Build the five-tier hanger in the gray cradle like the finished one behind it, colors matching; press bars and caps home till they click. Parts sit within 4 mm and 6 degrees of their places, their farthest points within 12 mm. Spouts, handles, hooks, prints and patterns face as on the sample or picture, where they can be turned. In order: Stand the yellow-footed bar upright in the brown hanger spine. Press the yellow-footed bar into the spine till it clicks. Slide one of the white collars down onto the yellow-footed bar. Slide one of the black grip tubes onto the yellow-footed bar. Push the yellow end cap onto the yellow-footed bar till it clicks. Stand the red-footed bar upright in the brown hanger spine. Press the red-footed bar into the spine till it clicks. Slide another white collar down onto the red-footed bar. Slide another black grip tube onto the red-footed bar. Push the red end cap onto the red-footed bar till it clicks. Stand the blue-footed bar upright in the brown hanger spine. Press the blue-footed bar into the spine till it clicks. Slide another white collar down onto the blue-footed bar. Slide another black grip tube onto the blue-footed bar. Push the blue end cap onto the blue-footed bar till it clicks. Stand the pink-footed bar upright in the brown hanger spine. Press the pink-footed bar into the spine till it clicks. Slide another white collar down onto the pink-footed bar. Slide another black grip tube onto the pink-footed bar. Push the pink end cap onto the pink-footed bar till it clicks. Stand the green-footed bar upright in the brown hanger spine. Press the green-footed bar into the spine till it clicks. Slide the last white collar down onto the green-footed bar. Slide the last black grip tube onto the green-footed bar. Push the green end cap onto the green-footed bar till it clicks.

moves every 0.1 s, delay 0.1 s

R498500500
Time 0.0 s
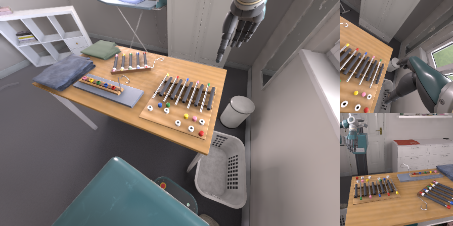C555 R547544340500600500554500584096t515488623i521606624m504606625r487607622l472604602e594516264 E532555

Rm500498500
Ri498500500m500481499r500489501l500498501
R499499499i496500500m500456485r500458494l502476507
Ri495500500m502446462r502437467l506446496
Rm502461457r503451448l507440467
Ri498500500m502484471l505464455
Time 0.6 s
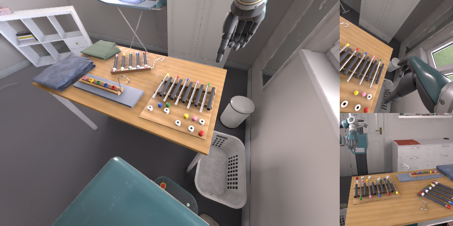C555 R547544340500600500554500584073t515488623i516604624m506547590r489542589l477548596e594516264 E532555

R498500500l501491466
Rm500499494l500501485
Rm500500495r500501495
R498498499
R498493499r500500498e500494500
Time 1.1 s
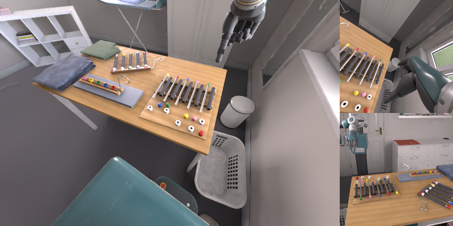C555 R547544340500600500554500584072t515488623i515606624m506543574r490540567l479539560e594516264 E532555

R499485500r500500499e500486500
R499478500e500480500
R498473500e499477500
R498473499e499477501
R498476499e500478501
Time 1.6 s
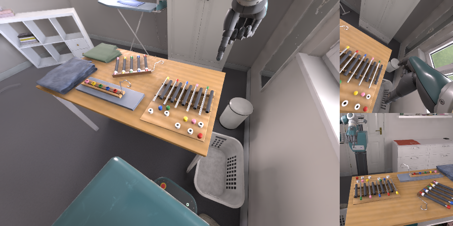C555 R547542340500600500554500584072t515488623i515606624m506544574r490540566l479539560e593515264 E532555

R499478500e500478501
R499478500e500478500
R498478500e500479500
R498479499e500480501
R498478499e500479501
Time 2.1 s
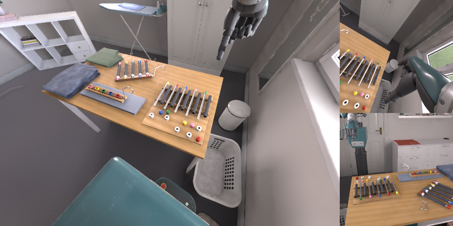C555 R547542340500600500554500584072t515488623i515606624m506544574r490540566l479539560e593515264 E532555

R498479500e500479501
R498479500e500479501
R498479500e501479501
R499482499e502480501
R499488499e502486500
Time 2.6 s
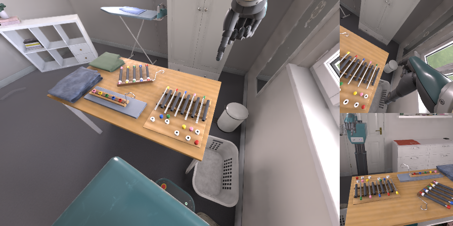C555 R547544340500600500554500584072t515488623i515606624m506544574r490540566l479539560e594516264 E532555

hold
hold
hold
hold
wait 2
B503505503
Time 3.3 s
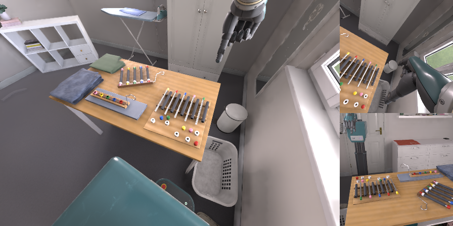C555 R547544340500600500554500584072t515488623i515606624m506544574r490540566l479539560e594516264 E532555

B507512508
B513520514
B517527520
B522535525
B525541529
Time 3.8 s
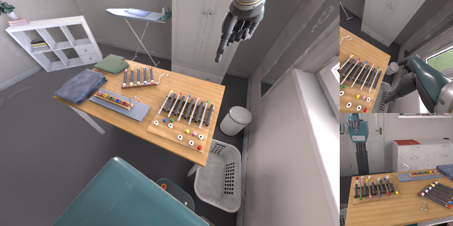C554 R547544341500600500553500585072t515488623i515606624m506544574r490540566l479539560e591516268 E532555

B529547533
B531551536
B534556539
B535559542
B537563544
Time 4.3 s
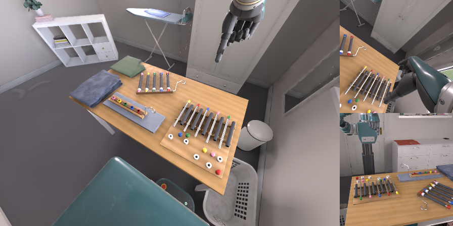C555 R547544340500600500554500584072t515488623i515606624m506544574r490540566l479539560e591516270 E532555

B538564545
B538565545
B538564545
B537563544
B536560543
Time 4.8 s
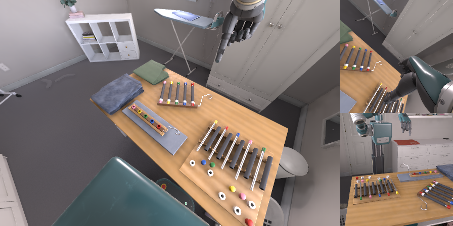C555 R547544340500600500554500584072t515488623i515606624m506544574r490540566l479539560e591516269 E532555

B534557541
B532553538
B530549534
B526543530
B523537526
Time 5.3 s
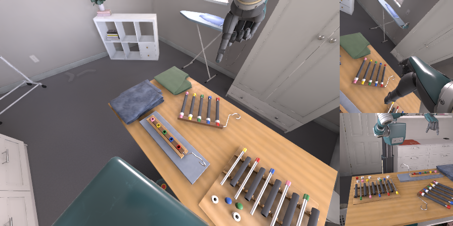C555 R547544339500600500554500584072t515488623i515606624m506544574r490540566l479539560e592516267 E532555

B518530521
B514522516
B509515511
B505507505
hold
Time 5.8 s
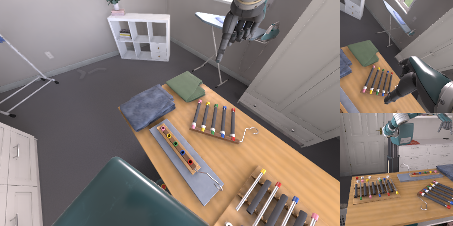C555 R547544339500600500554500584072t515488623i515606624m506544574r490540566l479539560e594516263 E532555

hold
hold
hold
hold
hold
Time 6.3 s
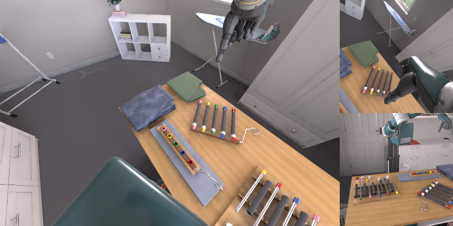C555 R547544340500600500554500584072t515488623i515606624m506544574r490540566l479539560e594516264 E532555

hold
hold
R500503496t500501500i500499500
R501506494t500506502i500494502
R501505495t500511501i500489501
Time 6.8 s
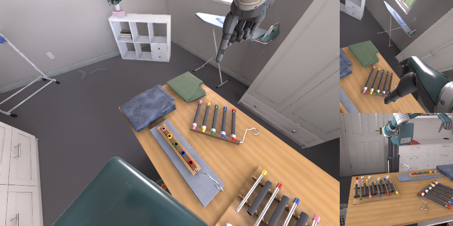C555 R548545339500600500554500584070t515489623i515604624m506544574r490540566l479539560e595517263 E532555

Rt500515501i500485501
Ri500489500
Rt500510500i500490500
Rt500511500i500488500
Rt500511500i500489500
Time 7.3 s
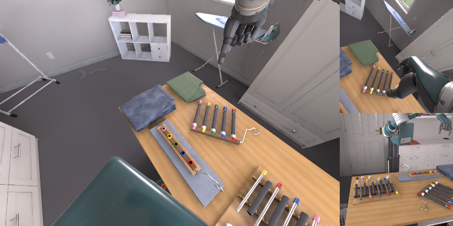C555 R548546338500600500554500584042t515507625i515585626m506544574r490540566l479539560e595517263 E532555

R498500499t500510500i500489500
R497500499t500509500i500488500
Rt500509500i500488500
Rt500510500i500494500
Rt500502499i500495499l500501499
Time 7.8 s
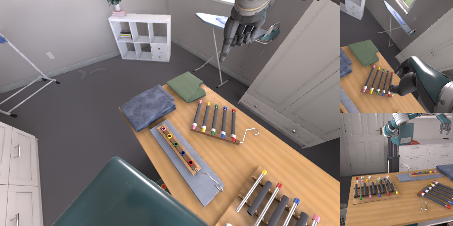C555 R548546338500600500554500584017t515523625i515566626m506543574r490540566l479539560e595517263 E532555

Rt501514496i502484495m500500498r500501498l500501498
Rt500504500i500498500m500500501r500501500l501500500
Rt501509498i501494498m500500499r500500499l501500500
Rt499495501i498507502m500500501r500500501
R498500499t499497501
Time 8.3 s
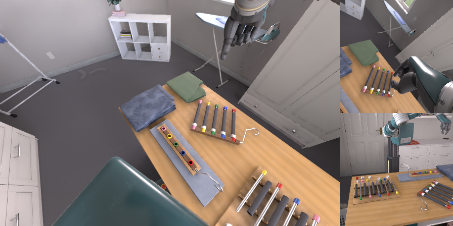C555 R548546338500600500554500584001t516534623i517557624m506543573r490540565l479539559e595517263 E532555

R496503499499500503500t499497502i499506502
R494507498499499507500t500500501e505505498
R491512497498499512500i500501500e508508497
R487516495497499516500e511511495
R483519494496499521500e513516495
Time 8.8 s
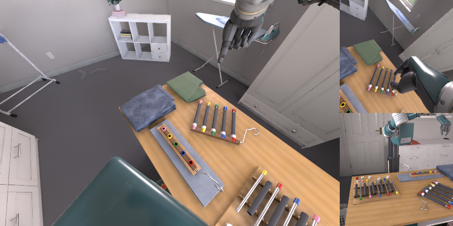C555 R545550337488599498552508585008t515530625i515563625m506543574r490540566l479539559e598520262 E532555

R479520491495500526500e516519493
R476519489494501531500e518521490
R473516486492503535500e520525488
R472511484490506539500e521530486
R473503484488509543500e521530483
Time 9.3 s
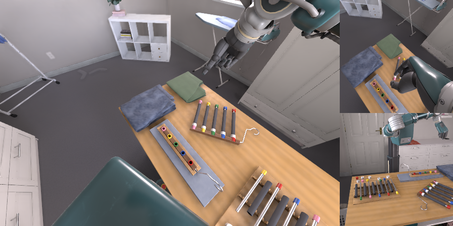C555 R532558332440580489541542581008t515530625i515563625m506543574r490540566l479539559e607531257 E532555

R476496485486512547500e522532478
R482488488484515550500e521534476
R492482492481518552500e520535473
R504477498477522554500e519536469
R518478505474525555500
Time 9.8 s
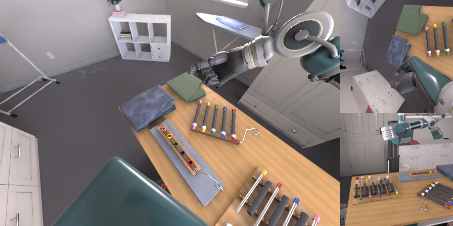C555 R522551326400504500503582557008t515530625i515563625m506543574r490540566l479539559e617547244 E532555

R533482512471527555500e515534463
R548492516469529555500e512528460
R561505518466532554500e510527457
R571523516464533553500e507526457
R576541511462534551500
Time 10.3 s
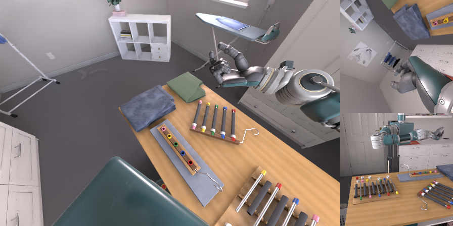C555 R547545336449440562441577526008t515530625i515563625m506543574r490540566l479539559e623562224 E532555

R578558503461534549500
R573572490461534546500
R567583476461535543500e498511457
R557590461460535539500e496509458
R546593447460534535500
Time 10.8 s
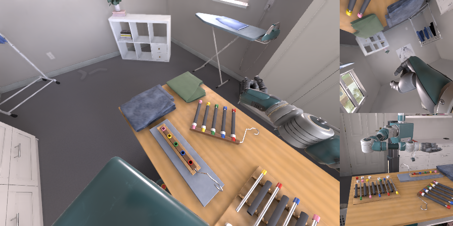C554 R588581333536494593412531536008t515530625i515563625m506543574r490540566l479539559e622568203 E532555

R534590436461533531500
R522581428462531527500
R511570424464528524500
R503559423466525520500e494494472
R497547426469523517500e493497476
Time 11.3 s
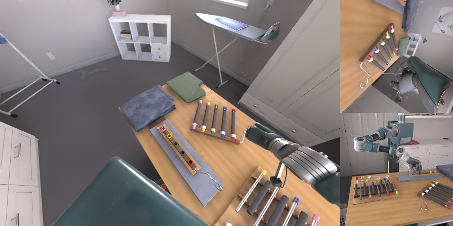C554 R603625296560568542428523565008t515530625i515563625m506543574r490540566l479539559e620566186 E532555

R492535432473519514500
R490525441477516511500
R490517451480513509500
R491511462484510507500
R492506474489506504500
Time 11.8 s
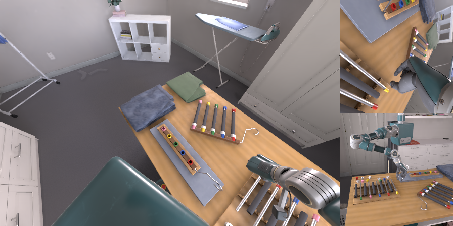C554 R599641263548588491442539572008t515530625i515563625m506543574r490540566l479539559e617564179 E532555

R495503486494503502500
R497501495
hold
hold
hold
hold
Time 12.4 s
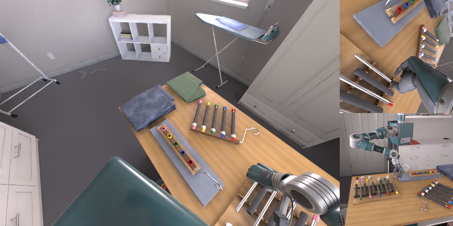C554 R597643257544588483444542571008t515530625i515563625m506543574r490540566l479539559e617563178 E532555

hold
R499499501
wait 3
E491502
E467507
E433515
E398522
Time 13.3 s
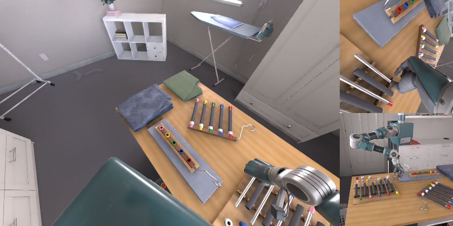C556 R594642267546588487437542565008t515530625i515563625m506543574r490540566l479539559e622563190 E526556

E373527
E362530
E368529
E389524
E423516
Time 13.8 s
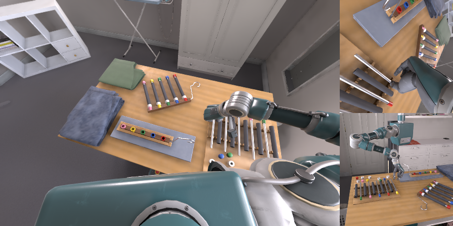C564 R554640316544588518410542513008t515530625i515563625m506543574r490540566l479539559e622560272 E489564

hold
hold
hold
hold
hold
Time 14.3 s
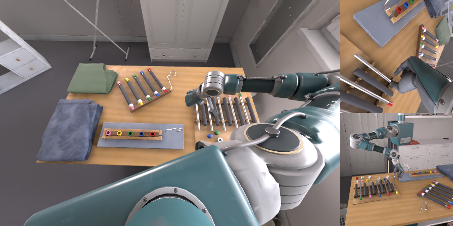C566 R541639323541588524409542500008t515530625i515563625m506543574r490540566l479539559e615560290 E480566

hold
R500501499
R501506499500500499500
R503512499500500497500
R504518499500501495500
R504521499500501494500
R502518499500500495500
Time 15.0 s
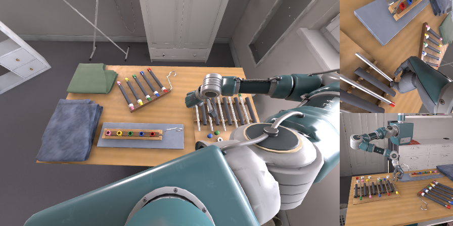C566 R543645324545586524412547500008t515530625i515563625m506543574r490540566l479539559e613563292 E480566

R502513499500500496500
R501506499500500498500
hold
hold
R501505499
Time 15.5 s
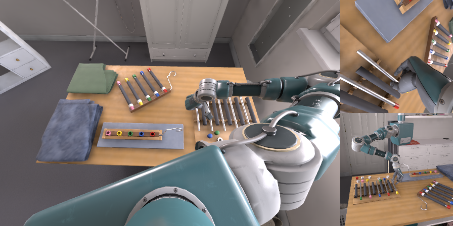C566 R544649323549584523414551500008t515530625i515563625m506543574r490540566l479539559e612565293 E480566

R502511499
R503514499
R502512500
R502510500
R502509500
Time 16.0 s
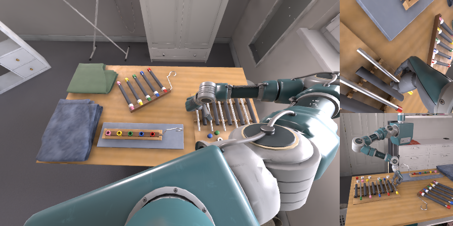C566 R545655324549584523414550500008t515530625i515563625m506543574r490540566l479539559e612567293 E480566

hold
hold
R499500499
Rt500506500i500496500
hold
Rt500506500i501495500
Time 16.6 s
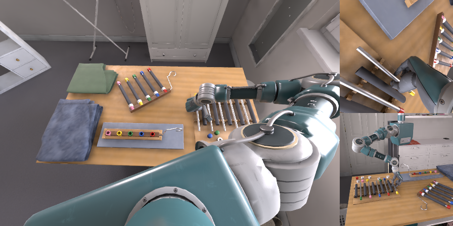C566 R545657324549584523414550500003t515534625i516560625m506543574r490540566l479539559e612568293 E480566

Rt500501500i501495500
Rt500503499i500499500
Rt500506498i500496498m500500498r500500498l500500499
Rm500500497r500500497l500500498
Rt501507498i501495498m500500497l500500497
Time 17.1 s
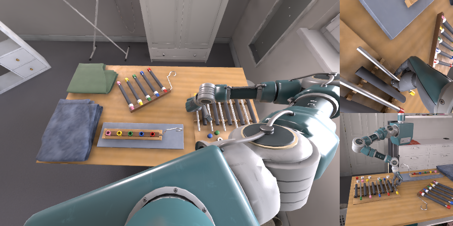C566 R545657324549584523414550500001t515536625i516558625m506544573r490540564l479539558e612568293 E480566

Ri501495499m500500497r500500497
Rm500500497l500501498
Rt500506499r500501498
R499494499
R499486499
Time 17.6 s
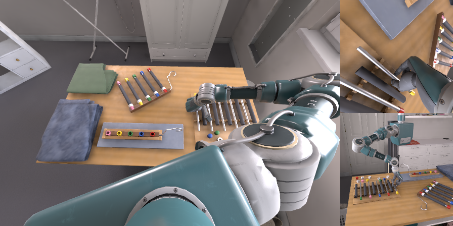C566 R545656324549584523414550500000t515536625i516559626m506544569r490541561l479540555e612567293 E480566

R498474500497501501500
R495464500492502502500
R484460502487504504500
R468463502484504504500
R454469503482505505500
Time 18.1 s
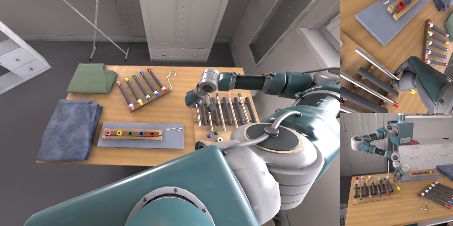C566 R539640324546589508411546496000t515536625i516559626m506544569r490541561l479540555e610565296 E480566

R447473503481505505500
R446476502481505505500e464514536
R446477501482505504500
R446479501482505504500
R445481500482505505500
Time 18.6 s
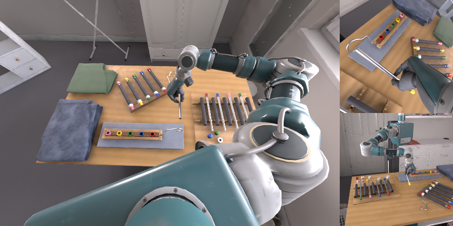C566 R512628325537589475407536491000t515536625i516559626m506544569r490541561l479540555e592572314 E480566

R444483498482505505500
R444484496482505505500
R444486493482505505500
R445488491483505505500t502506498m500500499e457513513
R445490488483505505500e457512510
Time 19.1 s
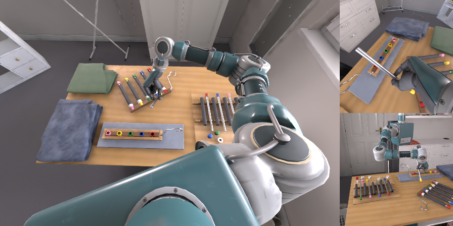C566 R483620321527579444404525489000t515536625i516559626m506544569r490541561l479540555e569580323 E480566

R445491487482505505500e457513507
R445494484482505505500
R446496482482505505500
R447497479483505505500
R448499476482505505500
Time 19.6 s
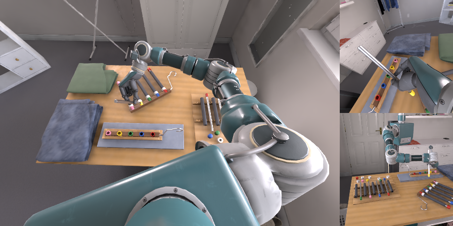C566 R455616313515559421401513491000t516536625i516559626m506544568r490541561l479540555e547588324 E480566

R451500473482505505500e464521489
R455503470481506505500e469523485
R463505468483506505500e477524483
R473508467484505504500
R484508470488504503500
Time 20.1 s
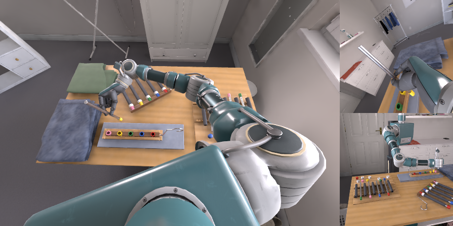C566 R434617298504532405400503497000t516536625i516559626m506544568r490541561l479540555e533600317 E480566

R493508477492503502500
R498505485495501502500
hold
hold
hold
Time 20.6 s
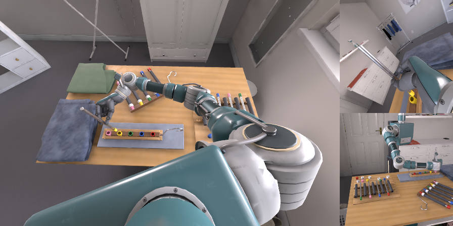C566 R432619291501524403400500499000t516536625i516559626m506544568r490541561l479540555e533605313 E480566

R504503495501501500500
R509506491501501501500
R510508490t500505499
R508507492501500501500
R504504495
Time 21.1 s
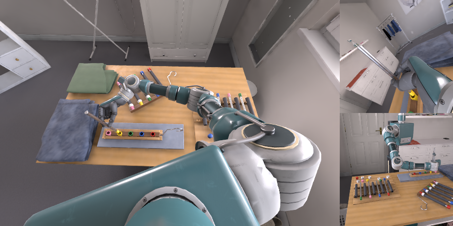C566 R435621288500525403400499500000t515536625i516559626m506544568r490541561l479540555e537608311 E480566

R501501497500499501500
hold
R499500499500500500500
hold
hold
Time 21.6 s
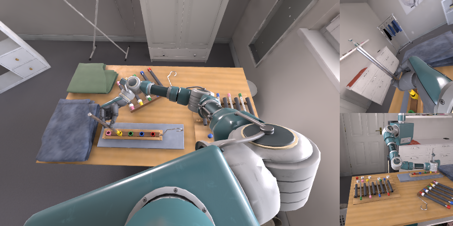C566 R436622288500525403400498500000t515536625i516559626m506544568r490541561l479540555e538608311 E480566

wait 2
R500500499500500499500
R500501499499500498500
R500502498499500498500
R499504498
R499505498
R500506499
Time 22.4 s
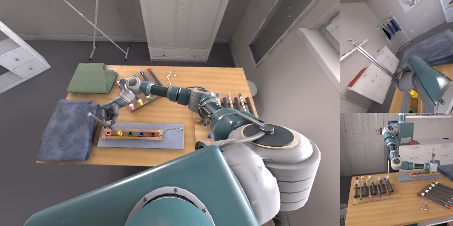C566 R436623288500524403400500500000t515536625i516559626m506544568r490541561l479540555e537608311 E480566

R500505499
R500505499
R499505498
R499506498
R499506499
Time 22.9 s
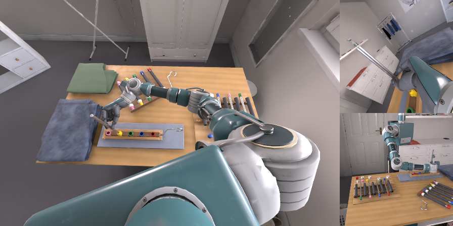C566 R436626288500524403400500500000t515536625i516559626m506544568r490541561l479540555e537609310 E480566

R500506499
R500505499
R500505499
R499504499
hold
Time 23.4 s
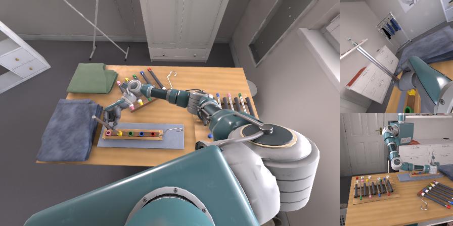C566 R436629288500524403400500500000t515536625i516559626m506544568r490541561l479540555e537610309 E480566

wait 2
Rt500503499i500497499
Rt501500500i500499500
Rt500499500i500501500
Rt500498500i500502500
Rt500498500i500503500
Rt500497500i500503500
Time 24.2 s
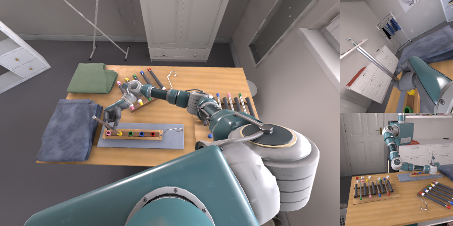C566 R436629288500524403400500500004t515533625i516561626m506544568r490541561l479540555e536610309 E480566

Rt500497500m500500502r500500502l500500501
Rm500499503r500499503l500499502
Ri499500500m500499504l500499503
Rt500500499r500500502
R500495500m500500502r500500502l500500502
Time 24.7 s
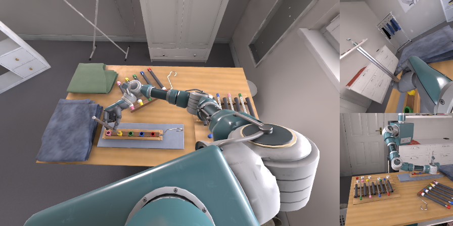C566 R436629288500524403400500500007t515531625i515563626m506543572r491540564l478539558e536610309 E480566

R500488504m500501502e501492508
R499479506504500500500
R499473505509500500500
R499468502514500500500
R500467500518500500500r499500501
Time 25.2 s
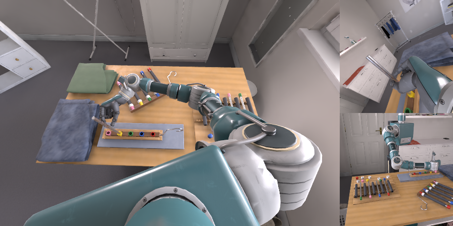C566 R436619291500534406400500500007t515531624i515562626m506544574r491540565l478540559e539603315 E480566

R500467499520500500500
R499468499520500500500
R499468499520500500500
R499468498520500500500
R499468498519500500500e498462518
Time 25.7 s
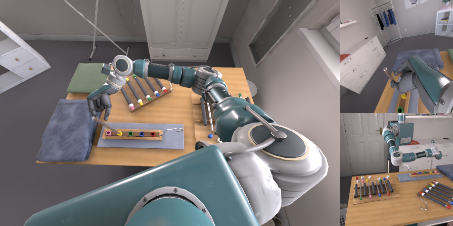C566 R436603292500565424400500500007t515531624i515562626m506544574r490540566l478540559e540588325 E480566

R499468498519500500500
R496472498519500500500
R492478496517500500500
R489485496513500500500
R490490497509500500500
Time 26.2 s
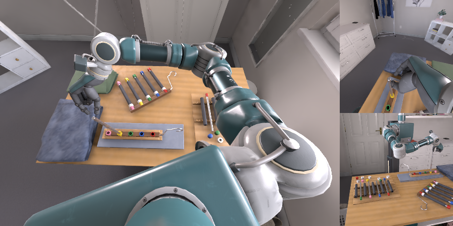C566 R433591292500584446400500500007t515531624i515562626m506544574r490540566l478540559e536571331 E480566

R494494498505500500500
R497497498
hold
hold
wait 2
R500500498
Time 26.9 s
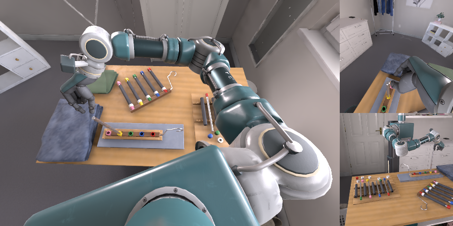C566 R432590292500587450400500500007t515531624i515562626m506544574r490540566l478540559e534569331 E480566

R500501498
hold
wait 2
R499500493
R498501488
R498503487
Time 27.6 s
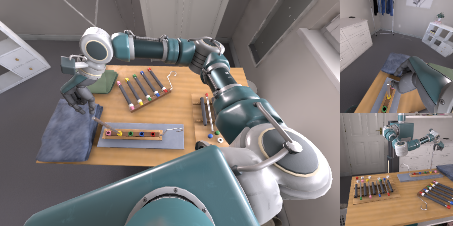C566 R431590290500587450400500500007t515531624i515562626m506544574r490540566l478540559e534569331 E480566

R498506490
R499507495
R500507498
R501508501
R501510502t497499501
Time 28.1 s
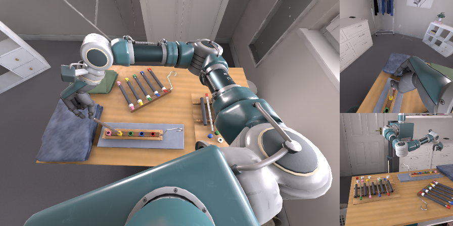C566 R431593288500586450400500500005t519533623i515562626m506544574r490540566l478540559e533571331 E480566

R501511503t495498501
R501512502t492496502
Rt489493502
R500511500t486491502
Rt484488502
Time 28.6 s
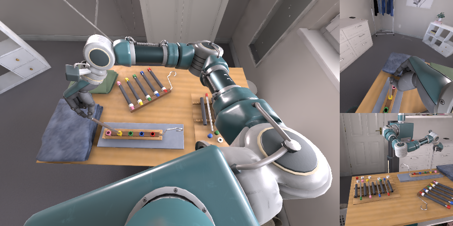C566 R431594289499586449400500500000t524539622i515562626m506544574r490540566l478540559e534572331 E480566

Rt482486502
Rt481485502
Rt480488501
Rt479489501
Rt479489501
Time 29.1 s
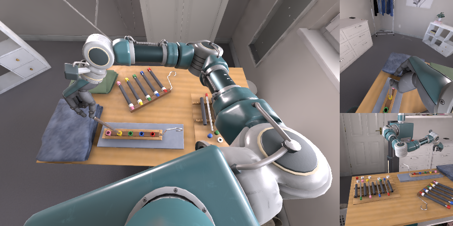C566 R431593290500586449400500501006t520533624i515562626m506544574r490540566l478540559e533571331 E480566

R501514498t479489500
R502516499t478489500
R502517499t478489499
Rt477489499
Rt477488499
Rt476488499
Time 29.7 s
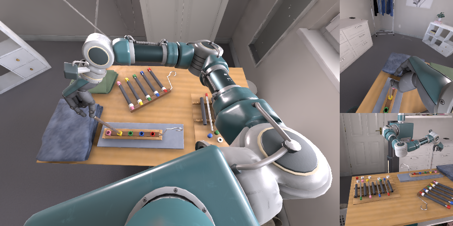C566 R431593290500586449400500501005t518533624i515562626m506544574r490540566l478540559e533571332 E480566

R500515498t476487499
R500510496t475487498
R499504495t476483498i500503500
R499498494t479477497i500509500
R500493496t484475497i500510500
R502486505t497480499
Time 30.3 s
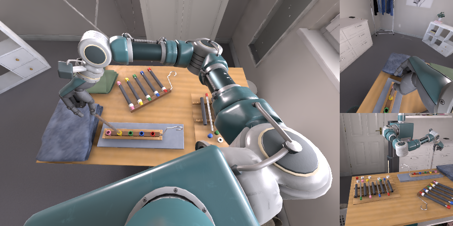C566 R431591288501587450400501500023t497518622i515568626m506544574r490540566l478540559e533569331 E480566

R508479514499500501500t516503503
R525483517498500500500t520512503e526494503
R543491515e544497502
R553497512498500500500t507507500
R556502508
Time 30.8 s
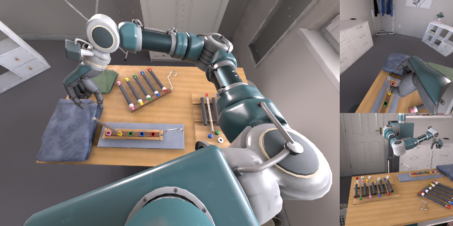C566 R443584295500586448400500501024t513519624i515573626m506544574r490540566l478540559e548567332 E480566

R556504506498499500500
R556506505
R556508503498499499500
R555511501498500499500e558502476
R554514499498500500500e558500471
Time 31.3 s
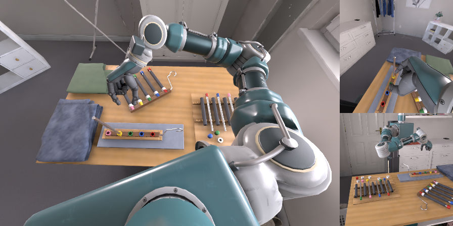C566 R472586298500584445400500500022t515521624i515573626m506544574r490540566l478540559e577570323 E480566

R553518498498500500500e556498466
R552521496498499499500
R551523494498499499500
R550526492
R549528491498500500500
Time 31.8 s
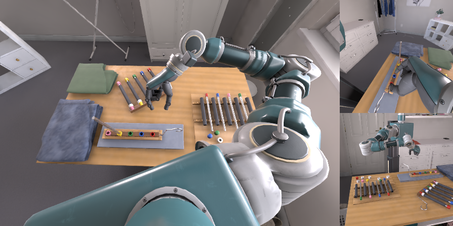C566 R499597296500582443400500500022t515521624i515573626m506544574r490540566l478540559e604568304 E480566

R547530490
R545531489498500499500
R544533488498499499500
R543535488
R542537487498500500500
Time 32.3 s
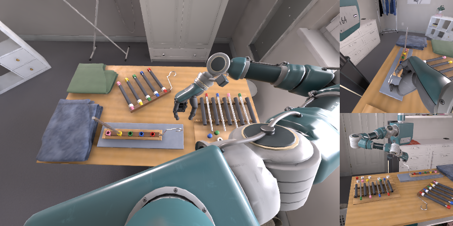C566 R523613292500580440400500500022t515521624i515573626m506544574r490540566l478540559e618556285 E480566

R540538486
R537540485499500500500
R534542484499499499500
R530545484498499499500
R525546484
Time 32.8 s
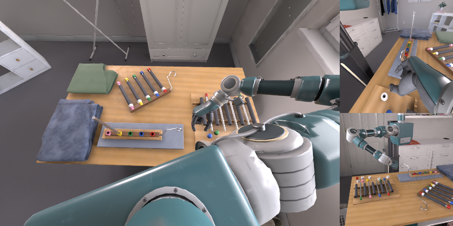C566 R543633284501578437400501500022t515521624i515573626m506544574r490540566l478540559e620551280 E480566

R516543484499500500500
R509536486499500500500
R504526490
R500517493
R499508496
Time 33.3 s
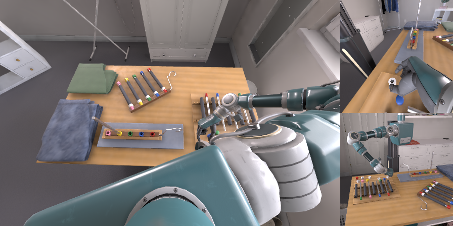C566 R550651278500576435400500500022t515521624i515573626m506544574r490540566l478540559e619557282 E480566

hold
hold
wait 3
R499499500
hold
R499499500
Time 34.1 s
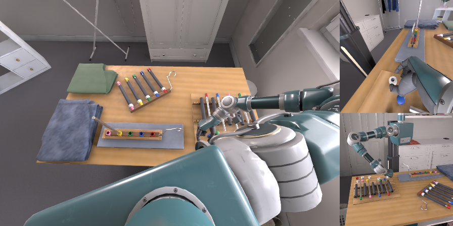C566 R549652278501577436400500500022t515521624i515573626m506544574r490540566l478540559e619558282 E480566

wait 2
R499505497
R499510495
R499512494
R499511495
R499509496
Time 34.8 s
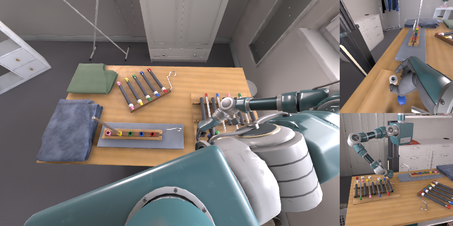C566 R549656276501576436400500500022t515521624i515573626m506544574r490540566l478540559e619561282 E480566

R499506497t500502500i500496500
R499504498t500504500i500494500
R499503498t500504500i500494500
Rt500504500i500493500
Rt500504500i500493500
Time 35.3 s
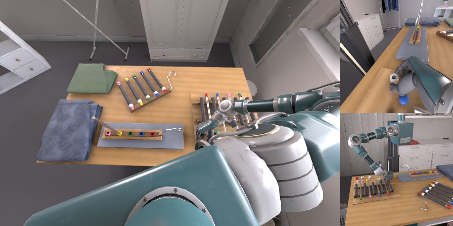C566 R549659275501577436400500500016t515525624i515567626m506544574r490540566l478540559e618562283 E480566

Rt500501500
Rt500505499i501494498r500500499
Rt501511497i502489496m500500497r500500497l501500498
Rt501516496i502486495
R500498499m500500497r500500497l501500497
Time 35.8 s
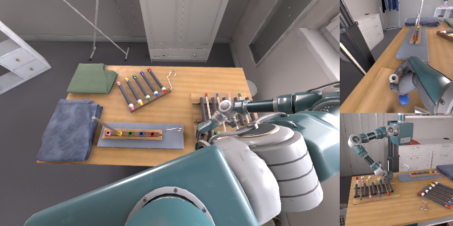C566 R549659275501577436400500500013t515525624i516563625m506544572r490540564l479540558e618562283 E480566

R500491499t501516496i502486496m500500497r500500497
R499481499m500500497l501500498
R499467500m500500497r500500497l500500498
R497456500
R489451501m500500497r500501497l500501498
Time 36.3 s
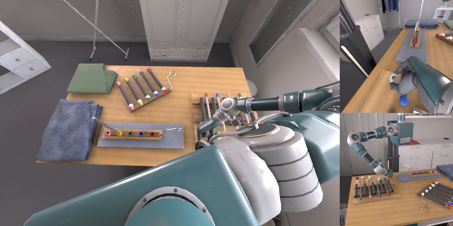C566 R549649275501577436400501500012t515526624i516563626m507544568r490540560l479540555e620553280 E480566

R479450503
R469453505m500500497r500501498l500501498
R462456507499500500500
R458460508m500501498r500501498l500501498
R456461508
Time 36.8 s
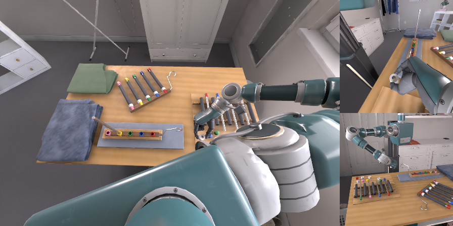C566 R536625278501577436400501500013t515526624i516563626m507544564r490541557l478541552e620549280 E480566

R455463508
R454464508r500502499
R453465509e481528532
R452466509
R451468510
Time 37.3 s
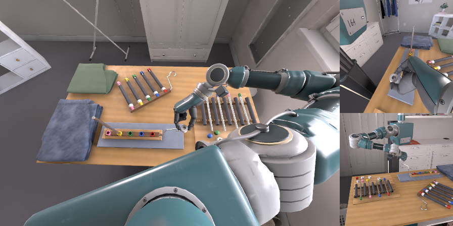C566 R513607283501577436400501499013t516526624i516563626m507545563r490543555l478542551e612564294 E480566

R450471509
R449473509
R448475509
R447478510
R445481510e446504535
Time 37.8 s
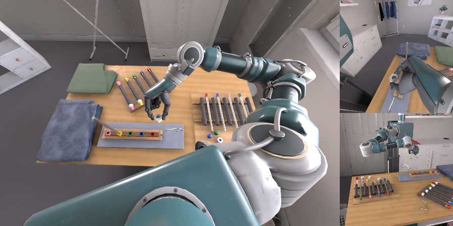C566 R488593289501576435400501499013t516526624i516563626m507545563r490543555l478542551e588574316 E480566

R444485510e445500531
R444488510
R444491509
R443494508
R442498505
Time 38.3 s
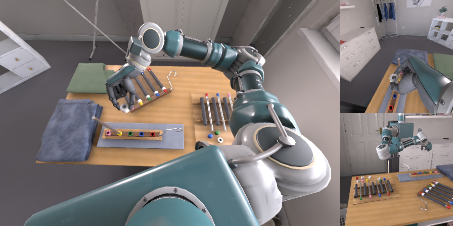C566 R459586295501576435400501499013t515526624i516563626m507545563r490543555l478542551e558574329 E480566

R443501500
R453506490e457498503
R466510481
R482511480
R493509483
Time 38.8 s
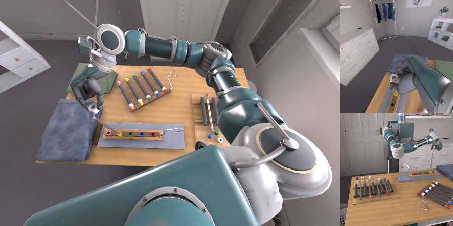C566 R436588291501576435400501499013t516526624i516563626m507545563r490543555l478542551e539574330 E480566

R499506490
R500502495
hold
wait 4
R500500498
hold
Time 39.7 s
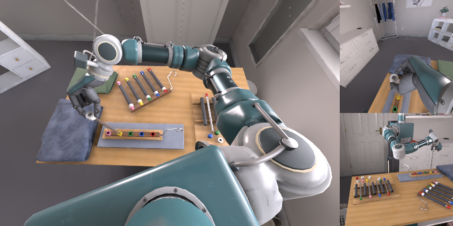C566 R436590288500576436400500500013t516526624i516563626m507545563r490543555l478542551e539575330 E480566

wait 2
R498501498
R497503498
R497505499
R498506499
R499506499
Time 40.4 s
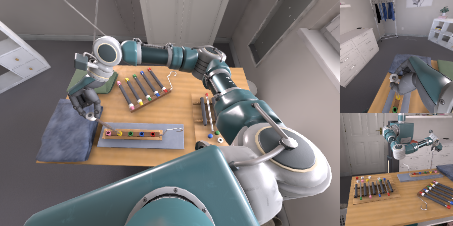C566 R435592288500576436400500500013t516526624i516563626m507545563r490543555l478542551e538576330 E480566

R500505498
R500505498
R499505498
R499505499
hold
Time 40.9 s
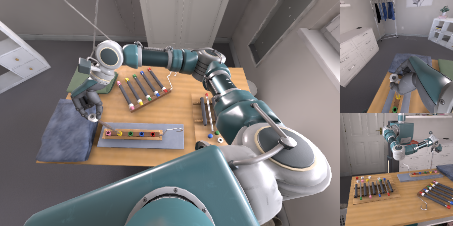C566 R435595288500576435400500500013t516526624i516563626m507545563r490543555l478542551e538577329 E480566

hold
hold
R499507498
R500515498
R500524499
R500529499
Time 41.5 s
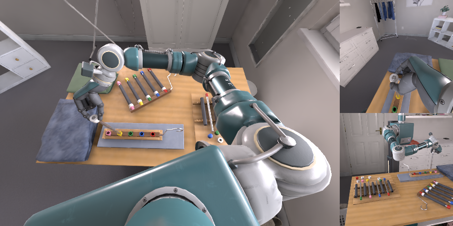C566 R435599288500576436400500500013t516526624i516563626m507545563r490543555l478542551e539580328 E480566

R499536499
R499542498
R500545498e503519491
R500546498
R500545499
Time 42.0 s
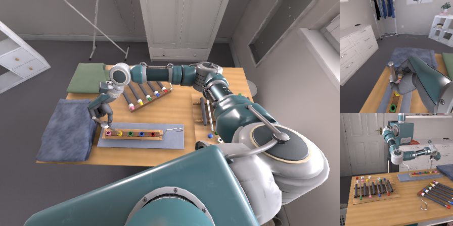C566 R435619288501576435400500500013t516526624i516563626m507545563r490543555l478542551e541590324 E480566

R499545499
R499544499
R500542499
R500534499
R500526499
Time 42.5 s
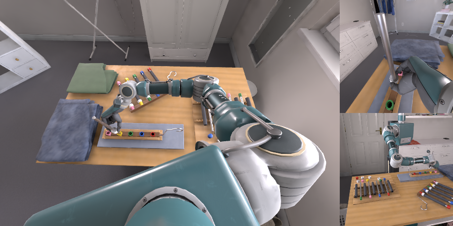C566 R435641288501576435400501500013t515526624i516563626m507545563r490543555l478542551e541600317 E480566

R499518499
R499513498t500512497i501489497e498502498
R499507499t500504499i500496499
Rt500499500i500501500
R500501499t500499500
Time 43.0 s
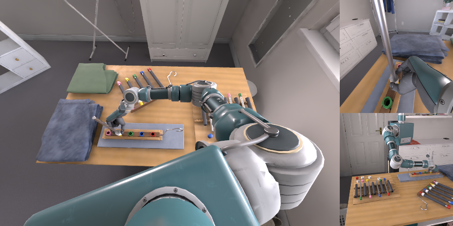C566 R435649288500576435400500500014t515525624i515564626m507545563r490543555l478542551e540602316 E480566

Rt500498500i500502500
Rt500498500i500502500
Rt500495500i500507500m500500502r500499501l500499501
Rt500496500m500501504r500499502
Rt500499500m500498507r500499505l501498505
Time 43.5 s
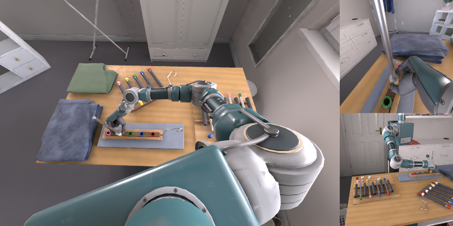C566 R435649288501576436400500500023t515520624i515571626m507545565r490542556l478541551e540602316 E480566

R500499500t500501500m500498508r500497505l501499504
R499497507i500500499r500498506l501499506
R500494516501500500500t500504500i500496499m499500504r500499506l500499505
R502490527503500499500i500495499
R507487533506499498500t500507499i500491499m500500499r500501500l501500500
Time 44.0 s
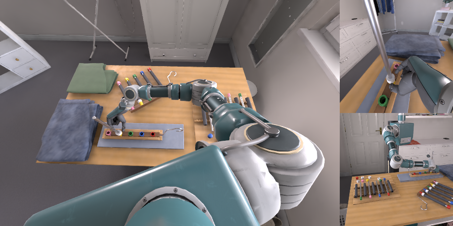C566 R436647294501577437400501500017t515524624i515569625m506543574r490540566l478539559e540600317 E480566

R523484530510499497500t500501500i500501500m500501500r500500501l501500500
R540484521512498497500t500505499i500497499r499500500
R552484514512498497500t500498501i500503501m500500501r500500501l500500501e547477510
R554486510511498497500e549477506
R554487507511499497500e549477501
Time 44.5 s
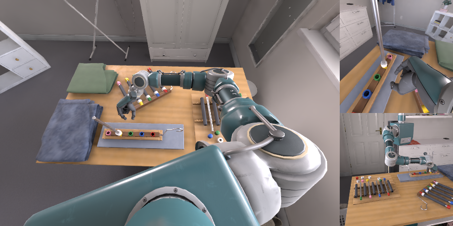C566 R456639306506588453400506498015t515526625i515568625m506543574r490540566l479539560e558589323 E480566

R553487505510498497500
R553488505510498497500
R554489505510498497500
R554491505511499497500
R555492505511498497500
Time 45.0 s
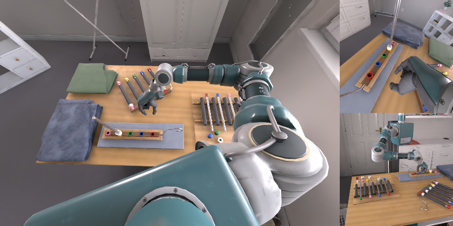C566 R484634310511595470401511497016t515525625i515569626m506543574r490540566l479539560e583579317 E480566

R555495505510498496500
R555496505510498496500
R554498506510499497500
R554499506511499497500
R555501505511498497500
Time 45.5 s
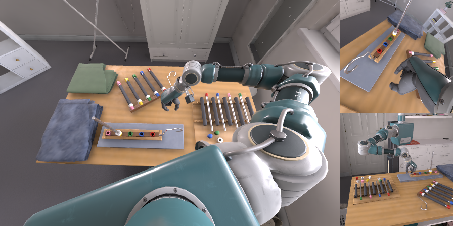C566 R512632314516598489401516498016t515525625i515569626m506543574r490540566l479539560e605567302 E480566

R555503505511498497500
R555506506511499497500
R554509506511499496500
R553513506511498496500
R549518505512498497500
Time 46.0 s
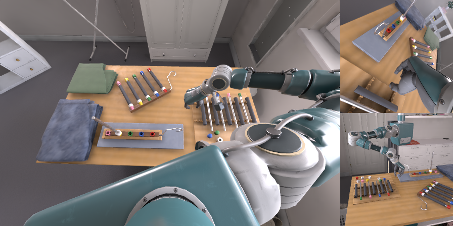C566 R540636318522597508402522498016t515525625i515569626m506543574r490540566l479539560e619553282 E480566

R539524505511499497500
R528527504510499497500
R515524502507499498500
R506518500505499499500
R500510500
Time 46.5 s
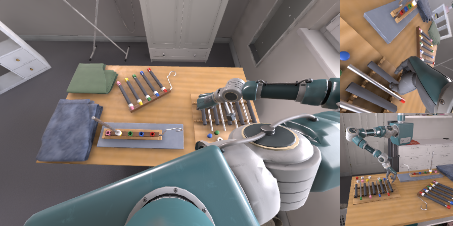C566 R554647321525594523403526500016t515525625i515569626m506543574r490540566l479539560e621549277 E480566

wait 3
R499499499
R499500499
R500505500
R500510500500500499500
R501512500
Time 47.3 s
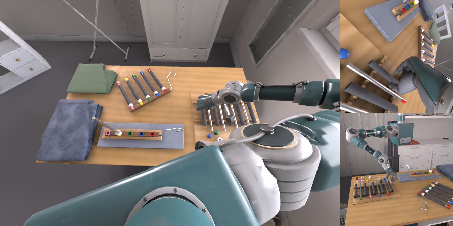C566 R554650321525594524403526500016t515525625i515569626m506543574r490540566l479539560e621550278 E480566

R500512500
R500510500
R500508500
R500505499
hold
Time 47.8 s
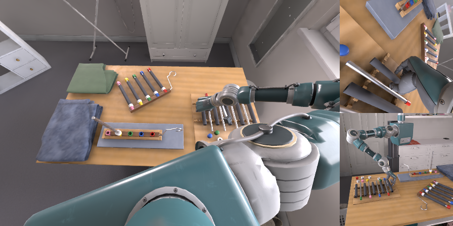C566 R555655322526594524404527500016t515525625i515569626m506543574r490540566l479539560e620553280 E480566

hold
Rt500505500i500496500
Rt500507500i500494500
Rt500507500i500494500
Rt500506500i500494500
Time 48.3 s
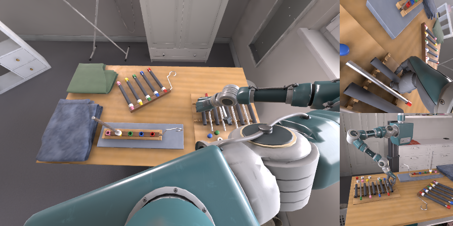C566 R555655322526594524404527500008t515531625i516564626m506543574r490540566l479539560e620553280 E480566

Rt500502499i500498499
Rt500506498i500494498m500500499r500500499l500500499
Rt501510497i502490497m500500497r500500497l500500497
Rl501500497
Rt501510497m500500497r500500497
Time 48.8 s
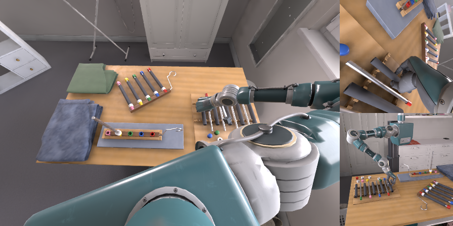C566 R555655322526594524404527500006t515532625i516562625m506543572r491540564l479539557e620553280 E480566

Ri501491497m500500497r500500497l501501497
Rm500500497
Rm500500497r499500497l500500498
Rm500500497r499500497l500500498
R499498499
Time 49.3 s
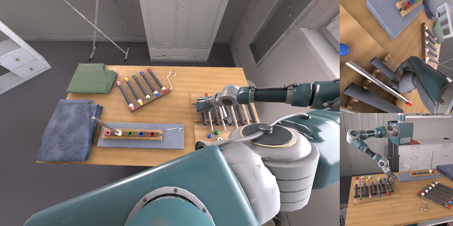C566 R555655322526594524404527500006t515532624i516562625m506544567r490540559l479540554e620553280 E480566

R499491499m500500497r500501498l500501498
R499481499499501500500
R497469499496501501500
R493460499491501501500m500501498r500501499l500501499
R481456497487501502500
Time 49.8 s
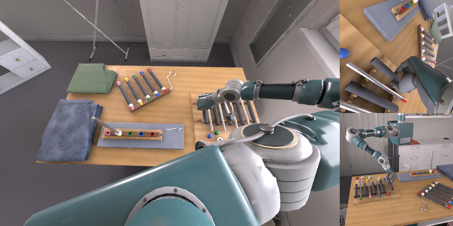C566 R553644322525595518403526500006t515532624i516563625m507544564r490541557l478541552e621548277 E480566

R468457495485502502500
R459460494484502502500r500501499
R456462494484502502500
R456464494484502502500e485518532
R456465493484502502500e481513535
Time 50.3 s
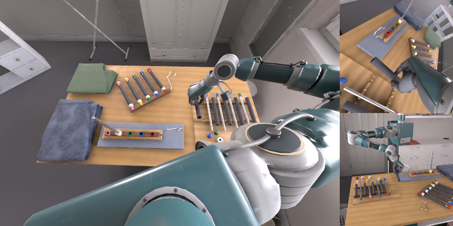C566 R534624318521597491402521496007t515532624i516563625m507545562r490542556l478541551e617556288 E480566

R455465493484502502500e477511537
R455466493485502501500e474511537
R455467493485502501500e471512536
R454467492485502502500
R453468492484502502500
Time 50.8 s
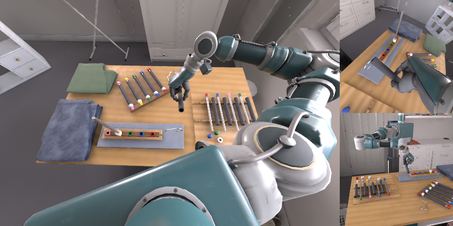C566 R512606314518592464402517495007t515532624i516563625m507545562r490542556l478541551e602561307 E480566

R453469492485503502500
R453470492485503502500
R453471491485502503500
R452472491485502503500e461502524
R451473492485502502500
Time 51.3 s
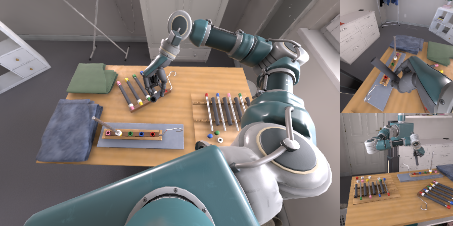C566 R487591310513579440401512494007t515532624i516563625m507545562r490542556l478541551e583564322 E480566

R451474492485502502500
R450476491484502502500
R450476490485503502500
R450477490485503502500e457504511
R450478488484503503500e458505508
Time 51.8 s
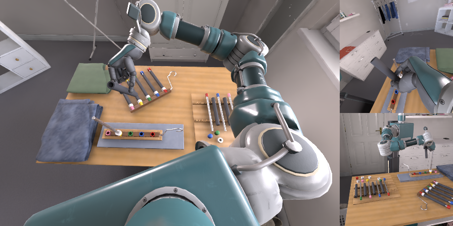C566 R462577305508561421400507496007t515532624i516563625m507545562r490542556l478541551e560566330 E480566

R450481486483502503500
R451484482483503502500
R453488478482503502500
R463495473483503502500
R475502472486502502500e484520494
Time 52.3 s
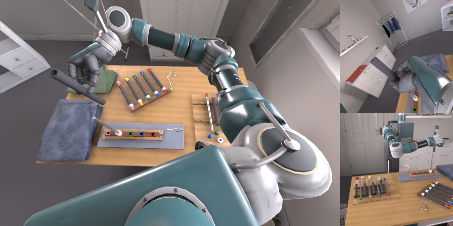C566 R439569296503534406400502498007t515532624i516563625m507545562r490542556l478541551e540574330 E480566

R488506476490502502500
R496507482494501501500
R499505490497501500500
hold
hold
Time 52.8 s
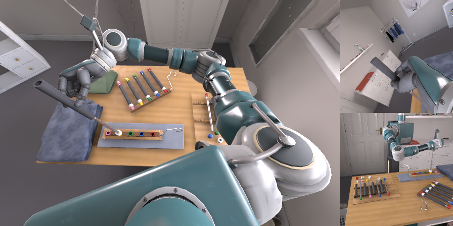C566 R435571288500524403400501500007t515532624i516563625m507545562r490542556l478541551e539579329 E480566

hold
R500501499
R501503499
R501505499
R500506499
R499506498
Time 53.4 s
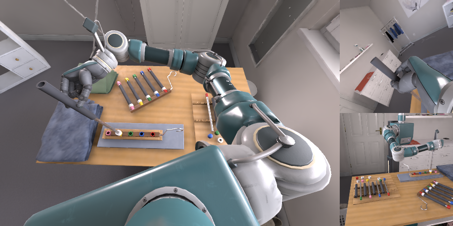C566 R436573289500524403400501500007t515532624i516563625m507545562r490542556l478541551e540580328 E480566

R499506498
R499506498
R499506499
hold
R500501498
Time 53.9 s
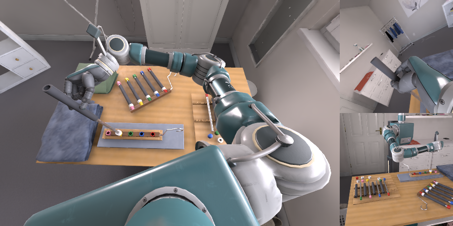C566 R435576289500524403400501500007t515532624i516563625m507545562r490542556l478541551e540582328 E480566

R500500498
hold
hold
R499508498
R499517497
R499526497
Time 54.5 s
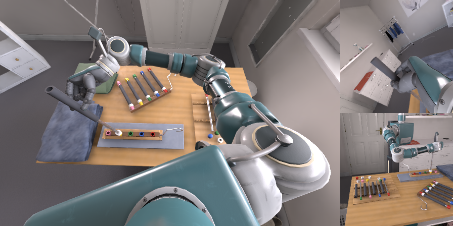C566 R436579288500524403400501500007t515532624i516563625m507545562r490542556l478541551e540583327 E480566

R500532498e502514494
R500540499e502517492
R499546499e501520490
R499549498e499522487
R499549498e498522487
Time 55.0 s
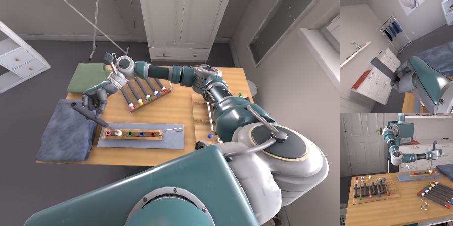C566 R436600288500524403400501500007t515532624i516563625m507545562r490542556l478541551e540593322 E480566

R500548499e497520487
R500547499e496519487
R499539499e495515489
R499530498e495512492
R500520499e497507494
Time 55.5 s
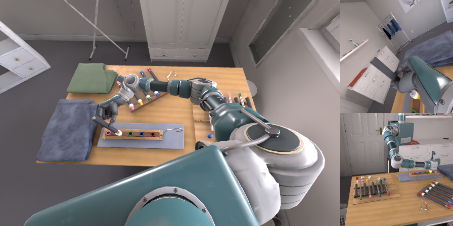C566 R436621288501524403400501500007t515532624i516563625m507545562r490542556l478541551e539601316 E480566

R500514499t501507498i501493498e497505496
R499508499t500502499i500498499e498502498
Rt500499500i500501500
Rt500499500i500501500
Rt500498500i500502500
Rt500498500i500502500
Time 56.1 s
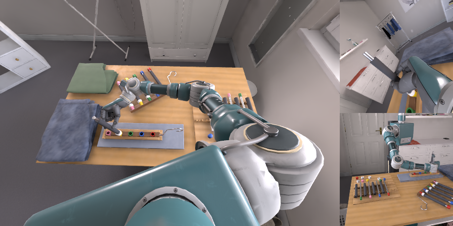C566 R436625288501524403400501500010t516530624i516565625m507545562r490542556l478541551e538603315 E480566

Rt500497500i500503500
R500499500t500497500i500502500m500499504r500500503l500499501
R500497507m500499506r500499504l501498505
R500495516t500497500i500502500m500500507r500497504l500499504
R502491526502498501500t500496500i500503500m500500506r500499505l500499502
R508489532504495502500i499503500m500500502r500499504l500500502
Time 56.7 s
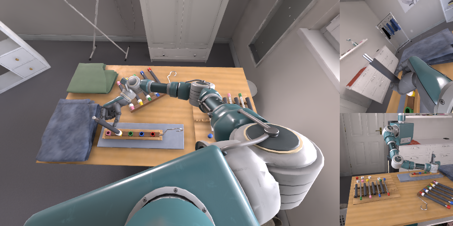C566 R436624293501524403400501500016t515526624i516568625m507544569r490540561l478540555e536601317 E480566

R525490527506493503500m500500502r500501503
R543494517507492504500m500500502r500500502e526488509
R554497508508492504500r500500502l500500502e539489507
R556498504507492503500m500500502e541490504
R555499502507492503500
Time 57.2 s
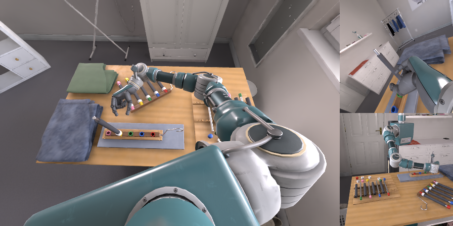C566 R455621303510536407401496487019t515523624i515571625m507543573r490540565l478540558e549595320 E480566

R554499501506493503500l501500501
R554499500506493503500
R555499499506492503500e540488495
R555500498507492503500
R555501497507492502500
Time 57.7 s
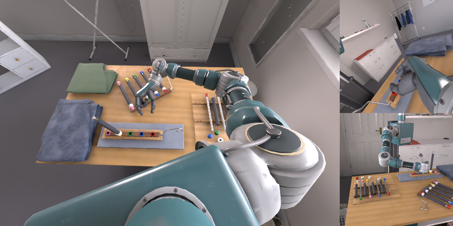C566 R483621304520547414404492474019t515523624i515571625m507543574r490540566l479540559e571590318 E480566

R555502496506493502500
R555502495506493503500
R555503494506492503500e537484485
R554504492506492503500e535482484
R553505491506492503500e535481482
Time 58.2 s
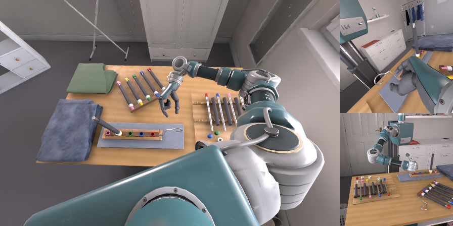C566 R512622303527557423408491461019t515523624i515571625m507543574r490540566l479540559e590583310 E480566

R554507490507493503500
R554507490507493502500
R554507489506493502500
R553508487506492503500
R553510486507492503500
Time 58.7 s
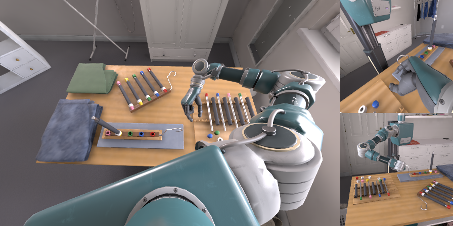C566 R540626298533567433414492449019t515523624i515571625m507543574r490540566l479540559e607572298 E480566

R552510485507493503500
R552511485506493502500
R552512484506492502500
R552513484507492503500
R551514484507492503500
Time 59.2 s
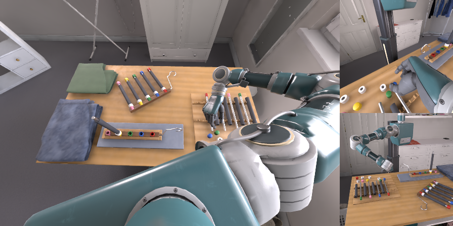C566 R567632291537576446422494437019t515523624i515571625m507543574r490540566l479540559e617558285 E480566

R550516484507493503500
R548520483507493503500
R546523483507492503500
R538525485506492503500
R528525488506494502500
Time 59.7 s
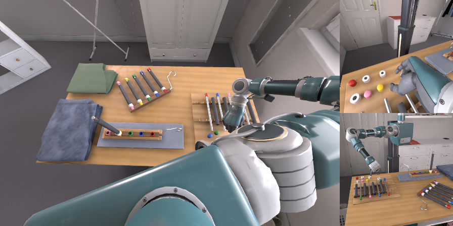C566 R592643284539584461432498427019t515523624i515571625m507543574r490540566l479540559e621547277 E480566

R517522491505496502500
R508516494503497501500
R502508497
hold
hold
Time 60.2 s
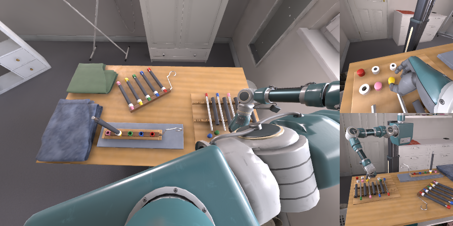C566 R599651281539586468436500423019t515523624i515571625m507543574r490540566l479540559e621548277 E480566

hold
hold
hold
R499500500
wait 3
R500504498
R502509497
R503512496
R503511497
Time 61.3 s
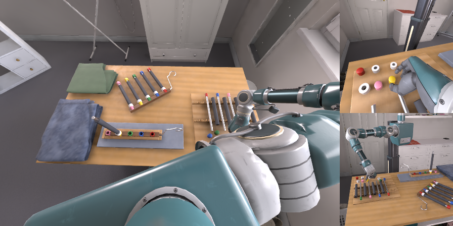C566 R600654281539586468436500423019t515523624i515571625m507543574r490540566l479540559e621549278 E480566

R502509497
R501506497t500503500i500497500
R500504498t500505500i500495500
R500502499i500495500
Rt500504500i500495500
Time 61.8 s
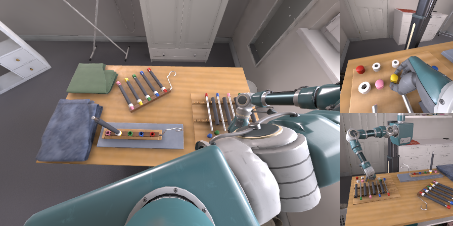C566 R601658280539586468436500423013t515527624i515567625m507543574r490540566l479540559e620551279 E480566

Rt499504500i500495500
Rt500504500i501495500
Rt500503499i500496499
Rt501508497i501491497m500500498r500500498l500500499
Rt501514495i502487495m500500497r500500497l500500497
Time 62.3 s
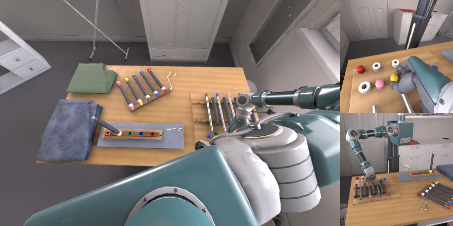C566 R601658280539586468436500423010t515529624i515563625m507544573r490540565l479540559e620551279 E480566

R499499499m500500497
R499491499t501514496i502487496m500500497r500500497l501500498
R498480499m500500497r500500497l501501498
R496468500500502500500m500500497l500501498
R489460501500505500500m500500497r500500497l500500498
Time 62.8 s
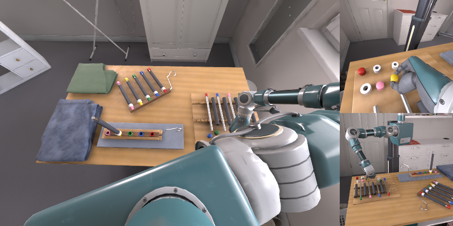C566 R600651280539586467435500424009t515530624i515563625m507544568r491540561l479540555e621546277 E480566

R475460503500507500500m500500497l500500498
R460464504500508500500m500500497r499501497l500500498e502493491
R451469505500508500500
R448471506500508500500m500501498l500501498
R447473505499507500500r500501499
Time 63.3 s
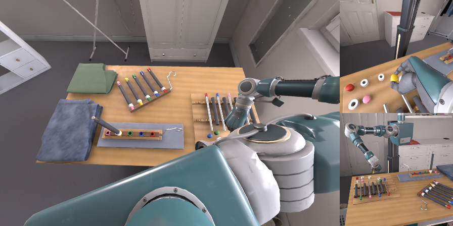C566 R581633282534587463426501433009t515530624i515563625m507544564r490541557l479541552e622542273 E480566

R446474506500507500500
R446475506500507500500
R447476506500508500500t502514497m500500499r500501499
R447476505500508500500
R446477505500508500500
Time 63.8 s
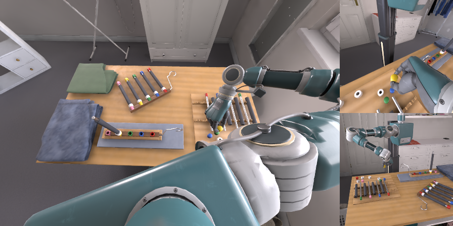C566 R554620286529586459418501443009t516530624i515563625m507545563r490542556l478541551e620551281 E480566

R446477505500508501500
R445478506499508501500
R445478506500508500500
R445479506500508500500
R445479505500508500500
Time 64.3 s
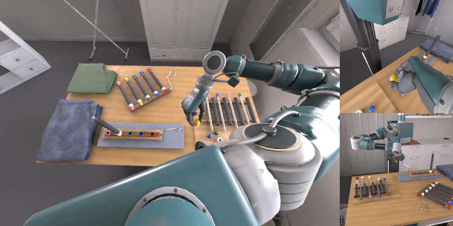C566 R526609289524586456411501454009t516530624i515563625m507545563r490542556l478541551e610565296 E480566

R445480505500507500500e466519536
R445481505500507500500
R445482505500508500500
R444483505500508501500
R444483505500508501500
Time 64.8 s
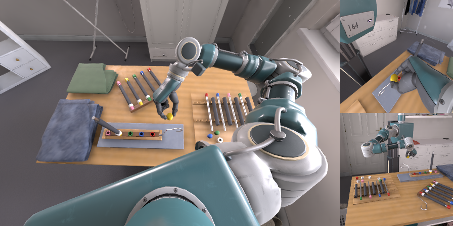C566 R498599292518586453406501466009t516530624i515563625m507545563r490542556l478541551e590574315 E480566

R444484505500508500500
R444485505501508500500e453498525
R443485505501508501500
R443485505500508501500
R443486504500508500500
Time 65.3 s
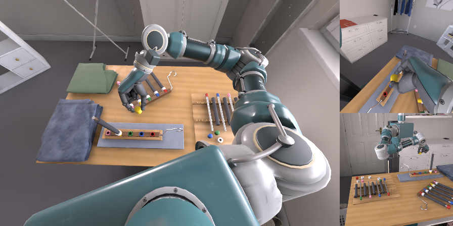C566 R469591296511586451402501479009t516530624i515563625m507545563r490542556l478541551e564574327 E480566

R443488502501508500500
R442490498501508501500
R444492494500509501500e456490506
R453498486500509501500e463491503
R464503481501509500500e472497500
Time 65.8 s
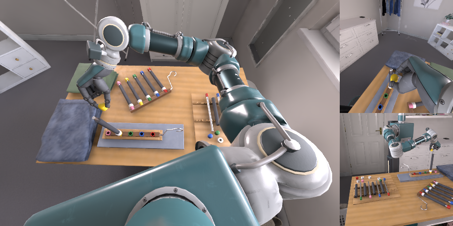C566 R441587294504586450400501493009t516530624i515563625m507545563r490542556l478541551e541570331 E480566

R480507479501507500500e485502499
R492507483
R499505490
R500502496500501501500
hold
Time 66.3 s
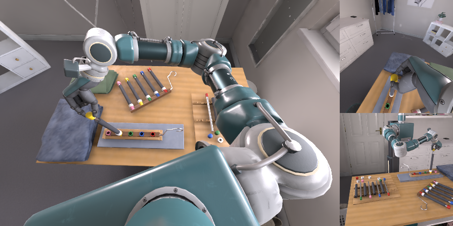C566 R435590288500587450400500500009t516530624i515563625m507545563r490542556l478541551e536571331 E480566

hold
hold
hold
R500500498
hold
hold
R499501498t500514496r500501500
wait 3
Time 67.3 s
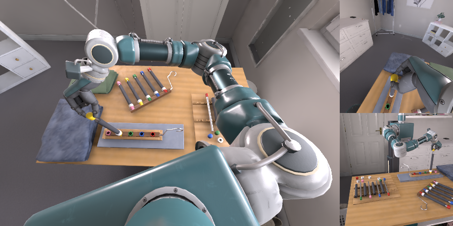C566 R436590288500587450400500500009t515530624i515563625m507545563r490543556l478541551e537571331 E480566

R499502499
R499505499
R499506498
R500505498
R500504499
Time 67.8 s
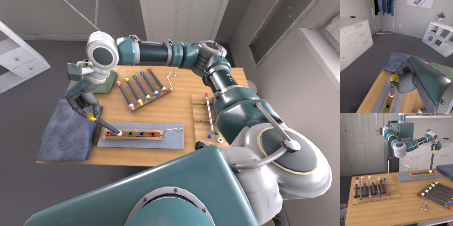C566 R435592288500587450400500500009t515530624i515563625m507545563r490543556l478541551e537572331 E480566

R499505499
R499505499
R499504498
hold
hold
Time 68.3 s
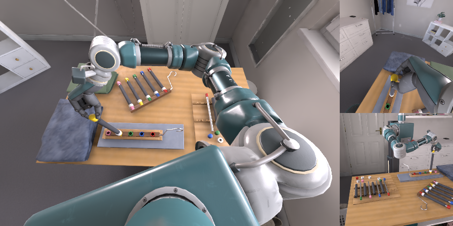C566 R435594288500587450400500500009t515530624i515563625m507545563r490543556l478541551e537573331 E480566

R499502499
R499504499
R500506499
R500507498
R499508498
R499508498
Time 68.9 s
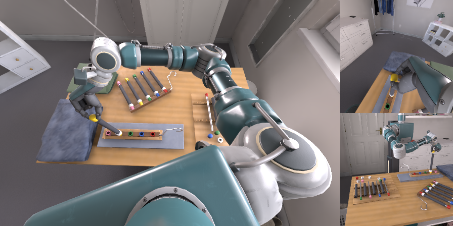C566 R435595288500587450400500500009t516530624i515563625m507545563r490543556l478541551e537574330 E480566

hold
hold
hold
R500503498t499507498i501494498
R500500498t499500500i500500501
Rt500499500i500501500
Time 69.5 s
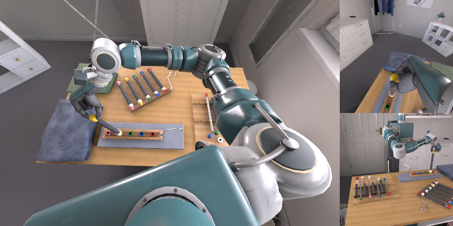C566 R435595288500587450400500500011t517529624i515564625m507545563r490543556l478541551e537574330 E480566

Rt500499500i500501500
R500501498t500498500i500502500
Rt500498500i500503500
Rt500497500
Rt499498500i500502500m500499505r500500503l501498502
R499499500i500502500m499499506r500499504l500498505
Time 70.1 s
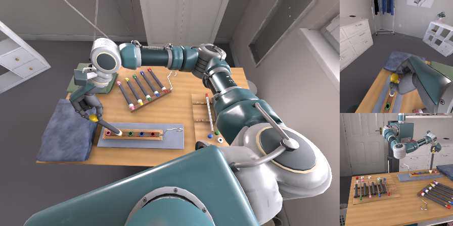C566 R436595288500587450400500500016t517525625i515567625m507545563r490543556l478541551e537574330 E480566

R499493505t499499500m499500506r500496505l500499504
R500486512501499499500t499504500i500497500m499500507r500498507l500499507
R504479521503499498500t499506500i500495500m500500506
R511477526505499496500
R528487524508498495500t500503499m500500501
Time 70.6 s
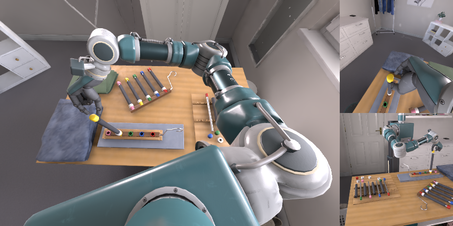C566 R437589294502588452400502499011t515529625i515566625m506543574r490540565l479539560e538568332 E480566

R545500518509497494500t501507498i501493498m500500499r500500499l500501498
R555509513509497494500t500501500i500498500m500500501r500500501l500501500e546493499
R556512511509498494500t500504499i500495499m500500499r500500499l501500499e548494496
R554515509508498494500t500508498i501491498m500500497r500500497l501500497e548495493
R553516508508498494500t499497501i499502501m500500501r500500501l500500501
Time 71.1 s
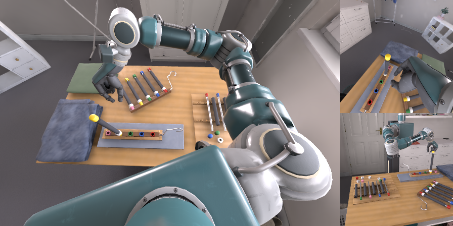C566 R461591304512593466401512497002t516535623i516559624m506543573r490541565l479539559e560564331 E480566

R554517508508497494500m500500502r500500502l500500502
R554518508508497494500l500500502
R553519508508498494500
R553520507508498494500
R552522507508498494500
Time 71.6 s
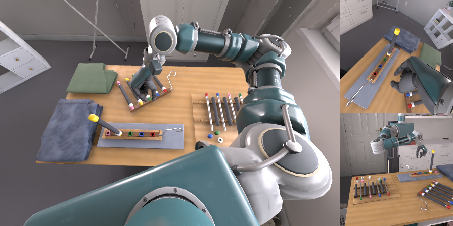C566 R489600309522595480403522496007t515531625i515562626m506544574r490541566l479539560e584564321 E480566

R552523508508497494500
R551524508508497495500
R551525507508498495500
R551526507508498494500
R550527507508498494500
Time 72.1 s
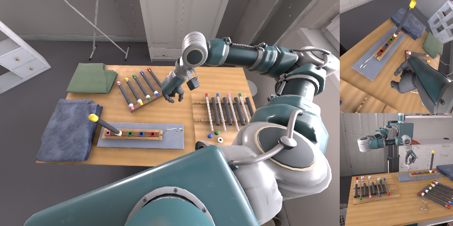C566 R516612314532595494405531495008t515531625i515562626m506544574r490541566l479539560e605561304 E480566

R549528507508498494500
R548530507508498495500
R548531508508498495500
R547533508509498494500
R545535507509498494500
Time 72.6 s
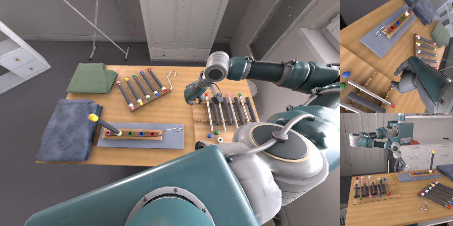C566 R542627319540591508409541497008t515531625i515562626m506544574r490541566l479539560e618555286 E480566

R542537506509497494500
R534537505508498495500
R526535504507498496500
R515528503505499497500
R507519502503499498500
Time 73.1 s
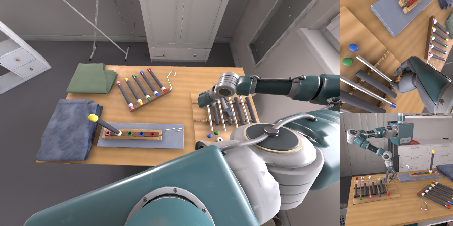C566 R561646323548585522413549499008t515531625i515562626m506544574r490541566l479539560e620552281 E480566

R501509500
R499503499
hold
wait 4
R499498499
hold
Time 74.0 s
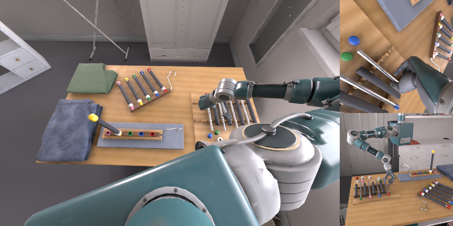C566 R562649323549584523413550500008t515531625i515562626m506544574r490541566l479539560e620553282 E480566

hold
hold
R501505499
R502510500
R502513500
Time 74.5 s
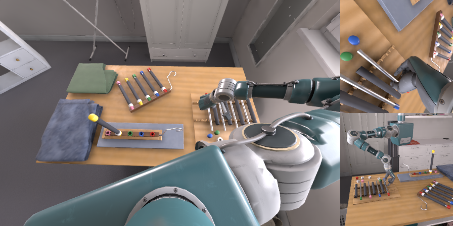C566 R562651323549584523413550500008t515531625i515562626m506544574r490541566l479539560e619554282 E480566

R502512501
R502511500
R501508499
R500504499501500500500
hold
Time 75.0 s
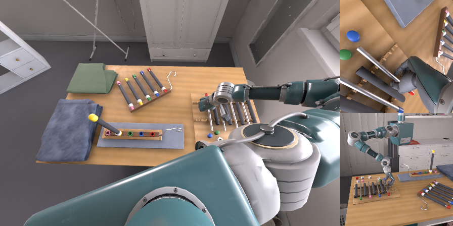C566 R563656324549584524413550500008t515531625i515562626m506544574r490541566l479539560e619556283 E480566

hold
Rt501504500i501496500
R499500499t501506500i501494500
Rt500506500i501493500
Rt500503500
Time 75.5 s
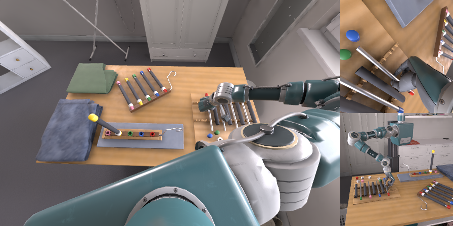C566 R563656324549584524413550500002t515534625i516558626m506544574r490541566l479539560e619556283 E480566

Rt500505498i500495498m500500499r500500499l500500499
Rm500500497r500500497l500500498
Rl500500497
Rm500500497r500500497
Rm500500497r500500497l501501498
hold
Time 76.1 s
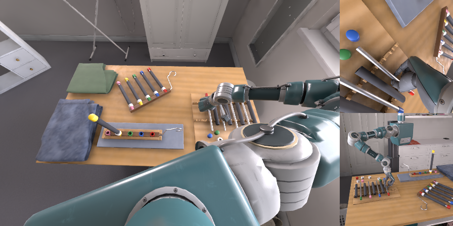C566 R563656324549584524413550500001t515534624i516558626m506544571r490540563l478539557e619556283 E480566

hold
R500491499
R499481499499500500500
R499469500495502501500
R496464500489503502500
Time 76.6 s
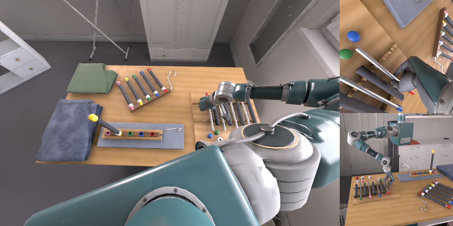C566 R563651324548584523413550500001t515534624i516558626m506544569r490540561l479540556e620553281 E480566

R486463498485504504500
R475467494483504505500
R467471491482505505500
R463474490481505504500e489512524
R461476490481505504500e485513527
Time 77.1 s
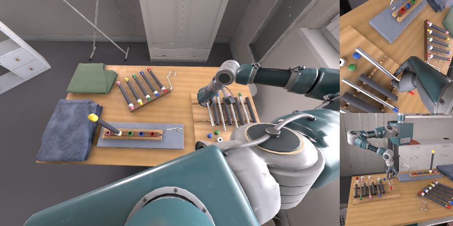C566 R553635321542590495410542494001t515534624i516558626m506544569r490540561l479540556e617556287 E480566

R460477490481505505500e484511527
R459480489481505505500
R458481488482505505500
R457482488482505505500
R458484488481505505500
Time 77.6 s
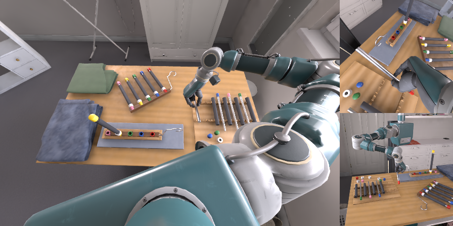C566 R532624315533587463406531489001t515534624i516558626m506544569r490540561l479540556e607562301 E480566

R457486488481505505500
R457488488482505504500
R456490487482505504500e475515520
R456492486482506505500e474515518
R455495486482506505500e474516516
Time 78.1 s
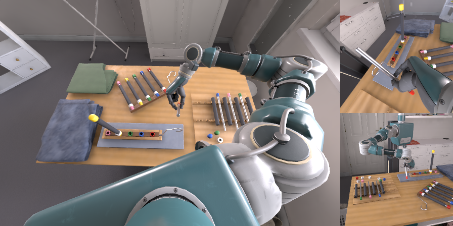C566 R509617308522571434403520489001t515534624i516558626m506544569r490540561l479540556e594570312 E480566

R456497486482505505500e474520513
R459499484482505505500
R462501482481506505500
R467505478482506505500
R472508476482505505500
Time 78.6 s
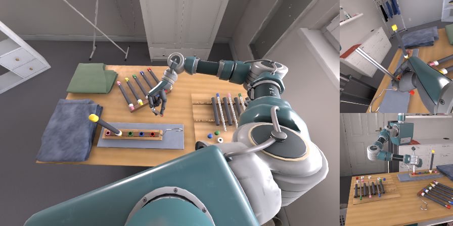C566 R488616299510547412401509494001t515534624i516558626m506544569r490540561l479540556e582582316 E480566

R480510475484504505500
R488511475487504504500
R495510479491503502500
R498508485494502501500
R499505492497501501500
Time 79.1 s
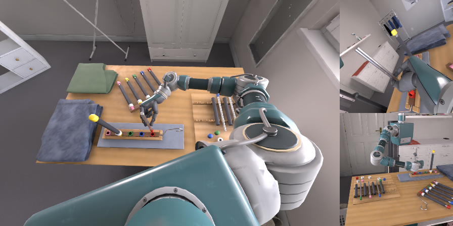C566 R481620288501526403400501499001t515534624i516558626m506544569r490540561l479540556e580592312 E480566

hold
hold
hold
R500501499500500499500
R500503499500500498500t502504499m500500499r499501499l500500499
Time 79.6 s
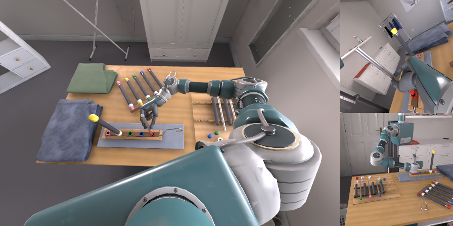C566 R480621287501524403400501500001t515534624i516558626m506544569r490540561l479540556e580593311 E480566

R500505500500500498500
R499505500e499498502
R499505499
R499505498
R500506498
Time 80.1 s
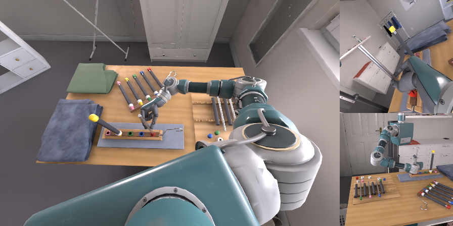C566 R480623287501524403400502500002t517534624i516558626m506544569r490541560l479540555e579593312 E480566

R500499499t498505499
hold
hold
hold
hold
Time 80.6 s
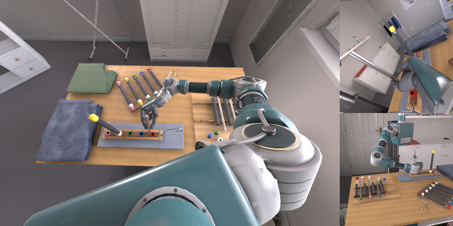C566 R481623287501524403400502500002t515534625i516558626m506544569r490541560l479540555e579593312 E480566

hold
R499496498
R499494498
R500495499
R500498499
hold
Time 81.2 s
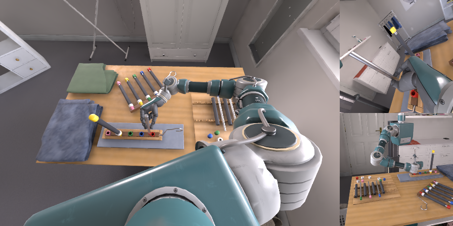C566 R481621287501524403400503500002t515534625i516558626m506544569r490541560l479540555e580592312 E480566

hold
R499500499500500497500
R499500499501500495500
R499501499501500494500
R499501499500500493500
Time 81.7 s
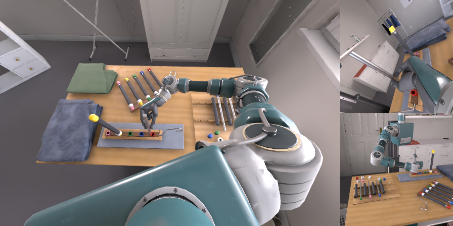C566 R480622287502525403400508500002t515534625i516558626m506544569r490541560l479540555e580591313 E480566

R499500498500500494500
R499500498500500496500
hold
hold
hold
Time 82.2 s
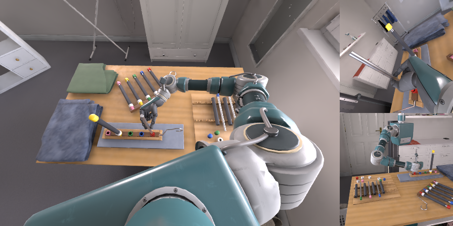C566 R480622287504524403401514500002t515534625i516558626m506544569r490541560l479540555e579590314 E480566

R499500499
R499503499
R500505499
R500506498
R499506498
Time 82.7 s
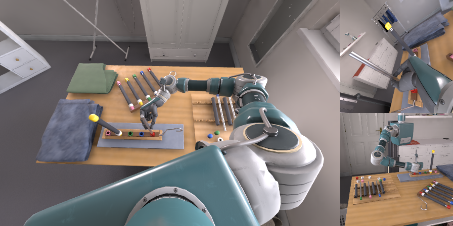C566 R481623287504524403401514500002t515534625i516558626m506544569r490541560l479540555e579591313 E480566

R499506499
R499506499
R500505499
R500505498
R500506499
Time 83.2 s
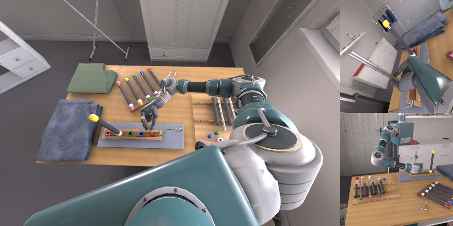C566 R481626287504524403401514500002t515534625i516558626m506544569r490541560l479540555e578592313 E480566

R499506499
R499505499
R499503499
hold
hold
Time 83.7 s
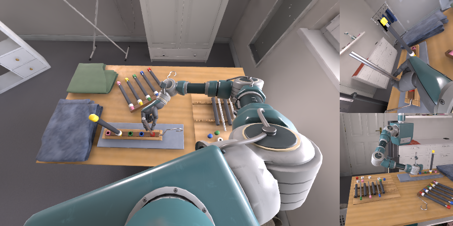C566 R480629287504524403401514500002t515534625i516558626m506544569r490541560l479540555e578593313 E480566

hold
R500500498t500503499i500498499
Rt499500500i500499500
Rt500499500i500501500
R499500499t500498500i500501500
Rt501498500i500502500
Rt500497500i499503500
Rt500498500i499503500m500500501r500500501l500500501
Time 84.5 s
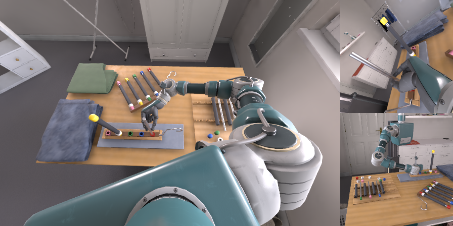C566 R480629287504524403401514500005t515532625i516560626m506544569r490541560l479540555e578593313 E480566

Rt500500499m500500502r500499503l500499502
Rt500501500i500501500m500499503l501499503
Rt500501500m500499503r500499503
R499495501m500500502r500500502l500500502
R499488504501500499500m500500502r500500502l500500502
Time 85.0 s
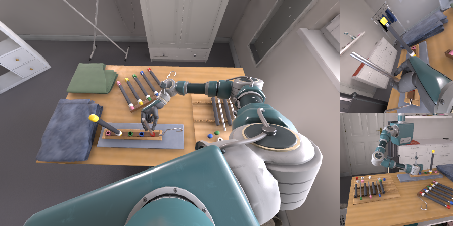C566 R480629287504524403401514500007t515531625i515562626m507543572r490540564l479539558e578593313 E480566

R500479506504500500500r500500502e504485507
R500473504509499501500
R499469502514499502500
R499467500518499503500
R499467499519499504500
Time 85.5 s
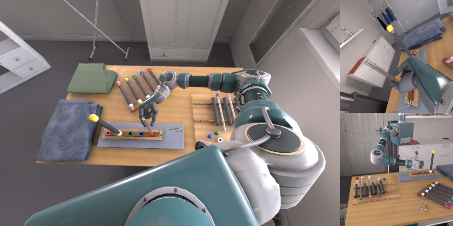C566 R480617290504538408401512501006t515531625i515562626m507543574r490540566l479539560e581583316 E480566

R500467498519498503500
R499467498519498503500
R499467498520499503500e506473506
R499468498520499504500e506473505
R500469498519498503500e505474505
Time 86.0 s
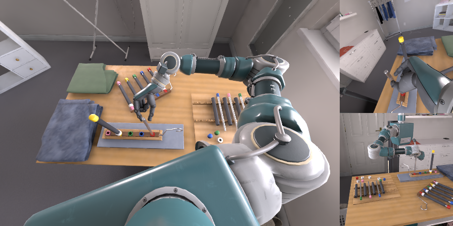C566 R480602290503567426400506502006t515531625i515562626m507543574r490540566l479539560e584570319 E480566

R497472497518498503500e499477506
R491477496516499503500
R489484496512499502500
R490490496508499501500
R494495498505500501500
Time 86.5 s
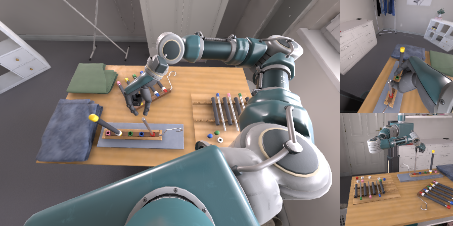C566 R477591290501585447400501500006t515531625i515562626m507543574r490540566l479539560e581561323 E480566

R497497498
R499499498501500500500
hold
hold
hold
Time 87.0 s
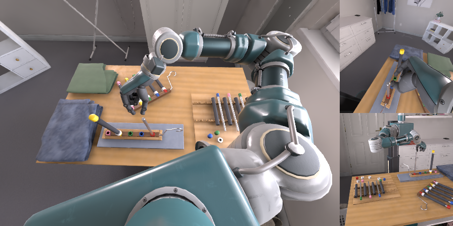C566 R476590290501587450400501500006t515531625i515562626m507543574r490540566l479539560e580561324 E480566

hold
hold
R499501499
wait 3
R500501492
R500502487
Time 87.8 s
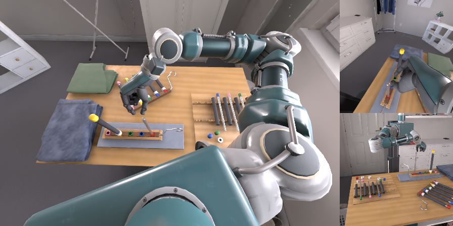C566 R476590290501587450400501500006t515531625i515562626m507543574r490540566l479539560e580561324 E480566

R499504487
R499506491
R499508496
R500508500
R500510502500500500500
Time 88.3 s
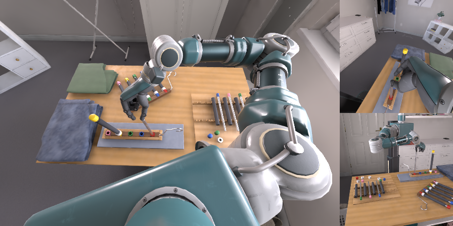C566 R476592287500587450400501500004t519534624i515562626m507543574r490540566l479539560e580562324 E480566

R501512502t495497501
R501513502t492495501
R501513501t488493502
R500512500t487492502
Rt482492502
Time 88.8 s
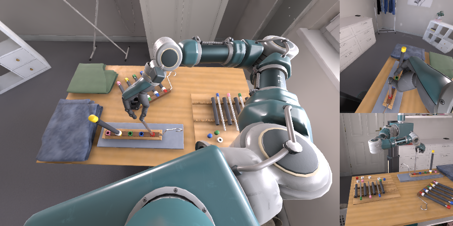C566 R476594288500586449400501500002t528536623i515562626m507543574r490540566l479539560e580564324 E480566

Rt480491502
Rt478490502
R500510498t476490501
R500505496t474489501
R499499494t473486500i500503500
R499494493t473481498i500508499
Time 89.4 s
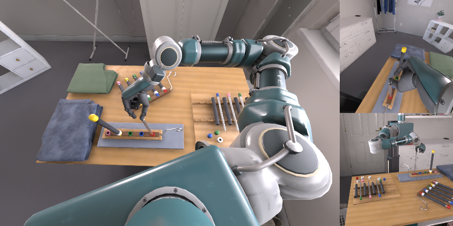C566 R476593288501586449400501500005t520532624i515562626m507543574r490540566l479539560e580563324 E480566

R499490496501499500500t478478497i499510500
R502485504500497500500t487480498m500500501
R506481512499494500500t505493501
R521489510498490500500t516506503i500501500e515495493
R538501503497488499500t517510502
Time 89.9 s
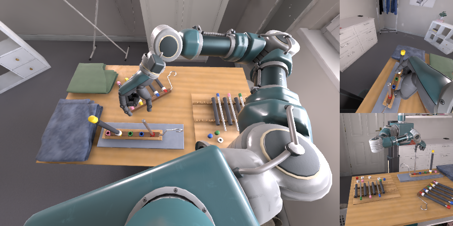C566 R478586290504586449400502494032t500511623i515572626m507543575r490540566l479539560e581560323 E480566

R550510495497487498500t511508501
R553514490497487498500
R552518488497488498500
R551519488497488498500
R550520488498488498500
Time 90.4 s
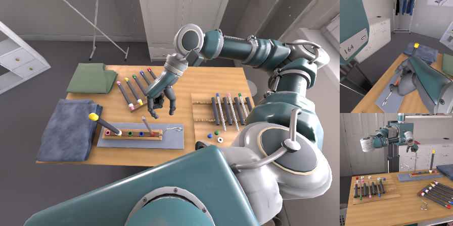C566 R504592287517583447404503473023t515520625i515573626m507543575r490540566l479539560e600562310 E480566

R549521488498488498500
R549523488498489498500
R549524488497489498500
R549525488497488498500
R548526488498488498500
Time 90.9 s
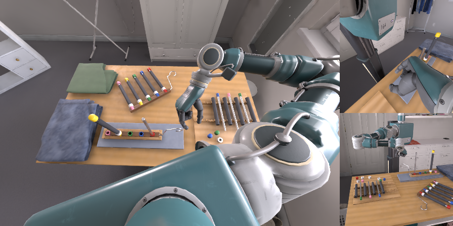C566 R530603281530580448411503454022t515521625i515573626m507543575r490540566l479539560e613558294 E480566

R547527488498488498500
R546528488498489498500
R546529489498489498500
R545529489498488498500
R545530489498488498500
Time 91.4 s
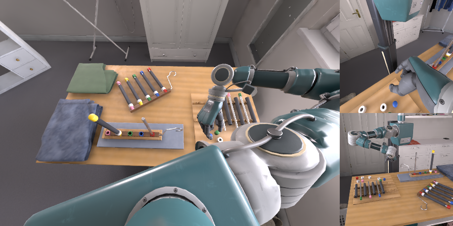C566 R555617276542577451422503437022t515521625i515573626m507543575r490540566l479539560e619553283 E480566

R544532489498489498500
R543533489498489498500
R542534488498488498500
R540536488498488498500
R537538489498488498500
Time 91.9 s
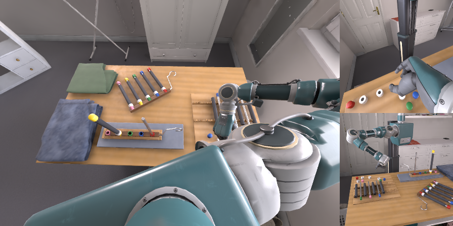C566 R578634271554573458436502423022t515521625i515573626m507543575r490540566l479539560e620552280 E480566

R530536490498489499500
R523533491498491499500
R514525494499494499500
R507518496500496499500
R502509498
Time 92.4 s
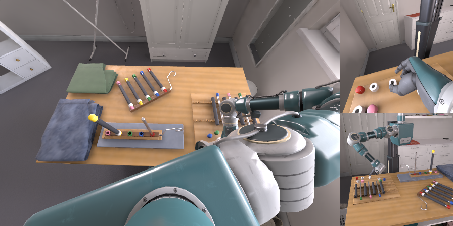C566 R592650267561570464449500414022t515521625i515573626m507543575r490540566l479539560e618559283 E480566

R500503498500499500500
hold
hold
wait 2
R499499500
hold
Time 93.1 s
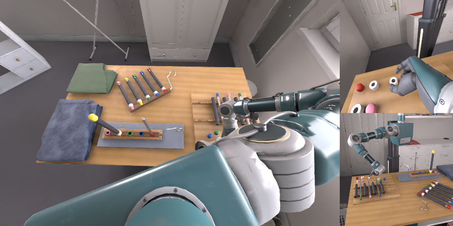C566 R592652267562570465450500413022t515521625i515573626m507543575r490540566l479539560e618559283 E480566

R499499500
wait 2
R500505499
R502510498
R503513497
R503512497
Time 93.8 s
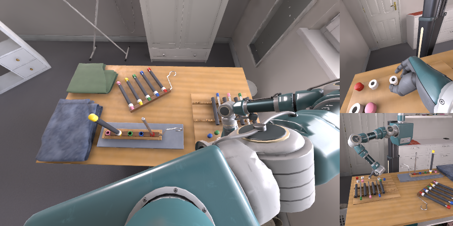C566 R593655266562570464450500413022t515521625i515573626m507543575r490540566l479539560e618561284 E480566

R502509498e497503505
R502506498t500502500i500496500
R501504499t500505500i500494500
R500503498i500494500
Rt500505500i500494500
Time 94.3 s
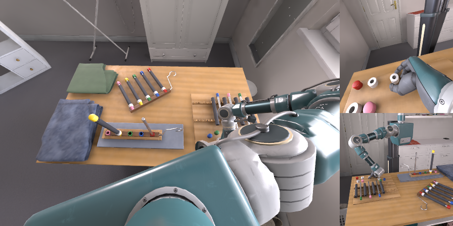C566 R594659266562570465450500413016t515524625i515568626m507543575r490540566l479539560e617563286 E480566

Rt500505500i500494500
Rt500502500
Rt500506498i501494498m500500499r500500499
Rt501511497i502489496m500500497r500500497l500500497
Rt501516495i502486495l501500497
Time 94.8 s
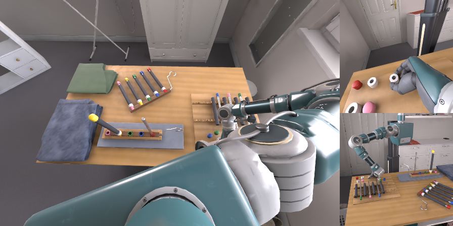C566 R594659266562570465450500413012t515526624i515564625m507543573r490540565l479539559e617563286 E480566

R499498499t501515496m500500497r500500497
R499491499t501515496i502486496m500500497r500500497l501501497
R499482499500501500500m500500497
R498470500500503500500m500500497r500500497l500500498
R494462502501506500500m500500497r500501497l500500498
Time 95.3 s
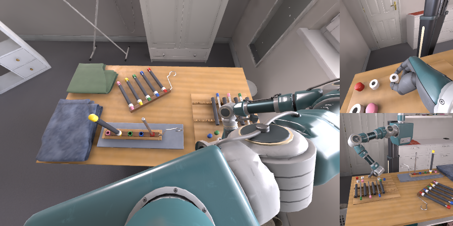C566 R594652266561570464449500414012t515527624i515564625m507543569r490540560l479540554e619558283 E480566

R482459505500509500500
R468460509500511500500m500500497r500501498l500501498
R459463512500511500500
R456465513500511500500m500500497r500501498
R456468513499511500500
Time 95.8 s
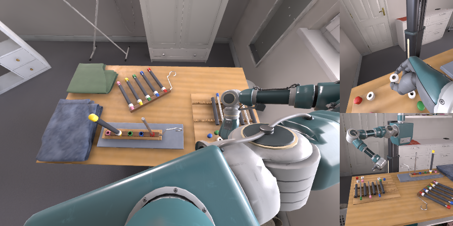C566 R578632270554571454435501424012t515527624i515564625m507544564r490541557l478541552e620552280 E480566

R455469513499512500500m500501498r500501499l500501499
R454469513499512500500
R454470513500511500500
R454471513500511500500r499501499
R454472512500511500500
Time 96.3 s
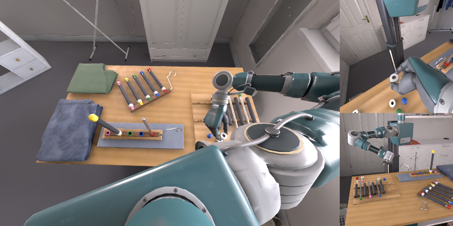C566 R555617277544571444421500439012t515527624i515564625m507545562r490542556l478542551e617556286 E480566

R453473512500511500500
R453474513500511500500
R452474513500511500500e483507525
R452475513500511500500
R452477513500511500500
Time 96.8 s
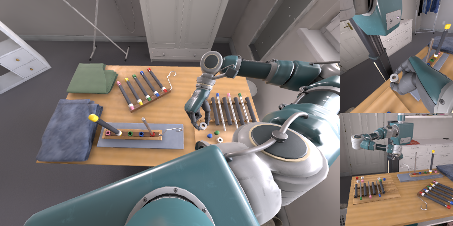C566 R530603284533571437411501455012t515527624i515564625m507545562r490543556l478542551e609561298 E480566

R451478513500511500500
R451479513500511500500
R450480513500511500500
R450481512500512501500e474501524
R449482511500512501500
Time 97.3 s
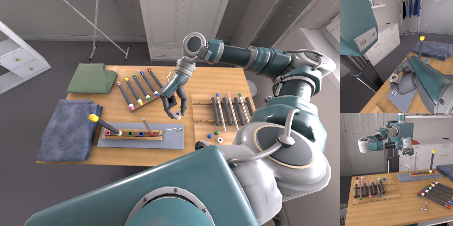C566 R505593291520571432404501473012t515527624i515564625m507545562r490543556l478542551e596564312 E480566

R448484507500513500500
R449488502500514500500
R458495491500514501500
R469502483500513501500
R484506480501509500500
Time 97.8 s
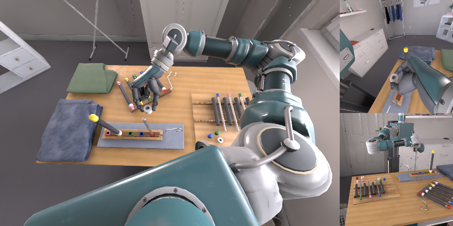C566 R482588291504570429400500495012t515527624i515564625m507545562r490543556l478542551e585565320 E480566

R494507483501505500500
R499505490
R500502496500501500500
R500501499500501500500
R499500499
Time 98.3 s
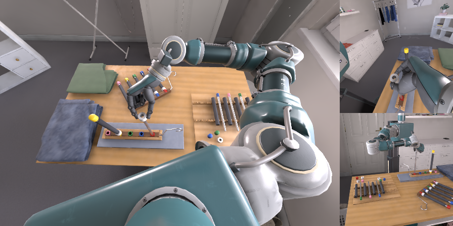C566 R480590287500571429400500500012t515527624i515564625m507545562r490543556l478542551e585565320 E480566

R499500498e501496500
hold
hold
hold
R499502498
R499504498
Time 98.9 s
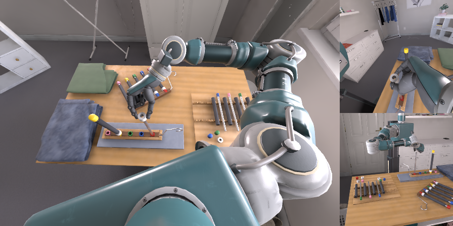C566 R480590287500571429400500500012t515527624i515564625m507545562r490543556l478542551e585564320 E480566

R499506498
R499506499
R499506499
R499505498
R499505498
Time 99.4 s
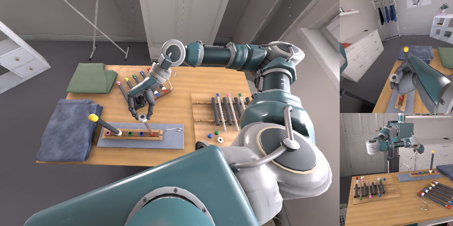C566 R480593287500571429400500500012t515527624i515564625m507545562r490543556l478542551e585566320 E480566

R500505498
hold
hold
hold
R498507499
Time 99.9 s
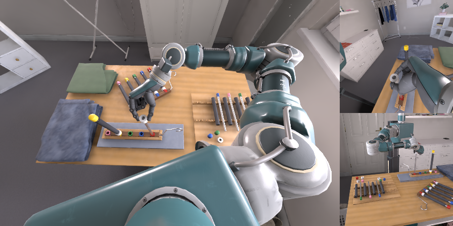C566 R480594286500571429400500500012t515527624i515564625m507545562r490543556l478542551e586566320 E480566

R498515499
R499523499
R499528498
R499536498
R499542499
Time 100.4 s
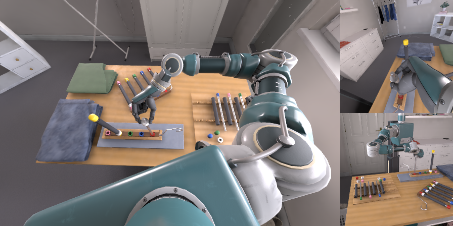C566 R480607286500571429400500500012t515527624i515564625m507545562r490543556l478542551e585572318 E480566

R500545499e498515495
R500546499
R499545499
R499546498
R499544499
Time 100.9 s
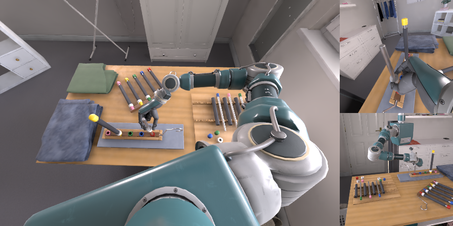C566 R480630287500571429400500500012t515527624i515563625m507545562r490543556l478542551e583582316 E480566

R500541499
R500534499
R499526499
R499518499
R500512499t501511497i502489497e498502500
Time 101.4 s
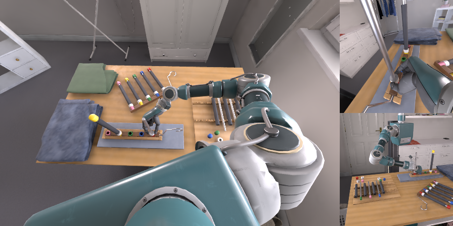C566 R480647286500571429400500500012t515527624i515564625m507545562r490543556l478542551e581590313 E480566

R499507499t500504499i500496499
Rt500499500i500501500
Rt500499500i500501500
R500500499t500499500i500502500
Rt500498500i500502500
Rt500495500i500506500m500500502r500499501l500499501
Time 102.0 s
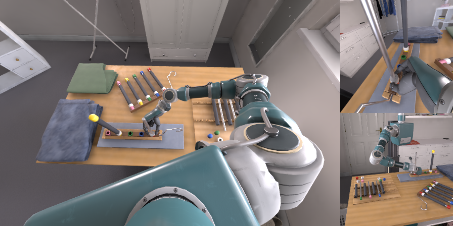C566 R480649287500571429400500500016t515524624i515566626m507545562r490543556l478542551e581590313 E480566

Rt500496500m500499506r500499502l500500503
Rt500499500m499500507r500498506l500499504
R499499500m499500506r500499504l501498506
R499497507m500500506
R500494516501500500500t500503500i500497500r500500506l501499504
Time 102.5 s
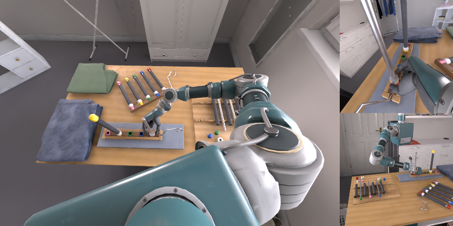C566 R480648288500571429400500500021t515522624i515572626m506544571r490541561l478539557e580590313 E480566

R501490527504499499500t500504499i500496499r500500505
R506486533508499498500t501508498i501491498m500500499r500500502l501500500
R521483531512498497500t500501500i500498500m499500501r500500501l501500500
R537482523515498496500t500503500i500496500m499500500r500500499l500500499
R548482516516498496500t499498501i499503501m500500501r500500501l500500501
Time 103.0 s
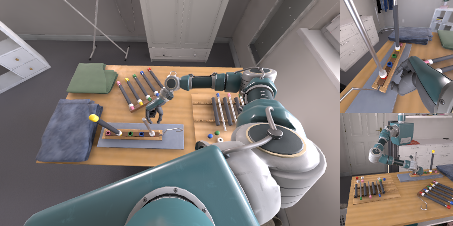C566 R489642302505581441400504498013t515527624i516566625m506543574r490540565l479539559e587581314 E480566

R551482511515498496500e541466482
R551483509514498497500
R551485508514498497500t500499500i500501500
R552488508514498496500
R553490508514498496500
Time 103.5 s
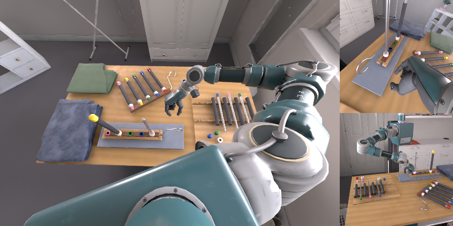C566 R515634309511593464401511497015t515525624i515568625m506544574r490540566l479539560e607565301 E480566

R553492508513498496500
R554495507513498496500
R554498508514498496500
R553501508514498497500
R553504508514498497500
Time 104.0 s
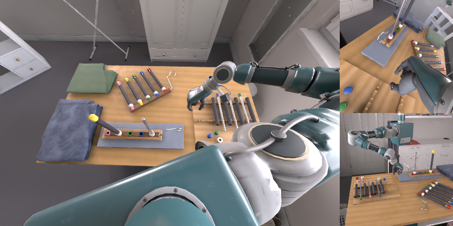C566 R543632315517598488402517497016t515525624i515568625m506544574r490540566l479539560e620551281 E480566

R553508508514498496500
R551513508516498496500e509481465
R547519507516498496500
R536525506515498496500
R525529504512498496500
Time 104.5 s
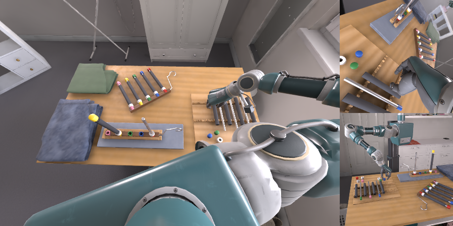C566 R568640320523596515403524499016t515525624i515568625m506544574r490540566l479539560e624542266 E480566

R512525503509499498500
R505518502506499499500
R500509500
R499503499501500499500
hold
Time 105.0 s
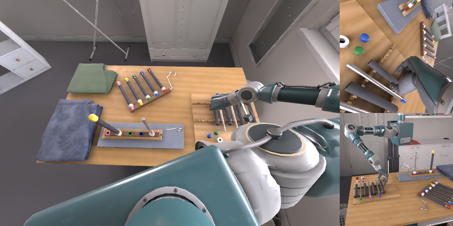C566 R572648321525594524403526500016t515525624i515568625m506544574r490540566l479539560e624543267 E480566

hold
R499505500
R499510500
R500513500
R500512500
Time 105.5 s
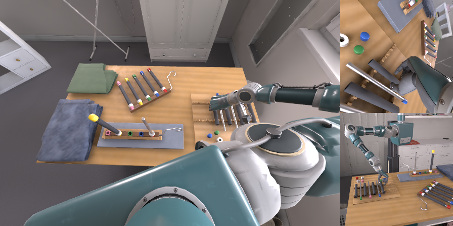C566 R572652322526594524404526500016t515525624i515568625m506544574r490540566l479539560e623544269 E480566

R500511500
R500508500
R499505499
hold
hold
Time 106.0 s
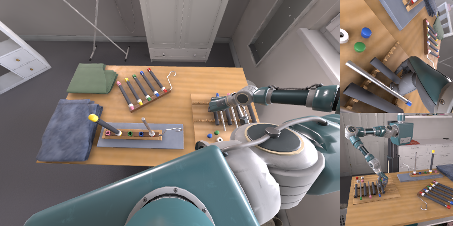C566 R573656322526594524404526500016t515525624i515568625m506544574r490540566l479539560e623546271 E480566

Rt500502500i500497500
Rt500504500i500495500
Ri500495500
Rt500504500i500495500
Rt500503500i500495500
Rt500501500
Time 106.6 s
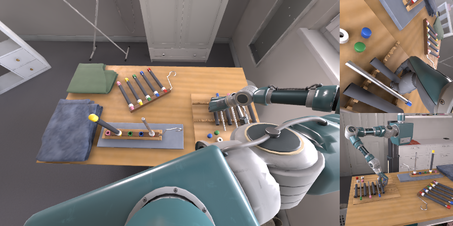C566 R573656322526594524404526500009t515529624i515563626m506543574r490540566l479539560e623546271 E480566

Rt501503499i501495498l500500499
Rt501507498i502492497m500500497r500500497l501500497
Rt501509498i502491497
Rm500500497r500500497l501501497
Rm500500497r500500497l501500497
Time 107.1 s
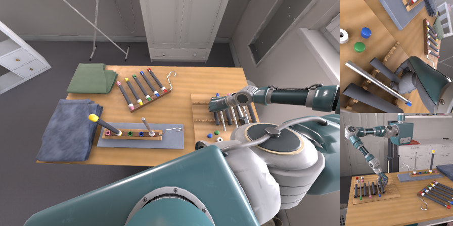C566 R573655322526594524404526500007t515530624i516561625m506544571r490540563l479539557e623546271 E480566

Ri501491497m500500497l500500498
Rm500500497r500500497l500500498
R499498499
R499490499m500500497r500501497l500501498
R499480500499500500500
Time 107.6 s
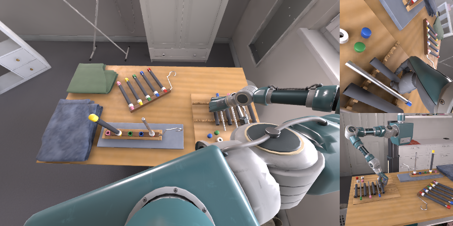C566 R573655322526594524404526500007t515530624i516561625m507544567r490540559l479540554e623545271 E480566

R496467499494501501500m500500497r500501498l500501498
R492458499489501502500
R481453497485502502500
R470453495482502502500m500501498r500501499l500501499
R463454493481502502500
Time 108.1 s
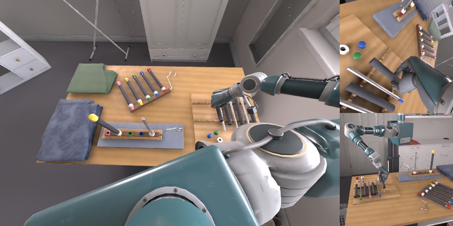C566 R568636321524597508403524498007t515530624i516561625m507544564r490541557l478541552e624543268 E480566

R460456492481502502500
R459458492481503502500i501492498r499501499
R459459492482503502500
R459460491482502502500
R458461491481502502500
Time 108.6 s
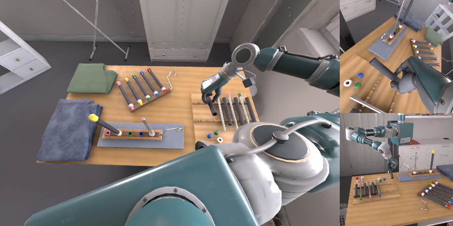C566 R547614316519595476402519496008t515530624i516561625m507545562r490543556l478542551e620550281 E480566

R457462491481503503500
R456463490482503503500
R456464489482503502500e480507534
R455465489482502502500e476507535
R455466490482502502500e474507534
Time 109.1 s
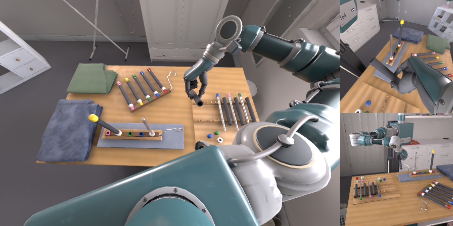C566 R525595310514583446401513495008t515530624i516561625m507545562r489543556l478542551e609556299 E480566

R454468489481502503500e472509532
R453468488481503503500e472507529
R452470487482503503500
R451472486482503502500
R452475484481503502500
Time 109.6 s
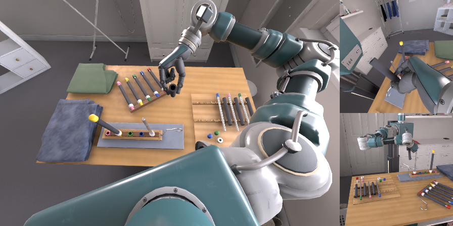C566 R501578304508562422400507495008t515530624i516561625m507545562r489543556l478542551e594560315 E480566

R455479480480503503500
R460485476480503503500e477512513
R470494473482503502500
R480502472485503502500
R490506475489502502500e501520495
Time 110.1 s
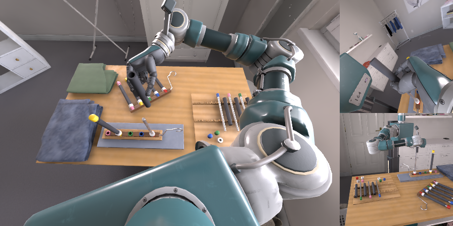C566 R482569293503533406400502498008t515530624i516561625m507545562r489543556l478542551e583567321 E480566

R496507481493501501500e501520494
R499505490e502514495
R499503496499501500500e502506497
hold
hold
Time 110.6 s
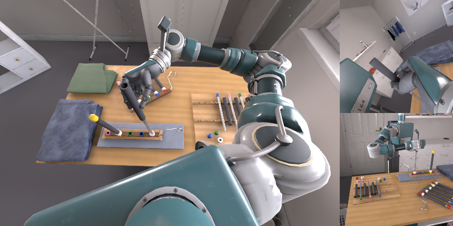C566 R480571287500524403400501500008t515530624i516561625m507545562r489543556l478542551e583572319 E480566

hold
hold
R500500498
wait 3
R499501498
R500503498
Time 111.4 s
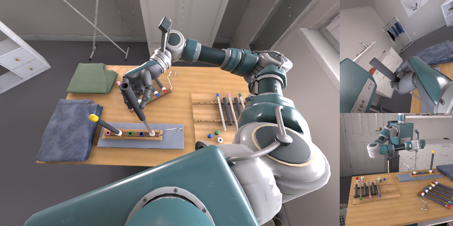C566 R480571287500524403400501500008t515530624i516561625m507545562r489543556l478542551e584572319 E480566

R500505498
R500506499t502509498
R499506499
R499505499
R499505498
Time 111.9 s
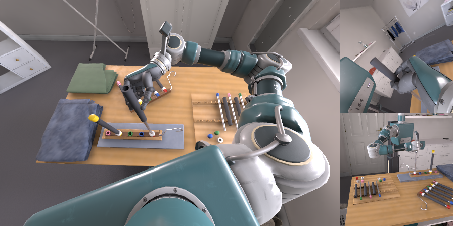C566 R480574287500524403400501500008t516531624i516561625m507545562r489543556l478542551e584574319 E480566

R500505498
R500504498
hold
hold
R499500499
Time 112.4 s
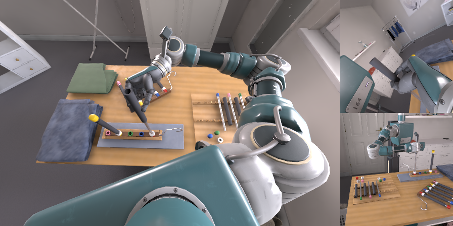C566 R480576287500524403400501500008t516531624i516561625m507545562r489543556l478542551e584574318 E480566

hold
R499504499
R498512498
R498521498
R499528498
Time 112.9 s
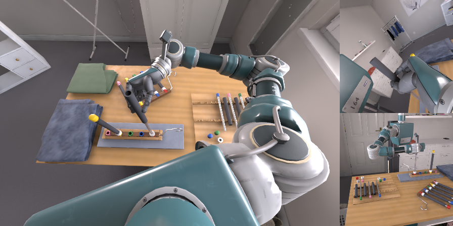C566 R480580287500524403400501500008t516531624i516561625m507545562r489543556l478542551e584577318 E480566

R499536499e500512495
R499544499e499515494
R499548499e497517494
R500549498t500509497
R500548498
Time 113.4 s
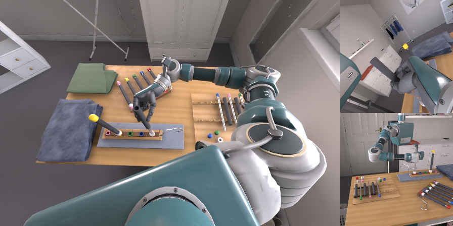C566 R480602287500524403400501500007t516531624i516561625m507545562r489543556l478542551e583585315 E480566

R499548498
R499543499
R499535499e494512496
R499525499e495507498
R499517499
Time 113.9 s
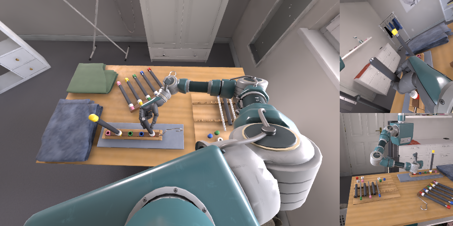C566 R480622287500524403400501500007t515531624i516561625m507545562r489543556l478542551e580593312 E480566

R500510499t500504499i500496499
R500505499t500501500i500499500
Rt500499500i500501500
Rt500498500i500502500
Rt500498500i500502500
Rt500497500i500503500
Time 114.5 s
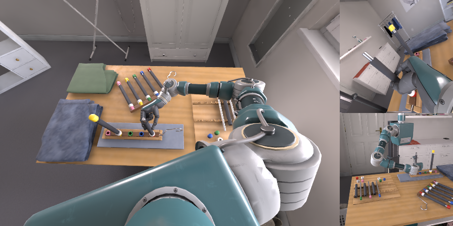C566 R480625287500524403400501500011t515529624i516563626m507545562r489543556l478542551e579594311 E480566

Rt500498500i500504500m500500502r500499502l500499501
Rt500499500m500498507r501497503l501497503
R499498503m500499509r500498506l500499504
R499496511m500499507r500499504l501499503
R501493522501497501500t500497500i499503499m500500502r500500503l500501504
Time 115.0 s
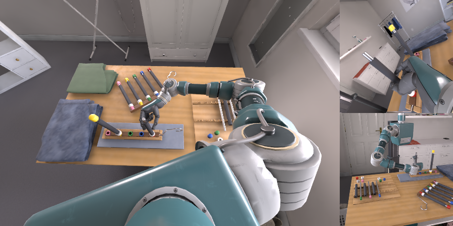C566 R480625288500524403400501500014t515526624i516568626m507543570r490540560l478540554e579594312 E480566

R505489531503494502500m499500502r500500502l501499504
R518489529506491504500i500502500m499500502r500500502l501499504
R537492517508488505500m500500502r500500502e511484504
R552496504508487505500m500501502r500500502e524483497
R557496497507487505500r500500502e529483492
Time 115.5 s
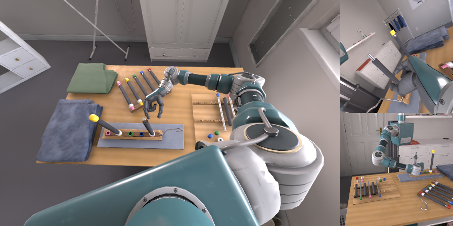C566 R492621300512533406401496486018t515524624i515571625m506543573r490540564l479539559e581588314 E480566

R557498494507488505500e530484488
R556499493507488505500e530484486
R556500491507488505500e530483485
R556500490507488505500e530482483
R556501489507488505500e528481482
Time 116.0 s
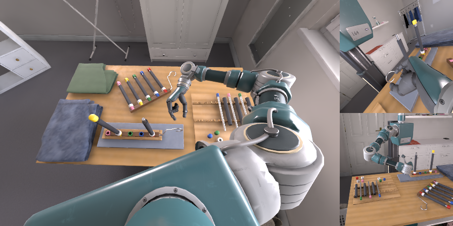C566 R521621297527546415407490465019t515524624i516571626m506544574r490540566l479539560e597579307 E480566

R556502488506488505500
R555503486506488504500
R555504484507488504500
R554505483507488505500
R554507482507488505500
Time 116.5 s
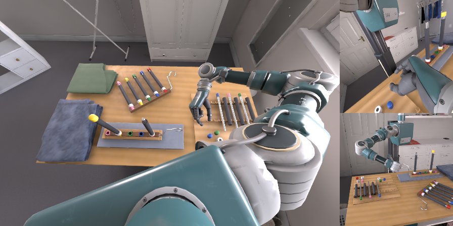C566 R550623292539558428417488445019t515524624i516571626m506544574r490540566l479539560e610568295 E480566

R553508481507488504500
R553509479507488504500
R552510477507489505500
R551511477507489505500
R551512476507489504500
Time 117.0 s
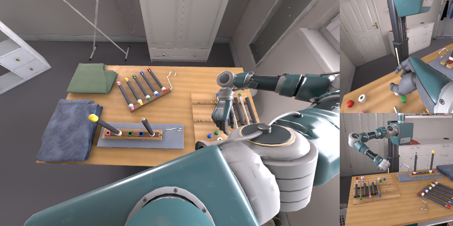C566 R578628282546569444431489429019t515524624i516571625m506544574r490540566l479539560e619553282 E480566

R550513475507488504500
R550514475507488505500
R550516475507488505500e505474477
R549519476507488505500e503478481
R547523476507488505500
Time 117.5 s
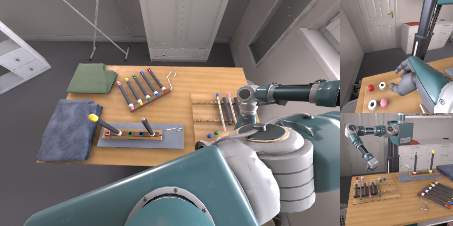C566 R604636271549579463448493415019t515524624i516571625m506544574r490540566l479539560e623539270 E480566

R542525479507488505500
R534527483507489504500
R523525489505492504500
R513520493504494503500
R506513497
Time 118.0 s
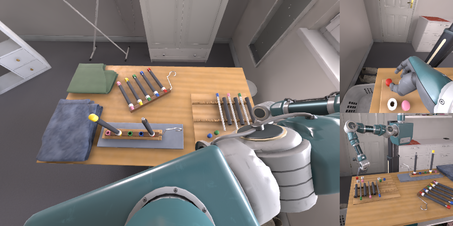C566 R622649263548586481464499407019t515524624i516571625m506544574r490540566l479539560e622537270 E480566

hold
hold
hold
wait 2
R498499501
hold
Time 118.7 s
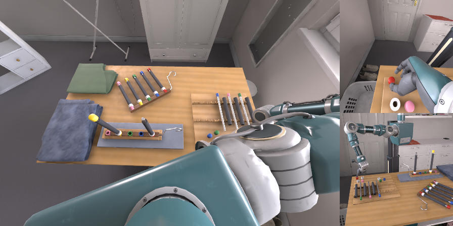C566 R623652263547586483466500406019t515524624i516571626m506544574r490540566l479539560e622537270 E480566

hold
hold
R501504499
R503509498
R503512498
R503511498
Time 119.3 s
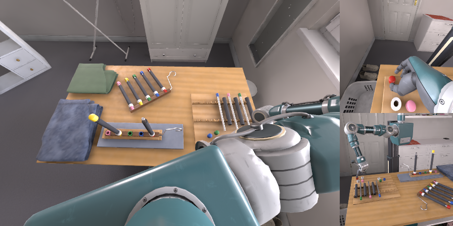C566 R624655262547586483466500406019t515524624i516571626m506544574r490540566l479539560e622540271 E480566

R502509499
R502507499t500502500i499497500
R501504499t500504500i499495500
R500502499i500495500
Rt500503501i500494500
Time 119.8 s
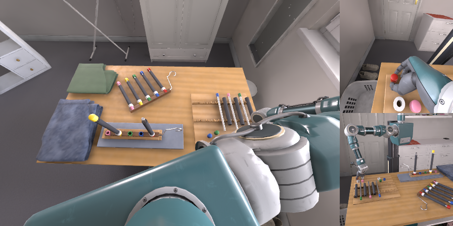C566 R625658262547586483466500406014t515527624i515567626m506544574r490540566l479539560e622542273 E480566

Rt500503501i501494500
Rt500504500i501494500
Rt500504499i500496499
Rt501509497i501491497m500500497r500501498l500501498
Rt501515496i502486495r500500497l501500497
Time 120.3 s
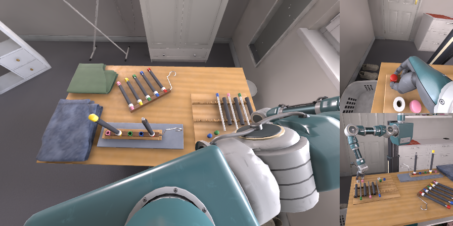C566 R625658262547586483466500406010t515528625i515563626m506544574r490540565l479539559e622542273 E480566

R499498499t501515495m500500497r500500497l501500497
R499491499t501516495i502485495m500500497r500500497l501500497
R499481500m500500497r500500497
R496469501500503500500t501515496m500500497r500500497l500500498
R491461502500507500500m500500497r500500497l500500498
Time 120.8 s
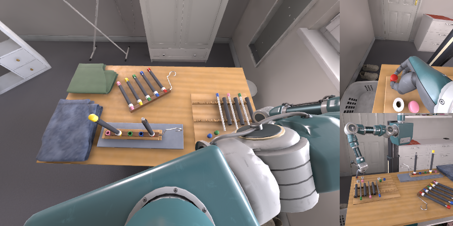C566 R625651262547586482465500406009t515529624i515562625m506544569r490540560l479539555e622537269 E480566

R477459505500510500500
R463463509500511500500m500500497r500501498l500501498e500485483
R454467512500511500500
R452470513500511500500m500500497
R451472513500512500500t502516496m500500497r499501499l500501499
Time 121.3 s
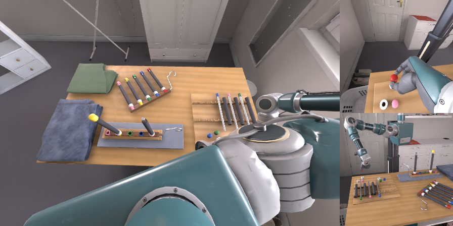C566 R607633267543587474448500414010t515529624i515562625m506545565r490541557l479540552e622528262 E480566

R450473513500512500500
R449473512499511500500
R449474512499511500500t502515496r500502499l500501499
R449475512500511500500
R449475513500511500500
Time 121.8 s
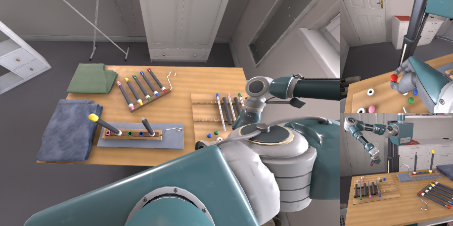C566 R582619273537586466432501426010t515529624i515562625m506545562r490543556l478542551e623532263 E480566

R449476513500511500500
R449477513500511500500
R449478512500511500500
R448478512500512501500
R448479512500512501500
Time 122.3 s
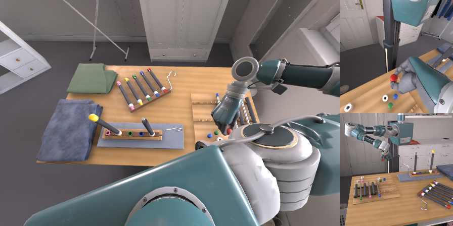C566 R556607280530586460419501441010t515529624i515562625m506545562r490543556l478542551e622543273 E480566

R448479513500511500500
R447480513500511500500
R447481513500512500500
R447482512500512500500
R447483512500511500500e475524538
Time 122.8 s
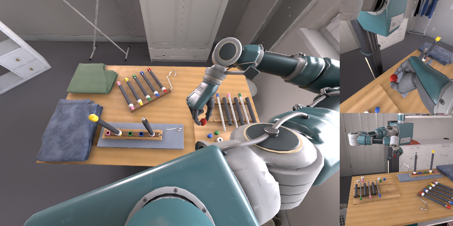C566 R529597286522586455409501458010t515529624i515562625m506545562r490543556l478542551e614559292 E480566

R446484512500511501500
R446485512500511501500
R446486510500512500500
R446486508500513500500
R445488505500513500500
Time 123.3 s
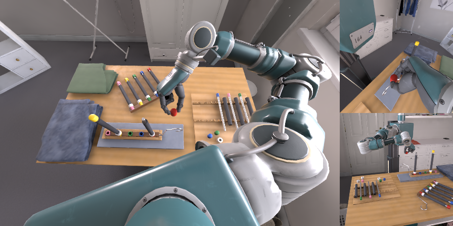C566 R501589293512586451403501476010t515529624i515562625m506545562r490543556l478542551e596568312 E480566

R446490500500514500500
R454497492500514500500e474502518
R465502484501513501500e482499511
R481506481501509501500
R493507483500506501500
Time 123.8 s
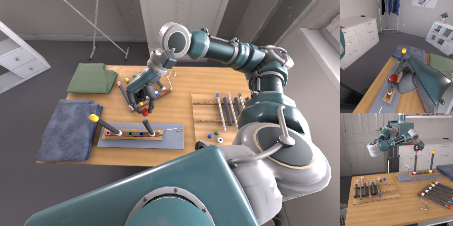C566 R481588289502587450400501497010t515529624i515562625m506545562r490543556l478542551e582570321 E480566

R499505490500503500500
hold
hold
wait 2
R500501498
R500501497
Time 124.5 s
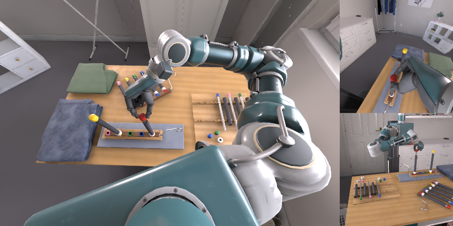C566 R480589287500587450400500500010t515529624i515562625m506545562r490543556l478542551e582570321 E480566

hold
hold
hold
R499501499
R498503500
R498505500
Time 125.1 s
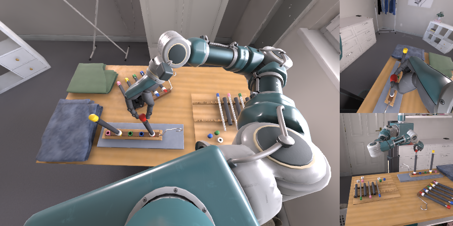C566 R480590287500587450400500500010t515529624i515562625m506545562r490543556l478542551e582570321 E480566

R499505499
R499505498
R499505498
R499505499
R499504499
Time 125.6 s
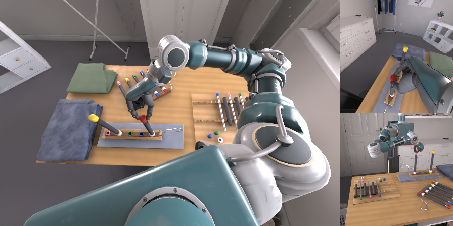C566 R480593287501586450400501500010t515529624i515562625m506545562r490543556l478542551e583572320 E480566

R499503499
hold
hold
hold
R500502498
R500504498
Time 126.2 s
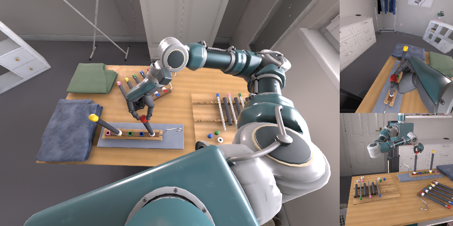C566 R480594287500587450400500500010t515529624i515562625m506545562r490543556l478542551e583572320 E480566

R499505498
R499506499
R499507499t499516495i502486496
R499507499
hold
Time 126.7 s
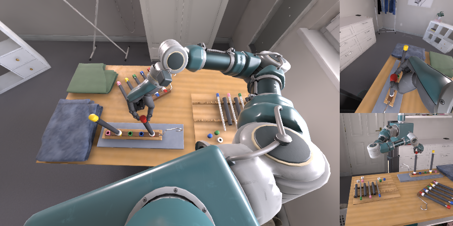C566 R480595287500586450400500500009t517529624i515562625m506545562r490543556l478542551e583573320 E480566

R500506498
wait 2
R500503498t499508498i501493498
R500500498t500499500i500499500
Ri500501500
Rt500499500i500501500
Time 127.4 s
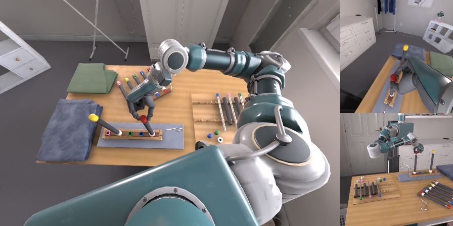C566 R480595287500586450400500500012t517527624i515563626m506544562r490543556l478542551e583573320 E480566

R500501498t500499500i500502500
Rt500498500i500503500
Rt499496500i500506500m500499504r500498503l501498502
Rt499498500r500497504l500499503
R499499500m500500506r500500505l501498506
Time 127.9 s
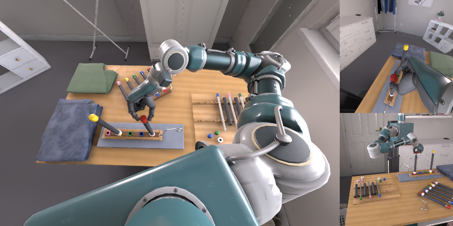C566 R480595287500587450400500500018t516524624i515569626m506544566r490541558l478541553e583573319 E480566

R499494505t499500500m500500506r500500503l500499504
R499487511t499504500i500496500m500500507r500499506l501499505
R501480519503499498500t499505500i500494500r500499505
R506477525506499497500t500505500i500494500
R521486525508498495500t500501500i500497500
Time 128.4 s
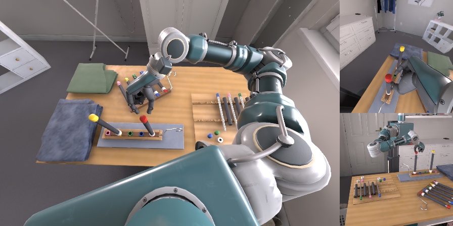C566 R481588294503588453400503499011t515528624i515565626m506543574r490540566l479539559e582569321 E480566

R538500521509497494500t500506499i500493498m500500499r500500499l500500499
R548510516510497493500t500500499i500498500m500500501r500499500l500499500
R550514513510498493500t500504499i500495499m500500499r500500499l500500499
R549517511509498493500t500499501i500503501m500500501r500500501l500500501e539486469
R548519510509497494500
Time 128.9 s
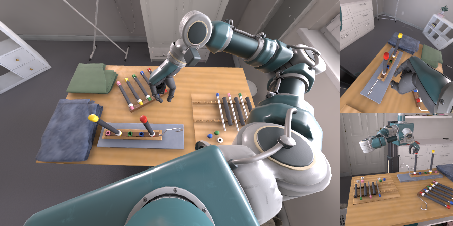C566 R504592304514594468401514497005t515531624i516560625m507543573r490540565l479539559e599563310 E480566

R548520510509497494500
R548522510509497494500
R547523509509498494500
R546524509509498494500
R545526509509498493500
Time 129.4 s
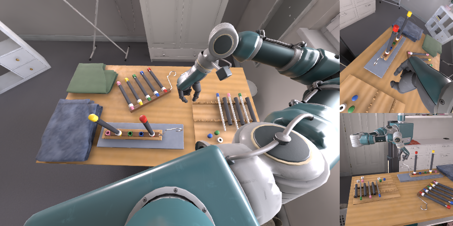C566 R529604310525596484403524495008t515530625i516563626m507543574r490540566l479539560e615555291 E480566

R545528510509497493500
R544529509509497494500
R544529509509498494500
R543530508509498494500
R542532508509497494500
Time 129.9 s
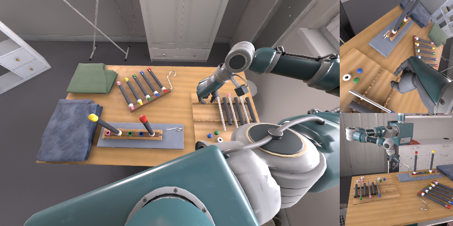C566 R553619316536593499407535496008t515530625i516563626m507543574r490540566l479539560e622545275 E480566

R541534509509497494500
R540535509509498494500
R537537508510498494500
R534539507510498494500
R527538505508498495500
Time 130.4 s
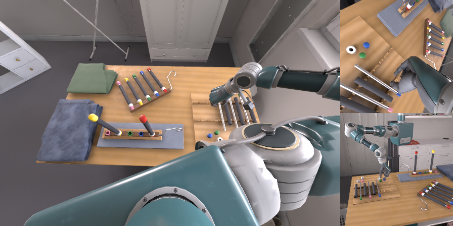C566 R574637322545588516411546498008t515530625i516563626m507543574r490540566l479539560e623540270 E480566

R519534504507498496500
R510526503505498497500
R504517501504499497500
R501508499
R499502499
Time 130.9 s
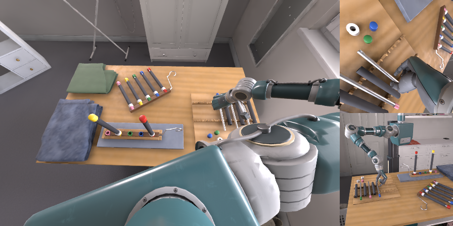C566 R580649323549584524414550500008t515530625i516563626m507543574r490540566l479539560e622543273 E480566

R499500499
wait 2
R500505500
R501510500
R502512500
R502511500
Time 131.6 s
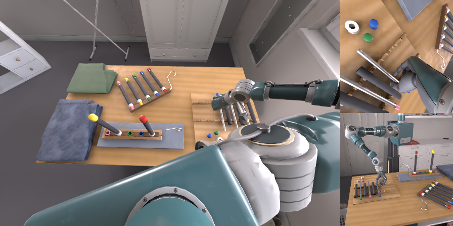C566 R580652324549584524414550500008t515530625i516563626m507543574r490540566l479539560e622545274 E480566

R501510500
R500508500
R500505500
hold
hold
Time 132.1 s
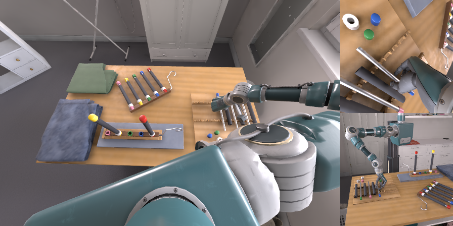C566 R581656324549584524414551500008t515530625i516563626m507543574r490540566l479539560e622547276 E480566

Rt500504500i500496500
Rt500506500i500494500
Rt500506500i501493500
Rt500506500i501493500
Rt500504499i501496499r500500499l500500499
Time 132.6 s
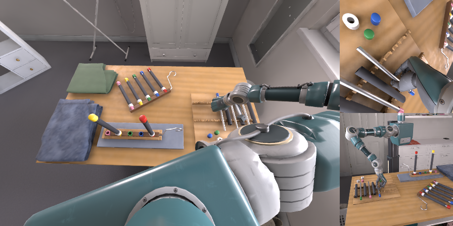C566 R581656324549584524414550500001t515534625i516558627m507543574r490540566l479539560e622547276 E480566

Rt500505498i500495498m500500497r500500497l500500498
Rl501500497
Ri501495498m500500497r500500497
Rm500500497l501501498
hold
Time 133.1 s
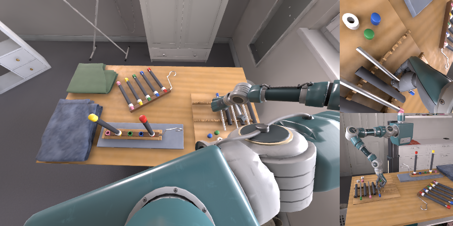C566 R581656324549584524414550500001t515535625i516558626m507544571r490540563l479539557e622547276 E480566

Rm500500498r500501498l500501498
hold
hold
R499499499
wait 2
R499490499
R498479500499500501500
R496467500494501502500e503490488
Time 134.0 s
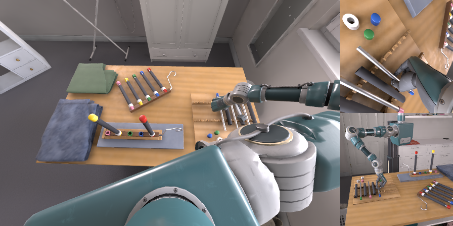C566 R581654324549584524414550500001t515535625i516558626m507544569r490541561l479540555e622545274 E480566

R490460500489503503500
R474460501485504504500
R458466501482505504500t501505499
R447472501481505504500
R445476501481505505500
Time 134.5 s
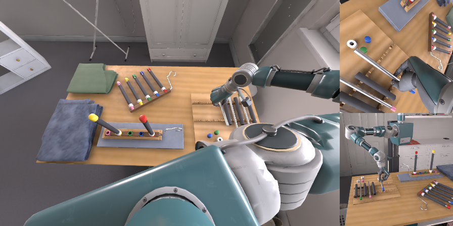C566 R569636324544590501410544495001t515535625i516558626m507544569r490541561l479540555e621549279 E480566

R445478501482505505500
R445479500482505504500
R444480498482505504500
R443482496482505505500e471522538
R443484494482505505500
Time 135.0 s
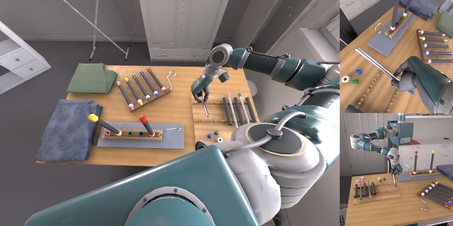C566 R540625323535588468406534490001t515535625i516558626m507544569r490541561l479540555e609564298 E480566

R444485493483505505500
R444487490482505505500
R444489488482505505500
R444491485482505505500t502505498
R445493483483505505500
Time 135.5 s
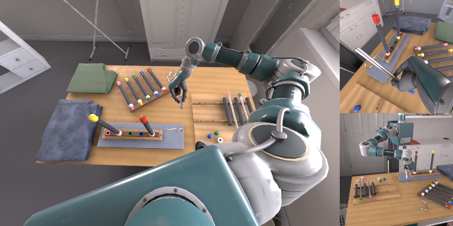C566 R511618318524576439403522489001t515535625i516558626m507544569r490541561l479540555e592574313 E480566

R446495480483505505500e467519515
R446496478482505504500
R446498476482505505500
R448500474482505505500
R452503471482505505500
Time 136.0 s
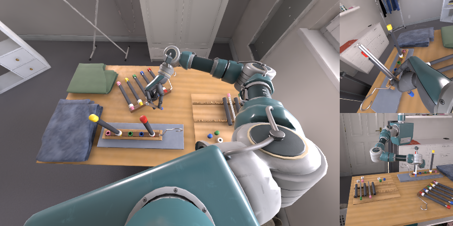C566 R483616306513554417401511492001t516535624i516558626m507544569r490541561l479540555e574586318 E480566

R457506468482506505500e475528495
R466510466483505505500e483527490
R477512468485505504500
R488512474489504503500
R496509481493502502500
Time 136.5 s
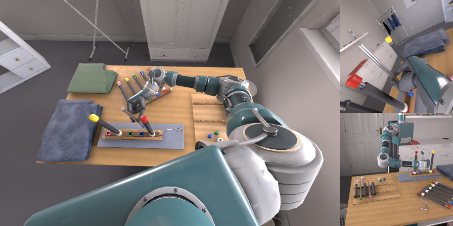C566 R466619291502528404400502498001t516535624i516558626m507544569r490541561l479540555e566600313 E480566

R499505490
hold
hold
R500500499
hold
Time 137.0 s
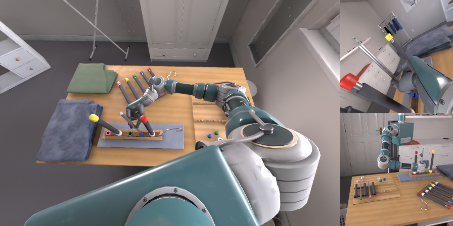C566 R465621287501524403400500499001t516535624i516558626m507544569r490541561l479540555e566601312 E480566

R500500498
R500500498
R500501498t500504499
hold
R500500498
hold
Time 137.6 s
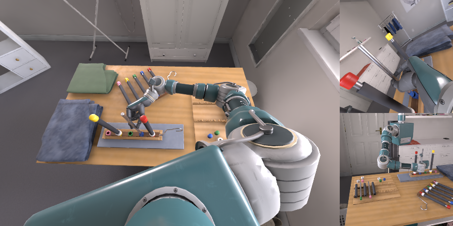C566 R465621287501524403400500499001t516535624i516557626m507544569r490541561l479540555e567601312 E480566

hold
R500501499501501501500
R500503499502501502500
R500504498502500502500
R499505498
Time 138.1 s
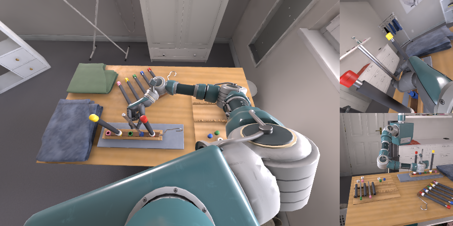C566 R466622287500526403400498500001t516535624i516557626m507544569r490541561l479540555e567602311 E480566

R499505499
R499506499
R500505499
R500505498
R499505498
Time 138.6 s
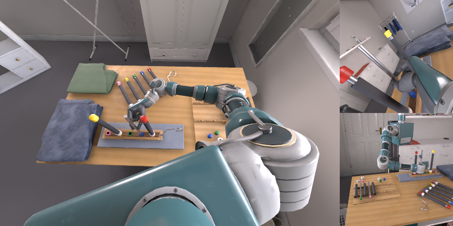C566 R466625287500526403400498499001t516535624i516557626m507544569r490541561l479540555e567603311 E480566

R499506498
R499506499
R500505499
R500505499
R499505499
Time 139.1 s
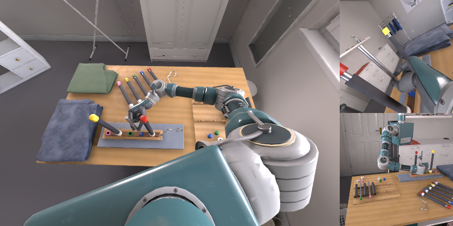C566 R466628287500526403400498499001t516535624i516557626m507544569r490541561l479540555e566604310 E480566

R499504499
hold
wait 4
R499499499
hold
hold
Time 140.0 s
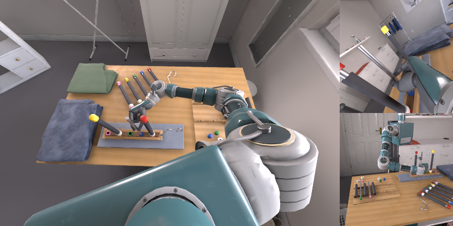C566 R466629287500526403400498499001t516535624i516557626m507544569r490541561l479540555e566604310 E480566

hold
Rt500502499i500498499
Rt501500500i500499500
Rt500499500i500501500
Rt500498500i500502500
Rt500498500i500503500
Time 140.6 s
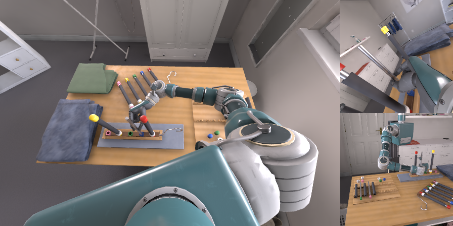C566 R466629287500526403400498499004t516533624i516559626m507544569r490541561l479540555e566605310 E480566

Rt500497500i500503500
Rt500499500i500503500m500500502r500500502l500500502
Ri499502500r500499503l500499503
R499496501t499501500m500500502r500499503l500498503
R499489504m500500502r500500502l500499503
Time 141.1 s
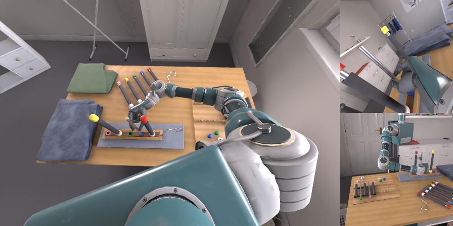C566 R465628287500526403400498499007t516531624i516562626m507544571r490540564l479539557e566604310 E480566

R500480506504500500500m500500502r500500502e504487510
R500473505509500500500m500500502e507481513
R500468503514500500500m499500502r500500501e509476515
R499467500517500500500e509474515
R499467499519501500500m500500501e508471516
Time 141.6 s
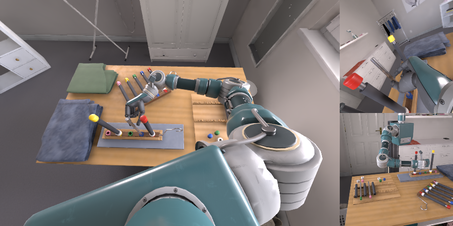C566 R465615290500542409400498499007t515532624i515563626m506543574r490540566l478539559e569595316 E480566

R499468499519501500500
R500468499519500499500
R499467498519500499500
R499468498519500499500
R499468498519500500500
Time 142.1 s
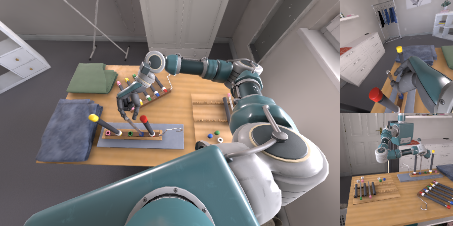C566 R465600291500570429400499500006t515532624i515563626m506543574r490540566l478539559e570579323 E480566

R496472498518500500500
R491477497516500500500
R489485496512500499500
R490490497508500499500
R494495498505500500500
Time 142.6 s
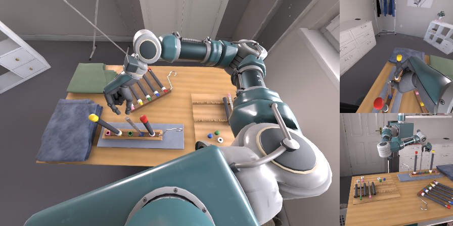C566 R462590291501585448400501500006t515532624i515563626m506543574r490540566l478539559e565568329 E480566

R497497498
hold
hold
hold
R499501493
R499503488
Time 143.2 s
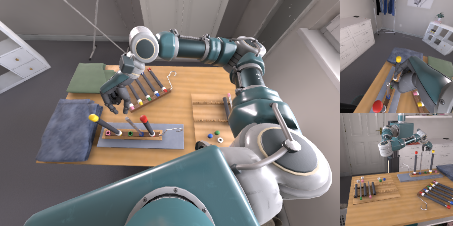C566 R461589290500586450400500500006t515532624i515563626m506543574r490540566l478539559e564568329 E480566

R499505488e500499500
R499507492
R500508496
R500508499
R501509501
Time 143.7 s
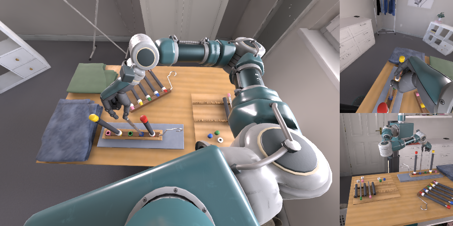C566 R461592287500586450400500500004t518534624i515563626m506543574r490540566l478539559e564568329 E480566

R500511502t496497501
R501513501t494495501
R501514500t490492502
Rt487490502
R500511499t486488503
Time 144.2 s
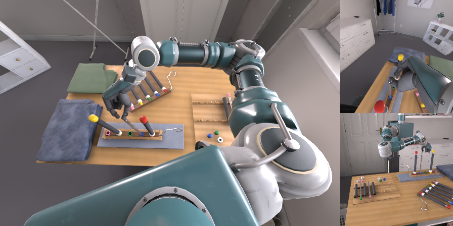C566 R461594289500586449400499500001t526537622i515563626m506543574r490540566l478539559e564570329 E480566

Rt484488503
Rt482487503
Rt481487503
R501505496t479487502
R501499494t477483501i500502500
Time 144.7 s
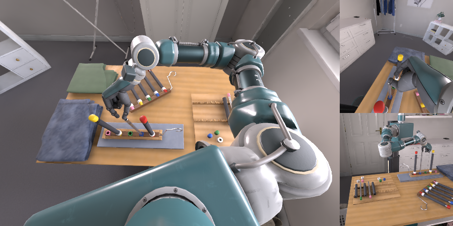C566 R461593289500586449400500500005t523533624i515563626m506543574r490540566l478539559e564569329 E480566

R500494494t475478499i500508500
R500489496t480475498i500510500
R502484504500498500500t488477498
R506479512499497500500t509500501
R522484511499495499500t515510502
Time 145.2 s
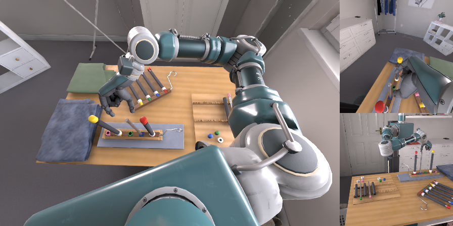C566 R462586290502586449400500497034t501509623i515573626m506544574r490540566l478539559e564566329 E480566

R539492504498494499500t514512501
R552499497497493499500
R555502494497493499500e551500477
R555505491498493499500e551498473
R554506490498493499500e548495470
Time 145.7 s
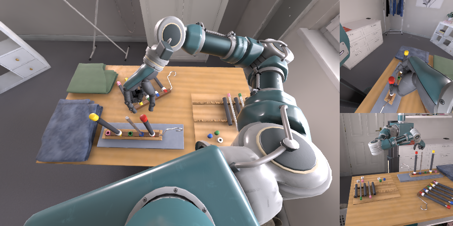C566 R487585290508584446401501487023t515520624i515573626m506544574r490540566l478539559e585566320 E480566

R554508490498493498500
R554508490498494498500
R553510490497494499500
R553511490497494499500
R553514490498493499500
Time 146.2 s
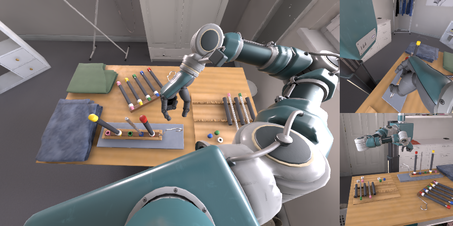C566 R515589285515582444403502476023t515521624i515573626m506544574r490540566l478539559e608560300 E480566

R552516490498493498500
R551518490498493498500
R550520490498494498500
R550522491498494499500
R550523491498493499500
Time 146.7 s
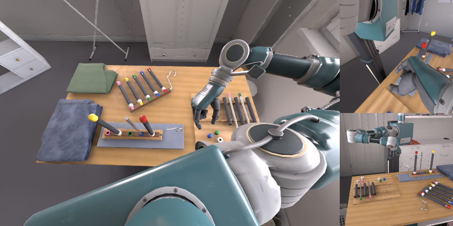C566 R542599280523579443406502466023t515521624i515573626m506544574r490540566l478539559e621548278 E480566

R549525491498493499500
R548526491498493499500
R547528491498493499500
R546529492498494498500
R546530492498494498500e501494492
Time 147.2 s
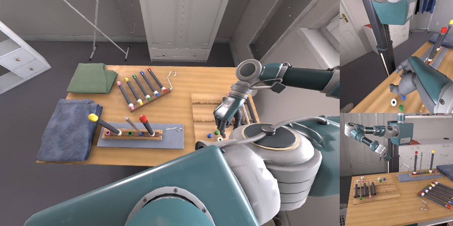C566 R567613276530576443411502455023t515521624i515573626m506544574r490540566l478539559e623538268 E480566

R545530492498493499500
R544531492499493499500
R544532491499493499500
R543534491498494499500
R542535491498494499500
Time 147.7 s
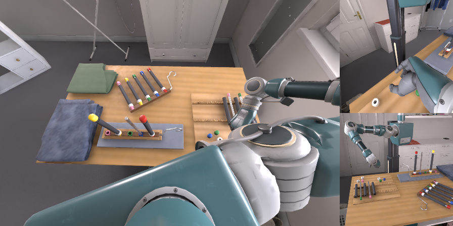C566 R591629272537574443416501446023t515521624i515573626m506544574r490540566l478539559e623538268 E480566

R540537490498493499500
R537537490499493499500
R529536490499494499500
R522532491499495499500
R513525493499496499500
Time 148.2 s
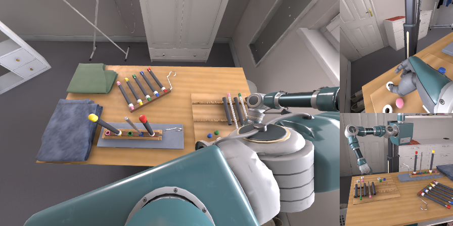C566 R609647267544571445422500437023t515521624i515573626m506544574r490540566l478539559e622546275 E480566

R506517495
R501509497
hold
hold
hold
hold
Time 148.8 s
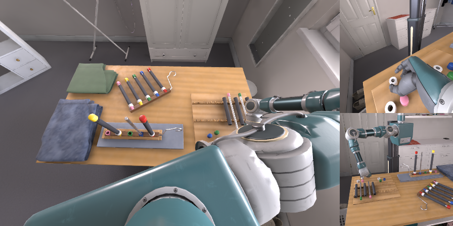C566 R611652266545571446423500436023t515521624i515573626m506544574r490540566l478539559e621549277 E480566

hold
R499499500
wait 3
R500504498
R501509497
R502512496
R502512496500499500500
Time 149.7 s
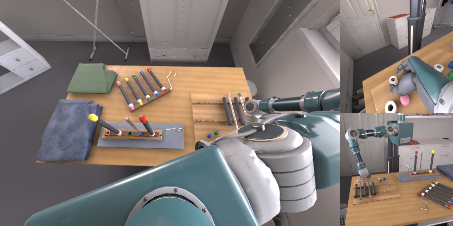C566 R611655265545571446423500436023t515521624i515573626m506544574r490540566l478539559e621551278 E480566

R501509496
R501506497t500501500i499496499
R500504498t500503500i499493499
R500503499t500504500i500494500
Rt500504500i500496500
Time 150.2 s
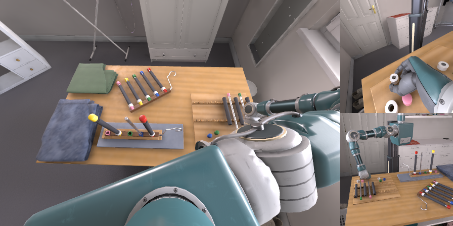C566 R612658264546571446424500435018t515523624i515567625m506543574r490540566l478539559e620553279 E480566

Rt500504500i500495500
Rt500504500i500495500
Rt500501500i500499500
Rt500505499i501495499
Rt501511498i502490497m500500497r500500498l501500498
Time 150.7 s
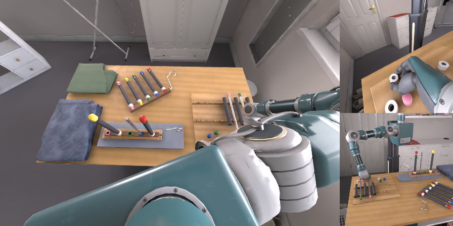C566 R612659264546571446424500435014t515526625i515565626m506543574r490540566l478539559e620553279 E480566

R499498499t501514496i502486495r500500497
R499491499t501514496m500500497r500500497l501500497
R498481500t501515496i502486496m500500497r500500497
R496468501500502500500m500500497r500500497l501500497
R491459503500504500500m500500497r500500497
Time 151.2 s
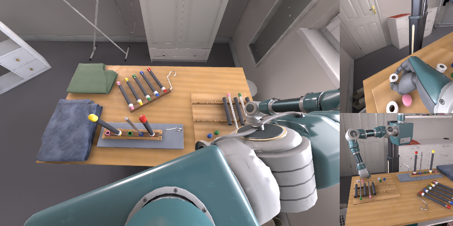C566 R611651264545571446423500436012t515527624i515563625m507544569r490540561l479539556e621548276 E480566

R477459509500505500500
R463463514499505500500m500500497r500501497l500500498
R454468517499506499500
R452470518499506499500t502515496m500500497l500501498
R452472519500506500500
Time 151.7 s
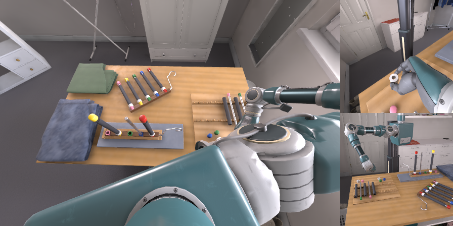C566 R594633271541570442418501443012t515527624i515563625m507544565r491541558l479539552e622541272 E480566

R451473519500505500500m500501498r499501499l500501499
R451473518500505500500
R450474518499506500500
R450475518499506500500r500502499l500501499
R450475517500506500500
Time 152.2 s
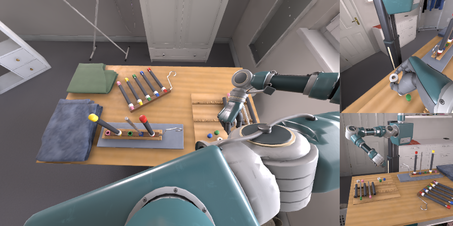C566 R569620281535570438413501451012t515527624i515563625m507545563r490542556l479541551e621547277 E480566

R450475516500506500500
R449476515500506501500
R447478514500505501500
R447478513500505500500e484518530
R446479512500506500500e481516531
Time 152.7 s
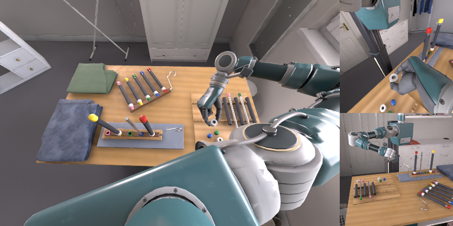C566 R542608289529570435409500459012t515527624i515563625m507545563r490543556l478541551e615558290 E480566

R446479511500506500500
R446481508500506500500
R446481508500506500500
R445481507500506500500
R444482506500506500500
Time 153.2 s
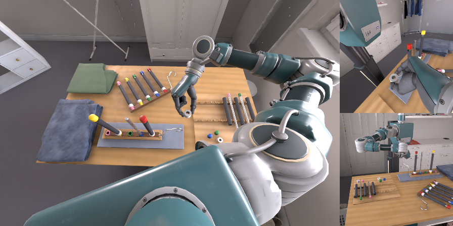C566 R515598295523570433405501469012t515527624i515563625m507545563r490543556l478541551e601567307 E480566

R444484504500506501500e463508530
R444485503500506501500e462505528
R444486501500506500500e459502527
R444486499500506500500
R443488496501506500500
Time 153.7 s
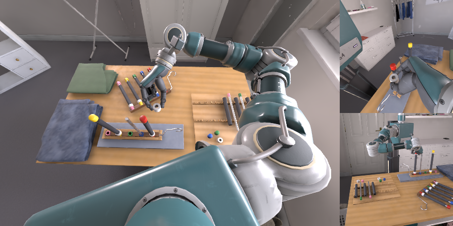C566 R486590297516570430402501478012t515527624i515563625m507545563r490543556l478541551e580570322 E480566

R445491492501507501500
R454497485501507501500
R466503479500507500500
R481506479500505500500
R493507482e499501500
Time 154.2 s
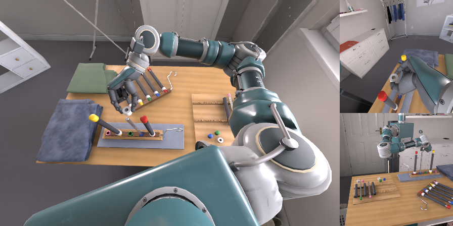C566 R465589290509570429401501488012t515527624i515563625m507545563r490543556l478541551e565571328 E480566

R500505490
hold
R499500499500501500500
hold
hold
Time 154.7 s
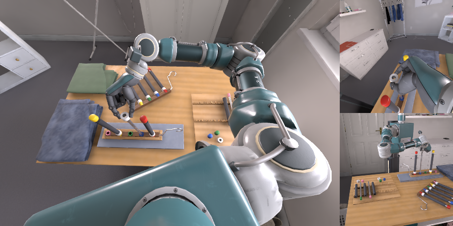C566 R465590287508570429401500490012t515527624i515563625m507545563r490543556l478541551e565571328 E480566

hold
hold
R500500498
R500501498
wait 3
R499501498
R499503498
R498505498
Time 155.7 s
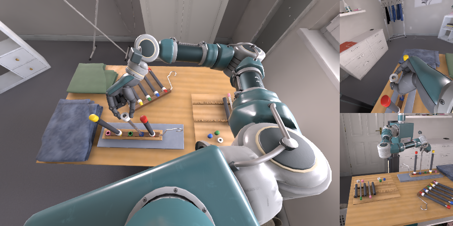C566 R465591287508570429401500490012t515527624i515563625m507545563r490543556l478541551e566571328 E480566

R498506498
R499506498
R500505499
R500505499
R499505499
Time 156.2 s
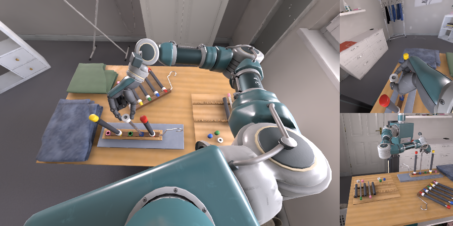C566 R465594287508570429401500490012t515527624i515563625m507545563r490543556l478541551e566573327 E480566

R499504498
hold
hold
hold
R499507499
R499515499
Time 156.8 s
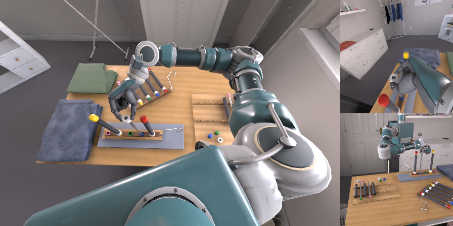C566 R465595287508570429401500490012t515527624i515563625m507545563r490543556l478541551e566574327 E480566

R500524499
R500529499
R500536499
R499541499e501517493
R499545498e500517493
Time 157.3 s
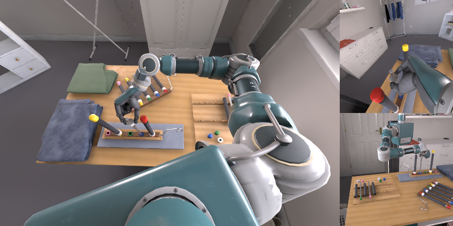C566 R465610287508570429401500490012t515527624i515563625m507545563r490543556l478541551e566582324 E480566

R499546498
R499546498
R499545499
R500544499
R500541499
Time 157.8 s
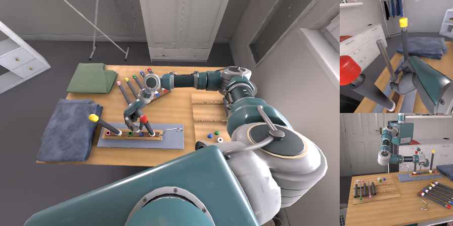C566 R465633287508570429401501489012t515527624i515563625m507545563r490543556l478541551e565592319 E480566

R500534499e496513493
R499526499e496508496
R499518499
R499513499t501511498i501489497
R500507499t500504499i500496499
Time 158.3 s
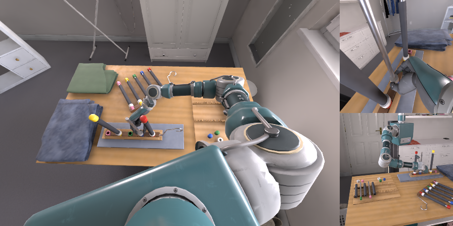C566 R465647287508570429401500489012t515527624i515563625m507545563r490543556l478541551e564597316 E480566

R500503499t500499500i500501500
Rt500499500i500501500
Rt500498500i500502500
Rt500498500i500502500
Rt500495500i500506500m500500502r500499501l500499501
Rt500497500m500499505r500499502l501498503
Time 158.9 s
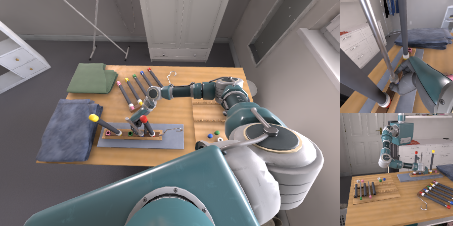C566 R465649287508570429401501489017t515524624i515567626m507545563r490543556l478541551e564597316 E480566

Rt500499500m500500506r500498506l500498505
R499499500m499500506r500499504
R498497508m499500505
R498494517501500500500t500504500i500497500m500499505r500499505l501500504
R500490528504499499500i500496499m500500503
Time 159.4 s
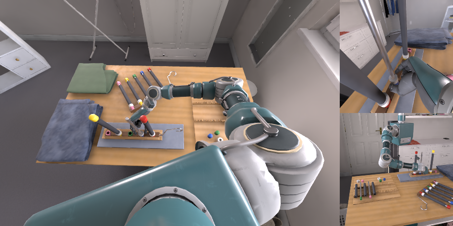C566 R465648289508570429401500489021t515522624i515572626m506544572r490541561l478539556e563596317 E480566

R507486534508499497500t500508498i501491498m500500499r500500502l501500501
R524484530511498495500t500501500i500498500m500500501r500500501l500500501
R542484521513498494500t500504499i500496499m500500499r499500500l500501500e533470505
R553485512513498495500t499497501i499503501m500500501r500500501l500500501e543468499
R555485509512498495500t500498501m500500501
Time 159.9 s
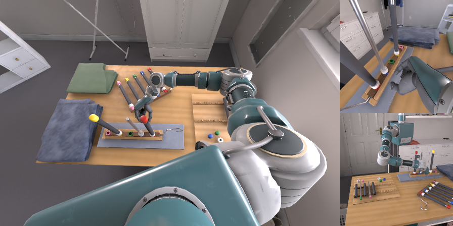C566 R477641304515580442401509488011t515528624i516565624m506543573r490540565l479539559e574584319 E480566

R555487507512498495500
R555487507512497495500t500499500
R556488506511497495500
R556489505511498494500
R556492505512498494500
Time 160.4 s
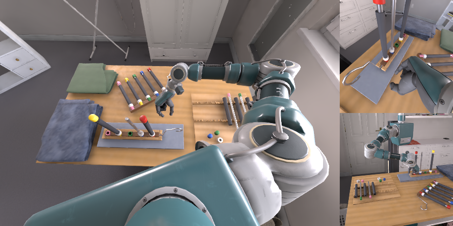C566 R506635309523589461403519487016t515525624i515568626m506543574r490540566l479539560e597571310 E480566

R556493505512498495500
R556495506511498495500
R557496506511498495500
R557498506511497495500
R557500505512497495500
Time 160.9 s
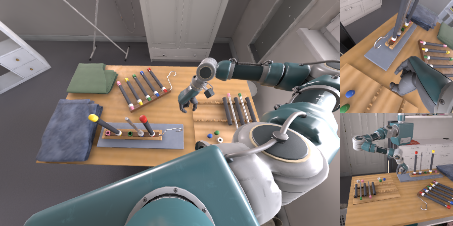C566 R536632313532593480405530489016t515525624i515568626m506543574r490540566l479539560e614558291 E480566

R556502505512498494500
R556503505512498494500
R556505506512498495500
R556509506512498495500e511479462
R555513506513498494500
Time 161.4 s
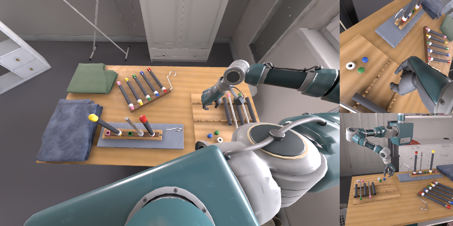C566 R565634317540591501409540493016t515525624i515568626m506543574r490540566l479539560e623545271 E480566

R552518506513498494500
R543523505512498495500
R532527505511498496500
R518524503508498497500
R508518501505499498500
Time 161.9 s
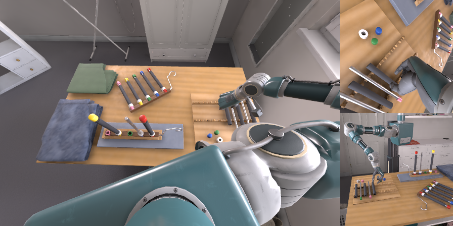C566 R588645321548585521413549499016t515525624i515568626m506543574r490540566l479539560e624541264 E480566

R501509500
R499504499501500499500
hold
hold
hold
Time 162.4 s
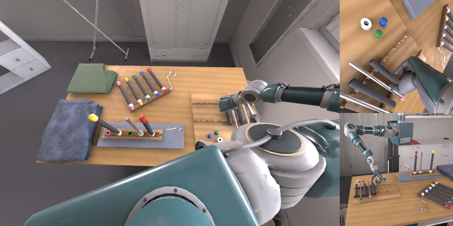C566 R589649321549584524414550500016t515525624i515568626m506543574r490540566l479539560e624541265 E480566

R499499500
R499502500
R500507501
R502511500
R502512501
R501511500
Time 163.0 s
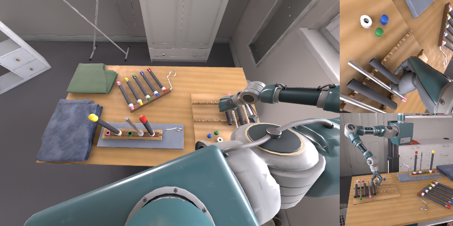C566 R590653322549584524414550500016t515525624i515568626m506543574r490540566l479539560e624543267 E480566

R501509500
R501506499
hold
hold
hold
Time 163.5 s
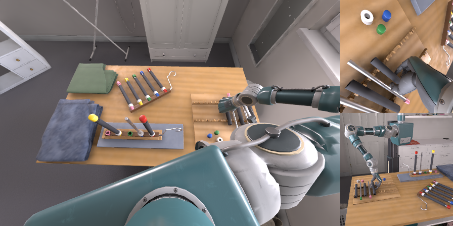C566 R590655322549584524414550500016t515525624i515568626m506543574r490540566l479539560e623544269 E480566

Rt500505500i500494500
hold
Rt500505500i500494500
Rt500504500i501494500
Rt500500499i500497499
R499500500t500504499i501493498m500500499r500500499l500500499
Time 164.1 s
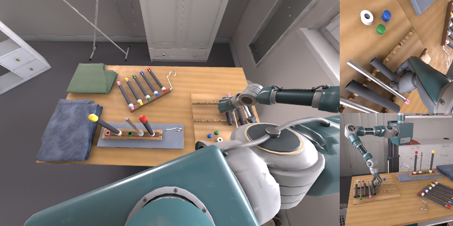C566 R590655322549584524414550500009t515529624i515563626m506543574r490540566l479539560e623544269 E480566

Rt501509497i502490496m500500497r500500497l501500497
hold
Rt501510498m500500497r500500497l501500497
Ri501491498m500500497r500500497
Rt501509498m500500497l500500498
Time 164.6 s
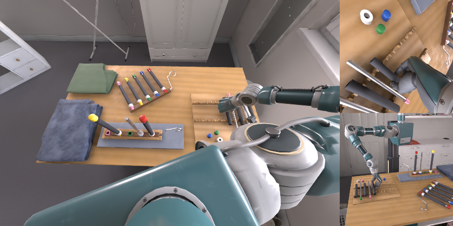C566 R590655322549584524414550500007t515531624i516562625m506544570r491540562l479539556e623544269 E480566

Rm500500497r500500497l500500498
hold
R499495499m500500497r499501497l500501498
R499486499
R497474499497501501500m500500497l500501498
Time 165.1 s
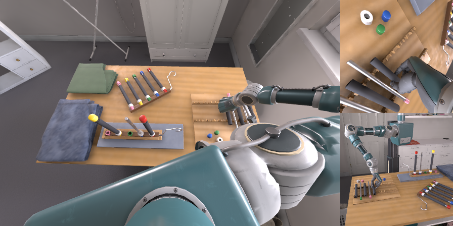C566 R590653322549584524414550500007t515531624i516562626m507544566r490541558l479540553e623543268 E480566

R495462499493502502500e503491483
R485456498489503503500m500501498r500501499l500501499e502497488
R472455497486504503500
R461458495484504504500
R456461494484504504500r500501499
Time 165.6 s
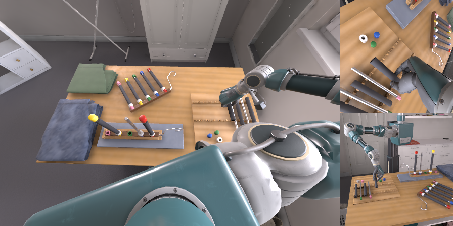C566 R580633320545589505411545496008t515531624i516562626m507545563r490541557l478541551e624542265 E480566

R454463493484504504500
R454464493485504504500
R454465493485504504500
R453466493485504504500
R453467493485504503500
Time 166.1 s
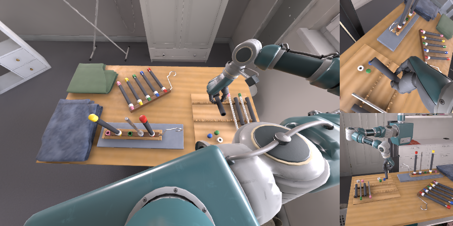C566 R557615316538590478407536491008t515531624i516562626m507545563r490542556l478541551e620549279 E480566

R453467493485504503500
R452468493484504504500
R452469492484505504500
R452470492485505504500e477508534
R451471491485504504500
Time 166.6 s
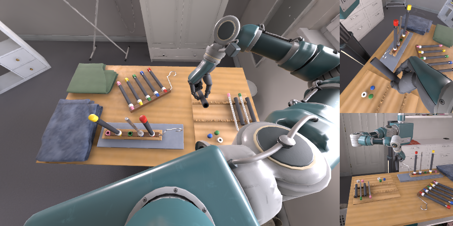C566 R532598312529583452405528489008t515531624i516562626m507545563r490542556l478541551e610557298 E480566

R450471491485504504500
R450473491485504504500
R450474491485504504500
R449475491485504504500e471505526
R449475490485505504500
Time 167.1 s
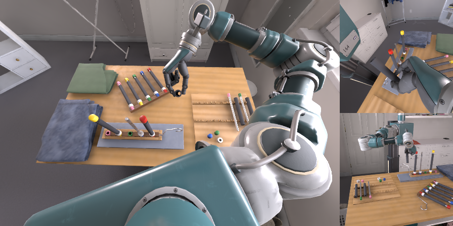C566 R507584307520568430402518489008t515531624i516562626m507545563r490542556l478541551e594560314 E480566

R449476490485505504500
R448478488485505505500
R448480487484504505500
R449482484484505505500
R450485480483505505500e468512512
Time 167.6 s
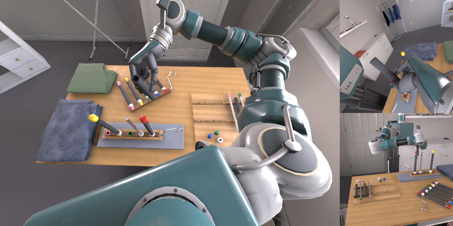C566 R480572301510548413401508493008t515531624i516562626m507545563r490542556l478541551e577565325 E480566

R457491475483505504500
R467498472484505504500
R480504473487504503500
R491507478492503502500
R497506486496502501500
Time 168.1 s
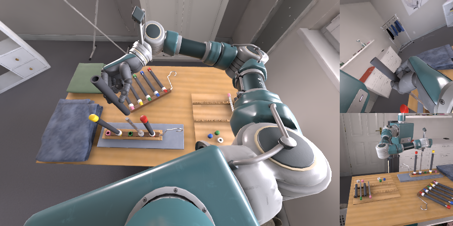C566 R465570289502526403400501499008t515531624i516562626m507545563r490542556l478541551e569574326 E480566

R499504493498501501500
hold
hold
hold
R500501499
R500503499
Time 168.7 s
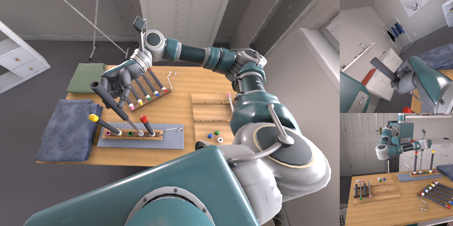C566 R465571287500524403400500500008t515531624i516562626m507545563r490542556l478541551e569575325 E480566

R500505499
R499506499
R499506499
R499505498
R500505498
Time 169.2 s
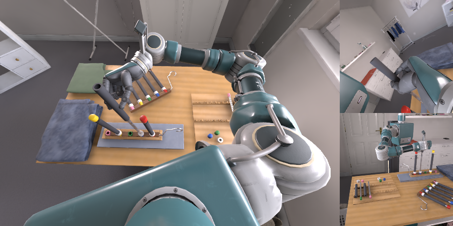C566 R465574288500524403400500500008t515531624i516562626m507545563r490542556l478541551e569577325 E480566

R500505499
R499505499
hold
hold
hold
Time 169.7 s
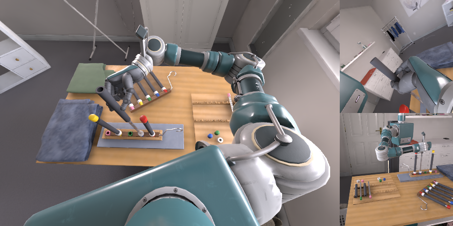C566 R465576288500524403400500500008t515531624i516562626m507545563r490542556l478541551e569578324 E480566

R500507498
R499516498
R499526498e502509496
R499532498
R500540498
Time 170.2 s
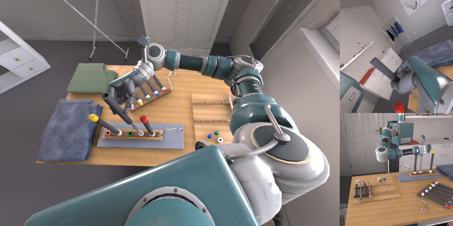C566 R465585287500524403400500500008t515531624i516562626m507545563r490542556l478541551e570581323 E480566

R499546498
R499549498e498519491
R499549498
R500548499
R500546499
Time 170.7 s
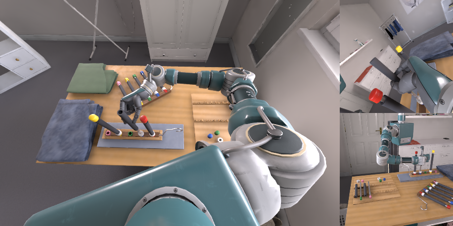C566 R465610287501523403400500499008t515531624i516562626m507545563r490542556l478541551e568592318 E480566

R499538499
R499530498e495510495
R499521499t502508498i501490497r500501500l500501500
R500514499t502506499i501493498
R499507499t500502499i500498499l501500500
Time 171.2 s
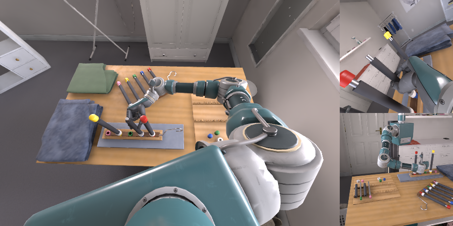C566 R465624287501524403400500499008t516530624i515562626m507545563r490543556l478542551e566598315 E480566

R499503499t499500500i500501500r500499500l500499500
Rt500499500i500501500
Rt500498500i500502500
Rt500498500i500502500
Rt500497500i500503500
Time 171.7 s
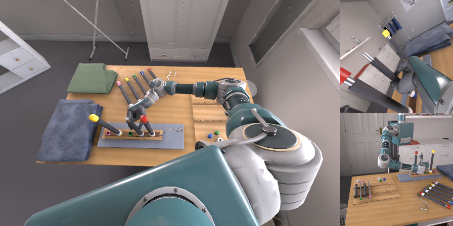C566 R465625287501524403400500499012t515528624i515565626m507545563r490542556l478541551e566598315 E480566

Rt500498500i500503500m500500502r500500503l501499503
R500499500t500499500m500499507r500499504
R500497507m500498508r500497504l501498504
R500495516501499500500t500498500i500502500m500499506r500499505l501499505
R500492527503496501500t500497500i500503500m499500504r500500504
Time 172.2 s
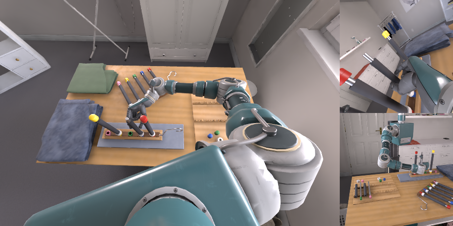C566 R465624291501524403400500499015t515526624i515568626m507543571r490539562l479539556e565597316 E480566

R505490533505492503500r500501503
R521494530507488504500m500501502r500500502l500500502e493486511
R538501520508485505500r500500502e505486507
R550507511509484505500m500500501e516488502
R553509506509485505500e520491499
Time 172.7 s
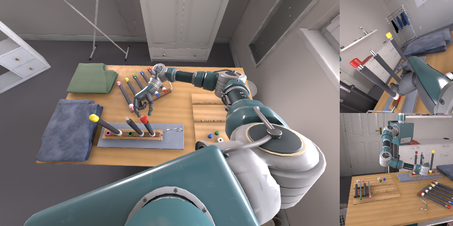C566 R480623303518536409403495478019t515524624i515571626m506544574r490540566l479539560e565591319 E480566

R554509503508485504500e522491497
R553510500508485504500e523491495
R553510497508485504500e525491494
R553511493508485504500e527491492
R553510489508486504500e530490489
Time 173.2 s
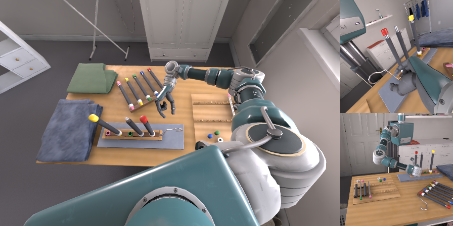C566 R508629304537551422412492454019t515524624i515571626m506543574r490540566l479539560e578586316 E480566

R552510486508486505500e530489487
R552510483508485505500
R551511480508485504500
R550512477508486504500
R549513476508486504500
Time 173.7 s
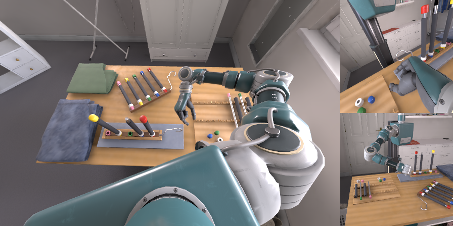C566 R535635296549564441427494432019t515524624i515571626m506543574r490540566l479539560e594581308 E480566

R547518476508485505500
R543522477508485505500
R534526481507486504500
R525527485507488503500
R515523490505491503500
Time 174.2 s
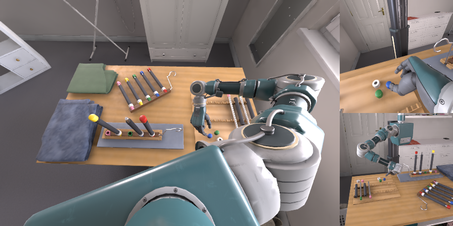C566 R555647287556574463446499416019t515523624i515571626m506543574r490540566l479539560e604577300 E480566

R508517494503495502500
R503509497
R500503498501499500500
hold
hold
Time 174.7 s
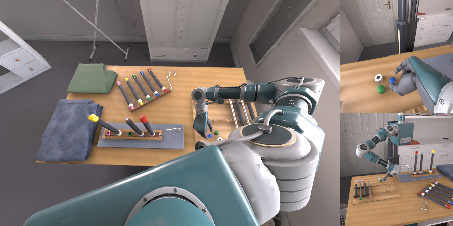C566 R558652286556576468451500413019t515523624i515571626m506543574r490540566l479539560e605578299 E480566

R501504498
R503509498
R503512497
R503511497
R502509497
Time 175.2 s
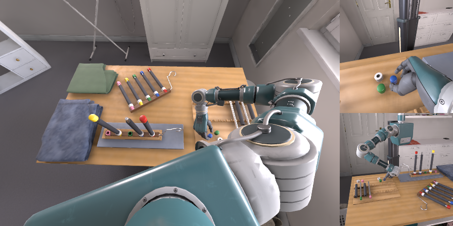C566 R559656285556576468451500413019t515523624i515571626m506543574r490540566l479539560e604579298 E480566

R502506497t500502500i500496499
R500504498t500505500i500494499e500498502
R500503498
Rt500504500i500496500
Rt500504500
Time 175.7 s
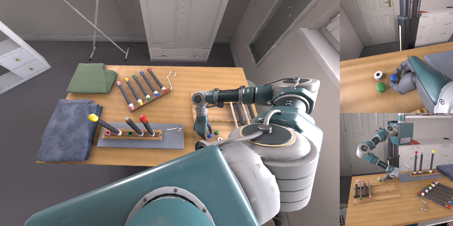C566 R560658285556576468451500413012t515528624i516566625m506543574r490540566l479539560e604579299 E480566

Rt499500500i500501500
Rt500505499i500495499m500500499r500500499l500500499
Rt501510497i501490497m500500497r500500497l500500497
Rt501513496i501487496l501500497
R499498499i502488496m500500497r500500497l501501497
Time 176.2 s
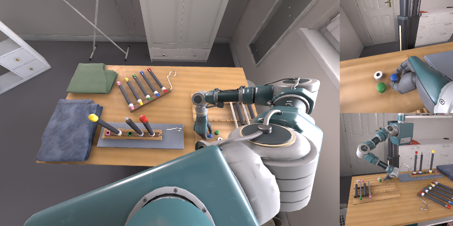C566 R560658285556576468451500413009t515530624i515564625m506543572r490540563l479539557e604579299 E480566

R499490499500501500500t501513496i502487496m500500497r500500497l501501497
R499480500m500500497
R498468501500504500500m500500497r500500497l500500498
R493458502500508500500
R481455507500511500500m500500497r500501497l500500498
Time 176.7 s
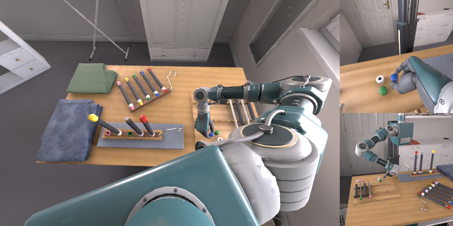C566 R558646285554577465446500416009t515530624i515564625m506544567r491540559l479540554e608573297 E480566

R469456512500513500500
R461458516500513500500m500500497r499501498l500501498
R458460516500513499500
R457462516499513499500
R457463516499513500500m500501499r500502499l500501499
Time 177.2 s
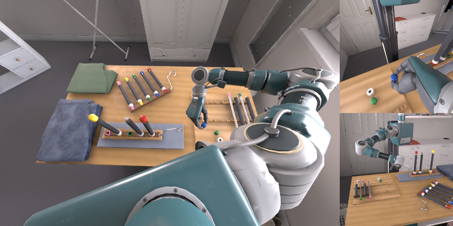C566 R540625293545576454428501430009t515530624i515564625m506544564r490541557l478541551e604571302 E480566

R457464515500513500500e485496518
R456465513500513500500
R453467511500513500500
R452468509500513500500
R451469507500513500500
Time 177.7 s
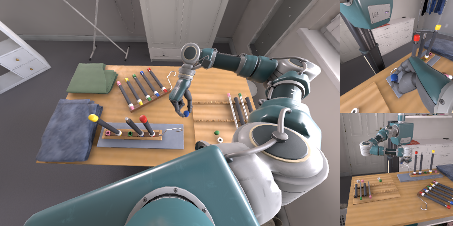C566 R516608300534576445414501448009t515530624i515564625m506545563r490543556l478542551e594571312 E480566

R451470505500514500500
R449471502500514501500
R448473499500513501500
R447475496500513500500e472495518
R447477493500514500500e471492517
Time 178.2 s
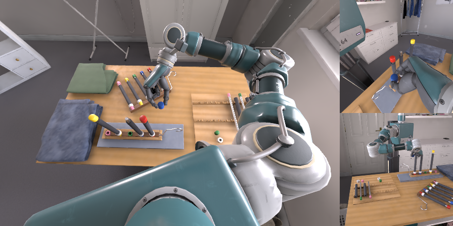C566 R490593301520576439405500469009t515530624i515564625m506545563r490543556l478542551e580570322 E480566

R447480489500515500500
R450484483500515500500
R459493476501515501500
R471501471501514501500
R485506473500510501500
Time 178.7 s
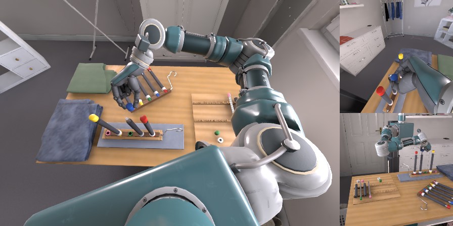C566 R467587292504577436400500494009t515530624i515564625m506545563r490543556l478542551e569568327 E480566

R494507480500506500500
R499506489500503500500
hold
hold
hold
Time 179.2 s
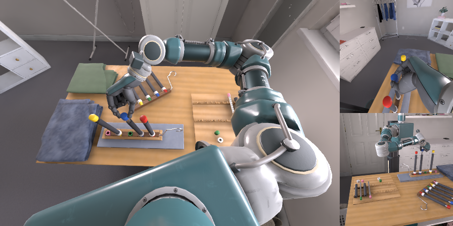C566 R465589287500576436400500500009t515530624i515564625m506545563r490543556l478542551e569568327 E480566

R499501498
R499503498
R500505499
R500506499
R500506499e502499499
R499505498
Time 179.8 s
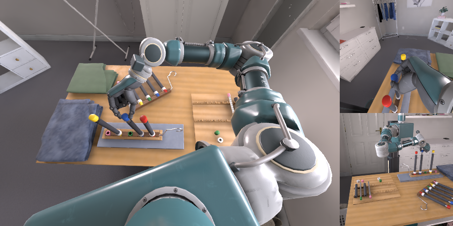C566 R465592287500576435400500500009t515530624i515564625m506545563r490543556l478542551e570569327 E480566

R499505499
R499505498
R499504499
hold
hold
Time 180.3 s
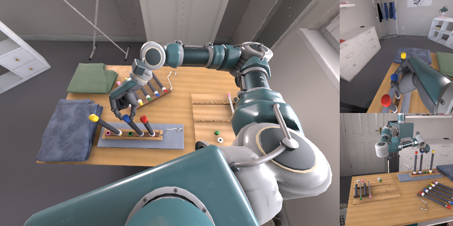C566 R465594287500576435400500500009t515530624i515564625m506545563r490543556l478542551e570570326 E480566

hold
R500502498
R500504498
R499505498
R499506499
R499507499
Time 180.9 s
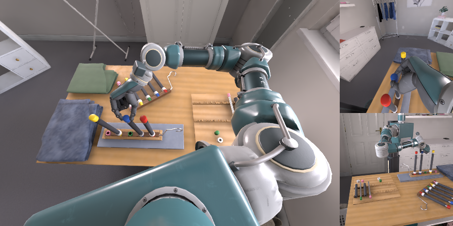C566 R465595287500576435400500500009t516530624i515564625m506545563r490543556l478542551e570571326 E480566

R500507499
hold
R499506498
Rt498513497
hold
R500505498t498510498i501491498
R500502498t499503499i500497499
R500500498t500500499i500501500
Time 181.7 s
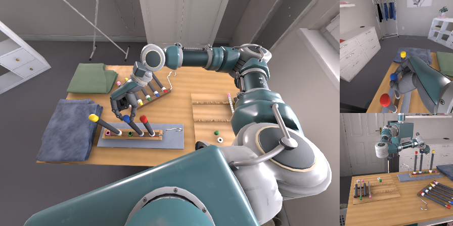C566 R465596287500576435400500500009t518530624i516563624m506545563r490543556l478542551e570571326 E480566

R500500498t500499500i500501500
Rt500499500i500502500
Rt500499500
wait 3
R499493504
R500487512501500499500t497501501i499501501m500499511r500497510l501497509
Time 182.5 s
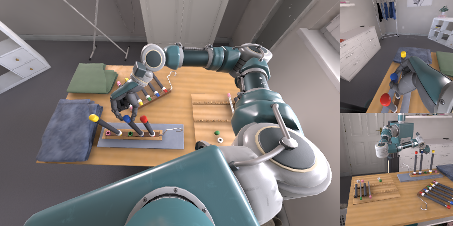C566 R465596287500576436400500500013t518527624i516566624m506545563r490543556l478542551e570571326 E480566

R502479521504500498500t497503501i499499501
R508476525506499497500t498503500i500498500
R525485523508498496500i500498500
R542498518510497495500t501507498i501494499m500500499r500500499l500501500
R553507513510497494500t500501500i500501500m500500501r500500501e542488482
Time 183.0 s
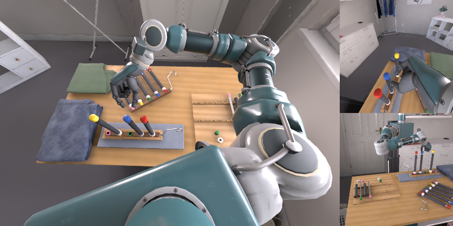C566 R473588298505582443400505498009t515530624i515565625m506543574r490540566l479539559e577564325 E480566

R554510510510497494500t500504499i500496499m499500500r500500499e544489478
R553512509510497495500t500497501i500500501m500500501r500500501e544491474
R552513508510497495500t500501500i500497500r500501500e542493471
R552514508509497495500t500507498i501492498m500500497r500501498l500500498e541492468
R552515507509497494500t500498500i500501500m500501500r500500501l500500501
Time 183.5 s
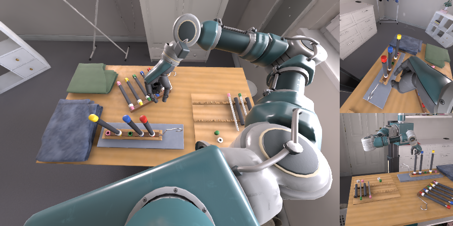C566 R501593305515590458401514495004t515533624i516561625m506543574r490540566l479540559e598559311 E480566

R552517507509497494500m500500501r500500501
R551517507509497495500
R551518507509498495500
R551520507509498495500
R551521507509497494500
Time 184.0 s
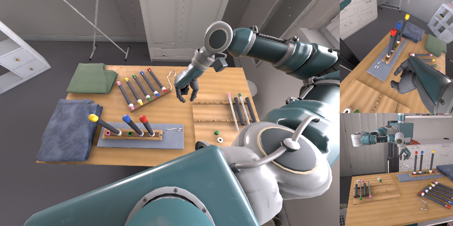C566 R528602310524593473403524494007t515531624i516563625m506543574r490541566l479540560e615554292 E480566

R550521507509497494500
R549522507510497495500
R549524507510498495500
R549525507510498495500
R549525507509498495500
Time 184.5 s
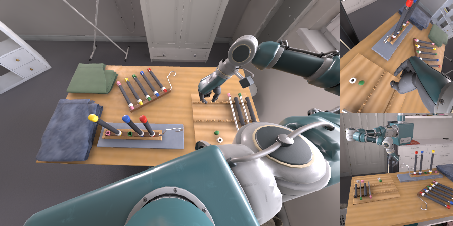C566 R554614315533594490406533495008t515531624i516563625m506543574r490541566l479540560e623546272 E480566

R548526507509497495500e506487471
R548527507509497495500e505490473
R547529507510497495500e503490478
R546531507510498494500e502492483
R543534506510498494500
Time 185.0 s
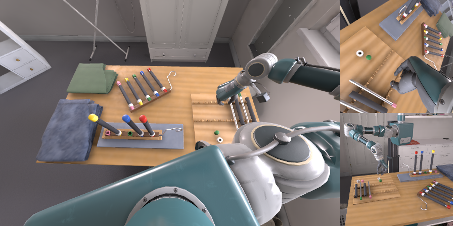C566 R579629319541591506409542496008t515531624i516563625m506543574r490541566l479540560e625541260 E480566

R540535507510498495500
R532535505509497496500
R524533504508497496500
R513526502506498497500
R506518502504499498500
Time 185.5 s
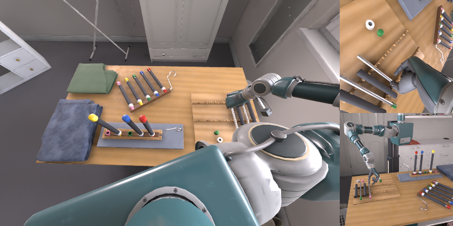C566 R597646323548585522413549499008t515531624i516563625m506543574r490541566l479540560e624540261 E480566

R501509500
hold
hold
hold
hold
hold
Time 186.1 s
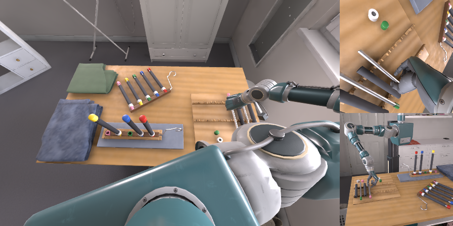C566 R598649323549584524413550500008t515531624i516563625m506543574r490541566l479540560e624541262 E480566

R498499500
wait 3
R500505500
R501510500
R501513500
R501512501
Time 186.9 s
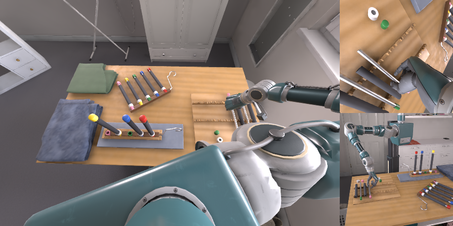C566 R598652323549584524413550500008t515531624i516563625m506543574r490541566l479540560e624542265 E480566

R501510501
R501508500
hold
hold
hold
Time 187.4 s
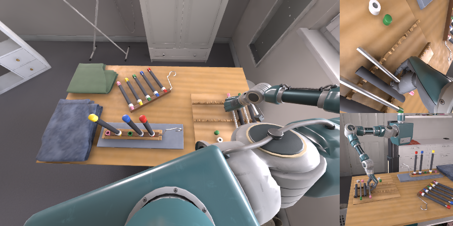C566 R599656324549584524413550500008t515531624i516563625m506543574r490541566l479540560e624543267 E480566

Rt500504500i500496500
hold
Ri500495500
R499500499t500503500i501495500
Rt500503500i500499500
Rt500501500i500497499l500500499
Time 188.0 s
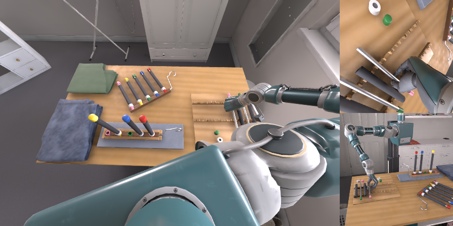C566 R599656324548584524413550500002t515534624i516558626m506543574r490541566l479540560e624543267 E480566

Rt500503499i500495498m500500498r500500498l500500498
Rt500504499i501494499m500500497r500500497l500500497
Rm500500497r500500497
Rm500500497r500500497l501500498
Rm500500497l501500498
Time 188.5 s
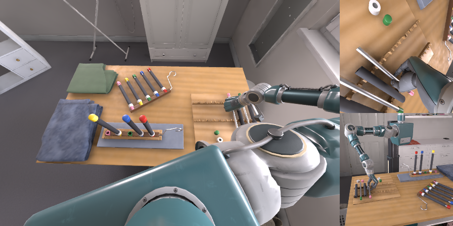C566 R599656324548584524413550500001t515534624i516558626m507543571r490541563l478540557e624543267 E480566

Rr500501498
hold
R500495499
R500487499
R497475500498501500500
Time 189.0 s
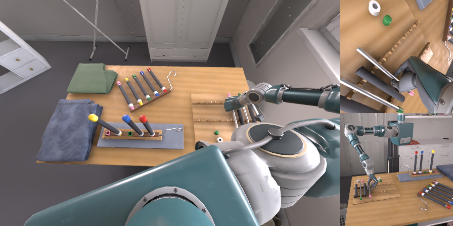C566 R599654324549584524413550500001t515535624i516558626m507544569r490541561l479540555e624542265 E480566

R492464501494502501500
R480461501490503502500e501501494
R463467501488503503500
R449474501487503504500
R444480501486503504500
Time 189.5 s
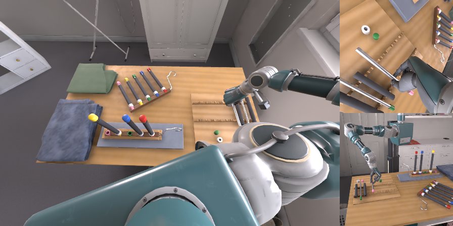C566 R586638324545589508411546496001t515534624i516557626m507543569r490541561l479540555e624543266 E480566

R444483502487504503500
R443485501487504503500
R443485500488504503500
R443485500488503503500
R443486500488503503500
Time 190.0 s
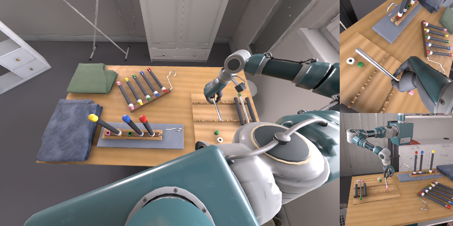C566 R557630324540590485408540492001t515534624i516557626m507543569r490541561l479540555e618553285 E480566

R443487500487503504500
R443488499487504504500t501504499e473514540
R443488498488504503500e471512538
R443489497488503503500
R443490495488503504500
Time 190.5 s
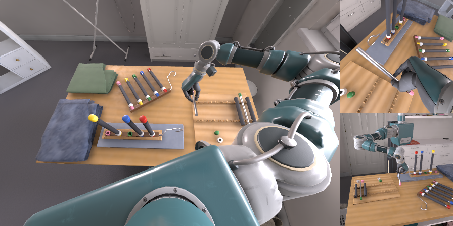C566 R528624323534586463406532489001t515534624i516557626m507543569r490541561l479540555e603562306 E480566

R443490495488504504500
R443491494488504503500
R443492493488503503500
R443493492488503504500e460513523
R443494491488504504500e460512520
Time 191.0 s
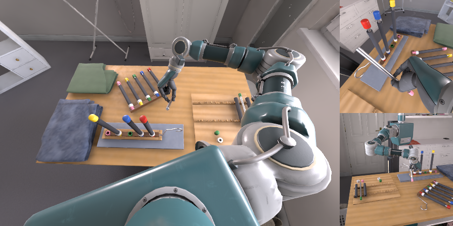C566 R499619319526578443404524489001t515534624i516557626m507543569r490541561l479540555e584569320 E480566

R443495490488504504500
R444495489488504503500
R444496488488504503500
R444497487488503504500e457515508
R444498486488503504500
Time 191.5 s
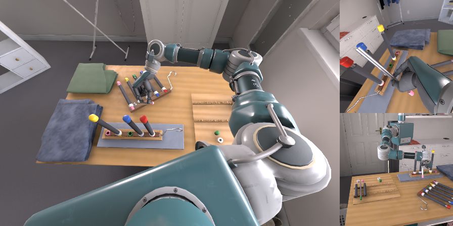C566 R470616314518565426402516490001t515534624i516557626m507543569r490541561l479540555e562577327 E480566

R444498485488504504500
R444499484488504503500
R444500483488504503500e454517496
R445501481487504504500e454516493
R447502478487504504500
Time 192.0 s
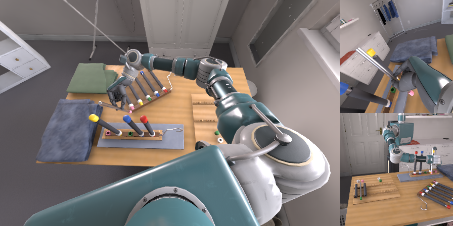C566 R441616306510547412401508493001t515534624i516557626m507543569r490541561l479540555e538586326 E480566

R448504475487504504500
R455508472487504503500
R465511470487504503500
R478512473490504503500
R490511478494502502500e494514489
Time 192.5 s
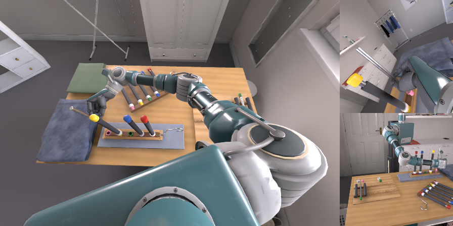C566 R421619292502527404400502499001t515534624i516557626m507543569r490541561l479540555e522597317 E480566

R498507486497501501500
hold
hold
hold
hold
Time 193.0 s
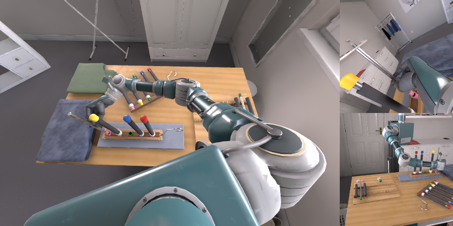C566 R420621289501524403400501499001t515534624i516557626m507543569r490541561l479540555e522599315 E480566

hold
R500500498
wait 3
R500502499
R500504499
R500505499
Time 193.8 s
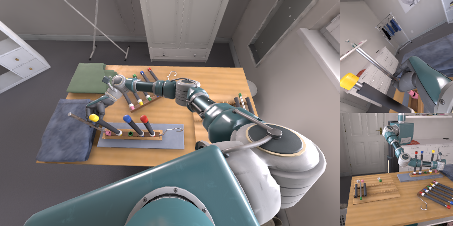C566 R420621289501524403400501499001t515534624i516557626m507543569r490541561l479540555e522599315 E480566

R499505499
R499505499t502504498
R500505499
R500506499
R500506499
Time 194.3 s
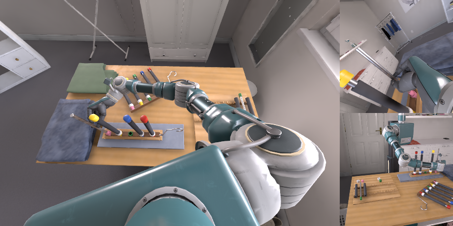C566 R421624289501524403400501499001t516534624i516557626m507543569r490541561l479540555e522601314 E480566

R500506499
R500505499
R500505499
R500505498
R500506498
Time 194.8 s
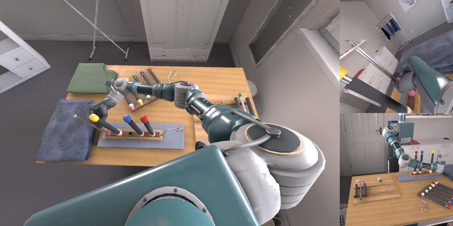C566 R420627289501524403400501499001t516534624i516557626m507543569r490541561l479540555e521602313 E480566

R500506499
hold
R499501499
hold
hold
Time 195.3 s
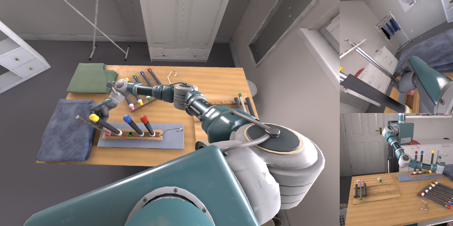C566 R420629289501524403400501499001t516534624i516557626m507543569r490541561l479540555e520602312 E480566

R500500499
Rt500502500i500498499
Rt499500500i500499500
Rt500499500i500501500
Rt500499500i500502500
Rt501498500i500503500
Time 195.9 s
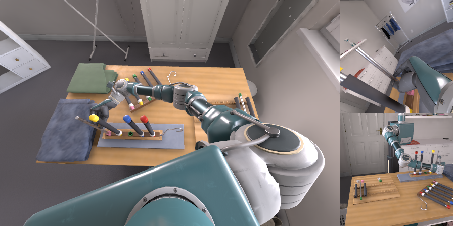C566 R420629289501524403400501499003t516533624i516558626m507543569r490541561l479540555e520602312 E480566

Rt500498500
Ri499504500m500500501r500500501l500500501
Rt499500500m500500502r500499503l500500502
R500495500m500499503
R500488504m500499503r500499503l500500502
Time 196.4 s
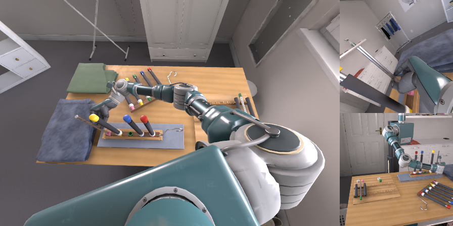C566 R420629289501524403400501499007t515531624i515562626m507543570r490541563l479540557e520602313 E480566

R500479506503500500500m500500502l500500502
R500473505509500500500m500501502r500500502e507480517
R500468502514500500500i500500499e510472522
R500467500518500500500l500500501
R500468499519500500500
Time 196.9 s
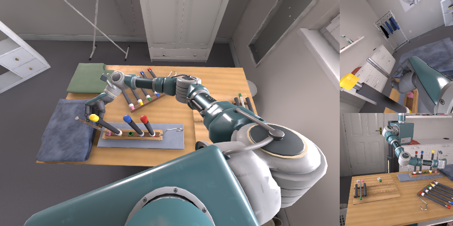C566 R420617292501537407400501499007t515531624i515563625m507544574r490540566l479540559e524591321 E480566

R500468498520500501500
R500467498520500501500
R500467498520500500500e503458516
R499468498519500500500e500454514
R499469497519500500500
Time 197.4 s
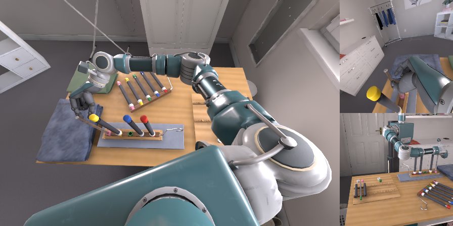C566 R420602292500567426400500500007t515531624i515562625m507544574r490540566l478539560e526571330 E480566

R497472497518500500500
R492477497517500500500
R489484496513500500500
R490490496509500500500
R494494497505500500500
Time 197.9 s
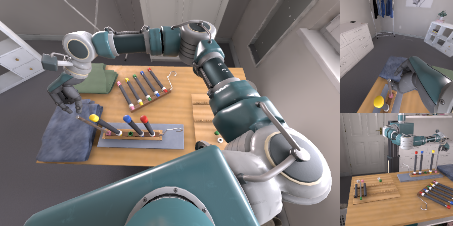C566 R417591292500585447400500500007t515531624i515562625m507544574r490540566l478539560e522555331 E480566

hold
hold
hold
hold
hold
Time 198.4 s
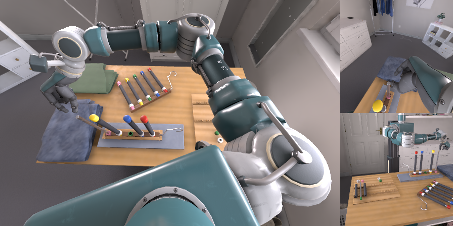C566 R417590292500586450400500500007t515531624i515562625m507544574r490540566l478539560e522554331 E480566

R499501493
R499502489
R499505488
R499507492
R500508496
R500508500
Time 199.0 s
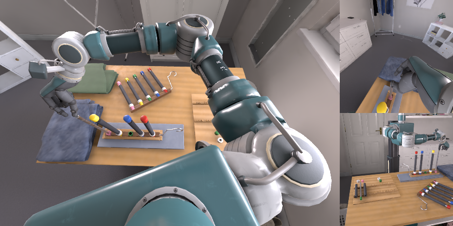C566 R416592289500586450400500500007t516531624i515562625m507544574r490540566l478539560e521555331 E480566

R501510501
R501512501t496498501
R501513501
R500514501t491494502
Rt488491502
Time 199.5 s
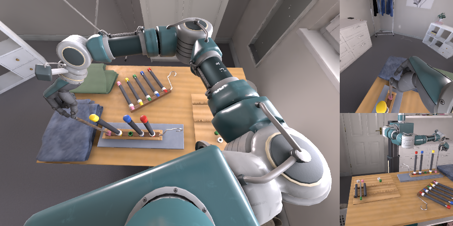C566 R416594290500586449400499500000t524538622i515562625m507544574r490540566l478539560e521556331 E480566

Rt485488503
Rt484489502
R500512498t482490502
Rt481490502
Rt479490501
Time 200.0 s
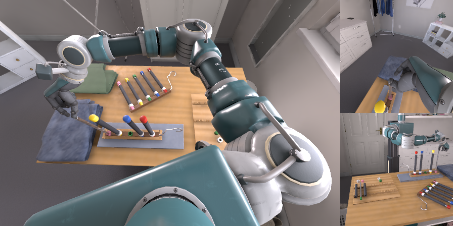C566 R416594290500586449400500500004t524534624i515562625m507544574r490540566l478539560e520557331 E480566

R501512498t477490500
R500507497t476490500
R500501496t476487499i500504500e501493501
R500496496t478480498i500509500e502492501
R501491498501499500500t484479497i500509500
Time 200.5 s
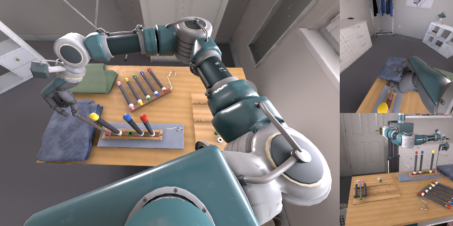C566 R416591290500586449400500500010t509529624i515565625m507544574r490540566l478539560e520553331 E480566

R503485506500497500500t491481498
R508480516500496500500t511500501
R524488521499494500500t517509502
R541499521499492500500t515510502
R552507519498492499500e543513506
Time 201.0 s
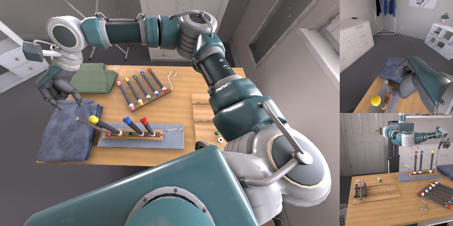C566 R423586296504586449400501493026t510517624i515572625m507544574r490540566l478539560e528555333 E480566

R555510516498492499500e546510504
R554512514499492499500
R553513512499492499500
R553514512498492499500
R554515511498492499500
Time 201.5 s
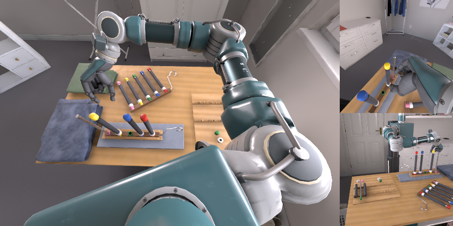C566 R451591304512585448402501480023t515521625i515572625m507544574r490540566l478539560e551561333 E480566

R554515510499492499500e540507492
R553516507499492498500
R553517504499492498500
R554518502498492499500
R554519499498492499500
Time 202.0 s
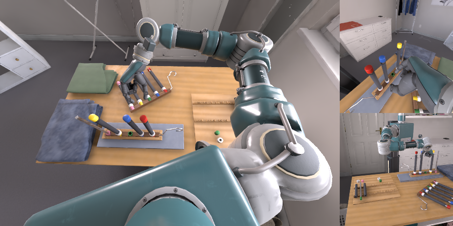C566 R479599308520583448406502466023t515521625i515572625m507544574r490540566l478539560e572565327 E480566

R553520497499492499500e537503482
R552521494499491499500e536500481
R551521492499491499500
R551522489498492498500
R551522487498492498500
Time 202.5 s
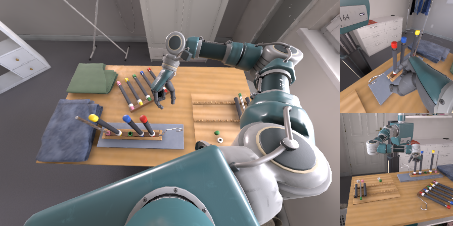C566 R506610306528582449412502453023t515521625i515572625m507544574r490540566l478539560e590567316 E480566

R550523484499492499500
R549523482499492499500
R548524481499492499500
R547525479499492499500
R547525479499493499500
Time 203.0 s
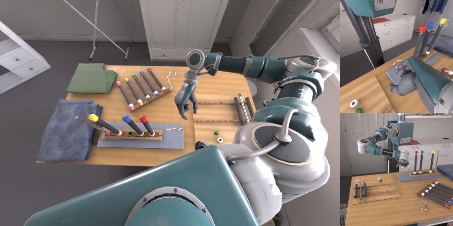C566 R532622298536580452419501441023t515521625i515572625m507544574r490540566l478539560e605566303 E480566

R547525478498493499500
R546527479498492499500
R544529479499492499500
R542531479499492499500
R540533480499492499500
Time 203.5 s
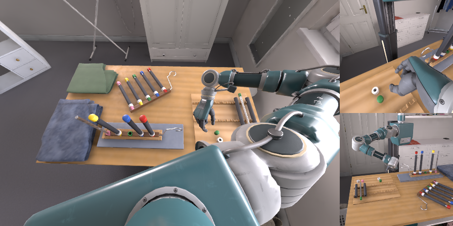C566 R556636288544578455427501431023t515521625i515572625m507544574r490540566l478539560e613563292 E480566

R534533482499493499500
R526531485499494499500
R515525490500495499500
R507518494e496504505
R502509497500499500500
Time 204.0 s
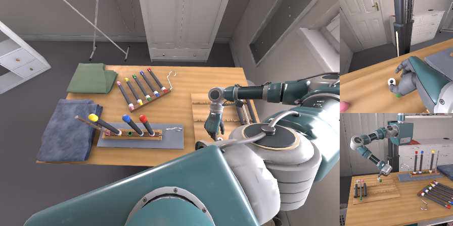C566 R570651281549576458435500424023t515521625i515572625m507544574r490540566l478539560e613565291 E480566

hold
hold
hold
hold
R500504498
R502509497
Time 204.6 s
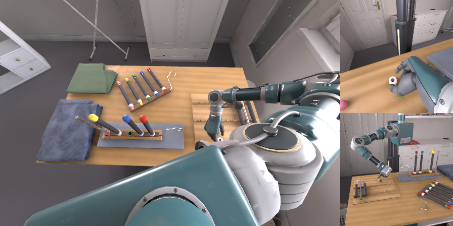C566 R571653280549576458436500423023t515521625i515572625m507544574r490540566l478539560e613565292 E480566

R503512496
R502512496
R501509496
R501506497t500503500i499499501
R501504498t500505500i499497501
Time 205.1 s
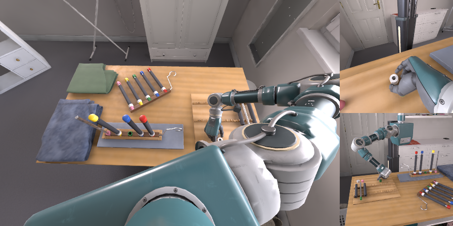C566 R572658279550576458436500423022t515521625i515572625m507544574r490540566l478539560e612567292 E480566

Rt500505500i500495500
R500501499t500506500i500493500
Rt500505500i500493500
Rt500505500i500496500
Rt500505498i501494498
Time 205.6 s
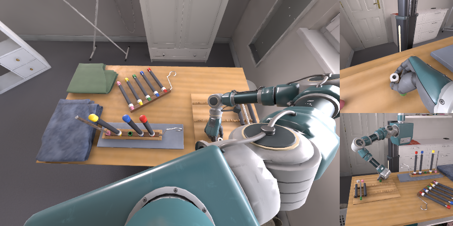C566 R573659279549576458436500423013t515527625i515567626m507544574r490540566l478539560e612568293 E480566

Rt501511497i502489497m500500497r500500497l500500498
Rt501515495i502485495l501500497
R499498499m500500497r500500497
R499491499t501515496i502485496m500500497r500500497l501501498
R499481499m500500497l500500498
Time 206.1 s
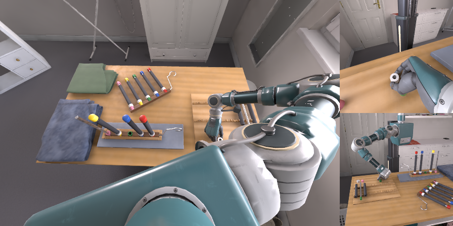C566 R573658279549576458436500423012t515528624i515565625m507544570r491540562l479540556e612567292 E480566

R497469500500502500500m500500497r500500497l500500498
R492460501500504500500
R480458505500505500500m500500497r499500497l500501498
R467460509500506500500
R458464512500507499500m500500497r500501498l500501498
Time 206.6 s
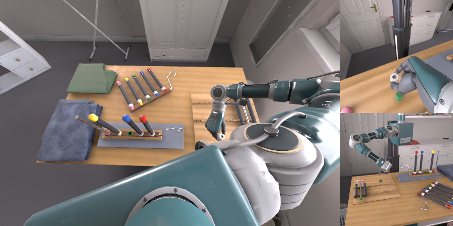C566 R565639281546577456431500428012t515528624i515565626m507544565r490540558l479541553e615560289 E480566

R455466512500507499500
R454468512499507500500
R454468512500507500500m499501499r500501499l500501499
R454469512500506500500
R453469512500506500500e481503525
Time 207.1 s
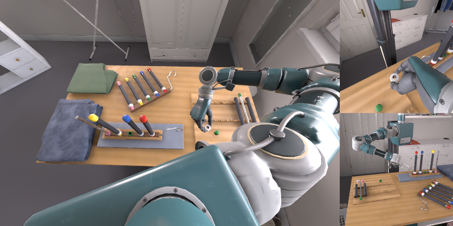C566 R542622288541577451423501436012t515528624i515565626m506545563r490542556l478542552e609564298 E480566

R453470512500507500500r499501499l500500499
R453470512500507500500
R452472510500507500500
R451473510500507500500
R450474509500507501500
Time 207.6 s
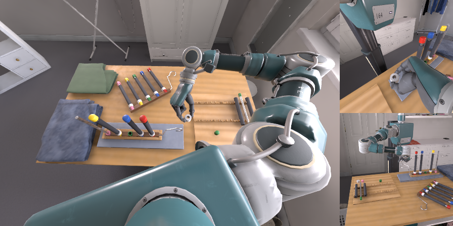C566 R517608294535576446416501446012t515528624i515565626m506545563r490542556l478542551e596566312 E480566

R449475509500507501500
R448477508500507500500e466498524
R448478507500507500500e463496523
R447480505500507500500e462496521
R447482504500507500500e459497519
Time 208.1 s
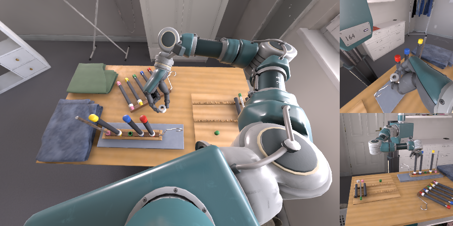C566 R491596299529576442410501456012t515528624i515565626m506545563r490542556l478542551e577565324 E480566

R446484503500507500500e458496517
R445486502500507501500e459497514
R444488501500507501500e457495512
R444489500501507500500
R444491499501507500500
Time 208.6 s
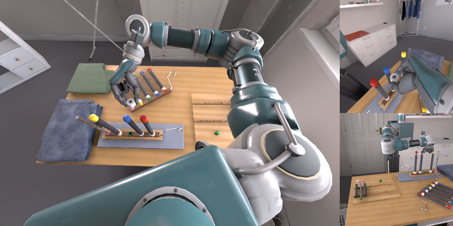C566 R463589301522576439405501467012t515528624i515565626m506545563r490542556l478542551e555562332 E480566

R444493497500507500500
R444495496500507501500e455496502
R444496494500507501500e455492500
R444498490501508500500
R447500486501508500500
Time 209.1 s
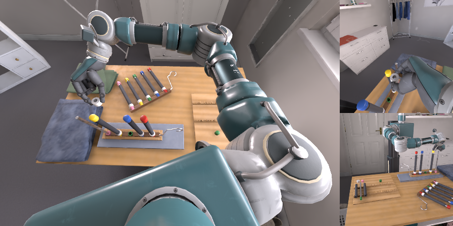C566 R434586299514576437402501479012t515528624i515565626m506545563r490542556l478542551e531559333 E480566

R457505480501508500500
R469509477500507501500
R484509478500505501500
R495508483500503501500
R501505490500502500500
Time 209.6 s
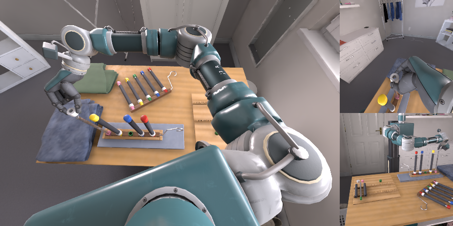C566 R420590289508576436401500489012t515528624i515565626m506545563r490542556l478542551e522560331 E480566

hold
hold
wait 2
R500502498
R500504498
R500506498e500500500
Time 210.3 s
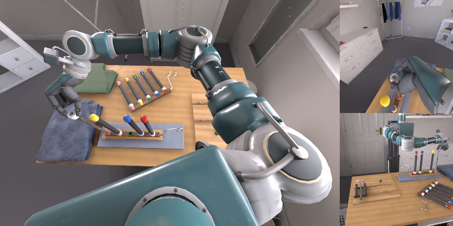C566 R420591288507576436401500489012t515528624i515565626m506545563r490542556l478542551e522561331 E480566

R500506498
R499506498
R499506498
R499505499
R500505499
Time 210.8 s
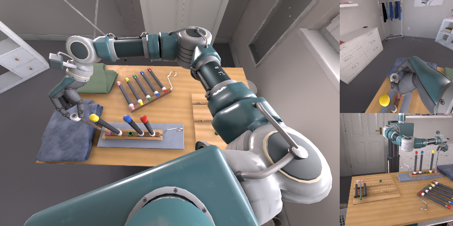C566 R420594288507576436401500489012t515528624i515565626m506545563r490542556l478542551e522562331 E480566

hold
hold
hold
R500507498
R500515499
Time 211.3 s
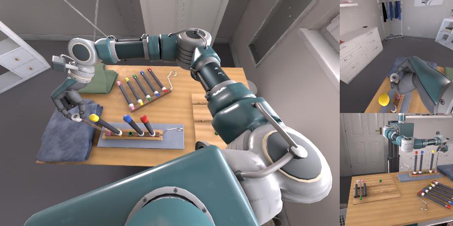C566 R420596288507576436401500489012t515528624i515565626m506545563r490542556l478542551e522563331 E480566

R500524499
R500529499
R500537498e500518496
R499542499
R499544499
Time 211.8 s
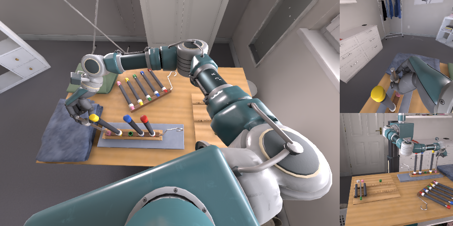C566 R420612288507576436401500489012t515528624i515565626m506545563r490542556l478542551e522571329 E480566

R499545498
R500546498
R500546499e498524490
R500545499
R500541499
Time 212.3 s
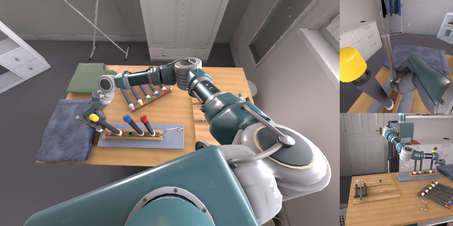C566 R420635288507576436401500489012t515528624i515565626m506545563r490542556l478542551e521585324 E480566

R500534498
R500526499
R500518500
R500512499t500511498i502489497
R500507499t500504499i501496499
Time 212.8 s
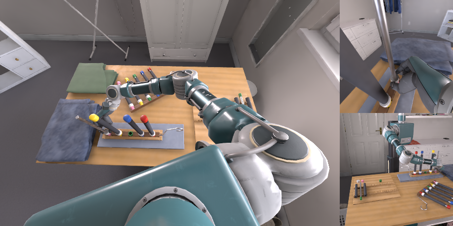C566 R421648288507576436401501489012t515528624i515565626m506545563r490542556l478542551e520592319 E480566

Rt500499500i500501500
hold
R499500499t500498500i499502500
Rt500498500i500502500
Rt500495500i500506500m500500502r500499502l500499501
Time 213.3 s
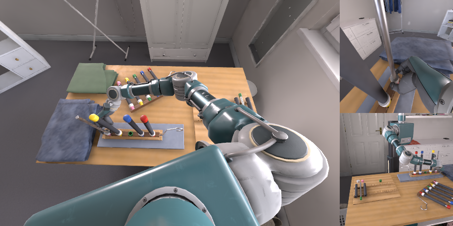C566 R421649288507576436401500489016t515525624i515568626m506545563r490542556l478542551e520593319 E480566

Rt500496500i500504500m500501504r501497503
Rt500498500m500500506r500499506l501498505
R500499500m500500506r500499504l501499503
R499497508m500500503l501499506
R499494517501500500500t500503500i500496500m500499505r500500505l501499505e497492503
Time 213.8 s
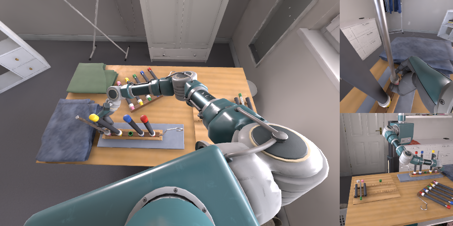C566 R420648289507576436401501489022t515522624i515572626m506545570r490540561l478540556e520592319 E480566

R502490528503500499500t501506499i501493499r500500504
R509487534506500499500t500502500i500497500r500500503
R527487529507500498500
R545487519508499498500t500499500e543480519
R557488510509499497500
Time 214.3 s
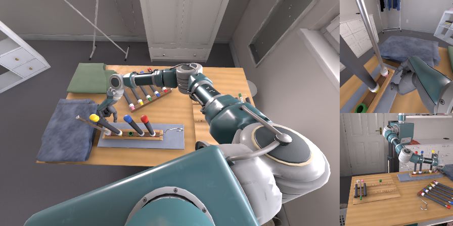C566 R431643303509582443401504489016t515525624i515569626m506544574r490540566l479539560e529585325 E480566

R559489507508499497500
R558490505508499497500
R558491504508499498500e553479504
R557491503507499498500e553478500
R557492503507499497500
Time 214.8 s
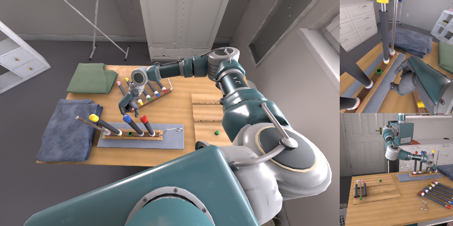C566 R460638307513589456401509489016t515525624i515569626m506544574r490540566l479539560e557574329 E480566

R557492503507499497500
R557492503507499497500
R558493503507499497500e552482483
R558494503508499497500e550481479
R557494503508499498500
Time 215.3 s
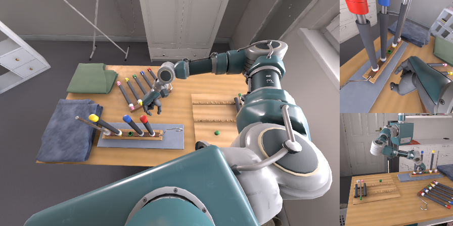C566 R490634310517593468402515490016t515525624i515569626m506544574r490540566l479539560e583564321 E480566

R557494503507500498500
R558496503507500497500
R558497503507499497500
R558497503508499497500
R558498503508499497500
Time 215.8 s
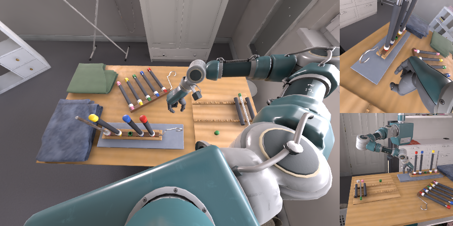C566 R520633312521596481402519491016t515525624i515569626m506544574r490540566l479539560e607558302 E480566

R558499503507499497500
R557500503507499497500
R557500503507500497500
R558500503508500497500
R558501504508499497500e518489451
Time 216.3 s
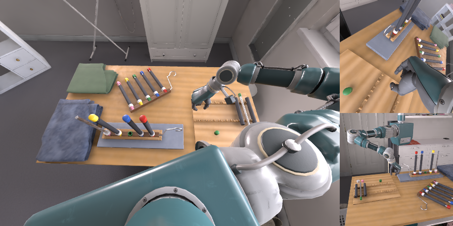C566 R550632315525597494403524494016t515525624i515569626m506544574r490540566l479539560e621551277 E480566

R558502504508499497500e513492453
R558503504507499498500
R558504503507500498500
R557506503508500497500
R557508504508499497500
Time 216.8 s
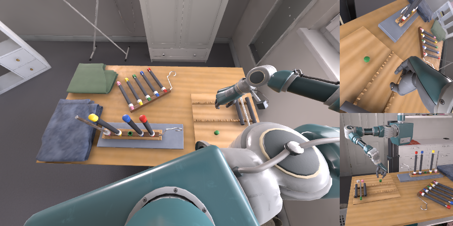C566 R580634318528596507404529496016t515525624i515569626m506544574r490540566l479539560e626546255 E480566

R556512505509499497500e501500474
R554516505509499497500
R545521504509499497500
R534525504507499497500
R519523503505500498500
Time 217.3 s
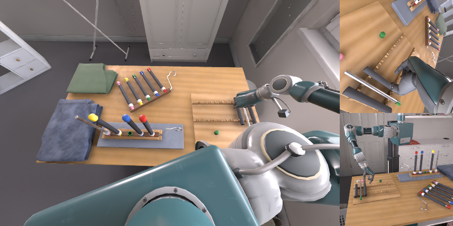C566 R605644320532592521406533499016t515525624i515569626m506544574r490540566l479539560e626546247 E480566

R508518502503500499500
R501510500502500499500
hold
hold
hold
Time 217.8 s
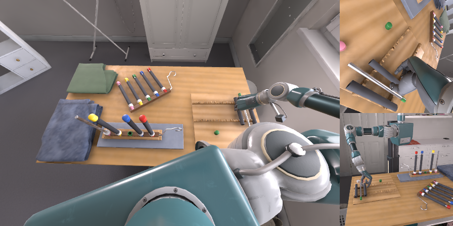C566 R608649321533591524406534500016t515525624i515569626m506544574r490540566l479539560e626547249 E480566

hold
hold
R498499500
hold
R498499500
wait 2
R499505501
R500510501
R501512501
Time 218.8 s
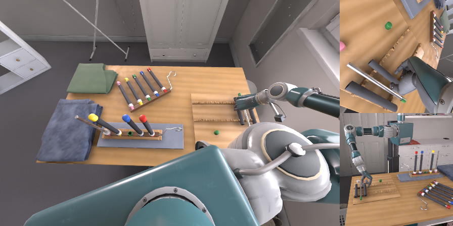C566 R608650321533591524406534500016t515525624i515569626m506544574r490540566l479539560e626547250 E480566

R501512501
R500510501
R500508501
R500504500
hold
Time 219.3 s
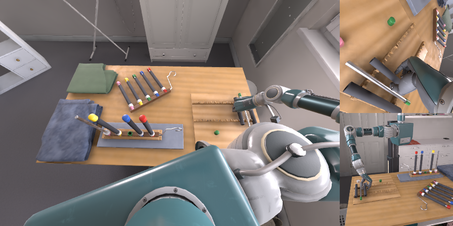C566 R608655322533591524406534500016t515525624i515569626m506544574r490540566l479539560e626548254 E480566

hold
Rt500502500i500495499
Rt500504500i500493499
Ri500494500
Rt500504500i500496500
Rt500503500i501495500
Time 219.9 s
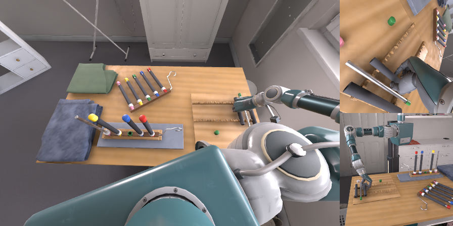C566 R608655322533591524406534500009t515529624i515563626m506544574r490540566l479539560e626548254 E480566

Rt500499500i500498499
Rt500503499i501495498l500500499
Rt500508498i501491497m500500497r500500497l500500498
Rt501509498l501500497
Rm500500497r500500497
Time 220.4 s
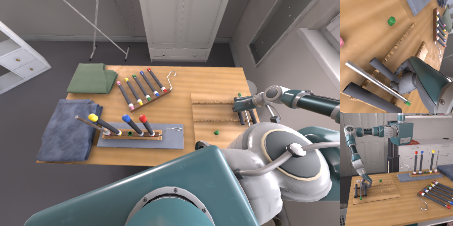C566 R608655322533591524406534500008t515530624i515561625m506544572r490540563l479539558e626548254 E480566

Ri501491498m500500497r500500497l501501497
Rm500500497r500500497
Rm500500497r500500497l500500498
R499498500m500500497r500501497l500500498
R499491500
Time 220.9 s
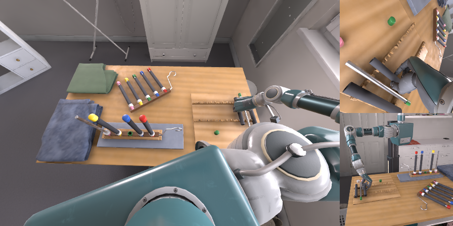C566 R608655322533591524406534500008t515530624i515561626m506544567r490540559l479539554e626548254 E480566

R499482499499500500500m500500497r500501498l500501498
R496469499496500501500
R491460499493501501500m500500497r499501499e500497489
R476459499491502501500
R462463498489502502500m500501498r500501499l500501499
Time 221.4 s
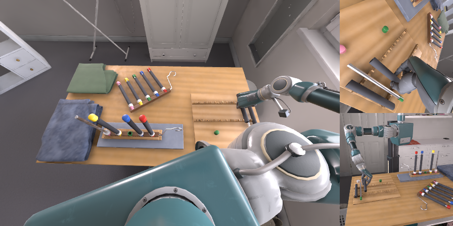C566 R604640322532593516406533499008t515530624i515560626m506544563r490541557l479540552e626546249 E480566

R452468496488502502500
R450471496488502502500
R449473496488502502500r500502499
R449473496488502502500
R448474495488502502500
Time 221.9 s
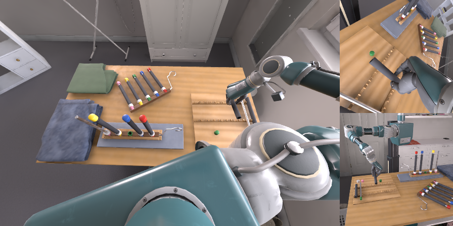C566 R580625319529596495404529496008t515530624i515560626m506545562r490543556l478541551e625546259 E480566

R449475495489502502500
R448475495489502502500
R448475495489502502500
R448475495488502502500
R448476494488502502500
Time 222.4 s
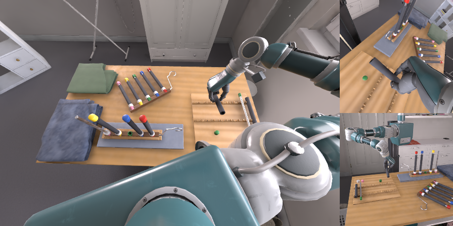C566 R553612316526593476403525493008t515530624i515560626m506545562r490543556l478541551e621550277 E480566

R448476494489503502500
R448477494489503502500
R448477495489502503500e478502541
R448478494489502503500e474499540
R447478494489502502500
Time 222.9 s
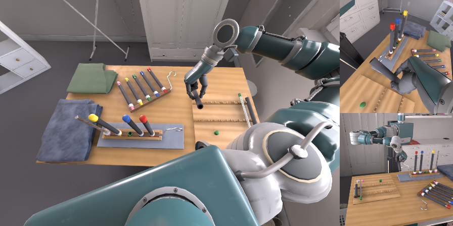C566 R527600313521588457402520493008t515530624i515560626m506545562r490543556l478541551e610552298 E480566

R447480493489502502500
R447480494489502502500
R447480494489503502500
R447480494489503502500e462499531
R447481494489502503500e462498528
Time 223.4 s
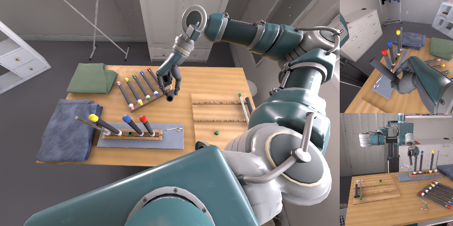C566 R500590310517578440401516493008t515530624i515560626m506545562r490543556l478541551e592553317 E480566

R446482493489502503500
R446482493489502502500
R446483493489503502500
R446484493489503502500e458503517
R446484493489502502500e456502515
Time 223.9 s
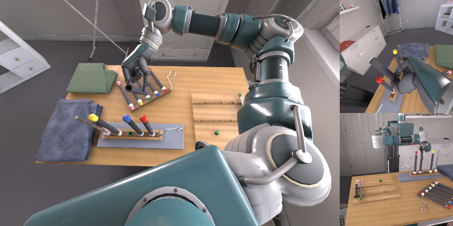C566 R472580307512565425401511494008t515530624i515560626m506545562r490543556l478541551e570554329 E480566

R446484493489502502500e453503513
R446486493488503502500e453507510
R446485492489503503500e454511506
R446486490489503503500e451519503
R446488488488502502500e449526499
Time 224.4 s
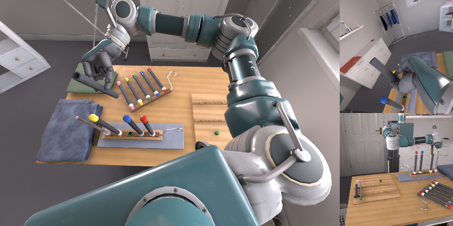C566 R445572303507549413400505496008t515530624i515560626m506545562r490543556l478541551e546558333 E480566

R447491485487502502500e450529495
R449492481487503503500
R458499475487503503500
R469504473489503502500
R484507477492502501500
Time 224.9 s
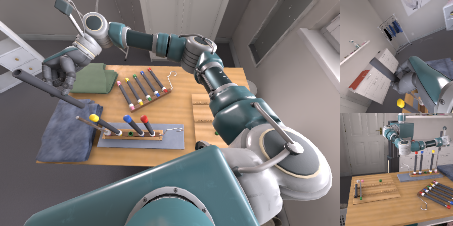C566 R422569293502529404400501498008t515530624i515560626m506545562r490543556l478541551e526570330 E480566

R494507483495502501500
R499505490
hold
hold
hold
hold
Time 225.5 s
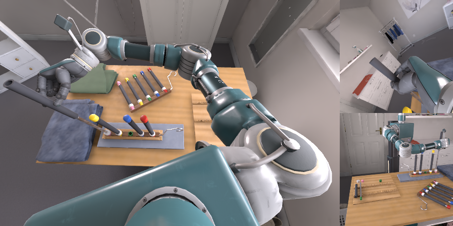C566 R420571289500524403400500500008t515530624i515560626m506545562r490543556l478541551e525573329 E480566

R501500498
R501500497
hold
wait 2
R499501499
R499503499
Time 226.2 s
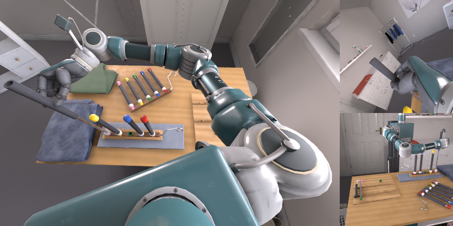C566 R420571289500524403400500500008t515530624i515560626m506545562r490543556l478541551e525574329 E480566

R498505499
R499506498e498500500
R499506498
R500506499
R500506499
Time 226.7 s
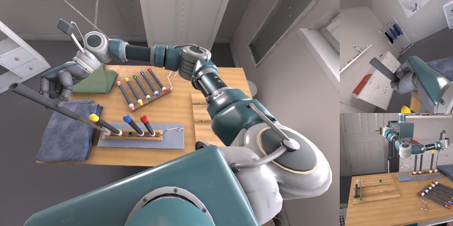C566 R420574289500524403400500500008t515530624i515560626m506545562r490543556l478541551e525574329 E480566

R499506498
R499505498
hold
R500500499
hold
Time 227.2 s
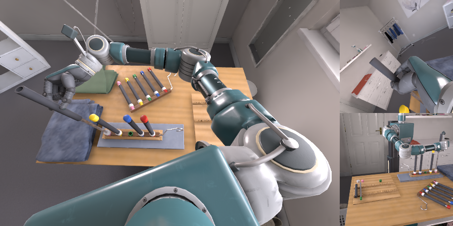C566 R420576289500524403400500500008t515530624i515560626m506545562r490543556l478541551e525575328 E480566

hold
R499508499
R499517499
R500527498
R500532498
R500540498e498519492
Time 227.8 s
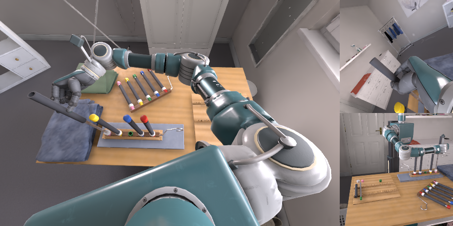C566 R420585289500524403400500500008t515530624i515560626m506545562r490543556l478541551e526581326 E480566

R499545499e497520491
R499549499e496522489
R500549499e495523487
R500548498e494521487
R500546498
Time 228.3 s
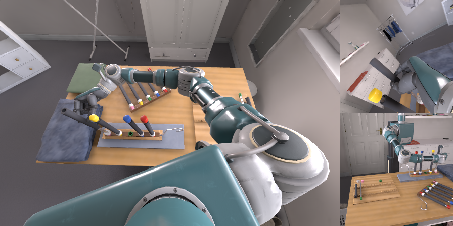C566 R420610289500524403400500500008t515530624i515560626m506545562r490543556l478541551e524592320 E480566

R500539499
R500530499
R499521499
R499514498t501506499i501494498
R499507499t500502499i500498499
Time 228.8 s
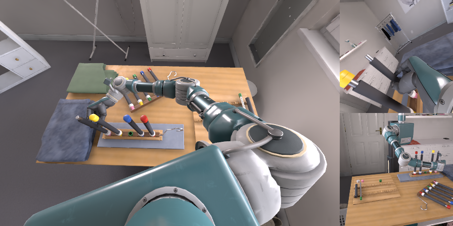C566 R420624289500524403400500500008t515530624i515560626m506545562r490543556l478541551e522599316 E480566

R500503499t500499500i500501500
Rt500499500i500501500
Rt500498500i500502500
Rt500498500i499502500
Rt500497500i499503500
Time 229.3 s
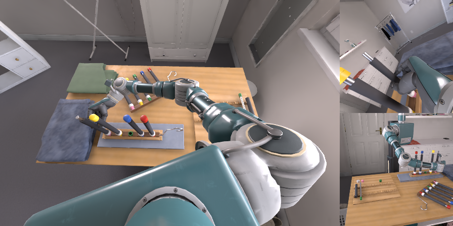C566 R420625289500524403400500500012t515527624i515563626m506545562r490543556l478541551e522599315 E480566

Rt500498500i500505500m500500502r500499502l501498502
R500500500t501500500i500503500m500499507r500498506l500498505
R500497507t500501500m500497507r500498504l500498505
R500494516500499500500t500498500i500503500m500500505r500497504
R502491527501496501500t500497500m500501504r500498504l501500502
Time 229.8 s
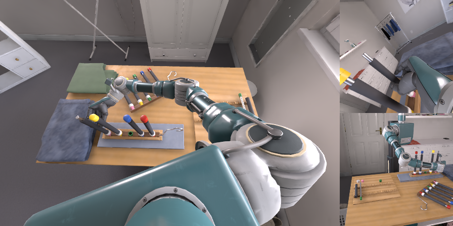C566 R420624292501524403400500499015t515526624i515568626m507543569r490540561l478539556e521598316 E480566

R508490532503493502500l501500502e484481507
R526491527504491503500e500484511
R544494516505489504500m500500502r500500502l500500502e521491512
R555497507504488504500e534496511
R557497503504488504500r500501501e536497510
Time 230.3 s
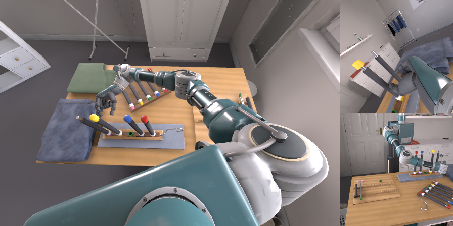C566 R436621303514531406401495483019t515523624i515570626m507544573r491539565l479539559e525592321 E480566

R556499500504489503500m500499501e538497508
R555499499504489503500e538497506
R555500498504489503500e537496504
R555500498504489503500e537495502
R556500497504489503500e537494501
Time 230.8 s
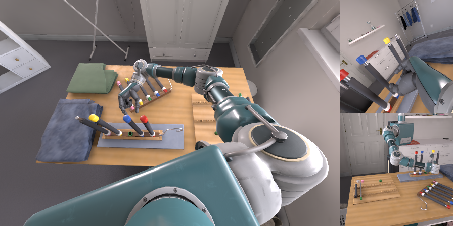C566 R465621304529539413407492465019t515523624i515570626m507543574r491540566l479539559e546590324 E480566

R556500497504489503500e537494499
R555501496504489503500e537494497
R555502496504490503500e536493496
R555502494504489503500e536492494
R555502494504489503500e536491492
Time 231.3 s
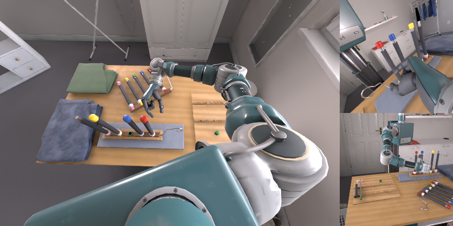C566 R495622303542547422415490448019t515523624i515570626m507543574r491540566l479539559e565586322 E480566

R554503493504489503500e535491491
R555504492504490503500e536490489
R555505491504489503500e535490487
R555505490504489503500e534490485
R554506489503489503500e534488484
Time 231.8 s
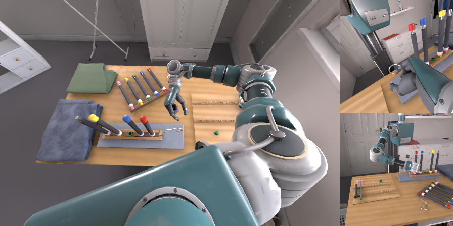C566 R523624299553555435427489432019t515523624i515570626m507543574r491540566l479539559e584581316 E480566

R554506488504490503500
R553507488504490503500
R553508487504489503500
R553509486504489503500
R554509485504489503500
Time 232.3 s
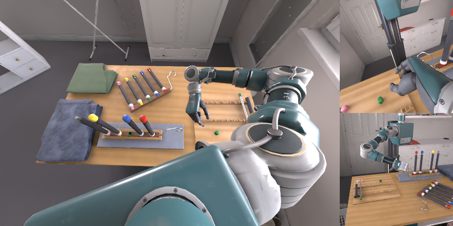C566 R552628294560562449442490419019t515523624i515570626m507543574r491540566l479539559e601574305 E480566

R554509485504490503500
R553509484504490503500
R552510484504489504500
R552512484504489504500
R552514485504489503500
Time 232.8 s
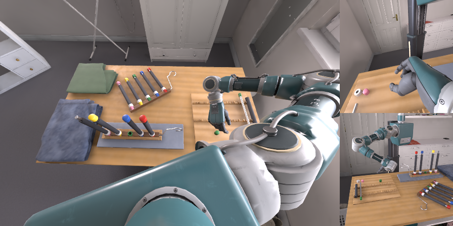C566 R579634287563569465458493409019t515523624i515570626m507543574r491540566l479539559e614563291 E480566

R552515485504489503500
R551518485504489503500
R548521486505489504500
R540524488504490503500
R530525491504491503500
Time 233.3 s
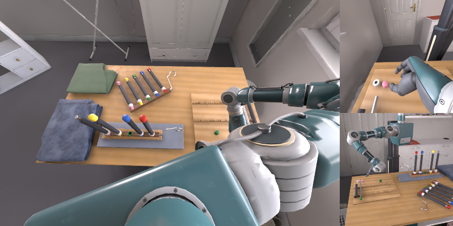C566 R604644281564575482476498403019t515523624i515570626m507543574r491540566l479539559e620554281 E480566

R518522494503494502500
R510516496502496501500
R503508499501498501500
hold
hold
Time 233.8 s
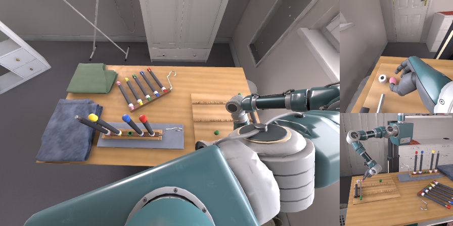C566 R610651280563577489483500401019t515523624i515570626m507543574r491540566l479539559e620554280 E480566

R499500499
R499501499
R501505498
R503509498
R504511498
R503511499
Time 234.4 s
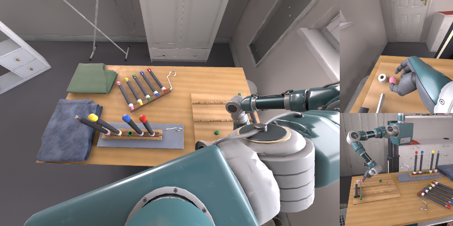C566 R611654280563577489483500401019t515523624i515570626m507543574r491540566l479539559e619556281 E480566

R502509499
R502506499t500502500i500496500
R501503499t500504500i500494500
R500502499t500504500i500494499
Rt500504500i500494499
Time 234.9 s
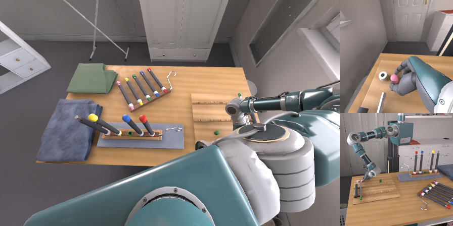C566 R612658280563577489483500401014t515526624i515566626m507543574r491540566l479539559e619558282 E480566

Rt500503500i501495500
Rt500501500i500499500
Rt500506498i501495498m500500499r500500499l500500499
Rt500512497i501489496m500500497r500500497l501500497
Rt501513496i502488496
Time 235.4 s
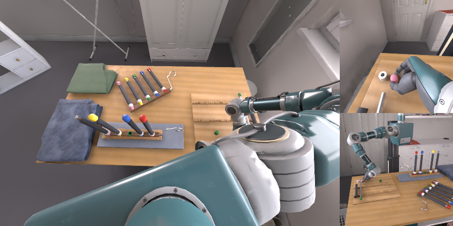C566 R612658280563577489483500401010t515528624i516563625m507543574r491540565l479539559e619558282 E480566

Rt501513496i502487496m500500497r500500497l501501497
Rt501513497m500500497r499500497
Rm500500497l500500498
R499500500m500500497r500500497l500500498
hold
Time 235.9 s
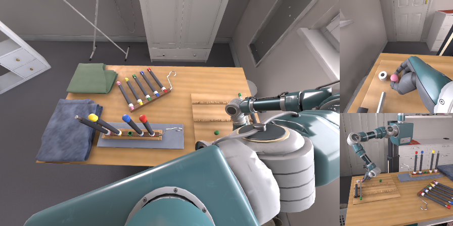C566 R612658280563577489483500401009t515529624i516562625m507544568r490540560l479540554e619558282 E480566

Rm500500497r500501497l500501498
hold
Rm500500497l500501498
R499495499
R499487499m500501498r500501499l500501499
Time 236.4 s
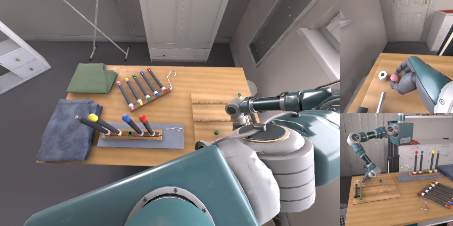C566 R612657280563577489483500401009t515529624i516562625m507544564r490541557l478541551e619557282 E480566

R498475500500502499500
R495464501500504499500
R485461503500507500500t502513496r499502499
R469464506500510500500
R456469510500511500500
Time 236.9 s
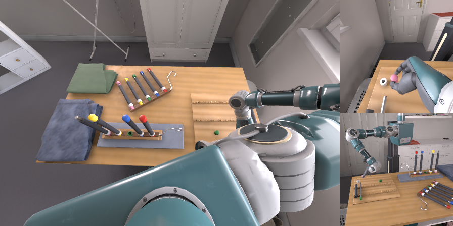C566 R606641281562577483474500403010t516529624i516563625m507545563r490543556l478542551e621549278 E480566

R450473512500511500500
R449476512500510500500
R448478512499510499500
R448478512499510499500
R448479512500511500500e489514522
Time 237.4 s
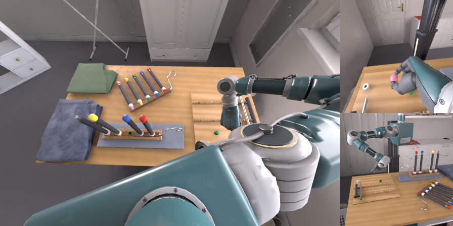C566 R580629287559576472457500410010t516529624i516563625m507545563r490543556l478542551e618556285 E480566

R448479511500511500500
R448479511500510500500
R448480510500510500500
R448480510500510500500
R448481509500510500500
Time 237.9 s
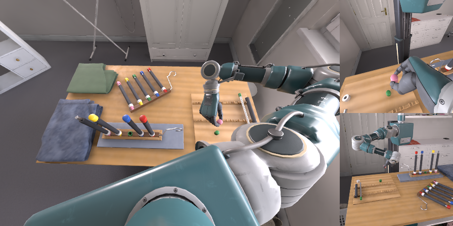C566 R554619293553576462442500419010t516529624i516563625m507545563r490543556l478542551e609564298 E480566

R448481509500510500500
R447481508500511500500
R447481507500511500500e474506525
R447482507500510501500e472504525
R447483506500510501500
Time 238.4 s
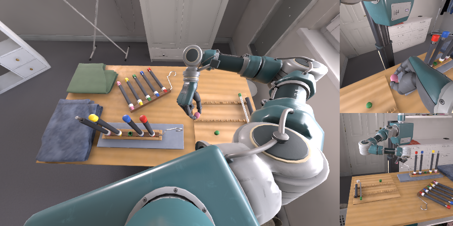C566 R527609297545576453428500431010t516529624i516563625m507545563r490543556l478542551e596569311 E480566

R447483505500510500500
R447483504501511500500
R446484504500511500500
R446485503500510500500
R446486502500510500500e464498518
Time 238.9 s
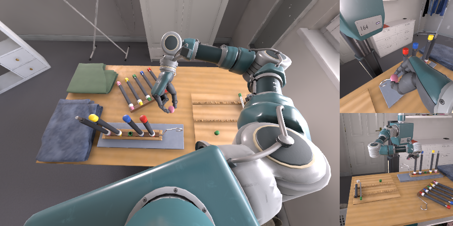C566 R499601300536576446417501445010t516529624i516563625m507545563r490543556l478542551e578572322 E480566

R445486501501510501500
R445486501501511501500
R446487500500510500500
R446487499500510500500
R445488499500510501500e463494509
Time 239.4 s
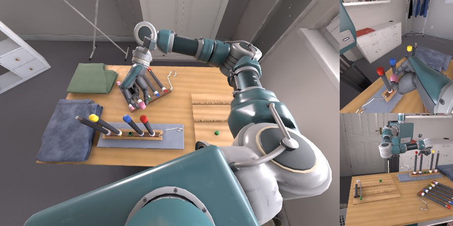C566 R471594301527576441408501460010t516529624i516563625m507545563r490543556l478542551e559571329 E480566

R445488498501511501500
R445488497501511500500
R445489496500511500500
R445490495500511500500
R446492492500512500500e462492500
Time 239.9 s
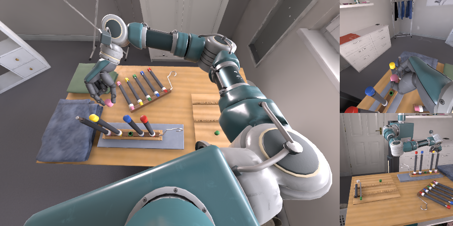C566 R443588300515576437403501478010t516529624i516563625m507545563r490543556l478542551e539567332 E480566

R447494488501512501500e465489499
R453499483501512501500
R463504477501511500500
R476507477500510500500
R489508480500507501500
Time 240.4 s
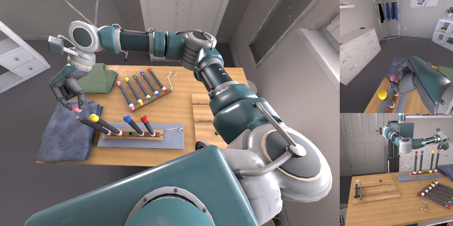C566 R421588292503576436400501497010t516529624i516563625m507545563r490543556l478542551e525564331 E480566

R497506487
hold
R500501498
hold
R500500498
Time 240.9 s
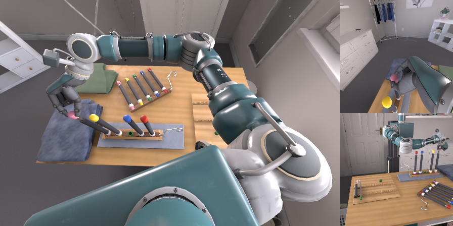C566 R420590289500576435400500500010t516529624i516563625m507545563r490543556l478542551e525564331 E480566

R500501498
R500503498
R500505498
R500505498
R500506499
R500506499
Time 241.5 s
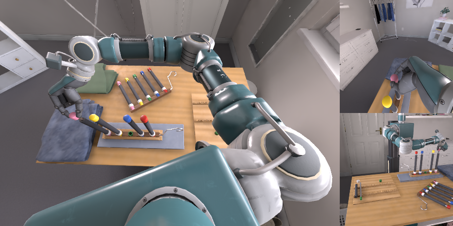C566 R420591288500576435400500500010t516529624i516563625m507545563r490543556l478542551e525566331 E480566

R500505499
R500505498
R500504498
hold
hold
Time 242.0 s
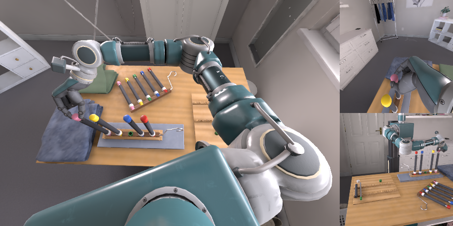C566 R421594288500576435400500500010t516529624i516563625m507545563r490543556l478542551e526567330 E480566

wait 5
R500503498
R500505498
R500506498
R500507499t500512497e500500500
R500508499
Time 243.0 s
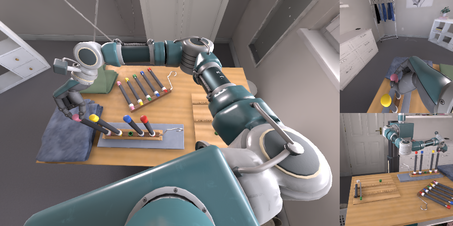C566 R420595288500576435400499500009t517529624i516563625m507545563r490543556l478542551e526568330 E480566

R500507499501500499500
R500507498
hold
Rt498512497
hold
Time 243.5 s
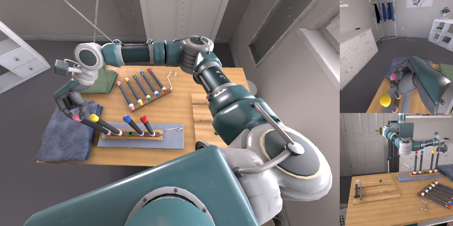C566 R420596288500577436400499500009t518529624i516562625m507545563r490543556l478542551e525567331 E480566

Rt498509498i501490498
R500503498t499503499i500497499
R500500498t500499500i500501500
Rt500499500i500501500
Rt500498500i500501500
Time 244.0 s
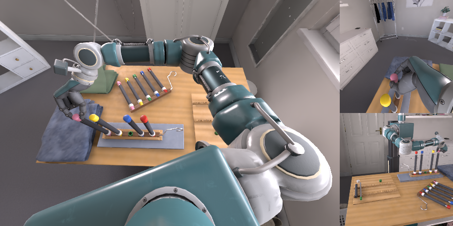C566 R420595288500577436400500499012t518528624i516564625m507545563r490543556l478542551e526567331 E480566

Rt500498500i500502500
Rt500498500
Rt500499500
Rt499499500i500502500m500499504r500499502l500499501
R500499500t498499500m500499506r500498506l501498505
R500493505i499502500m499500506r500499504l500499504
R500487512t498501500i499499500m499500508r500499508l501498507
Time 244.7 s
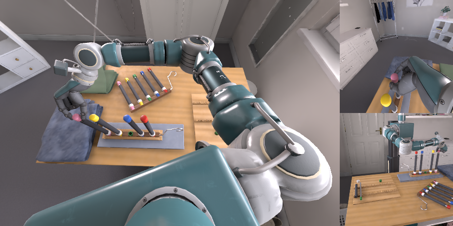C566 R421595288501577436400500499016t516525624i516568625m507543568r490541560l478540554e526566331 E480566

R503479520502500499500t499504500i500497500l501499505
R510477524505499498500i500496500
R527483522507498497500t500503500i500496500
R544494515507498496500t500500501i500499500e535487506
R554503511507498496500t500505499i501494499m500500499r500500499l500500499e546490505
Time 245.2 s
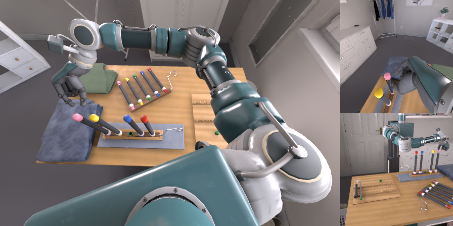C566 R428587299504581441400504498010t515529624i515564625m506543574r490541566l479539560e534560333 E480566

R556506508507498496500t500499500i499500500m501500500r500499500l501500500
R555508506507498495500t500504499i500495499m500500499r500500499l500500499
R554508505507498496500t500500501i500501501m500500501r500500501l500500501
R554509504507498496500t500503500i500497500m499500500r501500500l500501500
R554510504507498496500t500499501i500502501m500500501l500500501e547494490
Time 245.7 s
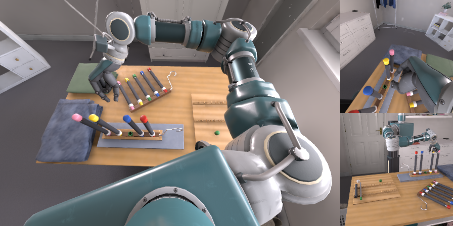C566 R457590304511587452401510496006t515531624i516561625m506543574r490540566l479539560e559557332 E480566

R554509504507498496500
R554509504507498496500r499500500
R555511504507497496500r499500500
R554511505506497496500
R554512505506498496500
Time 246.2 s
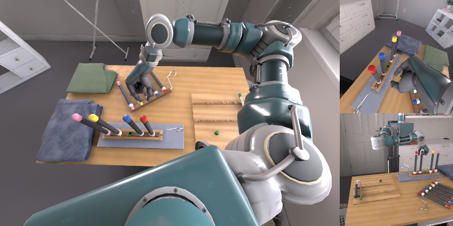C566 R485596307518591463402517494008t515530625i516563626m506543575r490540566l478539560e584556322 E480566

R553512504507498496500e544496470
R554513504507498496500e543495466
R553513504507498496500e542494463
R554514504507498495500
R553514504507498495500
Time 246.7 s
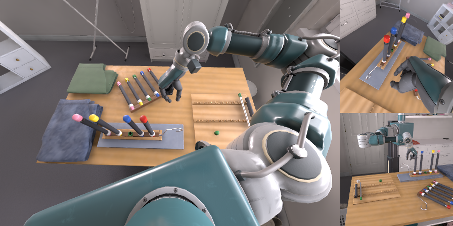C566 R513603310524594475403524494008t515530625i516563626m506543575r490540566l478539560e605554305 E480566

R553515504506498496500
R553516505506498496500
R553516505507498496500
R552516504507498496500
R552517504507498496500
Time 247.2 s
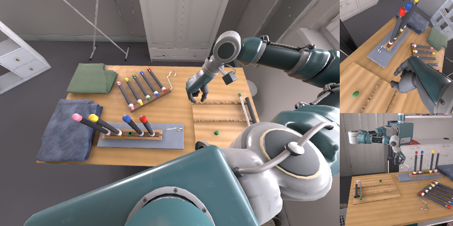C566 R541611314532594486405531494008t515530625i516563626m506543575r490540566l478539560e619551282 E480566

R552517504507498496500
R553518504507498496500e513491457
R553518504507498496500
R552518505507499496500
R552519504507499496500
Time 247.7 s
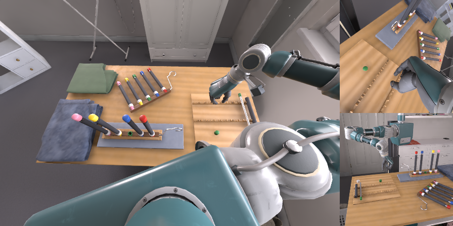C566 R569620317538593499407538495008t515530625i516563626m506543575r490540566l478539560e625546262 E480566

R551520505507498496500
R551521504507498496500
R551522505507498496500e501496481
R550524505507498496500e501499484
R547527505508498496500
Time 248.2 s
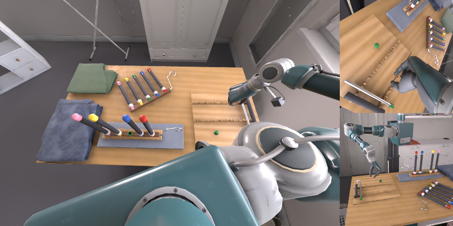C566 R596631320543589511410544497008t515530625i516563626m506543575r490540566l478539560e626542251 E480566

R544530505507498496500
R536531504507498496500
R527530504506498497500
R515525503505499498500
R507518502503499498500
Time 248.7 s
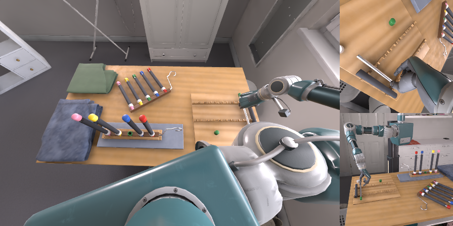C566 R615646322548585522413549499008t515530625i516563626m506543575r490540566l478539560e625543253 E480566

R501509500
hold
hold
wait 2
R498499500
R497499501
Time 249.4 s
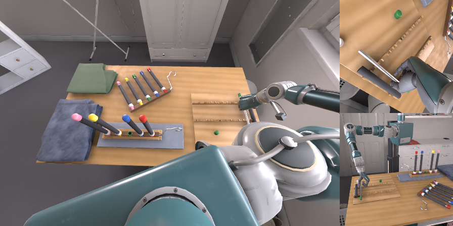C566 R616649323549584524414550500008t515530625i516563626m506543575r490540566l478539560e625543254 E480566

hold
hold
hold
R500505499
R501510500
R501512501
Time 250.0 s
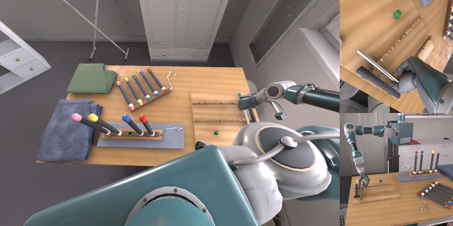C566 R616651323549584524414550500008t515530625i516563626m506543575r490540566l478539560e625544256 E480566

R501511501
R501510500
R501508500
R500505500
hold
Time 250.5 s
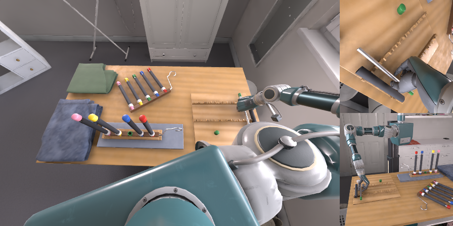C566 R617656324549584524414550500008t515530625i516563626m506543575r490540566l478539560e625545259 E480566

hold
Rt500504500i500496500
Rt500507500i501494500
R499499500i501493500
Ri501495500
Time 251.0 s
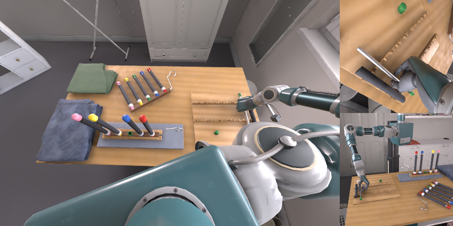C566 R617656324549584524414550500002t515534625i516559626m506543575r490540566l478539560e625545259 E480566

Rt500505498i500494498m500500499r500500499l501500499
Rm500500497r500500497l501500497
Rt500506498
Rm500500497r500500497l500500497
Rm500500497r500501498
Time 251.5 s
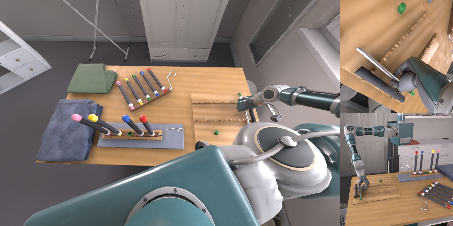C566 R617656324549584524414550500001t515535625i516558626m506543572r490540563l479539557e625545259 E480566

hold
Rm500500498r500501499l500501499
R499498499
R499490499e501501492
R498480499499501500500
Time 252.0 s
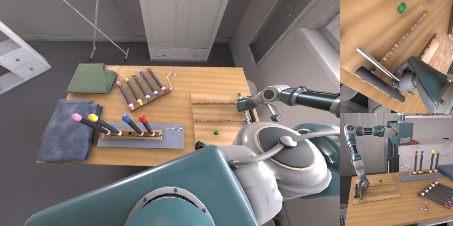C566 R617655324549584524414550500001t515535625i516558626m506544569r490541561l478540555e625545258 E480566

R494468500496501501500
R488461501492502502500
R472463501488503503500
R456471502486504504500
R446477502486504504500
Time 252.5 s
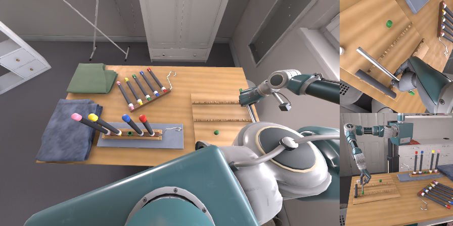C566 R607639324546588509411546496001t515535625i516558626m506544569r490541561l478540555e625544257 E480566

R444481501486504503500
R443483500486504503500
R443484501486504504500
R443484501487504504500
R443485501487503503500
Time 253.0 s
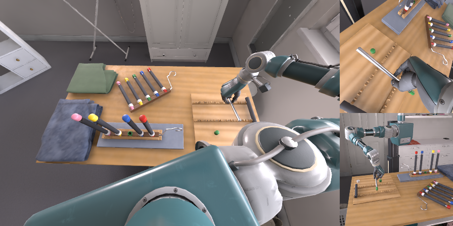C566 R578630324540590484408539492001t515535625i516558626m506544569r490541561l478540555e622549273 E480566

R443486499487503503500
R443487499487504504500
R443487497487504504500e482510538
R443488496487504504500e478508539
R443489495487503504500
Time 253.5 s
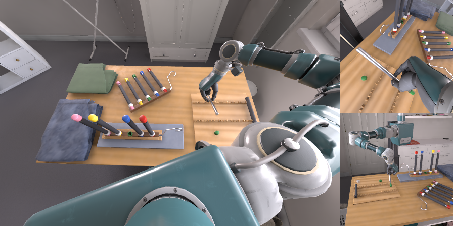C566 R549623322533586462406531489001t515535625i516558626m506544569r490541561l478540555e613555293 E480566

R443490494487504504500
R443491493487504504500
R444492492487504503500t502505498
R444493490487504503500
R443494489487504504500e467510528
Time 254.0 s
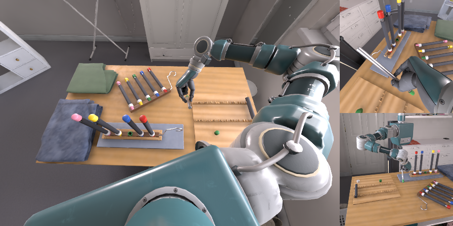C566 R520618318525576440403523489001t516535624i516558626m506544569r490541561l478540555e599560311 E480566

R443495488487504504500
R444495488487504504500
R444497486487504504500
R444497485488504504500e463516518
R444498483488504504500e462516516
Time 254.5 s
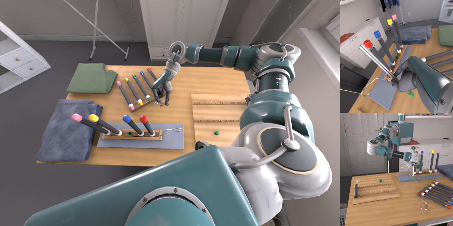C566 R491616312516562423401514491001t516535624i516558626m506544569r490541561l478540555e580568322 E480566

R445499482487504504500e462520512
R446501481486504504500t500505499e461523509
R446501479486504504500e462524505
R447503476486504504500e462526502
R451506473486504504500
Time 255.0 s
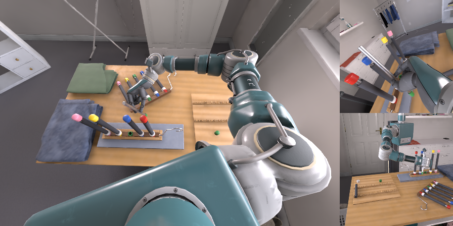C566 R463616302507542409400506495001t515535624i516558626m506544569r490541561l478540555e560579326 E480566

R461510470487504503500e473537489
R471512470488504503500e483537485
R485511474491503502500
R494509482495502502500
R499505490498501501500
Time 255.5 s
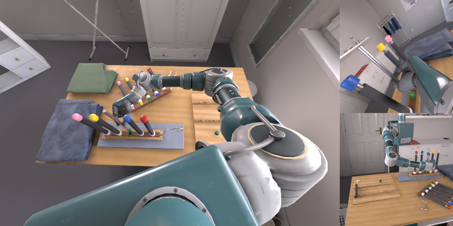C566 R450620289501525403400501499001t515535624i516558626m506544569r490541561l478540555e552593322 E480566

hold
hold
hold
hold
hold
R500500498
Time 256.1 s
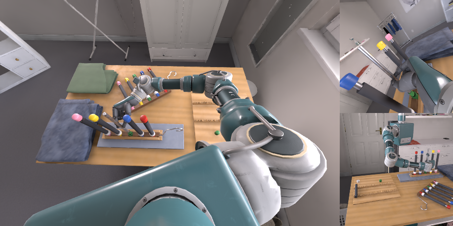C566 R450621288501524403400500499001t515535624i516558626m506544569r490541561l478540555e552594321 E480566

hold
R500500498
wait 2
R500501499500500501500
R500503498501500502500
R500505498501500502500
R500505498
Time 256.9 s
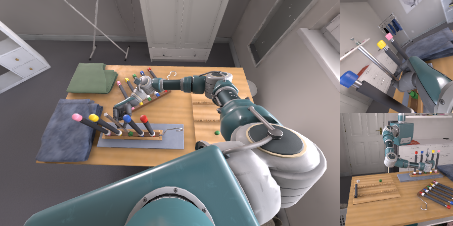C566 R451622288500525403400498499001t515535624i516558626m506544569r490541561l478540555e553595320 E480566

R500505499
R499505499
R499506499
R499506499
R500505499
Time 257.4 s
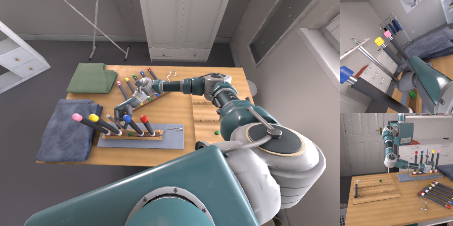C566 R451625288500525403400498499001t515535624i516558626m506544569r490541561l478540555e552596319 E480566

R500505499
R500505499
R499505498
R499505498
R499505499
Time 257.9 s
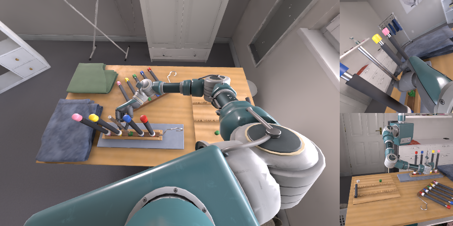C566 R451627288500525403400498499001t515535624i516558626m506544569r490541561l478540555e552598319 E480566

R500504499
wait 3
R499500499t500502499i501497499
Rt501500500i500499500
Rt500499500i500501500
Rt500499500i500502500
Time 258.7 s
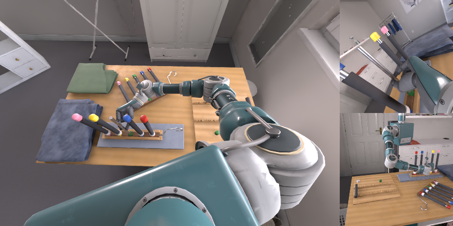C566 R451628288500525403400498499003t515533624i516558626m506544569r490541561l478540555e551598318 E480566

Rt500498500i500503500
Rt500497500i499503500
Rt500498500i499504500m500500501r500500501l500500501
Rt500499500i500502500m500500502r500500502l500500502
Rt500501500m500500502r500499503
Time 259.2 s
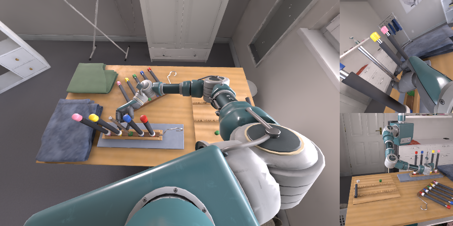C566 R451628288500525403400498499008t515531625i515562626m507544569r490541562l478540556e551598318 E480566

Rm500500502r500499503l500500502
R500496501m500500502r500500502
R500488504m500500502r500500502
R499479506503500500500m500500502l501500501e504485508
R499473504509500500500m500500502e506477513
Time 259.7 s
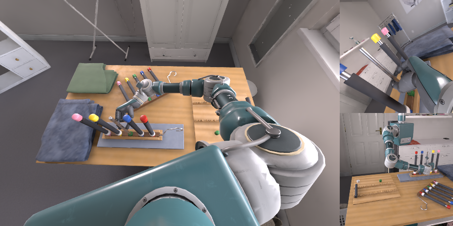C566 R451625289500525403400498499007t515531625i516563626m507544573r490540565l478540558e552596320 E480566

R499469502514501500500i500500499l501499501e509470516
R500467500518501500500e509466516
R500467499519500500500e507462516
R499468499520500499500
R499468499519500499500
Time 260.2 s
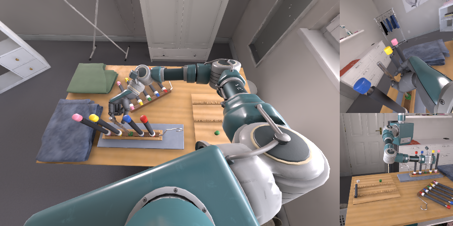C566 R451611291500550414400498499007t515531625i516562625m507544574r490540566l479539559e556578328 E480566

R499467499520500499500
R499468498520500500500
R499469498520500500500e499453508
R496472497518500499500e496456506
R491477497516500499500
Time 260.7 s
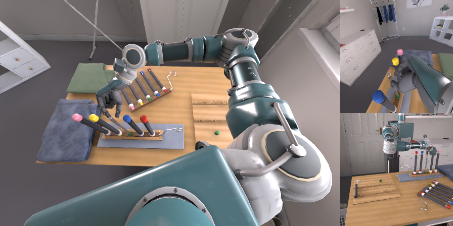C566 R450595292500577436400499500007t515531625i516562625m507544574r490540566l479539559e555555333 E480566

R489484496512500500500
R490490497508500500500
R494494497505500500500
hold
hold
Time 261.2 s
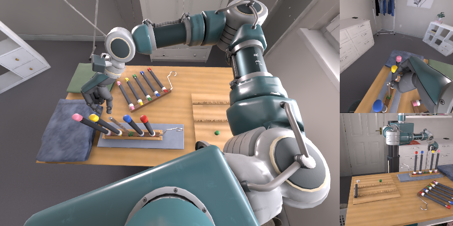C566 R447590292500587450400500500007t515531625i516562625m507544574r490540566l479539559e551547333 E480566

hold
R499501493
R499502488
R499505488
R499507491
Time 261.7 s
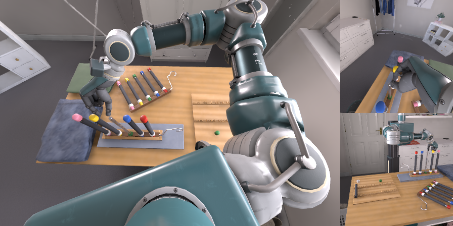C566 R446591289500587450400500500007t515531625i516562625m507544574r490540566l479539559e550546333 E480566

R500508496
R500508499
R500510501t498499500
R500512501
R500513502t493495501
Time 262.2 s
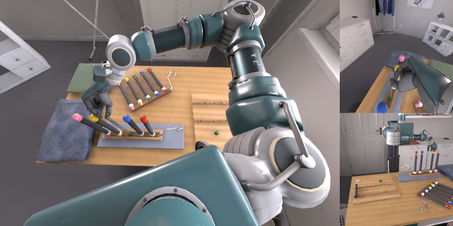C566 R446593289500586450400499500002t522537623i516562625m507544574r490540566l479539559e550548334 E480566

R501514501t490493501
Rt487490502
Rt485491502
Rt484489503
Rt482489503
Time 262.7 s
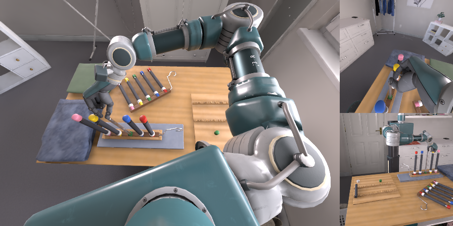C566 R446594289500586449400500500003t525536622i516562625m507544574r490540566l479539559e549549334 E480566

R501511498t480488502
R501506496t478488502
R501499494t476483501i499504500e502494500
R500494494t476478499i499510500e500490499
R500489497501499500500t482476498
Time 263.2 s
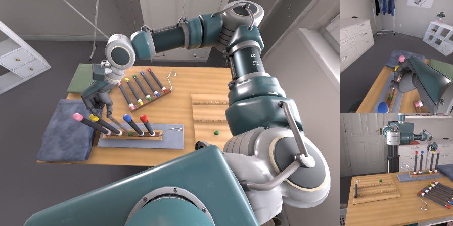C566 R446592288500586450400500500013t507527624i515567625m507544574r490540566l479539559e550547334 E480566

R505484506500498500500t491479498
R511478515499496500500t508498500
R527485517498494499500t515509501
R543493513498493499500t514511501e539509494
R555500509498492499500e548511490
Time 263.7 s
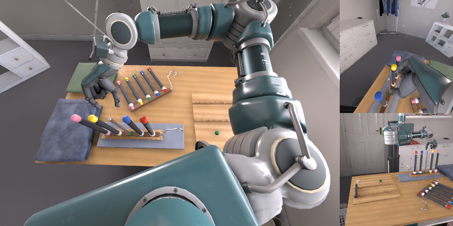C566 R457584294505585448400501492025t512518624i515572625m507544574r490540566l479539559e560547332 E480566

R558503506498492499500e550510486
R558506504498492499500e550513482
R557505503498492499500e549509479
R557505503498492498500e545506477
R557507502498492498500e544504474
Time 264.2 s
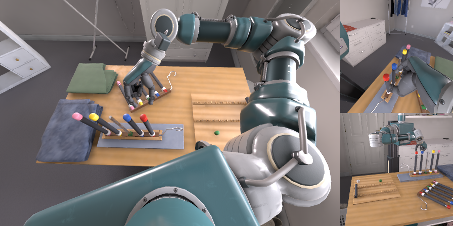C566 R487586297513583446402502479023t514520624i515572625m507544574r490540566l479539559e584552322 E480566

R557508501498493498500
R558509501498493498500
R557511500498492498500
R556513499498492498500
R556515498498492498500
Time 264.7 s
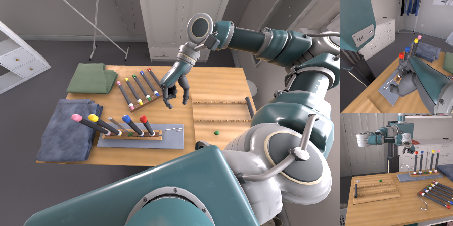C566 R516591298521581446406503467023t514520624i515572625m507544574r490540566l479539559e604554306 E480566

R556517497498492498500
R555518496498492499500
R554520495498493499500
R554522494498493498500
R554523493498492498500
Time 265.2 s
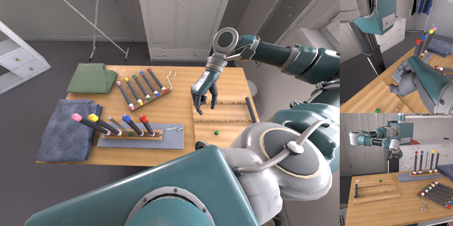C566 R545601296529579446411502455023t514520624i515572625m507544574r490540566l479539559e616553289 E480566

R553524492498492498500
R552525491498492498500
R551527490498492498500
R550528490498493499500
R549528490499493499500
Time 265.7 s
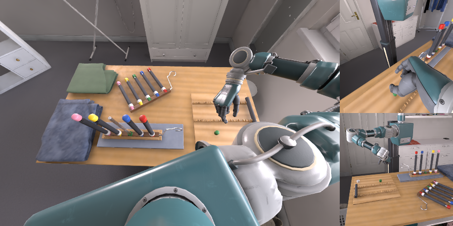C566 R572614292538576447417502444023t514520624i515572625m507544574r490540566l479539559e621550277 E480566

R549528489499493499500
R549529489498492498500
R549530489498492498500e503500493
R548532489499492499500
R546533488499492499500
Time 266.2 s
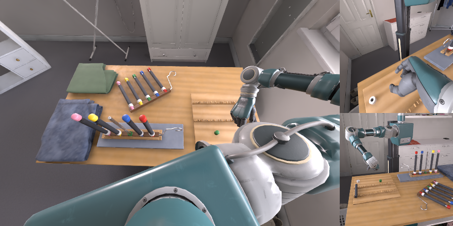C566 R598629286546573450425501434023t514520624i515572625m507544574r490540566l479539559e623548272 E480566

R545534488498492499500
R541536488498493499500
R534536489499493499500
R526534490499494499500
R516526493500495499500
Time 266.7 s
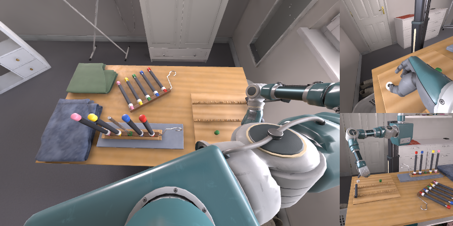C566 R618647281553571453434500425023t514520624i515572625m507544574r490540566l479539559e621551277 E480566

R508518495500497499500
R502509497
hold
hold
hold
hold
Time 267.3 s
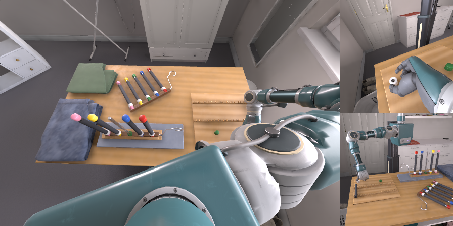C566 R621651280555570454436500423023t514520624i515572625m507544574r490540566l479539559e620553279 E480566

hold
hold
R499499500
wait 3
R500505498
R501510497
R502512496
R503511496
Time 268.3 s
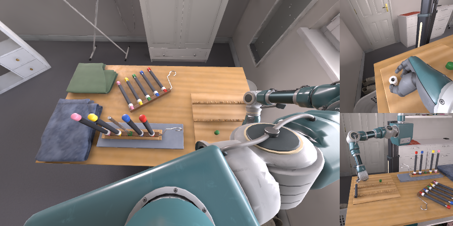C566 R621655279555570454436500423023t514520624i515572625m507544574r490540566l479539559e619555281 E480566

R502509497
R501506498i500498500e497504507
R500504498t501503500i500496500e498501506
hold
Rt500503500i500496500
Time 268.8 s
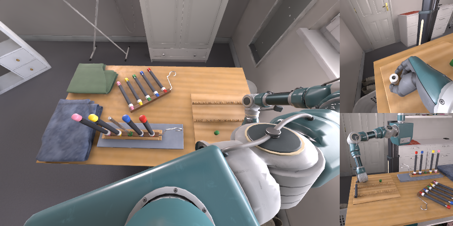C566 R622659278555570455436500423019t515523624i515569625m507544574r490540566l479539559e618557283 E480566

Rt500503500i500496500
R500500499t500503500i500496500
Rt500503500i500496500
Rt500503500i500496500
R499499499t500502500i500497499
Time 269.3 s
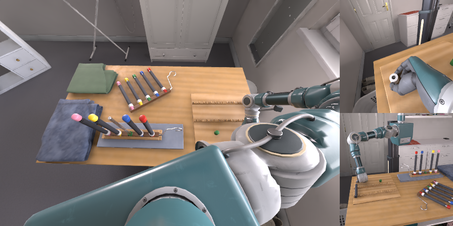C566 R622659278555570454436500423014t515525624i515565626m507544574r490540566l479539559e618557283 E480566

R499498499t500507499i501493498m500500498r500500498l500500498
R499491499t501513497i502488496m500500497r500500497
R499481499t501514496m500500497r500500497l501500497
R496468500500502500500t501515496i502487496m500500497r500500497
R491460502500504500500m500500497r500500497l501501498
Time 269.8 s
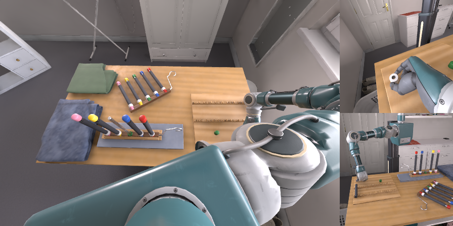C566 R622652278554570454435500424012t515527624i515564625m507544571r490540563l479539556e620553279 E480566

R476460506500505500500m500500497r500500497l500500498
R461465509500506500500m500500497r500500497l500500498
R452470512499506500500
R449472513499507500500m500500497r500501497l500501498
R448474513499507500500
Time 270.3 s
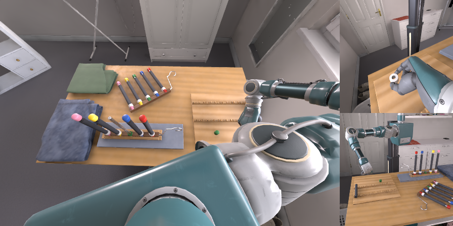C566 R603634283549571449428500431012t515527624i515564625m507544566r490540559l479540553e622549274 E480566

R448475512500507500500m500500497l500501498
R449477512500506500500
R449477512500506500500m500501498r499501499l500501499
R448477512499506500500
R447477512500507500500
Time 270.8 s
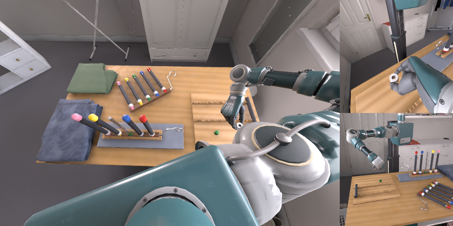C566 R577622290543570444421500439012t515527624i515564625m507545563r490541556l478541551e620552281 E480566

R447478511500507500500r500502499
R447478510500507500500
R447479509500506500500e487504526
R447479508500506500500
R446480507500507500500
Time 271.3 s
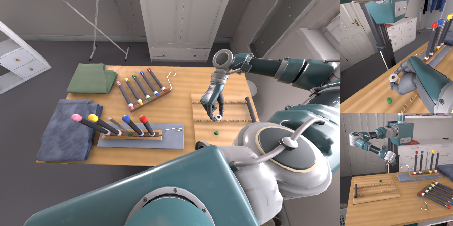C566 R550611296537571440415501448013t515527624i515564625m507545563r490543556l478541551e613556294 E480566

R446481506500507500500
R446481505500507501500
R445482504500506501500
R445483504500506500500e473500529
R445483503500507500500
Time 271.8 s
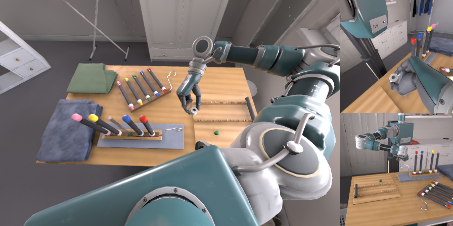C566 R522602299531570436409500457013t515527624i515564625m507545563r490543556l478541551e600558309 E480566

R445483502500507500500
R444485501500507500500
R444485500500506501500
R444486499500506501500e463497523
R444486498501507500500
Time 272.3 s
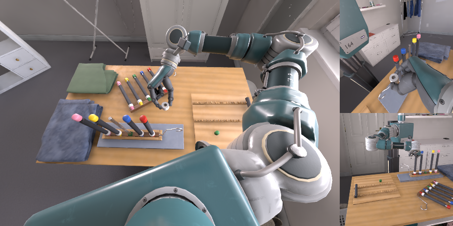C566 R493594300523570433405500468013t515527624i515564625m507545563r490543556l478541551e583558323 E480566

R444487498501507500500
R444488496500507501500
R443489494500507501500e460497514
R444490491500508500500e460493512
R446493487501508500500e459492510
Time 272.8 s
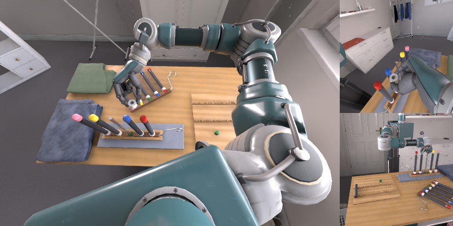C566 R464588298515570430402500479013t515527624i515564625m507545563r490543556l478541551e561556331 E480566

R456500480500508500500e469497506
R467504476500507501500e478500503
R483506477500505501500e489501501
R495508481501503500500e497502500
R500505490e502500500
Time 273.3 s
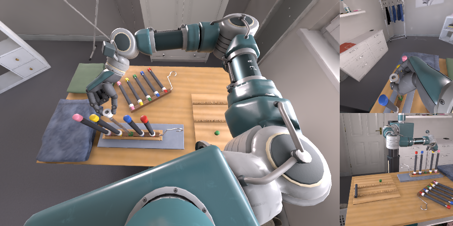C566 R450590289508570430401500489013t515527624i515564625m507545563r490543556l478541551e551555333 E480566

hold
hold
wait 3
R500500498
R500501497
hold
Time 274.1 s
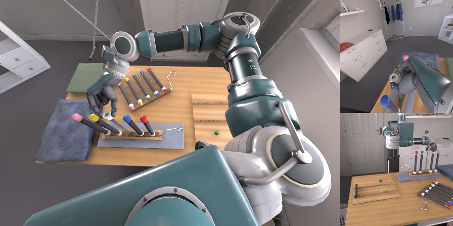C566 R450590288508571430401500489013t515527624i515564625m507545563r490543556l478541551e551554333 E480566

hold
hold
R499501499
R499503499
R499505499
R499506499
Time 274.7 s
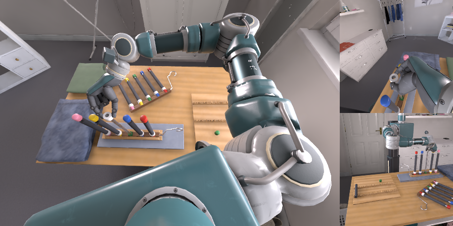C566 R450591288508571430401500489013t515527624i515564625m507545563r490543556l478541551e551555333 E480566

R499506498
R499505498
R499505498
R499505499
R499504499
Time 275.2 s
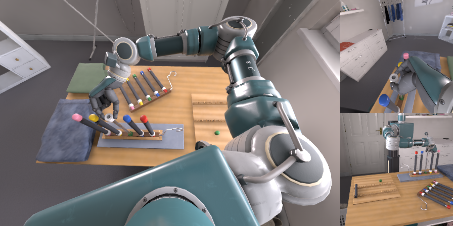C566 R450594288508571430401500489013t515527624i515564625m507545563r490543556l478541551e551556333 E480566

hold
hold
hold
R500507498
R500516499
R500524499
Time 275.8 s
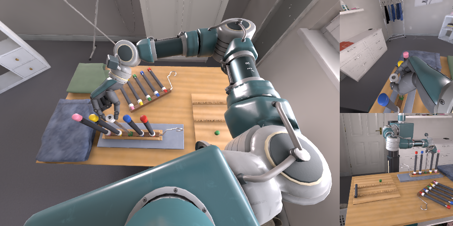C566 R450598288508571430401500489013t515527624i515564625m507545563r490543556l478541551e551559333 E480566

R499528499e499515498
R499536498e498517498
R499542498e498521497
R499545498e498526495
R500545499e497526494
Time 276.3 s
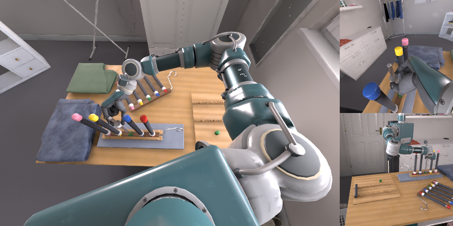C566 R450616288508571430401500489013t515527624i515564625m507545563r490543556l478541551e550568331 E480566

R500546499e497527493
R499546499e496527492
R499544498e495525492
R500542498
R500535499
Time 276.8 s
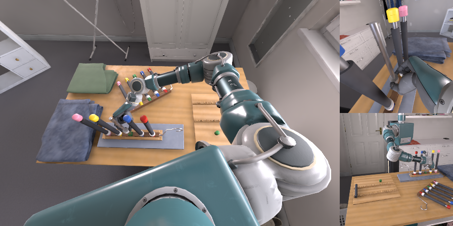C566 R450639287508571430401501489013t515527624i515564625m507545563r490543556l478541551e548582327 E480566

R499526499
R499517499
R500512499t501511498i501491498
R500507499t500504499i500497499
Rt500499500i500501500
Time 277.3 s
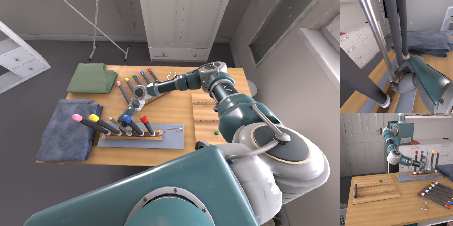C566 R450649287508571430401501489013t515527624i515565625m507545563r490543556l478541551e546588325 E480566

R499501499t500498500
Rt500498500i500501500
Rt500498500i500502500
Rt500497500i500503500
Rt500498500i500504500m500499502r500499502l500499501
R499499500m500499506r500498504l500499503
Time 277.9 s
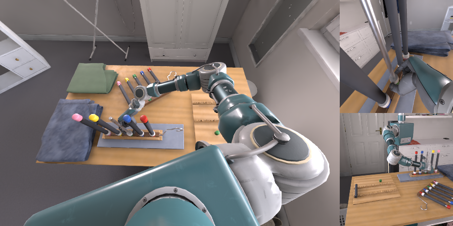C566 R450649287508571430401500489019t515523624i515569625m507545563r490543556l478541551e546588325 E480566

R499497508i500502500r500497505
R498494517t500503500i500499500m499500509r500498508l501498507e498494503
R501490528503500499500t500505500i500496500m499500506
R508486533506499498500t500502500i500499500m500500504
R527485529508499497500t500503499i500497499m500500501
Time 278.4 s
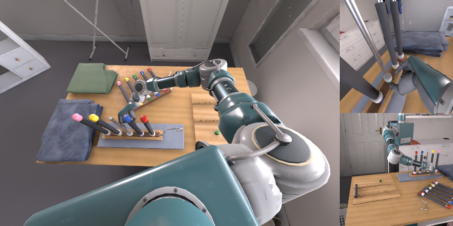C566 R451645298509573433401502489015t515526624i515568625m506543573r490540566l479539559e547583327 E480566

R545487519509499497500t500499500i500501500m500500501e539474505
R556488511510499497500i500500501e549472501
R557489507510499497500i500501501e549472497
R557490505509499497500
R557490504509499496500
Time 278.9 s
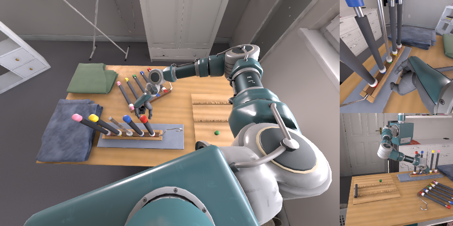C566 R478640305514583446401509488016t515525624i515569626m506543574r490540566l479539559e570570326 E480566

R557490504509498496500
R557491504509498497500
R557492504508498497500e548480474
R557492503508499496500e544481471
R557492503508499496500e543484466
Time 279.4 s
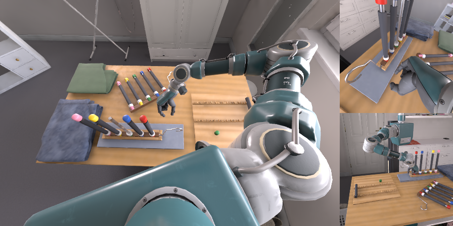C566 R507635308520589459402516488016t515525624i515569626m506543574r490540566l479539559e595560314 E480566

R557493503509499497500e542485461
R558495503509498497500e540488457
R558496504509498496500e536490455
R557496504508499496500
R557496504508499497500
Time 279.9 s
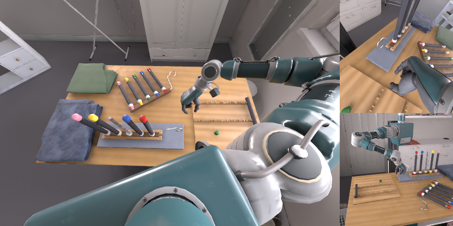C566 R537633311525593474403523490016t515525624i515569626m506543574r490540566l479539559e614554292 E480566

R558498503509498497500
R558499503509499496500
R558500503509499496500
R558500504508499496500e513495455
R558501504508499497500e510496457
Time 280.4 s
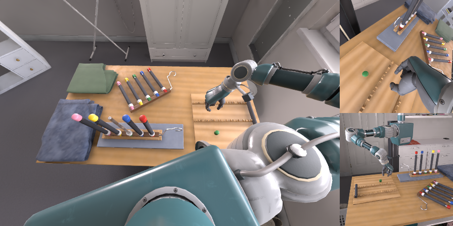C566 R568633314530595489405529492016t515525624i515569626m506543574r490540566l479539559e624550267 E480566

R557502504509499497500e506498461
R557503503509498496500
R557504504509498496500
R558506504509499496500
R557508504510499497500e500501476
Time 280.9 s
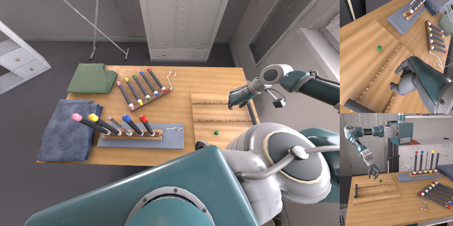C566 R598635317535593504407535495016t515525624i515569626m506543574r490540566l479539559e626548250 E480566

R556512504510499496500e500505480
R553516505510499496500
R545522505509499496500
R534525504508499497500
R519523504507499498500
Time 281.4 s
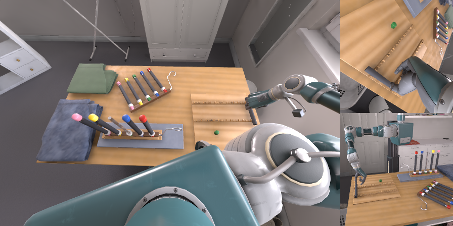C566 R623644320540590520409541499016t515525624i515569626m506543574r490540566l479539559e625550244 E480566

R508517502504499498500
R501509501
R499503500501500499500
hold
hold
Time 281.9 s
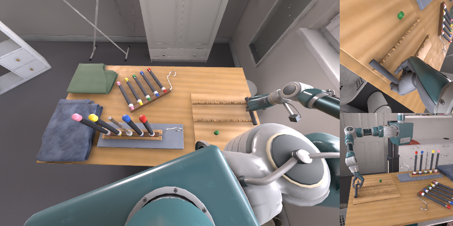C566 R625649321541588524410543500016t515525624i515569626m506543574r490540566l479539559e626551245 E480566

hold
hold
R499499500
R498498501
hold
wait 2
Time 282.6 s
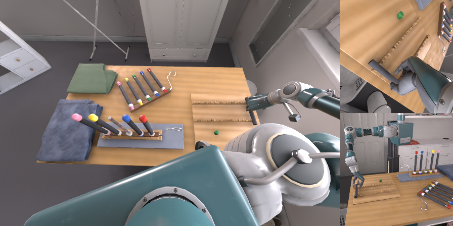C566 R625649321541588524410543500016t515525624i515569626m506543574r490540566l479539559e626551245 E480566

R500505500
R501510501
R501512502
R501512501
R501510501
R500508500
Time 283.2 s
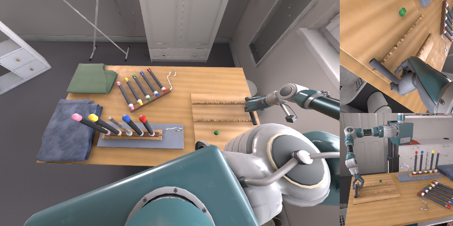C566 R626654322542588523410543500016t515525624i515569626m506543574r490540566l479539559e626552249 E480566

R499504500
hold
hold
Rt500502500i500496499
Rt500504500i500494499
Rt500504500i500495500
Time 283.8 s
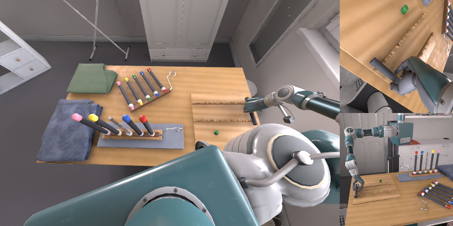C566 R626656322542588524410543500014t515526624i515567625m506543574r490540566l479539559e626552250 E480566

Rt500504500i500496500
Rt500503500i500496500
Rt500499500i500497500
Rt500503499i500496499
Rt500508498i501493498m500500497r500500498l500501498
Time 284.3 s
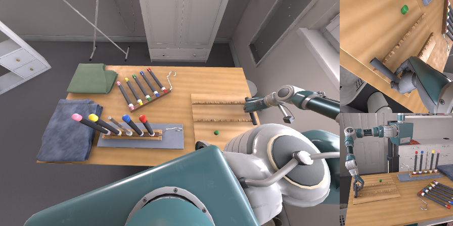C566 R626656322541588524410543500009t515529624i515562626m506543574r490540566l479539559e626552250 E480566

Rt501510497i502492497r500500497l501500497
Rt501510498i501492498m500500497r500500497l501501497
Rm500500497r500500497l501501497
Ri501491497m500500497r500500497
Rt501508498m500500497r500500497l500500498
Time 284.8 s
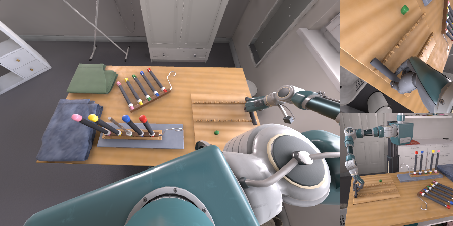C566 R626656322541588524410543500007t515531624i515561625m506544569r490540561l479540555e626552250 E480566

R499498499
R499491500m500500497r500501497l500500498
R499481500499500501500
R496469499496501501500m500500497r500501498l500501498e500498489
R491460499493501501500
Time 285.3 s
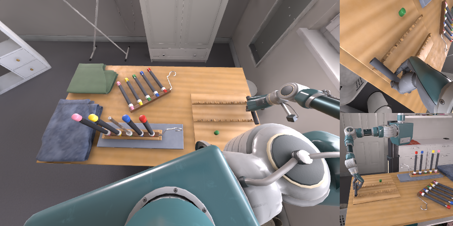C566 R626649322541589522409542500007t515530624i515561625m507544565r490541558l479540552e626551246 E480566

R477458499490502502500
R463462498488503503500i501492498m500501498r499501499l500501499
R453467497487503503500
R450469496487503502500
R450471495488503502500r500502499
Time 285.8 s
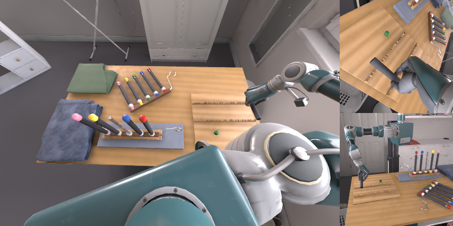C566 R608630320537593502407538496008t515531624i515562625m507545563r490542556l478542551e626548249 E480566

R449472495488503503500e500504518
R449473495488502503500
R449473495488502503500
R449474495488503503500
R449474495488503503500
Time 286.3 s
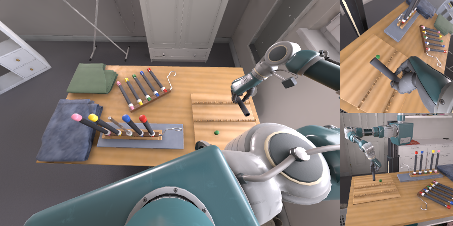C566 R582616317533593481406532493008t515531624i515562625m507545563r490543556l478542551e625549260 E480566

R449474495488503503500
R449475494488503503500
R448475494488503502500
R448476494488503502500
R448476494488503503500
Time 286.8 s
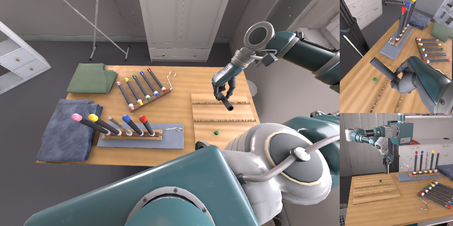C566 R556603314528588461404527492008t515531624i515562625m507545563r490543556l478542551e621550279 E480566

R448477494488503503500
R448477494488502503500
R448478493488502503500
R447479493489503503500
R447480493489503503500
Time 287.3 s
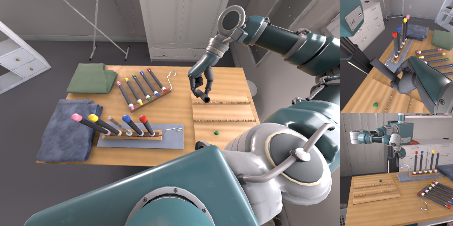C566 R529591310522579442402520491008t515531624i515562625m507545563r490543556l478542551e610552298 E480566

R447480493488503503500e473495534
R447481493488503503500e471493533
R446481494489503503500
R446482493489503503500
R446482493488503503500
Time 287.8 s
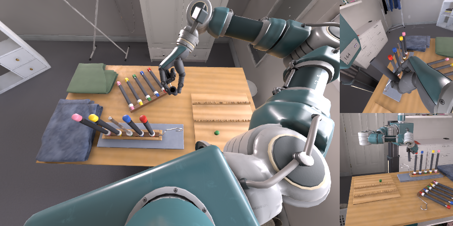C566 R502581307515566427401514492008t515531624i515562625m507545563r490543556l478542551e594550316 E480566

R447483492488503503500e463503525
R447484492488503503500e464502522
R446485491488504503500
R446486490488504503500e458519518
R446487488488503503500e456531515
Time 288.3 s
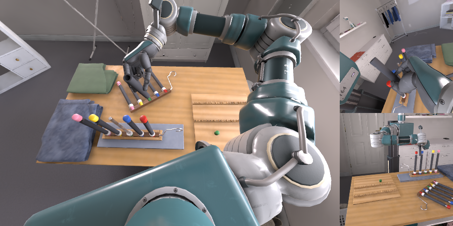C566 R475573303508549413400507494008t515531624i515562625m507545563r490543556l478542551e574554327 E480566

R447489484487503503500e458538510
R449491480486504503500e458537506
R459497476486504503500e468537500
R470503473488503503500
R484507476492502502500
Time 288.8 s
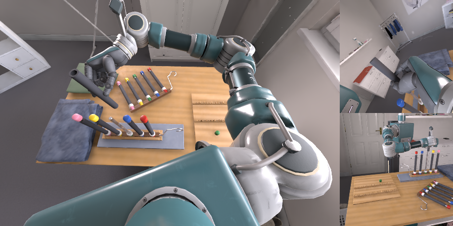C566 R452569293502528404400501498008t515531624i515562625m507545563r490543556l478542551e555571330 E480566

R494507481495502501500
R499505490
hold
R499500499
hold
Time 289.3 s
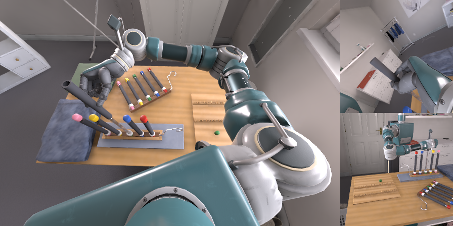C566 R450571288500524403400500500008t515531624i515562625m507545563r490543556l478542551e555575329 E480566

hold
hold
R500500497
hold
hold
hold
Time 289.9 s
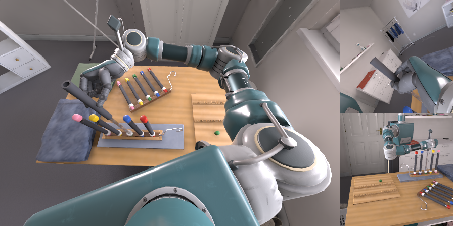C566 R450571288500524403400500500008t515531624i515562625m507545563r490543556l478542551e555575329 E480566

R499501498
R499504498
R499505497
R499506498
R499506498
R499506498
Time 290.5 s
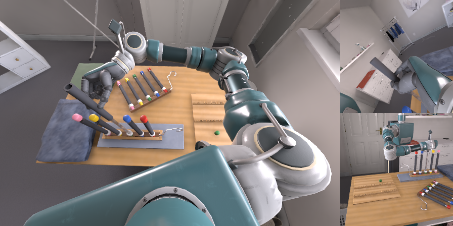C566 R450573288500524403400500500008t515531624i515562625m507545563r490543556l478542551e555576329 E480566

R499506498
R499506499
R499504499
hold
hold
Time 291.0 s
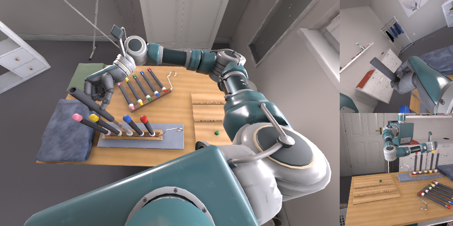C566 R450576288500524403400500500008t515531624i515562625m507545563r490543556l478542551e555578328 E480566

R500508498
R500517499
R500527499e502512495
R500532499e501514494
R499540498e500517493
R499545498e499521491
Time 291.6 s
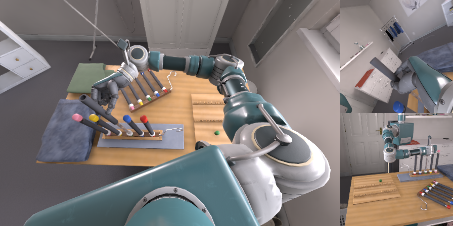C566 R450587288500524403400500500008t515531624i515562625m507545563r490543556l478542551e555584326 E480566

R499549498e498523489
R500549499e497523489
R500549499e496521489
R499546498e495520489
R499538498e494516490
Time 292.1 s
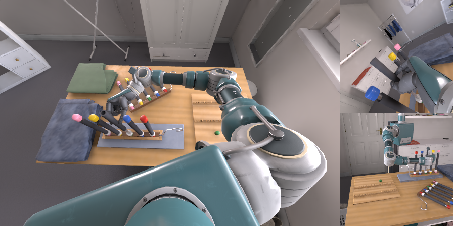C566 R450612288500524403400501500008t515531624i515562625m507545563r490543556l478542551e554595320 E480566

R499530499e495512493
R500521499
R500514499t500506498i501493498
R500507499t500502499i500498499
R499503499t500499500i500501500
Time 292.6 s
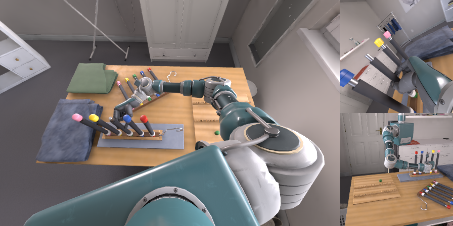C566 R451624288500524403400500500008t515530624i515562625m507545563r490543556l478542551e552599317 E480566

Rt500499500i500501500
Rt500498500i500502500
Rt501498500i500502500
Rt501497500i500503500
R500500500t500499500i500503500m500500502r500499502l500499501
R500498507m500498507r500498506l501498505
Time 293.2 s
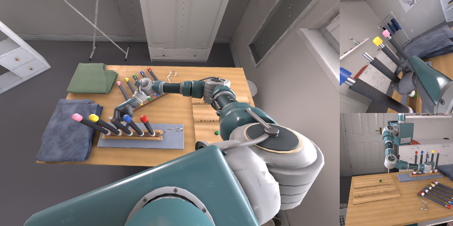C566 R450625288500524403400501500014t516527624i515566625m507545563r490543556l478542551e552599317 E480566

R500495516t500497500i500503500m500498508r500498504l500499504
R501491526502497501500t500496500i500503500m500499507r500497504l501499506
R507490532504495502500m500501504r500498504
R524494526507493503500m500500502l501499504e506485509
R543501513508491503500m500500502r500500502e523486505
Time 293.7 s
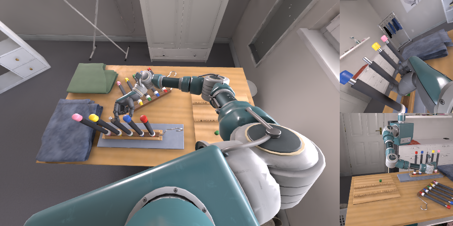C566 R453622299504528404400499496018t515523624i515570625m507543572r490539563l479539558e551595320 E480566

R554504503508491503500r500501502l500500501e534489500
R555506498507491502500e536492496
R554507496507492502500e537492494
R553508495507492502500e536491493
R553508495507492502500e536490491
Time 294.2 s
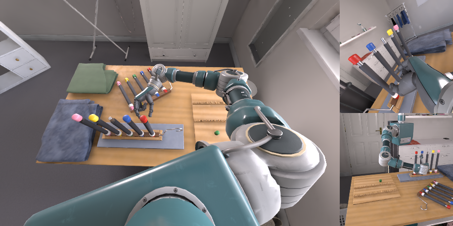C566 R480625301516541410402496481019t515523624i515570625m507543574r490540566l479539560e570590318 E480566

R553508494507492502500e535489489
R554508494507492503500e534488488
R554508494507492503500
R554508494507492502500
R554508494507492502500
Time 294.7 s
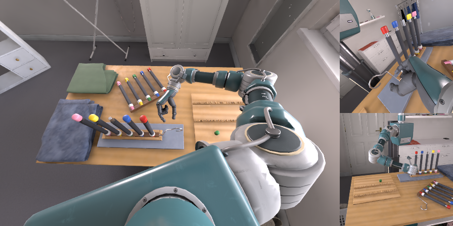C566 R508630299525552419406494467019t515523624i515570625m507543574r490540566l479539560e588584311 E480566

R554508495507492502500
R553508494507492502500
R553508494507491502500e527480483
R554508494506491502500
R554510494507492502500
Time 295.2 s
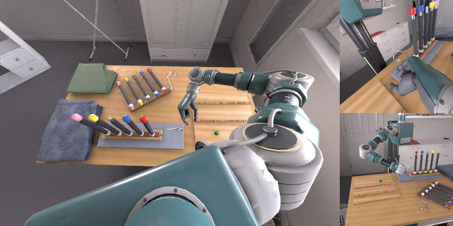C566 R537634297534563430412496453019t515523624i515570625m507543574r490540566l479539560e603574302 E480566

R553513493507492503500
R550517491507491503500
R547521490507491502500
R538524490507492502500
R528526491506493502500
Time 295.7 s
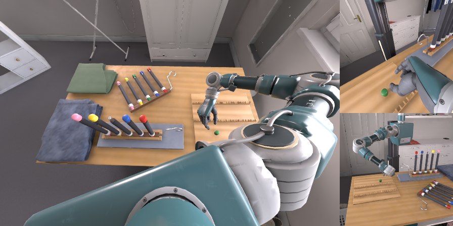C566 R563643293540572444420498440019t515523624i515570625m507543574r490540566l479539560e612567292 E480566

R515522492505495501500
R507516494503497501500
R501508496
R500503498
R499500499501500500500
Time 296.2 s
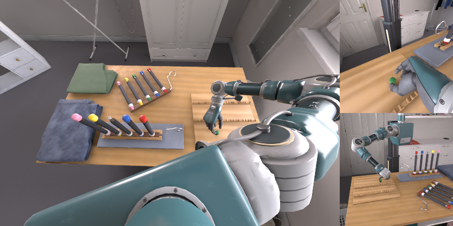C566 R569652291542576450424500436019t515523624i515570625m507543574r490540566l479539560e613568291 E480566

hold
hold
R500504497
R502509496
R503512496
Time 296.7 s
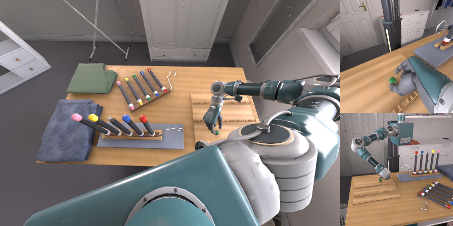C566 R569653291542577451424500436019t515523624i515570625m507543574r490540566l479539560e613568291 E480566

R502511497
R501509497
R501506496t500502500i500497500
R501504497t500504500i500495500
Ri500495500
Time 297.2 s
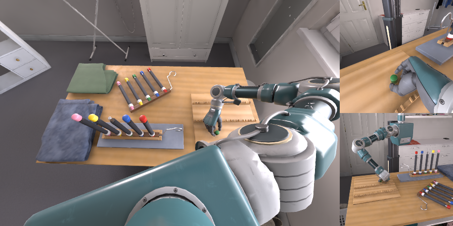C566 R570658289542576451424500436017t515524624i515569625m507543574r490540566l479539560e612570291 E480566

R499501499t500503500i500495500
Rt500503500i500495500
Ri500495500
Ri500496499
Rt500508498i501492497m500501498r500500498l500500498
Rt501513496i502488495m500500497r500500497l501500497
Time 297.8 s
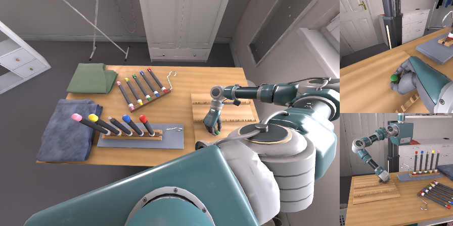C566 R570658289542576451424500436011t515527624i515562626m507543574r490540566l479539560e612570291 E480566

R500498499t501514496i502488496m500500497r500500497
R500491499t501514496i502487496m500500497r500500497l501501497
R499481499m500500497r500500497
R497468500500502500500m500500497r500500497l500500498
R492460501500505500500m500500497r500500497l500500498
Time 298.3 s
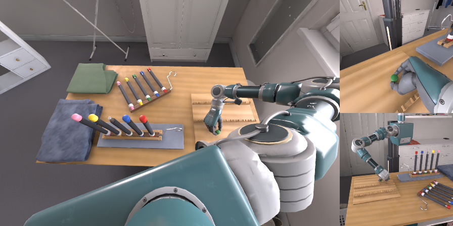C566 R570653289541577451423500436010t516528624i515562625m507544569r490540561l479540555e614566290 E480566

R479457505500506499500
R466460509500507499500m500500497r500501498l500501498
R457463511499508500500
R454466511499508500500
R453467512500507500500m499501498r499501499l500501499e489504517
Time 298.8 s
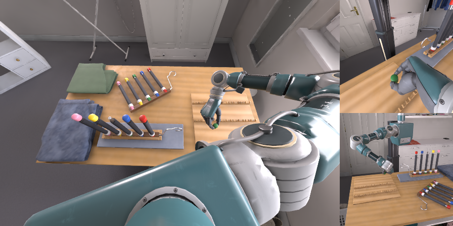C566 R556633294535576446416500445010t516528624i515562625m507544565r490541558l478541552e613564291 E480566

R453468512500507500500
R452469511500508500500
R452470510500508500500r500501499l500500499
R452470509500508500500
R451471508500507500500
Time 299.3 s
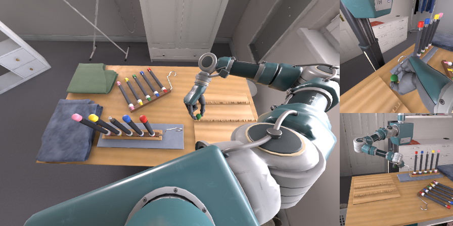C566 R531617300529576442410501456010t516528624i515562625m506545563r490542556l478542551e605568302 E480566

R450472506500507500500
R449473505500508501500
R448475504500508501500e473502524
R448476502500508500500
R447476500500507500500
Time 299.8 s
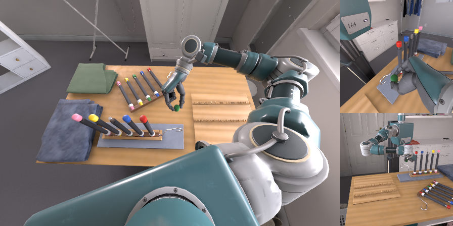C566 R505604303521576439405500468010t516528624i515562625m506545563r490542556l478541551e591570315 E480566

R447477498500508500500
R446479496500508500500
R446480494500508500500e462497520
R446481492500508501500e462494518
R446483489501508501500
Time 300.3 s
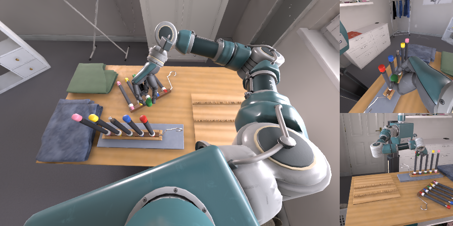C566 R478592302513576437402501481010t516528624i515562625m506545563r490542556l478541551e572569326 E480566

R446486485501508501500
R449489481500509500500
R458495476500509500500
R470502472500508500500e480498504
R484506474500506501500e492497502
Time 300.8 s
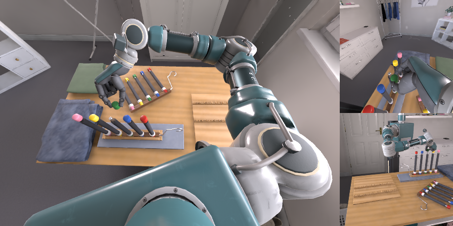C566 R453588294504576436400501495010t516528624i515562625m506545563r490542556l478541551e555568331 E480566

R494507481e498501500
R499505490
R500502496500501500500
hold
hold
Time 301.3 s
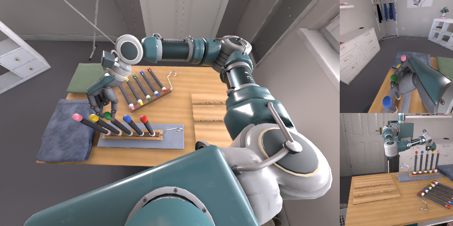C566 R450590287500576435400500500010t516528624i515562625m506545563r490542556l478541551e554568331 E480566

hold
R499502498
R499504498
R499506498
R499506498
R499506498
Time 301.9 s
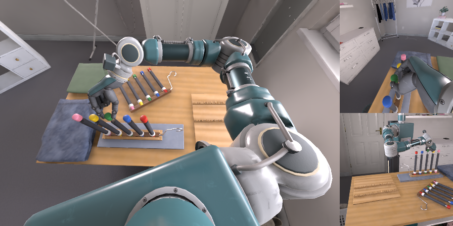C566 R450592287500576435400500500010t516528624i515562625m506545563r490542556l478541551e554569331 E480566

R499505498
R499505499
R499505499
hold
hold
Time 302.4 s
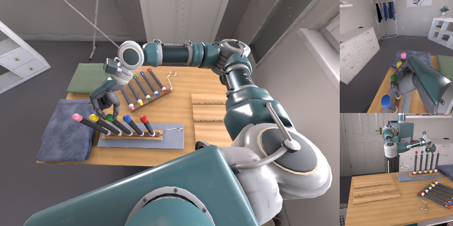C566 R450594287500576435400500500010t516528624i515562625m506545563r490542556l478541551e555570330 E480566

hold
R500502498
R500504498
R499505499
R499506499
R499507499
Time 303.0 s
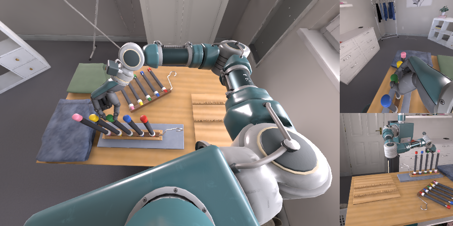C566 R450595287500576435400500500010t517528624i515562625m506545563r490542556l478541551e554571330 E480566

R500507498t498514496i502488496r500501500
R500506498
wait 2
R500503498t499507499i501494499
R500500498t499500500i500500501
Rt500499500i500501500
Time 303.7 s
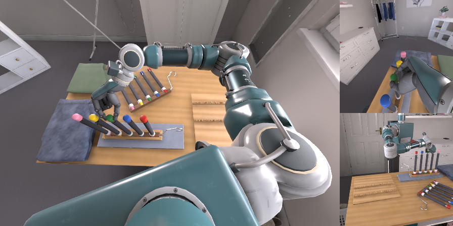C566 R450596288500576435400500500010t517528624i516562625m506545563r490543556l478541551e554571330 E480566

Rt500498500i500501500
Rt500498500i500502499
Rt500498500
hold
Rt499500500i499503500m500499502r500499502l500499501
R499499500i499503500m500499506r500498503l500499504
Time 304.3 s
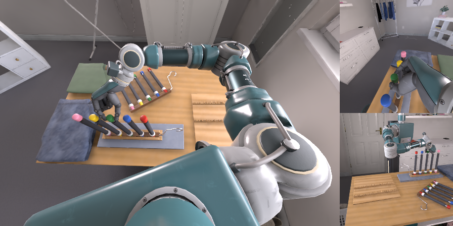C566 R450596287500576435400500500015t517525624i516565625m506545563r490543556l478541551e555571330 E480566

R499495503t498500500i499503500m500498507r500497504l501499503
R499490508t499496500i500505500m500500504r500499506l501499505
R499484514t499491501i500509501m500500502
R500479520t499488501i500512501m500500502r500500504l500500503
R499473528i500509500m500500504l500500502e499486503
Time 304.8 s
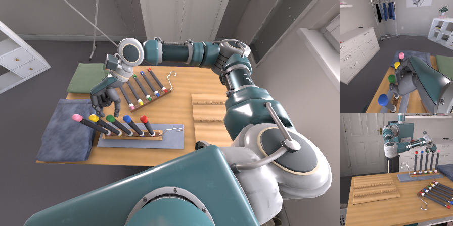C566 R450591292500576435400500500025t515519625i515575625m506543570r490541563l478540557e555569331 E480566

R499470534t500495500m500501504r500500502e497483504
R499470533
R499474528l501500501
R499480520
R499487513
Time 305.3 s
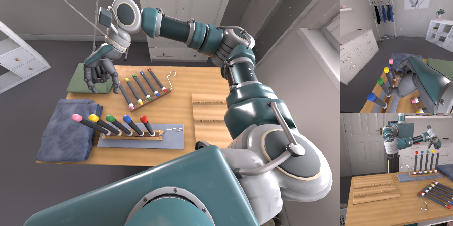C566 R450577308500576435400500500036t515512625i515582625m506544574r490540566l479539559e553561332 E480566

R499494505
R500498501
hold
hold
R499500498
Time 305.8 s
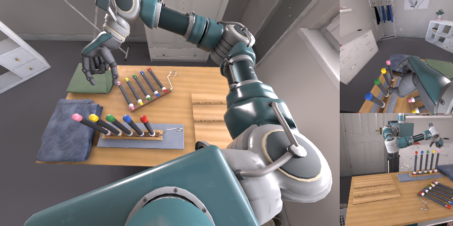C566 R450574311500576435400500500036t515512625i515582625m506544574r490540566l479540559e552561332 E480566

hold
hold
hold
hold
hold
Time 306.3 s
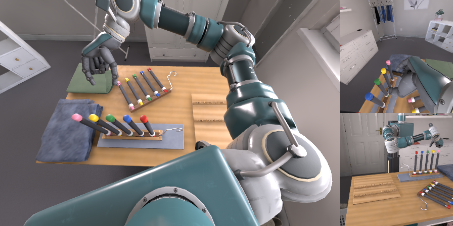C566 R450575310500576435400500500036t515512625i515582625m506544574r490540566l479540559e552561332 E480566

hold
hold
hold
hold
hold
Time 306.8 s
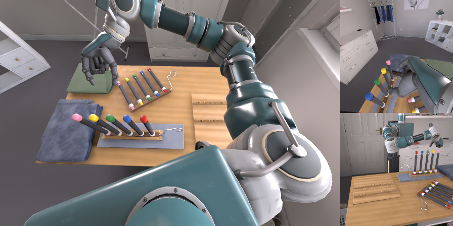C566 R450575310500576435400500500036t515512625i515582625m506544574r490540566l479540559e552561332 E480566

done
